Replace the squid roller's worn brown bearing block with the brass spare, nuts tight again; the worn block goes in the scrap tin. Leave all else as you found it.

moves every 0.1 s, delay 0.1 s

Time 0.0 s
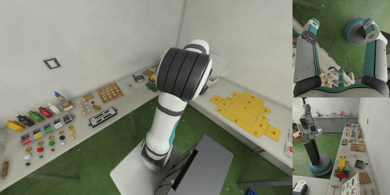C547 R570620384500600500429500430158t500410647i585472647m553573647r447573647l415472647e519533299 E455547

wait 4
Ri502499499l498499499
Ri510497495l490497495
Ri519494489l481494489
Ri518494489l482494489
Ri516495489l484495489
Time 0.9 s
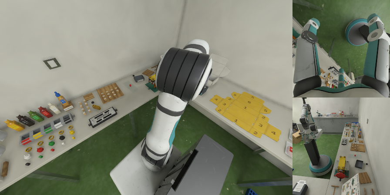C547 R570620384500600500429500430158t500410647i601467638m553573647r447573647l399467638e519533299 E455547

Ri512496491l488496491
hold
hold
R498500500500501500500
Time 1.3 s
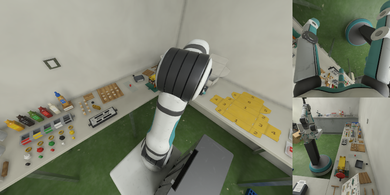C547 R570620384500600500429500430158t500410647i613463629m553573647r447573647l387463629e519533299 E455547

R487502501500505500500t500504500m498497500r502497500
R473505501500510500500t500507500m496494500r504494500
R458508502500516500500t500510500m494492500r506492500
R446511503500520500500t500510500m494492500r506492500
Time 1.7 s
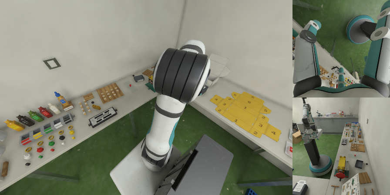C547 R559623384500600500419500441149t500417647i613463629m549567647r451567647l387463629e516533296 E455547

R441512504500522500500t500509500m494492500r506492500
R441512504500523500500t500507500m494491500r506491500
R442512504500523501500t500505500m494491500r506491500
R442512504500523501500t500505500m494491500r506491500
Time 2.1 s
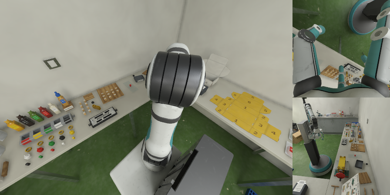C547 R533628386501600500404500472126t500427647i613463629m541556647r459556647l387463629e513532293 E455547

R441512505501523501500t500506500m494492500r506492500
R441513504501523501500t500507500m497497500r503497500
R441513504500523501500t500508500m498497500r502497500
R442512505500523501500t500501500m498497500r502497500
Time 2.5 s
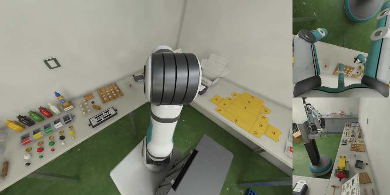C547 R507634388501600500400501508110t500435647i613463629m536550647r464550647l387463629e511532295 E455547

R443512505500522501500t500512499i498501502m491487498r510487498l502501502
R446512504500521501500t500499500i500500499m499500500r501500500l500500499
R457509503500517501500t500501500i500500499m502503500r498503500l500500499
R471506502500511501500t500501500m503504500r497504500
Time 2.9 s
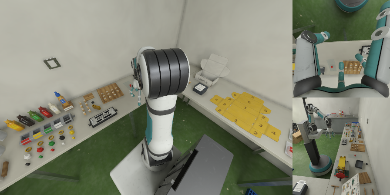C547 R484639390501600500407501538101t500439647i611464630m533546647r467546647l389464630e507533301 E455547

R486502502500506501500t500501500m502503500r498503500
Ri500500501r499501500l500500501
hold
Ri500500501l500500501
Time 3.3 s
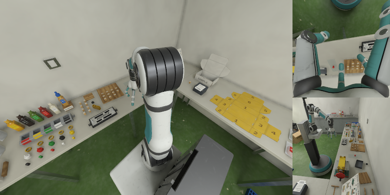C547 R480640390500600500410501543104t500440647i613463629m535549647r465548647l387463629e506534303 E455547

hold
hold
Ri501500499l499500499
R502499499
hold
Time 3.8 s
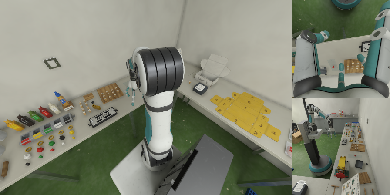C547 R480640390500600500410500543104t500440647i612464630m535549647r465548647l388464630e506534303 E455547

hold
Ri502499498
Rl498499498
B501498499
B506493495
B512485490
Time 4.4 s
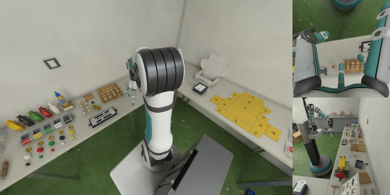C547 R480640390500600500410500543104t500440647i613463629m535549647r465548647l387463629e507534304 E455547

B519477485
B525470480
B529464476
B533458472
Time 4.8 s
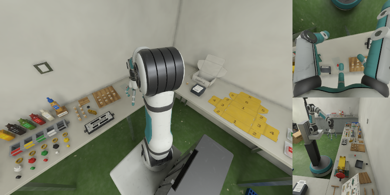C547 R480640391500600500410500543104t500440647i613463629m535549647r465548647l387463629e507534306 E455547

B536454469
B539451467
B540449466
B541448465
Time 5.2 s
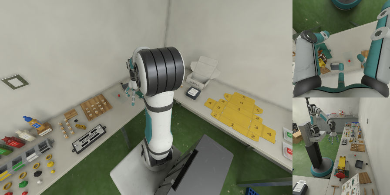C547 R480640390500600500410500543104t500440647i613463629m535549647r465548647l387463629e507534307 E455547

B540448465
B539450466
B537453469
B534457471
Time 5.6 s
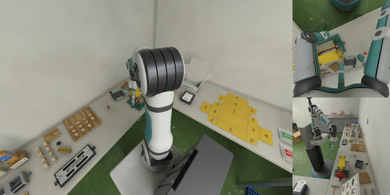C547 R480640390500600499410500543104t500440647i613463629m535549647r465548647l387463629e507534305 E455547

B530463474
B525469478
B520475483
B514482488
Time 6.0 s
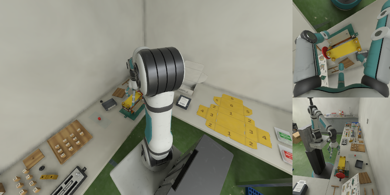C547 R480640390500600499410500543104t500440647i613463629m535549647r465548647l387463629e507534303 E455547

B508490494
R500499498501500500500
hold
hold
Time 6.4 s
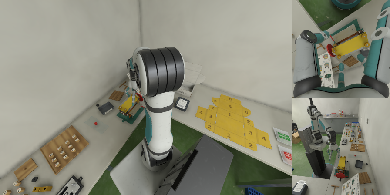C547 R480640390500600500410500543104t500440647i613463629m535549647r465548647l387463629e506534301 E455547

hold
R500500501
hold
hold
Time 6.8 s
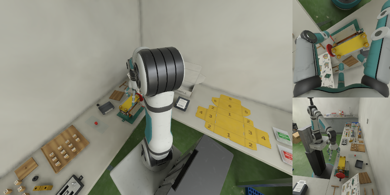C547 R480640390500600500410500543104t500440647i613463629m535549647r465548647l387463629e506534302 E455547

E501500
E514502
E541505
E575510
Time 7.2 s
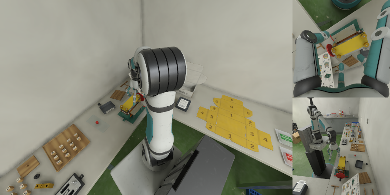C548 R490640391500600500412500548104t500440647i613463629m535549647r465548647l387463629e511533302 E459547

E602513
E613514
E606513
E580510
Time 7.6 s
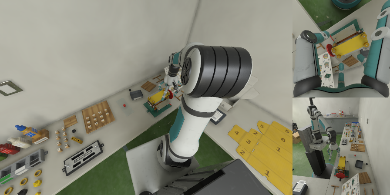C551 R561639380500600500442500582104t500440647i613463629m535549647r465548647l387463629e540532290 E485551

hold
hold
hold
hold
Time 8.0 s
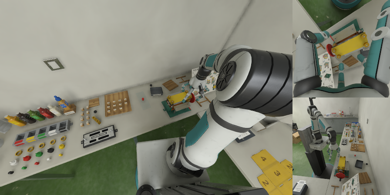C552 R583638369500600500456500590104t500440647i613463629m535549647r465548647l387463629e549532284 E494552

hold
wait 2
R496503500500510500500t500502500m499498500r501498500
R491506501500522500500t500506500m497495500r504495500
R486509502500533500500t500509500m495492500r506492500
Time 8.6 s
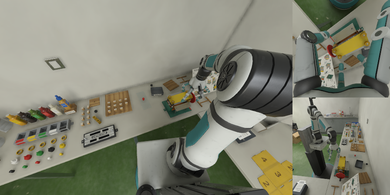C552 R582640369500600500471500596100t500442647i613463629m534547647r466547647l387463629e549532284 E494552

R483512502500542500500t500511500m493491500r507491500
R481513502500546500500t500511500m493490500r507490500
R480514502501546500500t500511500m493490500r507490500
R480514502501546500500t500511500m493490500r507490500
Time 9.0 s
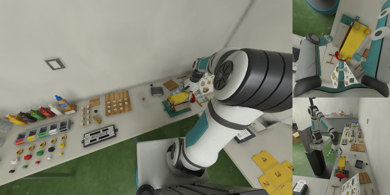C552 R573646370501600500538500593074t500455647i613463629m527537647r474536647l387463629e548533286 E494552

R480514502500546501500t500511500m493490500r507490500
R480514503500546501500t500511500m493490500r507490500
R480514503501546500500t500511500m493491500r506491500
R481513502501546500500t500511496i498501502m494492497r506492497l502501501
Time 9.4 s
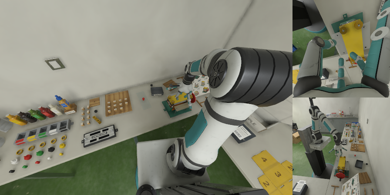C552 R564653372500600500589500546046t500469647i613463629m519525647r482525647l387463629e547533289 E494552

R482512502500546501500t500502500i499500500m499499500r501499500l501500500
R484511501500541501500t500501500m499499500r501499500
R488509501501530500500t500509497i498501501m495493497r505493497l499500499
R492505500501518500500t500500501i501500499m499500500r500499500l496499496
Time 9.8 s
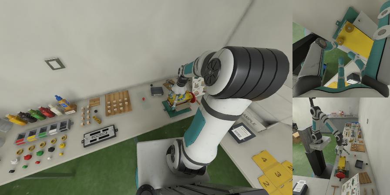C552 R557658373500600500599500487035t500475646i611464630m515521646r485521646l391464633e546534292 E494552

R497501500500508500500t500504499i501500500m498497499r502497499l496499497
Rt500495502m502503502r498503502
Ri501500500l496499496
hold
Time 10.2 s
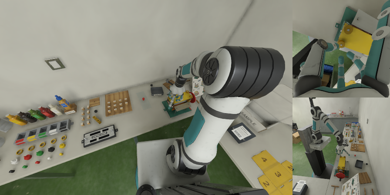C552 R556658373500600500598500480034t500475646i613463629m515521646r485520646l388464630e546534293 E494552

R501498499500508500500
R501496499500524500500
R501497499501538500500
R501500499501546500500
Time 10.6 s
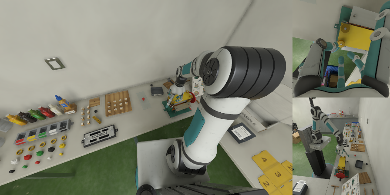C552 R556658373500600500586500449036t500474646i612464630m515521647r485521647l387463629e546534292 E494552

R500504498500549500500
R500508499500550500500
R501511499500547500500
R501513499500537500500
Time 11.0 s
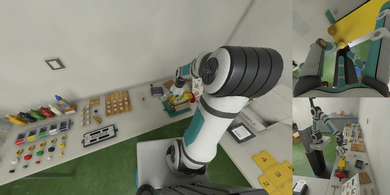C552 R556661373500600500529500404036t500474646i612464630m515521647r485521647l387463629e546535294 E494552

R500515499500524500500
R500520499501511500500
R501520498
R501511498
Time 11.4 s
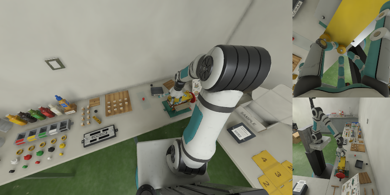C552 R556669373500600500506500400036t500474646i612464630m515521647r485521647l387463629e547537300 E494552

hold
hold
hold
R501499500500498500500t500502500m499498500r502498500
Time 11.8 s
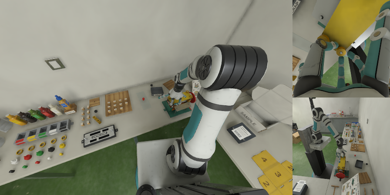C552 R556670373500600500507500400036t500474646i612464630m515521647r485521647l387463629e547537300 E494552

R501499500500497500500t500505500m497496500r503496500
R500499500500497500500
R500499499500495500500t500505500m497496500r503496500
R501499499500489500500t500505500m497496500r503496500
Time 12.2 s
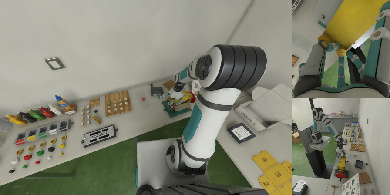C552 R556670373500600500513500401027t500479646i612464630m513518647r487517647l387463629e547537300 E494552

R501499499500482500500t500505498i500500499m497496498r503496498l502500502
R501499499500469500500t500511493i498500502m494491494r507491493l505501504
R501499499500456501500t500512492i494502505m494490493r509490492l506502505
R501499499500451501500t500514492i494502505m493489493r509489492l506502505
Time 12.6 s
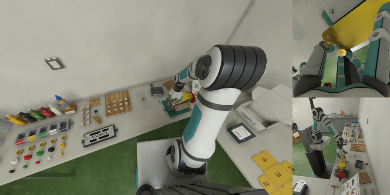C552 R556670373500600500556500417022t500481645i609465633m511515646r488515646l391464632e547537300 E494552

R501498500500450500500t500517489i493502505m491487491r511486490l506502505
R501498500500450500500t500519488i494502505m490486490r512485489l506502505
R501498500500450500500i494502504r513485489l506502504
R501497499501449500500i494502504m490486490l506502504
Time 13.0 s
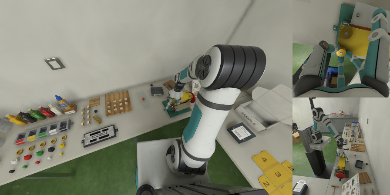C552 R556670373500600500598500479021t500482645i601467639m511515645r488515646l398467638e547537301 E494552

R501497499501449500500i496501502l506502504
R501498500500450500500i496501502l507502504
R500498500500450500500i496501502l507502504
R500497500500450500500i495502503l507502504
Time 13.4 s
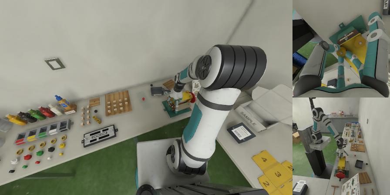C552 R556670373500600500584500554021t500482645i595469642m511515645r488515646l405469642e547537300 E494552

R501498500500450500500
R500498500500450500500
R500497500500450500500
R500498500500449500500
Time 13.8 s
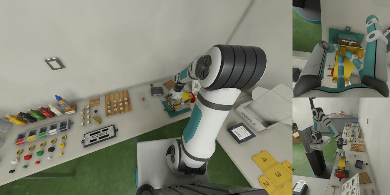C552 R556670373500600500523500597021t500482645i592470644m511515645r488515646l410470645e547537300 E494552

R500498500500449500500
R500497499500450500500i499500500m489487490r513486489l501501500
R500498499500450500500
R500498500500450500500
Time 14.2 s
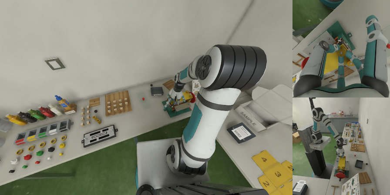C552 R556670373500600500448500585021t500482645i591471645m511515645r489515646l411471645e547537300 E494552

R500497499500450500500i498500501
R500498499500450500500
R500498499500449500500
R500497499500449500500
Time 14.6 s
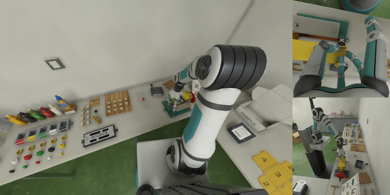C552 R556670373500600500403500524021t500482645i589471645m511515645r489515646l411471645e547537300 E494552

R500498499500450500500m488488490
R500498499500450500500
R501498499500450500500
R501498499500450500500
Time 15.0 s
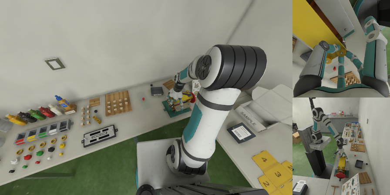C552 R556670373500600500414500449021t500482645i589471646m511515645r489515646l411471645e547537300 E494552

R500498499500450500500
R500498499500450500500
R501498499500463500500
R501498499500484500500
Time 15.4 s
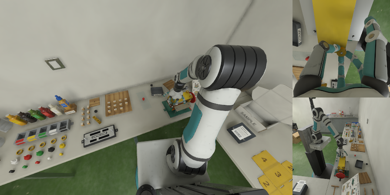C552 R556670373500600500466500406021t500482645i589471646m511515645r489515646l411471645e547537300 E494552

Rt500516491i500501500m489490492r511488491
Rt500512493m491492494r509490493l501500500
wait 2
Rl499500500
R501497499
hold
Rt500513493r510489492
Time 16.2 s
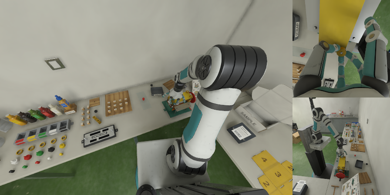C552 R556670373500600500468500405021t500482645i589472646m511515645r489515646l411471645e547537300 E494552

Rt500515491m489489492r511487490
Rt500517490m488488491r513486489
Rt500513492m491491493r509489492
R501497499500504500500t500504498m497497498r503497498
R501497499500512500500t500499500m500501500r500501500
R501497499500528500500m500501500r500501500
R500498499500544500500t500499500m500501500r499500500
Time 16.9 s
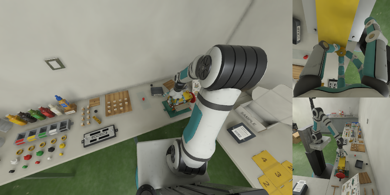C552 R556669373500600500448500415025t500480645i589472646m512516646r488517646l411471645e547537300 E494552

R500499499500551500500t500499500r499500500
R500500499500551500500t500498500m500501500r499501500
R501500499500551500500m500501499
R501500499500552500500
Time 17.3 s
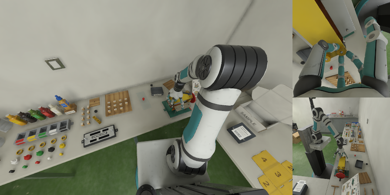C552 R556669373500600500403500476027t500478645i589472646m513517646r487518646l411471645e547537300 E494552

R500499499500552500500t500501500
R500499499500551500500
R501499499500551500500i503499499r499501500l497499499
R501499498500551500500
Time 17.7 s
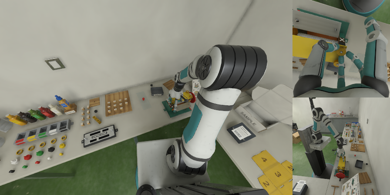C552 R556669373500600499415500553028t500479645i589471645m513518645r487518646l410471645e547537300 E494552

R500499498500551500500
R500499499501552500500t500499500
R501499499500552500500
R501499499500551500500
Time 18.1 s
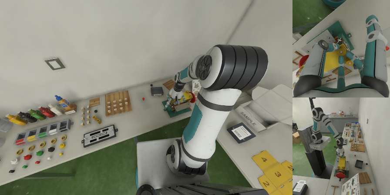C552 R556669373500600500478500598029t500478646i592471645m513518645r486519646l408470644e547537300 E494552

R501500500500551500500t500499500i509497495m501501501l492497495
R500500499500551500500t500498501i511496493l488496492
R500499499500551500500l488496492
R501499499500551500500i505498496r500501500l489496492
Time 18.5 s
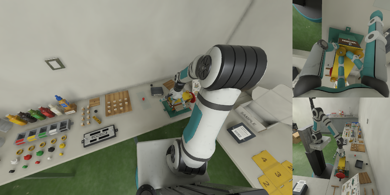C552 R556669373500600500554500584031t500477646i600468640m514519646r486519646l398467638e547537300 E494552

R501499499501552500500i512496490m501501500l491497493
R501499499501552500500t500499500l493498494
R500499499500551500500i509497492
R500499499500551500500i506498494l497499498
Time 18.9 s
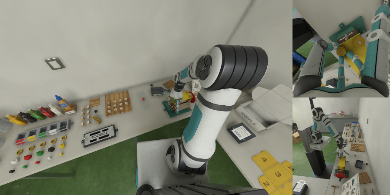C552 R556669373500600500598500521032t500476646i609465633m514520646r486520646l389464631e547537300 E494552

R501499499500551500500i504499496
R501499499500551500500i502499498
R501499499500552500500
R500499498501552500500l499499499
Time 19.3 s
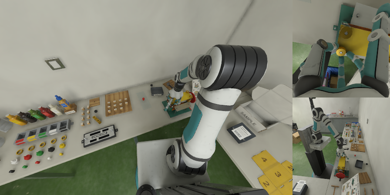C552 R556669373500600500583500444033t500476646i608465634m514520646r486520646l389464631e547537300 E494552

R500499498501551500500l498499498
R501499499500551500500i505499495
R501500500500551500500l499500499
R501500499500535500500
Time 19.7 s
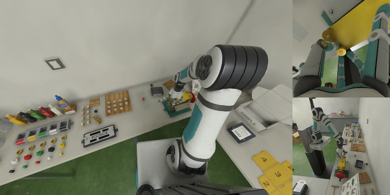C552 R556669373500600500519500402033t500476646i608465633m514520646r486520646l387463629e547537300 E494552

R500499499500514500500
hold
hold
hold
hold
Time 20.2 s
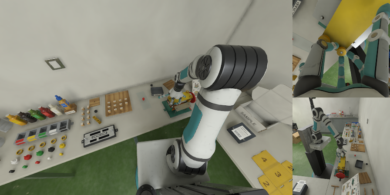C552 R556669373500600500507500400033t500476646i608465633m514520646r486520646l387463629e547537300 E494552

hold
R501500498
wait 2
R500499499500498500500
R500500500500495500500t500504500m498497500r502497500
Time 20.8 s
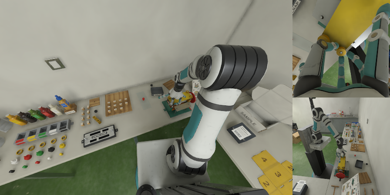C552 R556670373500600500507500400033t500476646i608465633m514520646r486520646l387463629e547537300 E494552

R501500500500490500500r502496500
R501499499500483500500t500505500m498497500r502496500
R501499498500469500500t500502500r501499500
R500499499500456500500t500504498i504498496m498497498r502497498l501500501
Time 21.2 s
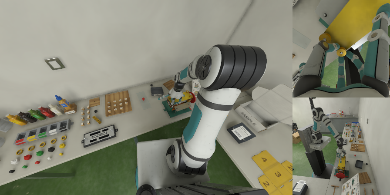C552 R556670373500600500529500404025t500480646i608465633m513517646r487517647l387463629e547537300 E494552

R500499499500450501500t500509495i501499499m495493496r506493496l505501504
R501499499500449501500t500515491i498500502m492489493r509489492l506502505
R501499499500450500500i495502504l506502505
R501498499501450500500i494502505r509489493l506502505
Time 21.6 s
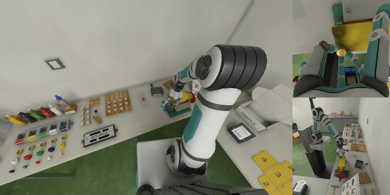C552 R556670373500600500587500451022t500482645i607465634m511515645r488516646l392465633e547537300 E494552

R501498499500449500500t500513493i495502504l506502505
R501498499500449500500i495502504l506502505
R501498500500450501500i497501502l506502504
R501498500500450501500l506502504
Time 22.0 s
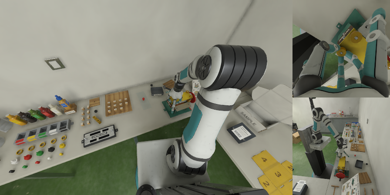C552 R556670373500600500597500526022t500482645i601467639m511515645r488515646l398467638e547537300 E494552

R500498499500449500500
R500498499500449500500l504502503
R500499499500450500500
R500499499500450500500
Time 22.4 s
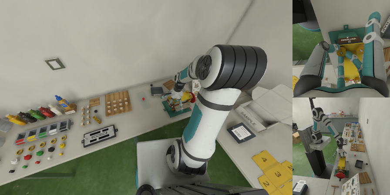C552 R556670373500600500550500586022t500482645i597469642m511515645r488515646l404469642e547537300 E494552

R500498499500449500500l500500499
R500498500500449500500
R500499499500450500500
R500499499500450500500r510490493l504501502
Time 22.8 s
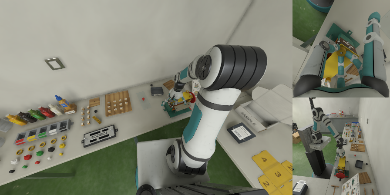C552 R556670373500600500475500597022t500481646i597469642m511515645r488515646l405470642e547537300 E494552

R500498499500449501500
R500498499500449501500m493491495l506502503
R500499499500450500500
R500499499500450500500
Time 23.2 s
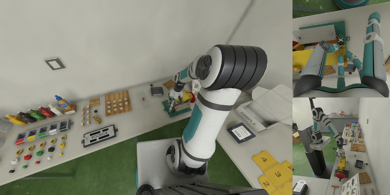C552 R556670373500600500414500552022t500481646i597469642m511515645r488515646l410471645e547537300 E494552

R500499499500449500500
R500499499500449500500
R500499499500450500500
R500499499500450500500
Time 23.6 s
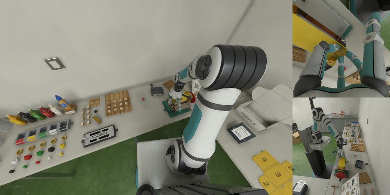C552 R556670373500600500403500476022t500481646i597469642m512515646r489515646l411471645e547537300 E494552

R500498499500449500500
R500498499500449500500
R501499499501450501500
R501499499501463501500i503499498m491492493r508490493
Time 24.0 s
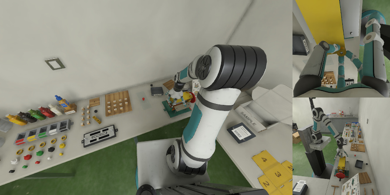C552 R556670373500600500447500415022t500482646i597469642m512515646r489515646l411471645e547537300 E494552

R501499499500484500500
hold
hold
R500498499500504500500t500509495i501500499m494494496r506492495
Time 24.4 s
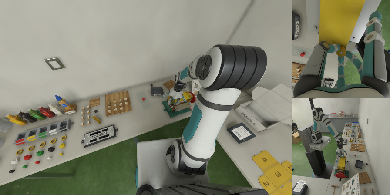C552 R556670373500600500469500405022t500482645i599468641m511515645r488515646l411471645e547537300 E494552

R500498499500511500500t500503499i499500500m498498499r502498499
R500498499500527500500t500499500m500501500r499500500
R501498499501543500500r499500500
R501499499501550500500t500499500i504499498m499501500r499500500
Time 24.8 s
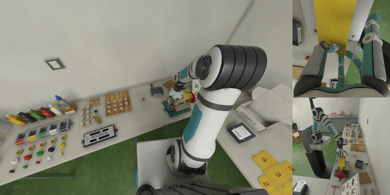C552 R556669373500600500442500419024t500480646i594469644m513516646r488516646l411471645e547537300 E494552

R500500498500552500500t500499500m499501500r499501500
R500500499500552500500t500498499m500502499r499502499
R501499499500551500500t500499499m500501499
R501499499500551500500r499501500
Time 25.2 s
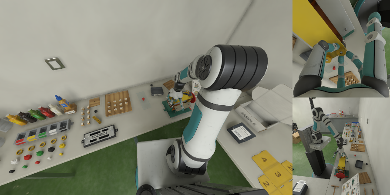C552 R556669373500600500401500484027t500479646i598468642m513518645r487517646l411471645e547537300 E494552

R501499499500552500500t500499501i507498495m501501501r499501501l489496494
R500499499500551500500t500498501i509497493r499501501l487496492
R500499499500551500500l487496492
R501499499500551500500i507498494r500501500l488496492
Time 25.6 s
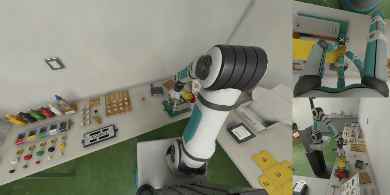C552 R556669373500600500419501559030t500477646i604466637m513519646r486519646l401468640e547537300 E494552

R501500499500551500500i507498494m501501500l489496492
R501500499500552500500t500499500l492497493
R500499499501552500500i504498496
R500499499501551500500i502499498l498499498
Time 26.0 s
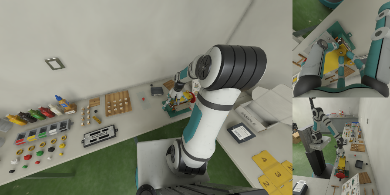C552 R556669373500600499486501599032t500476646i611464631m514520646r486519646l390464632e547537300 E494552

R501499499500551501500l498499498
R501499499500551501500
R501499499500551500500l497499497
R500499498500552500500l496499496
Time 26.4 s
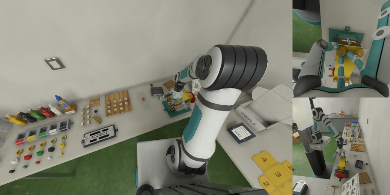C552 R556669373500600500560500580033t500475646i613463629m514520646r486519646l390464632e547537300 E494552

R500499499500552500500
R501499499500551500500
R501500499500551500500
R501500499500551500500
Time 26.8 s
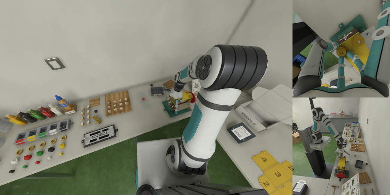C552 R556669373500600500599500513033t500475646i613463629m514520646r486519646l390464631e547537300 E494552

R501499499500551500500
R500499499501551500500
R500499499501551499500
R501499499500552500500
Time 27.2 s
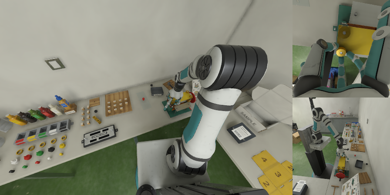C552 R556670373500600500579500438033t500475646i613463629m514520646r486519646l389464631e547537300 E494552

R501499499500552500500
R501499499500551500500
R500499499500537500500
R500499499500516500500
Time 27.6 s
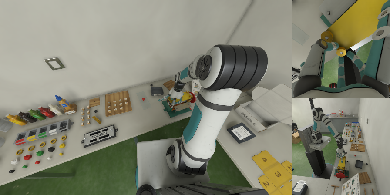C552 R556669373500600500514500401033t500475646i613463629m514520646r486519646l389464631e547537300 E494552

hold
R501499499500500500500
Rl498499498
R501500499500499500500t500503500m498498500r502497500
R501500498500497500500t500504500m498497500
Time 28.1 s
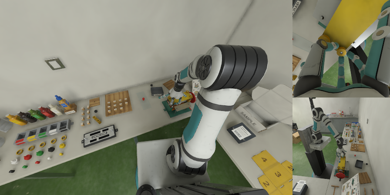C552 R556669373500600500507500400033t500476646i613463629m514520646r486519646l389464631e547537300 E494552

R500499498500492500500t500504500r503496500
R500499499500486500500t500504500m498497500
R501499499500474500500t500502499m499499499r501498499
R501499499500460500500t500507496i497501503m496494497r504494496l501500500
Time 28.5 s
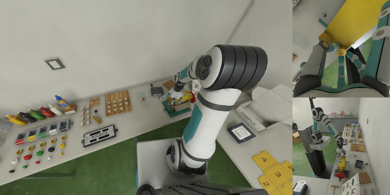C552 R556669373500600500524500403025t500480646i613463629m512517646r488516647l389464631e547537300 E494552

R501499499500452501500t500511494i494502505m494492495r508492494l504502504
R501499499500450501500t500512494i494502505m494491495r509491494l507502506
R501499499501449500500t500513493i494502505m493490494r510490493l506502505
R501499499501449500500i494502505l505502504
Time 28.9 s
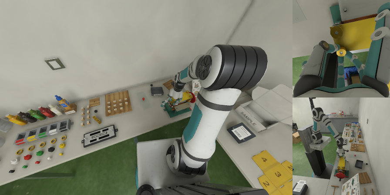C552 R556670373500600500583500444022t500482645i607465634m511515645r488515646l394466636e547537300 E494552

R501498499500450500500i494502505m493491494l504502503
R501499500500450500500i494502504l503501502
R500499500500449500500i494502504
R500498499500449500500l503501502
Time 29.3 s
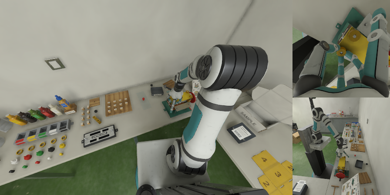C552 R556670373500600500598500518021t500482645i600468639m511515645r488515646l400468640e547537300 E494552

R500499499500450500500i495502503l503501502
R500499499500450500500
R500498499500449500500
R500499499500449500500i496501502m492492494r510491493l502500501
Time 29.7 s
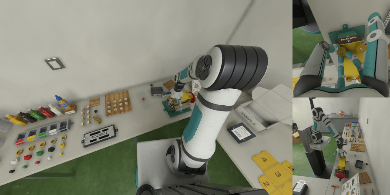C552 R556670373500600500557500582021t500482645i595469642m511515645r488515646l402468641e547537300 E494552

R500499499500450500500
R500498499500450500500
R500499499500449500500i497501501l501501501
R500499499500449500500
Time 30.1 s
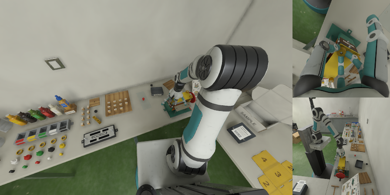C552 R556669373500600500483500599021t500482645i592470644m511515645r488515646l404468642e547537300 E494552

R500498499499450500500
R500499499499450500500i499500500l499500499
R500499499500449500500
R500498499500449500500
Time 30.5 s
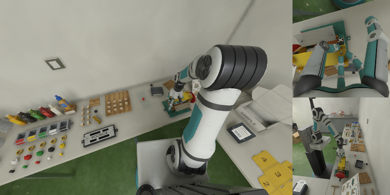C552 R556669373500600499419500558021t500482645i589471645m511515645r488515646l404469643e547537300 E494552

R500499499500450500500r511492493l502500501
R500499499500450500500
R500498499500449500500
R500499499500449500500
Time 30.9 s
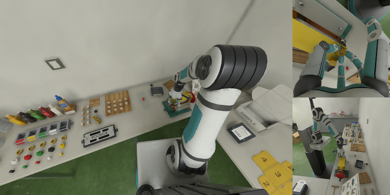C552 R556669373500600500401500484021t500482645i589471645m511515645r489515646l405469643e547537300 E494552

R501499498500450501500
R501498498500450501500
R501499499500449500500
R501499499500456500500
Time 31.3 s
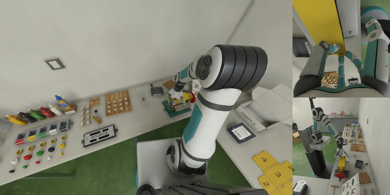C552 R556669373500600500441500419021t500482645i589471645m511515645r489515646l406469643e547537300 E494552

R501498499500476500500
R501499499501493500500
Rt500510495m492495496r508493495l501501500
R501498499500500500500t500508496m493496497r507494496
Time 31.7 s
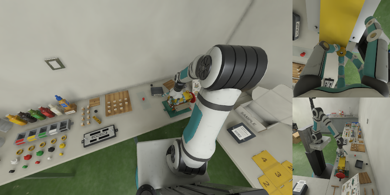C552 R556669373500600500469500405021t500482645i589471645m511515645r489515646l406469643e547537300 E494552

R501499499l501501501
R501499499500501500500t500505497m496497498r505496497l501500500
R501499498500505500500t500501499m499499499r501499499l500499500
R501499499500513500500t500499500m500500499r500500499
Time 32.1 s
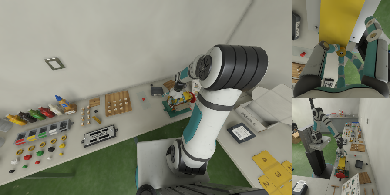C552 R556669373500600500467500405022t500481645i589471645m511516646r489516646l408470644e547537300 E494552

R501499499500530500500m500501500l499500500
R500499499500544500500t500499500m500501500r499500500
R500499499500549500500m500501500r499501500
R500499499500550500500t500498500i502500499m500502500r498502500l499500499
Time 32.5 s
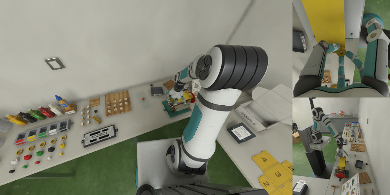C552 R556669373500600500425500433026t500479646i589471645m513517646r488517646l407470644e547537300 E494552

R501499499500551500500
R501499499500552500500m500501500
R501499499500552500500t500499500i510497495m501501500l491497494
R500499499501552500500t500499501i515495491m501501501r499501501l487496491
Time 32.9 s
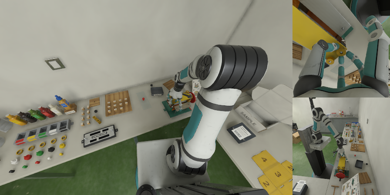C552 R556669373500600499400500506029t500478646i591471644m513518646r487519646l406470643e547537300 E494552

R500500499501552500500t500498501l486495490
R501500499500552500500i512496491m501501501l490497492
R501499499500552500500i509497493l493498494
R501499499500552500500i507497494
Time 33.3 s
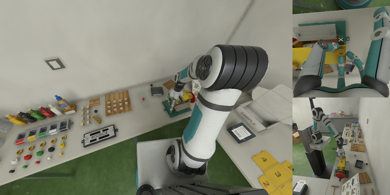C552 R556669373500600500435500576032t500476647i607466634m514519647r486519647l391465633e547537300 E494552

R500499499500552500500l497499497
R500499499500552500500
R501499499500552500500i501500499
R501499499500552501500
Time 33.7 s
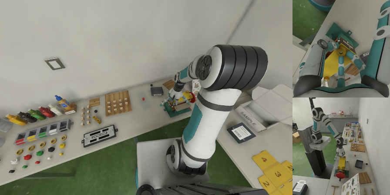C552 R556669373500600500510500600032t500476647i612463630m514519647r486520647l388464629e547537300 E494552

R501499499500553501500
R501499499500552500500
R501500499500551499500
R500500499501548500500
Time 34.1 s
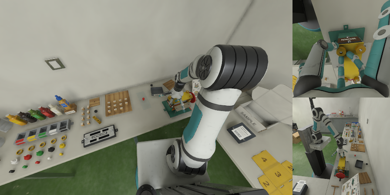C552 R556669373500600499579500562032t500476647i613464629m514519647r486520647l388464629e547537300 E494552

R500499499501530500500
R501499498500511500500
R501499499
hold
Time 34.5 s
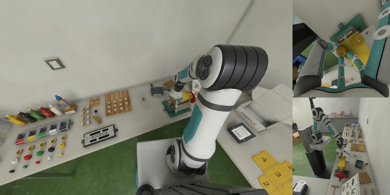C552 R556669373500600500596500528032t500476647i613464629m514519647r486520647l388464629e547537300 E494552

Rt500502500m499499500r501499500
R500499499500498500500t500505500m497496500r503496500
R500499499500495500500t500505500
R501499499500490500500t500505500m497496500r503496500
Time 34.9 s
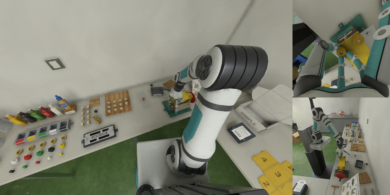C552 R556669373500600500595500532026t500480647i613464629m512517647r487517647l388464629e547537300 E494552

R501499499500483500500t500503498i500500501m498497498r502497498
R500499499500470500500t500508495i496501504m496494496r505494496l502500502
R500499499500457500500t500513493i494502505m494491494r508491494l504501504
R501499499500450500500t500515492i493502506m493490493r509490493l506502505
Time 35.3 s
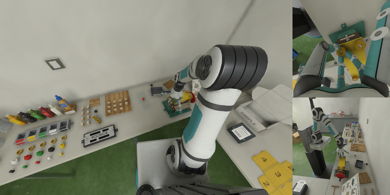C552 R556669373500600500571500570022t500482646i610464632m511515646r488516646l389464630e547537300 E494552

R501498499500449501500i493502506m493490494r509490493l506502505
R501498499500449501500t500514492i495501504r509490493l506502505
R501498499500449500500i497501502m493490494l506502505
R501497499500449500500l506502504
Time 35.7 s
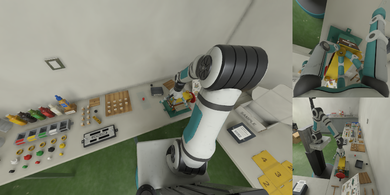C552 R556669373500600500501500600021t500482646i601467639m511515646r488515646l396466636e547537300 E494552

R500497499500449500500i498501501l506502504
R500497499501449500500l506502504
R501497499501449500500l507502504
R501497500500449500500l507502504
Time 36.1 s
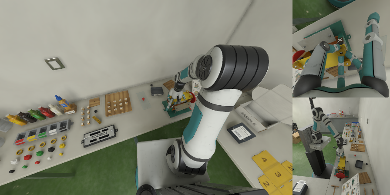C552 R556669373500600500430500571021t500482646i595469643m511515646r488516646l403468641e547536299 E494552

R500497500500449500500m492490493l507502504
R500497499500449500500
R500499499500450500500
R501499499500450500500
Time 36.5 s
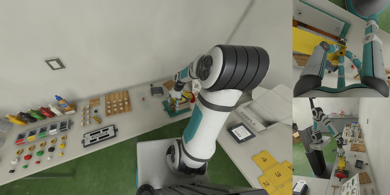C552 R556668373500600500400500501021t500482646i595469643m511515646r489516646l410470645e547536299 E494552

R501499499500449500500
R500499499500449500500
R500499499500449500500
R501498499500449500500
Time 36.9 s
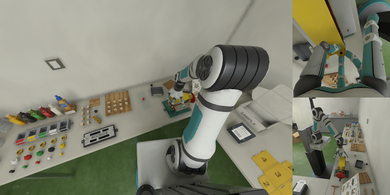C552 R556668373500600500429500430021t500482646i595469643m511515646r489516646l410471645e547536299 E494552

R501498499500451500500
R501499499500469500500
R500499498500489500500
Rt500512493m492492494r507491494l501501500
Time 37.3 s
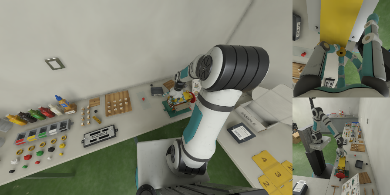C552 R556668373500600500469500405021t500482646i595469643m511515646r489516646l410471645e546536299 E494552

R501499499t500509495m493495496r505493495
R501498499
R501488499
R500478499501502500500
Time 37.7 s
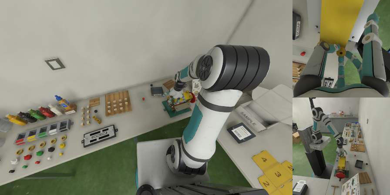C552 R556666373500600500469500405022t500482646i595469643m510516646r488516646l411471645e546536297 E494552

R494479495501510500500m494493496
R486488491500521500500m494493495r507492495
R479499488499531501500t500511494m493492494r508491494
R476506486500539501500t500513493m492490494r509490494
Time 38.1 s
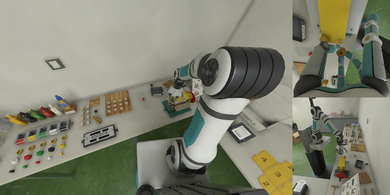C552 R550661370500600500442500418022t500482646i595469643m510516646r488516646l411471645e544534292 E494552

R474510484500542500500r509489493
R473513484500542500500
R473514484500543500500m492490493
R473515484500543501500
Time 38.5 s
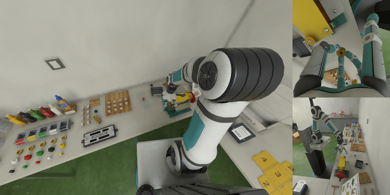C552 R538667363501600500405501470021t500482646i595469643m511515646r488516646l411471645e541533290 E494552

R473517484500542501500
R474517484500542500500
R475517484500542500500
R475518484500542501500
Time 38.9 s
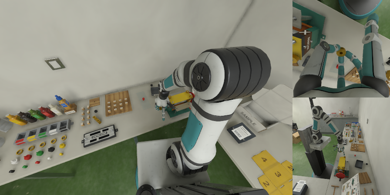C552 R526675357501600500406501534021t500482646i595469643m511515646r488516646l411471645e538534292 E494552

R475518485500541501500
R476519485500541501500
R476519486500541501500
R477520486500542500500
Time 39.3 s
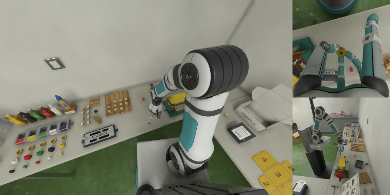C552 R514684350500600500444500583021t500482646i595469643m511515646r488516646l411471645e533536297 E494552

R478521486500542500500
R479522487500543501500
R480523488501543501500
R485525490501534501500
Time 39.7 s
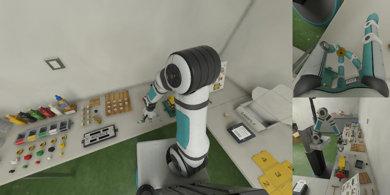C552 R504694345501600500507500600021t500482646i595469643m511515646r488516646l411471645e525540304 E494552

R492528494500519501500
R498526497
R501519499500501500500
R501510499
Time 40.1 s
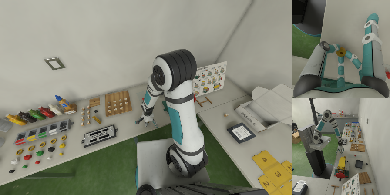C552 R502705343500600500523500597021t500482646i595469643m511515646r488516646l411471645e519547313 E494552

R501503499t500509496m494495496r507494496
R501500499500500501500
Rt500509495
Rm493494496
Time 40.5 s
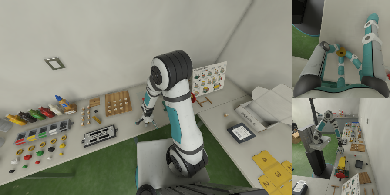C552 R502706343500600500524500597022t500482646i595469643m511516646r489516646l411471645e518548314 E494552

hold
Rt500504498i503499498m496497498r503496498
R501500499t500500501i501500500m500499500r500499500
Rt500499500m501500500r500501500
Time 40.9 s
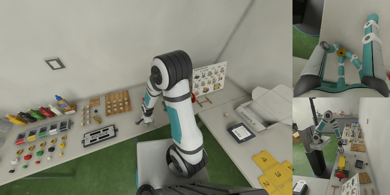C552 R502707343500600500523500597023t500481646i594469644m511516646r488516646l411471645e518548314 E494552

Rm501501500r500501500
Rt500499499
R501499500t500498500m500502500r499501500l498499499
Rt500494500i504499497m503505500r497505500l494498497
R501498499t500494500i510497493r496505500l488496493
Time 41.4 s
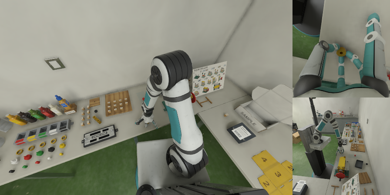C552 R502707343500600500523500597027t500479646i595469643m512518646r488518647l410471645e518548314 E494552

R501491499i513496491m503503500r498503500l487496492
R501479499i512496490r499501500l487496492
R505466502500508500500i506498495l490497493
R512455506500522500500i504498497l492497494
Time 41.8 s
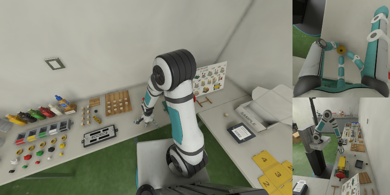C552 R502700343500600500525500597037t500474646i607466635m515521646r485522647l395466636e523542307 E494552

R522451512500534500500l494498494
R532453519500542500500i504498496l495498496
R540458525499546500500i504499496
R544464528499546499500
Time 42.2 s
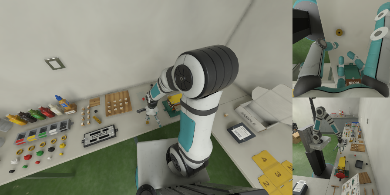C552 R513679351499600500572500569037t500474646i610464631m515521646r485522647l388464629e535534293 E494552

R547470530500545499500
R549475531500545499500
R551478532500545499500
R552481532500545499500
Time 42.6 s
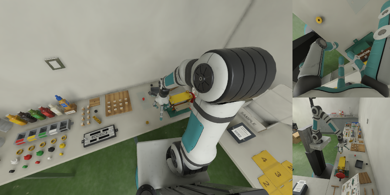C552 R534667364499600500600501506037t500474646i612464629m516521646r485522647l387464629e541534291 E494552

R553484532500545499500
R554486533500544499500
R554489534500544499500
R554491534500545499500
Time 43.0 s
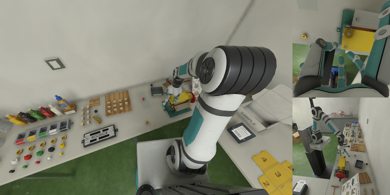C552 R557659378499600500581500441037t500474646i612464629m516521646r485522647l387464630e548536299 E494552

R554494534500546499500
R554496534501547499500
R551500532501545499500
R546504528500542499500
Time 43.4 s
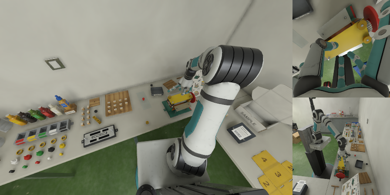C552 R581657393500600500522500402037t500474646i613464629m516521646r485522647l387464630e557543311 E494552

R534511521500532499500
R518519511501516499500
R507524504501505499500
R501525500
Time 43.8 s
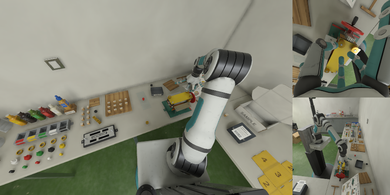C552 R593663401500600500483500401037t500474646i613464629m516521646r485522647l387464630e562550319 E494552

R500519500
R499509499
hold
hold
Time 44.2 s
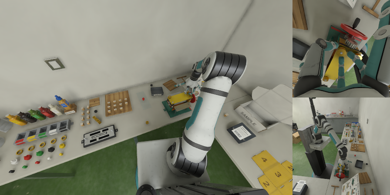C552 R593670401500600500483500401037t500474646i613464629m516521646r485522647l387464630e563552321 E494552

R500499499
Rt500502500m498498500r502497500
R500500499500498500500t500504500m497497500r503496500
R500500499500496500500m497496500
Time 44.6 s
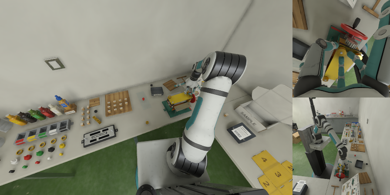C552 R593670401500600500485500401033t500475646i613464629m514520646r486520647l387464630e563552321 E494552

R500499499500496500500t500504500m497496500r503496500
R500499499500493500500t500504501m498496500r503496500
R500499499500487500500m498497500
R500499499500476501500t500501499m499498499r501498499
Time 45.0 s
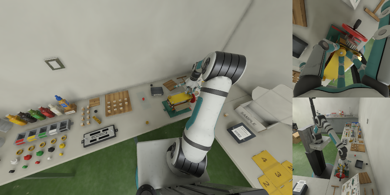C552 R593670401500600500497500400024t500480647i613464629m512517647r488516647l387464630e563552321 E494552

R500499499500461501500t500507496i497501503m496494496r505494496l502501502
R501499499500452500500t500513492i495502505m493489493r509490493l505502504
R500499499501450500500t500516490i494502505m491486491r511488491l508502507
R500498499501450500500t500519488i494502505m490484489r513485488l508502506
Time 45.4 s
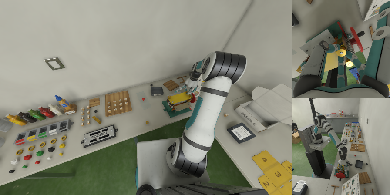C552 R593670401500600500560500420021t500482645i609465633m511516646r488514646l393466635e563552321 E494552

R501498500500450500500i494502505m489484489l505501504
R500498500500450500500t500519488i494502505r513485489l504501503
R500498500500450500500i494502504r514486489l505502503
R500498500500450500500i494502504l502501502
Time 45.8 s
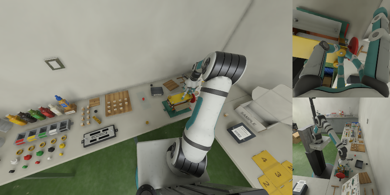C552 R593670401500600500599500485020t500482645i602467639m510515645r488514646l399467639e563552321 E494552

R500498500500450500500i494502504l501501501
R500498500500449500500i493502504l503501502
R500498500500449501500l502501501
R500498499500450501500l501500500
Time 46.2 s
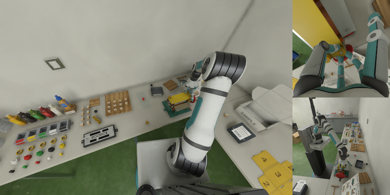C552 R593670401500600499581500559020t500482645i594470643m511515645r488514646l403469642e563552322 E494552

R500498499501450500500i497501501l501500500
R500498500501450500500i497501501m488485489l503501502
R499498500500450500500i497501501l505501502
R499498499500450500500
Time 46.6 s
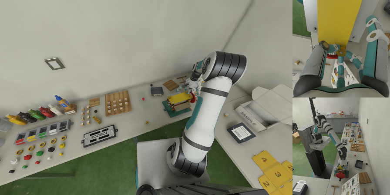C552 R593670401500600500517500599020t500482645i590471644m511515645r489514646l405469643e563552321 E494552

R500498499500450500500
R500498499500449500500r515486488l504502502
R499498499500449500500
R499498499500450500500
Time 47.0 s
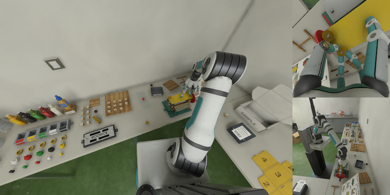C552 R593670401500600500443500582020t500482645i590471645m511515645r489514646l410471645e563552321 E494552

R500498499500450500500
R500498499500450500500
R500498499500450500500
R500498499500450500500
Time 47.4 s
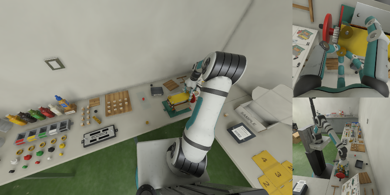C552 R593670401500600500402500519020t500482645i590471645m511515646r489514646l411471645e563552321 E494552

R500498499500449500500
R500498499501449500500
R500498499501450500500
R500498499500450500500
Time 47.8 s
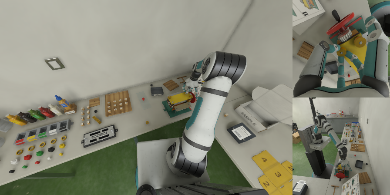C552 R593670401500600500417500445020t500482645i590471645m511515646r489514646l411471645e563552321 E494552

R500498499500455500500
R500498499500473500500
hold
Rt500515491i499500501m488487490r513489490
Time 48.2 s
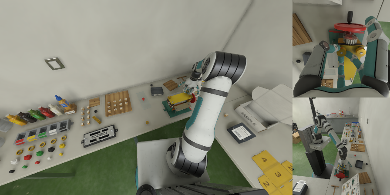C552 R593670401500600499448499415020t500482645i590471645m511515646r489514646l411471645e563552321 E494552

Rt500512494m490489493r512491493
hold
Rt500511494m490490493r510491493
R501498499501502500500t500506497m495495497r505496497
R501499499501506500500t500500499m500500499r500500499
R500499499500520500500t500499500i501500500
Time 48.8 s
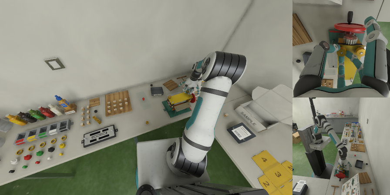C552 R593670401500600500445500416022t500482645i589471646m512516646r489515646l411471645e563552321 E494552

R500499499500538500500m500500499r500500499
R500499499500548500500t500499500m500501500r499500500
R500499499500551500500t500498500r499500500
R500499499500552500500m499502500r498501500
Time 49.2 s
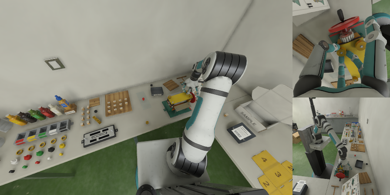C552 R593670401500600500408500461026t500480646i590471645m514517646r488517646l411471645e563552321 E494552

R500499499500552500500t500498499
R500499499500551500500t500500499
R500499499500551500500t500499500i507497496m501501500r499501500l492497496
R500499499500551500500t500500501
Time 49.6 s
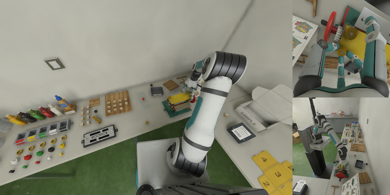C552 R593670401500600500408500538028t500478645i590471645m513518646r487518646l411471645e563552321 E494552

R500499499500551500500t500499501i513496492m501501500r499501500l487496492
R500499499500552500500t500499501i514496490r499501500l487496492
R500499499500552500500i513496490l488496491
R500499499500551500500t500498501i509497493l490497492
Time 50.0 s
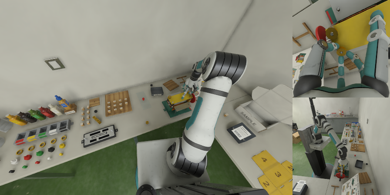C552 R593670401500600500463500593031t500477646i604466637m514519646r486519646l396467637e563552321 E494552

R500499499500551500500i506498495l493498494
R500499499500551500500i504499497
R500500499500551500500
R500500499501551500500l499499499
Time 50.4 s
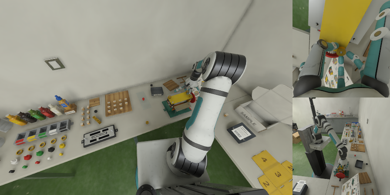C552 R593670402500600500540500592032t500476647i612464630m514519646r486519646l388464630e563552321 E494552

R500499499501552500500i501499498
R500498498500552500500
R500499498500551500500i502499497r500501500
R500499499500551500500i504499496
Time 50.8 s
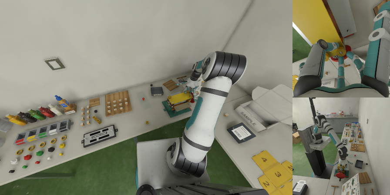C552 R593670401500600500593500536032t500476647i610464632m514519646r486519646l387463629e563552321 E494552

R500499499500551500500i504499496
R500499499501551500500
R500499499501551500500
R500499499500552500500
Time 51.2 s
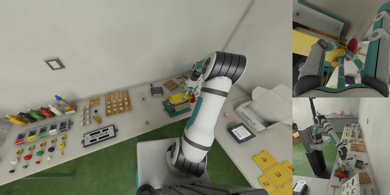C552 R593670401500600500591500459033t500476647i610464632m514519646r486520646l387463629e563552321 E494552

R500499499500552500500
R499499499500551500500
R499499499500551500500
R500499499500551500500
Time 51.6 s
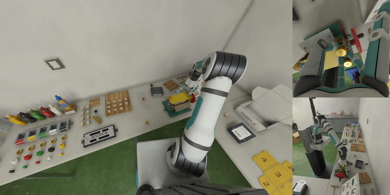C552 R593670401500600500534500406033t500476647i610464632m514519646r486520646l387463629e563552321 E494552

R500499499500545500500
R500499499500525500500
hold
hold
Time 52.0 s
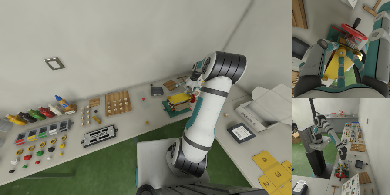C552 R593670401500600500483500401033t500476647i610464632m514519646r486520646l387463629e563552321 E494552

R500499499500498500500t500501500i503499497
R500499499500495500500t500504500m498497500r502497500
R500500499500490500500t500505500
R500500499501482500500t500505500m498496500r502497500
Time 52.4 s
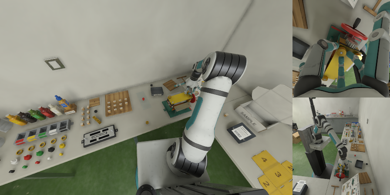C552 R593670401500600500489500401030t500478647i610464632m513518646r486519646l387463629e563552321 E494552

R500499499501468500500m498497500r503496500
R500498499500456500500t500504498i502499498m498497499r502497499l501501501
R500499499500451500500t500510494i499500500m495493495r505493495l504501503
R500499499500450500500t500514492i496501503m493490494r507491494l506502505
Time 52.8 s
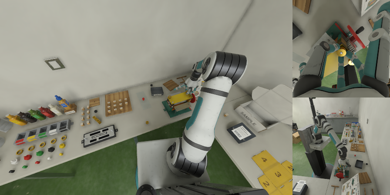C552 R593670401500600500541500409024t500481647i610464632m512516647r487517647l388464630e563552321 E494552

R500499499500449500500i495502505m494490494r508491494l506502505
R500498499500449500500t500514492i496502503m493490494r508491494l506502505
R500498499500450500500i497501502l506502505
R500498499500450500500i496501503r508491493l506502504
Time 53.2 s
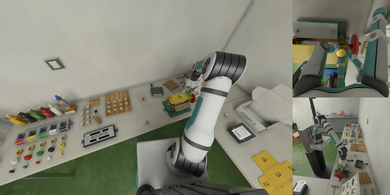C552 R593670401500600500593500464022t500482646i602467638m511515646r488516646l395466636e563552321 E494552

R500498499500449500500i494502504l506502504
R500498499500449500500i496501503l506502504
R501498499500450500500i499501501l507502504
R501498499500450500500i499500500l507502504
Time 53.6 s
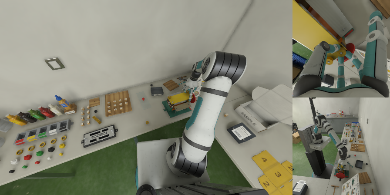C552 R593670401500600500591500540022t500482646i598468641m511515646r488516645l402468641e563552321 E494552

R500498499500449500500i501500499
R500498499500449500500r508491494l505502502
R500498499500450500500i498501501
R500498499500450500500
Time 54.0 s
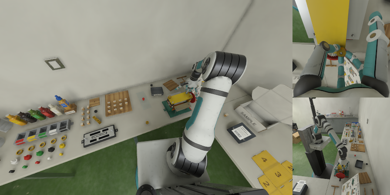C552 R593670401500600500537500593022t500482646i598468641m511515646r488516645l409470644e563552321 E494552

R500498500500449500500
R500498500500449500500i496501502m493490493
R500498500500450500500
R500498500500450500500
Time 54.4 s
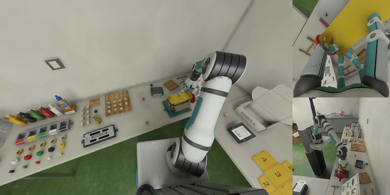C552 R593670401500600500461500592022t500482646i594470643m511515646r488516645l411471645e563552321 E494552

R500498499500449500500i497501501
R500498499500449500500
R500498499500450500500i497501501m492491494r508491494
R500498499500450500500
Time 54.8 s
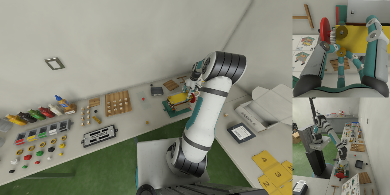C552 R593670401500600500407500538022t500482646i591471644m511515646r488516645l411471645e563552321 E494552

R500498499500450500500
R499498499500449500500
R499498499500449500500
R500498499500450501500
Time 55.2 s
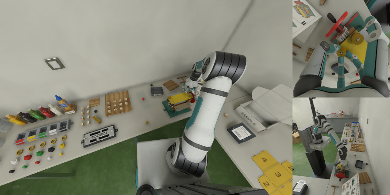C552 R593670401501600500408500462022t500482646i590471645m511515646r488516645l411471645e563552321 E494552

R500498499500450501500
R499498499501463500500
R499498499501484500500
R500498499500496500500
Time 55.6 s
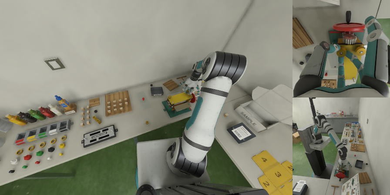C552 R593670401500600500447500415022t500482646i590471645m511515646r488516645l411471645e563552321 E494552

hold
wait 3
R499497499
hold
hold
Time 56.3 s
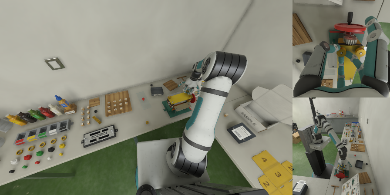C552 R593670401500600500448500415022t500482646i590471645m511515646r488516645l411471645e563552321 E494552

R499497499500504500500t500509495m494493495r506494496
R499497499500511500500t500503499m498498499r502498499
R499497499500527500500t500499500m500501500r499500500
R499497498500543500500r499500500
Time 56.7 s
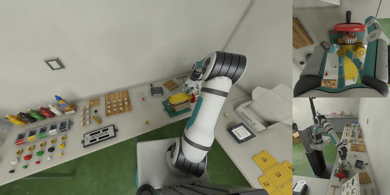C552 R593669401500600500431500428024t500481646i590471645m513516646r489517646l411471645e563552321 E494552

R500498498500550500500m499501500r499501500
R500499499500551500500t500500499m500501499r499502500
R500500499500552500500t500498499i502500499m501502499r498502500l498499499
R499500499500552500500r499501500
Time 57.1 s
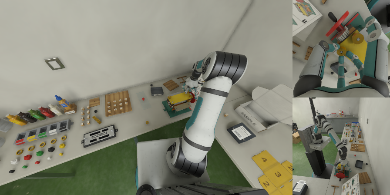C552 R593669401500600500400500498027t500479646i590471645m513517646r487518646l410471644e563552321 E494552

R500499499500551500500
R500499499500551500500t500499501i509497495m500501501l491497495
R500499499500552500500i510496494m500501501l490497495
R500499499500552500500l491497495
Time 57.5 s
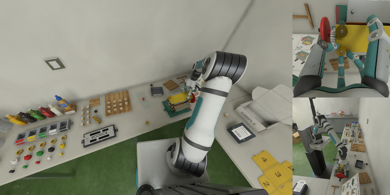C552 R593669401500600500429500570030t500477646i597469641m514519646r487518646l403468641e563552321 E494552

R500499499500551500500t500499500i509497494r499501501l490497494
R500499499500551500500i510497493l490497493
R500499499500551500500t500499500i510497493r499501501l491497493
R500499499500551500500t500499500i507498494m501500500l494498495
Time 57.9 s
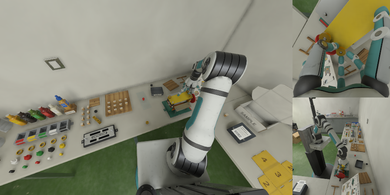C552 R593669401500600500499500600031t500476646i608465633m514519646r486519646l391465633e563552321 E494552

R500499499500551500500l496499496
R500499499500551500500i501499498
R500499499500552500500i504499496l497499497
R500499499501552500500i504499496l498499498
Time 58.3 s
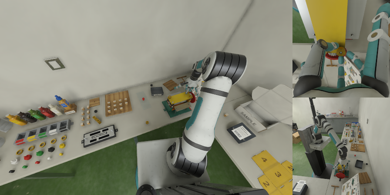C552 R593669401500600499571501570032t500476646i608465633m515519646r486519647l390464632e563552321 E494552

R500499499501551500500
R500499498500551500500i504498496l497499497
R500499499500551500500i504498496
R500499499500551500500
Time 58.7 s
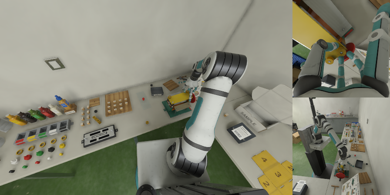C552 R593669401500600500600500499032t500476646i610464632m515519646r486519647l389464631e563552321 E494552

R500499499500551500500i504499496
R500499499500552500500
R500499499500552500500
R500499499500551500500
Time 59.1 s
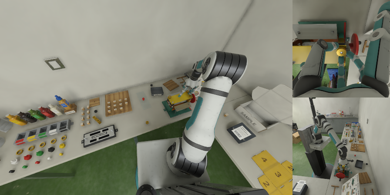C552 R593669401500600500569500428032t500476646i610464631m515519646r486519647l389464631e563552321 E494552

R500499499500551500500
R500499499500551500500
R500499499500551500500
R500499499500538499500
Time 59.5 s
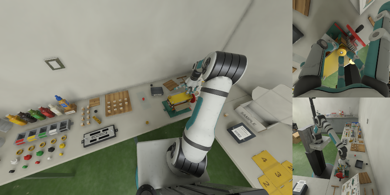C552 R593669401500600500498500400032t500476646i610464631m515519646r486519647l389464631e563552321 E494552

R500499499500516499500
R499499499500503500500
hold
hold
hold
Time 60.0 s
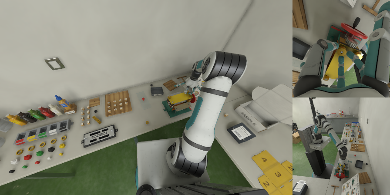C552 R593669401500600500483500401032t500476646i611464631m515519646r486519647l389464631e563552321 E494552

hold
R501500499
hold
R500500499
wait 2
R500499499500498500500t500502500i502499498m499499500r501498500
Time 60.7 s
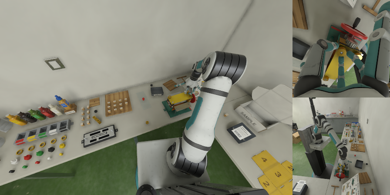C552 R593670401500600500483500401032t500476646i611464631m515519646r486519647l389464631e563552321 E494552

R500499499500495500500t500505500m497497500r503496500
R500499499501490500500
R500499498501483500500t500504500m497496500
R500499498500469500500t500503498m498497498r502497498l499500499
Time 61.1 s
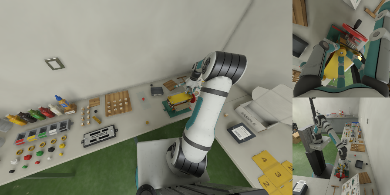C552 R593669401500600500499500400025t500480647i611464631m512517647r488516647l389464631e563552321 E494552

R500499499500456500500t500509495i499500501m496494496r506493495l501500501
R500499499500450500500t500514492i496501504m493490494r509490493l504501504
R500499499500449500500t500514492i493502506m493490494r509489493l506502505
R500498499500450500500i493503506m493490494l507502506
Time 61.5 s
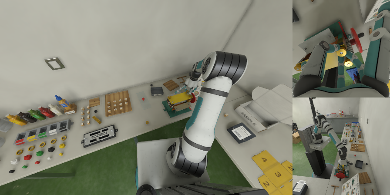C552 R593670401500600500566500425022t500482645i608465634m511515646r488515646l393465634e563552321 E494552

R500498499500450500500i494502505l506502505
R500498499500449500500i495502504l506502505
R500498499500449500500l504501503
R500498500500450500500
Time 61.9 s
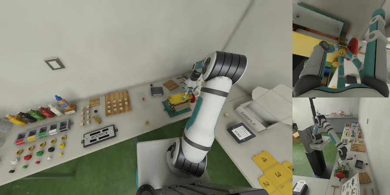C552 R593670401500600500600500493021t500482645i601467639m511515646r488515646l399467639e563552321 E494552

R500498500500450500500
R500498499500449500500
R500498499500449501500
R500498499500450501500
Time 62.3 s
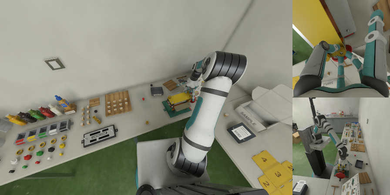C552 R593670401500600500576500565021t500482645i600467640m511515646r488515646l400467640e563552321 E494552

R499498499500450500500
R499498499500449500500
R499498499500449500500
R499498499500450500500
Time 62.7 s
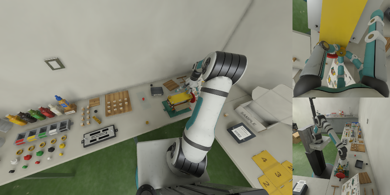C552 R593670401500600500508500600021t500482645i600467640m511515646r488515646l400467640e563552321 E494552

R499498499500450500500
R499498499500449500500i499500500r510490493
R499498499500449500500
R499498499500450500500
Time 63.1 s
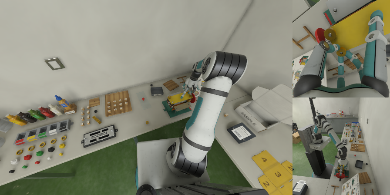C552 R593670401500600500436500577021t500482645i599468640m511515646r488515646l400467640e563552321 E494552

R499498499500450500500i496501502
R499498499500449500500i494502503
R499498499500449500500
R499498499500450500500i495502503
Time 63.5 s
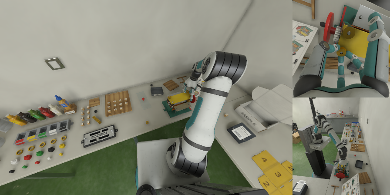C552 R593669401500600500400500510021t500482645i594469643m511515646r489515646l400467640e563552321 E494552

R500498498500450500500i495502502m492491494
R500498498500449500500
R500498499500449500500
R500499499500450500500
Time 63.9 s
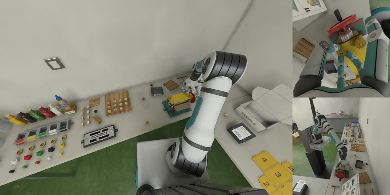C552 R593669401500600500422500437021t500482645i589471645m511515646r489515646l400467640e563552321 E494552

R500499499500463500500
R500498499500484500500
hold
hold
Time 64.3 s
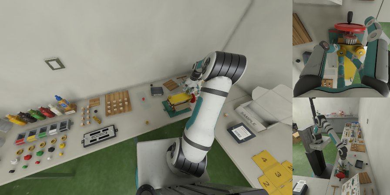C552 R593669401500600499447500415021t500482645i589471645m511515646r489515646l400467640e563552321 E494552

hold
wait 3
R500498499501504500500t500509495m495493496r507493495
R500498499501510500500t500503499m498498499r502498499
R500498499500526500500t500499500m500501500r499500500
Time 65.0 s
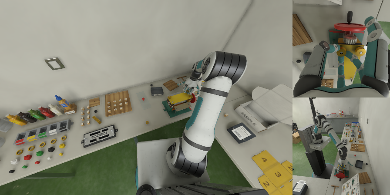C552 R593669401500600500443500418022t500482645i589471645m512515646r489515646l400467640e563552321 E494552

R500498499500542500500r499500500
R500498499500549500500t500499499m500501499r499500499
R500499499500550500500m500501499r499501499
R500499499500550500500t500498500i503499499m500502500r498502500l498500499
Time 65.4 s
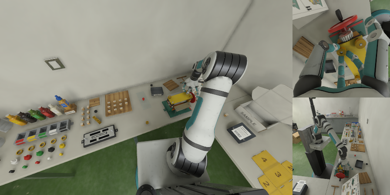C552 R593669401500600500406500467026t500479646i589471645m513517646r488516646l400467640e563552321 E494552

R500499499500551500500t500498500r498502500
R500499499500552500500i504499498l498499498
R500499499500552500500i512496493m501501500l495498496
R500499499500552500500t500499500i515495491m501501500r499501500
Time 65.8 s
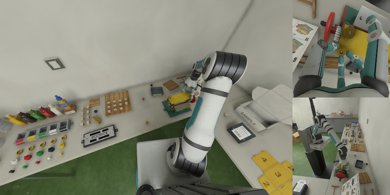C552 R593669401500600500410500544030t500477646i592470643m513518646r486518646l400467640e563552321 E494552

R500499499500553500500t500499501i515495490l488496490
R500500499500553500500t500499501i511496492l490497492
R500499499500552500500t500499501i507498494
R500499499500552500500
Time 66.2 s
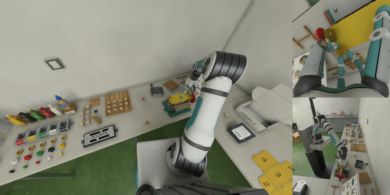C552 R593669401500600500470500595032t500476646i610464632m514519646r485519646l391464633e563552321 E494552

R500499499500552500500i502499498l497499497
R500499499500552500500
R500499499501552500500i502499498
R500499499501552500500
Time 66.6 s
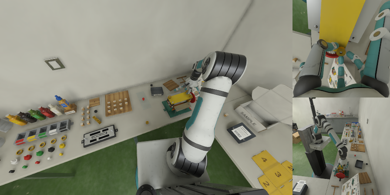C552 R593669401500600500548500588032t500476647i612463630m514519646r485519646l388463630e563552321 E494552

R500499498500552500500
R500499498500551500500
R500499499500550500500
R500499499500535500500
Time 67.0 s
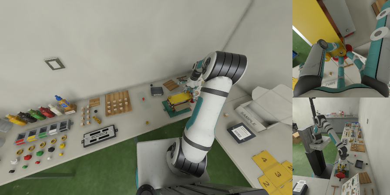C552 R593669401500600500596500527032t500476647i613463629m514519646r485519646l387463629e563552321 E494552

R500499499500514500500
hold
hold
hold
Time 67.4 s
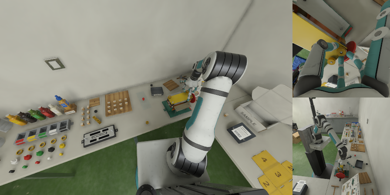C552 R593669401500600500600500506032t500476647i613463629m514519646r485519646l387463629e563552321 E494552

hold
R500500499
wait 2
R499499499500498500500t500501500r500501501
R499499499500495500500t500504500m498497501r502498501
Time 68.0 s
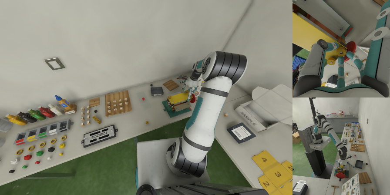C552 R593669401500600500600500506032t500476647i613463629m514519646r485519646l387463629e563552321 E494552

R500499499500490500500t500505500r503497500
R500499499500482500500t500505500m497496500r504496500
R500499499500468500500t500501499m499499499r501499499
R500499499500456500500t500505497i499501501m497496497r504496497l502501502
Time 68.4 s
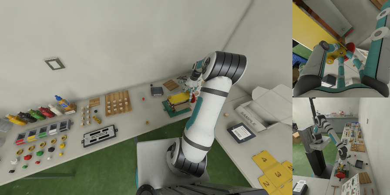C552 R593669401500600500596500529026t500480647i613463629m512517647r487517647l387463629e563552321 E494552

R500499499500451500500t500511494i496501503m495491495r506491495l505502505
R500498499500449500500t500516491i493502506m492487492r508489493l506502505
R500498499500449500500t500514492i494502505l506502505
R500498499500449501500i494502505m494488493l506502505
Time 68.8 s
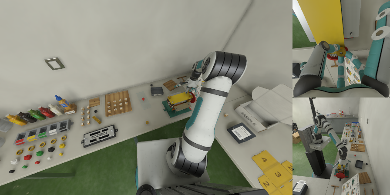C552 R593669401500600500550500587022t500482645i608465633m510516646r488515646l392465634e563552321 E494552

R500498499500449501500i494502505r509491494l506502505
R500497499500449500500i494502504l506502505
R500497499501449500500i494502504l505502504
R500497499501449500500i495502504
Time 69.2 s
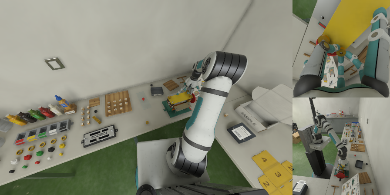C552 R593669401500600500474500596021t500482645i601467639m511515646r488515646l399467639e563552321 E494552

R500497499500449500500i494502504
R499497500500449500500
R499497499500449500500i499500500
R500497499500449500500i500500499
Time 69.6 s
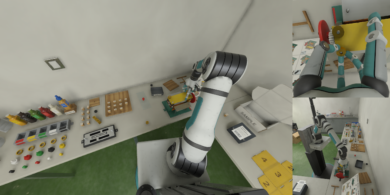C552 R593669401500600500413500550021t500482645i595469643m511515646r489515646l401468640e563552321 E494552

R500497499500449500500i499500500
R499496499501449500500i497501502
R499496499501449500500i495502502
R500499499500449500500
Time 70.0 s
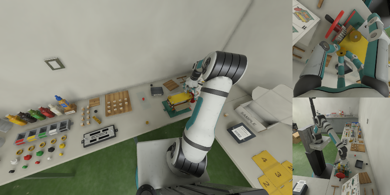C552 R593668401500600500404500473021t500482645i594469643m512515646r489515646l401468641e563551320 E494552

R500500499500449500500
R500499499500453500500
R500498499500471500500
hold
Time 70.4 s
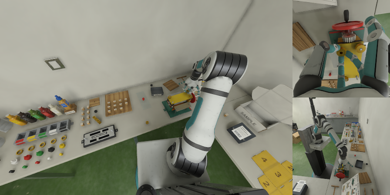C552 R593668401500600500445500417021t500482645i590471644m512515646r489515646l401468641e563552321 E494552

hold
hold
R500486499
R498474498500502500500
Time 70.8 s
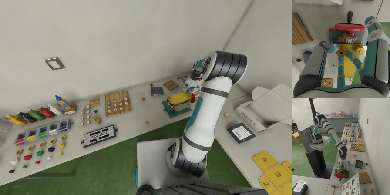C552 R593668401500600500447500415021t500482645i590471644m512515646r489515646l401468641e562551320 E494552

R488471493500511500500
R477474488500522500500
R465482483500532500500
R457490479500538500500
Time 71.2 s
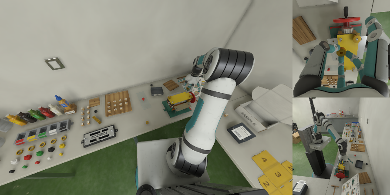C552 R586656398500600500429500430021t500482645i590471644m512515646r489515646l401468641e556544312 E494552

R454495478500541500500
R454499477500541500500
R453502477500541501500
R453505477500540501500
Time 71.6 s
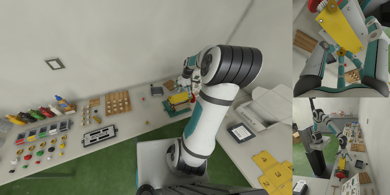C552 R565655388501600500401501485021t500482645i590471644m512515646r489515646l401468641e548538302 E494552

R453507477499540501500
R453509477500540501500
R454511477500539500500
R455513477500539501500
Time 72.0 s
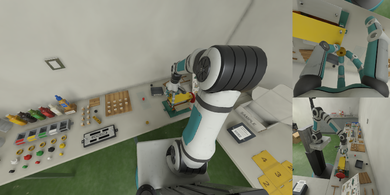C552 R544659379501600500410500544021t500482645i590471644m512515646r489515646l401468641e542535296 E494552

R456515478500538501500
R457516479500538501500
R459519479500538501500
R460522480500538501500
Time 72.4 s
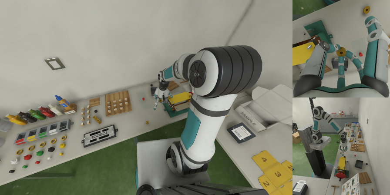C552 R524666369501600500450500587021t500482645i590471644m512515646r489515646l401468641e537535295 E494552

R461524481500538501500
R464528482500539501500
R466532483500540501500
R470540484500541501500
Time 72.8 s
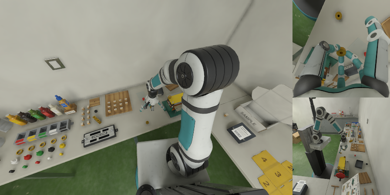C552 R507678361501600500507500600021t500482645i590471644m512515646r489515646l401468641e529538301 E494552

R475548487500541501500
R485548492500530501500
R495543496500514501500
R500531498
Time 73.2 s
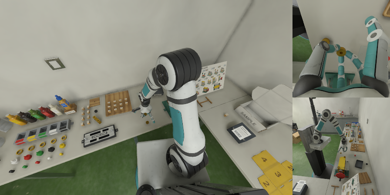C552 R498699357501600499555500584021t500482645i590471644m512515646r489515646l401468641e519548315 E494552

R501518499
R501508500
hold
hold
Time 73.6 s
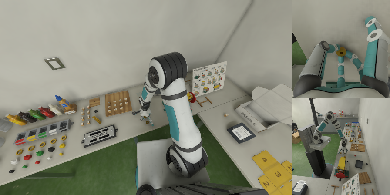C552 R497706356500600500556500583021t500482645i590471644m512515646r489515646l401468641e517551318 E494552

R501499499
hold
hold
R502499499
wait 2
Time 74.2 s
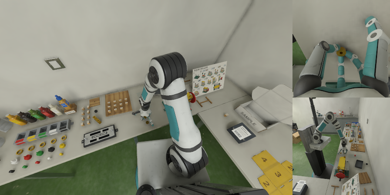C552 R497707356500600500556500583021t500482645i590471644m512515646r489515646l401468641e517551318 E494552

R501500500t501512494i499500501m494491495r506492495
Rt500505498i500500501m497496498r503496498
Rt500499500i500500499m500501500r500501500
Ri500500499
Rm501500500r500501500
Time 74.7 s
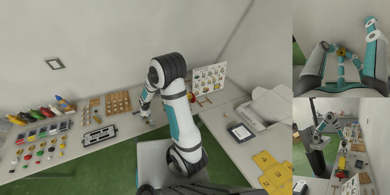C552 R497707357500600500556500583024t500480646i589471645m512516646r488516646l401468641e517552319 E494552

R501499499t500499500i501500500m501500500r499501500
R501498499t500498500i502499500m502502500r498502500l499500499
R501496499t500495500m503504500r497504500
R501487499t500496500i502499499r498503500l498499499
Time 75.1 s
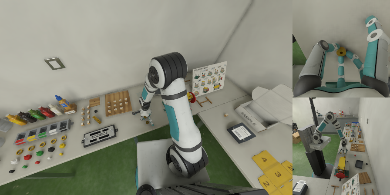C552 R497706356500600500556500583029t500478646i591470644m514518646r487518646l402469641e517551318 E494552

R503477500500503500500t500497500i511496493m501503500r498503500l492497494
R511470505500517500500t500498500i515495491l493497495
R521467510500532500500i516495490m500501500l490496492
R529466515500543500500t500499501i511497492r499501501l491497492
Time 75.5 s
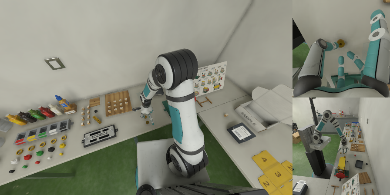C552 R502694359500600500575500566035t500474646i606465635m515521646r485521646l395466636e524544311 E494552

R535466519500550500500i506498495
R539466521500552500500
R541467522500552499500i503499497
R542468522500552499500l496499496
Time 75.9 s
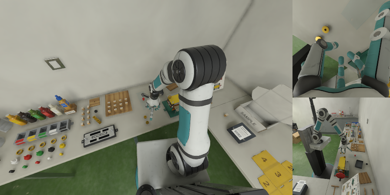C552 R518679368499600500600501493037t500474647i611464631m515521646r484522647l391465633e534539304 E494552

R543470522500552499500
R544471523500552499500
R544473523500552499500l498499498
R542478522500551500500
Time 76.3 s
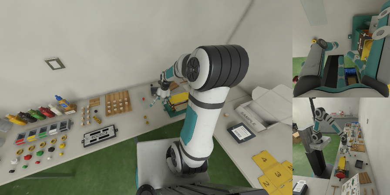C552 R537666379500600500564500423037t500474647i613463629m515521646r484522647l391465633e541537302 E494552

R539484521500547500500
R530495515500535499500l496499496
R519506509500522499500
R508516504501510499500
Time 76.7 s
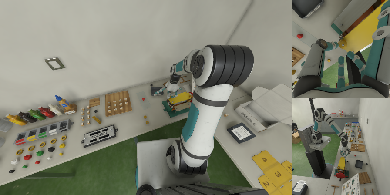C552 R551664386499600499514499401037t500474647i613463629m515521646r484522647l391465633e545539306 E494552

R502521500501503499500
R500514499
hold
hold
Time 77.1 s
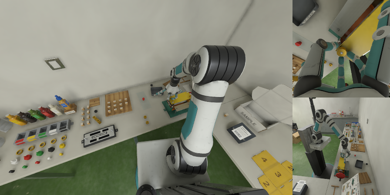C552 R551670386500600500511500401037t500474647i613463629m515521646r484522647l391465632e546541309 E494552

hold
R501499499500498500500t500502500r502498500
R501499499500497500500t500506500m497497501r503495500
R501499499500496500500r504495500
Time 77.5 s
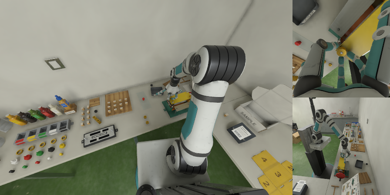C552 R551670386500600500514500401034t500476647i613463629m515521646r485520647l391465632e546541309 E494552

R501499499500495500500t500506500m497496500r504495500
R501500499500490500500t500502499r502498499
R500500499500482500500t500506497i499501501m497495497r504495497l497499497
R500499499500468500500t500511494i494502505m494491495r507491494l501500501
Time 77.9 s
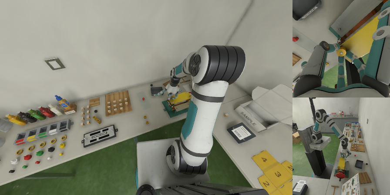C552 R551670386500600500530500405025t500480647i612464630m512517647r487517647l391465633e546541309 E494552

R501499499500456501500t500514493m493490494r508490493l504501503
R501499499500451501500t500516490i494502505m492488492r510488491l506502505
R501499499500450500500t500519488i494502505m490486491r512486490l506502505
R501498499500450500500t500521486i494502505m490485489r513484488l506502505
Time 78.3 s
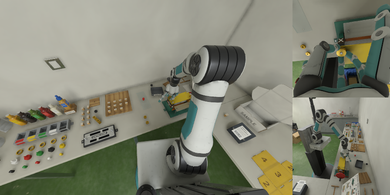C552 R551670386500600500586500448022t500482646i606466635m511516645r488516646l396466637e546541309 E494552

R501498499500450500500t500521487i494502504l504501503
R501498499500450500500i494502504m489486490
R501498499500449500500i493502504
R501498499500449501500i493502504
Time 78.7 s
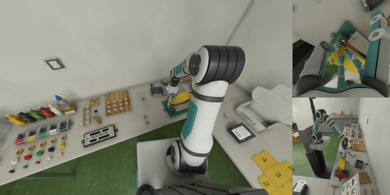C552 R551670386500600500597500523022t500482645i598468640m511515645r489516646l400467640e546541309 E494552

R501498499500450501500i493502504
R501498500500450500500i494502503
R501498500501450500500
R501498500500450500500
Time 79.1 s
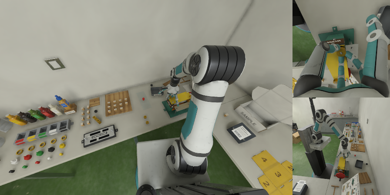C552 R551670386500600500553500585021t500482645i591470644m511515645r489516646l400467640e546541309 E494552

R501498500500450500500
R501498500500449500500
R501498500500449500500
R501498500500450500500
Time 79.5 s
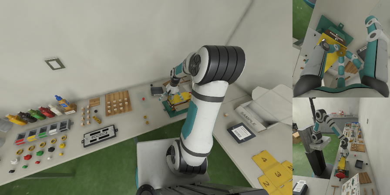C552 R551670386500600499478501598021t500482645i590471644m511515645r489516646l400467640e546541309 E494552

R501498500500450501500
R500498500500450501500i499500501r511483488l501500500
R500498500501450500500
R500498500501450500500
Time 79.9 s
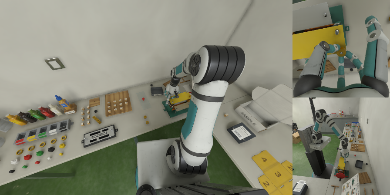C552 R551670386500600500416500555021t500482646i590471645m511515645r489516646l401468640e546541309 E494552

R500498500500450500500r511483489l504502502
R500498500500449500500l506502503
R500498499500449500500
R500498499500450500500m488487490l506502503
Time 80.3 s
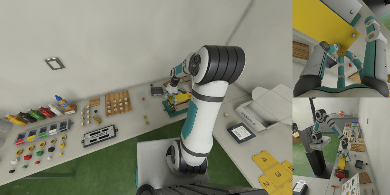C552 R551670386500600500402500480022t500482645i589471645m511515645r488516646l406469643e546541309 E494552

R500498499500450500500
R500498499500450500500
R500498499500450501500
R500498499500450501500
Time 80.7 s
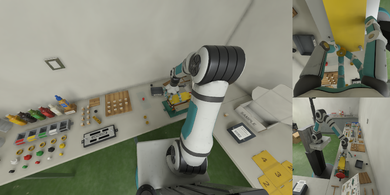C552 R551670386500600500443500418022t500482645i589471645m510515645r488516646l410471644e546541309 E494552

R500498499501463500500
R500498499501484500500
R500498499500496500500
hold
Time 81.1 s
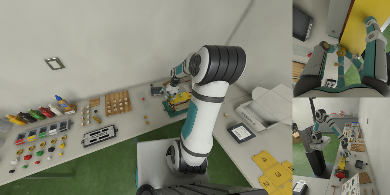C552 R551670386500600500474500403022t500482645i589471645m510515645r488516646l410471645e546541309 E494552

Rt500517490m491489492r511486490l502501501
R500498499500503500500t500508496m496494497r505493496l501500500
R500498499500507500500t500500499m499500500r500499500l499500500
R500499499500520500500t500499500m500501500r499500500l499500500
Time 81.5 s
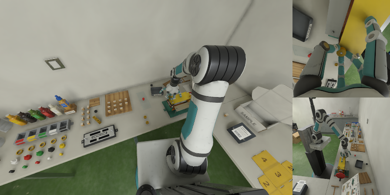C552 R551670386500600500470500405023t500481646i589471645m512516646r488516646l411471645e546541309 E494552

R500499499500538500500r499500500l499500500
R501499499500548500500t500500499m500501499r499501499
R501499499500551500500t500499500m500501500r499502500
R501499499500552500500t500498500m500502499r498502500
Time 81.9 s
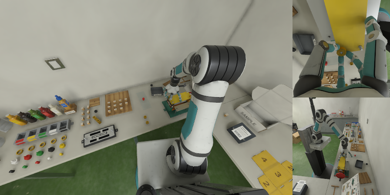C552 R551670386500600500417500444027t500479646i589471645m513517646r487517646l410471645e546541309 E494552

R500499499500551500500
R500500499500551500500i503499499m500501500r499501500l497499498
R501500499500552500500t500498500i513496493m501501501r500501500l488496493
R501499499500552500500i517495489l487496492
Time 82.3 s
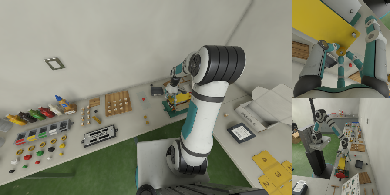C552 R551670386500600500402500520030t500478646i594469644m513519646r486519646l406470643e546541309 E494552

R501499499500551500500l487496492
R500499499500551500500m501500500r500501500l489496491
R500499499500551500500i505498496l491497493
R501499499500551500500t500499501i506498495
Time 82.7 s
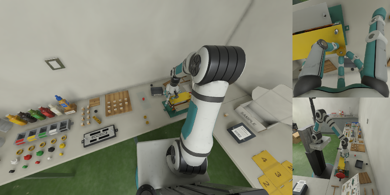C552 R551670386500600500446500584032t500476646i604466637m514519646r486519646l392465634e546541309 E494552

R501499499500552500500m501501501
R501499499500552500500l496499496
R501500499500551500500i504499497
R501500499500551500500l497499497
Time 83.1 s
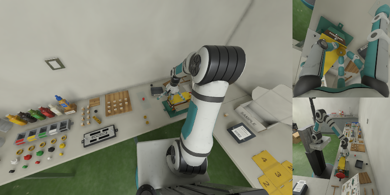C552 R551670386500600499522501598033t500475647i607465634m515520647r486520646l390464631e546541309 E494552

R500499499501551500500i504499497
R500499499501551500500i504499496
R501499499500551500500i503499497
R501499499500552500500
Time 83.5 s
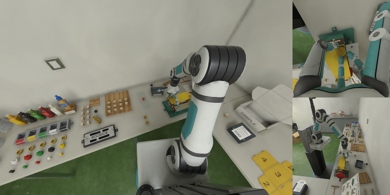C552 R551670386500600500585500553033t500475647i610465632m515520647r486520646l389464631e546541309 E494552

R501499499500552500500i503499496
R500499499500551500500
R501499499500551500500
R501499499500551500500
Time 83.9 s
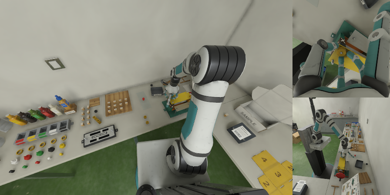C552 R551670386500600500597500477033t500475647i610465632m515520647r486520646l389464630e546541309 E494552

R501499499501551500500
R500499499501551500500i504498496
R500499499500551500500
R500499499500552500500
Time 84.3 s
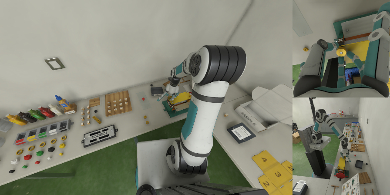C552 R551670386500600500552500414033t500475647i611464631m515520647r486520646l388464630e546541309 E494552

R501500499500545500500i503499497
R501499499500525500500
hold
hold
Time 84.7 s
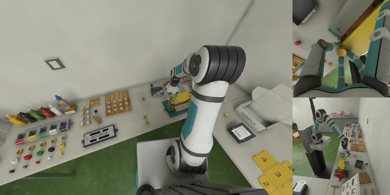C552 R551670386500600500512500401033t500475647i612463630m515520647r486520646l388464630e546541309 E494552

R500500499500498500500t500501500i501500499m499499500l499499499
R500500499500495500500t500505500m497496500r502497501
R501500499500489500500t500506500m497495500
R501499499500482500500m497496500r503496500l499500499
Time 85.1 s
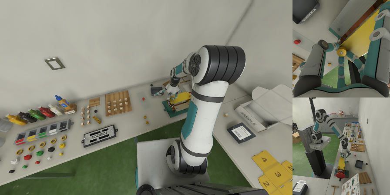C552 R551670386500600500521500402027t500479647i611464631m513518647r487518647l388463630e546541309 E494552

R501499499500469500500t500503498m498497498r502497498
R501499499500456500500t500508496i499500500m495493496r505494496l502501502
R501499499500450500500t500513493i496501503m493490494r507491494l505502504
R500499499500449501500t500514493i494502505m493490494r508491494l507502506
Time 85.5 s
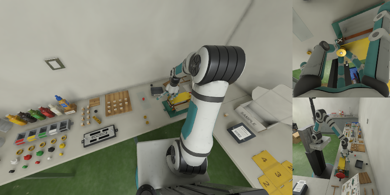C552 R551670386501600500573499432022t500481646i607465634m511515646r488516646l391464632e546541309 E494552

R500498499500450501500t500515492i495502504m493489493r509490493l507502506
R501498499500450500500t500514492i497501502l505502503
R501498499500449500500t500513493r508490494l503501502
R501498499500449500500i500500499l503501502
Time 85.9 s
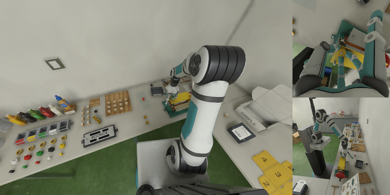C552 R551670386500600500600500503022t500482646i598468641m511515646r488516646l399467639e546541309 E494552

R501498499500450500500r508491494l506502504
R501498499500450501500
R501498500500449501500
R501498500500449500500t500512493i504499498m493490494
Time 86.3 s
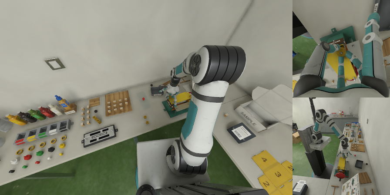C552 R551670386500600500569501572022t500482646i596469643m511515646r488516646l404469642e546541309 E494552

R500498499500450500500
R500498499500450500500m493491495r507492495l501500500
R501499499500449500500m493491494
R501498499500449500500t500513493i499500500r508492494l501500501
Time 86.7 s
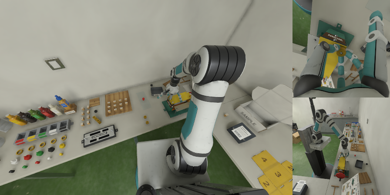C552 R551670386500600500499500600022t500482646i599468640m511515646r488516646l406469643e546541309 E494552

R500498500500450500500l503501501
R500499500500450500500i498501501m493490494l502501501
R501498499500449500500i496501502l500500499
R500498499500449500500i495502503l502501500
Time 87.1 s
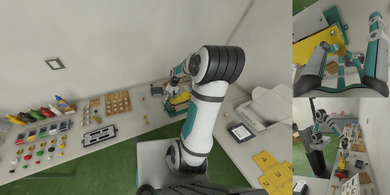C552 R551670386500600500429501570022t500482646i597469642m511515646r488516646l408470644e545541309 E494552

R500499499500450501500
R500498499500450501500
R500498499500450500500
R500499499500449500500
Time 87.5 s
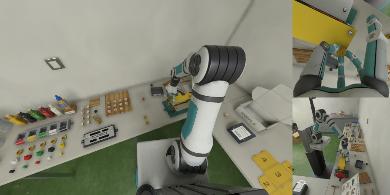C552 R551670386500600500400500501022t500482646i593470644m511515646r489516646l410471644e545541309 E494552

R500498499500449500500
R500498499501450500500
R500499499501450500500
R501498499500449500500
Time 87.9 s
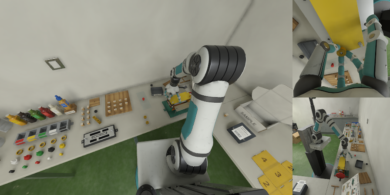C552 R551670386500600500428500430021t500482646i593470644m511515646r489516646l410471644e545541309 E494552

R501498499500449500500
R500499499500463500500
R500498499500484500500
hold
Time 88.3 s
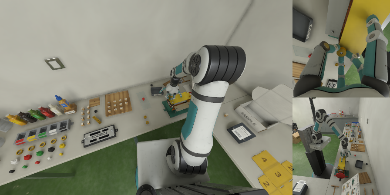C552 R551670386500600500474500403022t500482646i593470644m512515646r489516646l410471644e545541309 E494552

hold
hold
Ri499500500m492491494r506492496l501500501
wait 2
R500497499500504500500t500509495i499500500m494494495r505494496
R500497499500511500500t500503499i500500501m498498499r501498499l499500500
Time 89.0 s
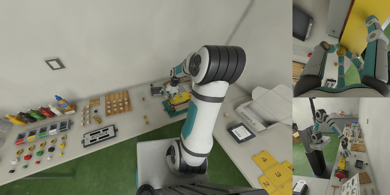C552 R551670386500600500473500404022t500482646i591470644m511515646r489516646l411471645e545541309 E494552

R500498499500527500500t500499500i501500500m500501500r499500500
R500498499500543500500r499500500
R500498499500550500500t500499499m500501499r499501499
R501499499500551500500m500501499
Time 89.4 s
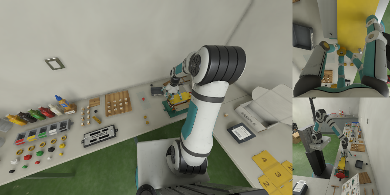C552 R551669386500600500431500428025t500480647i592470644m513516647r488516646l410471645e545541309 E494552

R501500499500552500500t500497499m501502499r498503500
R501500498500552500500
R500499498500551500500i501500499m501502500l499500499
R500499499501551500500i511496493l489496493
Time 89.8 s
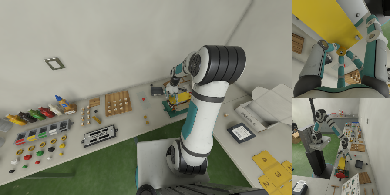C552 R551669386500600500400500499030t500477646i592470644m514518646r487519646l410471645e545541309 E494552

R501499499500551500500t500499501i515495490m500501501l487496492
R501499499500551500500i515495490l487496492
R501499500500552500500i511496491l489496492
R500499499500552500500i507498494l490497493
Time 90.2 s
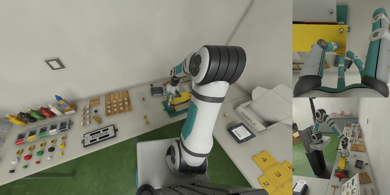C552 R551669386500600500429500570032t500476647i607465634m514519647r486519646l397467637e545541309 E494552

R501499499500551500500l492497493
R501499499500551500500i504499496
R501500499500551500500
R500500499501551500500
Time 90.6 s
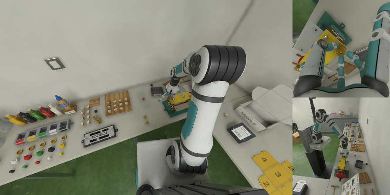C552 R551669386500600499500501600032t500476647i610465632m514519647r486519646l388464630e546541309 E494552

R500499499501552500500
R501499499500552500500
R501499499500551500500
R501499499500551500500
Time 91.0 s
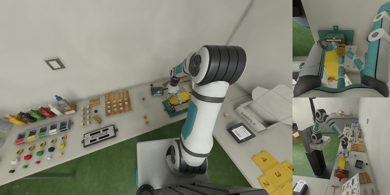C552 R551669386500600500572500570032t500476647i610465632m514519647r486519646l388463629e546541309 E494552

R501499499500551500500
R501499499501551500500
R500499499501551500500
R500499499500551500500
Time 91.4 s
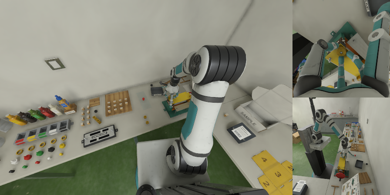C552 R551669386500600500600500498032t500476647i610465632m514519647r486519646l388463629e545541308 E494552

R501499500500552500500
R501499499500552500500
R501499499501551500500
R500499499501551500500
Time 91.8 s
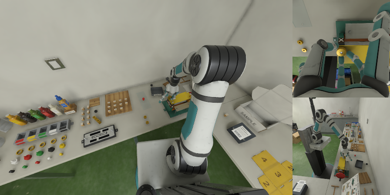C552 R551669386500600500569500427032t500476647i610465632m514519647r486519646l388463629e545541308 E494552

R500499499500551500500
R501500499500538500500
R501500499500516500500
R501499499500503500500
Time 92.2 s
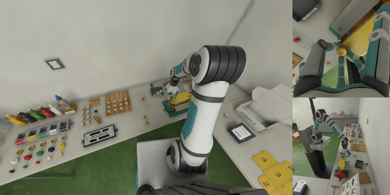C552 R551669386500600500513500401032t500476647i610465632m514519647r486519646l388463629e546541309 E494552

hold
R500499499
hold
hold
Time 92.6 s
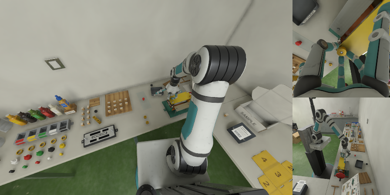C552 R551669386500600500512500401032t500476647i610465632m514519647r486519646l388463629e545541309 E494552

R501500499
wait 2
Rm499499500
R500500499500498500500t500504500m497496500r502497501
R500500499500495500500t500505500
R501499499500490500500t500505500r503496500
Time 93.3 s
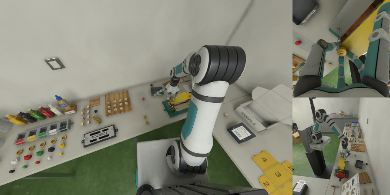C552 R551670386500600500514500401029t500477647i610465632m513518647r487518647l388463629e545541309 E494552

R501499499500483500500t500502498i503499497m498497498r501498498l500500501
R501499499500469501500t500506496i500499500m495493496r503495496l504501503
R500499499500456501500t500507495i496501503m495493495r504495496l506502505
R501499500501450500500t500510494i494502505m495491494r506494495l506502505
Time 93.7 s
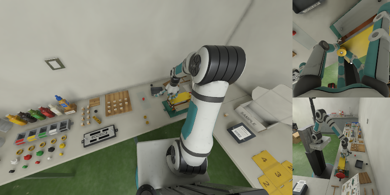C552 R551670386500600500550500413023t500481645i609465633m511516647r488515646l390464631e546541309 E494552

R500498500501449500500t500512493i494502505m493489493r507492494l506502505
R500498499500450500500i494502505r508492494l506502505
R500498500500450500500t500511494l506502504
R500498500500449500500l506502504
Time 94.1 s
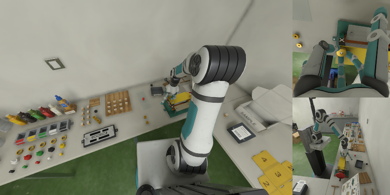C552 R551670386500600500596500473022t500482644i602467638m511516646r488515645l397466637e545541309 E494552

R500498500500449500500l506502504
R500498500500450500500l507502504
R500498500500450501500l507502504
R500498500500449501500m494489493l507502504
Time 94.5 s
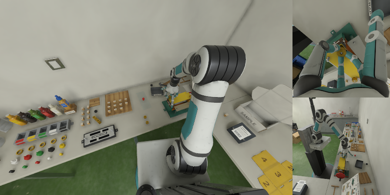C552 R551670386500600500587500549022t500482644i600467640m510516646r488515645l404469641e545541309 E494552

R500498500500449500500
R500498499500450500500i499500500l504502502
R500498499500450500500
R500498499500449500500
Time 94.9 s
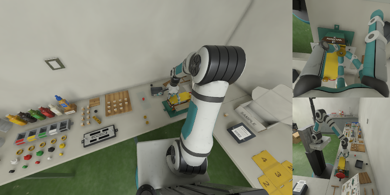C552 R551670386500600500528500596021t500482645i599468640m510516646r488515645l410471645e545541309 E494552

R499498499500449500500i496501502r509493495
R500498499500450500500i494502503
R500498499500450500500
R499498499500449500500i495502503
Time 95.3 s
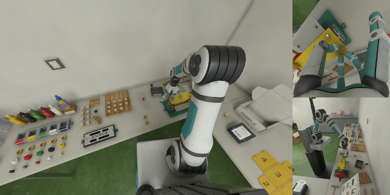C552 R551670386500600500453500588021t500482645i595469642m511516646r488515645l411471645e545541309 E494552

R499498499500449500500i495502502
R500498499500450500500
R500498499500450500500
R500498499500449500500
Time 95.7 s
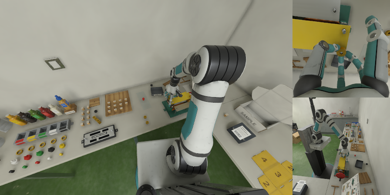C552 R551670386500600500404500529021t500481645i589471645m511515645r489515645l411471645e545541309 E494552

R500498498500449500500
R500498498500450500500
R500498499500450500500
R500498499500449500500
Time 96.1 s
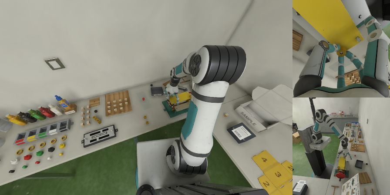C552 R551670386500600500411500454021t500481645i589471645m511515646r489515645l411471645e545541308 E494552

R500498499500449500500
R501498499500450500500
R501498499500463500500
R501498499500484500500
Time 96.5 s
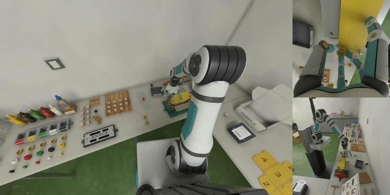C552 R551670386500600500467500406021t500482645i589471645m512515646r489515645l411471645e545541309 E494552

hold
hold
hold
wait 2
R502497499
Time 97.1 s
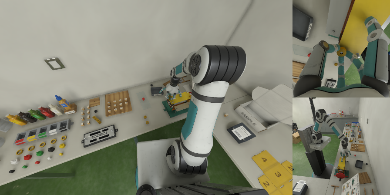C552 R551669386500600500474500404021t500482645i589471645m511515646r489515645l411471645e546541308 E494552

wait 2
R501497499500504500500t500508496m495493496r506495496
R501497499500510500500t500502499m498498499r502499499
R502497499500526500500t500499500m500501500r499500500
R502498499500542500500r499500500
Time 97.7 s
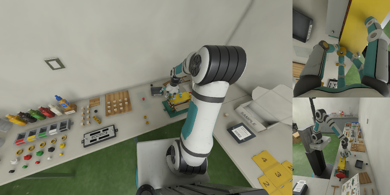C552 R551669386500600500462500408023t500481645i589471645m512516646r489516646l411471645e546541308 E494552

R501498499500549500500t500499500r499500500
R500499499500550500500m500501499r499500499
R500500499500550500500t500499500i503499499m501502500r498501500l497499499
R500500499500551500500m501502500r499500500
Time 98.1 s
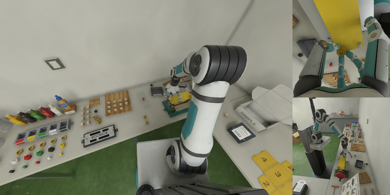C552 R551669386500600500409500458026t500479645i589471645m513517646r488518646l411471645e546541309 E494552

R501499499500552500500t500499500i504499498l496499498
R501499499500553500500t500498500i512496493r499501500l489496493
R501499499500553500500i512496493l488496492
R500499499500552500500t500498501i511496493r499501500l488496492
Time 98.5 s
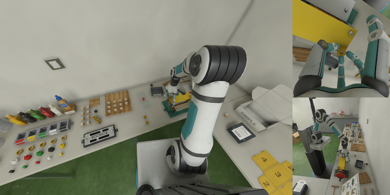C552 R551669386500600500407500536029t500478645i597468641m514519646r487518646l403469641e546541309 E494552

R500499499500552500500i510497493m501501500l491497493
R501500499500552500500t500499501i509497493r499501501l493497495
R501500499500552500500i507498494l494498495
R501499499501552500500l495498496
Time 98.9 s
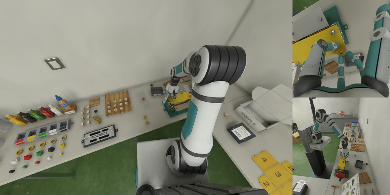C552 R551669386500600499462501592032t500476646i610464632m514519646r486519646l391465633e546541309 E494552

R501499499501552500500
R500499499500552500500i503499497m500500501
R500499499500552500500l499500499
R501499499500552500500
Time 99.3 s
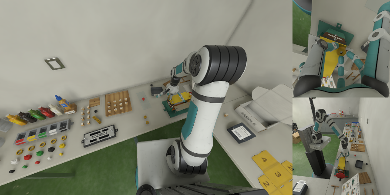C552 R551669386500600500540500592033t500476646i610464632m515520647r485520647l388463629e545541309 E494552

R501499499500552501500
R501499499501550500500
R501499499500534500500
R500499499500514500500
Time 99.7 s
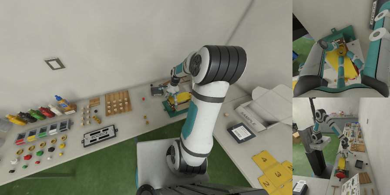C552 R551669386500600500592500540033t500476646i611464631m514520647r485520647l387463629e546541308 E494552

hold
hold
hold
hold
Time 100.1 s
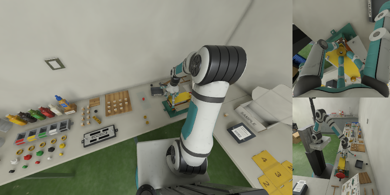C552 R551669386500600500594500534033t500476646i611464631m514520647r485520647l387463629e546541308 E494552

hold
R501500499
hold
R500500499
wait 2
R501499499500498500500t500502500i501499498m498497500r502498500
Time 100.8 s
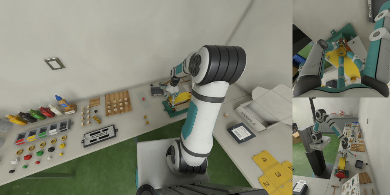C552 R551669386500600500594500534033t500476646i611464631m514520647r485520647l387463629e546541309 E494552

R501499499500495500500t500505500m496495500r503496500
R501499499500490500500
R501499499500482501500t500505500m497496499r503496499
R501499499500468501500t500503498i503499497m497496498r503497498l501500501
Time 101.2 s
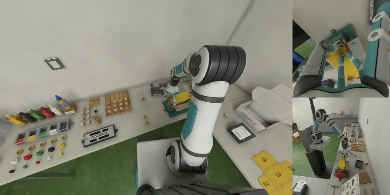C552 R551669386500600500587500549025t500480647i609464633m511516647r487517647l387463629e546541309 E494552

R501499499500456500500t500509495i501500499m495492495r506493495l505502504
R500499499500450500500t500515491i498501502m492488492r509489492l506502505
R500498499500449500500i496502504m492488492l506502505
R501498499500449500500i495502504r509489493l506502505
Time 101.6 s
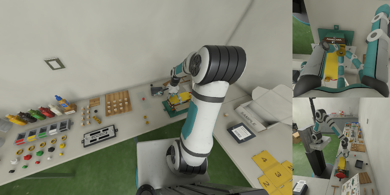C552 R551669386500600500532500595022t500481646i606465635m511515646r488515646l392465633e546541309 E494552

R501498499500449500500t500514492i495502504l506502505
R501497499500449500500l506502504
R500497499500449500500i497501502l506502504
R500497499500449500500m491488492l507502504
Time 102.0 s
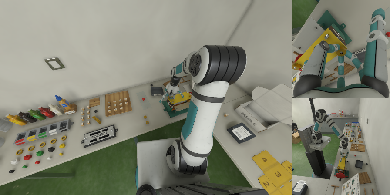C552 R551669386500600500456501590022t500481646i601467639m511515646r488515646l400467639e546541308 E494552

R501497499500449500500l507502504
R501497499500449500500i498501501r509489493l507502504
R501497499500449501500i497501502l506502503
R501497499500450501500i496501502l505502503
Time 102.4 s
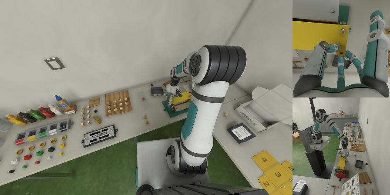C552 R551669386500600500405500532021t500481646i598468641m511514646r489515646l407470643e546541308 E494552

R501499499500450500500
R500499499500449500500
R500499499500449500500i497501502m491489493
R501499499501449500500i496501502l501500500
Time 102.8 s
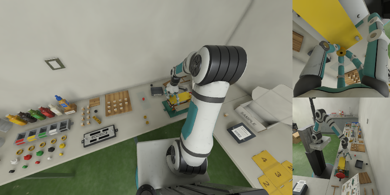C552 R551668386500600500410500456021t500481646i595469643m511514646r489515646l410471645e546541308 E494552

R501498499500449500500
R501498499500449500500
R500499499500453500500
R500499499500471500500i498501501m490489492
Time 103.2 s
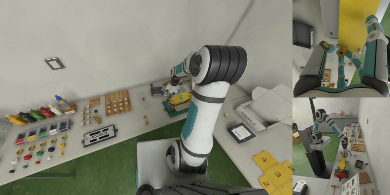C552 R551668386500600500466500406021t500482646i591470644m511514646r489515646l411471645e545540308 E494552

hold
R501499499
hold
R501497499
R501490499
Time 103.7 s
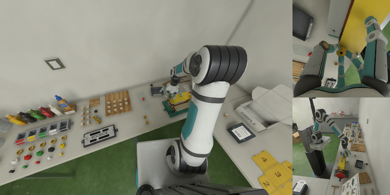C552 R551668386500600500474500404021t500481646i590471645m511514646r489515646l411471645e545540308 E494552

R500482498500503500500
R496480493500517500500
R493482487500533500500
R490486483500543500500
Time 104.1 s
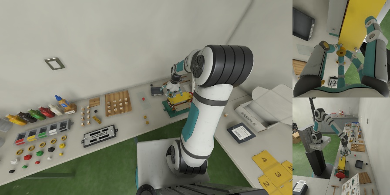C552 R550661384500600500456500410021t500481646i590471645m511514646r489515646l411471645e545537301 E494552

R488489481500547500500
R487492479500547500500
R486494478500547500500
R486497477500547500500
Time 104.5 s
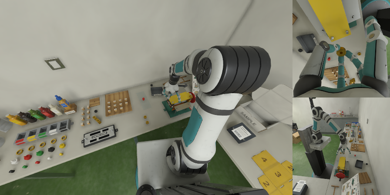C552 R544657376501600500408501460021t500481646i590471645m511514646r489515646l411471645e543534292 E494552

R486501477500546501500
R486505477500546501500
R487509478500547500500
R488513479500547500500
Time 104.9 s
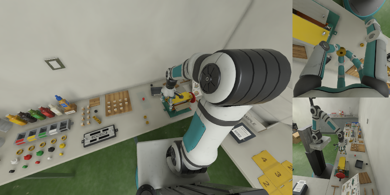C552 R538658366500600500405500531021t500481646i590471645m511514646r489515646l411471645e541532286 E494552

R490518482500546501500
R491522484500546501500
R492526485499547500500
R493529487500548500500
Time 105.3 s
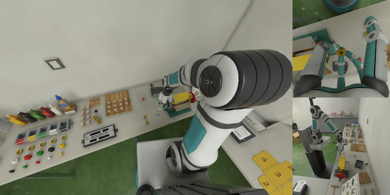C552 R533667359500600500448500586021t500481646i590471645m511514646r489515646l411471645e540533288 E494552

R494531490500549500500
R496533492500549501500
R497535494501549501500
R498539495501550500500
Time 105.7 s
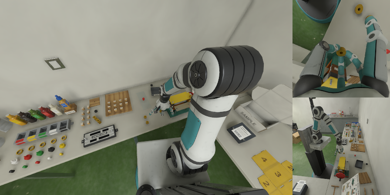C552 R530682355500600500521500598021t500481646i590471645m511514646r489515646l411471645e538537299 E494552

R499541496500545500500
R500540497500527500500
R501536498500511500500
R501525499m489490492
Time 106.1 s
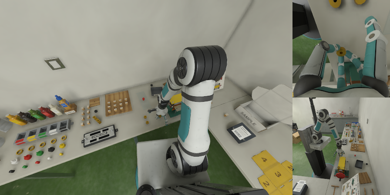C552 R529701353501600499568500573021t500481646i590471645m511514646r489515646l411471645e535545316 E494552

R501514499501501501500
hold
R501500499
hold
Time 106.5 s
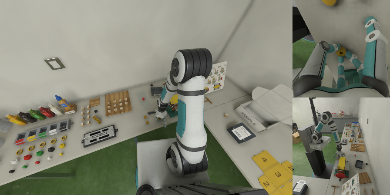C552 R529706353500600500569500572021t500482646i590471645m510515646r488515646l411471645e535548319 E494552

hold
R501500499t500510495m494493496r506493496
Rt500502499m498498499r501498499
R501500499t500499500m500501500r500501500
Rm500501500
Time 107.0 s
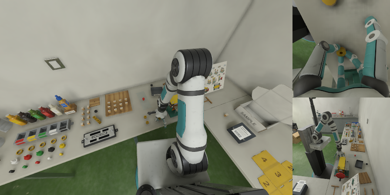C552 R529707353500600500569500572023t500481646i590471645m511515647r488516647l411471645e535548320 E494552

Rt500500499r500501500
R501499499t500499500m500501500r499501500
R501498499t500496500i502500499m502503500r497503500l498499499
R501495499t500494500i510497494m504506499r497505499l490497495
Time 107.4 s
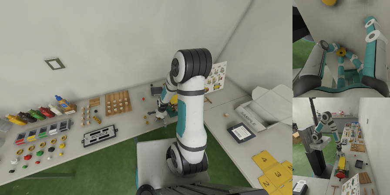C552 R529707353500600500569500572026t500479646i590471645m512517647r487517647l411471645e535548319 E494552

R501485499i513496492m504505500r498504500l487496492
R501472500500502500500i515495490l487496492
R504457502500514500500t500499501i514495490l488496492
R508446503500527500500l491497494
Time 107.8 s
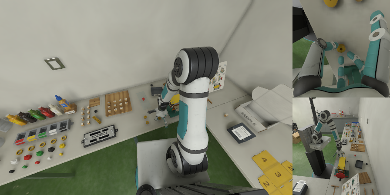C552 R530698353500600500572500569037t500473646i603467637m515521647r485521646l398467637e537541308 E494552

R516442507500538500500i507498494l492497494
R524443511500545500500i503499497l495498495
R534449517499548500500
R542457521499549500500
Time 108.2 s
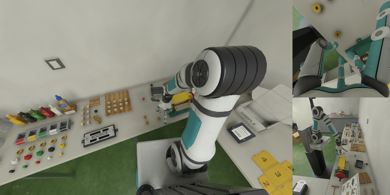C552 R538673358500600501599500516037t500473647i612464630m516522647r485521647l389464631e542533289 E494552

R549466525500549500500
R554474527500549499500
R556483528499549499500
R558491529500549499500
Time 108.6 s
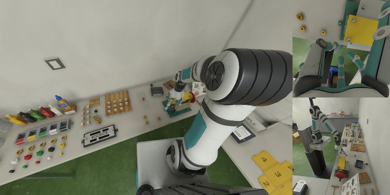C552 R559659369500600500582500443037t500473647i613464629m516522647r485521647l388463629e547534291 E494552

R559498529500549499500
R558503529500550500500
R554508528500550499500
R549512524500546499500
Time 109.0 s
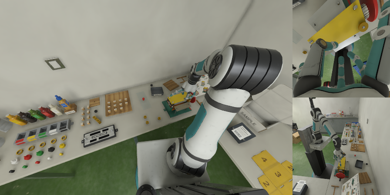C552 R585658381499600500519500402037t500473647i613464629m516522647r485521647l388463629e557540304 E494552

R535515517501532499500
R521516509501518499500
R509520504500508499500
R502522501
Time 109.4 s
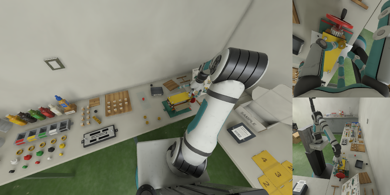C552 R598665388499600500477500403037t500473647i613464629m516522647r485521647l388463629e563546312 E494552

R499514500
R499504499
hold
hold
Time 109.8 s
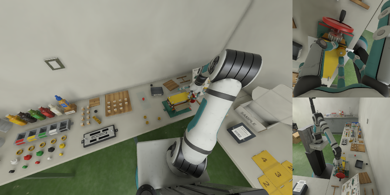C552 R598670388500600500476499403037t500473647i613464629m516522647r485521647l388463629e564547314 E494552

hold
hold
hold
R499500499
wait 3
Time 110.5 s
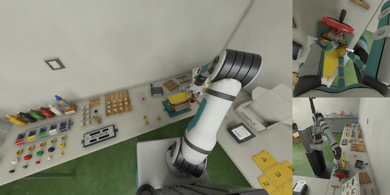C552 R598670388500600500476500403037t500473647i613464629m516522647r485521647l388463629e564547314 E494552

R500499499501498500500t500504500m498497500r502497500
R500498499501497500500t500506500m497496500r503496500
R500498499500497500500m497496500r503496500
R500499499500495500500t500506500m497495500r503496500
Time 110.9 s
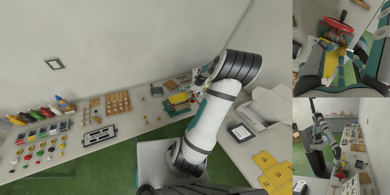C552 R598670388500600500480500402029t500478647i613464629m513519647r487518647l388463629e564547314 E494552

R500500499500489500500t500502499m499499499r501499499
R500499499500482500500t500507496i498501502m496495497r504495497l501501502
R500499499500469500500t500513493i494502505m493490494r507491494l503501503
R500499499500456500500t500514493m493489494r508490494l506502505
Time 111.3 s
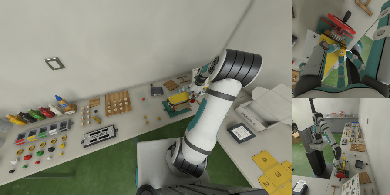C552 R598670388500600500510500401022t500482645i611464631m511516646r488515646l388464630e564547314 E494552

R500499499500451500500t500515492i494502505m492488493r509489493l506502505
R500499499500450500500t500518489i494502505m491486491r511486491l506502505
R500498499500450500500t500520487i494502505m490484489r512485489l506502505
R500498499500450500500i494502504l506502505
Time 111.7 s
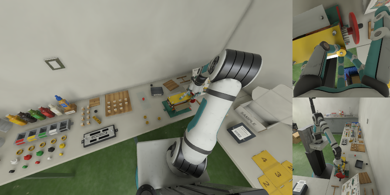C552 R598670388500600500576500435021t500483645i604467637m511516646r488515646l395466636e564547314 E494552

R500498499500449500500i494502504l506502504
R500498499500449500500i493502504m490485490l506502504
R500498500500450500500i493502504r513485489l506502504
R500498500500450501500t500519488i493502504l506502504
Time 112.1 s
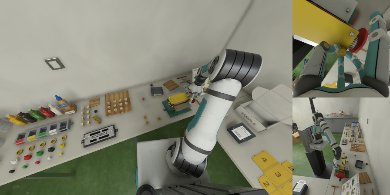C552 R598670388500600500600500507021t500483645i596469642m511516645r488515645l402468641e564547314 E494552

R500498500500450501500i494502503
R500498500500450500500
R500498500501450500500
R500498500501450500500
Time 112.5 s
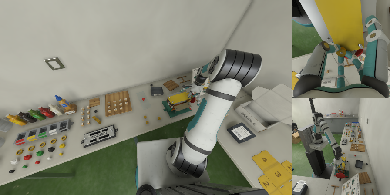C552 R598670388500600500566500575020t500483645i590471645m510515645r488515645l407470644e564547314 E494552

R500498500500450500500
R500498500500449500500
R500498500500449500500
R500498500500450500500
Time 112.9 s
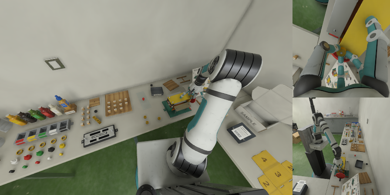C552 R598670388500600500494500600020t500483645i590471645m511515645r489514645l407470644e564547314 E494552

R499498500500450500500
R499498500500450500500
R499498500500450500500
R499498500501450500500
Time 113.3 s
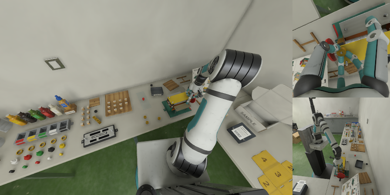C552 R598670388500600499426501568020t500482645i590471645m511515645r489514645l407470644e564547314 E494552

R499499499501449500500
R499498499500449500500
R499498499500450500500
R499499499500450500500i499500501m489486490r513486489
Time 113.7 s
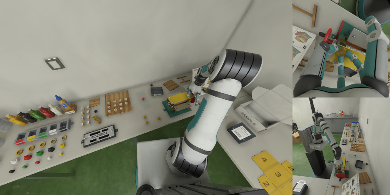C552 R598670388500600500400500497020t500482645i590471645m511515645r489514645l407470644e564547314 E494552

R500498499500450500500
R500498499500450500500
R500499499500450500500
R500499499500463500500
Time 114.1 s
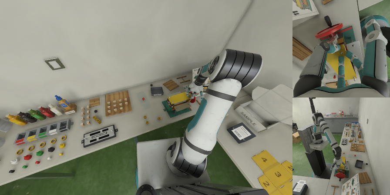C552 R598670388500600500431500428020t500483645i589471645m511515645r489515645l407470644e564547314 E494552

R500498499500484500500
hold
hold
hold
hold
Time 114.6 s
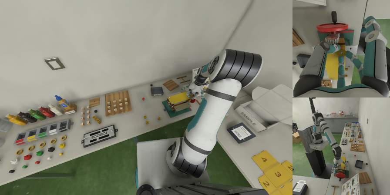C552 R598670388500600500442500419020t500483645i589471645m511515646r489515645l407470644e564547314 E494552

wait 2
R500498499500503500500t500514492m491490493r509490492
R500498499500510500500t500504498m497497498r503497498
R500498499500527500500t500499500m500501500r499500500
R500498499500543500500r499500500
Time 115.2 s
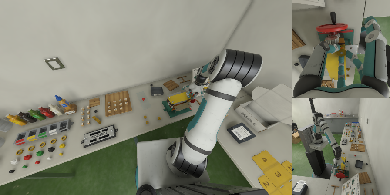C552 R598670388500600500432500427022t500482646i589471645m512516646r489516646l407470644e564547314 E494552

R500498499500550500500t500499500m500501500r499500500
R500499499500552500500
R500499499500552500500t500498499m500502499r499501499
R500499499500551500500r499501499
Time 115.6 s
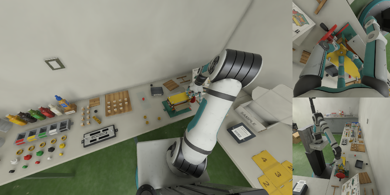C552 R598669388500600500400500495026t500479646i589471645m513517646r488517646l407470644e564547314 E494552

R500499499500551500500m501501499r499501499
R500499499500552500500t500499500i508498496m501501500r499501500l494498496
R500499499500552500500t500498501i513496492m501501501r499502501l489497493
R500499499500551500500i516495490l489496493
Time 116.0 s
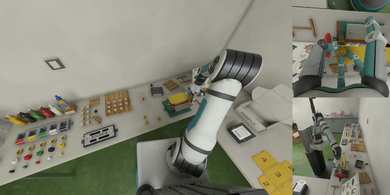C552 R598669388500600500426500568029t500478645i593470644m514518645r487518645l404469642e564547314 E494552

R500500499500551500500i513496490r499501501l490497492
R500500499500551500500t500499501i510497492r499501501l493498494
R500499499500551500500l493498493
R500499499500552500500i507497493l491497492
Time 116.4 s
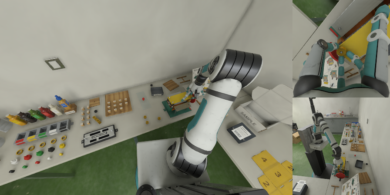C552 R598670388500600500496500600032t500476646i606466635m514519646r486519646l395466636e564547314 E494552

R499499499500552500500l492497493
R499499499500551500500m500501500l494498494
R500499499500551500500i506498494l498499498
R500499498500551500500i504499496l499500499
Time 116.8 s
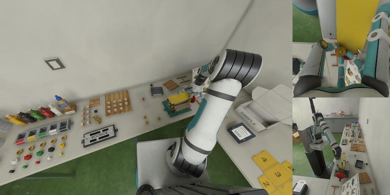C552 R598669388500600500569500573032t500476647i609464633m514520646r486520647l388464630e564547314 E494552

R500499498500551500500l497499498
R500499499500551500500i504499496l498499498
R500499499500552500500i504499496
R500499499500552500500
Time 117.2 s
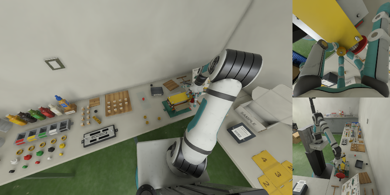C552 R598669388500600500600500502033t500476647i609464633m514520646r486520647l387463629e564547314 E494552

R500499499500551499500
R500499499500551499500
R500499499501551500500
R500499499501551500500
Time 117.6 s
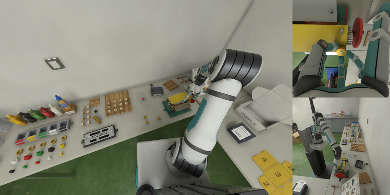C552 R598669388500600500572500430033t500476647i609465633m514520646r486520647l387463629e564547313 E494552

R500499499500551500500
R500499499500551500500
R500499499500551500500
R500499499500538500500
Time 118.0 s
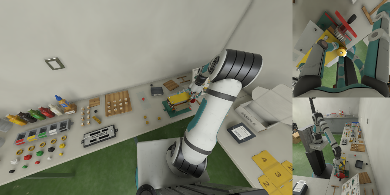C552 R598669388500600500501500400033t500476647i609465633m514520646r486520647l387463629e564547313 E494552

R500499499500517500500
hold
hold
hold
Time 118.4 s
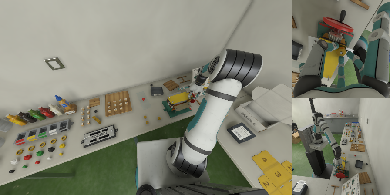C552 R598669388500600500476500403033t500476647i609465633m514520646r486520647l387463629e564547314 E494552

hold
R499500499
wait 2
Rt500501500
R500500499500498500500t500504500m498497500r502497500
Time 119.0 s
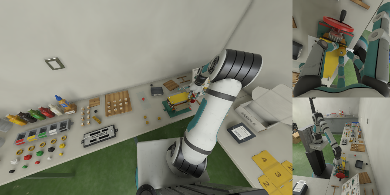C552 R598670388500600500477500403033t500476647i609465633m514520646r486520647l387463629e564547314 E494552

R500500499500495500500t500505500m498496500r503496500
R500499499500490500500m498496500r503496500
R500499499500482500500t500501500m500499500r501499500
R500499499500468500500t500506497i503499497m498497498r503496497l501501501
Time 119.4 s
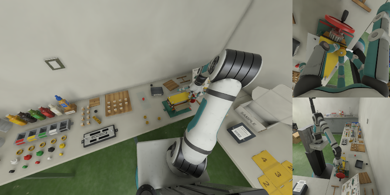C552 R598670388500600500493500400025t500480647i609465633m513517647r488516647l387463629e564547314 E494552

R500499499500456500500t500511494i499500500m495493496r506493495l504502504
R500499499500451500500t500516491i497501503m492489493r510489492l507502506
R500499499501450500500i495502504l506502505
R501498499501449500500i496502503r510489493l506502505
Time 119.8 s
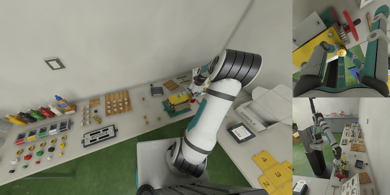C552 R598670388500600500561500420022t500482646i605466636m512516646r488516646l393465634e564547314 E494552

R501498499500449500500i496501503l506502505
R501498499500450500500i494502504l506502505
R501498499500450500500m492491494l506502504
R501498500500449500500
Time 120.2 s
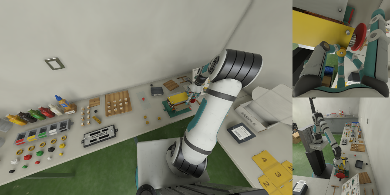C552 R598670388500600500599500486022t500482646i599468640m512515645r488515646l399467639e564547313 E494552

R500498500500449500500i496501502
R500498500500450500500i496501502l504501502
R500498500500450500500i496501502l505502503
R500498500500449500500i496501502l505502503
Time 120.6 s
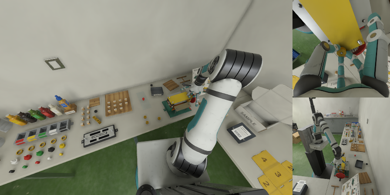C552 R598670388500600500580500560022t500482646i595469643m511516645r488515646l404469642e564547314 E494552

R500498500500449500500i496501502l505502502
R500498500500450500500
R500498500500450500500i497501501l503501501
R500498500500449500500r511490492l503501501
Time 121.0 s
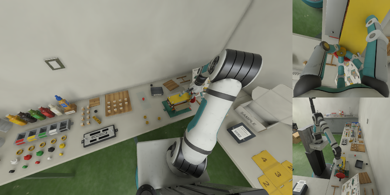C552 R598670388500600500515500599022t500482646i591470645m511516645r488515646l409471644e564547314 E494552

R500498500500449501500
R500498500500450501500
R499498500500450500500
R499498499501449500500
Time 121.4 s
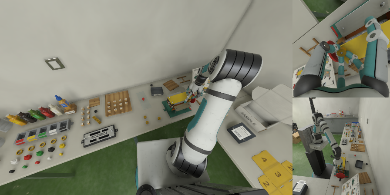C552 R598670388500600499441500581022t500482646i589471645m512515645r489516646l411471645e564547314 E494552

R499498499501449500500
R499498499500450500500
R499498499500450500500
R499498499500449500500
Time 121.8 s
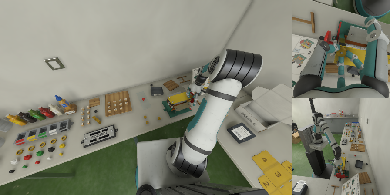C552 R598670388500600500401500517022t500482646i589471645m512515645r489516646l411471645e564547314 E494552

R499498499500449500500
R499499499500450500500m491492494
R499498498500450500500
R499498498500450500500
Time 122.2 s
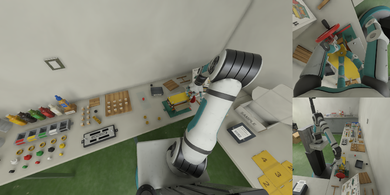C552 R598670388500600500418500443022t500482646i589471645m512515645r489516646l411471645e564547314 E494552

R500499499500463500500
R500498498500484500500
Rt500511494m492494495r509491494
hold
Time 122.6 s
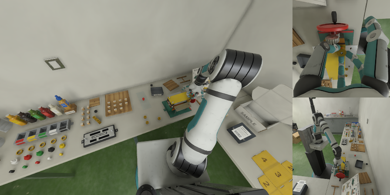C552 R598670388500600500442500419022t500482646i589471645m512516645r489516646l411471645e564547313 E494552

R500499498500500500500t500513493m491493495
R500499499500502500500t500506497m496496498r504495497
R500498499500506500500t500499500m501500500r500499500
R500498498500520500500r500501500
R500499499501538500500m500501500r500501500
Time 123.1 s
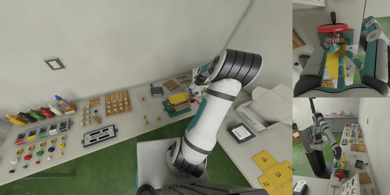C552 R598669388500600500431500428024t500480646i589471645m513516646r488517647l411471645e564547314 E494552

R500499499501549500500t500500499r499501499
R500499499500551500500t500498500i503499499m500502500r498501500l497499499
R500499499500551500500t500497500m501503500r498502500
R499499499500552500500t500497500
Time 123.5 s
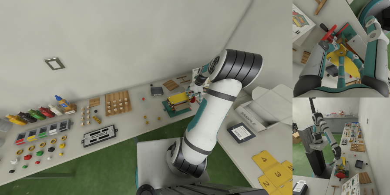C552 R598669388500600500400500496028t500478646i592470644m513518646r487518646l409471644e564547313 E494552

R499499499500552500500i507498496m501501500l492497496
R500499499500551500500i513496492r499501500l487496492
R500499499500551500500i515495490m500501500l487496492
R500499499500551500500i512496491l488496491
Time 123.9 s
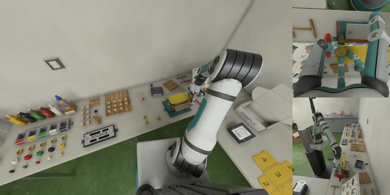C552 R598669388500600500427500569032t500476646i603466637m514519646r486519646l398467638e564547313 E494552

R500499499500551500500t500499500i509497493l490497492
R500499499500552500500i506498495
R500500499500552500500l496498496
R500500499500551500500l498499498
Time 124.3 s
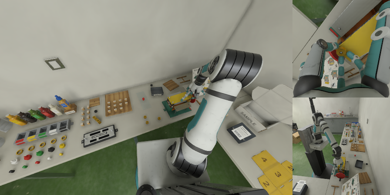C552 R598669388500600500499500600033t500475646i612463630m514520646r486520646l389464630e564547314 E494552

R500499499500551500500i501500499
R500499499501551500500
R500499499501551500500
R500499499500552500500
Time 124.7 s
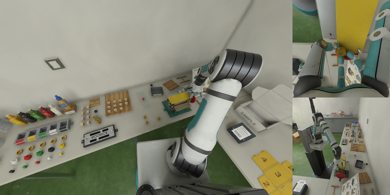C552 R598670388500600500570500572033t500475646i611464630m514520646r486520646l388463629e564547313 E494552

R500499499500552500500
R500499499500551500500
R500499499500551500500
R500499499500551500500
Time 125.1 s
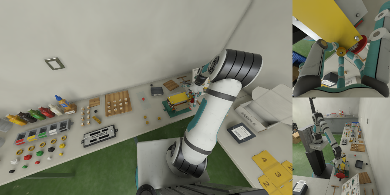C552 R598669388500600500600500500033t500475646i611464631m514520646r486520646l388463629e564547314 E494552

R500499499501551500500
R500499499501551500500
R500499499500551500500
R500499499500552500500
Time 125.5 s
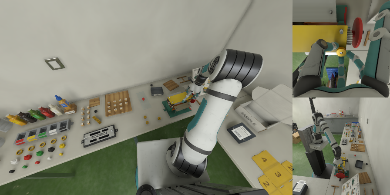C552 R598669388500600500570500429033t500475646i611464631m514520646r486520646l388463629e564547314 E494552

R500499499500552500500
R500499499500551500500
R500499499500551500500
R500499499500545500500
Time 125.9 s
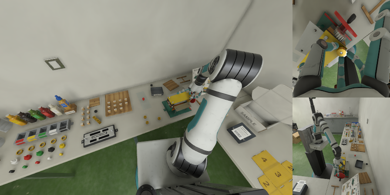C552 R598669388500600500499500400033t500475646i611464631m514520646r486520646l388463629e564547314 E494552

R500499499500525500500
hold
hold
R499499499500498500500
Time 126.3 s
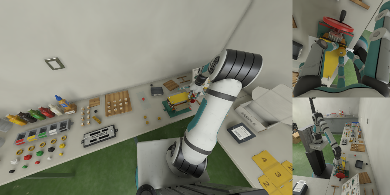C552 R598669388500600500477500403033t500475646i611464631m514520646r486520646l388463629e564547314 E494552

R499500499500495500500t500503500m498497500r502497500
R500500499500489500500t500504500r503496500
R500499499500482500500m498497500
R500499499500469500500t500504500m498497500r502497500
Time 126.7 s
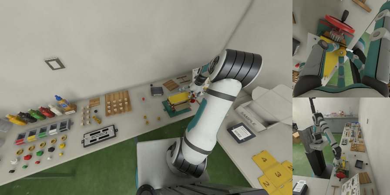C552 R598670388500600500493500400026t500479646i611464631m513518646r488517647l388463629e564547314 E494552

R500499499501456500500t500503499i501500499m498497499r502497499l501500501
R500499499501450500500t500508496i498500501m495493496r505493496l505502504
R500499499500450500500t500513492i495501504m493489493r509489492l506502505
R500499499500450500500t500513492i494502505m493489493r510490492l506502505
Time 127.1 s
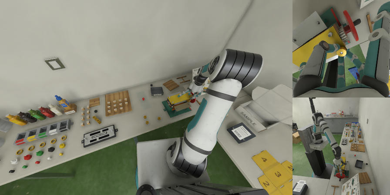C552 R598670388500600500561500420022t500482645i607465635m511516646r488515646l391465632e564547314 E494552

R500498499500449500500t500513493i495502504m492489494r510489493l506502505
R500498499500449500500i497501502r510490493l506502505
R500498500500450500500i498501501l506502504
R500498500500450500500m492490493l506502504
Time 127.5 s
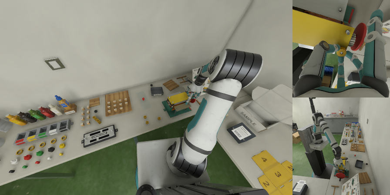C552 R598670388500600500599500486021t500482645i598468641m511515646r488515646l398467638e564547314 E494552

R500498499500449500500l506502504
R500498499500449500500i503499498l507502504
R500498500500450501500l507502504
R500498500500450501500l506502503
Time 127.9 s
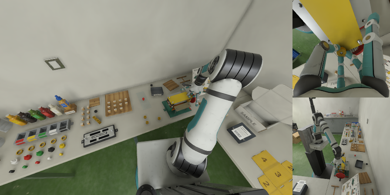C552 R598670388500600499580500560021t500482645i596469642m511515646r488514646l406469642e564547314 E494552

R500498499501449500500l505502503
R500498499501449500500
R499498500500450500500
R499498500500450500500
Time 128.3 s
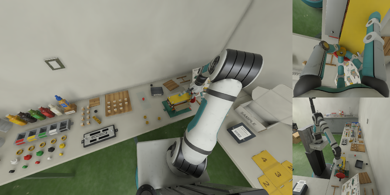C552 R598670388500600500515500599021t500482645i597468642m511515646r488514646l410471645e564547314 E494552

R499498499500449500500
R499498499500449500500
R499498499500450500500
R499498499500450500500
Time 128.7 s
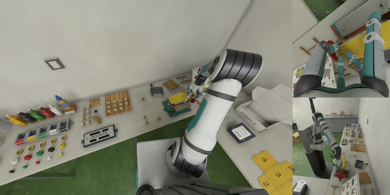C552 R598670388500600500441500581021t500482645i597468642m511515646r488514646l410471645e564547313 E494552

R499498499500449500500r511491493
R499498499500449500500
R499498499500450500500
R499498499500450500500
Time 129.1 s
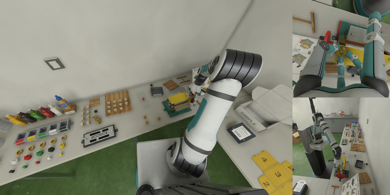C552 R598669388500600500401500517021t500482645i598468642m511515646r488514646l410471645e564547314 E494552

R500498499500449500500
R500499498500449500500
R500498498500450500500
R500498498500450500500
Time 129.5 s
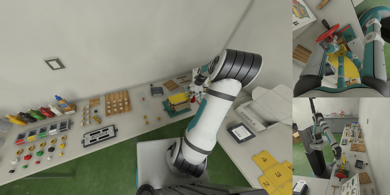C552 R598669388500600500418500442021t500482645i598468642m512515646r489515646l410471645e564547313 E494552

R500499499500463500500
R500498499500484500500
Rt500511494m492492495r509493494l501500500
Rt500508496m494494496r508494496
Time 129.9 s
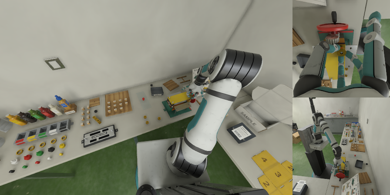C552 R598669388500600500442500419022t500482645i598468642m512515646r489515646l411471645e564547313 E494552

hold
hold
Rr508494495
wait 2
R501498498501503500500t500506497i501499499m495496497r506495497
R501498498501510500500t500502499i501500500m499499499r502499499
R500498499500527500500t500499500m500501500r500501500
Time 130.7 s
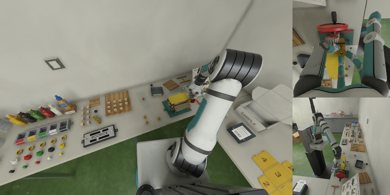C552 R598669388500600500438501421022t500481646i597468642m512516646r488515647l412471645e564546313 E494552

R500498499500542500500m500501500
R500499499500548500500t500499500m500501500r499500500
R500499499500550500500t500499500i499500501m500501500
R500499499500551500500t500498500i500500501m501502500r498502500l498500499
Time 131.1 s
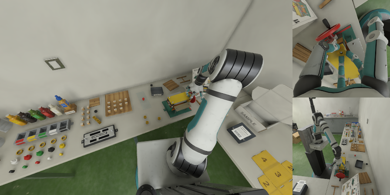C552 R598669388500600500404500473026t500479646i598468641m513517646r488518647l412471645e564547313 E494552

R500499499500552500500r497501499
R500499499500552500500i503499498r498502499l496499498
R500500499500552500500t500499500i509497493l488496493
R500500499500552500500t500498500i508497494m500501500l487495492
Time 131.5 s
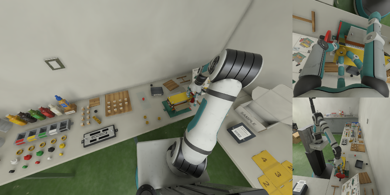C552 R598669388500600500413500550030t500478646i598468641m514519646r486519646l409471644e564547313 E494552

R500499499500552500500i511496491l487495492
R500499499501552500500l489496492
R500499499501552500500i505498496l491497493
R499499499500552500500i504499496l493498494
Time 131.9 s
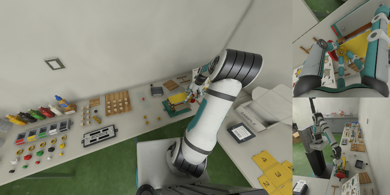C552 R598669388500600500476500597032t500476646i609465633m514519646r486519646l393465634e564547313 E494552

R500499499500553500500i503499497
R500499499500553500500
R500499499500552500500
R500499499500552500500
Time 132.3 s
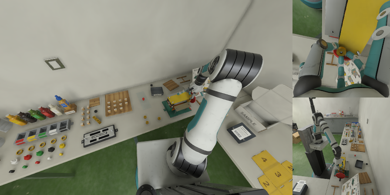C552 R598669388500600500554500584032t500476646i612464630m514519646r486519646l388464630e564547313 E494552

R500499499500552500500i501500499
R500499499501551500500
R500499499501549500500
R500499499500535500500
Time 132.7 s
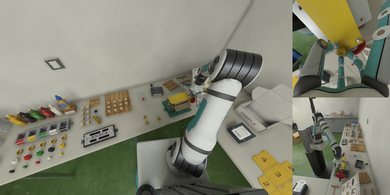C552 R598669388500600500598500521032t500476646i613464629m514519646r486519646l388464630e564547313 E494552

R500499499500514500500
hold
R500499499500500500500
hold
hold
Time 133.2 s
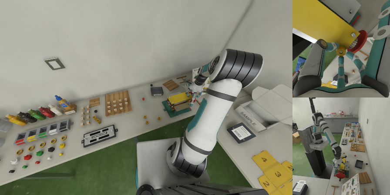C552 R598669388500600500600500499032t500476646i613464629m514519646r486519646l388464630e564547313 E494552

R499499499500498500500t500503500m498497500r502498500
R499500499500496500500m497496500r503497500
R500500499500492500500t500504500
R500499499500486500500t500504500m498496500r503497500
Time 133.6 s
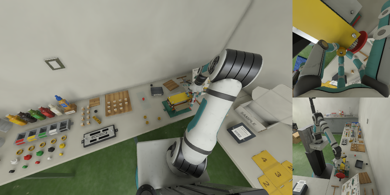C552 R598669388500600500600500506026t500479646i613464629m512517647r487517646l388464630e564547314 E494552

R500499499500472500500t500504501r500500501
R500499499500458500500t500502498i499500501m498497498r502497498
R500499499500451500500t500508495i495501504m495492495r506493495l504501504
R500499499500449500500t500514491i494502505m492488492r509488492l506502505
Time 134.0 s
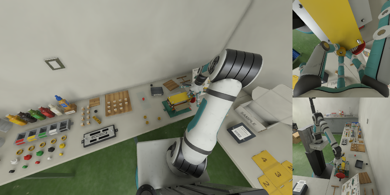C552 R598669388500600500581500559023t500480646i612464630m511515646r488516646l388464630e564547313 E494552

R500498499500449501500i494502505l506502505
R500497498500450501500i494502505m492489493l506502505
R500497498500449500500i494502505l506502505
R500497499500449500500i494502504l506502505
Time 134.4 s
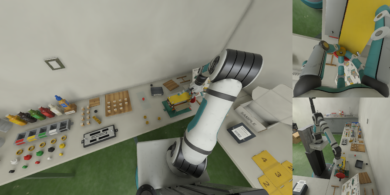C552 R598669388500600500515500599022t500481645i604466636m510515646r488516646l395466636e564547313 E494552

R500497499500449500500i494502504l506502504
R500497499501449500500i494502504
R500497499501449500500i493502504
R500497499500449500500i493502504l504501502
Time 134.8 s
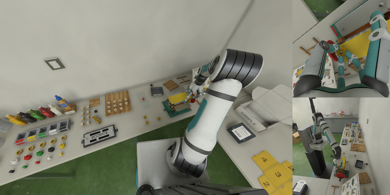C552 R598669388500600500441500581022t500481645i597468641m510515646r488516646l402468641e564546313 E494552

R500496499500449500500i493502504l505502503
R500496499500449500500
R500496499500449500500i496501502l505502502
R500499499500449500500
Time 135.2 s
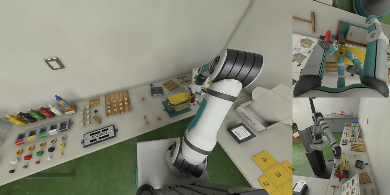C552 R598668388500600500401500515021t500481645i591470645m511514646r488516646l407470643e563546313 E494552

R500500499501450500500
R500499499501450500500l502501501
R500498499500449500500
R500498499500449500500
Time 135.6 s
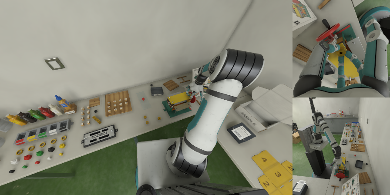C552 R598668388500600500419500441021t500481645i589471645m511514646r488516646l410471644e563546313 E494552

R500499499500465500500
R500499499500486500500
hold
hold
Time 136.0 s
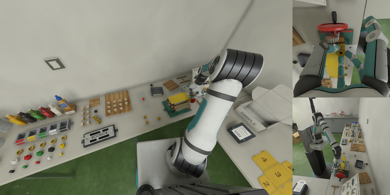C552 R598668388500600500442500418021t500482645i589471645m511514646r488515646l410471645e563546313 E494552

R500488499
R498477499m490491493r509491493
R491477496500501500500
R482482493500503500500
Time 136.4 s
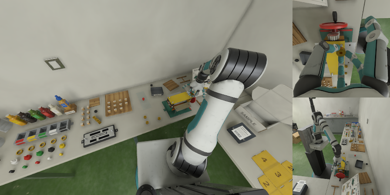C552 R596661388500600500441500419021t500482645i589471645m511514646r488515646l410471645e561544309 E494552

R466484489500506500500
R451486485500508500500
R443490482500509500500
R442494481500509500500
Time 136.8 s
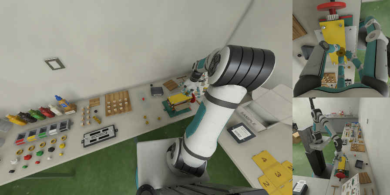C552 R577656382500600500433500426021t500482645i589471645m511514646r488515645l410471645e552537300 E494552

R442500482500509500500
R442506482500509501500
R444512482500509501500
R446519483500509501500
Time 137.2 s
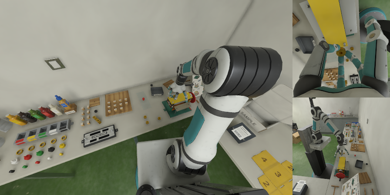C552 R551658374501600500423501436021t500482645i589471645m511514646r488515645l410471645e545534293 E494552

R450528484500508501500
R455536485500508501500
R463544488500509501500m490491493r510491494
R471551491500509501500
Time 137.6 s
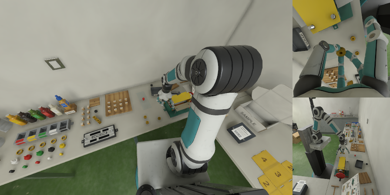C552 R531674368501600500415501447021t500482645i589471645m511514646r488515645l410471645e539537300 E494552

R481556494500508501500
R489556495500506501500
R496549497500504501500
R500539498
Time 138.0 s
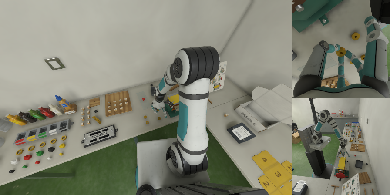C552 R524698366500600499410500456021t500482645i589471645m511514646r488515646l410471645e534547317 E494552

R501526499
R501514499
R501506499
hold
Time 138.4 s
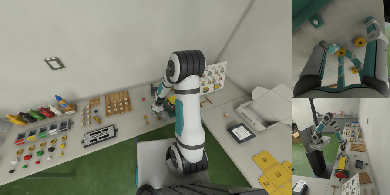C552 R524706366500600500410500456021t500482645i589471645m511514646r488515646l410471645e532552323 E494552

Rm489491493r511491493
hold
hold
hold
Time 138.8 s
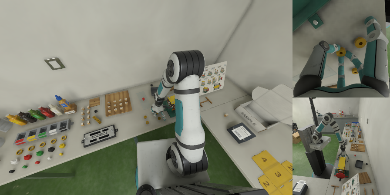C552 R524706366500600500410500456021t500482645i589471645m511515646r489516646l410471645e532552324 E494552

R502499500
hold
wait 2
R501500499t500506497m494495497r505495497
R501501499t500499500m500499500r500499500
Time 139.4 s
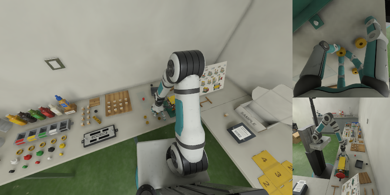C552 R525706366500600500410500456021t500482645i589471645m511515646r489516646l410471645e533552324 E494552

Rm500501500r500501500
R501499499m500501500r500501500
Rt500500499r500501500
Rt500499500m500501500r500501500
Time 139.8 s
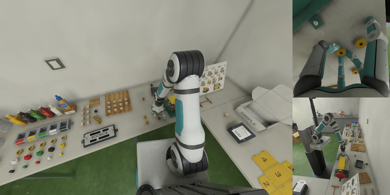C552 R525707366500600500410500456025t500480645i589471645m512516647r487517646l410471645e533552324 E494552

R501498499t500495500i502500499m503505499r497504499l498499499
R501496499t500489501i512496493m506510499r494508500l489496494
R501486500t500487501i513496492m508511500r493510500l487495492
R501474500500501500500t500487501i513496492m508511501r493510501l487496492
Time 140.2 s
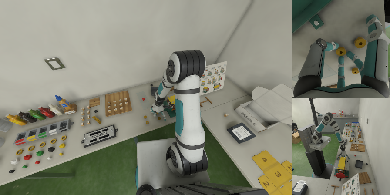C552 R525704366500600500410500456042t500470646i598468641m517523646r483523646l402468641e533550322 E494552

R502467499500506500500t500488501i512496492m507510501r493510501l488496491
R503464500500512500500t500488500i509497493m507510500r493510500l491497493
R505462502500516500500t500488500i508498494m507510500r493510500l492497494
R507462502500519500500t500489500m507510500r493510500l495498496
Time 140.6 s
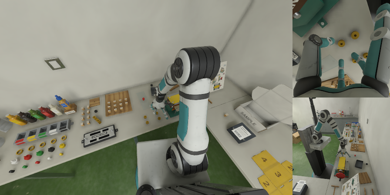C552 R526688367500600500404500471071t500455647i609464632m525535647r475535647l390464632e536542310 E494552

R509463503500521500500t500489500i503499497m507509500r493510500
R512465504500521500500t500489500m507509500r493510500l499500499
R516466506500521500500t500490500m506508500r494508500
R519468507500521500500t500494500
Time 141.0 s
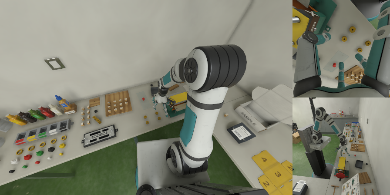C552 R531673369500600500400500503098t500442647i612464630m533546647r467546647l388464630e539536299 E494552

R522471509499522500500t500498500
R525474510499522500500
R529478512500522500500r499501500
R531482513500523500500
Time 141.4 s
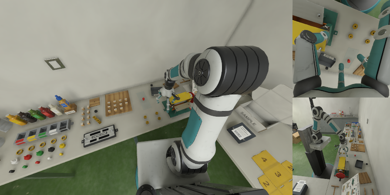C552 R541661374500600500407500537104t500440647i612463629m535548647r465548647l387464629e542535295 E494552

R533488513500523500500
R534492514500523499500
R535496514500523499500
R535500514500524500500
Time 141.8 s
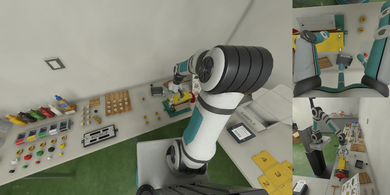C552 R556657380500600500426500568104t500440647i612463629m535548647r465549647l387464629e546536298 E494552

R534504514500524500500
R533507513500524499500
R531511512501523499500
R526514510501520500500
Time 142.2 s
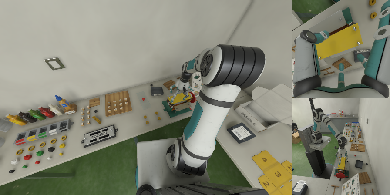C552 R571661387500600500456500590104t500440647i612463629m535548647r465549647l387464629e552540306 E494552

R515520505500512500500
R505525501
R500523499
R499517499
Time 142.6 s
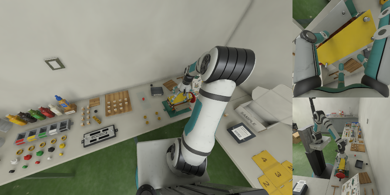C552 R575671388500600499466501594104t500440647i612463629m535548647r465549647l387464629e554544312 E494552

R500509499
hold
hold
hold
hold
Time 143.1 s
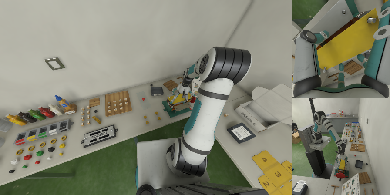C552 R574673388500600499466500594104t500440647i612463629m535548647r465549647l387464629e555545313 E494552

R500499499
hold
R499499499
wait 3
Rt500512500i501500499m495493500r505493500l498499498
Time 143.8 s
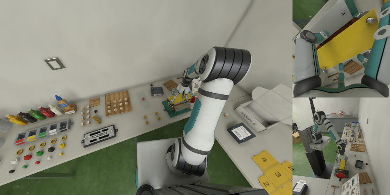C552 R574673388500600500466500594104t500440647i612463629m535548647r465549647l387464629e555545313 E494552

hold
Rt500512500r505493500l498499498
Rt500511500m496494500r504494500l498499498
Rt500510500i499500500m496494500r504494500
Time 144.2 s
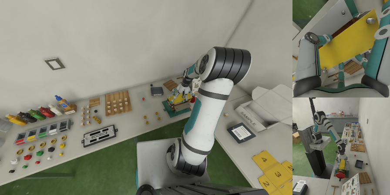C552 R574673388500600499466500594087t500451648i613463629m530543647r469543647l384462626e555545313 E494552

Rt500511500l498499498
Rt500512499i499500501l498499497
Rl498499497
Rl497499497
Rm498494499l497499497
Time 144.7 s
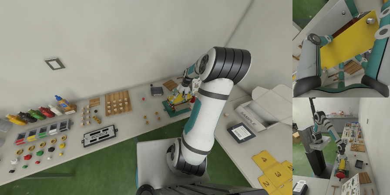C552 R574673388500600499466501594087t500452649i612463629m530543648r470543647l385462626e555545314 E494552

hold
hold
R501499498
R501496497
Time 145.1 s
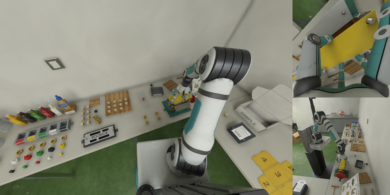C552 R574673388500600499466501594087t500452649i612463629m531544647r470544648l382461623e555544313 E494552

R501485497
R500474498
R496472497
R489476493
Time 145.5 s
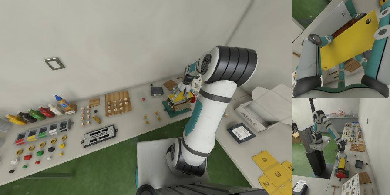C552 R574664387500600500466500594087t500452649i612463629m531544647r470544648l382461623e553541308 E494552

R473479485
R457482477
R448487472
R444493470
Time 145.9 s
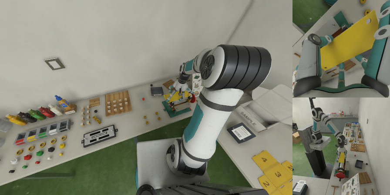C552 R557657378500600500466500594087t500453649i612463629m531544647r470544648l382461623e546535296 E494552

R443500469
R444507469
R447517471
R450527473
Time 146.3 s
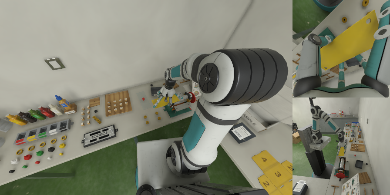C552 R532661366501600500466500594087t500453649i612463629m531544647r470544648l382461623e540533288 E494552

R457539477
R464548480
R474556486
R484560490
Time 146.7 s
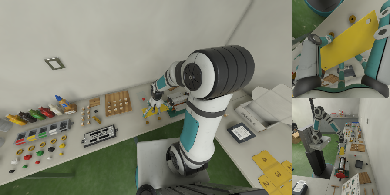C552 R516681357501600500466501594087t500453649i612463629m531544647r470544648l382461623e533537299 E494552

R492556494
R497548497
R500533499
R501519499
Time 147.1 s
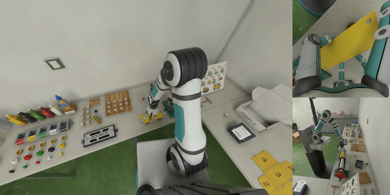C552 R513702355500600499466501594087t500453649i612463629m531544647r470544648l382461623e527547316 E494552

R501507498
R501501499
hold
hold
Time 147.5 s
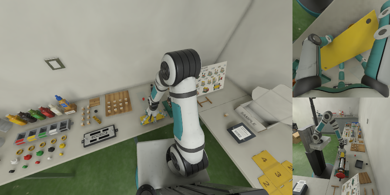C552 R513705356500600500466500594087t500453649i612463629m531544647r470544648l382461623e526548318 E494552

hold
hold
R502499499
hold
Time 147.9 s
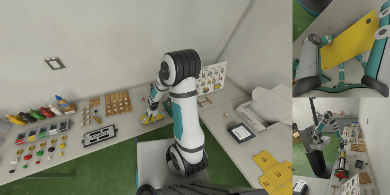C552 R513705356500600500466500594087t500453649i612463629m531544647r470544648l382461623e526548318 E494552

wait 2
R501500499t500505500m499497500r501497500
Rt500499500m500500501r500499500
R501500499m500501500r500501500
Rr499501500
R501499499t500500499m501501500
Rt500499500m501501500r499501500
R501498499t500495500m504504500r497504500
R501496499t500491499m505506499r495506499l503501503
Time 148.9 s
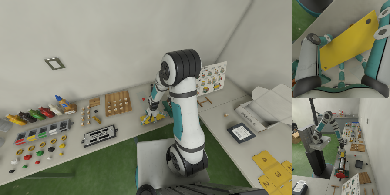C552 R513705355500600499466500594091t500450648i612463629m532546648r469546648l382461623e526548318 E494552

R501485500t500488498i501500500m507508499r493507499l504502504
R502473501t500492498m504505499r495504499l504502504
R509459504500503500500t500497499m502502499l502501503
R517449508500506500500m500499500r500499500
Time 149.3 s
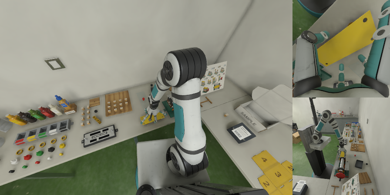C552 R514696356500600500466500594111t500439647i613463629m538553647r463552647l386463627e530542309 E494552

R526448513500508500500m499498500r501498500
R533453518500508500500m499497500r502497500l501500501
R539457523500508500500m498497500
R543461524500508499500
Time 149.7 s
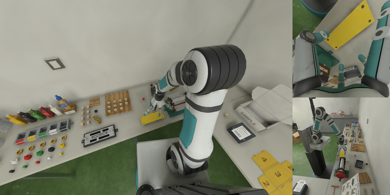C552 R526674363499600500478500597108t500439647i613463629m537551647r464550647l387463628e539535296 E494552

R546467525500508499500
R547472527500508499500
R548479527500508500500
R544489524500507500500
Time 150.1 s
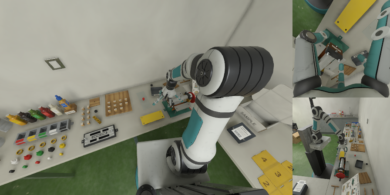C552 R546660375500600500490500599106t500439647i613463629m536549647r464550647l387463629e544535296 E494552

R530505516500505499500
R515519508500503499500
R505529502
R502532500
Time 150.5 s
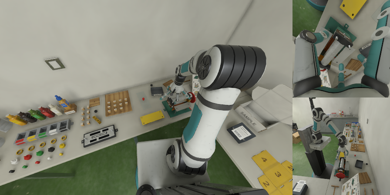C552 R557665381499600499497500600106t500439647i613463629m536549647r464550647l387463629e547539304 E494552

R501527499
R500518498
R500508498
R500502499
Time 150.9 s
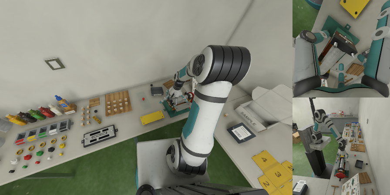C552 R557675381500600500497500600106t500439647i613463629m536549647r464550647l387463629e548541309 E494552

hold
hold
Rt500512500m493490500
Rt500514500
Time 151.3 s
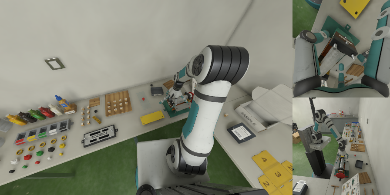C552 R557676381500600500497500600103t500441647i613463629m535548647r464550647l387463629e548541309 E494552

Rm493491500
Rm494491500
Rt500504500m494492500
Rt500506499m494492500
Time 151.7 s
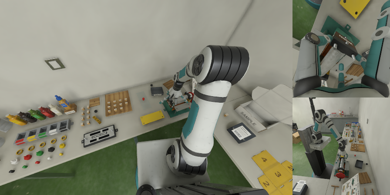C552 R557675381500600500497500600090t500451647i613463629m528539647r464550647l387463629e548541309 E494552

Rt500508499m494491500
Rt500510498m495491499
Rt500511498
Rt500512498
Rt500513497
hold
R501497499
R501486499
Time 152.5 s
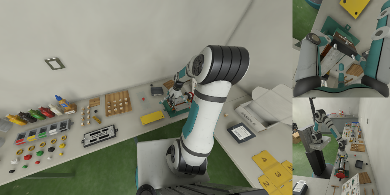C552 R557675381500600500497500600088t500453647i613463629m527540648r464550647l387463629e548541309 E494552

R501473500
R501466500
R499467499
R489477493
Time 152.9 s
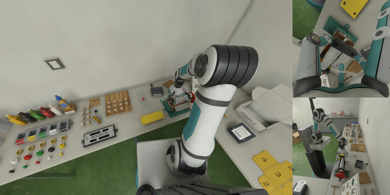C552 R557664381500600500497500600088t500454647i613463629m528541649r464550647l387463629e547537301 E494552

R477489485
R462500476
R451509470
R447517468
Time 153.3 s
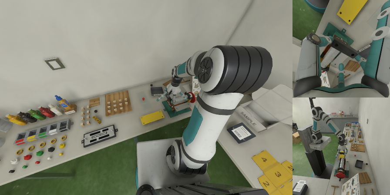C552 R544661373500600500497500600088t500455646i613463629m527542649r464550647l387463629e542534293 E494552

R449522469
R453529471
R457537473
R465546478
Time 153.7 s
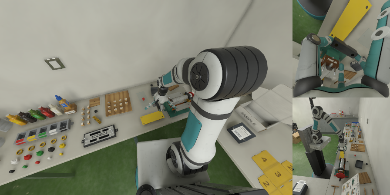C552 R522673361501600500497500600088t500455646i613463629m527542649r464550647l387463629e536535295 E494552

R475551483
R487548491
R496540496
R501528499
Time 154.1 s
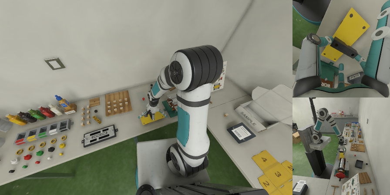C552 R513694355501600500497500600088t500455646i613463629m527542649r464550647l387463629e528543310 E494552

R502517499
R501507499
hold
hold
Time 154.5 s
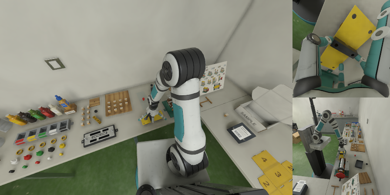C552 R512701354500600500497500600088t500455646i613463629m527542649r464550647l387463629e526546314 E494552

hold
R501501499t500499500m498494499
Rt500501500m500500501
Rt500499500m500501500r500501500
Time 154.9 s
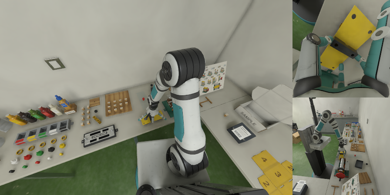C552 R512701355500600500497500600089t500453647i613463629m527542649r464550647l387463629e526546315 E494552

Rm501501500r499501500
Rm501501500r499502500
R501498500t500499500m501501500r498502500
Rt500495500m504504499r497504500
R501496499t500487500m507507499r495507500
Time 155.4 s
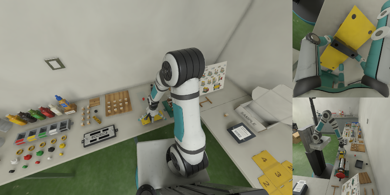C552 R512701355500600500497500600094t500452647i613463629m529545649r463552647l387463629e526546315 E494552

R502486499t500488500m507506498r495506500
R503473500m505503499r497504500
R508459502m502500499r499501500
R515451505r501499500
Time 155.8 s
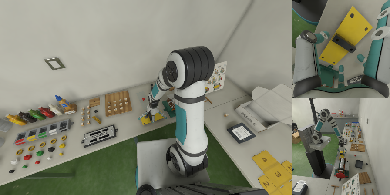C552 R514690355500600500497500600112t500440647i613463629m536550647r458557647l387463629e530540305 E494552

R526450512r501498500
R537455518r502498500
R545462521r502497500
R549468523
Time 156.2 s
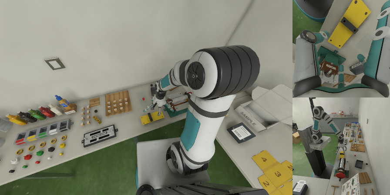C552 R528670362499600500497500600110t500440647i613463629m536549647r460555647l387463629e539534293 E494552

R552474524r502497500
R555479525
R556483526r502497500
R557486527
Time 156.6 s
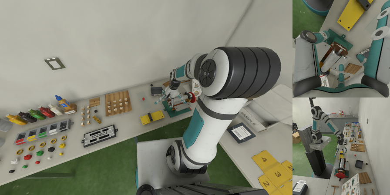C552 R552660374499600500497500600108t500440647i613463629m536549647r462553647l387463629e545535294 E494552

R557489527r502497500
R557492527r502497500
R557495527
R557498526
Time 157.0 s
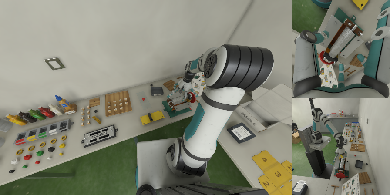C552 R577656386499600500497500600105t500440647i613463629m536549647r464550647l387463629e553539304 E494552

R556502525
R551507523
R534515515
R517523507
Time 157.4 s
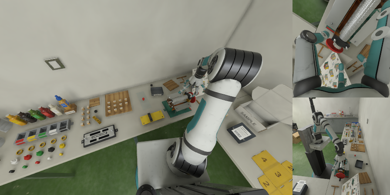C552 R598660395499600499497501600105t500440647i613463629m536549647r464549647l387463629e563547314 E494552

R506529502
R501532500
R499527499
R499519499
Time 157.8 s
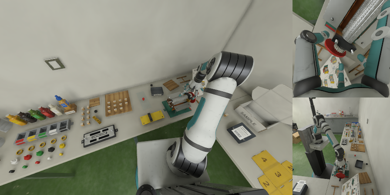C552 R600673396500600500497500600105t500440647i613463629m536549647r464549647l387463629e566552320 E494552

R499509498
hold
R500499499
hold
Rt500511500m493491500
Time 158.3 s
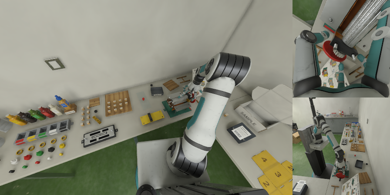C552 R600676396500600500497500600105t500440647i613463629m536549647r464549647l387463629e566553321 E494552

Rt500513500m493490500
Rm493490500
Rt500505500m493491500
Rt500503500m494491500
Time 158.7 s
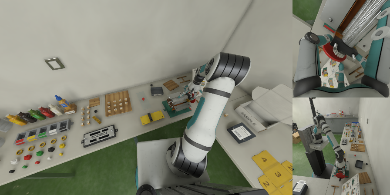C552 R600676396500600500497500600090t500451647i613463629m529540647r464549647l387463629e566553321 E494552

Rt500505499m494491499
Rt500507499
Rt500509498
Rt500510498
Rt500511497
Rt500512497
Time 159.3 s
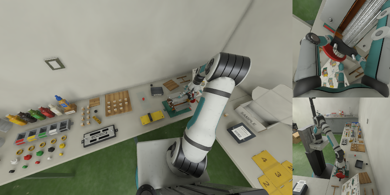C552 R599675396500600500497500600088t500452647i613463629m527539648r464549647l387463629e566553321 E494552

hold
hold
R500486500
R500473500
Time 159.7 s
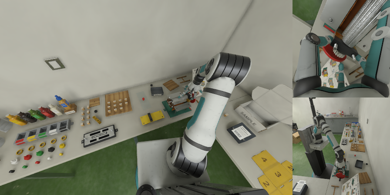C552 R599674396500600500497500600088t500453646i613463629m528540648r464549647l387463629e566552320 E494552

R500466500
R498466499
R488471494
R476477487
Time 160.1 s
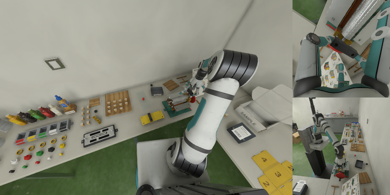C552 R597660395500600500497500600088t500455646i613463629m527542648r464549647l387463629e562547314 E494552

R461484480
R449491474
R444497472
R444501472
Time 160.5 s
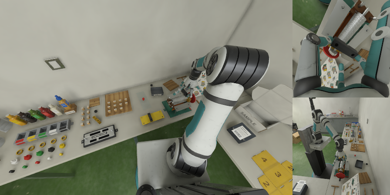C552 R577656385500600500497500600088t500455646i613463629m527542648r464549647l387463629e553538303 E494552

R446505472
R446508472
R447512473
R448515473
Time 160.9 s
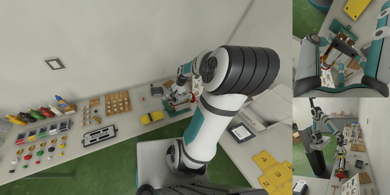C552 R552660373501600500497500600088t500455646i613463629m527542648r464549647l387463629e545534294 E494552

R449520473
R451526475
R455533477
R461540480
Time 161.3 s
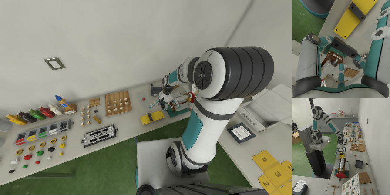C552 R531672363501600500497500600088t500455646i613463629m527542648r464549647l387463629e539534294 E494552

R471547485
R481551490
R491546495
R498537498
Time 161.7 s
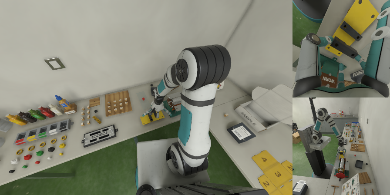C552 R521693358501600500497500600088t500455646i613463629m527542648r464549647l387463629e533542309 E494552

R501525499
R502515499
R501506499
hold
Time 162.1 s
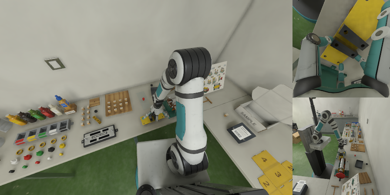C552 R521701357500600500497500600088t500455646i613463629m527542648r464549647l387463629e531546316 E494552

hold
hold
R501500499t500499500m498494499
Rt500501500m500500501
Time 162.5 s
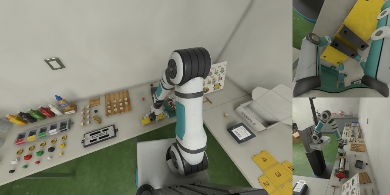C552 R521701358500600500497500600088t500454646i613463629m527542648r464549647l387463629e531546316 E494552

R501500499t500499500m500501500r500501500
Rm501501500r499501500
R501499500m501501500r499502500
Rt500499500m501501500r498502500
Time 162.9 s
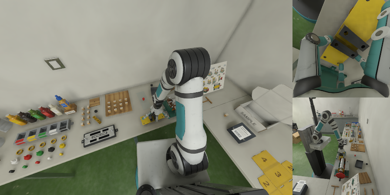C552 R521701358500600500497500600091t500453646i613463629m528543648r464550647l387463629e531546316 E494552

R501498500t500495500m503504500r497504500
R501495499t500487500m507507499r495507500
R501485499t500485500m509508498r494509500
R502473499t500486500m509508498r493510499
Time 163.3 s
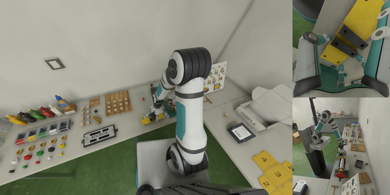C552 R521698357500600500497500600109t500442647i613463629m534549648r459556647l387463629e532544313 E494552

R506459501500498500500r495506500
R511449504500496500500r498502500
R521445508500494500500t500498500
R531447513500493500500r501498500
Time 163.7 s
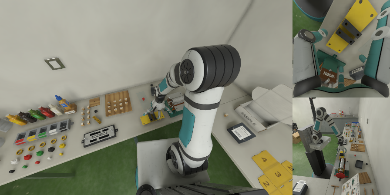C552 R526677360500600500491500600124t500434647i613463629m539554646r455562647l387463629e538536297 E494552

R539454517499493500500r502498500
R545461520499494499500r502497500
R551469523500494499500
R555476524500493500500r502498500
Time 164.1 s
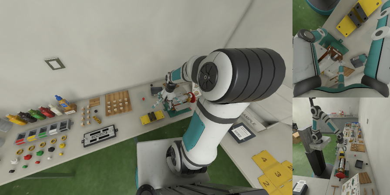C552 R545660369500600500481500598122t500433647i613463629m539554646r457559647l387463629e543533289 E494552

R557484525500493500500r502498500
R557493526500493499500r502497500
R554507524500493499500r502497500
R547519520500493499500r502497500
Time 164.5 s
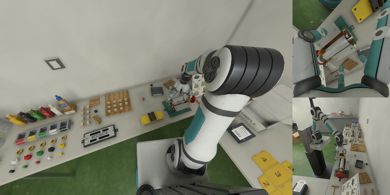C552 R569656380499600500470500595120t500433647i613463629m539554646r459557647l387463629e550536298 E494552

R530530512
R512537505501498499500
R502538500
R500536498
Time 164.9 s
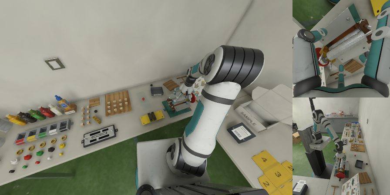C552 R577671383500600500465500594119t500433647i613463629m539554646r460555647l387463629e555542309 E494552

R500528499
R500520499
R500510499
hold
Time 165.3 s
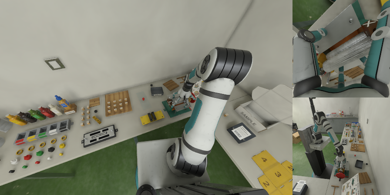C552 R577681383500600500466500594119t500433647i613463629m539554646r460555647l387463629e557546314 E494552

hold
hold
hold
R499499499
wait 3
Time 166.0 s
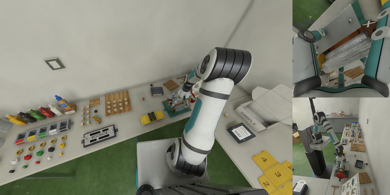C552 R577681383500600500466500594119t500433647i613463629m539554646r460555647l387463629e556546314 E494552

Rt500523500i502499497m503504500r498503500l500500499
Rt500527501
Rt500526500i501500498l501500500
Rt500515499i498501501
hold
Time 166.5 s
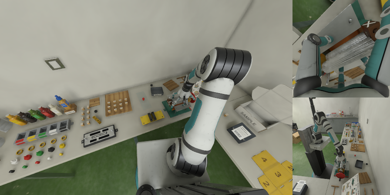C552 R577681383500600500466500594105t500460647i613463628m542558646r458557647l388463629e556546314 E494552

hold
hold
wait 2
Rt500512503m488483500r512483500
Rt500514501
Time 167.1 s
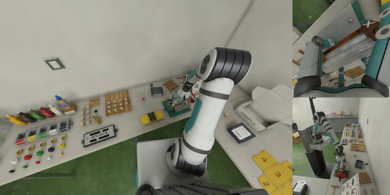C552 R577681383500600500466500594102t500465647i610464630m542558646r458557647l388463629e556546314 E494552

Rt500517500m489484500r511485500
Rt500522494m495493500
Rt500522492m494492500r505493499
Rt500521490m493489499r507490498
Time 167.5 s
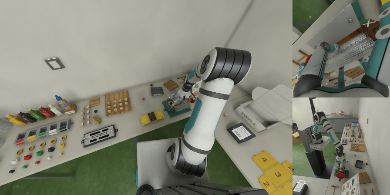C552 R577681383500600500466500594062t500489645i610464630m531543647r469543647l388463629e557546314 E494552

Rt500517490m491487498r508488497
Rt500523486m491484497r508486497
Rm491482496r508484496
Rt500523484m492481496r508482496
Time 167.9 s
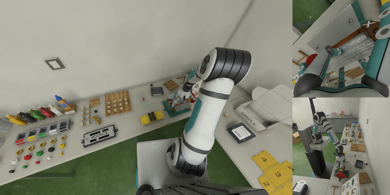C552 R577681383500600500466500594057t500496644i610464630m529543647r470543647l388463629e556546314 E494552

hold
hold
R500495500
R500491500
R500488500500500500500
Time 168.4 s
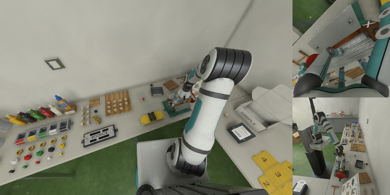C552 R577681383500600499466501594057t500496645i610464630m529544647r470543647l388463629e556545314 E494552

R500483499
R500474499
R500461500
R500455500
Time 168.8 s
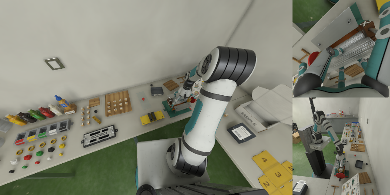C552 R576672382500600499466501594057t500496645i610464630m529543647r470543647l388463629e555542309 E494552

R498456499
R485459494
R471463489
R458474484
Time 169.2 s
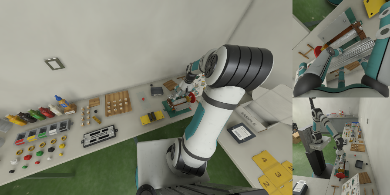C552 R570656380500600499466501594057t500496645i610464630m529543647r470543647l388463629e550536298 E494552

R452485482
R450494481
R450499481
R451503481501499501500
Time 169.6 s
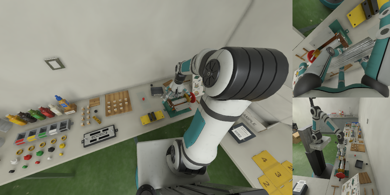C552 R548654372501600499466501594057t500496645i610464630m529543647r470543647l388463629e544533289 E494552

R451505482501497501500
R451507482501493501500
R452509482501489501500
R453510482501487501500
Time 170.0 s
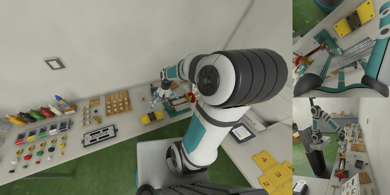C552 R526659365501600499456501590057t500496645i610464630m529543647r470543647l388463629e539533287 E494552

R454512482501486502500
R454514482501487502500
R454516482501487501500
R455517483501487501500
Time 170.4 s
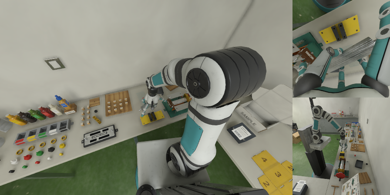C552 R505668357501600500439501579057t500496645i610464630m529543647r470543647l388463629e533534290 E494552

R457519483500487502500
R458521484500486502500
R459524485501486502500
R462528486501486502500
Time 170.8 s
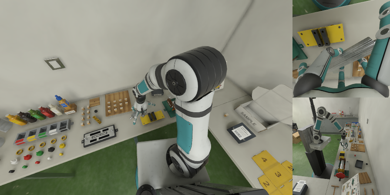C552 R486679350501600499424501565057t500496645i610464630m529543647r470543647l388463629e522538297 E494552

R467532487501486501500
R476536490501489501500
R486537494501492502500
R495529497
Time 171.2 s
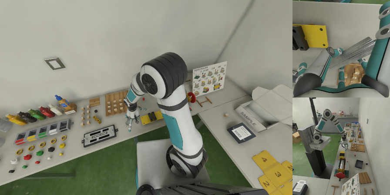C552 R474697346502600500414502551057t500496645i610464630m530543647r471544647l388463629e509547306 E494552

R500519499
R502510499
R502505500
R501500500
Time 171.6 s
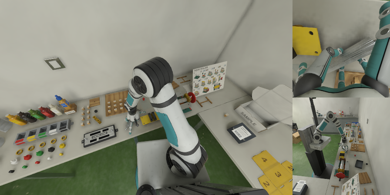C552 R474705346501600500414501550057t500496645i610464630m530543647r471544647l388463629e505552311 E494552

hold
hold
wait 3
R502494499
hold
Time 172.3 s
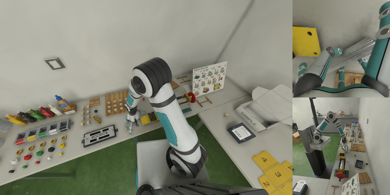C552 R474706346501600500414501550057t500496645i610464630m530543647r471544647l388463629e505552311 E494552

hold
hold
Rt500496497m512517499r488517499
Rt500488500
Rt500488500m512517499r488517499
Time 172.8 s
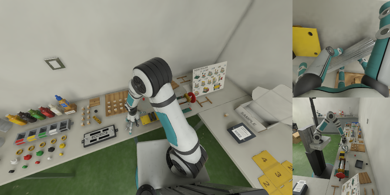C552 R474705346500600500414500550074t500493643i610464630m536553648r464553647l388463629e505552310 E494552

R502502499t500488498m510513498r490513498
R501504499t500484500m503503499r497503499
R501501499499499500500t500481503m500498500r500498500
Rm498495500r502495501
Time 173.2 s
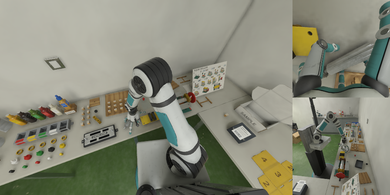C552 R474706346500600500413500550103t500473644i610464630m543562646r457562646l388463629e505552311 E494552

R502499499500500500500m498493501r502495501
R501499499m499497500
Rm498496500
Rm498496500r500498500
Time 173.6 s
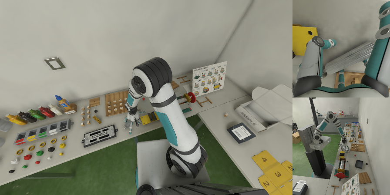C552 R474706346500600500413500550103t500465647i610464630m542558646r458558647l388463629e505552311 E494552

Rm498496501r500499500
hold
Rm501501500r500501500
Rm501503500
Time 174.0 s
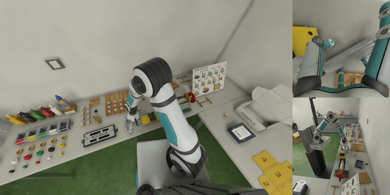C552 R474706346500600500413500550100t500465647i610464630m540555647r458557647l388463629e505552311 E494552

hold
Rm501502500
hold
hold
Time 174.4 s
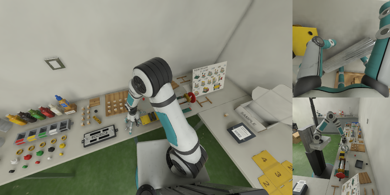C552 R474706346500600500413500550102t500465647i610464630m542558647r458558647l388463629e505552311 E494552

hold
hold
hold
R501487499t500501500i503499499r500499500l499500500
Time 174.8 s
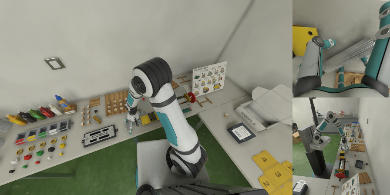C552 R474706346500600500413500550102t500465647i610464630m542558647r458558647l388463629e505552311 E494552

R501474499t500505500m498497500r502496500
R501468499m496494500r504494500
R504468500500499500500t500505500m494492500r506492500
R514469505500492500500t500505500m494491500r507491500
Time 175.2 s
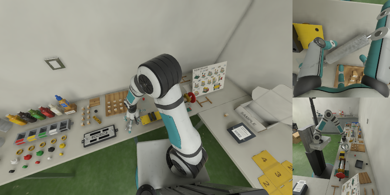C552 R474693346500600500413500549091t500470647i612464630m538553647r462553647l387463629e511545304 E494552

R526471511500484500500m494491500r507491500
R538474515500479500500t500502500m493491500r507491500
R546476518500476500500m493491500r507490500
R549477520500476499500m493490500r507490500
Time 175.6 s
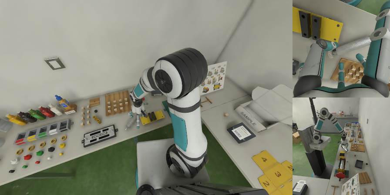C552 R490681353499600500402499521071t500474647i612464630m531542647r470542647l387463629e523539299 E494552

R550479520500476499500m493490500r507490500
R550480520500476499500m493490500r507490500
R551481521500476499500m493490500r507490500
R552483521500477500500m493490500r507490500
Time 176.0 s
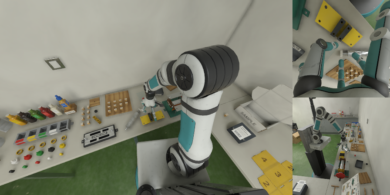C552 R511673362500600499401500484052t500474647i612464630m523531647r478530647l387463629e533536296 E494552

R552484521501480500500m493491500r506491500
R552484521501489499500t500506498i500499500m496495498r503496498l502501502
R552484521t500499500i501500499m499498499r501499499l500500501
R552486521500499499500t500499500m499499500r501499500
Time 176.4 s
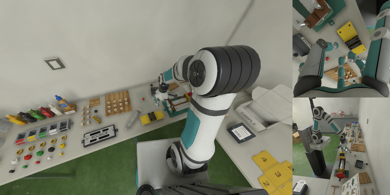C552 R534666372499600500406499466038t500476646i612463630m517523646r483523646l388463630e540535296 E494552

R550489521i501500499m499499501r501499501
R542494517
R530501511r501499500l499500499
R515512506
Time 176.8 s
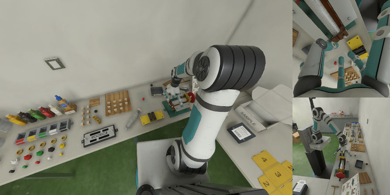C552 R552663379499600500406499465038t500474646i613464629m516522647r484522647l388464630e545537300 E494552

R505524501
R501531499
R500532499l498499498
R500526499
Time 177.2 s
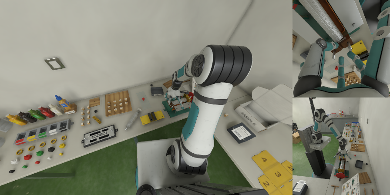C552 R553676380500600500406500466038t500474646i613464629m516522647r484522647l389464631e547541309 E494552

R500518498
R500508498l499500499
R500502499
hold
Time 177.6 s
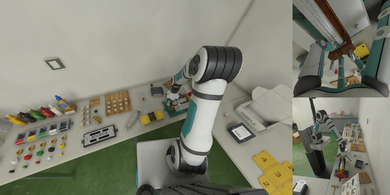C552 R553681379500600500406500466038t500474646i613464629m516522647r484522647l388464630e547543312 E494552

hold
Rt500501501m499498500r501498500
R501500499t500504501m496495500r503496500
R501499499t500508500m495492500r505493500
Rt500510500m493491500r506491500
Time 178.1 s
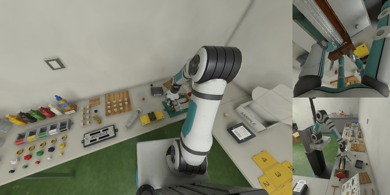C552 R553681379500600500406500466029t500478647i613464629m513518647r486519647l389464631e547543312 E494552

Rt500506500m496495500r505493500
Rt500501499m498498498r501499499
Rt500511493i498501502m494491493r505492494l500500499
Rt500521487i494502505m490484488r510485489l503501502
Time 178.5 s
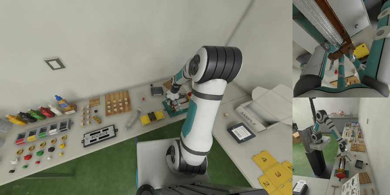C552 R553681379500600500406500466021t500481647i613464629m510515647r489515647l389464631e547543312 E494552

Rt500527482m487479485r513480485l505502505
Ri494502505r512481486l505502504
R501490499t500525483i494502505m489480486l504501503
R501476499i494502505l504501503
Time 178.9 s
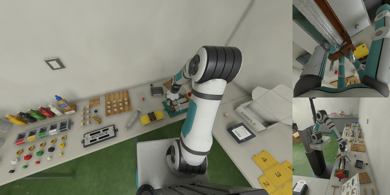C552 R553680379500600500406500466018t500483646i606466635m508515646r491515646l396467637e547542311 E494552

R501462500i494502504m490479487r510481487l506502504
R500453499i494502504l505501503
R500453499i493502504
R500459500i493502504m490479486l504501502
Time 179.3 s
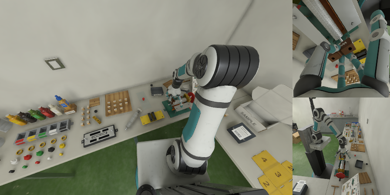C552 R553663379500600500406500466018t500483646i598468640m509514646r491515646l402468641e546537300 E494552

R498470507500507500500i494502504m491479486r509480487l504501502
R493483519500518500500i494502503l504502502
R486496532500529500500l504502502
R481507543500538500500i498500501l504502502
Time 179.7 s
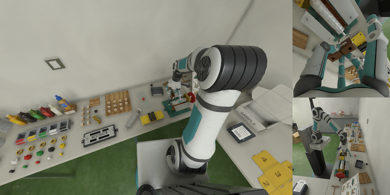C552 R550655388500600500400500491018t500483646i591471645m509514646r491514646l406470643e544538302 E494552

R479515548500543500500i498500501r508480487l504501502
R478519550500546500500
R478522550501546500500m492478486
R479525549501546500500
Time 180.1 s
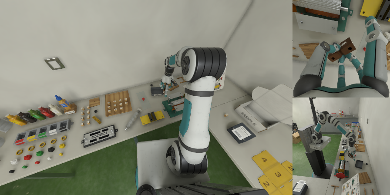C552 R540664410501600499417501556018t500483646i589471645m509514646r491514646l410471645e541550322 E494552

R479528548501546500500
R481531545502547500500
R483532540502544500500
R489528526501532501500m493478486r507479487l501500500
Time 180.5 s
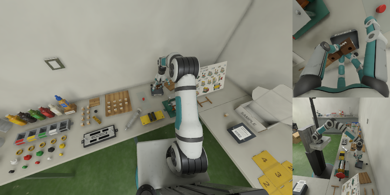C552 R531679430501600499473501596017t500483646i589471645m508514646r492514645l410471645e537569340 E494552

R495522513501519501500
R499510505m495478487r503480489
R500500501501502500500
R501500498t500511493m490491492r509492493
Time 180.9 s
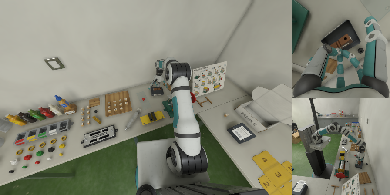C552 R529685434500600500490500600000t500495639i589471645m507503641r493504641l411471645e536575344 E494552

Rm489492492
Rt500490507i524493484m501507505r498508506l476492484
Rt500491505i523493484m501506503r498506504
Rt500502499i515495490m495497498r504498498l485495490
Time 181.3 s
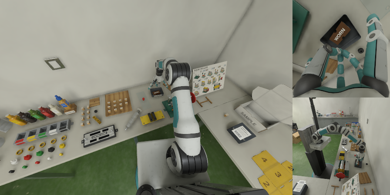C552 R529685434500600500490500600006t500490644i606466635m507508644r492508644l394465635e537576344 E494552

R499499498t500493503i507498494m503506502r498505502l493498494
R490499493500497500500t500490503i504499496m505508502r495508502
R478499485500492500500t500485504i504499496m508513503r493512503
R465498477501484500500t500487501m508512501r493511501
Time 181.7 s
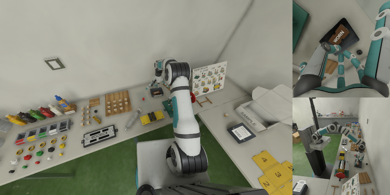C552 R524685431500600500484500599021t500481646i611464630m511514646r489515646l388463630e534573342 E494552

R454499470500476500500t500488501m508511501r493510501
R449499467500472500500t500488500m507510500r493510500
R448499466500472500500t500491500m506508500r494508500
R449499466500473501500
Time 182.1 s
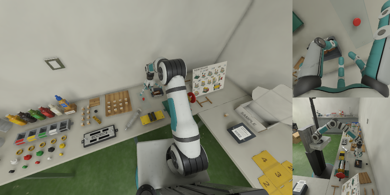C552 R502685417501600500447500585050t500466647i613464629m519526646r481526646l388463629e524566335 E494552

R449499467499474501500
R449499467499474500500
R449500467500474500500
R449500466500474501500
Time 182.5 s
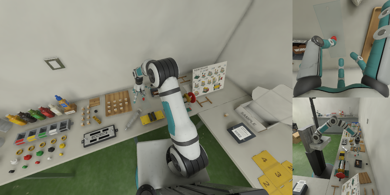C552 R479686403501600500418500557055t500464647i613464629m521529646r479529646l388463629e514562328 E494552

R449499466500474501500
R449499467500474500500
R449499467499474500500
R448499467499474501500
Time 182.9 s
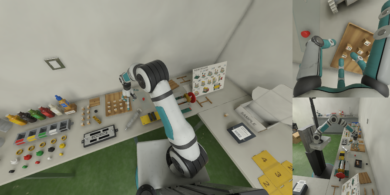C552 R456686388501600500402501519055t500464647i613464629m521529646r479529646l388463629e503562322 E494552

R449499467500474501500
R449500466500474500500
R449499466500474500500
R449499467500474501500
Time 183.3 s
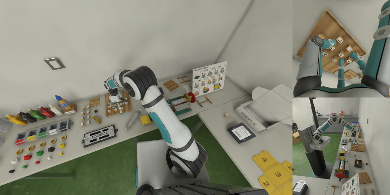C552 R432686374501600500402501479055t500464647i613464629m521529646r479529646l388463629e492565315 E494552

R449500467499474501500
R449499466499474501500
R449499466500473501500
R450499467500473501500
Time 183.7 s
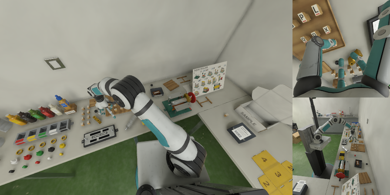C552 R409686359500600500419500441055t500464647i613464629m521529646r479529646l388463629e481572309 E494552

R453500469500475500500
R463499475500482500500
R475499483500490501500
R488498492500496501500
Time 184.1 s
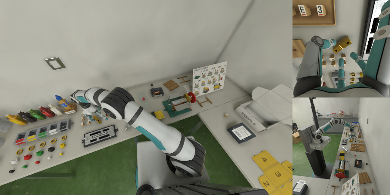C552 R392686348501600500439501421055t500464647i613464629m521529646r479529646l388463629e473580305 E494552

R497499497
R501499499
hold
R501500500t500502500m499499500r501499500
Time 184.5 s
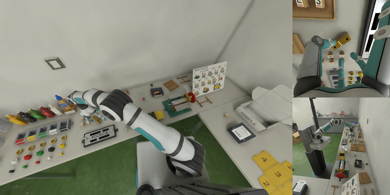C552 R391687347501600500440500420055t500464647i613464629m521529646r479529646l388463629e473581304 E494552

R502510500t500505500m497496500r503496500
R503521501t500508500m495494500r505494500
R503527500t500510500m494492500r506492500
R501526500t500511500m493491500r507491500
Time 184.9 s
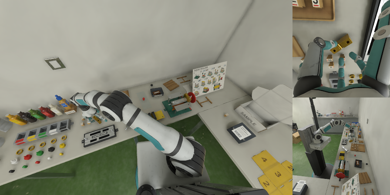C552 R391695348501600500440500420042t500472647i613464629m517524646r483524646l388463629e471585305 E494552

R501520499t500511500m493490500r507490500
R501512499t500512500m493490500r507490500
R501504499t500505500m496494500r503496500
Rt500504497m498497497r502496497
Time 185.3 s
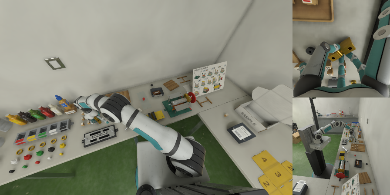C552 R391701348500600500440500420022t500482648i613464629m511516648r489516648l388463629e470589306 E494552

Rt500514490i496501504m493490492r506489492l504501503
Rt500523484i494502505m489483487r511482487l506502505
Rt500525483i494502505m488481487r512481486l506502505
Ri494502505l506502505
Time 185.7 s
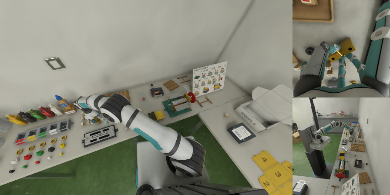C552 R391702348500600500440500420019t500483646i608465634m509515645r491515646l392465633e470589306 E494552

Ri494502505m490482488r511481487l506502505
Ri494502505r510481487l506502504
Ri494502504l506502504
Ri494502504m491481488l506502504
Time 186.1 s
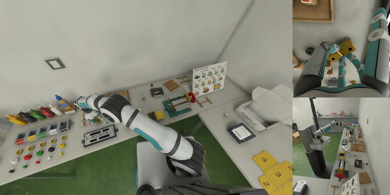C552 R391702348501600500440500420019t500483646i601467639m509515645r491515646l400467639e470589306 E494552

Ri494502503l507502504
R502497499i494502503r509480487l507502504
Ri495502503l506502503
Ri494502503l505502503
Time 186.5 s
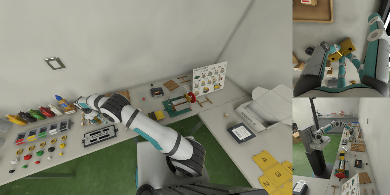C552 R391701348501600500440500420019t500483646i594470643m509515646r491515646l407469643e470589306 E494552

hold
hold
R501486499
R501475499m492481488r508480487l501500500
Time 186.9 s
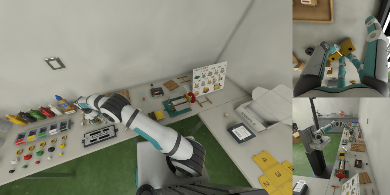C552 R391700348501600500440500420019t500483646i590471645m509515646r491515646l410471645e471587306 E494552

R501470499
R501472499
R500481500
R501492499m493480488
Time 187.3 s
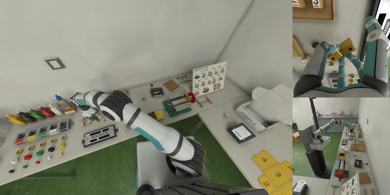C552 R391690348500600500440500420019t500483646i590471645m509515646r491515646l411471645e472582305 E494552

hold
hold
R515494502
R532490505500502500500
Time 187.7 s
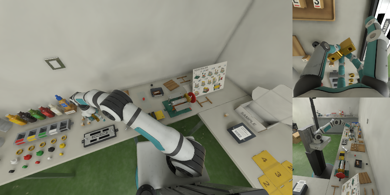C552 R394690348501600500440500420019t500483646i590471645m509515646r491515646l411471645e474580305 E494552

R548486508500504500500r507479488
R557484510500506500500
R561484511500507500500
R562484511500507500500
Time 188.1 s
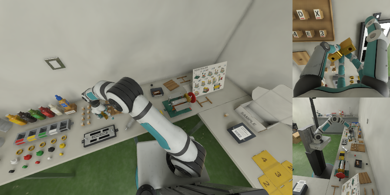C552 R417684353500600500433500425019t500483646i590471645m509515646r490515646l411471645e487563306 E494552

R561484511500506500500m494480488r507479487
R561484511500506499500
R562484511500506499500
R562484511500506499500
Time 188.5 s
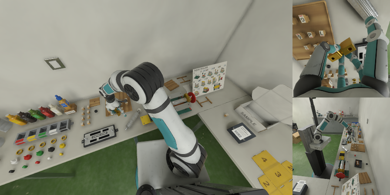C552 R444678358499600500426500432019t500483646i590471645m510514646r490514646l411471645e502550305 E494552

R561484511500507499500
R561484511500507499500
R562484511500506499500
R562485511500506499500
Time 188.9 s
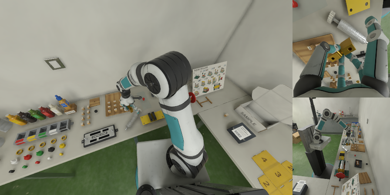C552 R471672363500600500420500440019t500483646i590471645m510514646r490514646l411471645e517542302 E494552

R561485511500506500500
R561485512500506500500m495480488r506479487
R562485512500506499500
R562485511500507499500
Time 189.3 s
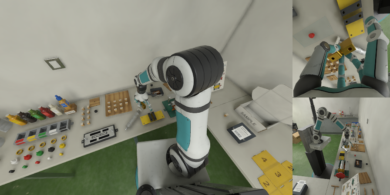C552 R498667369499600500415499448019t500483646i590471645m510514646r490514646l411471645e529537298 E494552

R562485511500507499500
R562486512500506499500
R562486513500506499500
R562487512500507499500
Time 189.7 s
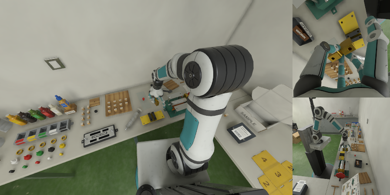C552 R525662374499600500410499457019t500483646i590471645m510514646r491514646l411471645e538535295 E494552

R562487512500507499500m496480488r505479487
R559488512500506499500
R547493509500504499500
R533497507500502499500
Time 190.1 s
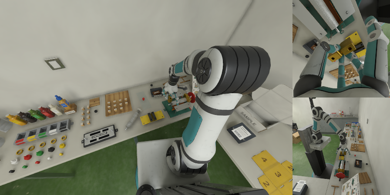C552 R549658378499600500406499465018t500482646i590471645m510514645r491514645l411471645e544535296 E494552

R517498503
Rm496480489r504479488
hold
hold
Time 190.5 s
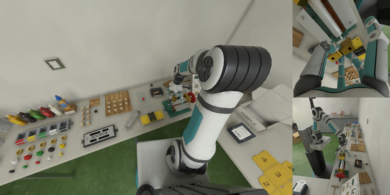C552 R554658379500600499406500466019t500482646i590471645m510514645r490514645l411471645e546536297 E494552

hold
hold
R500498500
R500499500
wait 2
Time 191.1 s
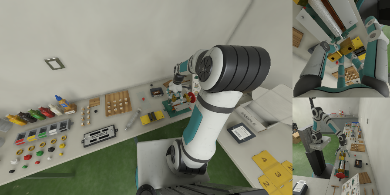C552 R553659379500600499406500466019t500482646i590471645m510514645r490514645l411471645e546536298 E494552

Rm497481489r503479488
hold
R500499499
R501501499501501500500
R501504499
R501505499
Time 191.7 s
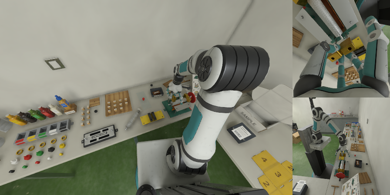C552 R553660379500600500406500467019t500482646i590471645m510514645r490514645l411471645e546536298 E494552

R501504500
Rt500526483m497481490r502479489
hold
hold
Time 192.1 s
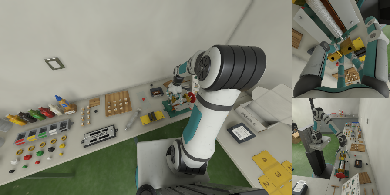C552 R553662380500600500406500467019t500482646i590471645m510514645r490514646l411471645e546537299 E494552

R500506499
R501512499
R501508499
hold
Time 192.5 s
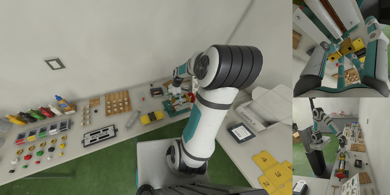C552 R553665380500600500406500467019t500482646i590471645m510514645r490514645l411471645e546537301 E494552

R501501499
Rt500526482m498481490
hold
R500500500
R500500501
R499500500
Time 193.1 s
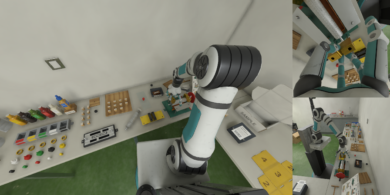C552 R553665380500600500406500467019t500482646i590471645m510514645r490514645l411471645e546538302 E494552

R499500498
R500500497
R502500496
R503500497
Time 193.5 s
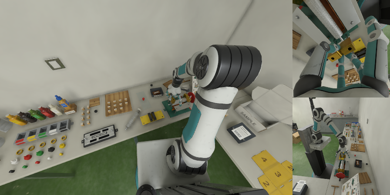C552 R553665379500600500406500467019t500482646i590471645m510514645r490514646l411471645e546537301 E494552

R504498500m499481490r501479489
R503497501
R502497502t500527481
R500497502
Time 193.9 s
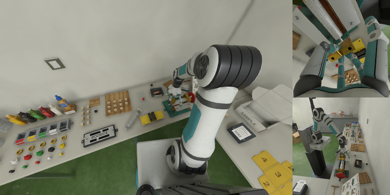C552 R554666379500600500406500467019t500482646i590471645m510514645r490514646l411471645e546538302 E494552

R499497502
R500497500
R501498499
R501498498
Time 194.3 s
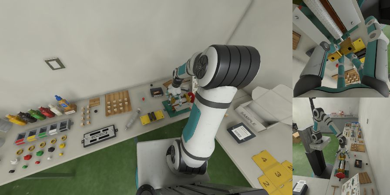C552 R553666380500600500406500467019t500482646i590471645m510514645r490514646l411471645e546538302 E494552

hold
R501497499
hold
R501498499
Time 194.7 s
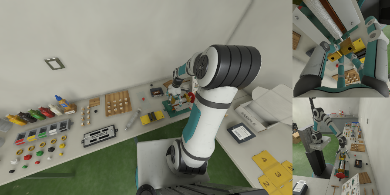C552 R553666379500600500406500467019t500482646i590471645m510514645r490514646l411471645e546538302 E494552

R500500499m500481491
R500504500
R500511500
R500518499
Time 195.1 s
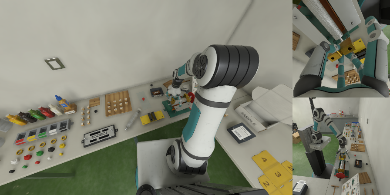C552 R553669380500600500406500467019t500482646i590471645m511514645r490514646l411471645e546539304 E494552

R500523499
R500525499
R501519499
R501511499
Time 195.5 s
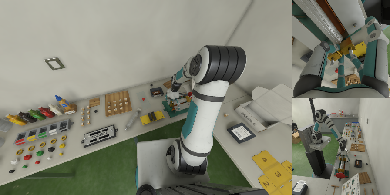C552 R553680379500600500406500467019t500482646i590471645m511514646r490514646l411471645e547542311 E494552

R500504499
hold
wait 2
Rt500496497i510496494m504505500r496505500l489497494
Rt500491498i512496493m504506501l488496493
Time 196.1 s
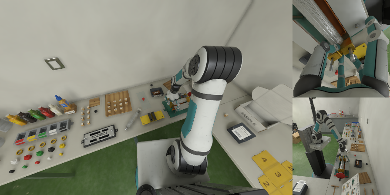C552 R553682379500600500406500467019t500482646i590471645m511514646r490514646l411471645e547543312 E494552

Rt500491498i512496492m505507502r496505500l488496492
Rt500490498i510497492m506509503r495507501l490497493
R501501499t500489502i509497492m507510503r493510503l490497492
Rt500493503i510497492m507510503r492511504l490497492
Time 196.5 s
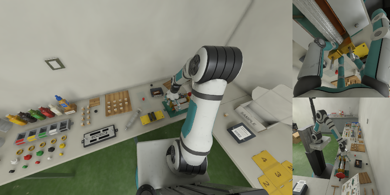C552 R553681380500600500406500467039t500471643i604466636m517522648r485520646l396466636e547543312 E494552

Ri507498495m507510502r492512503
Rm506509501r493511502
Rm506509500r493510501
Rm506509500r493510500
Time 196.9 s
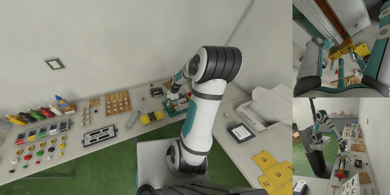C552 R553681380500600500406500467062t500465646i612464629m525533650r476534650l389464630e547543312 E494552

Rm506509500r493509500
Rm507509499r493509499
R501497499m509512498r491512498
R501485499m508512498r491512498
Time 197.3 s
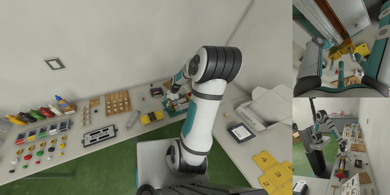C552 R553681380500600500406500467080t500465646i612464629m532544650r468544649l388464629e547543312 E494552

R500471499m509512497r492512497
R500463499
R500462499r497504499
R496465498
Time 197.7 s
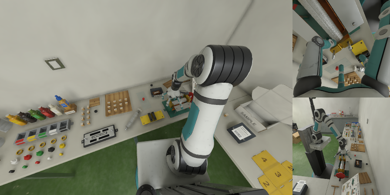C552 R553669380500600501406500467100t500465646i612464629m541556647r459557647l388464629e546538302 E494552

R488470494
R470482487m500501500
R453496479
R444506476
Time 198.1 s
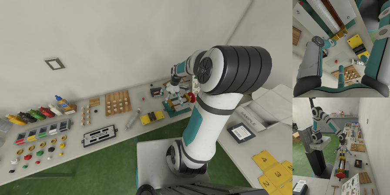C552 R543659376500600500406500467102t500465646i612464629m542558646r458558647l388464629e542534293 E494552

R443512476499502500500
R444517476500510501500
R445520476500518501500
R446521476500523501500
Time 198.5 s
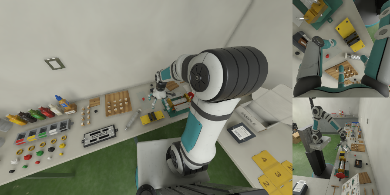C552 R518665365501600500403501477102t500465646i612464629m542558646r458558647l388464629e535534292 E494552

R446522477500525501500
R446524477500526501500
R446526477500527501500
R448527478500527501500
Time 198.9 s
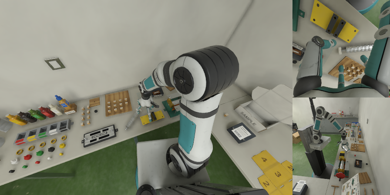C552 R493675355501600500401501515102t500465646i612464629m542558646r458558647l388464629e525537297 E494552

R452527479500525502500
R463523484500520502500
R477518489500514501500
R489510495500507501500
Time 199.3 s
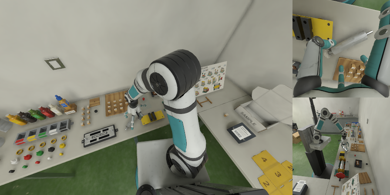C552 R475686348501600500412501547102t500465646i612464629m542558646r458558647l388464629e514542301 E494552

hold
hold
hold
R503508498
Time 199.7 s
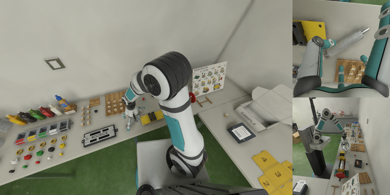C552 R473688347500600500414500550102t500465646i612464629m542558646r458558647l388464629e513543301 E494552

R505518498
R504525499
R502527499
R501526499
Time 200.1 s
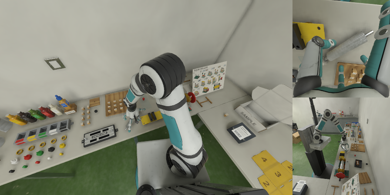C552 R474696347500600500414500550102t500465646i612464629m542558646r458558647l388464629e508548307 E494552

R501523499
R501516499
R501509499
R501504500
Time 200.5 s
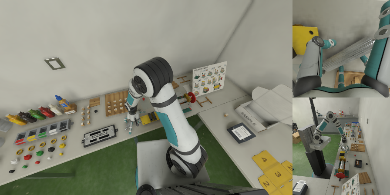C552 R474706346500600500413500550102t500465646i612464629m542558646r458558647l388464629e505553311 E494552

hold
R501499499
hold
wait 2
Rt500512503m488483500r512483500
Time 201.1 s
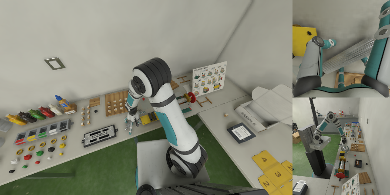C552 R474706346500600500413500550102t500465646i612464629m542558646r458558647l388464629e504553312 E494552

Rt500514501
Rt500517499m489484500r511485500
Rt500522494m495493500
Rt500522492m496494500r505493499
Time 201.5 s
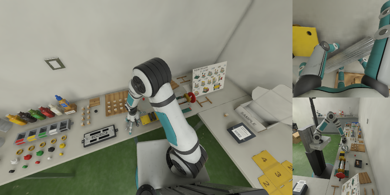C552 R474706347500600500413500550063t500485646i612464629m530542647r469542647l388464629e504553312 E494552

Rt500521490m495492499r506492498
Rt500520489m494491499r507490498
Rt500522486m493488498r507488497
Rt500522486m493485497r508485497
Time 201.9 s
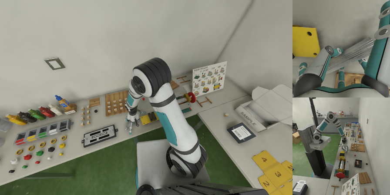C552 R474707346500600500414500550056t500496644i612464629m529544647r471544647l388464629e504553312 E494552

Rt500524483m494482496r507482496
Rm495479496r506480496
hold
hold
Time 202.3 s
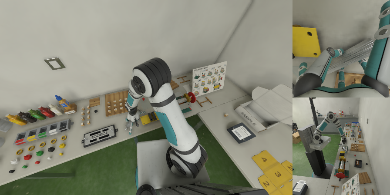C552 R474707346500600500414500550056t500497644i612464629m529544647r470544647l388464629e504553312 E494552

R501495499
R501491499
R501488499
R501483500
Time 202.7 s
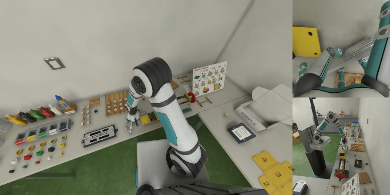C552 R474705346501600499414501550057t500497645i612464629m529544647r470544647l388464629e505552311 E494552

R502473501501501501500
R505458502501502501500
R514450504501504501500
R523451507501507500500
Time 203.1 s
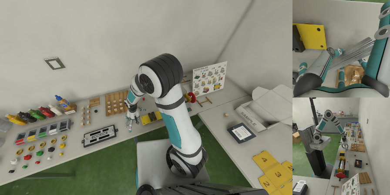C552 R477691347501600500415501553057t500497645i612464629m529544647r470544647l388464629e514544303 E494552

R531455510501509500500
R535460512501509500500
R539465513501508500500
R542468514501508499500
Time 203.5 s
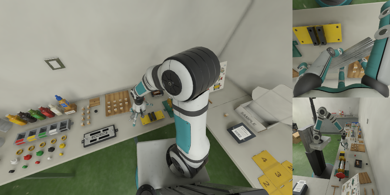C552 R492675352502600500423501564057t500497645i612464629m529544647r471544647l388464629e526536294 E494552

R544471514501508499500
R544474515501508500500
R545477515501508500500
R546478516502508499500
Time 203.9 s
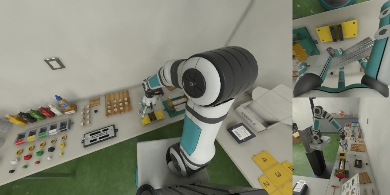C552 R511665359503600500432502573057t500497645i612464629m529544647r471544647l388464629e535533289 E494552

R547480516502508499500
R547481516502508499500
R548482516502509499500
R548483516502508500500
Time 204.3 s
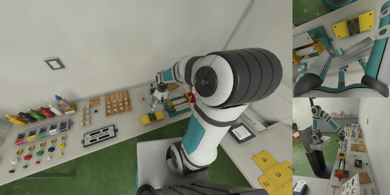C552 R532659366504600500442502581057t500497645i612464629m529544647r471544647l388464629e540533287 E494552

R548485516502508500500
R548487517502508499500
R548489517502508499500
R549490516502509499500
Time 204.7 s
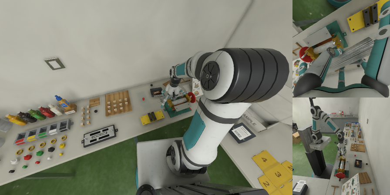C552 R553656374505600501452502588056t500496645i612464629m529543647r471544647l388464629e544534291 E494552

R549492516502509499500
R547495516502509499500
R540501513502507499500
R530507510502505499500
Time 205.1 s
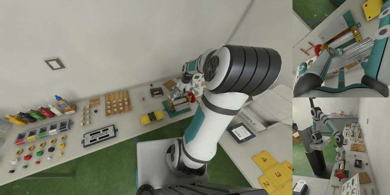C552 R573656381506600501464501593056t500497645i612464629m529543647r471544647l388464629e550536298 E494552

R516517505
R504525501
R498526498
R498521499
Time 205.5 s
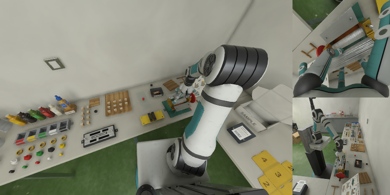C552 R578668382507600501466501594056t500496645i612464629m530543648r471544647l388464629e553540305 E494552

R499509499
hold
hold
hold
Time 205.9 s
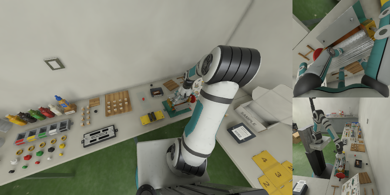C552 R578672382507600501466501594056t500496645i612464629m530543648r471544647l388464629e553541307 E494552

hold
hold
R500499500501501501500
R499502500
R499504499
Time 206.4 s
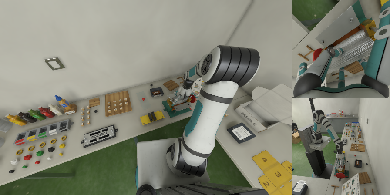C552 R577674382507600501467501594056t500496645i612464629m530543648r471544647l388464629e554542309 E494552

R499503499502501500500
R499500499
R499497498
R498495498
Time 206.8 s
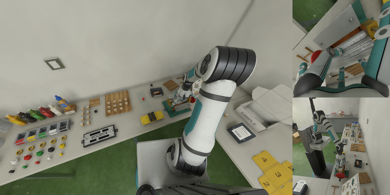C552 R577676382507600502468501595056t500496645i612464629m530543648r471544647l388464629e554543310 E494552

R497495498
R498497499501500501500
R500499499501500503500
R502500499500500504500
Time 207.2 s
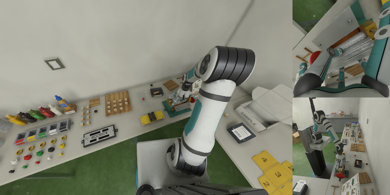C552 R576677382505600501468500595056t500496645i612464629m530543648r471544647l388464629e554543311 E494552

R502500500500499504500
R501500500500500503500
R500500499501500503500
R500499498501500502500
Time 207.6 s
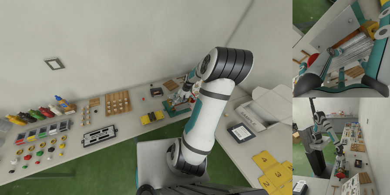C552 R577680382500600500467500595056t500496645i612464629m530543648r471544647l388464629e556545313 E494552

R500498499
hold
hold
hold
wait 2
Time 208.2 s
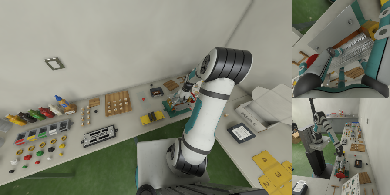C552 R577681382500600500467500595056t500497645i612464629m530543648r471544647l388464629e556545314 E494552

R500495498
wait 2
Rt500510491m507510500r493510500
Rt500488500m512517499r488517499
Rt500488500m513516499r487516499
R500501499500500500500t500488499m513516497r487516497
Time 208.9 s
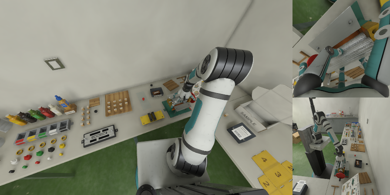C552 R577680383500600501468499595083t500490644i612464629m539556647r462557647l388464629e556545313 E494552

Rt500488498m504504499r496503499
R500502499t500484501m499498500r501497500
Rt500479504m496494501r503494501
Rt500476504r502495501
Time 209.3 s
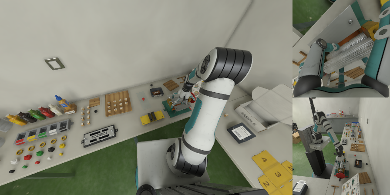C552 R577681382500600500468500595100t500472645i612464629m542559647r458559646l388464629e557545314 E494552

Rt500480502m499497500
hold
Rt500494500
hold
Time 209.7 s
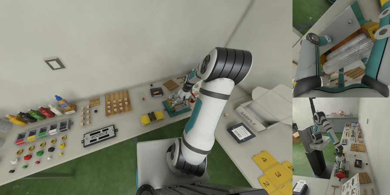C552 R577681382500600500468500595109t500452647i612464629m541556647r459557647l388464629e557545314 E494552

R500497499t500488500i501499500m495493500r506492500
R500485499t500488500
R500472499
R500464499
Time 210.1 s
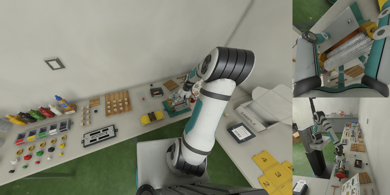C552 R577675382500600500468500595106t500441647i613463629m537550647r464550647l388464629e555543310 E494552

R499462499
R495462497500501500500
R488464494500502500500
R471471487500505500500
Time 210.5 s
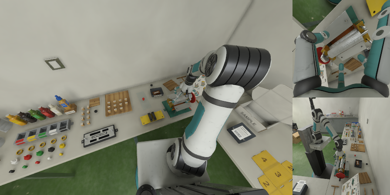C552 R574658381500600500469500595105t500440647i613463629m536550647r465549647l388464629e552537300 E494552

R454480479499507500500
R445492475499507500500
R443503475500507500500
R445512475500507501500
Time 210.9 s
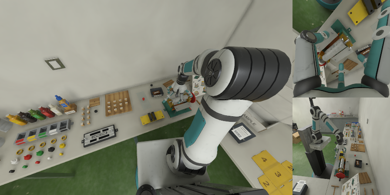C552 R551654372501600500480500598105t500440647i613463629m536550647r465549647l388464629e544533289 E494552

R447519476500507501500
R450528477500507501500
R455537479500507501500
R463545483500507501500
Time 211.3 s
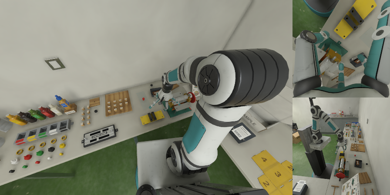C552 R529666362501600500491500600105t500440647i613463629m536550647r465549647l388464629e539533289 E494552

R472549487500507501500
R484544492500505501500
R494532496
R500517498500501501500
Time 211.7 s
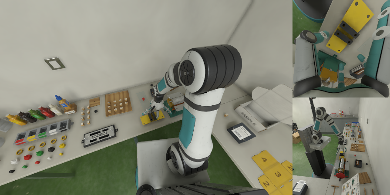C552 R521685358501600500498500600105t500440647i613463629m536550647r465549647l388464629e534538302 E494552

hold
hold
hold
hold
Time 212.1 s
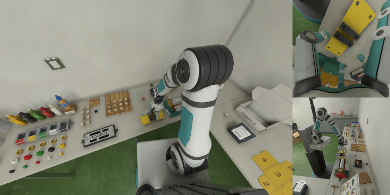C552 R521686358500600500498500600105t500440647i613463629m536550647r465549647l388464629e534539304 E494552

hold
hold
R502499500
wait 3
R500509499
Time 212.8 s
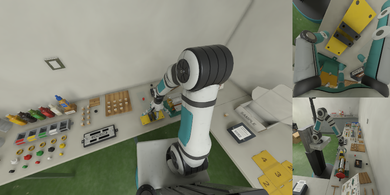C552 R521686358500600500498500600105t500440647i613463629m536550647r465549647l388464629e534539304 E494552

R500519498
R500526499
R501529500
R501523499
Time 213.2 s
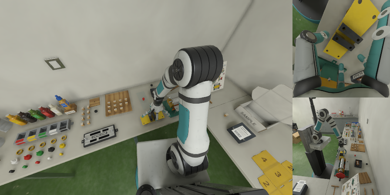C552 R520696358500600499498501600105t500440647i613463629m536550647r465549647l388464629e532544313 E494552

R501514499
R501506499
hold
hold
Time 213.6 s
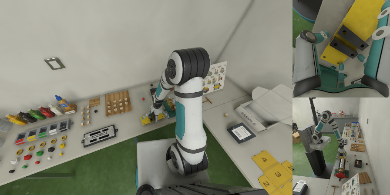C552 R521701358500600500498500600105t500440647i613463629m536550647r465549647l388464629e531546317 E494552

Rt500511500m494492500
Rt500513500m493490500
Rm493490500
Rm494491500
Rt500502500m494492500
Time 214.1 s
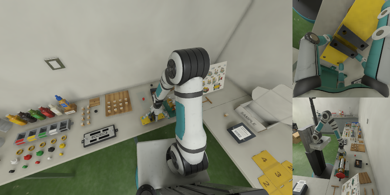C552 R521701358500600500498500600090t500451647i613463629m530541647r465549647l388464629e531546317 E494552

R501499499t500504500m494492500
Rt500506499m494491500
Rt500508499
Rt500510498
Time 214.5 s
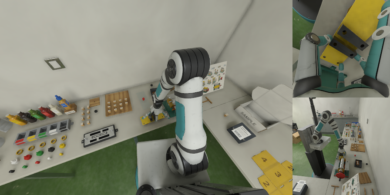C552 R521701358500600500498500600088t500451647i613463629m526539648r465549647l388464629e531546316 E494552

Rt500512497
Rt500513496
hold
hold
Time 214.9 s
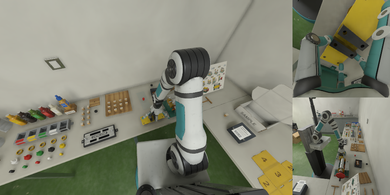C552 R521701358500600500498500600088t500453646i613463629m526541649r465549647l388464629e531546316 E494552

hold
hold
hold
hold
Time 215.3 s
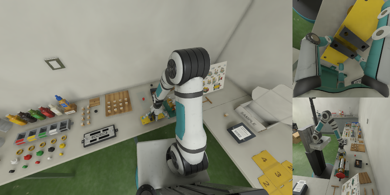C552 R521701358500600500498500600088t500454646i613463629m527541649r465549647l388464629e531546316 E494552

R501486499
R502469500
R507453502
R513443505
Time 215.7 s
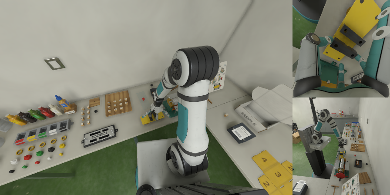C552 R522689358500600500498500600088t500455646i613463629m527542649r465549647l388464629e534540306 E494552

R523442510
R532447515500499500500
R541457520
R549466523
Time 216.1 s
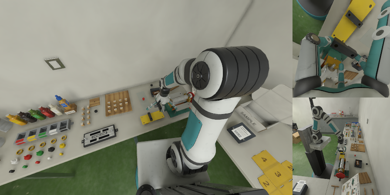C552 R535666365500600500497500600088t500455646i613463629m527542649r465549647l388464629e541534291 E494552

R554475525
R557483526
R558491527
R559496528
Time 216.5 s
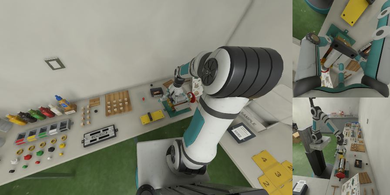C552 R559658376499600500497500600088t500455646i613463629m527542649r465549647l388464629e547535295 E494552

R559501528
R559505527500499499500
R558508527
R555510526
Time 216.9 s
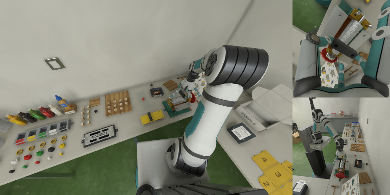C552 R585659389499600499496501600088t500455646i613463629m527542649r465549647l388464629e557542308 E494552

R544510520
R531508514
R515504507
R504501501
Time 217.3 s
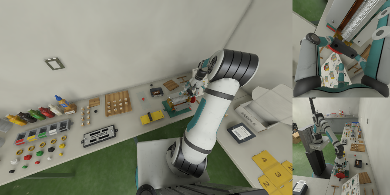C552 R599663395500600499496501600088t500455646i613463629m527542649r465549647l388464629e564548316 E494552

hold
hold
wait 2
R499499499
R498498499
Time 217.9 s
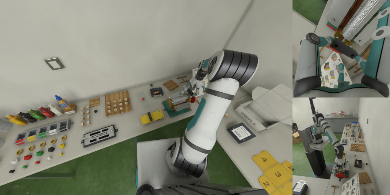C552 R599663396500600500497500600088t500455646i613463629m527542649r465549647l388464629e564548316 E494552

hold
hold
hold
R500502499500499500500
R500504498
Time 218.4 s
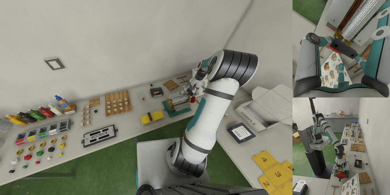C552 R599663396500600500496500600088t500455646i613463629m527542649r465549647l388464629e564548316 E494552

R500506498
R500507499
R500505499
hold
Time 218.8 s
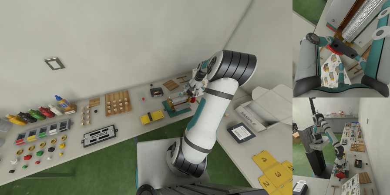C552 R599666395500600500496500600088t500455646i613463629m527542649r465549647l388464629e564549317 E494552

hold
hold
R500507499500499500500
R500513499
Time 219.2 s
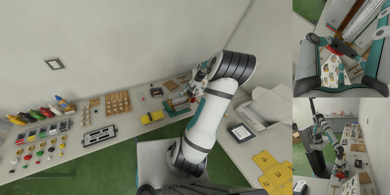C552 R599668395500600500495500600088t500455646i613463629m527542649r465549647l388464629e564550318 E494552

R500509499
R500502499
hold
hold
R500505499
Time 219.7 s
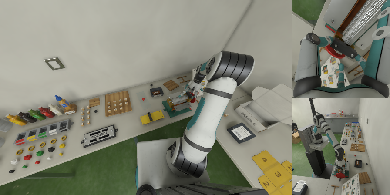C552 R599671395500600500495501600088t500455646i613463629m527542649r465549647l388464629e565550318 E494552

R500511500
R500511499
R500508499
hold
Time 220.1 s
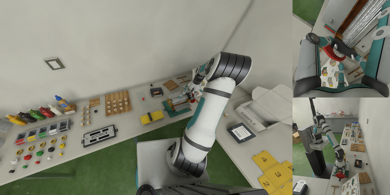C552 R599675395500600499495501600088t500455646i613463629m527542649r465549647l388464629e566552320 E494552

hold
hold
hold
R500501499t500498501m497491499
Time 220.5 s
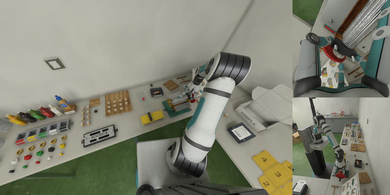C552 R599675395500600500495500600088t500455646i613463629m527542649r465549647l388464629e566552320 E494552

R500502499t500499500m499497500
R500501499500500500500m500501500
Rm501501500r499501500
Rt500501500m501501500
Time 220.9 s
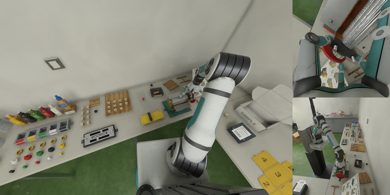C552 R599676395500600500495500600090t500453646i613463629m527543649r465549647l388464629e566553321 E494552

Rt500499500m501501500r499502500
R500498499t500497500m502503500r498503500
R500495499t500490500m505505499r496506500
R500484499t500488500m508507498r495507500
R499473499l499500500
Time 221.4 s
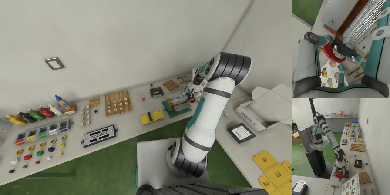C552 R599675395500600500495500600100t500447646i613463629m531546649r462553647l388464629e565551319 E494552

R499466499m504502499r498502500
R495465497t500498501m501500499r500499500
R479470490r501498500
R461478481
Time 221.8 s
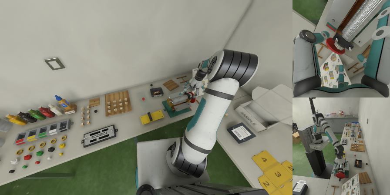C552 R597660394500600500495500600111t500440646i613463629m535549647r459556647l387463629e561545312 E494552

R449487475r502498500
R443496473500501500500r502498500
R441503472r502497500
R442507472r502497500
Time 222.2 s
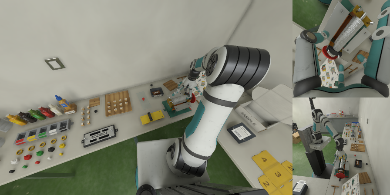C552 R574656384501600500496500600109t500439647i613463629m535549647r461554647l387464629e550537300 E494552

R443511472r502497500
R444513472r502497500
R444516472
R444518473500501501500r502498500
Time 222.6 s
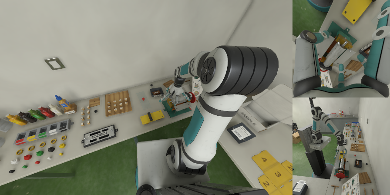C552 R548662372501600500496500600107t500439647i613463629m535549647r463551647l387464629e543534293 E494552

R446521474
R447525474
R450532476
R456536479
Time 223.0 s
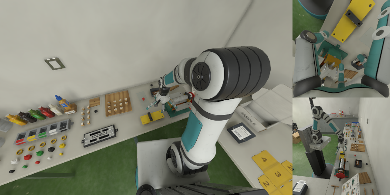C552 R524672361501600500497500600106t500439647i613463629m535549647r464549647l387464629e536535294 E494552

R471534486
R485528492
R495516497
R500505499500501501500
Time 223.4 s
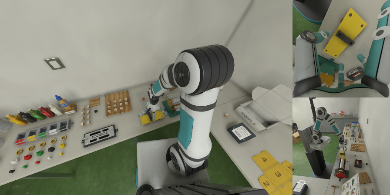C552 R512686355501600500497500600106t500439647i613463629m535549647r464549647l387464629e531538302 E494552

hold
hold
hold
hold
hold
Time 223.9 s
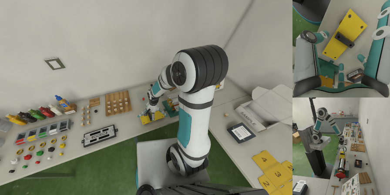C552 R512686355500600500498500600106t500439647i613463629m535549647r464549647l387464629e531539302 E494552

R502499500
hold
R502499499
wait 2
R500509501
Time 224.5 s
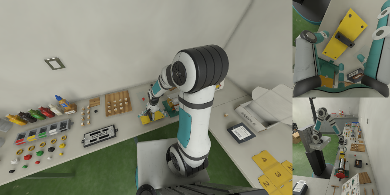C552 R513686355500600500498500600106t500439647i613463629m535549647r464549647l387464629e531539302 E494552

R499520503
R499527503
R500528501
R501522499
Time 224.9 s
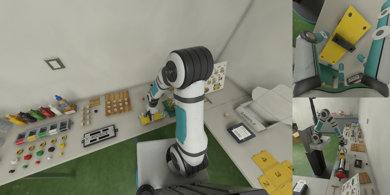C552 R512697356500600500498500600106t500439647i613463629m535549647r464549647l387464629e527544312 E494552

R501513499
R501505499
R501501499
hold
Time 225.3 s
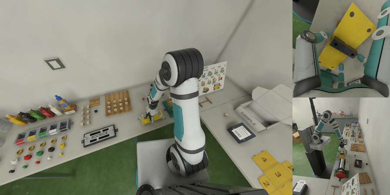C552 R512701356500600500498500600106t500439647i613463629m535549647r464549647l387464629e526547315 E494552

hold
Rt500511500m493490500
Rt500514500
Rm493490501
Rm494491501
Rm494491500
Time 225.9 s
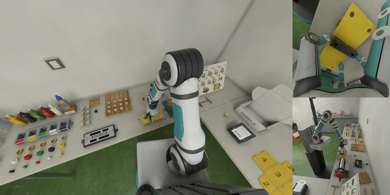C552 R512701356500600500498500600090t500452647i613463629m529541647r464549647l387464629e526547315 E494552

Rt500504499m494490499
Rt500506498
Rt500509498
Rt500511497
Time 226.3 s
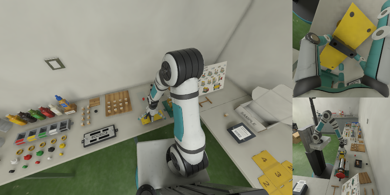C552 R512701356500600500498500600089t500450647i613463629m526538648r464549647l387464629e526547315 E494552

Rt500513497
Rt500514496
hold
R501498499
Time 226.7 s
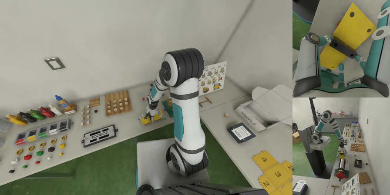C552 R512701356500600500498500600088t500454646i613463629m527541648r464549647l387464629e526546315 E494552

R502488499
R502475500
R506461502
R511451505
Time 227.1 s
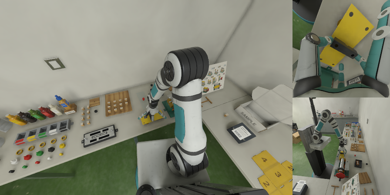C552 R513694356500600500498500600088t500455645i613463629m528542649r464549647l387464629e530541307 E494552

R519449509
R528454514
R536462519
R542469522
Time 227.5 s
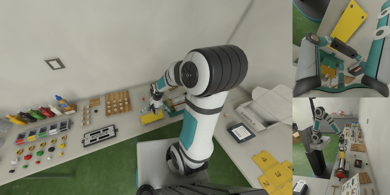C552 R522673362500600500498500600088t500455645i613463629m528542649r464549647l387464629e538535294 E494552

R546477524500499500500
R549484525
R549490525
R547494524
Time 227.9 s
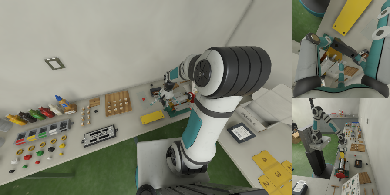C552 R542664373499600500497500600088t500455645i613463629m528542649r464549647l387464629e543535296 E494552

R538498519500500499500
R526500513
R513500506
hold
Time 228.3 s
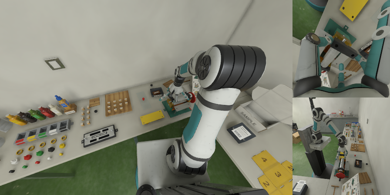C552 R557663380499600500497500600088t500455645i613463629m528542649r464549647l387464629e547537301 E494552

hold
hold
hold
hold
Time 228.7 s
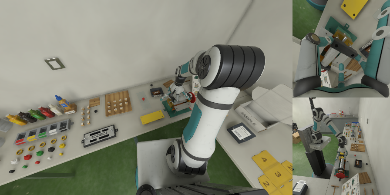C552 R557663380500600500497500600088t500455645i613463629m528542649r464549647l387464629e547537301 E494552

R500502499500499500500
R500504498
R500506498
R501507499
R501505499
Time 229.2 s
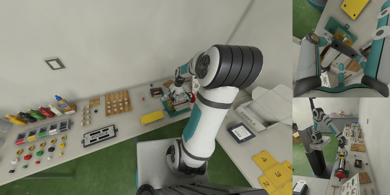C552 R557665380500600500496500600088t500455645i613463629m528542649r464549647l387464629e547538303 E494552

hold
hold
hold
R500507500
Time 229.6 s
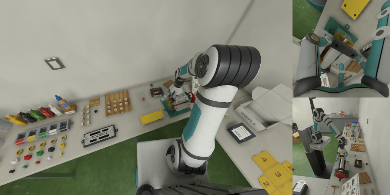C552 R557666380500600500496500600088t500455645i613463629m528542649r464549647l387464629e547538303 E494552

R500513500
R500509499
R500502499
hold
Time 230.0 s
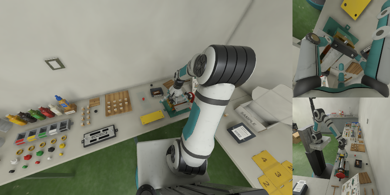C552 R557670380500600500496500600088t500455645i613463629m528542649r464549647l387464629e547539306 E494552

hold
R500505500
R500511499
R500512499
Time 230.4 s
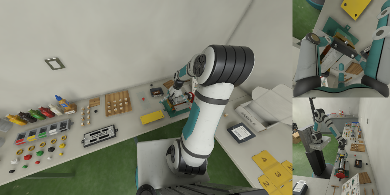C552 R557673380500600500496500600088t500455645i613463629m527542649r464549647l387464629e547540307 E494552

R500509499
hold
hold
R500501499t500498501m496491499
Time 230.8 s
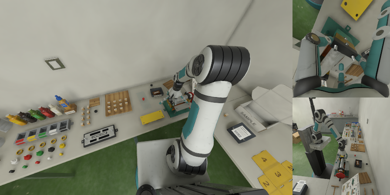C552 R557675380500600500496500600088t500455645i613463629m527542649r464549647l387464629e548541309 E494552

R500502499t500499500m499497500
Rm500501500
Rm501501500r499501500
Rt500501500m501501500
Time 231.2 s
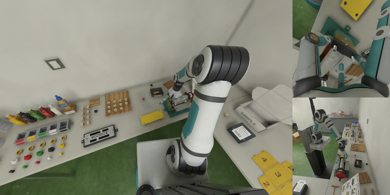C552 R557676380500600500496500600090t500453646i613463629m527543649r464549647l387464629e548541309 E494552

R501498499t500499500m501501500r499502500
Rt500497500m502502500r498503500
R501495499t500490500m506506499r496506500
R500485499t500488501m508507499r495507500
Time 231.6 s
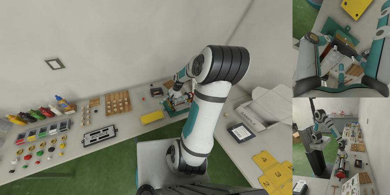C552 R557675380500600500496500600097t500450646i613463629m530545648r462553647l387464629e548541308 E494552

R500474499m506505499r497504500
R500468499m503502499
R497469498500499500500t500498500m501500499r500499500
R483481490500497500500r501498500
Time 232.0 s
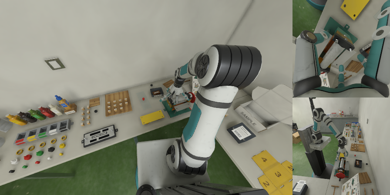C552 R556663380500600500495500600111t500440647i613463629m535550647r459556647l387464629e546537301 E494552

R467497481500494500500
R456511474500492500500m500499500r502497500
R451521471500491500500
R450528471500490501500r502497500
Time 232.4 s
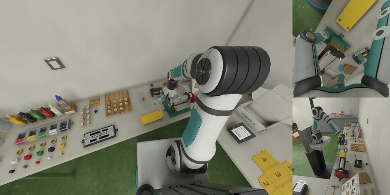C552 R538666370501600500484500599109t500440646i613463629m536549647r461554647l387464629e541535295 E494552

R452532472500490501500r502497500
R455536474500490501500
R460538476500491501500r502497500
R472535483500493501500
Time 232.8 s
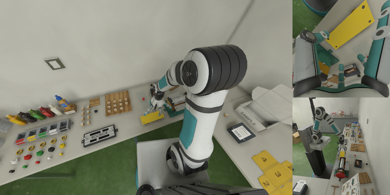C552 R517682358501600500470500595107t500440647i613463629m535549647r463551647l387464629e533537301 E494552

R485528490500496501500
R495516495
hold
hold
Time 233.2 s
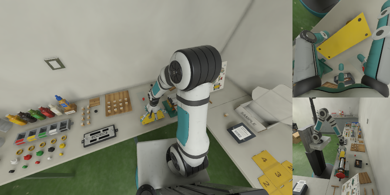C552 R513690356500600500466500594106t500440647i613463629m535549647r464550647l387464629e530540306 E494552

hold
R500510501500499500500
R501522502
R501528501
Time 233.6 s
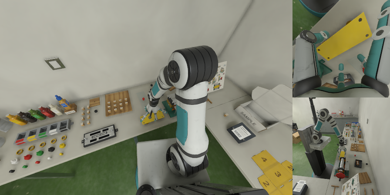C552 R513695357500600500465500594106t500440647i613463629m535549647r464550647l387464629e528543311 E494552

R501527500
R501521499
R501512499
R501505499
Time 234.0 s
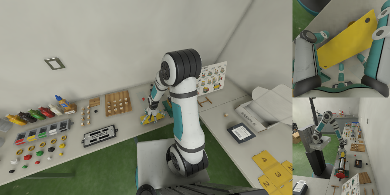C552 R513705356500600500465500594106t500440647i613463629m535549647r464550647l387464629e526549318 E494552

hold
hold
hold
Rt500512501i503499497m495493500r506492500l497499497
Rr505493500
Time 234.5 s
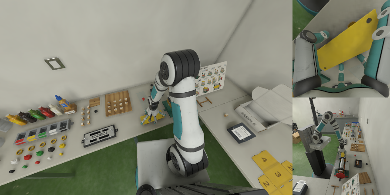C552 R513705357500600500465500594102t500442647i613463629m535548647r465548647l387464629e526549319 E494552

Rt500512500m495493500r505493500
Rt500512499i503499497m496494500r504494500l497499497
Rt500513499m496494500r504494500l497499497
Rt500514498i503499497m496494500r504494500
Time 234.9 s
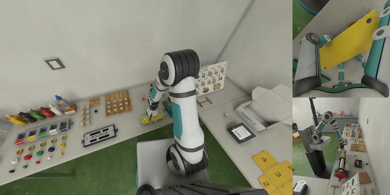C552 R513705357500600500465500594087t500452648i617462625m531544647r469543647l383462625e526549319 E494552

Rr504493500l498499497
Rm497492499
Rl497499497
Ri499501501r503492499l497499497
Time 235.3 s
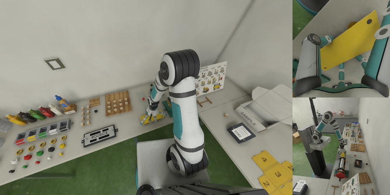C552 R513705357500600500465500594087t500453648i618461623m531544648r470544648l384462626e526549319 E494552

hold
hold
R501485499
R502468500
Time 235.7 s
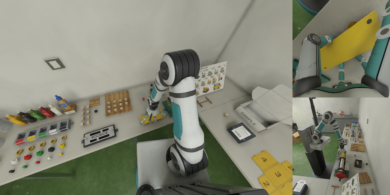C552 R513703356500600500465500594087t500453648i616462625m531544648r470544648l381461623e526547316 E494552

R506452502
R511442504
R519439508
R527443513
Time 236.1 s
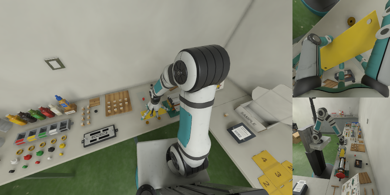C552 R518679359500600500465500594087t500453648i616462625m531544648r470544648l381461623e534536298 E494552

R536451519
R544459522
R551470525
R556480528
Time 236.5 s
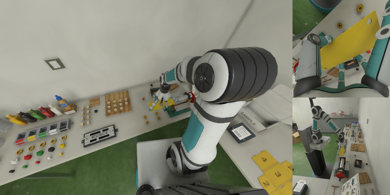C552 R536661368499600500465500594087t500453648i616462625m531544648r470544648l381461623e541533290 E494552

R558490529
R558498529
R558506529
R555512527
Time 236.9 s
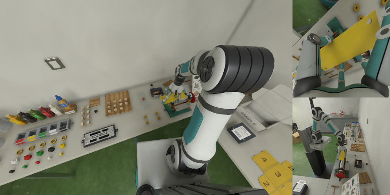C552 R561660381499600500465500594087t500453648i616462625m531544648r470544648l381461623e548537300 E494552

R543515521
R529514513
R514508506
R504502501
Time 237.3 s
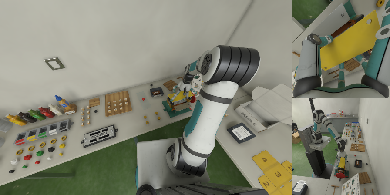C552 R574665387500600500465500594087t500453648i616462625m531544648r470544648l381461623e553542309 E494552

hold
hold
hold
hold
R500503499
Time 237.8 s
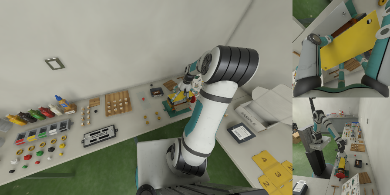C552 R575665388500600500465500594087t500453648i616462625m531544648r470544648l381461623e554542309 E494552

R500506499
R500507499
R500506499
R500503499
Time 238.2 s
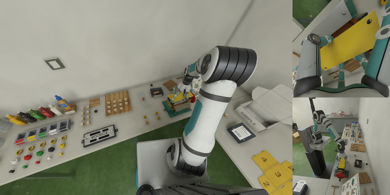C552 R574668388500600500465500594087t500453648i616462625m531544648r470544648l381461623e554543311 E494552

hold
R500499499
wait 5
R500499498
hold
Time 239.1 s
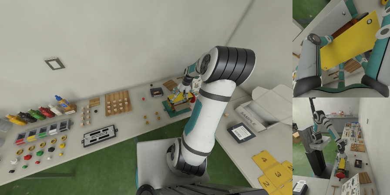C552 R574669388500600500466500594087t500453648i616462625m531544648r470544648l381461623e554543311 E494552

R500498499
hold
R500503499
R500511499
R500512499
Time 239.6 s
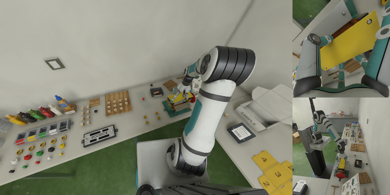C552 R574671388500600500465500594087t500453648i616462625m531544648r470544648l381461623e554544312 E494552

R501505499
hold
hold
R500499499
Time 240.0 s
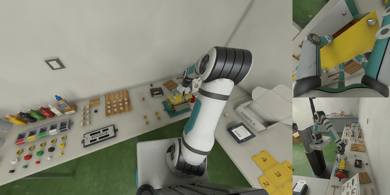C552 R574673388500600500465500594087t500453648i616462625m530544647r470544648l381461623e555544313 E494552

Rt500484500i497501502m506508500r494508500
hold
Rt500484500i497501502m506508500r494508500
Rt500486498i499500500m505507499r495507499
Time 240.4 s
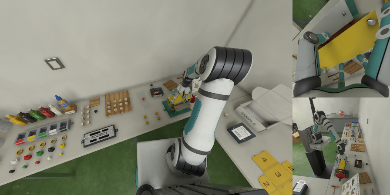C552 R574673388500600500465500594108t500438648i611464630m535551648r465551648l381461623e555544313 E494552

Rt500494498m503503499r497503499
Rt500499499m502501499r498501499
hold
Rt500502500
Ri503499498
Rt500501500
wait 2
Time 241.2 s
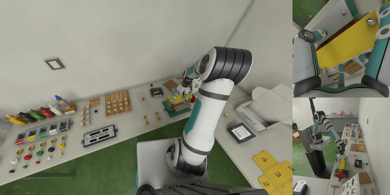C552 R574673388500600500465500594115t500434647i612464629m538553647r462553647l381461623e555544313 E494552

R500488499t500503500i501500500m498497500r502497500l506502506
R500475499t500506500m496494500r504494500
R499470498500499500500t500509500m494492500r505492500
R494471497500496500500t500510500m493491500r506491500
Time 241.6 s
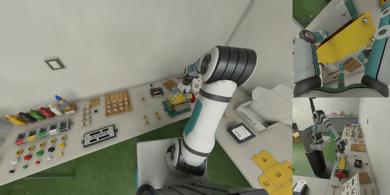C552 R574665387500600500465500594104t500440647i613464629m535548647r465548647l386463628e553541308 E494552

R478477491500487500500m493490500r507491500l501500501
R462486483500478500500t500507500m493490500r507490500
R451496478500473500500t500508500m493490500r507490500
R446505476500471500500t500510500m493490500r507490500
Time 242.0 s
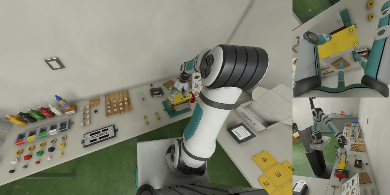C552 R559658381501600500439500579079t500450647i613464629m527537647r473538647l387463629e547536299 E494552

R446514476499471501500t500511500m493490500r507490500
R449521478499471501500t500511500m496495500r504494500
R453530479500471501500t500511500m497496500r503496500
R458537481500472501500t500505500m498497500r503497500
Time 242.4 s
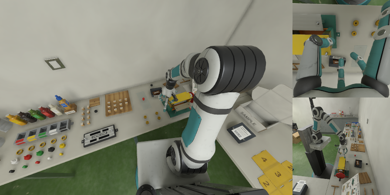C552 R536668372501600500410501544056t500463647i613464629m521529647r479529647l387463629e541536298 E494552

R467545485500473501500t500501500m499499500r501498500
R477548489500474501500t500505498i498500502m497495498r504495498l502501502
R488541493500482501500t500502500i500499500m499499500r501499500l500501500
R496529496500491500500t500504499i499500501m498497499r502497499l501500501
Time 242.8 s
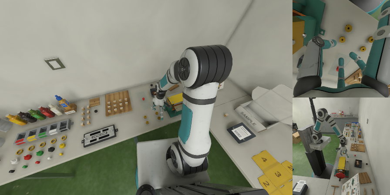C552 R525688367500600499400500509047t500468646i612463630m518525646r482525646l388464630e535542310 E494552

R500515498t500507498i497501503m496494498r504494498l504501504
Rt500499500i500500499m501501500r499501500l499499499
Rt500497501i501500499m502502501
hold
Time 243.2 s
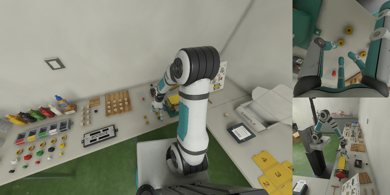C552 R524692366501600500400501507045t500469646i610464632m518524646r482524646l389464631e534543313 E494552

R501499499l497499497
Ri504499496
R501504499t500503500i503499497m498498500r502498500l498499498
R502514499t500506500m496495500r504495500l498500498
R502524499t500509500m494492500r506492500
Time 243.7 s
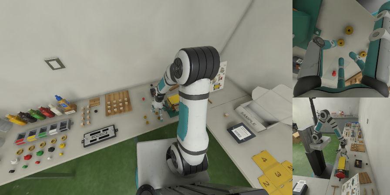C552 R524694367501600500400501507046t500469646i611464631m518525646r482525646l389464631e534545315 E494552

R502529500t500511500m493491500r506491500
R502526500t500502500m499499500r500499500
R501517499t500506497i501500499m496495497r503495497l499499499
R501509498t500502500i502499498m499498500r501498500l497499497
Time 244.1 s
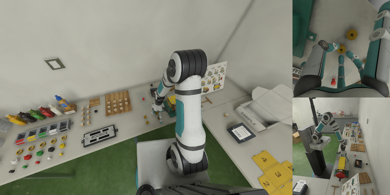C552 R525705366501600499400501507029t500478646i611464631m513518647r486519646l390465632e532551323 E494552

Rt500503501m498497501r502498501
Rt500499500m500501500r499501500
Rt500505497i500501500m497496497r503496497l500500499
Rt500511493i496501503m494492494r506492494l503501503
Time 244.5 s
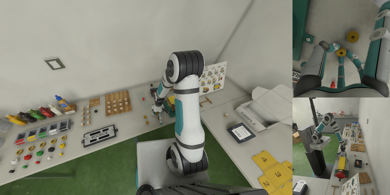C552 R525707366501600500400501507026t500479646i611464631m512517646r487517646l390464631e532552324 E494552

Rt500513493i493502506m493490494r507490494l506502505
Rt500513493i494502505r507490494l506502505
Ri496501503l506502504
Ri497501502l505501503
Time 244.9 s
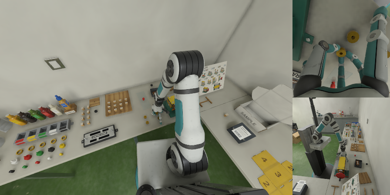C552 R525707366501600500400501507022t500482645i603466637m511515645r488516645l396466637e532552324 E494552

R501492499i497501502l504501503
R501480499i498501502l506502504
R502467500501494501500i496501502
R503456500500484501500i498501501l502501501
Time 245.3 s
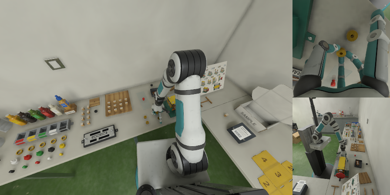C552 R525701366500600500400500505022t500482645i601467639m511515645r488516645l402468641e534547318 E494552

R509447501500475500500i500501500l501500500
R516443503500466500500i504499497m493491495l501500501
R524445504499461500500l503501501
R533452506499461500500
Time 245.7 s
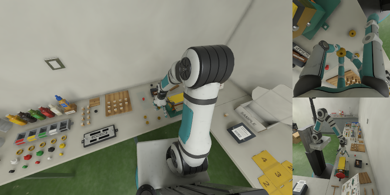C552 R530678368500600500407500463022t500482645i595469643m511515645r488516645l404469642e539537300 E494552

R540462508500461500500m493491494l499500499
R544473509500461500500r506490495l502501501
R544484509500462499500l504501502
R535495507500470499500l504501502
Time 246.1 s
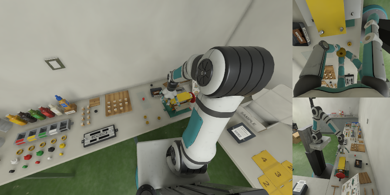C552 R547663371499600500444500417022t500482645i595469643m511515645r488516645l406470643e544534294 E494552

R524504504500479499500
R512505502500489500500l502501501
R504501500500496500500
hold
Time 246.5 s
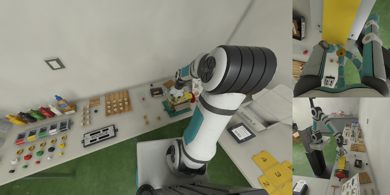C552 R556664373499600500468500405022t500482645i595469643m511515645r488516645l410471645e546535296 E494552

R500499498
hold
hold
R501502499
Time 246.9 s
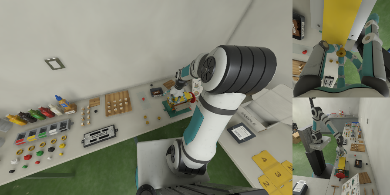C552 R556664373500600500469500405022t500482645i595469643m511515645r488516645l411471645e546535296 E494552

R501504499
R501507499t500511494r506489494
R501509499
R501506499
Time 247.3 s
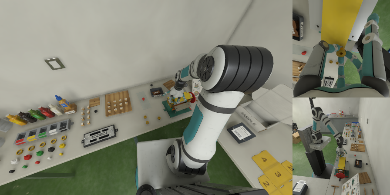C552 R556667373500600500469500405022t500481645i595469643m511515645r488516645l411471645e547536298 E494552

hold
hold
R500501499
R500504499
R501504499
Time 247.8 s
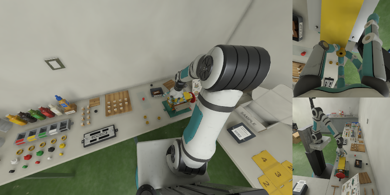C552 R556668373500600500469500405022t500481645i595469643m511515645r488516645l411471645e547537299 E494552

R501503499500501500500
R501501499500504500500
R501500499501510500500
R501499499501527500500
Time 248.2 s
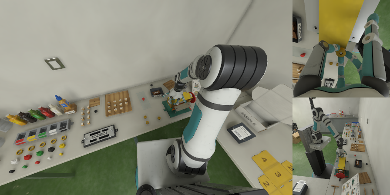C552 R556670373500600500464500407022t500482645i595469643m511515645r488516645l411471645e547537300 E494552

R501499499500544500500
R501499499500550500500
R500499499500551500500
R500499499500552500500
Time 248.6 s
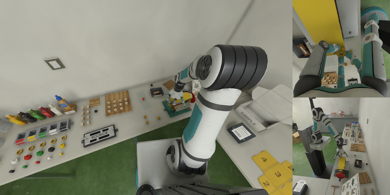C552 R556670373500600500415500447022t500481645i595469643m511515645r488516645l411471645e547537300 E494552

R501499499500552500500m492492495
R501499499500551500500
R500499499500551500500
R500499499500551500500
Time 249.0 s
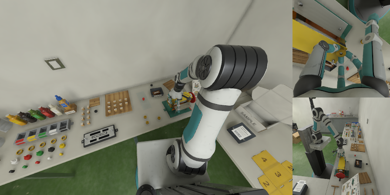C552 R556670373500600500403500524022t500481645i595469643m511515645r488516645l411471645e547537300 E494552

R500499499500551500500
R500499499500552500500
R500499499500552500500
R500499499500551500500
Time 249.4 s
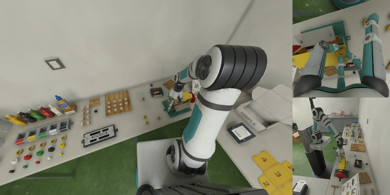C552 R556670373500600500449500586022t500481645i595469643m510515645r488516645l411471645e547537300 E494552

R500499499500551500500
R501499499500552500500
R501499499500552500500
R500499499500551500500
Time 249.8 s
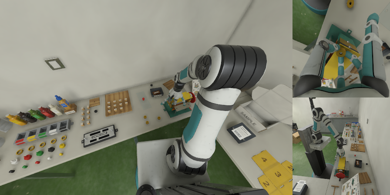C552 R556670373500600500526500597022t500481645i595469643m510515645r488516645l411471645e547537300 E494552

R500499499501551500500
R500499499501552500500
R500499499500552500500
R501499499500551500500m493492494r508489493
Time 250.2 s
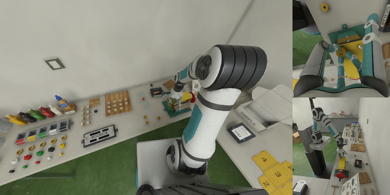C552 R556670373500600500587500550022t500481645i595469643m510515646r488516645l411471645e547537300 E494552

R501499499500551500500
R500499499500552500500
R500499499500552500500
R501499499501551500500
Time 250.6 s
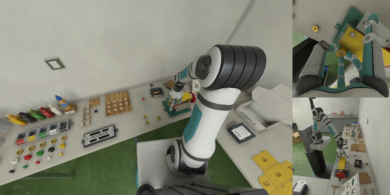C552 R556670373500600499596500473022t500482645i595469643m510515645r488516645l411471645e547537300 E494552

R501499499501551500500
R500499499500551500500
R501499499500552500500
R501499499500552500500
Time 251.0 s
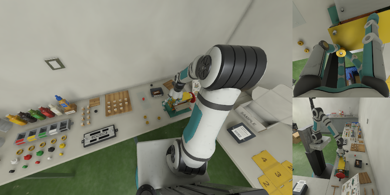C552 R556670373500600500549500413022t500481645i595469643m511515645r488516645l411471645e547537300 E494552

R501499499500538500500
R501499499501516500500
hold
R500499500500500500500
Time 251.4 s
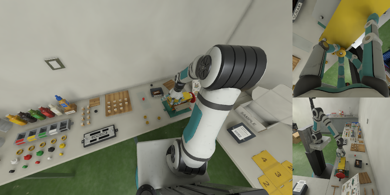C552 R556670373500600500506500400022t500481645i595469643m511515645r488516645l411471645e547537300 E494552

hold
Ri504498497m493492494r506489493
R501499499500498500500t500505498i502499499m497496498r503494497
R500498499500494500500t500499500i501500500m500499500r500500501
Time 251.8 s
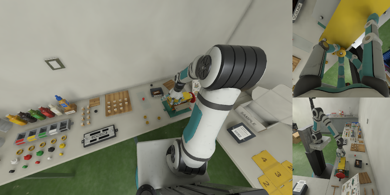C552 R556670373500600500507500400022t500481645i595469643m511515645r488516645l411471645e547537300 E494552

R500498499500480500500m500501500r500501500
R500499499500462500500m500501500
R500499499500452500500t500500499m501500499r500501499
R501499499500449500500t500499500i503499498m502500500l497499499
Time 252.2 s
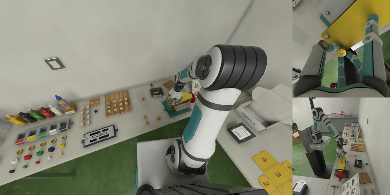C552 R556670373500600500546500411026t500479645i594470644m511518646r488517646l411471645e547537300 E494552

R501499499500448501500i504498497m502500499r499501500l496499498
R501499499500449501500l496499498
R501500499500449500500
R500500499500448500500
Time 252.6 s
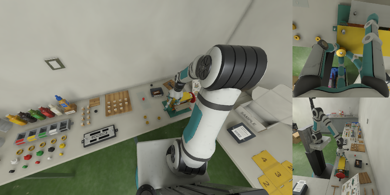C552 R556670373500600500596500470028t500478645i594469644m513518645r487518645l407470644e547537300 E494552

R500499499500448500500i507498496l495498497
R501499499500449500500t500498501i508498495m501501501r499501501l488496492
R501499499500449500500i513496491l488496492
R501499499500449501500m501501501l490497493
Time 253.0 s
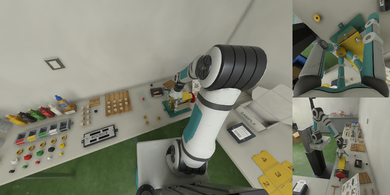C552 R556670373500600500588500548029t500478646i599468641m513518646r486518646l400468639e547537300 E494552

R500499499500449501500i506498495r500501500l492497494
R500499499500449500500t500499500i504499497r500501500l494498495
R501499499500448500500i504499497m500501500l495498496
R501499499500448500500
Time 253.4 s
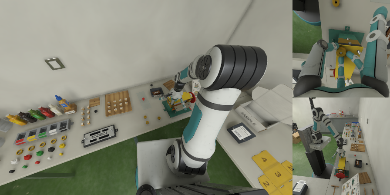C552 R556670373500600500528500596031t500476646i605466636m514519646r486519646l390464632e547537300 E494552

R501500499500449500500i504499497l498499497
R500500499500449500500i504499496
R500499499500449500500i504498496
R501499499500449500500i504498496
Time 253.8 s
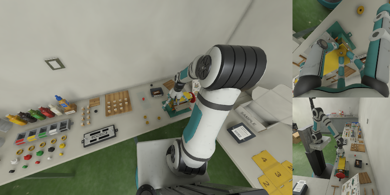C552 R556670373500600500451500587032t500476646i609465633m514520646r486520646l389464630e547537300 E494552

R501499499500449500500l500500501
R501499499500448500500l499500500
R500499499500448500500
R500499499500449500500
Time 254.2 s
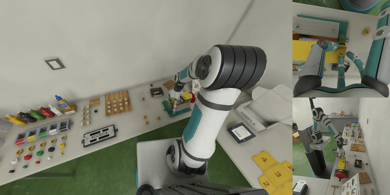C552 R556670373500600500403500526032t500476646i612463629m514520646r486520646l387463629e547537300 E494552

R501499498500449500500
R501499498500449500500
R501499499500449501500
R500500499500449501500
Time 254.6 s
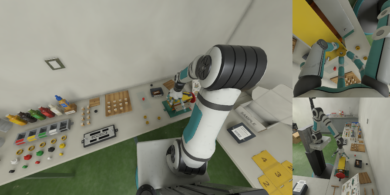C552 R556670373500600500414500450032t500476646i612463629m514520646r486520646l388464631e547537300 E494552

R500500499500449500500
R501499499501455500500
R501499499501475500500
R501499499500493500500
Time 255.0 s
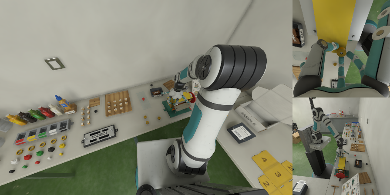C552 R556670373500600500466500406032t500476646i612463629m514520646r486520646l389464631e547537300 E494552

R500499499500499500500
hold
R501499499500501500500t500502500m499499500r501499500
R501499499500503500500t500504500m498497500r502496500
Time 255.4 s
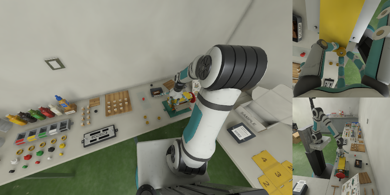C552 R556670373500600500468500405032t500476646i612463629m514520646r486520646l389464631e547537300 E494552

R501499499500506500500
R500499499500511500500t500504500m498496500r502496500
R500499499500520500500t500502499m499499499r501499499
R501500499500534500500t500507496i497501503m496495497r504495497l501500501
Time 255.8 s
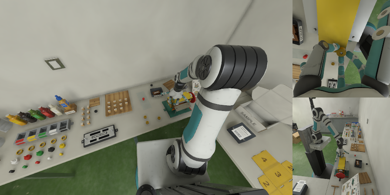C552 R556670373500600500455500411025t500479647i612463629m512517647r488517647l389464631e547537300 E494552

R501500499500546500500t500513493i494502505m493491494r506490494l504501503
R501499499500550500500t500514492m492490494r507488493l507502506
R501499499501550500500i494502505r506488493l507502505
R501499499501551500500t500513493i494502505r506488493l506502505
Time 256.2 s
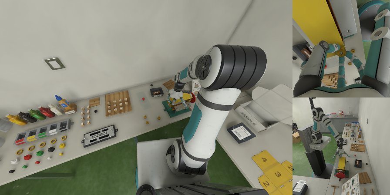C552 R556670373500600500409500459022t500481645i607465634m511515645r490516646l393465635e547537300 E494552

R500498499500551500500i494502505l506502505
R500499499500550500500i494502504r506487493l506502504
R501499499500550500500i494502504m493492495l504501503
R501498499500551500500
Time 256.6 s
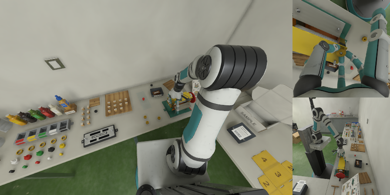C552 R556670373500600500406500535022t500481645i600467640m511515645r489516646l401468640e547537300 E494552

R501499499500551500500i495502503l503501501
R501499499500550500500r505487493l500500499
R501498499500550500500i496501502l500500499
R501499499500551500500i497501502l504502502
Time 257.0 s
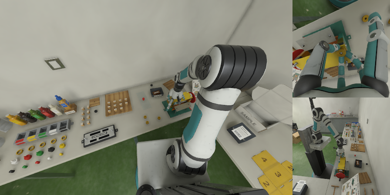C552 R556670373500600500458500591022t500481645i595469643m511515645r489516646l403468641e547537300 E494552

R500499499501551500500i497501502l507502504
R500498499501550500500
R501498499500550500500i499500500m493493495l505502503
R501499499500551500500
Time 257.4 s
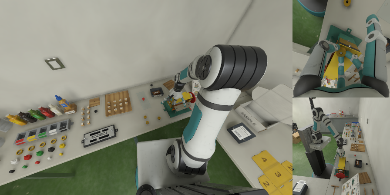C552 R556670373500600500534500594022t500481645i592470644m511515645r489516646l408470644e547537300 E494552

R501499499500551500500
R501498499500550500500i499501500
R500498499500550500500i498501501
R500499499501551500500
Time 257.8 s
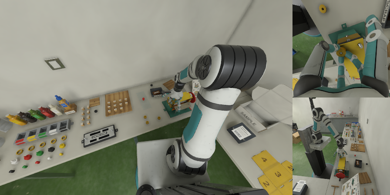C552 R556670373500600499590500543022t500481645i591470644m510515645r489516646l410471645e547537300 E494552

R500499499501551500500
R500498499500550500500
R500498499500550500500
R500499499501551500500
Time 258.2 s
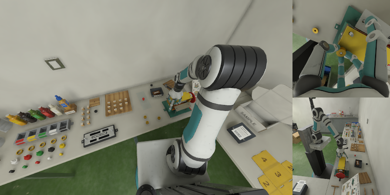C552 R556670373500600500594500467022t500481645i590471645m510515645r488516646l410471645e547537300 E494552

R500498499501551500500
R500498499500550500500
R500499499500550500500
R500498499500549500500i499500500r505486493
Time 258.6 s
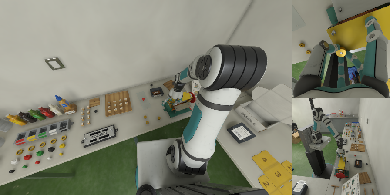C552 R556670373500600500544500410022t500481645i590471645m510515645r489516646l410471645e547537300 E494552

R500498499500533500500
R500499499500513500500
hold
hold
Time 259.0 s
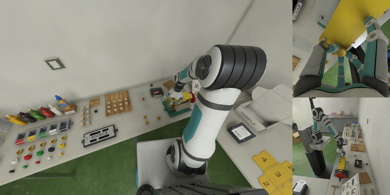C552 R556670373500600500506500400022t500481645i589471645m510515645r488515646l410471645e547537300 E494552

R500498499501496500500t500508496m496495497r503492496
R500498499501489500500t500501499m499499499r501499499
R500499499500473500500t500499500m501500500r500501500
R500499499500456500500m501500500
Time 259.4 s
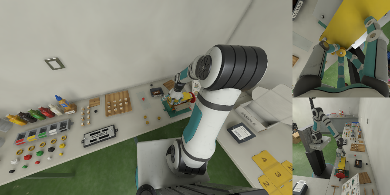C552 R556670373500600500519500402024t500480646i589471645m511516646r488516646l410471645e547537300 E494552

R500499499500449500500m501500500r499500500
R501499499500449500500t500499500m501500500r499501500
R501499500500449500500m502500499
R501499499500449500500m501500499
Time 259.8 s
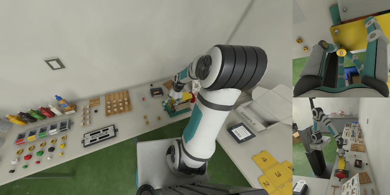C552 R556670373500600500582500442026t500479646i589471645m512517646r487517646l410471645e547537300 E494552

R501499499500448500500i502500499r499501500l498499499
R501499499500448500500
R500500499500449500500i503499499l497499499
R500500499499449500500t500499500i511496494m501501501r500501500l488496493
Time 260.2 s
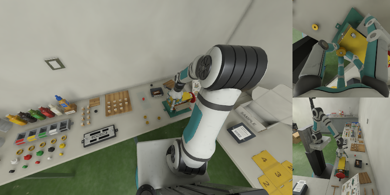C552 R556670373500600500598500518028t500478646i590471644m513518645r486518646l409471645e547537300 E494552

R501499499499449500500t500498500i513496492m501502501r500501500l484495489
R501499499500449501500i513496492l486495490
R501499499500448501500i512496491r500501500l489496491
R501499499500448500500i510497492m501501500l493497494
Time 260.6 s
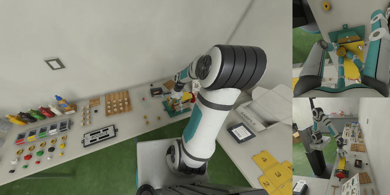C552 R556670373500600500556500583031t500477646i604466636m513519646r486519646l394465635e547537300 E494552

R500499499500449500500l495499496
R500499499500449500500l497499497
R501499499500449500500t500499500i502499498
R501499499500449500500
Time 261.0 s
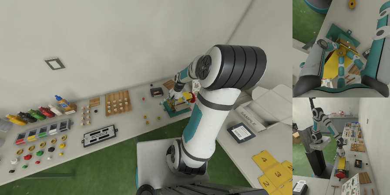C552 R556670373500600500481500598032t500476646i612464630m514520646r486519646l388464630e547537300 E494552

R500499499500449500500l497499497
R500499499500448500500
R501500499500448500500
R501500499500449500500
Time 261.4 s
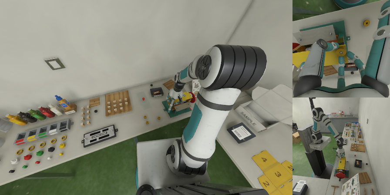C552 R556670373500600500416500555033t500475646i612463629m514520646r486519646l389464630e547537300 E494552

R501499498500449500500
R500499498500449500500
R500499499500449500500
R501499499500449501500
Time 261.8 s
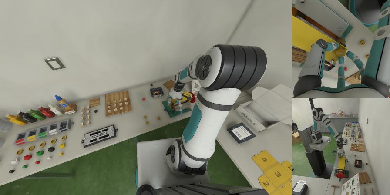C552 R556670373501600500402500479033t500475646i612463629m514520646r486519646l388464630e547537300 E494552

R501499499500448501500
R501499499500448500500
R500499499501449500500
R500499499501463500500
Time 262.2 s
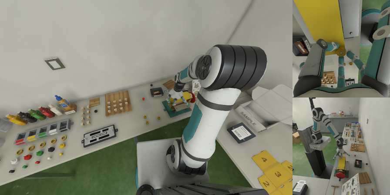C552 R556670373500600500447500415033t500475646i612463629m514520646r486519646l388463630e547537300 E494552

R501499499500484500500
hold
hold
Rt500499500l499500499
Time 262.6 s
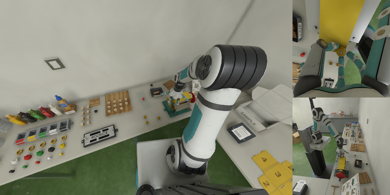C552 R556670373500600500468500405033t500475646i612463629m514520646r486519646l388463630e547537300 E494552

R501500499500502500500t500503500m499498500r502497500
R501500499500505500500m498497500r503496500
R500499499500510500500
R500499499500518500500t500504501m498497501r502497500
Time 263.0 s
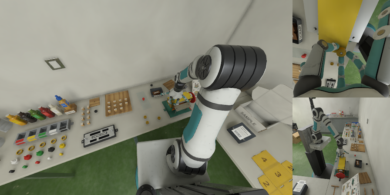C552 R556670373500600500460500408027t500478646i612463629m513518646r488517647l389464631e547537300 E494552

R501499499501532500500t500500501m501500500r501499499
R501499499501544500500t500505497i498501502m498497498r503495497l500500499
R501499499500549500500t500510493i494502505m494493494r506491494l503501502
R501499499500550500500t500514491m492490493r508488492l505502504
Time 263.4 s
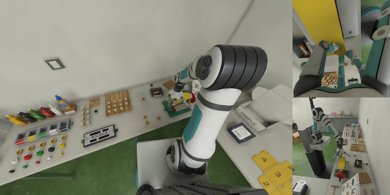C552 R556670373500600500415500448023t500481645i611464631m512516645r489516646l392465633e547537300 E494552

R501499499500551500500t500512493i494502505r507489493l505502504
R500498499500551500500i494502505l504501503
R500498499500550500500t500511494i494502505
R501498499500550500500i494502504r508489494
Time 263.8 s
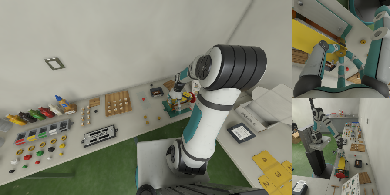C552 R556670373500600500403500522021t500481645i603466637m512515645r489515645l401468640e547537300 E494552

R501498499500551500500i494502504m493492495l499500500
R501498499500551500500i494502504
R501498499500550500500i493502504
R501499499500550500500i494502504r507489493l501500500
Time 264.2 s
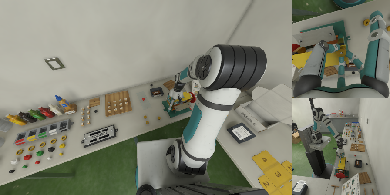C552 R556670373500600500446500584022t500481645i596469642m512515645r490515646l400468640e547537300 E494552

R500499499500551500500m492492494l503501501
R500498499500551500500i496501502l504501502
R501498499500550500500i499500500l505502503
R501498499500550500500m492492495r508489493l506502503
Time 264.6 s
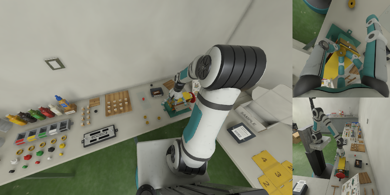C552 R556670373500600500521500598021t500481645i591470645m512515645r490515646l404469642e547537300 E494552

R500498499500551500500i499501500
R500498499501551500500
R500498499501550500500i497501501l503501501
R500498499500550500500
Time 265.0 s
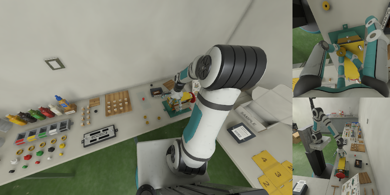C552 R556670373500600500584500555021t500481645i590471645m512515645r490515646l410471644e547537300 E494552

R500499499500551500500
R500499499500551500500
R500498499500550500500
R500498499501550500500
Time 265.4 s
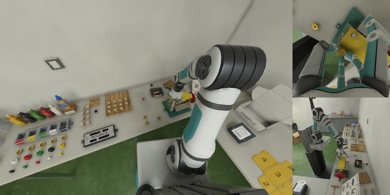C552 R556670373500600499598500480021t500481645i589471645m512515645r490515646l411471645e547537301 E494552

R500498499501550500500
R500498499500551500500
R500499499500551500500
R500498499501550500500
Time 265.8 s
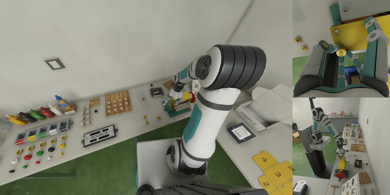C552 R556670373500600500556499417021t500481645i589471645m512515645r490515646l411471645e547537300 E494552

R501498499501550500500
R501498500500537500500
R500498500500516500500
hold
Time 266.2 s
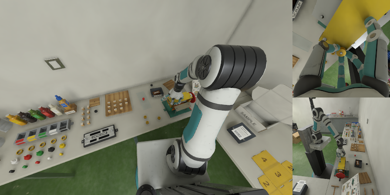C552 R556670373500600500506500400021t500481645i589471645m512515645r490515646l411471645e547537301 E494552

Rt500510495m491492494r508488492
Rm492492494r508489492
R501498499500498500500t500505498m496496498r504495497
R501498499500494500500t500500499m500500501r500500501
R501498500500480500500t500500499m500501500r500501500
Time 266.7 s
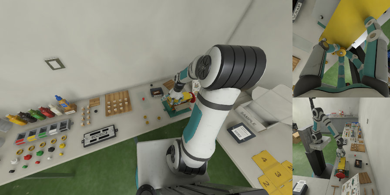C552 R556670373500600500508500400022t500481645i589471645m512515646r489515646l411471645e547537300 E494552

R500499499500462500500t500499499m501500499
R500500499500452501500t500499500m501500499r501501499
R501499499500450501500t500498500i502500499m502501499r500502499l498499499
R502499499501450500500
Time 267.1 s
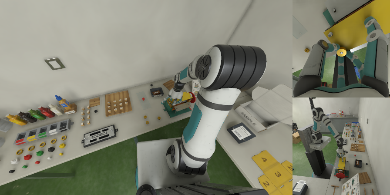C552 R556670373500600500562500422026t500479645i589471645m513517646r487517647l411471645e547537300 E494552

R501499499500449500500t500499500
R500500499500449500500t500500501i506498497m500501501r499501500l494498497
R500500499500450500500t500499501i513495493m500501501r499502500l487496493
R501499499500450500500l489497494
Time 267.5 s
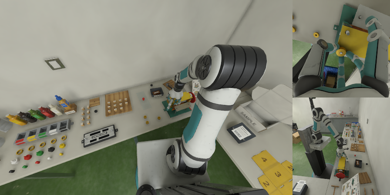C552 R556670373500600500599500488029t500478645i593470643m514518646r487518646l407470643e547537300 E494552

R501499499500449500500t500499501i511496492r499501501l489496492
R501499499500449500500t500498501i509497493m500501501l490497492
R500499499500450500500i509497493l491497493
R500499499500450500500i507498494m500501500
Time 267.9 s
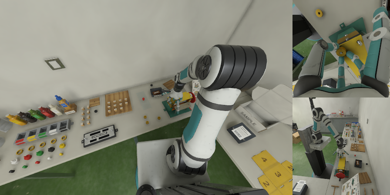C552 R556670373500600500579500561032t500476646i607465634m514519647r486520647l393465634e547537300 E494552

R501499499500449500500l496498497
R501499499500449500500l498499498
R501499499500450500500
R501500499499450500500i501500499
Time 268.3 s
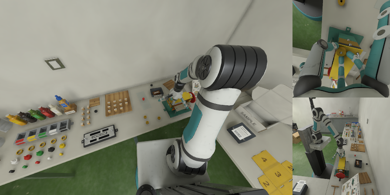C552 R556670373500600500513500599032t500476647i612464630m514520646r486520647l388463630e547537300 E494552

R500500499499450500500
R500499499500450500500
R501499498500449500500
R501499498500449500500
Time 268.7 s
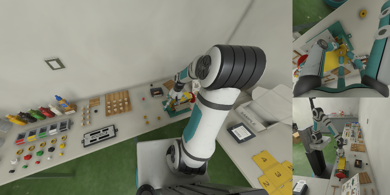C552 R556670373500600500440500580032t500476647i612464629m514520646r486520647l388463629e547537300 E494552

R500499499500450500500
R500499500500450500500
R501499499500461500500
R501499499500482500500
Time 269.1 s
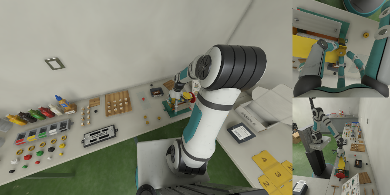C552 R556670373500600500401500517032t500476647i613464629m514520646r486520647l388463629e547537300 E494552

hold
hold
hold
R501499498500502500500t500503500m498498500r502496500
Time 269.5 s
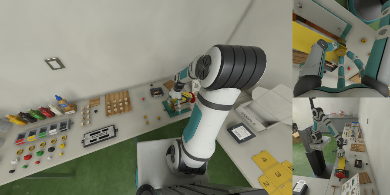C552 R556670373501600500400501508032t500476647i613464629m514520646r486520647l388463629e547537300 E494552

R501499498500505500500t500505500m498496500r503495500
R500500499500510500500t500505500m498496500
R500500499500518500500t500501500m500499500r501499499
R501499499500532500500t500506496i498500502m497496497r504494496l502501502
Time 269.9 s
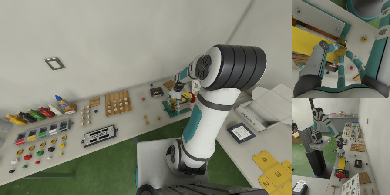C552 R556670373501600500403501525025t500479647i613464629m512516646r489517647l388463629e547537300 E494552

R501499499501545500500t500512492i496501504m494492494r506490493l506502505
R501499499501551500500t500516490i494502505m492489492r508486491
R501499499500552501500t500518489i494502505m490488491r510484490l506502505
R501498499500552501500t500518489i494502505m489487491r510483490l506502505
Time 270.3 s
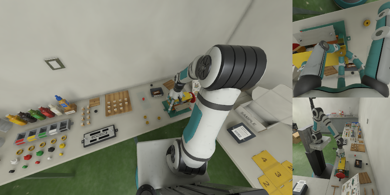C552 R556670373500600500445500584021t500482645i607465634m512514645r490516646l393465634e547537300 E494552

R500498499500552500500t500518489i494502505l506502505
R500498499500551500500i494502504r510484489l506502504
R501498499500551500500i494502504l506502504
R501499499500552500500i494502504l506502504
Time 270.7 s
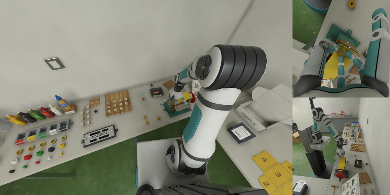C552 R556670373500600500521500598020t500482645i600467639m512514645r490515646l400468639e547537300 E494552

R500499499500552500500i493502504m488488490l507502504
R500498499500552500500i493502504l507502504
R500498499500552500500
R500498499500552500500i495502503l504501502
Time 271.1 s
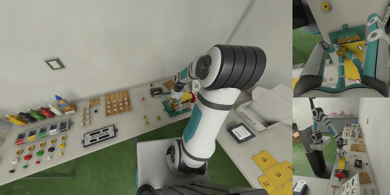C552 R556670373500600500585500553020t500482645i593470643m511514645r490515646l408470644e547537300 E494552

R500498499501552500500
R500498499501552500500
R500498499500552500500
R501498499500552500500
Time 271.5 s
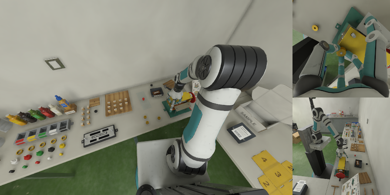C552 R556670373500600500597500476020t500482645i590471645m512514645r490515646l410470645e547537300 E494552

R500498499500552500500
R500498499500552500500
R501498499500552500500
R501498499501552500500m486489490r508483489l501501500
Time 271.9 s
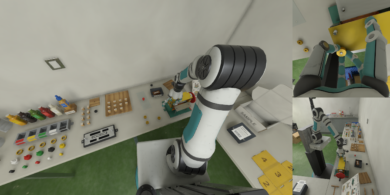C552 R556670373500600500550500414020t500482645i590471645m513513645r491516645l410470645e547537300 E494552

R501498499501548500500
R501498499500530500500
Rm484490490r505482490
R501498499500502500500
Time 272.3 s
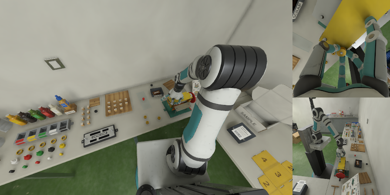C552 R556670373500600500507500400021t500482645i590471645m514513645r493516645l411471645e547537300 E494552

Rt501518489m482491490r504481490
Rt501514492m489491493r503486493
R501498499500499500500t500505498m495497498r501495498
R501498499500497500500t500499500m501500500r500501500
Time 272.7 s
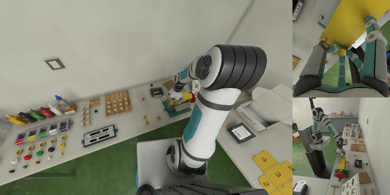C552 R556670373500600500508500400021t500481645i590471645m515513645r492516646l411471645e547537300 E494552

R501498499500497500500m500501500
R501497499500498500500m500501499r500501499
R501487499t500500499m500501499r500500499
R500477499500498500500t500498499m501502499r498502499
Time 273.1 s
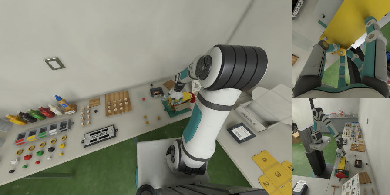C552 R556668373500600500511500401024t500480645i590471645m515514645r491518645l411471645e547536298 E494552

R497475496500491500500t500492501i508497496m503507501r494506501l492497496
R492481493500481500500t500489501i513496492m504510501r491508501l485495491
R484492487500466500500t500491501i516495489m503509501r492507501l484495491
R478502482500454500500t500495501i514495490m502506501l485495490
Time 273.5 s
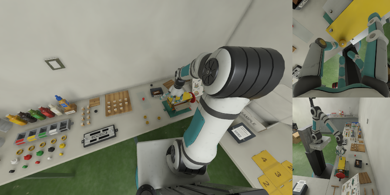C552 R552660370500600500541500409043t500470646i600468639m518522645r484525646l398467638e545534291 E494552

R475511479500450500500i511496491m501504501r497502501l490497492
R474516479499449500500t500499501i507497494
R475521480499449500500i504499496l496499496
R476525481500449501500l496499496
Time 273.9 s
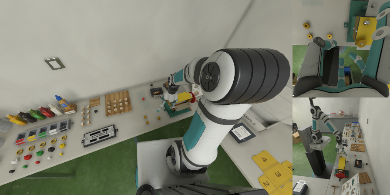C552 R540667362501600500593499465049t500468647i611464630m519526646r481527647l391465633e542533289 E494552

R479528483500449501500l496499496
R481531485500449501500
R485533487500450501500
R489534490500453500500
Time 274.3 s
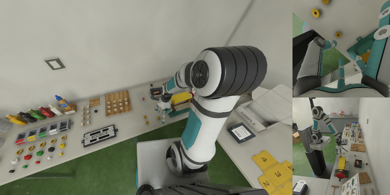C552 R531681355500600500591500541049t500468647i612464629m519526646r481527647l391465633e539535297 E494552

R493530493500465500500
R497523496500478501500
R500512498500490501500
hold
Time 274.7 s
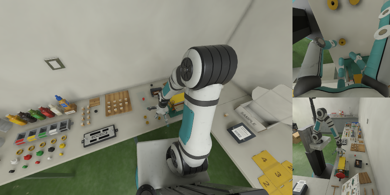C552 R529692353500600500569500572049t500468647i612464629m519526646r481527647l391465633e537539306 E494552

hold
hold
hold
hold
R502499500
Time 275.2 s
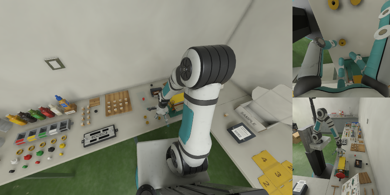C552 R529692353500600500570500572049t500468647i612464629m519526646r481527647l391465633e537539306 E494552

hold
hold
hold
R500510500t500504500m498498501r502496500l496498496
R499521502500499500500t500508500m496495501r504494500
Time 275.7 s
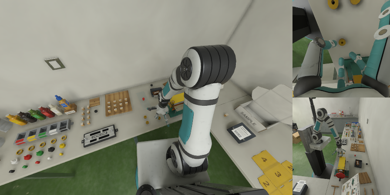C552 R529692354500600500570500572049t500468647i612464629m519526646r481527647l391465633e537540308 E494552

R499528502t500511500m494492500r506491500
R500529500t500511500m493491500r507490500
R501522499t500506499m496495499r504495499
R501513498t500504499m496495499r504495499
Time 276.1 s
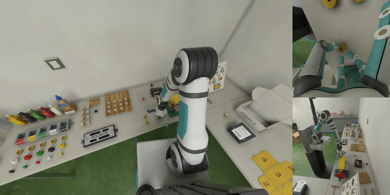C552 R529705354500600499569501572027t500480647i612464629m513518647r487517647l390464631e535547319 E494552

R501505498t500505498m498497498r503496498
Rt500510495i497501503m495493496r505492496l501500500
Rt500513493i495502505m493491494r506491494l504502504
Rt500511494i494502505m494492495r506492495l506502505
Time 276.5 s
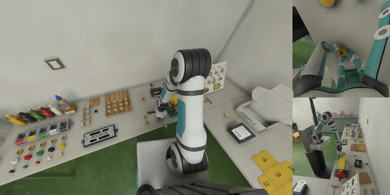C552 R529707354500600500569500572022t500482646i611464630m512516646r489516647l391464633e534548320 E494552

Ri494502505r506492495l506502504
Ri494502505l505502504
Ri494502504l506502504
Ri494502504l506502504
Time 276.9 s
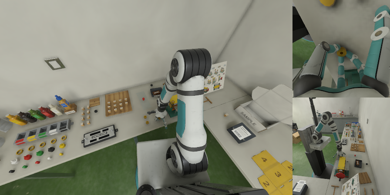C552 R529707354500600500569500572022t500482646i604466636m512516646r489515646l398467638e534548320 E494552

R501498500i493502504l503501502
R501488500i493502504l503501502
R501475500500499500500i493502504l503501502
R502463500500491500500i494502503m493492495
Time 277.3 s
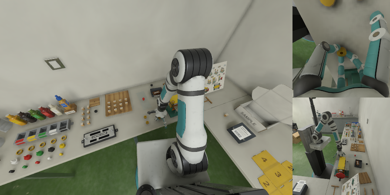C552 R529703354500600500569500573022t500482646i596469641m512516646r489515646l403469642e535545315 E494552

R504456501500481500500i494502503
R508453505500469500500t500512494m493491495r507491495
R512454508500459500500t500514492m491489493r508489493
R517457512500456500500t500515492
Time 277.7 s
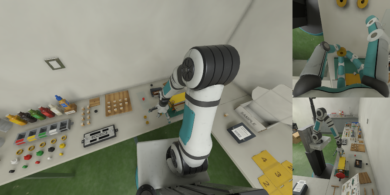C552 R531684356500600500538500593022t500483646i590471644m512516646r489516646l405469643e539536298 E494552

R521462515500456500500
R525467517499457500500
R528473520500458500500
R530478521500458500500
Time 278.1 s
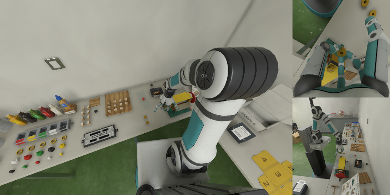C552 R541668363499600500472500596021t500483646i590471645m512516646r489515646l405469643e543534291 E494552

R532482522500458499500
R533486524500458499500
R534490524500458500500
R535493525501458500500
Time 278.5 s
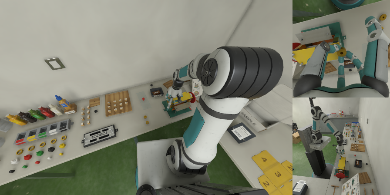C552 R555661373500600499420500560021t500483646i590471645m512516646r489515646l405469643e546535296 E494552

R535496525501458499500
R536498525500457499500
R536500525500457500500
R536502525501456500500
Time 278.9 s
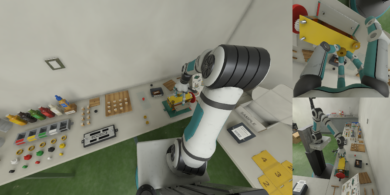C552 R571659385500600499400500499021t500483646i590471645m512516646r489515646l405469643e552540305 E494552

R536504525501455500500
R535505524501455499500
R533506523501455499500
R527506518501464500500
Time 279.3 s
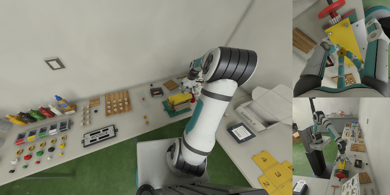C552 R586662396500600500424500435021t500483646i590471645m512516646r489515646l405469643e559547315 E494552

R519505512500477500500
R510502506500488499500
R503500502
Rt500511494i499500501m492491494r507491494
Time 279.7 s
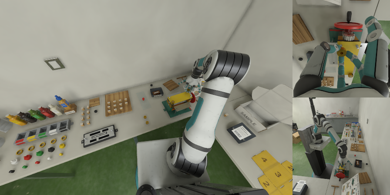C552 R593664401500600499447499415021t500483646i590471645m512516646r489515646l405469643e562550319 E494552

R500499499501500500500t500509495m493492495r507492495
R500499499
hold
R499500499t500510495
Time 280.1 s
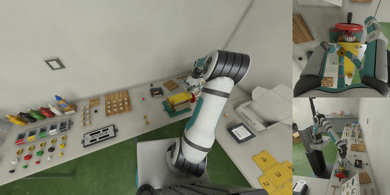C552 R594664401500600500447500415022t500482646i589471645m512516646r489515646l405469643e562550319 E494552

R499503500
R499506500
R500508500
R500506499
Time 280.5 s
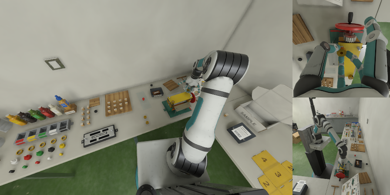C552 R593667402500600500447500415022t500482646i589471646m512516646r489515646l405469643e562551320 E494552

hold
hold
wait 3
R499499498
hold
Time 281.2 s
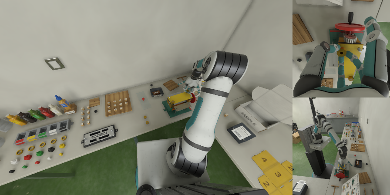C552 R593667401500600500447500415022t500482646i589471646m512516646r489515646l405469643e562551320 E494552

hold
R500501499
R500503499
R500504499
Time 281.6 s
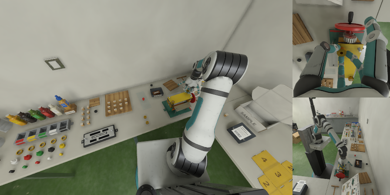C552 R593668402500600500447500415022t500482646i589471646m512516646r489515646l405469643e563551320 E494552

R500503499
R500501499500504500500
R500500499500511500500
R500499499500527500500
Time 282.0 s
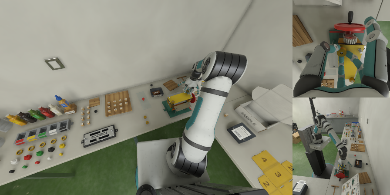C552 R593669402500600500441500419022t500482646i589471646m512516646r489516646l405469643e563552321 E494552

R500499499500543500500
R500499499500550500500t500511494m492492494r506492495
R500499498500551500500t500513493m490490493r507490494
R500499498500551500500t501515492m489489492r507489493
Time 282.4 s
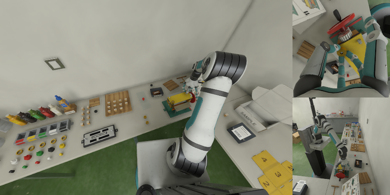C552 R593669401500600500402500478021t500482646i589471646m512515646r489516646l405469643e563552321 E494552

R499499498500552500500r508489493
R499499498500552500500
R499499499500551500500
R499499499500551500500
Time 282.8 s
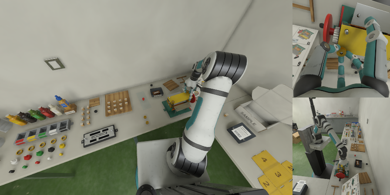C552 R593669401500600500416500554021t500482646i589471646m511515646r489515646l405469643e563552321 E494552

R499499499500551500500
R499499499500552500500
R499499499500552500500
R499499499501551500500
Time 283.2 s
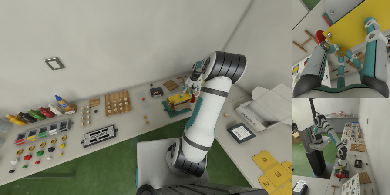C552 R593669401500600499480501598021t500482646i589471646m511515646r489515646l405469643e563552321 E494552

R499499499501551500500
R499499499500552500500
R499499499500552501500
R499499499501551500500
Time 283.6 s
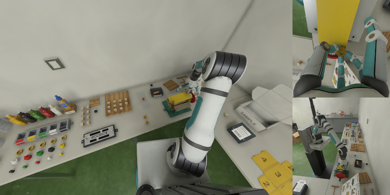C552 R593670401500600500556500583021t500483646i589471646m511516646r488515646l405469643e563552321 E494552

R499499499500551500500
R499499499500551500500
R499499499500552500500
R499499499501552500500
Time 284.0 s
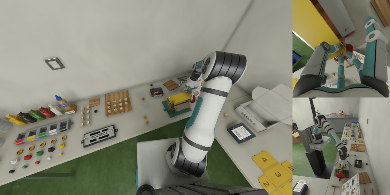C552 R593670401500600500598500519021t500483646i589471646m511516646r489516646l405469643e563552321 E494552

R499499499501551500500
R499499499500551500500
R499499500500551500500
R499499500500552500500
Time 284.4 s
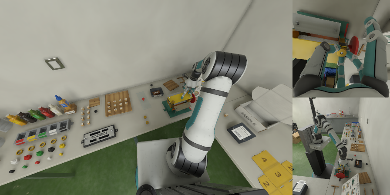C552 R593670401500600500583500444021t500483646i589471646m512516646r489516646l405469643e563552321 E494552

R500499499500552500500
R500499499500551500500
R500499499500551500500
R500499499500551500500
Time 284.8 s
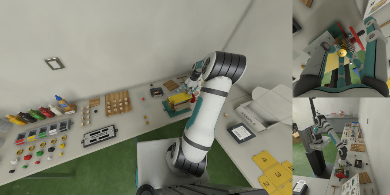C552 R593670401500600500518500402021t500483646i589471646m512516646r489516646l405469643e563552321 E494552

R500499499500538500500
R499499499500517500500
Rt501511494m491490493r507490494
Rt501510495m491491494r506491495
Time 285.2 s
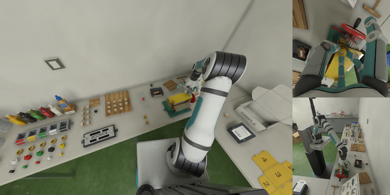C552 R593670402500600500483500401021t500483646i589471646m512516646r489516646l405469643e563552321 E494552

Rt501511494
R500499499500497500500t500506497m495496497r503495497
R500500498500493500500t500501500m499500500r500501500
R500500498500480500500t500499500m501500500
R500500498500462500500m501500500r500501500
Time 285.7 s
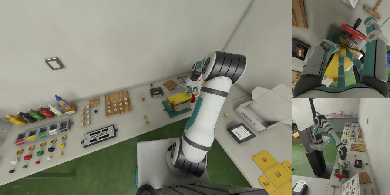C552 R593670401500600500492500400023t500482647i589471646m512517647r488516647l405469643e563552321 E494552

R500500498500452500500t500500499m501501499
R500499499500449500500t500499499r500502499
R500499499501449500500t500497499m503503500r498504499
R500499499501449500500t500497499m502503500
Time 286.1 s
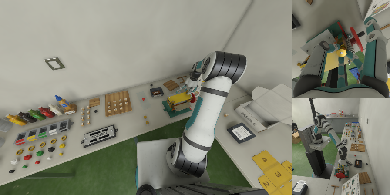C552 R593670401500600500560500420027t500480646i589471646m513518646r488518646l405469643e563552321 E494552

R500499499500448500500t500498500m502502500r499502500
R500499499500448500500t500498500i511497494m500501500l492497495
R500499499500449500500t500499501i513496492m500500501r500500501l490497493
R500499499500449500500i513496492
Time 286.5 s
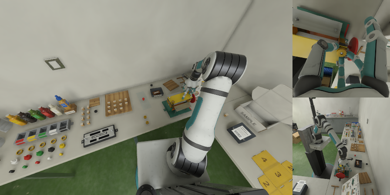C552 R593670401500600500599500487033t500477646i593470643m515520646r486520646l401468641e563552321 E494552

R500499499500449500500i513496491r499499500l490497492
R500499499500449500500t500499500i510497492l490497491
R500499499500448500500i509497493l491497492
R500499499500448500500i506498495l493498494
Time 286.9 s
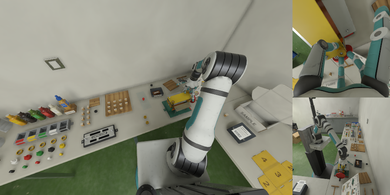C552 R593670401500600500579500562033t500476647i608465633m515520647r486519646l392465634e563552321 E494552

R500499499500449500500l495498495
R500499499500449500500l496498496
R500499499500449500500l497499497
R500499499500449500500
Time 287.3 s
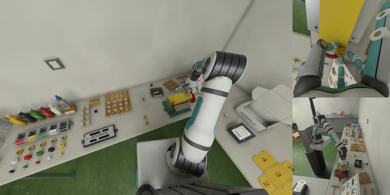C552 R593670401500600500511500599033t500475647i612464630m515520647r486519646l390464632e563552321 E494552

R500499499500449500500l497499497
R500499499500448500500
R500499499500448500500
R500499499500449500500
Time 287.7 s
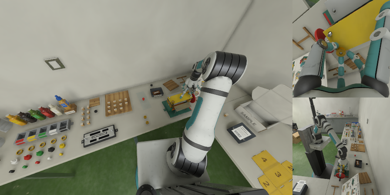C552 R593670401500600500437500577033t500475647i612464630m515520647r486519646l389464631e563552321 E494552

R500499499500449500500
R500499499500449500500
R500499499500449500500
R500499499500449500500
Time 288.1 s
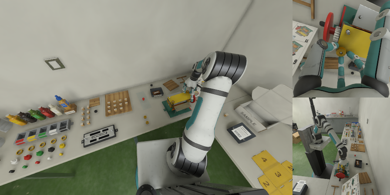C552 R593670401500600500400500510033t500475647i612464630m515520647r486519646l389464631e563552321 E494552

R500499499501448500500
R500500499501448500500
R500499499500449500500
R499499499500456500500
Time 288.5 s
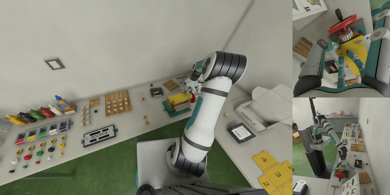C552 R593670401500600500423500436033t500475647i612464630m515520647r486519646l389464631e563552321 E494552

R500499499500475500500
hold
R500499499
hold
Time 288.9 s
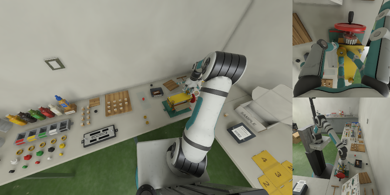C552 R593670401500600500448500415033t500475647i612464630m515520647r485519646l389464631e563552321 E494552

Rt500502500m498497500r501499501l498499498
R500499499500502500500t500505500m496495500r503497501
R500499499500506500500
R500500499500512500500t500501500m499499499r501499499l499500499
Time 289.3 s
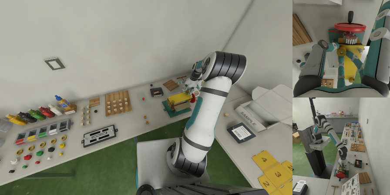C552 R593670401500600500444500417026t500479647i612464630m512517647r487518647l388463630e563552321 E494552

R500500499501520500500t500505497i500500499m496496497r503496497l501500500
R500499499501534500500t500509495i497501503m494493495r505493495l504501503
R500499499500546500500t500510495i494502505m493492495r505492496l506502505
R500498499500550500500t500507497i493502506m494494497r504495498l506502505
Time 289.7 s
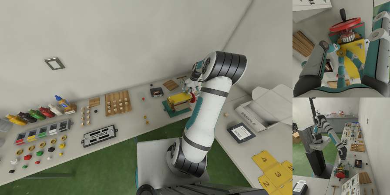C552 R593670401500600500411500454022t500481645i608465634m512515646r489515645l395465636e563552321 E494552

R500498499500550500500t500509495i494502505m493492495r505494496l504502503
R500498499500550500500t500511494i494502505m492491494r506493495l502501502
R500499499500551500500t500513493i496501503m491489493r507491494
R500498499500551500500t500514493
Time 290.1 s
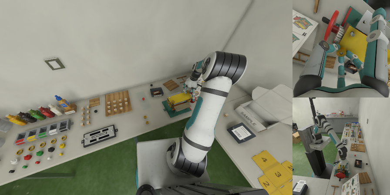C552 R593670401500600500404500530022t500481645i601467639m512515646r489514645l400468640e563552321 E494552

R499498499500550500500l501500500
R499498499500550500500m491489493r508491494l501500500
R499498499500551500500l502501501
R500498499500551500500l504502503
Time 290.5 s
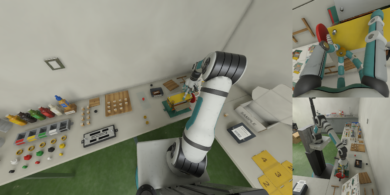C552 R593670401500600500453500588021t500481646i600467640m512515646r489514645l401468640e563552321 E494552

R500498499500550500500i499500500l506502503
R499498499500550500500
R499498499500551500500l502500501
R499498499500551500500i496501502l503501501
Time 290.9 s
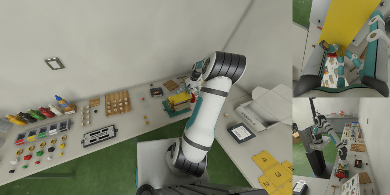C552 R593670401500600500528500596021t500481646i599468640m512515646r489515645l407470643e563552321 E494552

R499498499500550500500i494502503l504501502
R499498499501550500500i494502503r509491493l503501501
R499498499501551500500i495502503l502501501
R499498499500551500500i495502502
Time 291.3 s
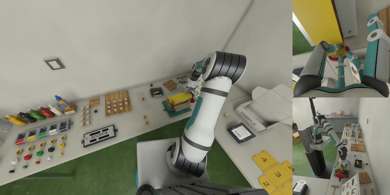C552 R593670401500600500588500548021t500482646i593470643m512515646r489515646l410471645e563552321 E494552

R499498499500550500500
R499498499500550500500
R499498499500551500500
R499498499500551500500
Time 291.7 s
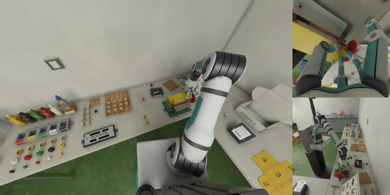C552 R593670401500600500596500473021t500482646i589471645m512515647r489515645l411471645e563552321 E494552

R499498499501550500500
R500498499501550500500
R500498499500551500500t500512493m490488491
R499498499500551500500
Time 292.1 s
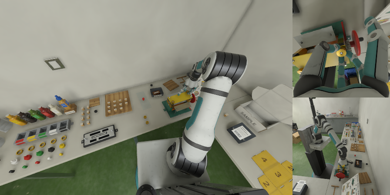C552 R593670401500600500549500413021t500482646i589471645m512515647r490515645l411471645e563552321 E494552

R499498499500550500500
R500498499500549500500
R500498499500533500500
R500498499500513500500m489489492r508491494
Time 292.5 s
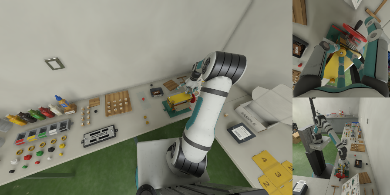C552 R593670401500600500485500401021t500482646i589471645m513515646r490515645l411471645e563552321 E494552

Rt500511494m490490493r507492495
Rt500508496i500500501m492493495r506494497
Rr506494496
hold
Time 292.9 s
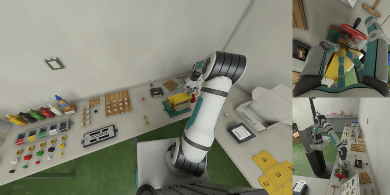C552 R593670401500600500483500401022t500481646i590471645m512515646r489515646l411471645e563552321 E494552

R499498499
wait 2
R500497499500496500500t500505498m495495497r504496498
R500497499500489500500t500501500m499499500r501499500
R500498499500473500500t500499500m501500500r500501500
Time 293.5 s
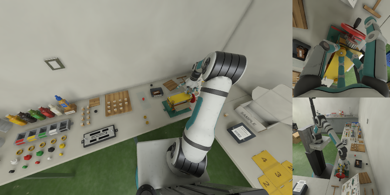C552 R593670401500600500488500401023t500481646i589471646m512516647r489515646l411471645e563552321 E494552

R499498499500457500500m501500499
R500499499500450500500t500499499m501501499r500501499
R500499499501449500500t500499499r500501499
R500499499501448500500t500497500m502502500r499502500
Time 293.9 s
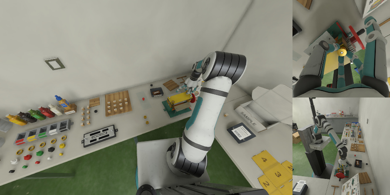C552 R593670401500600500550500414026t500479646i589471646m513518647r488517646l411471645e563552321 E494552

R500499499500448500500t500498500r499502500
R500500499500449500500
R500500499500449500500t500499500i507498496l493498497
R500499499500449500500
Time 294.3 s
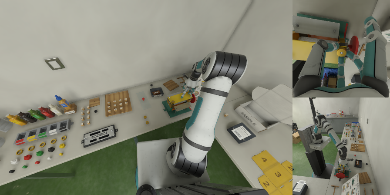C552 R593670401500600500597500475030t500477646i589471646m515519647r487518646l411471645e563552321 E494552

R500499499500449500500i513496492r499501500l487496492
R500499499500448500500i513496492l489496493
R500499499500448500500i512496492l490496492
R500499499500449500500i510497492m499501500l491497492
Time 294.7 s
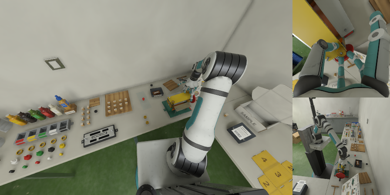C552 R593670401500600500585500552032t500476646i603467637m515519647r486519646l397467637e563552321 E494552

R500499499500449500500t500499501i506498494l496499496
R500499499500449500500i505498495
R500499499500449500500
R500499499500448500500
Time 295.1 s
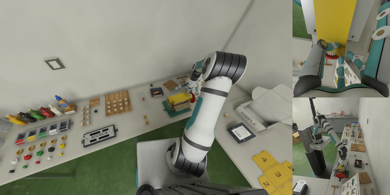C552 R593670401500600500523500597033t500475647i611464630m514520647r486519646l395466636e563552321 E494552

R500499498500448500500
R500499498500449500500l495498496
R500499499500449500500
R500499500500449500500
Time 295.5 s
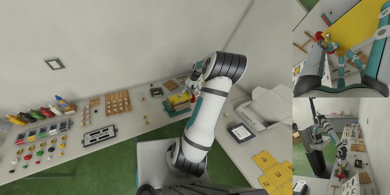C552 R593670401500600500447500585033t500475647i612464630m514520647r486519646l394466635e563552321 E494552

R500499499500449500500l496499497
R500499499500449500500l496499496
R500499499500448500500
R500499499501448500500l497499497
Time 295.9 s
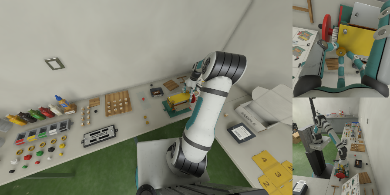C552 R593670401500600499402500522033t500475647i612464630m514520647r486519646l389464631e563552321 E494552

R500499499501449500500
R500499499500449500500
R500499499500449500500
R500499499500449500500
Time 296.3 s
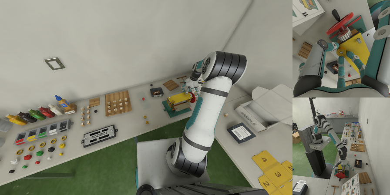C552 R593670401500600500416500445033t500475647i612464630m514520647r486519646l387464629e563552321 E494552

R500499498500462500500
R500499499501484500500
R500499499501497500500
hold
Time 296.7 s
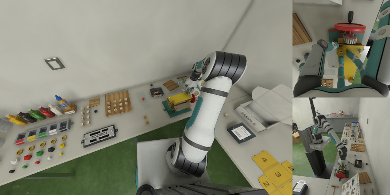C552 R593670401500600500448500415033t500475647i612464630m514520647r486519646l387464629e563552321 E494552

hold
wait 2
R500500499
hold
hold
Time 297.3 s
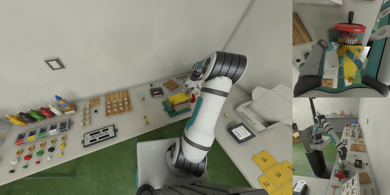C552 R593670401500600500447500415033t500475647i612464630m514520647r486519646l387464629e563552321 E494552

Rt500501500m500499500r500501501
R500499499500502500500t500505500m498496500r502498501
R500499499500505500500t500506500m497495500r502497501
R500499499500510500500r503495500
R500499499500517500500t500503498m498498498r502497498l501500501
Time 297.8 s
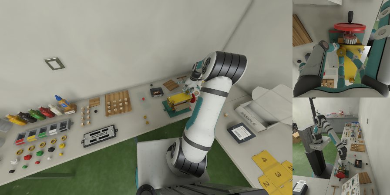C552 R593670401500600500443500418026t500480647i612464630m512517647r487518647l387464629e563552321 E494552

R500499499500531500500t500502499m499498499r502498499l500499500
R500499499500544500500t500502499
R500499499500550500500t500504498m497498499r501498499l501500500
R500499499500551500500t500510495i497501503m494494496r504493496l503501503
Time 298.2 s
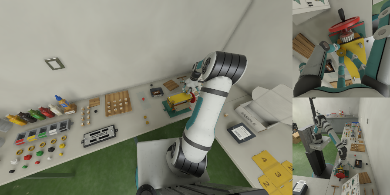C552 R593670401500600500409500459024t500480647i612464630m513516647r489516647l387463629e563552321 E494552

R500499499500551500500t500514492i494502505m491490493r507489493l506502505
R499499499500550500500l506502505
R499499499500550500500t500514493i494502505l506502505
R500498499500551500500t500515492i494502505m491490493r507489494l506502505
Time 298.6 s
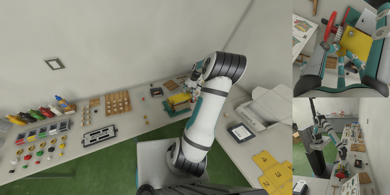C552 R593670401500600500406500535021t500482646i607465634m512515646r489515646l393465634e563552321 E494552

R500498499500551500500i494502504l506503505
R499499499500550500500i494502504r508489493l506503504
R499499499500550500500t500514492i494502504r508490493l506502504
R500498499500550500500t500513493i493502504m492491494r507490494l506502504
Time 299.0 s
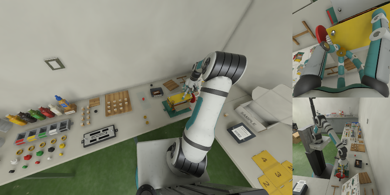C552 R593670401500600500458500591021t500482646i600467639m511515646r489515646l400468639e563552321 E494552

R500498499500551500500i493502504r507491494l507502504
R500499499500551500500i493502504l505502503
R500499499500550500500t500512493i494502503
R499498499500550500500l503501501
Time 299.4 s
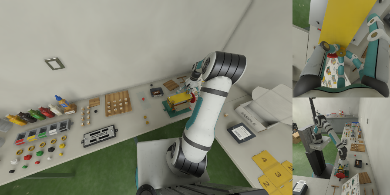C552 R593670401500600500534500594021t500482646i592470644m512515646r489515646l407470643e563552321 E494552

R499498499501551500500
R500499499501551500500
R500498499500550500500t500513493r508490494l502500501
R500498499500550500500
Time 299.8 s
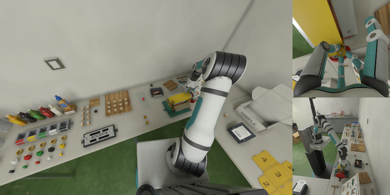C552 R593670401500600500590500543021t500482646i589471645m512515646r489515646l409471644e563552321 E494552

R500499499500551500500
R500498499500551500500
R500498499500550500500
R499498499501550500500
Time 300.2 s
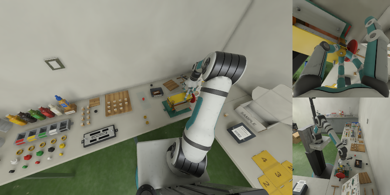C552 R593670401500600500595500467021t500482646i589471645m512515646r489515646l411471645e563552321 E494552

R499498499501551500500
R500498499500551500500
R500498499500550500500t500512494m491491494r507490494
R500498499500550500500
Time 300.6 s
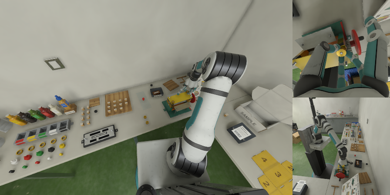C552 R593670401500600500544500410021t500482646i589471645m512515646r489515646l411471645e563552321 E494552

R500498499500550500500
R499499499500537500500t500511494m491492494r506491494
R499498499500517500500m492493495r506492495
Rt500508496m493494496r505493496
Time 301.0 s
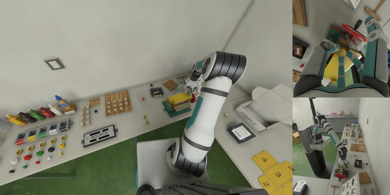C552 R593670401500600500484500401021t500482646i589471645m512515646r489515646l411471645e563552321 E494552

Rt500507497m493495497r504495497
Rt500506497m494496497r503495497
R500499499500497500500t500503498m497498498r502498498
R500499499500493500500t500501500m500500499r500499500
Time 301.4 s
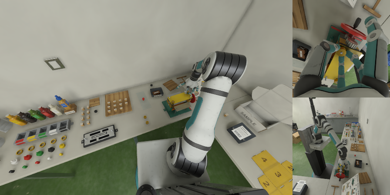C552 R593670401500600500485500401022t500481647i589471645m512516647r489516646l411471645e563552321 E494552

R499499499500480500500t500499500m501500500r500501500
R499499499500463500500m501500500
R500499499500453500500m501500500r500501500
R501499499500450500500t500499499m501501499r500502499
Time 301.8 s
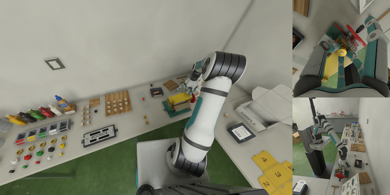C552 R593670401500600500534500406026t500480647i589471645m513517647r488517647l411471645e563552321 E494552

R501499499501449500500t500497499m502502499r499503499
R500499499500449500500
R500499498500450500500
R500499499500450500500i511497494l489497494
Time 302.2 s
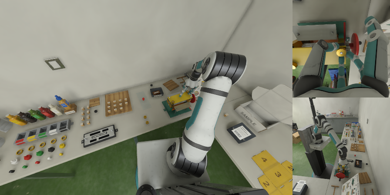C552 R593670401500600500590500457031t500477646i589471645m515519646r487519646l411471645e563552321 E494552

R500499499500450500500t500499501i516495491r499500501l487496492
R500499499500449500500i516495490l484495489
R500499499500449500500i513496490l487496491
R500499499500450500500i509497493l490497493
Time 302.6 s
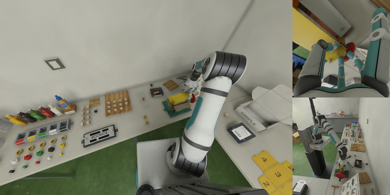C552 R593670401500600500594500533033t500476647i606466635m515519646r486520647l395466635e563552321 E494552

R500499499500450500500i507498494l493498494
R500499499500449500500
R500499499500449500500l498499498
R500499499500450500500l496499496
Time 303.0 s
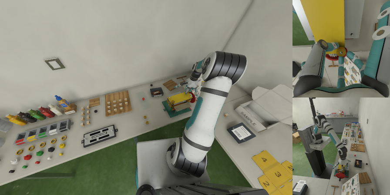C552 R593670401500600500544500590033t500476647i612464629m515519646r486520647l391465633e563552321 E494552

R500499499500450500500l496499496
R500499499500450500500
R500499499500450500500l498499498
R500500499500449500500
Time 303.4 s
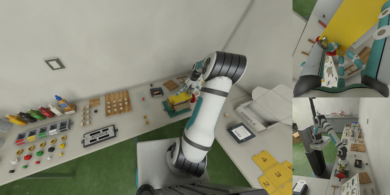C552 R593670401500600500469500595033t500476647i613464629m515519646r486520647l390464632e563552321 E494552

R500500499500449500500
R500499499500450500500l497499497
R500499499500450500500
R500499499500461500500
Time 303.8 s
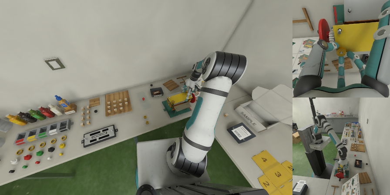C552 R593670401500600500411500545033t500476647i613464629m515519646r486520647l389464631e563552321 E494552

R500499499500482500500
hold
hold
R499499499500502499500t500502500m499500501r501498500l499500498
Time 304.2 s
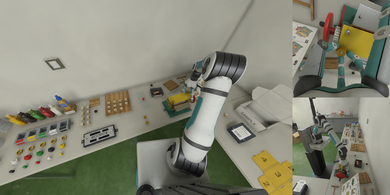C552 R593670401500600500405500531033t500476647i613464629m515519646r486520647l389464631e563552321 E494552

R499499499500505499500t500506500m497497501r503496500
R500499499500510500500r503496500
R501499498500518500500t500501500m497496500
R500499498500532500500t500505497i499500501m498497498r502497498l497499497
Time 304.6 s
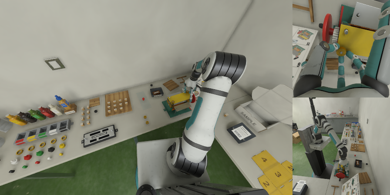C552 R593670401500600500411500546026t500479648i613464629m512517647r488517647l391465633e563552321 E494552

R499499499500545500500t500509495i494502505m496495496r504494496l501500500
R500499499500551500500t500510494m496494495r503492495l504501503
R500499499501552500500t500513493i494502505m495493495r505489494l505501504
R500499499501552500500t500517490i494502505m492490493r507485491l503501502
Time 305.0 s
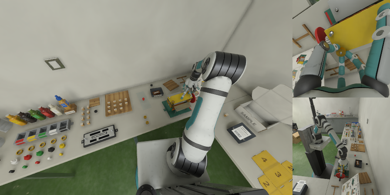C552 R593670401500600500465500594022t500481646i607465634m511515645r490517646l398467638e563552321 E494552

R500498499500552500500t500519488i494502505m491488491r509483489l502501501
R500498499500552500500t500519488i494502504m491487491r509482489
R500498499500552500500t500520488i494502504m490486491r509481488l499500499
R500498499500552500500i493502504m491487491
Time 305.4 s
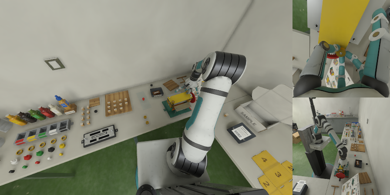C552 R593670401500600500543500590021t500482645i600468639m510514645r490517646l404469642e563552321 E494552

R500498499500552500500i493502504
R500498498501552500500i493502504r508480488
R500498498501552500500i493502504
R500498498500551500500
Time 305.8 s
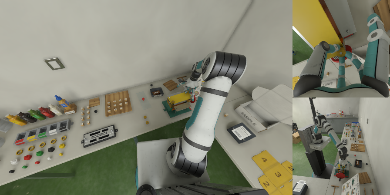C552 R593670401500600500595500532021t500482645i592470644m511514645r490517646l405469643e563552321 E494552

R500498498500551500500
R499498498500552500500
R499498498500552500500
R499498499500552500500m488488491r507480488
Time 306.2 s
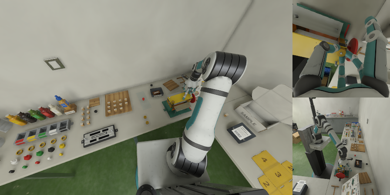C552 R593670401500600500589500455021t500482645i589471645m512513645r491517646l405469643e563552321 E494552

R499498499500552500500
R499498499500552500500
R500498499500552500500t500514492i499500500m488493494r503484492l496499497
R500498499500553499500t500515492m486493493r503484492
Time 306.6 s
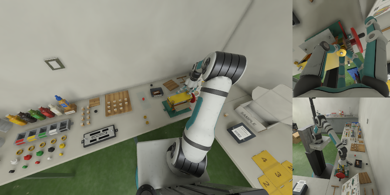C552 R593670401499600500530500405021t500482645i589471645m514512645r491516645l405469643e563552321 E494552

R500498499500549499500t501517490m484493491r504482490
R500498499500530500500t501519488m482492490r505481489
R500498499500511500500t501518489m481493490r504481490l495498497
Rt501518489m481494491
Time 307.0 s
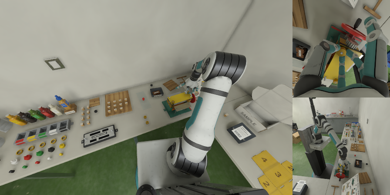C552 R593670401500600500484500401021t500482646i588471645m515512645r492516645l405469643e563552321 E494552

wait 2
Rt501517490i501500500m480495491
R500498498t501517490m479495491r503481490
R500497498t501517490
Rt502517490m479496491
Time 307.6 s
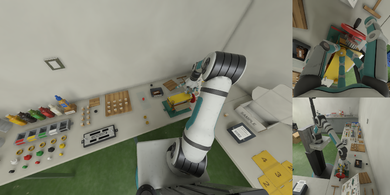C552 R593670401500600500484500401021t500482646i589471645m515512645r491516645l401468641e563552321 E494552

Rt502517490m479496490
Rt502517490
Rt502517490m478496490
R499498498500500500500t501509496m490497496r503491496
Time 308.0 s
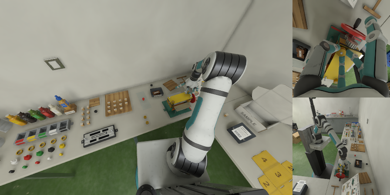C552 R593670401500600500484500401021t500482646i589471645m514512645r491516645l401468641e563552321 E494552

R499498498500498500500t500501500m501500500r501500500l499500500
R499497498500498500500t500499500r500501500
R500498499500498500500m500501500
R500492499t500500499m499501500r499501500
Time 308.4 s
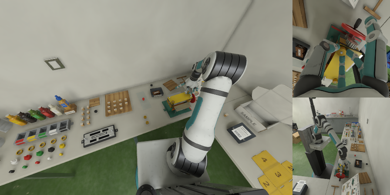C552 R593670401500600500488500401024t500480647i589471645m516513646r491517646l401468641e563552321 E494552

R500482499t500500499m499502500r498501500l501500501
R494475496500495500500t500496499i502499499m502505500r496504500l500500501
R483475491500486500500t500491500i512496493m504509500r493506500l493498495
R469481485500476500500t500489501i515495491m504510501r492508501
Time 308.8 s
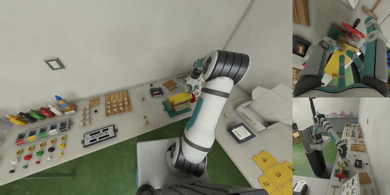C552 R591662400500600500495500400029t500478646i590471645m516516646r489519646l401468640e560547316 E494552

R457489479500465500500i514495491m502508501l489496491
R449496475500460500500i512496491
R447500474500460500500i509497492m500503500l494498494
R447504474500460501500i507498494l496499496
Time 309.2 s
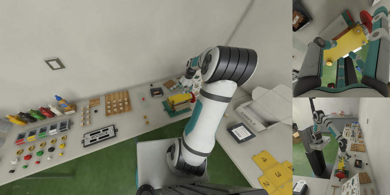C552 R571658391501600500547500411047t500468647i607465634m519525647r482526647l390464632e551540306 E494552

R447507475499461501500r499500500l497499497
R448510475499462501500
R449511475500462501500
R449513474500462501500l496499496
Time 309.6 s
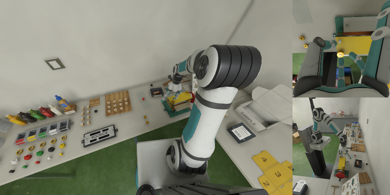C552 R548662380501600500589500454048t500468647i613463629m519526646r481526647l390464632e543536299 E494552

R449514474500462501500
R450516476500462501500l497499497
R450518476500462501500
R451522476499461501500
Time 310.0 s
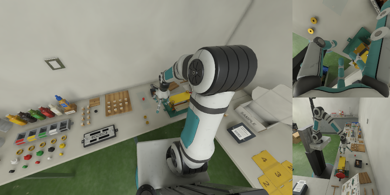C552 R525669369501600500599499512048t500468647i613463629m519526646r481526647l389464631e536536297 E494552

R453524476499460501500
R456527478500461501500
R460531481500462501500
R470531486500469501500
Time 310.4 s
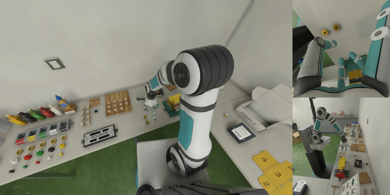C552 R504681359501600500575500567048t500468647i613463629m519526646r481526647l389464631e527539302 E494552

R483527492500482501500
R494519496500492501500
R499508498
hold
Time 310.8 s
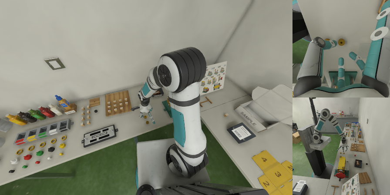C552 R497691356500600500555500583048t500468647i613463629m519526646r481526647l389464631e522543307 E494552

hold
hold
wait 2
R502500500
hold
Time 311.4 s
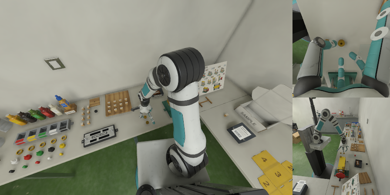C552 R497691356500600500556500583048t500468647i613463629m519526646r481526647l389464631e522543308 E494552

hold
hold
R502510499t500504500m498498500r502497500l498499498
R502521500t500507500m496495500r504494500
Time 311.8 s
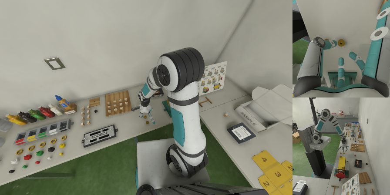C552 R497694357500600500556500583048t500469647i613463629m519526646r481526647l389464631e521544309 E494552

R502527500t500510500m494492500r506492500
R501528499t500511500m494491500r507491500l499500499
R501522499t500506500m496494500r504495500
R501513499t500505500m497496500r504495500
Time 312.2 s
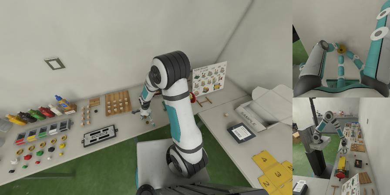C552 R497705356500600500556500583026t500480647i613463629m513518647r488517647l388464630e517551317 E494552

R501505499t500502499m499499499r501498499
Rt500508496i498501501m497495497r504494497l501500500
Rt500513492i495502504m493491494r507491493l503501503
Rt500515491i494502505m492489493r509489492l506502505
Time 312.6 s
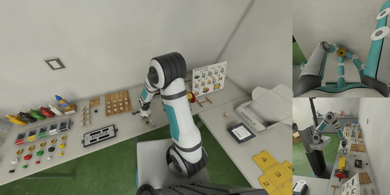C552 R497707356500600500556500583022t500482646i610464631m512516646r488516647l391465633e517552318 E494552

Rt500515492i494502505m492489493r509488492l506502505
Ri494502505l506502504
Ri494502505l505502504
Ri494502504l504501503
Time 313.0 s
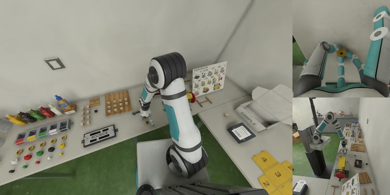C552 R497707356500600500556500583021t500483646i603466637m512516646r489515646l398467639e517552318 E494552

R501497500i494502504l505501503
R501488500i493502504l502500501
R502478500500498500500i493502504
R506476501500492500500i493502504m491489493r509489493l502501501
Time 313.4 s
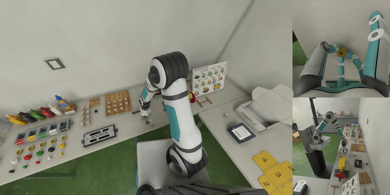C552 R498702357500600500555500584021t500483646i596469642m512516646r489515646l401468641e519549315 E494552

R510479504500483500500
R515481507500471500500i496501502l504501502
R519480509500461500500i497501501l504501502
R521479510500456500500
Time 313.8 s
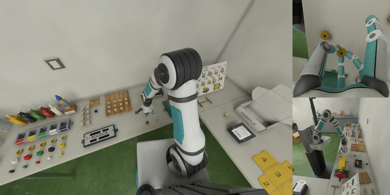C552 R504693360500600500516500599021t500483646i590471645m511516646r489516646l405469643e525544310 E494552

R522479511500455500500l504501502
R523479512500456499500
R524480512500457499500
R524480512500457500500l502501501
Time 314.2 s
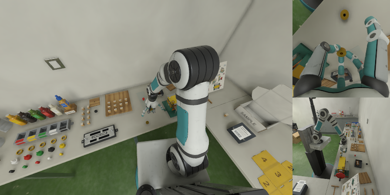C552 R513684365500600500450500587021t500483646i589471645m511516646r489516646l409470644e531540306 E494552

R524480513500457500500
R525481512500457500500
R525481512500457500500
R526480513500456499500
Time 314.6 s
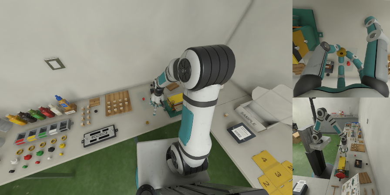C552 R524676371499600500407500538021t500483646i589471645m511516646r489516646l410471645e536538303 E494552

R526481513501455499500
R526482513501455500500
R526482513500455500500
R526483513500456500500
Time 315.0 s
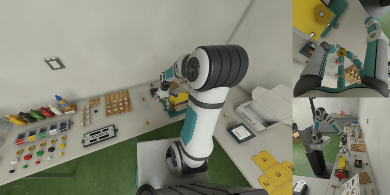C552 R535668378500600500405500470021t500483646i589471645m511516646r489516646l410471645e540537302 E494552

R526485513500456500500
R526487513500455499500
R525489512500455499500t500514492r510489492l501500500
R522494510500460500500
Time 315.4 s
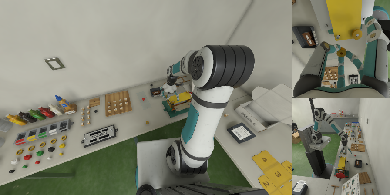C552 R546662384500600499445500416021t500483646i589471645m511516646r489516646l410471645e544538303 E494552

R517502508501470500500
R511506505501482500500
R505504501500492500500
hold
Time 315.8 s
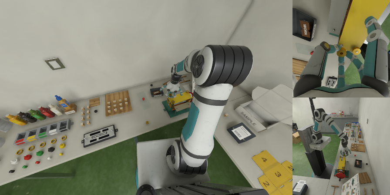C552 R551664386500600500474500404021t500483646i589471645m512516646r489516646l411471645e545539305 E494552

hold
hold
hold
R501501500
R501504501
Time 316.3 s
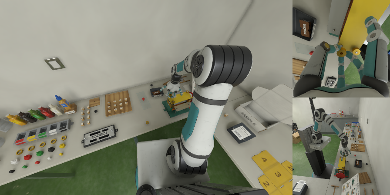C552 R551664386500600500474500404021t500483646i589471645m512516646r489516646l411471645e545539306 E494552

R501507500
R500508499
R500505499
hold
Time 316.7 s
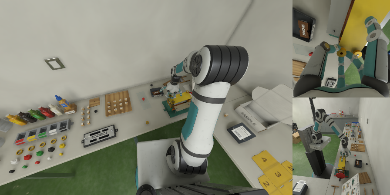C552 R551667386500600500474500404021t500483646i589471645m512516646r489516646l411471645e546540308 E494552

R501499499
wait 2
R501501499
R501504499
R500504499
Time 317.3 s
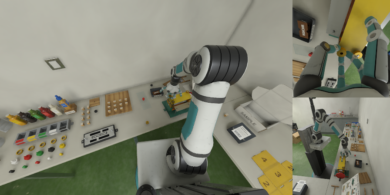C552 R551668387500600500474500404021t500483646i589471645m512516646r489516646l411471645e546541308 E494552

R500503499
R501501499500504500500
R501500499500511500500
R501499499501527500500
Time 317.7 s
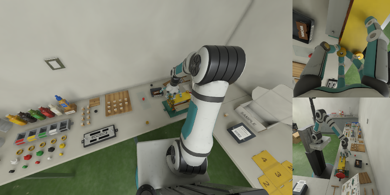C552 R551670386500600500466500406021t500483646i589471645m512516646r489516646l411471645e546541309 E494552

R501499499501543500500
R501499499500550500500
R501499499500551500500
R501499499500551500500
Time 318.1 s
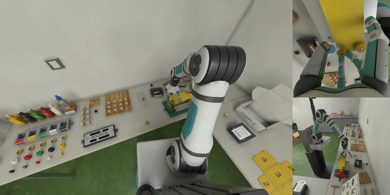C552 R551670386500600500413500451021t500483646i589471645m512516646r489516646l411471645e546541309 E494552

R501499499500552500500
R501499499500552500500
R500499499500551500500m489490493
R500499499500551500500
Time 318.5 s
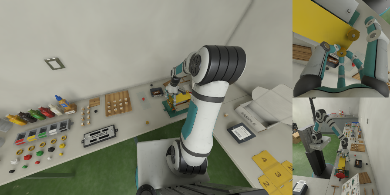C552 R551670386500600500404500528021t500483646i589471645m512516646r490516646l411471645e546541309 E494552

R500499499500551500500
R500499499500552500500
R500499499500552500500
R500499499500551500500
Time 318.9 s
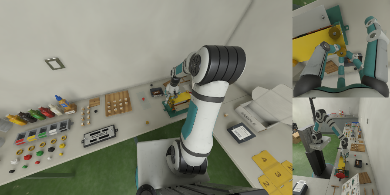C552 R551670386500600499453501588021t500483646i589471645m512516646r489516646l411471645e546541309 E494552

R500499499501551500500
R500499499501552500500
R500499500500552500500
R500499500500551500500
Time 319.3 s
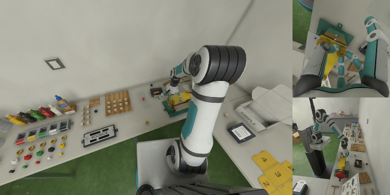C552 R551670386500600500530500595021t500483646i589471645m511516646r489516646l411471645e546541309 E494552

R500499500500551500500
R500499500500551500500
R500499500501552500500
R501499500501552500500
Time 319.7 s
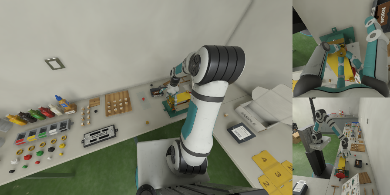C552 R551670386500600500589500546021t500483646i589471645m511516646r488515646l411471645e545541309 E494552

R501499500500551500500
R501499500500551500500
R501499500501552500500
R501499500501552500500
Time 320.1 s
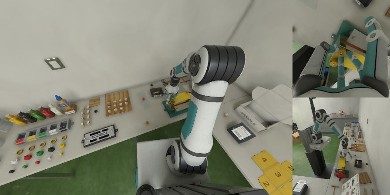C552 R551670386500600500595500469021t500483646i589471645m511516646r488516646l411471645e546541309 E494552

R501499500500551500500m492489493r512489492
R501499500500551500500
R501499500500551500500
R501499499501551500500
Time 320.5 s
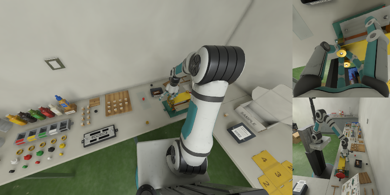C552 R551670387500600500545500411022t500483646i589471645m512516646r489516646l411471645e546541310 E494552

R501499499501538500500
R501499499500517500500
Rt500513493m489489492r510488492
hold
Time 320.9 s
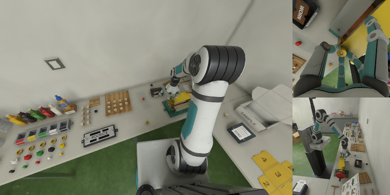C552 R551670387500600500511500401021t500483646i589471645m512516646r489516646l411471645e546541309 E494552

Rt500512493r509489492
R501499499500498500500t500506497m495495497r505495497
R501499499500494500500t500500499m501500500r501500500
R501499499500480500500t500499500r500501500
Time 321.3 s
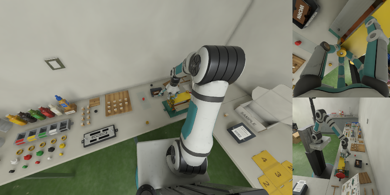C552 R551670386500600500516500401023t500482646i589471645m512517646r488516647l411471645e546541309 E494552

R501499499500462500500m501500500
R501499499500452500500t500499500m501500500r500501500
R501499499500449500500m501502500r501501500
R501499499500448501500t500497500m502503500r500503499
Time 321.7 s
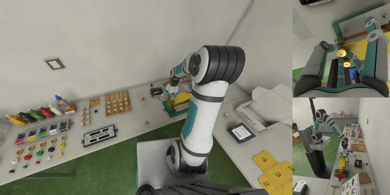C552 R551670386500600500574500433027t500480646i589471645m513517646r487518647l411471645e546541309 E494552

R501499499500448501500t500497499
R501499498500449500500t500498499m501501500
R500499498500449500500t500498500i511496494r499500500l489497494
R500499499500449500500i513496492l484495491
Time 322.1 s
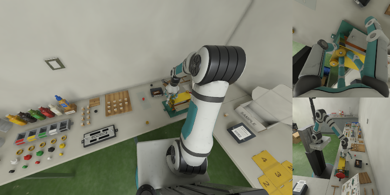C552 R551670386500600500600500506031t500477646i591470644m514520646r487520646l409470644e546541309 E494552

R501500500500449500500t500498501i513496492l484495490
R501500500500448500500i512496492r499500500l488496491
R501499499500448500500i509497494l491497493
R500499499500449501500i508497493l493498494
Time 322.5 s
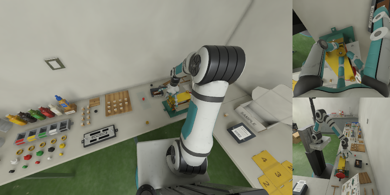C552 R551670386500600500566500575033t500476646i608465634m515520646r486520646l392465633e546541309 E494552

R500499499500449501500i505499496
R501499499500449500500
R501499499500449500500
R500499499500448500500
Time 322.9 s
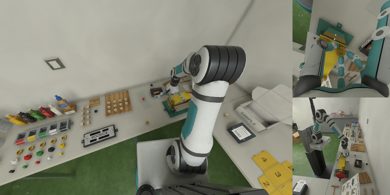C552 R551670386500600500493500600033t500476646i613464629m515520646r486520646l387464629e546541309 E494552

R501499499500448500500
R501499499500449500500
R501500499500449500500
R500500499500449500500
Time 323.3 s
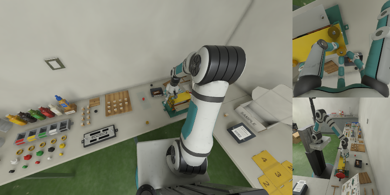C552 R551670386500600500424500565033t500476646i613464629m515520646r486520646l387464629e546541309 E494552

R500499499500449500500
R501499499500449500500
R501499499500449500500
R501499499500448500500
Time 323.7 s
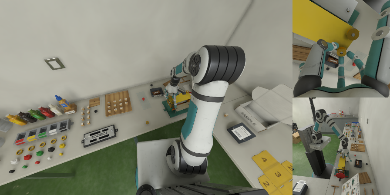C552 R551670386500600499400500491033t500476646i613464629m515520646r486520646l387464629e546541309 E494552

R500499499500448500500
R500499499500449500500
R501499499500449501500
R501499499500449501500
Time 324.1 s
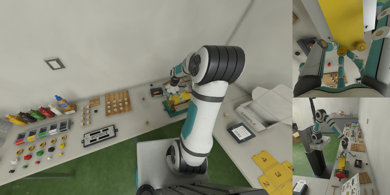C552 R551670386500600499437500423033t500476646i613464629m515520646r486520646l387464629e546541309 E494552

R501500499501455500500
R500500499501475500500
R500499499500493500500
hold
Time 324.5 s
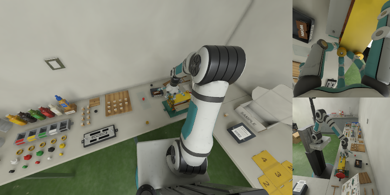C552 R551670386500600500474500403033t500476646i613464629m515520646r486520646l387464629e546541309 E494552

R501499499
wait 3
R501499498
hold
hold
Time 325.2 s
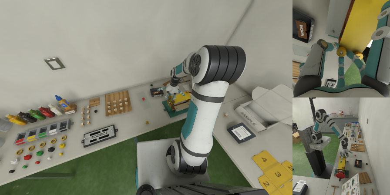C552 R551670386500600500473500404033t500476646i613464629m515520646r486520646l387464629e546541309 E494552

hold
R500500499500502500500t500502500m499499500r501499500
R500500499500505500500t500505500m497497500r502497500
R501499499500510500500
R501499499500517500500t500504500m497496500r502496500
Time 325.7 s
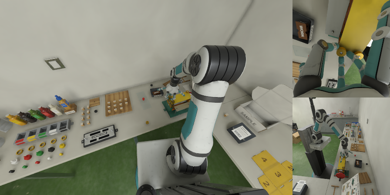C552 R551670386500600500468500405028t500479647i613464629m513518646r487518646l387464629e546541309 E494552

R501499499500532500500t500501500m500499500r500499500
R500499499500544500500t500506497i498500501m497496498r503496498l502501502
R500499499501549500500t500512493i495501504m493492494r506493495l506502505
R500500499501551500500t500516491i494502505m490490492r508490493
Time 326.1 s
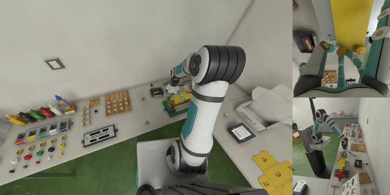C552 R551670386500600500424500435024t500481647i611464630m513516647r488516646l388464630e546541309 E494552

R500499499500551500500t500514492i494502505r507491494l506502505
R500498499500550500500t500515492i494502505m491490493r507491494l506502505
R500498500500550500500i494502505l506502505
R500498500500551500500i494502504l506502504
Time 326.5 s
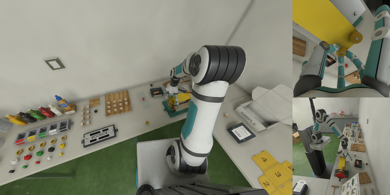C552 R551670386500600500400500507022t500482646i605466636m512515646r489515645l395466636e545541309 E494552

R500499499500551500500i494502504l506502504
R500499499500550500500i493502504l507502504
R501498500501550500500i493502504l507502504
R501498500501551500500i493502504m491490494l507502504
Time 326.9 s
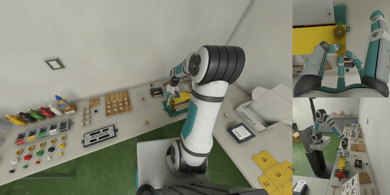C552 R551670386500600499434501575022t500482646i597468641m512515646r489515645l403469641e545541309 E494552

R500498499500551500500i494502503l506502503
R501498500500550501500
R501499500500550500500
R501499499500551500500
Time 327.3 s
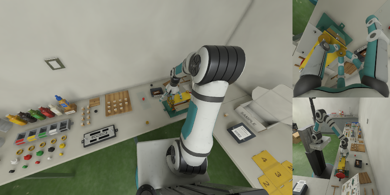C552 R551670386500600500506500600022t500482646i591471644m512515646r489515645l409471644e546541309 E494552

R501498499501551500500i499500501m490490493r508492495l501500501
R501498499501550500500
R501499499500550500500
R501499499500551500500
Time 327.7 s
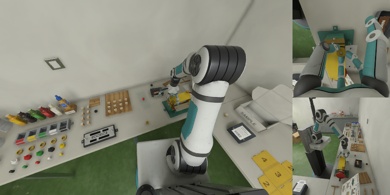C552 R551670386500600500574500567022t500482646i590471645m512515646r488515646l410471645e546541309 E494552

R501498499500551500500
R501498499500550500500
R501499499500550500500
R501499499500550500500
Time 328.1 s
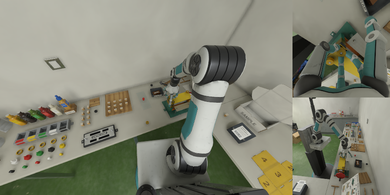C552 R551670386500600500600500495022t500482646i590471645m512515646r488515646l411471645e546541309 E494552

R501498499500551500500
R501498499501551500500
R501499499501550500500
R501498498500550500500
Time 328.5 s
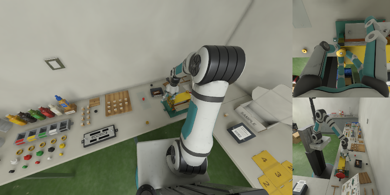C552 R551670386500600500568500427022t500482646i590471645m511516646r488515646l411471645e546541309 E494552

R500498499500551500500
R500499499500537500500m489490492l500500499
R500498499500516500500
Rt500511493m490492493r507493495
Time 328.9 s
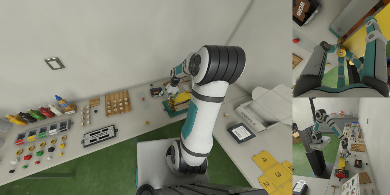C552 R551670386500600500513500401022t500482646i590471645m511516646r489515646l411471645e545541309 E494552

Rt500509495m492493494r506495496
Rm492493495
R500498499500497500500t500504498m496497498r503498498
R500498499500494500500t500501500m500499500r500499500
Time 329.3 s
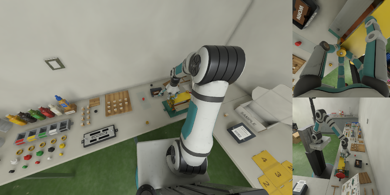C552 R551670386500600500513500401023t500482646i590471645m511516646r488516646l411471645e545541309 E494552

R500498498500481500500t500499500m501500500r500501500
R501499498500462500500r500501500
R501499499500451501500t500499500m500501500r500501500
R501499499500449501500t500498500i502500499m501502500r499502500l499500500
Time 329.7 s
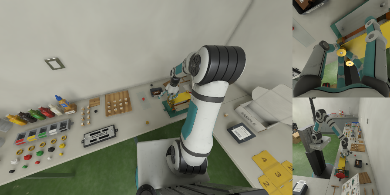C552 R551670386500600500560500420026t500479647i590471645m512517647r487517646l411471645e546541309 E494552

R501500499500449500500t500497500m502502500r499502500
R501500499500449500500t500498499
R500499499500448500500t500498500i509497494l491497495
R500499499500448500500i513495492l487496492
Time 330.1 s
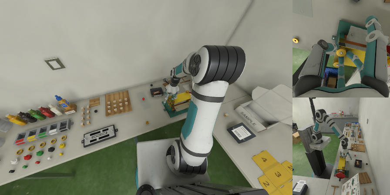C552 R551670386500600500599500486031t500477646i593470644m514519647r486519646l408470644e546541309 E494552

R501499499500449501500i515495490r500501500l487496492
R501499499500449501500t500499500i512496491m500501500l488496491
R501499499500449500500i509497492l491497493
R501499499500449500500i507498494l492497494
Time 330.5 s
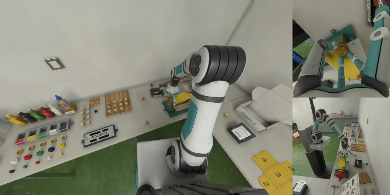C552 R551670386500600500580500561032t500476646i608465633m514520647r486519646l393465634e546541309 E494552

R500499499500448500500
R500499500500448500500l497499497
R501499499500449500500
R501500499500449500500l499500499
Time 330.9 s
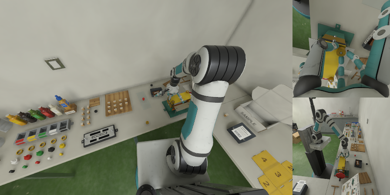C552 R551670386500600500512500599032t500476646i613463629m514520647r486520646l388464630e546541309 E494552

R501500499500449500500
R500499499500449500500
R500499499500449500500
R501499499500448500500
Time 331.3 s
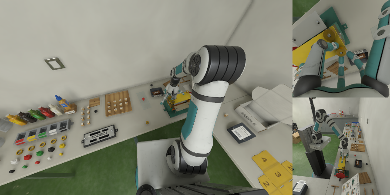C552 R551670386500600500438500579032t500476646i613463629m514520647r486520646l387463629e546541309 E494552

R501499499500448500500
R501499499500449500500
R501499499500449500500
R501499499500449500500
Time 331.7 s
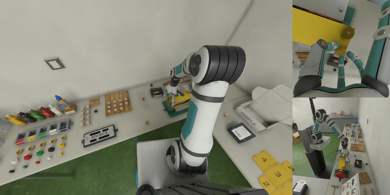C552 R551670386500600500401500511032t500476646i613463629m514520647r486520646l387463629e546541309 E494552

R500499499500449500500
R500499499500449500500
R501499499500449500500
R501499499500448500500
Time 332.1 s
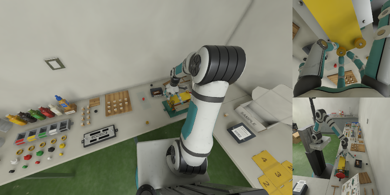C552 R551670386500600500422500437032t500476646i613463629m514520647r486520646l387463629e546541309 E494552

R501499499500448500500
R500500499500455500500
R500500499500475500500
R501499499
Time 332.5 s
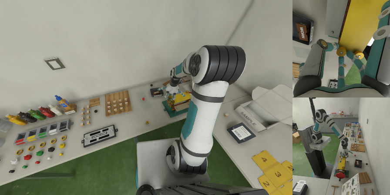C552 R551670386501600500473500404032t500476646i613463629m514520647r486520646l387463629e545541309 E494552

hold
hold
R501499499500502501500t500502500m499498500r501499500
R500500500500505501500t500504500m497496500r502496500
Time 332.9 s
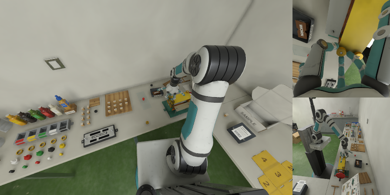C552 R551670386500600500473500404032t500476646i613463629m514520647r486519646l387463629e546541309 E494552

R500500500500511500500m497496500
R501499499500518500500t500504500m498496500r502496500
R501499498500531500500t500503499i499500501m498497498r502498499l501500501
R501499499500544500500t500507496i495501504m495493496r504494496l505501505
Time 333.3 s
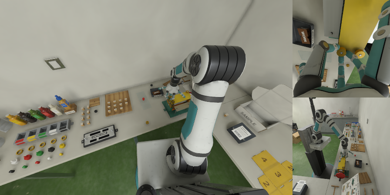C552 R551670386500600500445500416024t500480646i613463629m512516647r488516647l387463629e546541309 E494552

R500499499500550500500t500513492i494502505m492490493r507490493l506502505
R500499499500551500500t500513492i494502505m491490493r507490493l506502505
R500499499500550500500t500514493i494502505m491490493r507490494l506502505
R500498499500550500500t500513493i494502505l506502505
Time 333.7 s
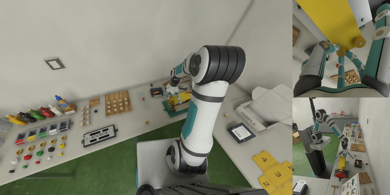C552 R551670386500600500402500478021t500482645i606465635m512514646r489515645l394465635e546541309 E494552

R500498500500551500500i494502504l506502505
R500499500500551500500i494502504l506502504
R501498499500550500500i494502504l505502503
R501498499500550500500i493502504l504501502
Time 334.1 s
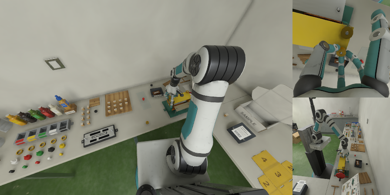C552 R551670386500600500415500553021t500482645i599468640m512514646r489515646l401468640e546541309 E494552

R500499500500550500500i493502504l505502503
R500498499500551500500i494502504m490491493l506502503
R501498499500551500500i494502503
R501499500500550500500
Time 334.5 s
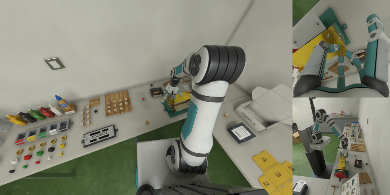C552 R551670386500600500477500597021t500482645i592470644m511515646r489515646l407470643e546541309 E494552

R501498499500550500500i499501500l504501502
R501498499500551500500i499500500
R501499499500551500500
R501498499500550500500
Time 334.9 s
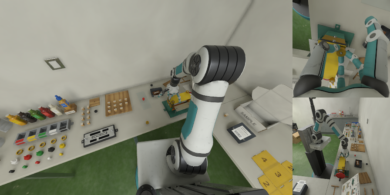C552 R551670386500600500552500585021t500482645i589471645m511515646r489515646l410471645e546541309 E494552

R501498499500550500500
R501498499500551500500
R501498499500551500500
R501498499501550500500
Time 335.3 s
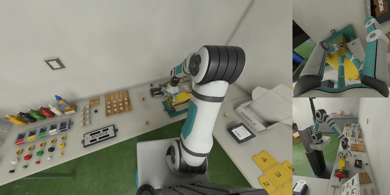C552 R551670386500600500597500524021t500482645i589471645m511515646r489515646l411471645e546541309 E494552

R500498499501550500500
R500498499500551500500
R501498499500551500500
R500498499500550500500
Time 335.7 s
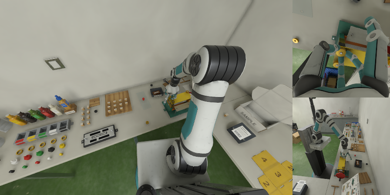C552 R551670386500600500586500449021t500482645i589471645m511515646r489515646l411471645e546541309 E494552

R500498499500550500500
R500498499500551500500
R500498499500551500500
R500498499500537500500
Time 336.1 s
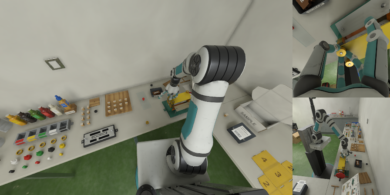C552 R551670386500600500525500403021t500482645i589471645m511515646r489515646l411471645e546541309 E494552

R500498499500516500500
hold
hold
R500498499500496500500t500509495m494493496r505493496
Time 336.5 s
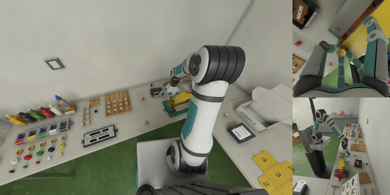C552 R551670386500600500511500401021t500482645i589471645m511515646r489515646l411471645e546541309 E494552

R500498499500489500500t500503499m498498499r502498499
R500498499500473500500t500499500m501500500r500501500
R500498499500457500500m501500500
R501499499500451500500t500499499m500500499r500501499
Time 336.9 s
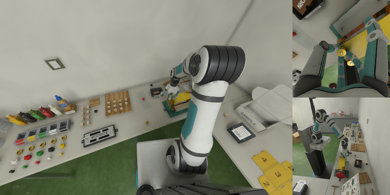C552 R551670386500600500549500413025t500480646i589471645m512516647r487516646l411471645e545541309 E494552

R501499499500450500500m500500499
R501499499500449501500t500498499m501501499r500502499
R501499499500449501500t500498500
R501500499500450500500t500499500m502501499r499501500
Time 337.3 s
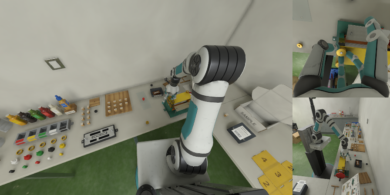C552 R551670386500600500596500473028t500478645i589471645m513517646r487518645l411471645e546541309 E494552

R500500499500450500500t500499501i509497495m501502500r499501501l491497495
R500499499500449500500t500499501i516495491m501502501r499501501l487496492
R501499499500449500500t500498501i516495491l484495490
R501499499500450500500i512496492l487496491
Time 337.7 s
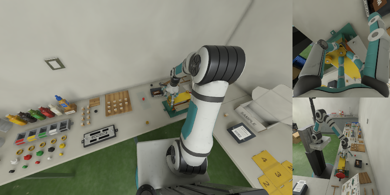C552 R551670386500600500588500548031t500477646i602466638m514519646r486519646l400467639e546541309 E494552

R501499499500450501500i510497492l490497492
R501499499500449501500r499501500l492498494
R501499499500449500500i505499495
R500499499500450500500l497499497
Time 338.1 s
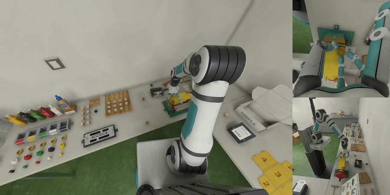C552 R551670386500600500528500596032t500476646i611464631m514520647r486519646l388464630e546541309 E494552

R500499499500450500500
R501500499500450500500
R501500499500450500500
R501499499500449500500
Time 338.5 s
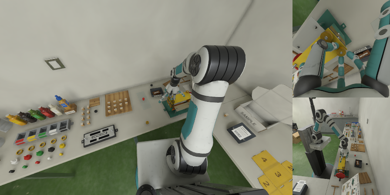C552 R551670386500600500453500588033t500476646i612464629m514520647r485520646l388464629e546541309 E494552

R500499499500449500500
R500499499500450500500
R501499499500450500500
R501499499500452500500
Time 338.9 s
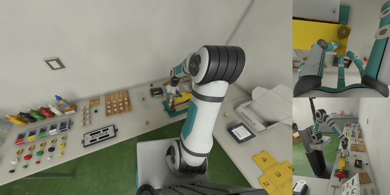C552 R551670386500600500405500530033t500476646i612464629m514520647r485520646l388464629e546541309 E494552

R501499499500469500500
R500499499500489500500
hold
hold
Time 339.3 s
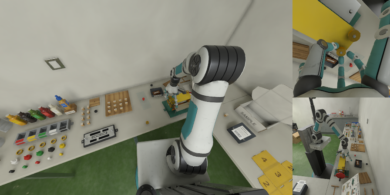C552 R551670386500600500400500502033t500476646i612464629m514520647r485520646l388464629e546541309 E494552

R501500499501502500500m499499500
R501500499501505500500t500504500m497496500r502497500
R501499499500511500500
R501499500500518500500t500504500m497496500r502497500
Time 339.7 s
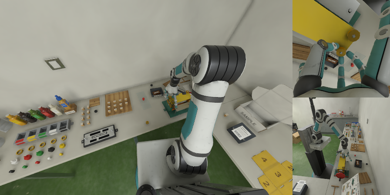C552 R551670386500600500401500511027t500479646i612464629m513517647r487518646l388464629e546541309 E494552

R501499500500532500500t500503500r503497500
R501499499500545501500t500506497i500500501m496495497r503496498l501500501
R501499499500550500500t500514492i498501502m491489492r507490494l503501503
R500499499500552500500t500519488i494502505m487485488r510486490l505501504
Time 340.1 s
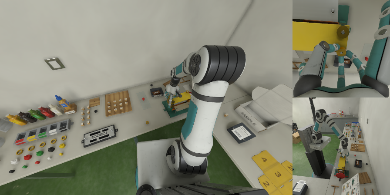C552 R551670386500600500425500567022t500482646i612464629m512515647r489516646l388464630e546541309 E494552

R500499499500552500500t500517489i494502505m488486489r509488491l506502505
R501499499500552500500t500519489i494502505m487485489r511487491l506502505
R501498500501552500500t500519488i494502505r511486490l506502505
R501498499501552500500i494502505m486484488l506502504
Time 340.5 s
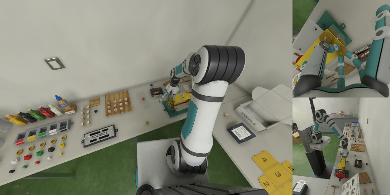C552 R551670386500600500496500600021t500482645i605466636m512514646r489515645l395466636e546541309 E494552

R501498499500552500500t500520488i494502504l506502504
R501498500500552500500i493502504l506502504
R501498500500552500500i493502504r511487490l507502504
R501498499500552500500i493502504m486485488l506502504
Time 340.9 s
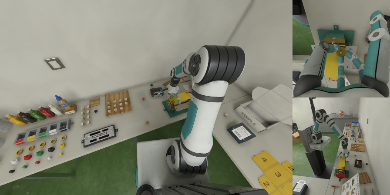C552 R551670386500600500569500572020t500482645i597469641m511514646r489515645l402468640e546541309 E494552

R501498499501552500500i493502504r512487490l506502503
R501498499501551500500i494502503l505502503
R501498499500551500500l505502503
R501498499500552500500
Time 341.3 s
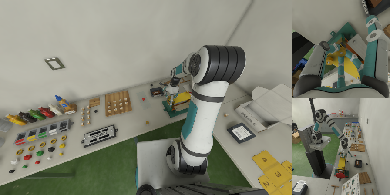C552 R551670386500600500600500501020t500482645i590471644m511515646r489515645l409470644e546541309 E494552

R501498499500552500500
R501498499500552500500
R501498499500552500500
R501498499501552500500
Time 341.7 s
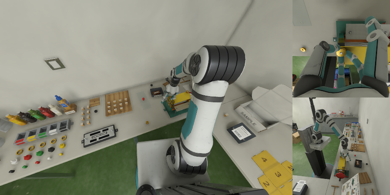C552 R551670386500600500571500429020t500482645i590471645m512514646r489515645l411471645e546541309 E494552

R501498499500552500500
R501498499500548500500t500514492i498500501m487490492r508490494l501500500
R501498499500530499500t500515491i499500501m484490490r507489493
Rt500517490m481489489r506486492
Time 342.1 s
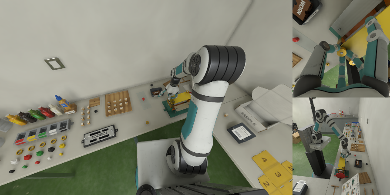C552 R551670386500600500513500401022t500482645i589471645m515513646r492517645l412471645e546541309 E494552

R502499499500502500500t500519488m479488487r506484491
Rl499500500
Rt500514492m487488491r505488494
R502498499500498500500t500505498m494497498r502496498l501500500
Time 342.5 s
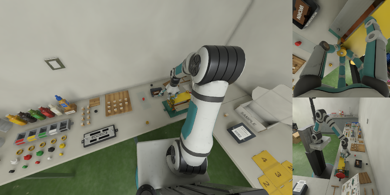C552 R551670386500600500512500401022t500482645i589471646m515513646r492517645l411471645e546541309 E494552

R502498499500497500500t500499500m500501500r500501500l501500500
R502498499500497500500m500501500
R502497499500497500500t500499499r500501499
R501487499m500501499r500500499
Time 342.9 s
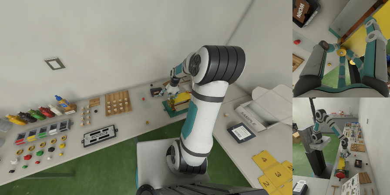C552 R551670386500600500517500401026t500480646i589471646m516514647r491519646l412471645e546541309 E494552

R499477498500497500500t500498499m502503499r498502499
R493477492500486500500t500493500i508497496m504507500r495505500l492497496
R485484485500473500500t500489501i513496492m504510500r491508501l487496493
R477495478500461500500i516495489m503509501l483495490
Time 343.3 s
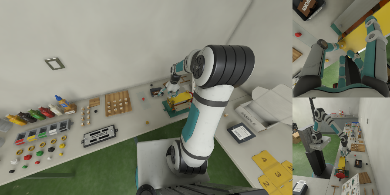C552 R548661383500600500538500407037t500474645i595469643m519520646r487523645l406469642e544537302 E494552

R471506473500453500500t500494501i515495489m501506500r494504501l485495490
R468514471499450501500l488496491
R467518470499449501500i508497494r498500501l492497493
R467520470500449500500
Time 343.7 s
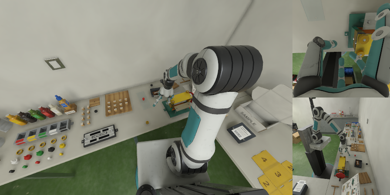C552 R534667371500600500591500459048t500468646i610464632m520525646r482526646l390464632e540535296 E494552

R468522470500449500500
R469523471500449501500i501500499
R469524471500450501500
R469524471499450501500
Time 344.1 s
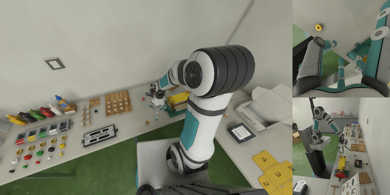C552 R519677358501600501594499535049t500468646i612463630m520526646r481526647l388463629e535535296 E494552

R470524472499449501500
R472524474500450501500
R474522475500453501500
R480517481500465501500
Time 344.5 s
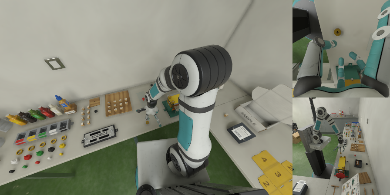C552 R506688347500600500543500590049t500468646i613463629m520526646r481526647l388463629e528538300 E494552

R487512487500479500500
R494505493500490500500
hold
R501499500500500501500
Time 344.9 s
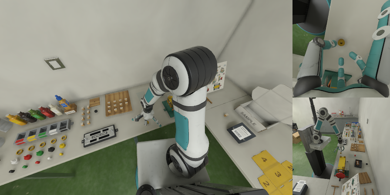C552 R502692343501600500524500597049t500468646i613463629m520526646r481526647l388463629e525539301 E494552

hold
hold
R501499499
hold
R501505499t500503500m498498500r502497500
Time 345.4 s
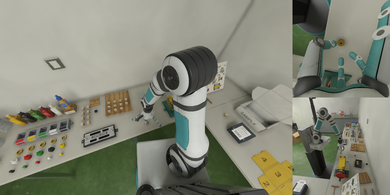C552 R502692343500600500524500597049t500468646i613463629m520526646r481526647l388463629e525539301 E494552

R501516499t500506500m496496500r504494500
R501524499t500509500m494493500r506492499
R501528499t500511500m493491500r507490499
R501525499t500507500m494492500r503496500
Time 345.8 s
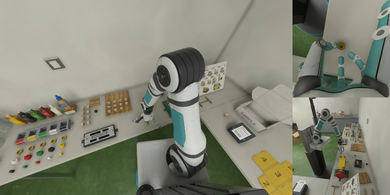C552 R502701343500600500524500597032t500477646i613463629m515520647r486519646l388463629e520544309 E494552

R502518499t500505500m497496500r503496500
R502509499t500501500m499500500r501500500
Rt500504498i499501501m498498498r503496498l501501501
Rt500509495i495502505m495493496r505493496l505502504
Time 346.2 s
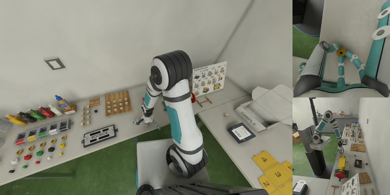C552 R502707343500600500524500597024t500481647i612463629m512516647r488516647l388463629e518548314 E494552

Rt500511494i494502505m494492495r506492495l506502505
Ri494502505m494492495r506492495l506502505
Ri494502505l506502505
Ri494502505l506502505
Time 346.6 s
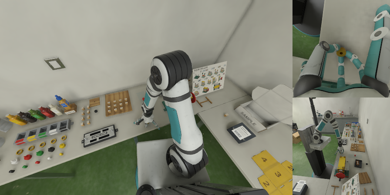C552 R502707343500600500524500597022t500482646i606466635m511515646r489516646l395466635e518548314 E494552

Ri494502504m495493496l506502504
Ri494502504l506502504
R501493499i495501503l507502504
R500481500i494502504l507502504
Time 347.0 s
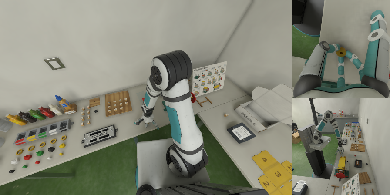C552 R502706343500600500524500597022t500482646i599468640m511515646r489516646l402468640e519547313 E494552

R502467500500496500500i494502503l507502504
R505454501500488500500l506502503
R512447504500478500500t500511494i497501501m494492495r507491495l505502503
R521445509500467500500t500513493i496501502m493491494r507490494
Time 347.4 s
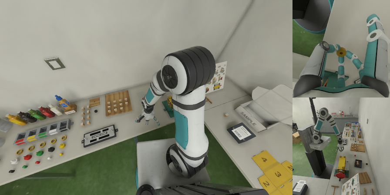C552 R505687344500600501505499600022t500482646i593470643m511515646r489515646l409470644e528537297 E494552

R530450513499462500500t500514492m492490493r508489493
R536459516499463499500
R540467518500464499500
R544474521500464500500m492490494
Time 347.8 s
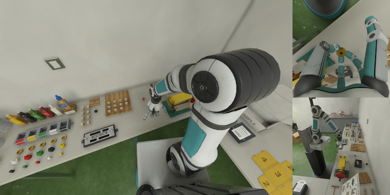C552 R519668351500600500451500587021t500482645i590471645m511515645r489515646l411471645e538532283 E494552

R547479522500464499500
R549484522500464499500
R550488522500465499500
R551492524500465499500
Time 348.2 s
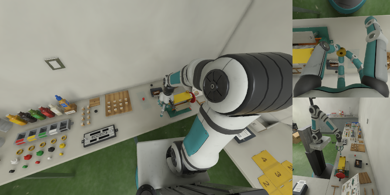C552 R540660361499600500412499548021t500482645i589471645m511515646r489515646l411471645e542532284 E494552

R553495525500464499500
R554498525500463499500
R554500524501463499500
R554502524501463499500
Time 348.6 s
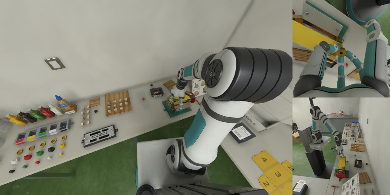C552 R563659372499600500400499494021t500482645i589471645m511515646r489515646l411471645e548534292 E494552

R555504525500462499500
R555506525500461499500
R554508525500460500500
R550508523501462500500
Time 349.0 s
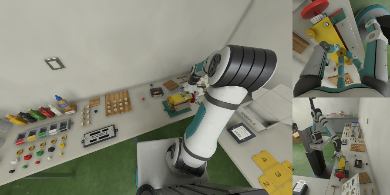C552 R586661383499600499421499439021t500482645i589471645m511515646r489515646l411471645e557540305 E494552

R539507516501473499500
R525505510501484499500
R511503504
R503501500
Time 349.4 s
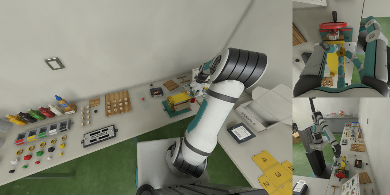C552 R598664388499600500441499419021t500482645i589471645m511515646r489515646l411471645e563545311 E494552

R500499500500500499500
hold
Rt500513493r509489493
hold
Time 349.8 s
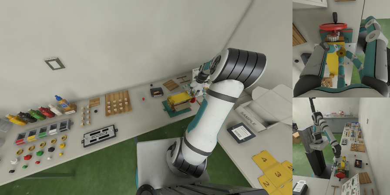C552 R598664388500600500441500419021t500482645i589471645m511515646r489515646l411471645e563545311 E494552

hold
R499499499
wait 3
R499502499
R499506499
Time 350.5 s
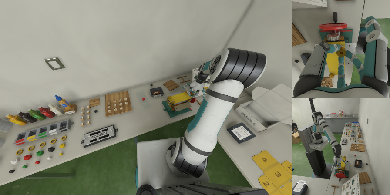C552 R598664388500600500441500419021t500482645i589471645m511515646r489515646l411471645e563545311 E494552

R500507499
R500506498
R500504498
hold
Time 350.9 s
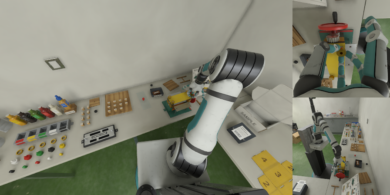C552 R598667388500600500441500419021t500482645i589471645m511515646r489515646l411471645e563546313 E494552

hold
hold
R500501499
R500503499
R500504499
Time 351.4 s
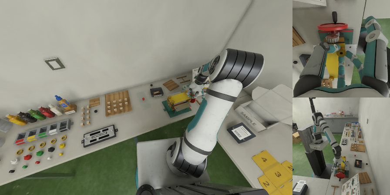C552 R598668388500600500441500419021t500482645i589471645m511515646r489515646l411471645e563546313 E494552

R500503499
R499501499500504500500
R499499499500511500500
R500499499501527500500
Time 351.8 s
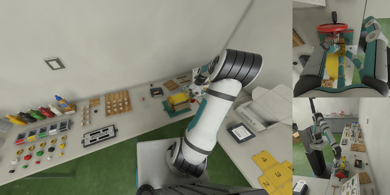C552 R598669388500600500437500422021t500482646i589471645m512515646r490515646l411471645e563547313 E494552

R500499499501543500500
R500499498500550500500
R500499499500551500500
R500499499500551500500
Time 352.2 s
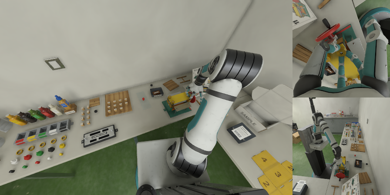C552 R598669388500600500403500476021t500482646i589471645m512514646r490515646l411471645e564547313 E494552

R499499498500551500500m490491494
R499499498500551500500
R499499499500552500500
R500499499500552500500
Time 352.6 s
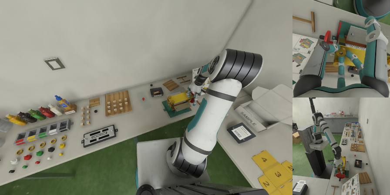C552 R598669388500600500414500552021t500482646i589471645m511515646r489515646l411471645e563547313 E494552

R500499499500551500500
R499499499500551500500
R499499499500551500500
R500499499500552500500
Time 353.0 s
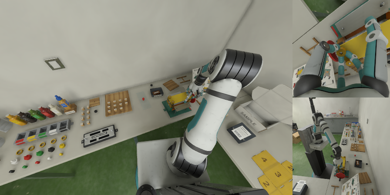C552 R598670388500600500477500597021t500482646i589471645m511515646r489515646l411471645e563547314 E494552

R500499499500552500500
R499499499500551500500
R499499499501551500500
R499499499501551500500
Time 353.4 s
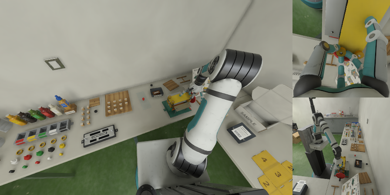C552 R598670388500600500553500585021t500482646i589471645m511515646r489515646l411471645e564547313 E494552

R499499499500552500500
R499499499500552500500
R499499499500551500500
R499499499500551500500
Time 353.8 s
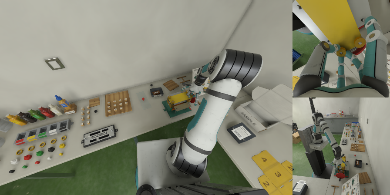C552 R598670388500600500598500522021t500482646i589471645m511515646r489515646l411471645e563547314 E494552

R499499499500551500500
R500499499501551500500
R500499499501552500500
R499499499500552500500
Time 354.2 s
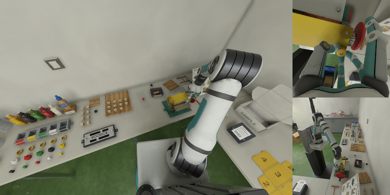C552 R598670388500600500584500446021t500482646i589471645m511515646r489515646l411471645e564547313 E494552

R499499499500551500500
R500499499500551500500t501513493m491490493r508488492
R500499499500552500500
R499499499500551500500
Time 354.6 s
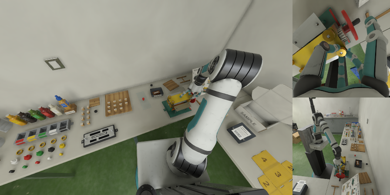C552 R598670388500600500521500402021t500482646i589471645m511515646r489515646l411471645e564547314 E494552

R499499499500537500500
R500499499500517500500
hold
hold
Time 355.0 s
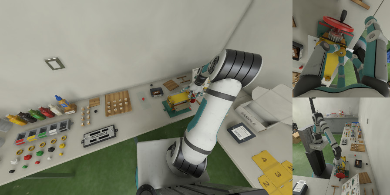C552 R598670388500600500476499403021t500482646i589471645m512514646r489515646l411471645e564547314 E494552

R500499499501496500500t501510495m493494495r506492495
R500499499501489500500t500503499m498498499r502498499
R499499499500473500500t500499500m501500500r500501500
R499499499500457500500m501500500
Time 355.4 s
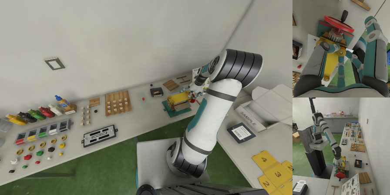C552 R598670388500600500490500401022t500481646i589471645m511515646r488515646l411471645e564547314 E494552

R500499499500450500500t500499500m501500500r500501500
R500499499500448500500m501500500
R500499499500448500500t500497499m502502499r499503499
R500499499500449500500t500497499m502502499
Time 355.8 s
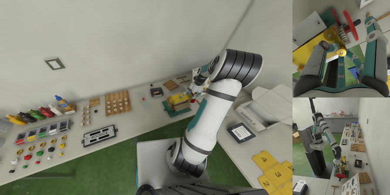C552 R598670388500600500561500421026t500479647i589471645m513517647r488517647l411471645e564547314 E494552

R500499499500449500500
R500500499500448500500i508498496r499501500l492497496
R500500499500448500500t500499501i513496492m500501501r499501501l487496492
R500499499500449500500i515495491l482494488
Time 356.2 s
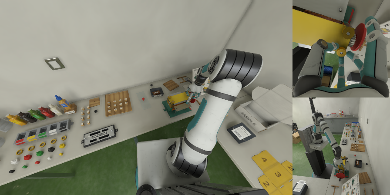C552 R598670388500600500599500489031t500476646i593470644m515519646r487519645l407470644e564547314 E494552

R500499499500449500500i513496491l485495489
R500499499500449500500i511496491l490496492
R500499499500449501500i505498495l494498495
R500499499500449500500l496499497
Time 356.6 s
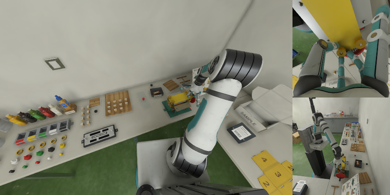C552 R598670388500600500578500562032t500476647i607465635m514519647r486520646l391464632e564547314 E494552

R500499499500448500500
R500499499500448500500i504499496l499500499
R500499499500449500500
R500499499500449500500
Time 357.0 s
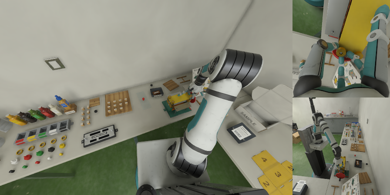C552 R598670388500600500510500600032t500476647i606465635m514519647r486520646l388464630e564547313 E494552

R500499499500449500500l497499497
R500499499500449500500l498499498
R500499499500449500500
R500499499500448500500l497499497
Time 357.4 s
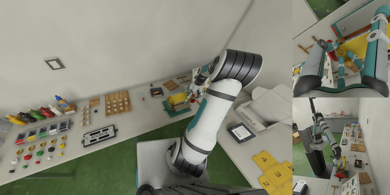C552 R598670388500600500436500577032t500476647i606465635m514519647r486520646l390464632e564547314 E494552

R500499499500448500500
R500500499500449500500
R500500499500449500500
R499499499500449500500
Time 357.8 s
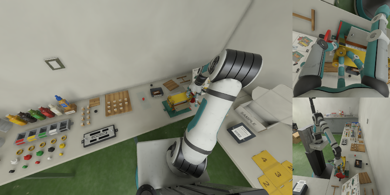C552 R598670388500600499400500509032t500476647i606465635m514519647r486520646l389464631e564547314 E494552

R499499499501449500500
R500499499501449500500
R501499499500449500500
R500499499500462500500
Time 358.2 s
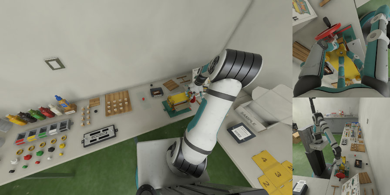C552 R598670388500600500424500435032t500476647i606465635m514519647r486520646l389464631e564547314 E494552

R500499499500483500500
hold
hold
Ri506498494m499499500l498499498
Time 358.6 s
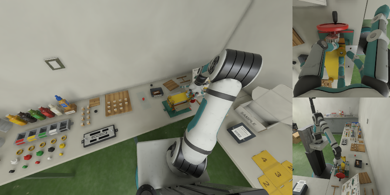C552 R598670388500600500442500418032t500476647i606465635m514519647r486520646l389464631e564547314 E494552

R500499499500502500500t500504500m497497500r502497500
R500499499500505500500t500505500m496496500r502496500
R500499499500511500500t500505500r502496500
R500500499500518500500t500502499m498498499r501499499
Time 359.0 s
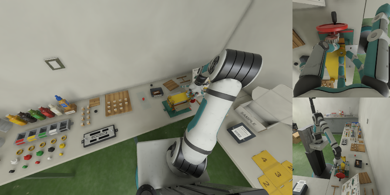C552 R598670388500600500435500424025t500480647i608465634m512517647r488517647l388463630e564547314 E494552

R500500499500531500500t500505497i503499497m496495497r503496498l501501501
R499499499500544500500t500509495i499500500m493492495r505494496l505502505
R499499499500550500500t500511494i496501503m492491494r505492495l508503507
R500499499500551500500t500513492i496501503m491489492r506491494l508502506
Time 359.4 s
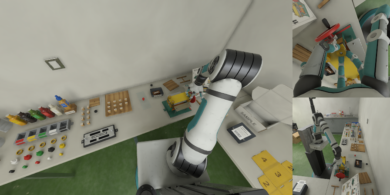C552 R598670388500600500403500475022t500481646i604466637m512515647r489515645l392465634e564547314 E494552

R500499499500550500500t500514492i497501502m491489492l507502505
R500498499500550499500i499501501l506502505
R500498499500551499500m491490493r507492495l506502504
R500498499501551500500i501500499l506502504
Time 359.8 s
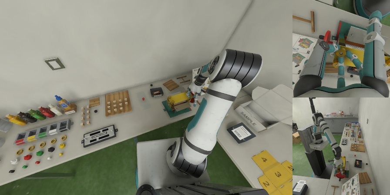C552 R598670388500600499413500550021t500481645i599468641m511515646r489515645l400467640e564547314 E494552

R500498499501550500500
R500498499500550500500l504501502
R500498499500551500500
R500498499500551500500
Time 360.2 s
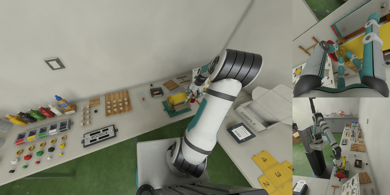C552 R598670388500600500474500596021t500482645i595469643m511515646r489515645l406469643e564547313 E494552

R500498499500550500500l503501501
R500498499500550500500
R500498499500551500500l503501502
R500498499500551500500l503501501
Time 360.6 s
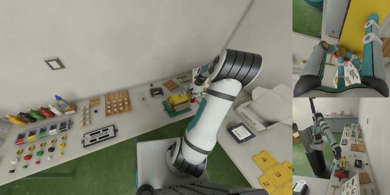C552 R598670388500600500549500587021t500482645i595469643m511515646r489515645l408470644e564547314 E494552

R500498499500550500500
R500498499500550500500
R500498499500551500500
R500498498501551500500
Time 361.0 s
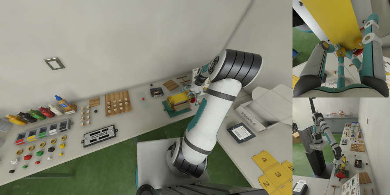C552 R598670388500600500596500528021t500482645i595469643m511515646r489515645l411471645e564547314 E494552

R500498498501550500500
R499498499500550500500
R499498499500551500500
R500498499500551500500
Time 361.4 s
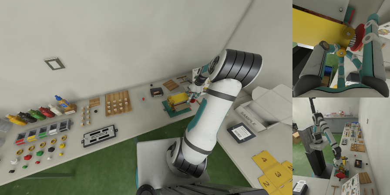C552 R598670388500600500588500452021t500482645i595469643m512515646r489515645l411471645e564547313 E494552

R500498499500550500500
R499498499500550500500
R499498499500551500500
R499498499500551500500
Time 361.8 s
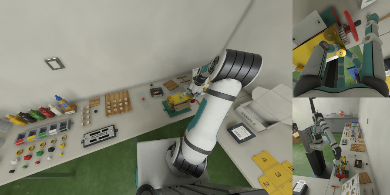C552 R598670388500600500529500404021t500482645i595469643m512515646r489515645l411471645e564547314 E494552

R499498499500550500500m490490492
R499498499501537500500
R499498499501516500500
hold
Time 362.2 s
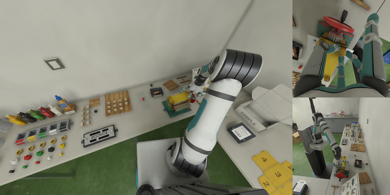C552 R598670388500600500477500403021t500482645i595469643m512515646r489515645l411471645e564547314 E494552

R500498499500500500500
Rt500512493i504498497m490490493
R499498499500497500500t500506497i502499499m495495497r504496497
R499498499500493500500t500499500i501500500m501500500r501500500
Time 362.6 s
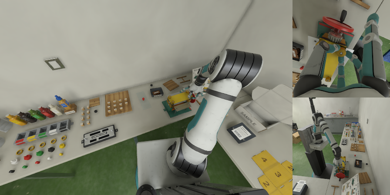C552 R598670388500600500478500402022t500482645i595469643m511516646r489515645l411471645e564547314 E494552

R499498499500480500500r500501500
R499498499500462500500m501500500r500501500
R500499499500452500500t500499500m501500500r500501500
R500499499500449500500t500498500i503499498m501502500r499502500l497499499
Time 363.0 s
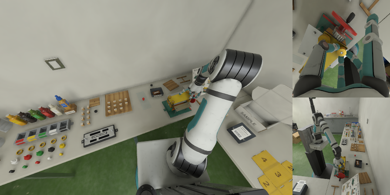C552 R598670388500600500528500404026t500480646i594470644m513517647r487516646l411471645e564547314 E494552

R500499499500448500500t500498500i504498497m502502500r499502500l496499498
R500499499501449500500m502502499l496499498
R500499499501449500500i507498496m501501499l494498497
R500499498500449500500t500499500i509497494m500501500l488496493
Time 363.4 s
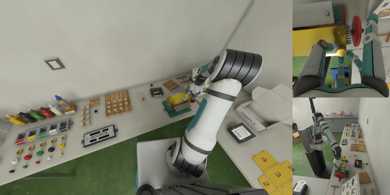C552 R598670388500600500588500452030t500478646i595469643m514519646r487518646l407470643e564547313 E494552

R500499499500449500500i513496490r499501500l485495490
R500499499500448500500t500498501i509497493l486496490
R500500499500448500500i511496491l490497492
R500500499500449500500i510496491r500501501
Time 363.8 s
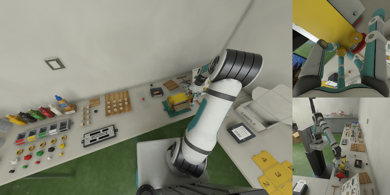C552 R598670388500600500595500530032t500476646i604466637m514520647r486519646l391465632e564547314 E494552

R500499499500449500500i509497492l497499497
R500499499500449500500i504499497
R500499499500449500500i504499496
R500499499500448500500
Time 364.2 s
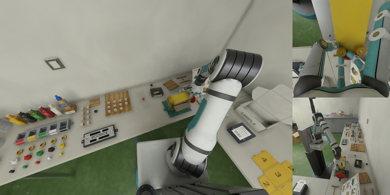C552 R598670388500600500546500589033t500476647i611464631m514520647r486520647l388464630e564547314 E494552

R500499499500448500500
R500499499500449500500
R500499499500449500500
R500499499500449500500
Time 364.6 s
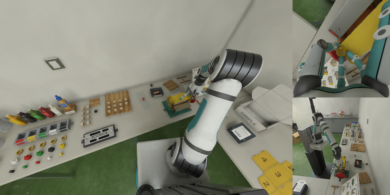C552 R598670388500600500469500595033t500476647i613463629m514520647r486520647l388464629e564547314 E494552

R500499499500449500500
R500499499500449500500
R500499499500449500500
R500499499500448500500
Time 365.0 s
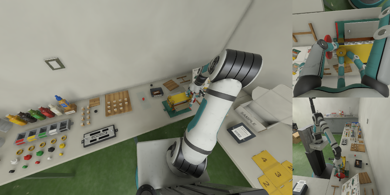C552 R598670388500600500411500545033t500476647i613463629m514520647r486520647l388464629e564547314 E494552

R500499499500448500500
R500499499501449500500
R500499499501449500500
R500499499500449500500
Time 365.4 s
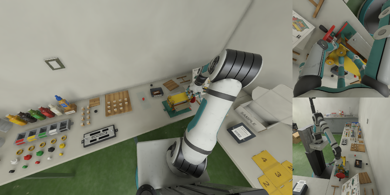C552 R598670388500600500405500468033t500476647i613463629m514520647r486520647l388464629e564547314 E494552

R500499499500449500500
R500499499500455500500
R500499499500475500500
hold
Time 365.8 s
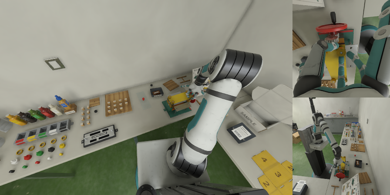C552 R598670388500600500441500419033t500476647i613463629m514520647r486520647l388464629e564547314 E494552

hold
R500500498500502500500t500501500r501499500
R500500498500505500500t500504500m498497500r503496500
R500499499501510500500t500505500m497496500r503495500
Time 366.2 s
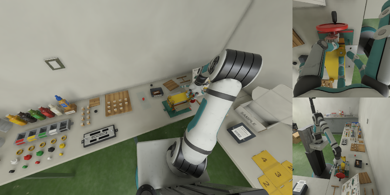C552 R598670388500600500439500421031t500477647i613463629m514519647r487519647l388464629e564547314 E494552

R500499499501518500500t500505500m497496500
R500499499500532500500t500503499i500500501m499498499r502497499
R500499499500544500500t500508496i496501503m496495497r505493496l503501503
R499499499500549500500t500513492i494502505m493492494r507490493l505501504
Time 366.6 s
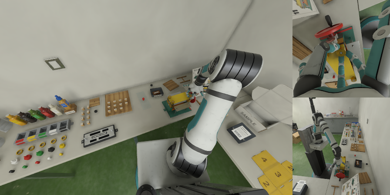C552 R598670388500600500410500457023t500481647i613463629m512516646r489516647l388464630e564547313 E494552

R500499499500550500500i492503507l506502505
R500499499500550500500t500513493i494502505m492491495r507489494l506502505
R500498499500551500500t500515492i496501503m491490494r508488493l506502505
R499498499500551500500l506502504
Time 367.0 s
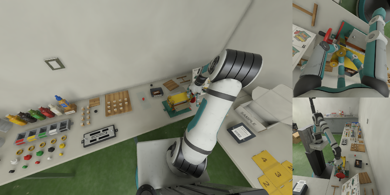C552 R598670388500600500405500532021t500482646i602467639m511515646r489515646l395466636e564547314 E494552

R500498499500550500500i499500501l506502504
R500498499500550500500l506502504
R500498499500551500500t500513493m492491494r508489493l507502504
R500498499500551500500t500512493m493492494r508490493l507502504
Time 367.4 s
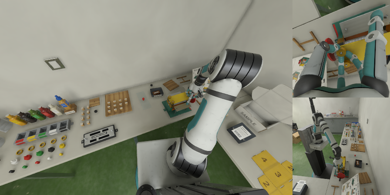C552 R598670388500600500455500590021t500482646i600467640m511515646r489515647l402468640e564547314 E494552

R500498499500550500500t500512494r508490494l507502504
R500498499500550500500i499500500m493492495r507490494l505502503
R500498499500551500500l505502502
R499499499500551500500i498501501
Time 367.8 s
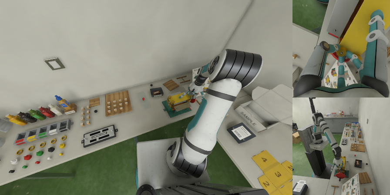C552 R598670388500600500531500595021t500482646i599467640m512515646r489515647l409471644e564547314 E494552

R499499499500550500500t500511494i495502503m492493495r507491494
R500498499500550500500t500510494i494502503m493494495
R500498499500551500500t500510495r506492495
R500498499501551500500i496501502
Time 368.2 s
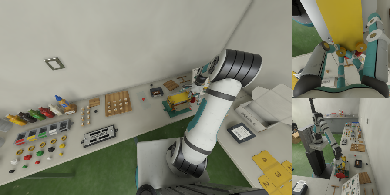C552 R598670388500600499589500546022t500482646i593470643m511515646r489515647l411471645e564547314 E494552

R500498499501550500500t500511494i496502502r507491494
R500498499500550500500
R500498499500551500500
R499498499500551500500
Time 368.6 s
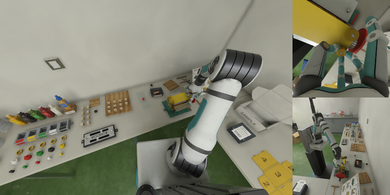C552 R598670388500600500595500470022t500482646i590471645m511516646r489515647l411471645e564547314 E494552

R499498499500550500500t500512494m492492495r507490494
R500498499500550500500
R500498499500551500500
R500498499500551500500t500511494
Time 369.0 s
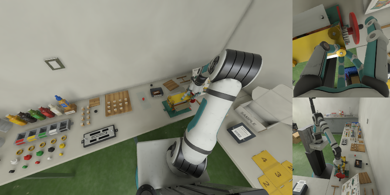C552 R598670388500600500547500412022t500482646i590471645m511516646r489515647l411471645e564547314 E494552

R499498499500550499500t500510494m493493495r507491494
R499498499500550499500t500510495r506491495
R500498499500537500500t500509495m493494496r506492495
R500498498500516500500
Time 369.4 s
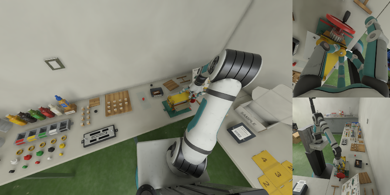C552 R598670388500600500480500402022t500482646i590471645m512516646r489516647l411471645e564547314 E494552

hold
hold
R499498499501500500500
hold
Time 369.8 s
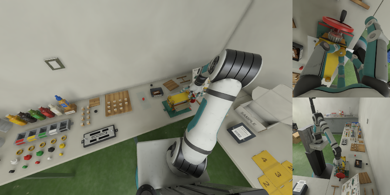C552 R598670388500600500477500403022t500481646i590471645m511516646r489515647l411471645e564547313 E494552

R500498499500498500500t500504498m497497498r503496498
R500498499500494500500t500499500m499500500r499500500
R499498499500480500500m500501500
R499498499500463500500m501501500r500501500
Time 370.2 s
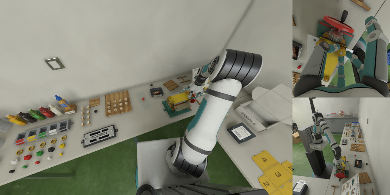C552 R598670388500600500491500400024t500480647i590471645m511517647r488516647l411471645e564547314 E494552

R500499499500453500500t500499500
R500500499500450500500t500499500i503499499m502501500r499503500l497499499
R500500499500449500500t500496499i504499498m503503499r498504499l496499498
R500499499500449500500t500497499l496499498
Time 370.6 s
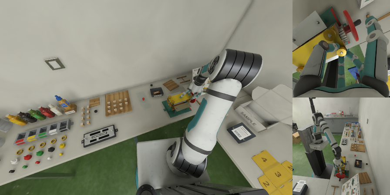C552 R598670388500600500562500421029t500478647i592471644m513518647r487518647l409471644e564547314 E494552

R500499499500449500500t500498500i508497495m501501500l491497495
R500499499500450500500i513495492r499501500l489496494
R500499499500450500500i513495491l485495490
R500499499500449500500i512496491l487496491
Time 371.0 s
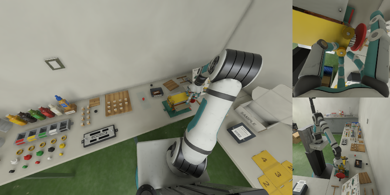C552 R598670388500600500599500487033t500476646i605466636m514520646r485520646l398467638e564547314 E494552

R500499499500449500500i505498496l491497493
R500499499500450500500i507498493l494498495
R500499499500450500500i504499496
R500499499500450500500i504499497
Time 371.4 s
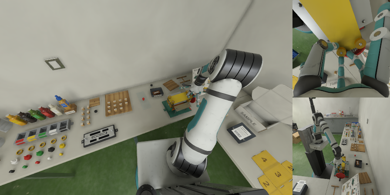C552 R598670388500600500579500561033t500476646i611464631m514519646r485520646l388464630e564547314 E494552

R500499499500450500500
R500499499500449500500
R500499499500449500500
R500499499499450500500
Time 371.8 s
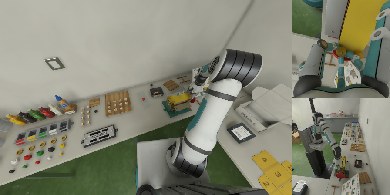C552 R598670388500600500513500599033t500476646i612464630m514519646r485520646l388464630e564547314 E494552

R500499499500450500500i502499498
R500500499500449500500
R500499498500449500500
R500499499500450500500i500500499
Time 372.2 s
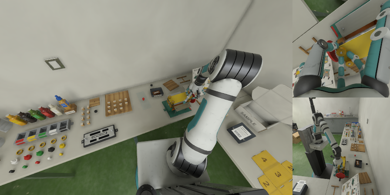C552 R598670388500600500440500580033t500476646i613463629m514519646r485520646l388464630e564547314 E494552

R500499499500450500500
R500499499500461500500
R500499499500482500500
Ri500500501
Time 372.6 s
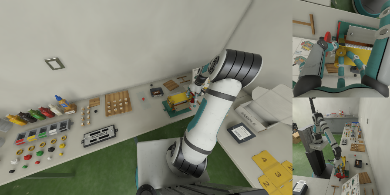C552 R598670388500600500407500537033t500476646i612463629m514519646r485520646l388464630e564547314 E494552

hold
Ri500500501
R499499499500501500500t500503500m498497500r502498500
R499500499500503500500t500505500m497496500r503497500
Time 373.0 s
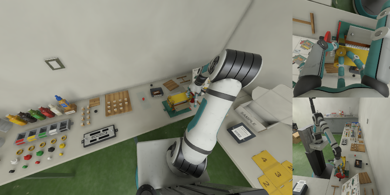C552 R598670388500600499407500537032t500477647i612463630m514519647r486520646l388464630e564547314 E494552

R500500499500507500500r503496500
R500499499501513500500t500501500i501500499m498497500r502496500
R500499499501525500500t500505497m498497498r502497498
R500499499500540500500t500513493i498501501m493491494r506492495l504501504
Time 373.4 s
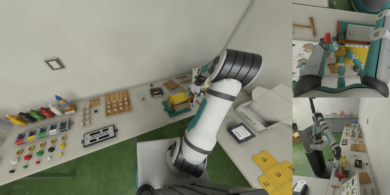C552 R598670388500600500418500558025t500479647i611464631m512516647r489517647l388464630e564547314 E494552

R500499499500549500500t500520488i496501504m489486490r509486490l506502505
R500499499500551500500t500520488i494502505m489486490r509484490
R500498499500552500500t500520488i494502505m489486490r508483490l506502505
R500498499500552500500i495502504l506502505
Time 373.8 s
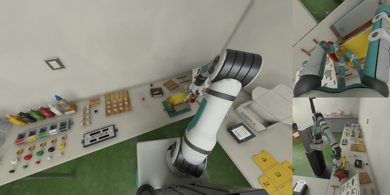C552 R598670388500600500482500598021t500482645i605466636m511514645r490517645l394466635e564547314 E494552

R500498499500552500500i495502504l506502504
R501498499500552500500i497501502r507483489l506502504
R501498499500552500500t500519488l506502504
R500498499500552500500l507502504
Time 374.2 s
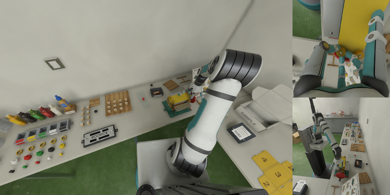C552 R598670388500600500558500582021t500482645i599468641m511514645r490517645l401468640e564547314 E494552

R500498498500552500500
R500498498500551500500
R500498498500551500500i502499498m489486490r507482490l504501502
R500498498500552500500
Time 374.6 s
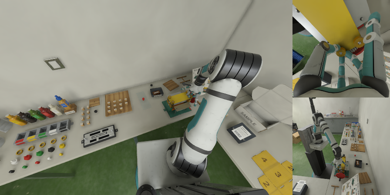C552 R598670388500600500599500516021t500482645i597469642m511514645r490517645l407470643e564547314 E494552

R500498498500552500500r506482490l504501502
R500498498500552500500
R499498498500552500500
R499498498500552500500
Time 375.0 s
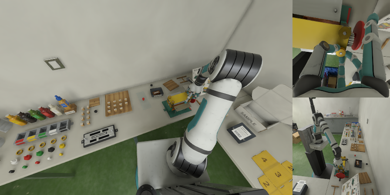C552 R598670388500600500580500440021t500482645i595469643m511514645r490517645l410471645e564547314 E494552

R499498498500552500500
R499498498500552500500
R499498498500552500500m488488490r505481489
R499498499500552500500m486489490
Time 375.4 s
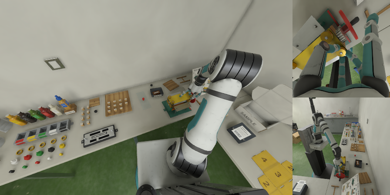C552 R598670388500600500513500401021t500482645i595469643m514512645r491516645l410471645e564547314 E494552

R499498499500540499500m483491490
R500498499500519499500
R500498498500506500500m480493489
hold
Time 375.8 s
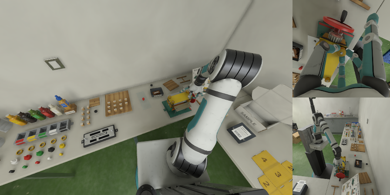C552 R598670388500600500477500403021t500482645i595469643m515511645r491516645l410471645e564547313 E494552

hold
R500498499500499500500t500510495i503499498m492495496r503491496
R500498499500497500500t500501500i501500500m500500501r501500500
R500498498500497500500t500499500m500501500r499500500
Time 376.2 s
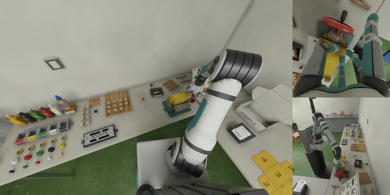C552 R598670388500600500480500402022t500482646i594469644m516511646r492517645l410471645e564547314 E494552

R500496498500498500500m500501500r499500500
R500487499t500500499r499500499
R501475497t500500499m500502499r499501499l498500499
R503464489500501500500t500495500i506498496m502506500r496504500l492498496
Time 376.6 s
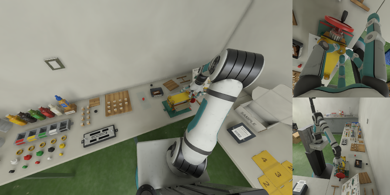C552 R598665388500600500481500402024t500480645i595469643m516512646r491517645l410471645e563545311 E494552

R507457479500502500500t500490501i510497493m503511501r492508502l487496492
R510452472500503500500t500487501i512496491m504513501r490510502l485495490
R511452469t500487501i510497492m505513501r490511502l487496491
R509462473499502500500t500488500i509497492m506512500r491510500l490497492
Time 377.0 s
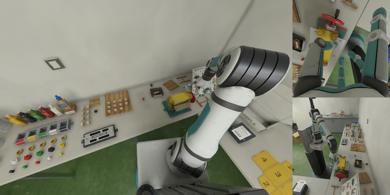C552 R602645377500600501478501402049t500467646i606466635m520525646r481527646l395466636e558537296 E494552

R507474481499502500500t500490500m506510500r493508500l493498494
R504487490r496505500l495498496
Ri502499498
hold
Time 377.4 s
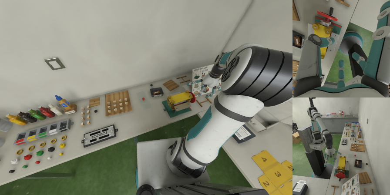C552 R604637372500600500476500403069t500457646i612464630m525534646r475534647l388463629e556535291 E494552

hold
R500499499
hold
hold
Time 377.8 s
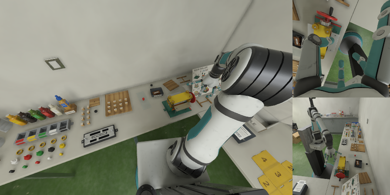C552 R604638372500600500476500403070t500457647i612463629m526535646r475535647l387463629e556535291 E494552

hold
hold
hold
hold
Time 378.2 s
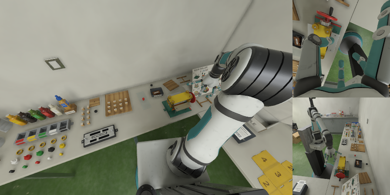C552 R604638372500600500476500403070t500457647i612463629m526535646r475535647l387463629e556535291 E494552

done
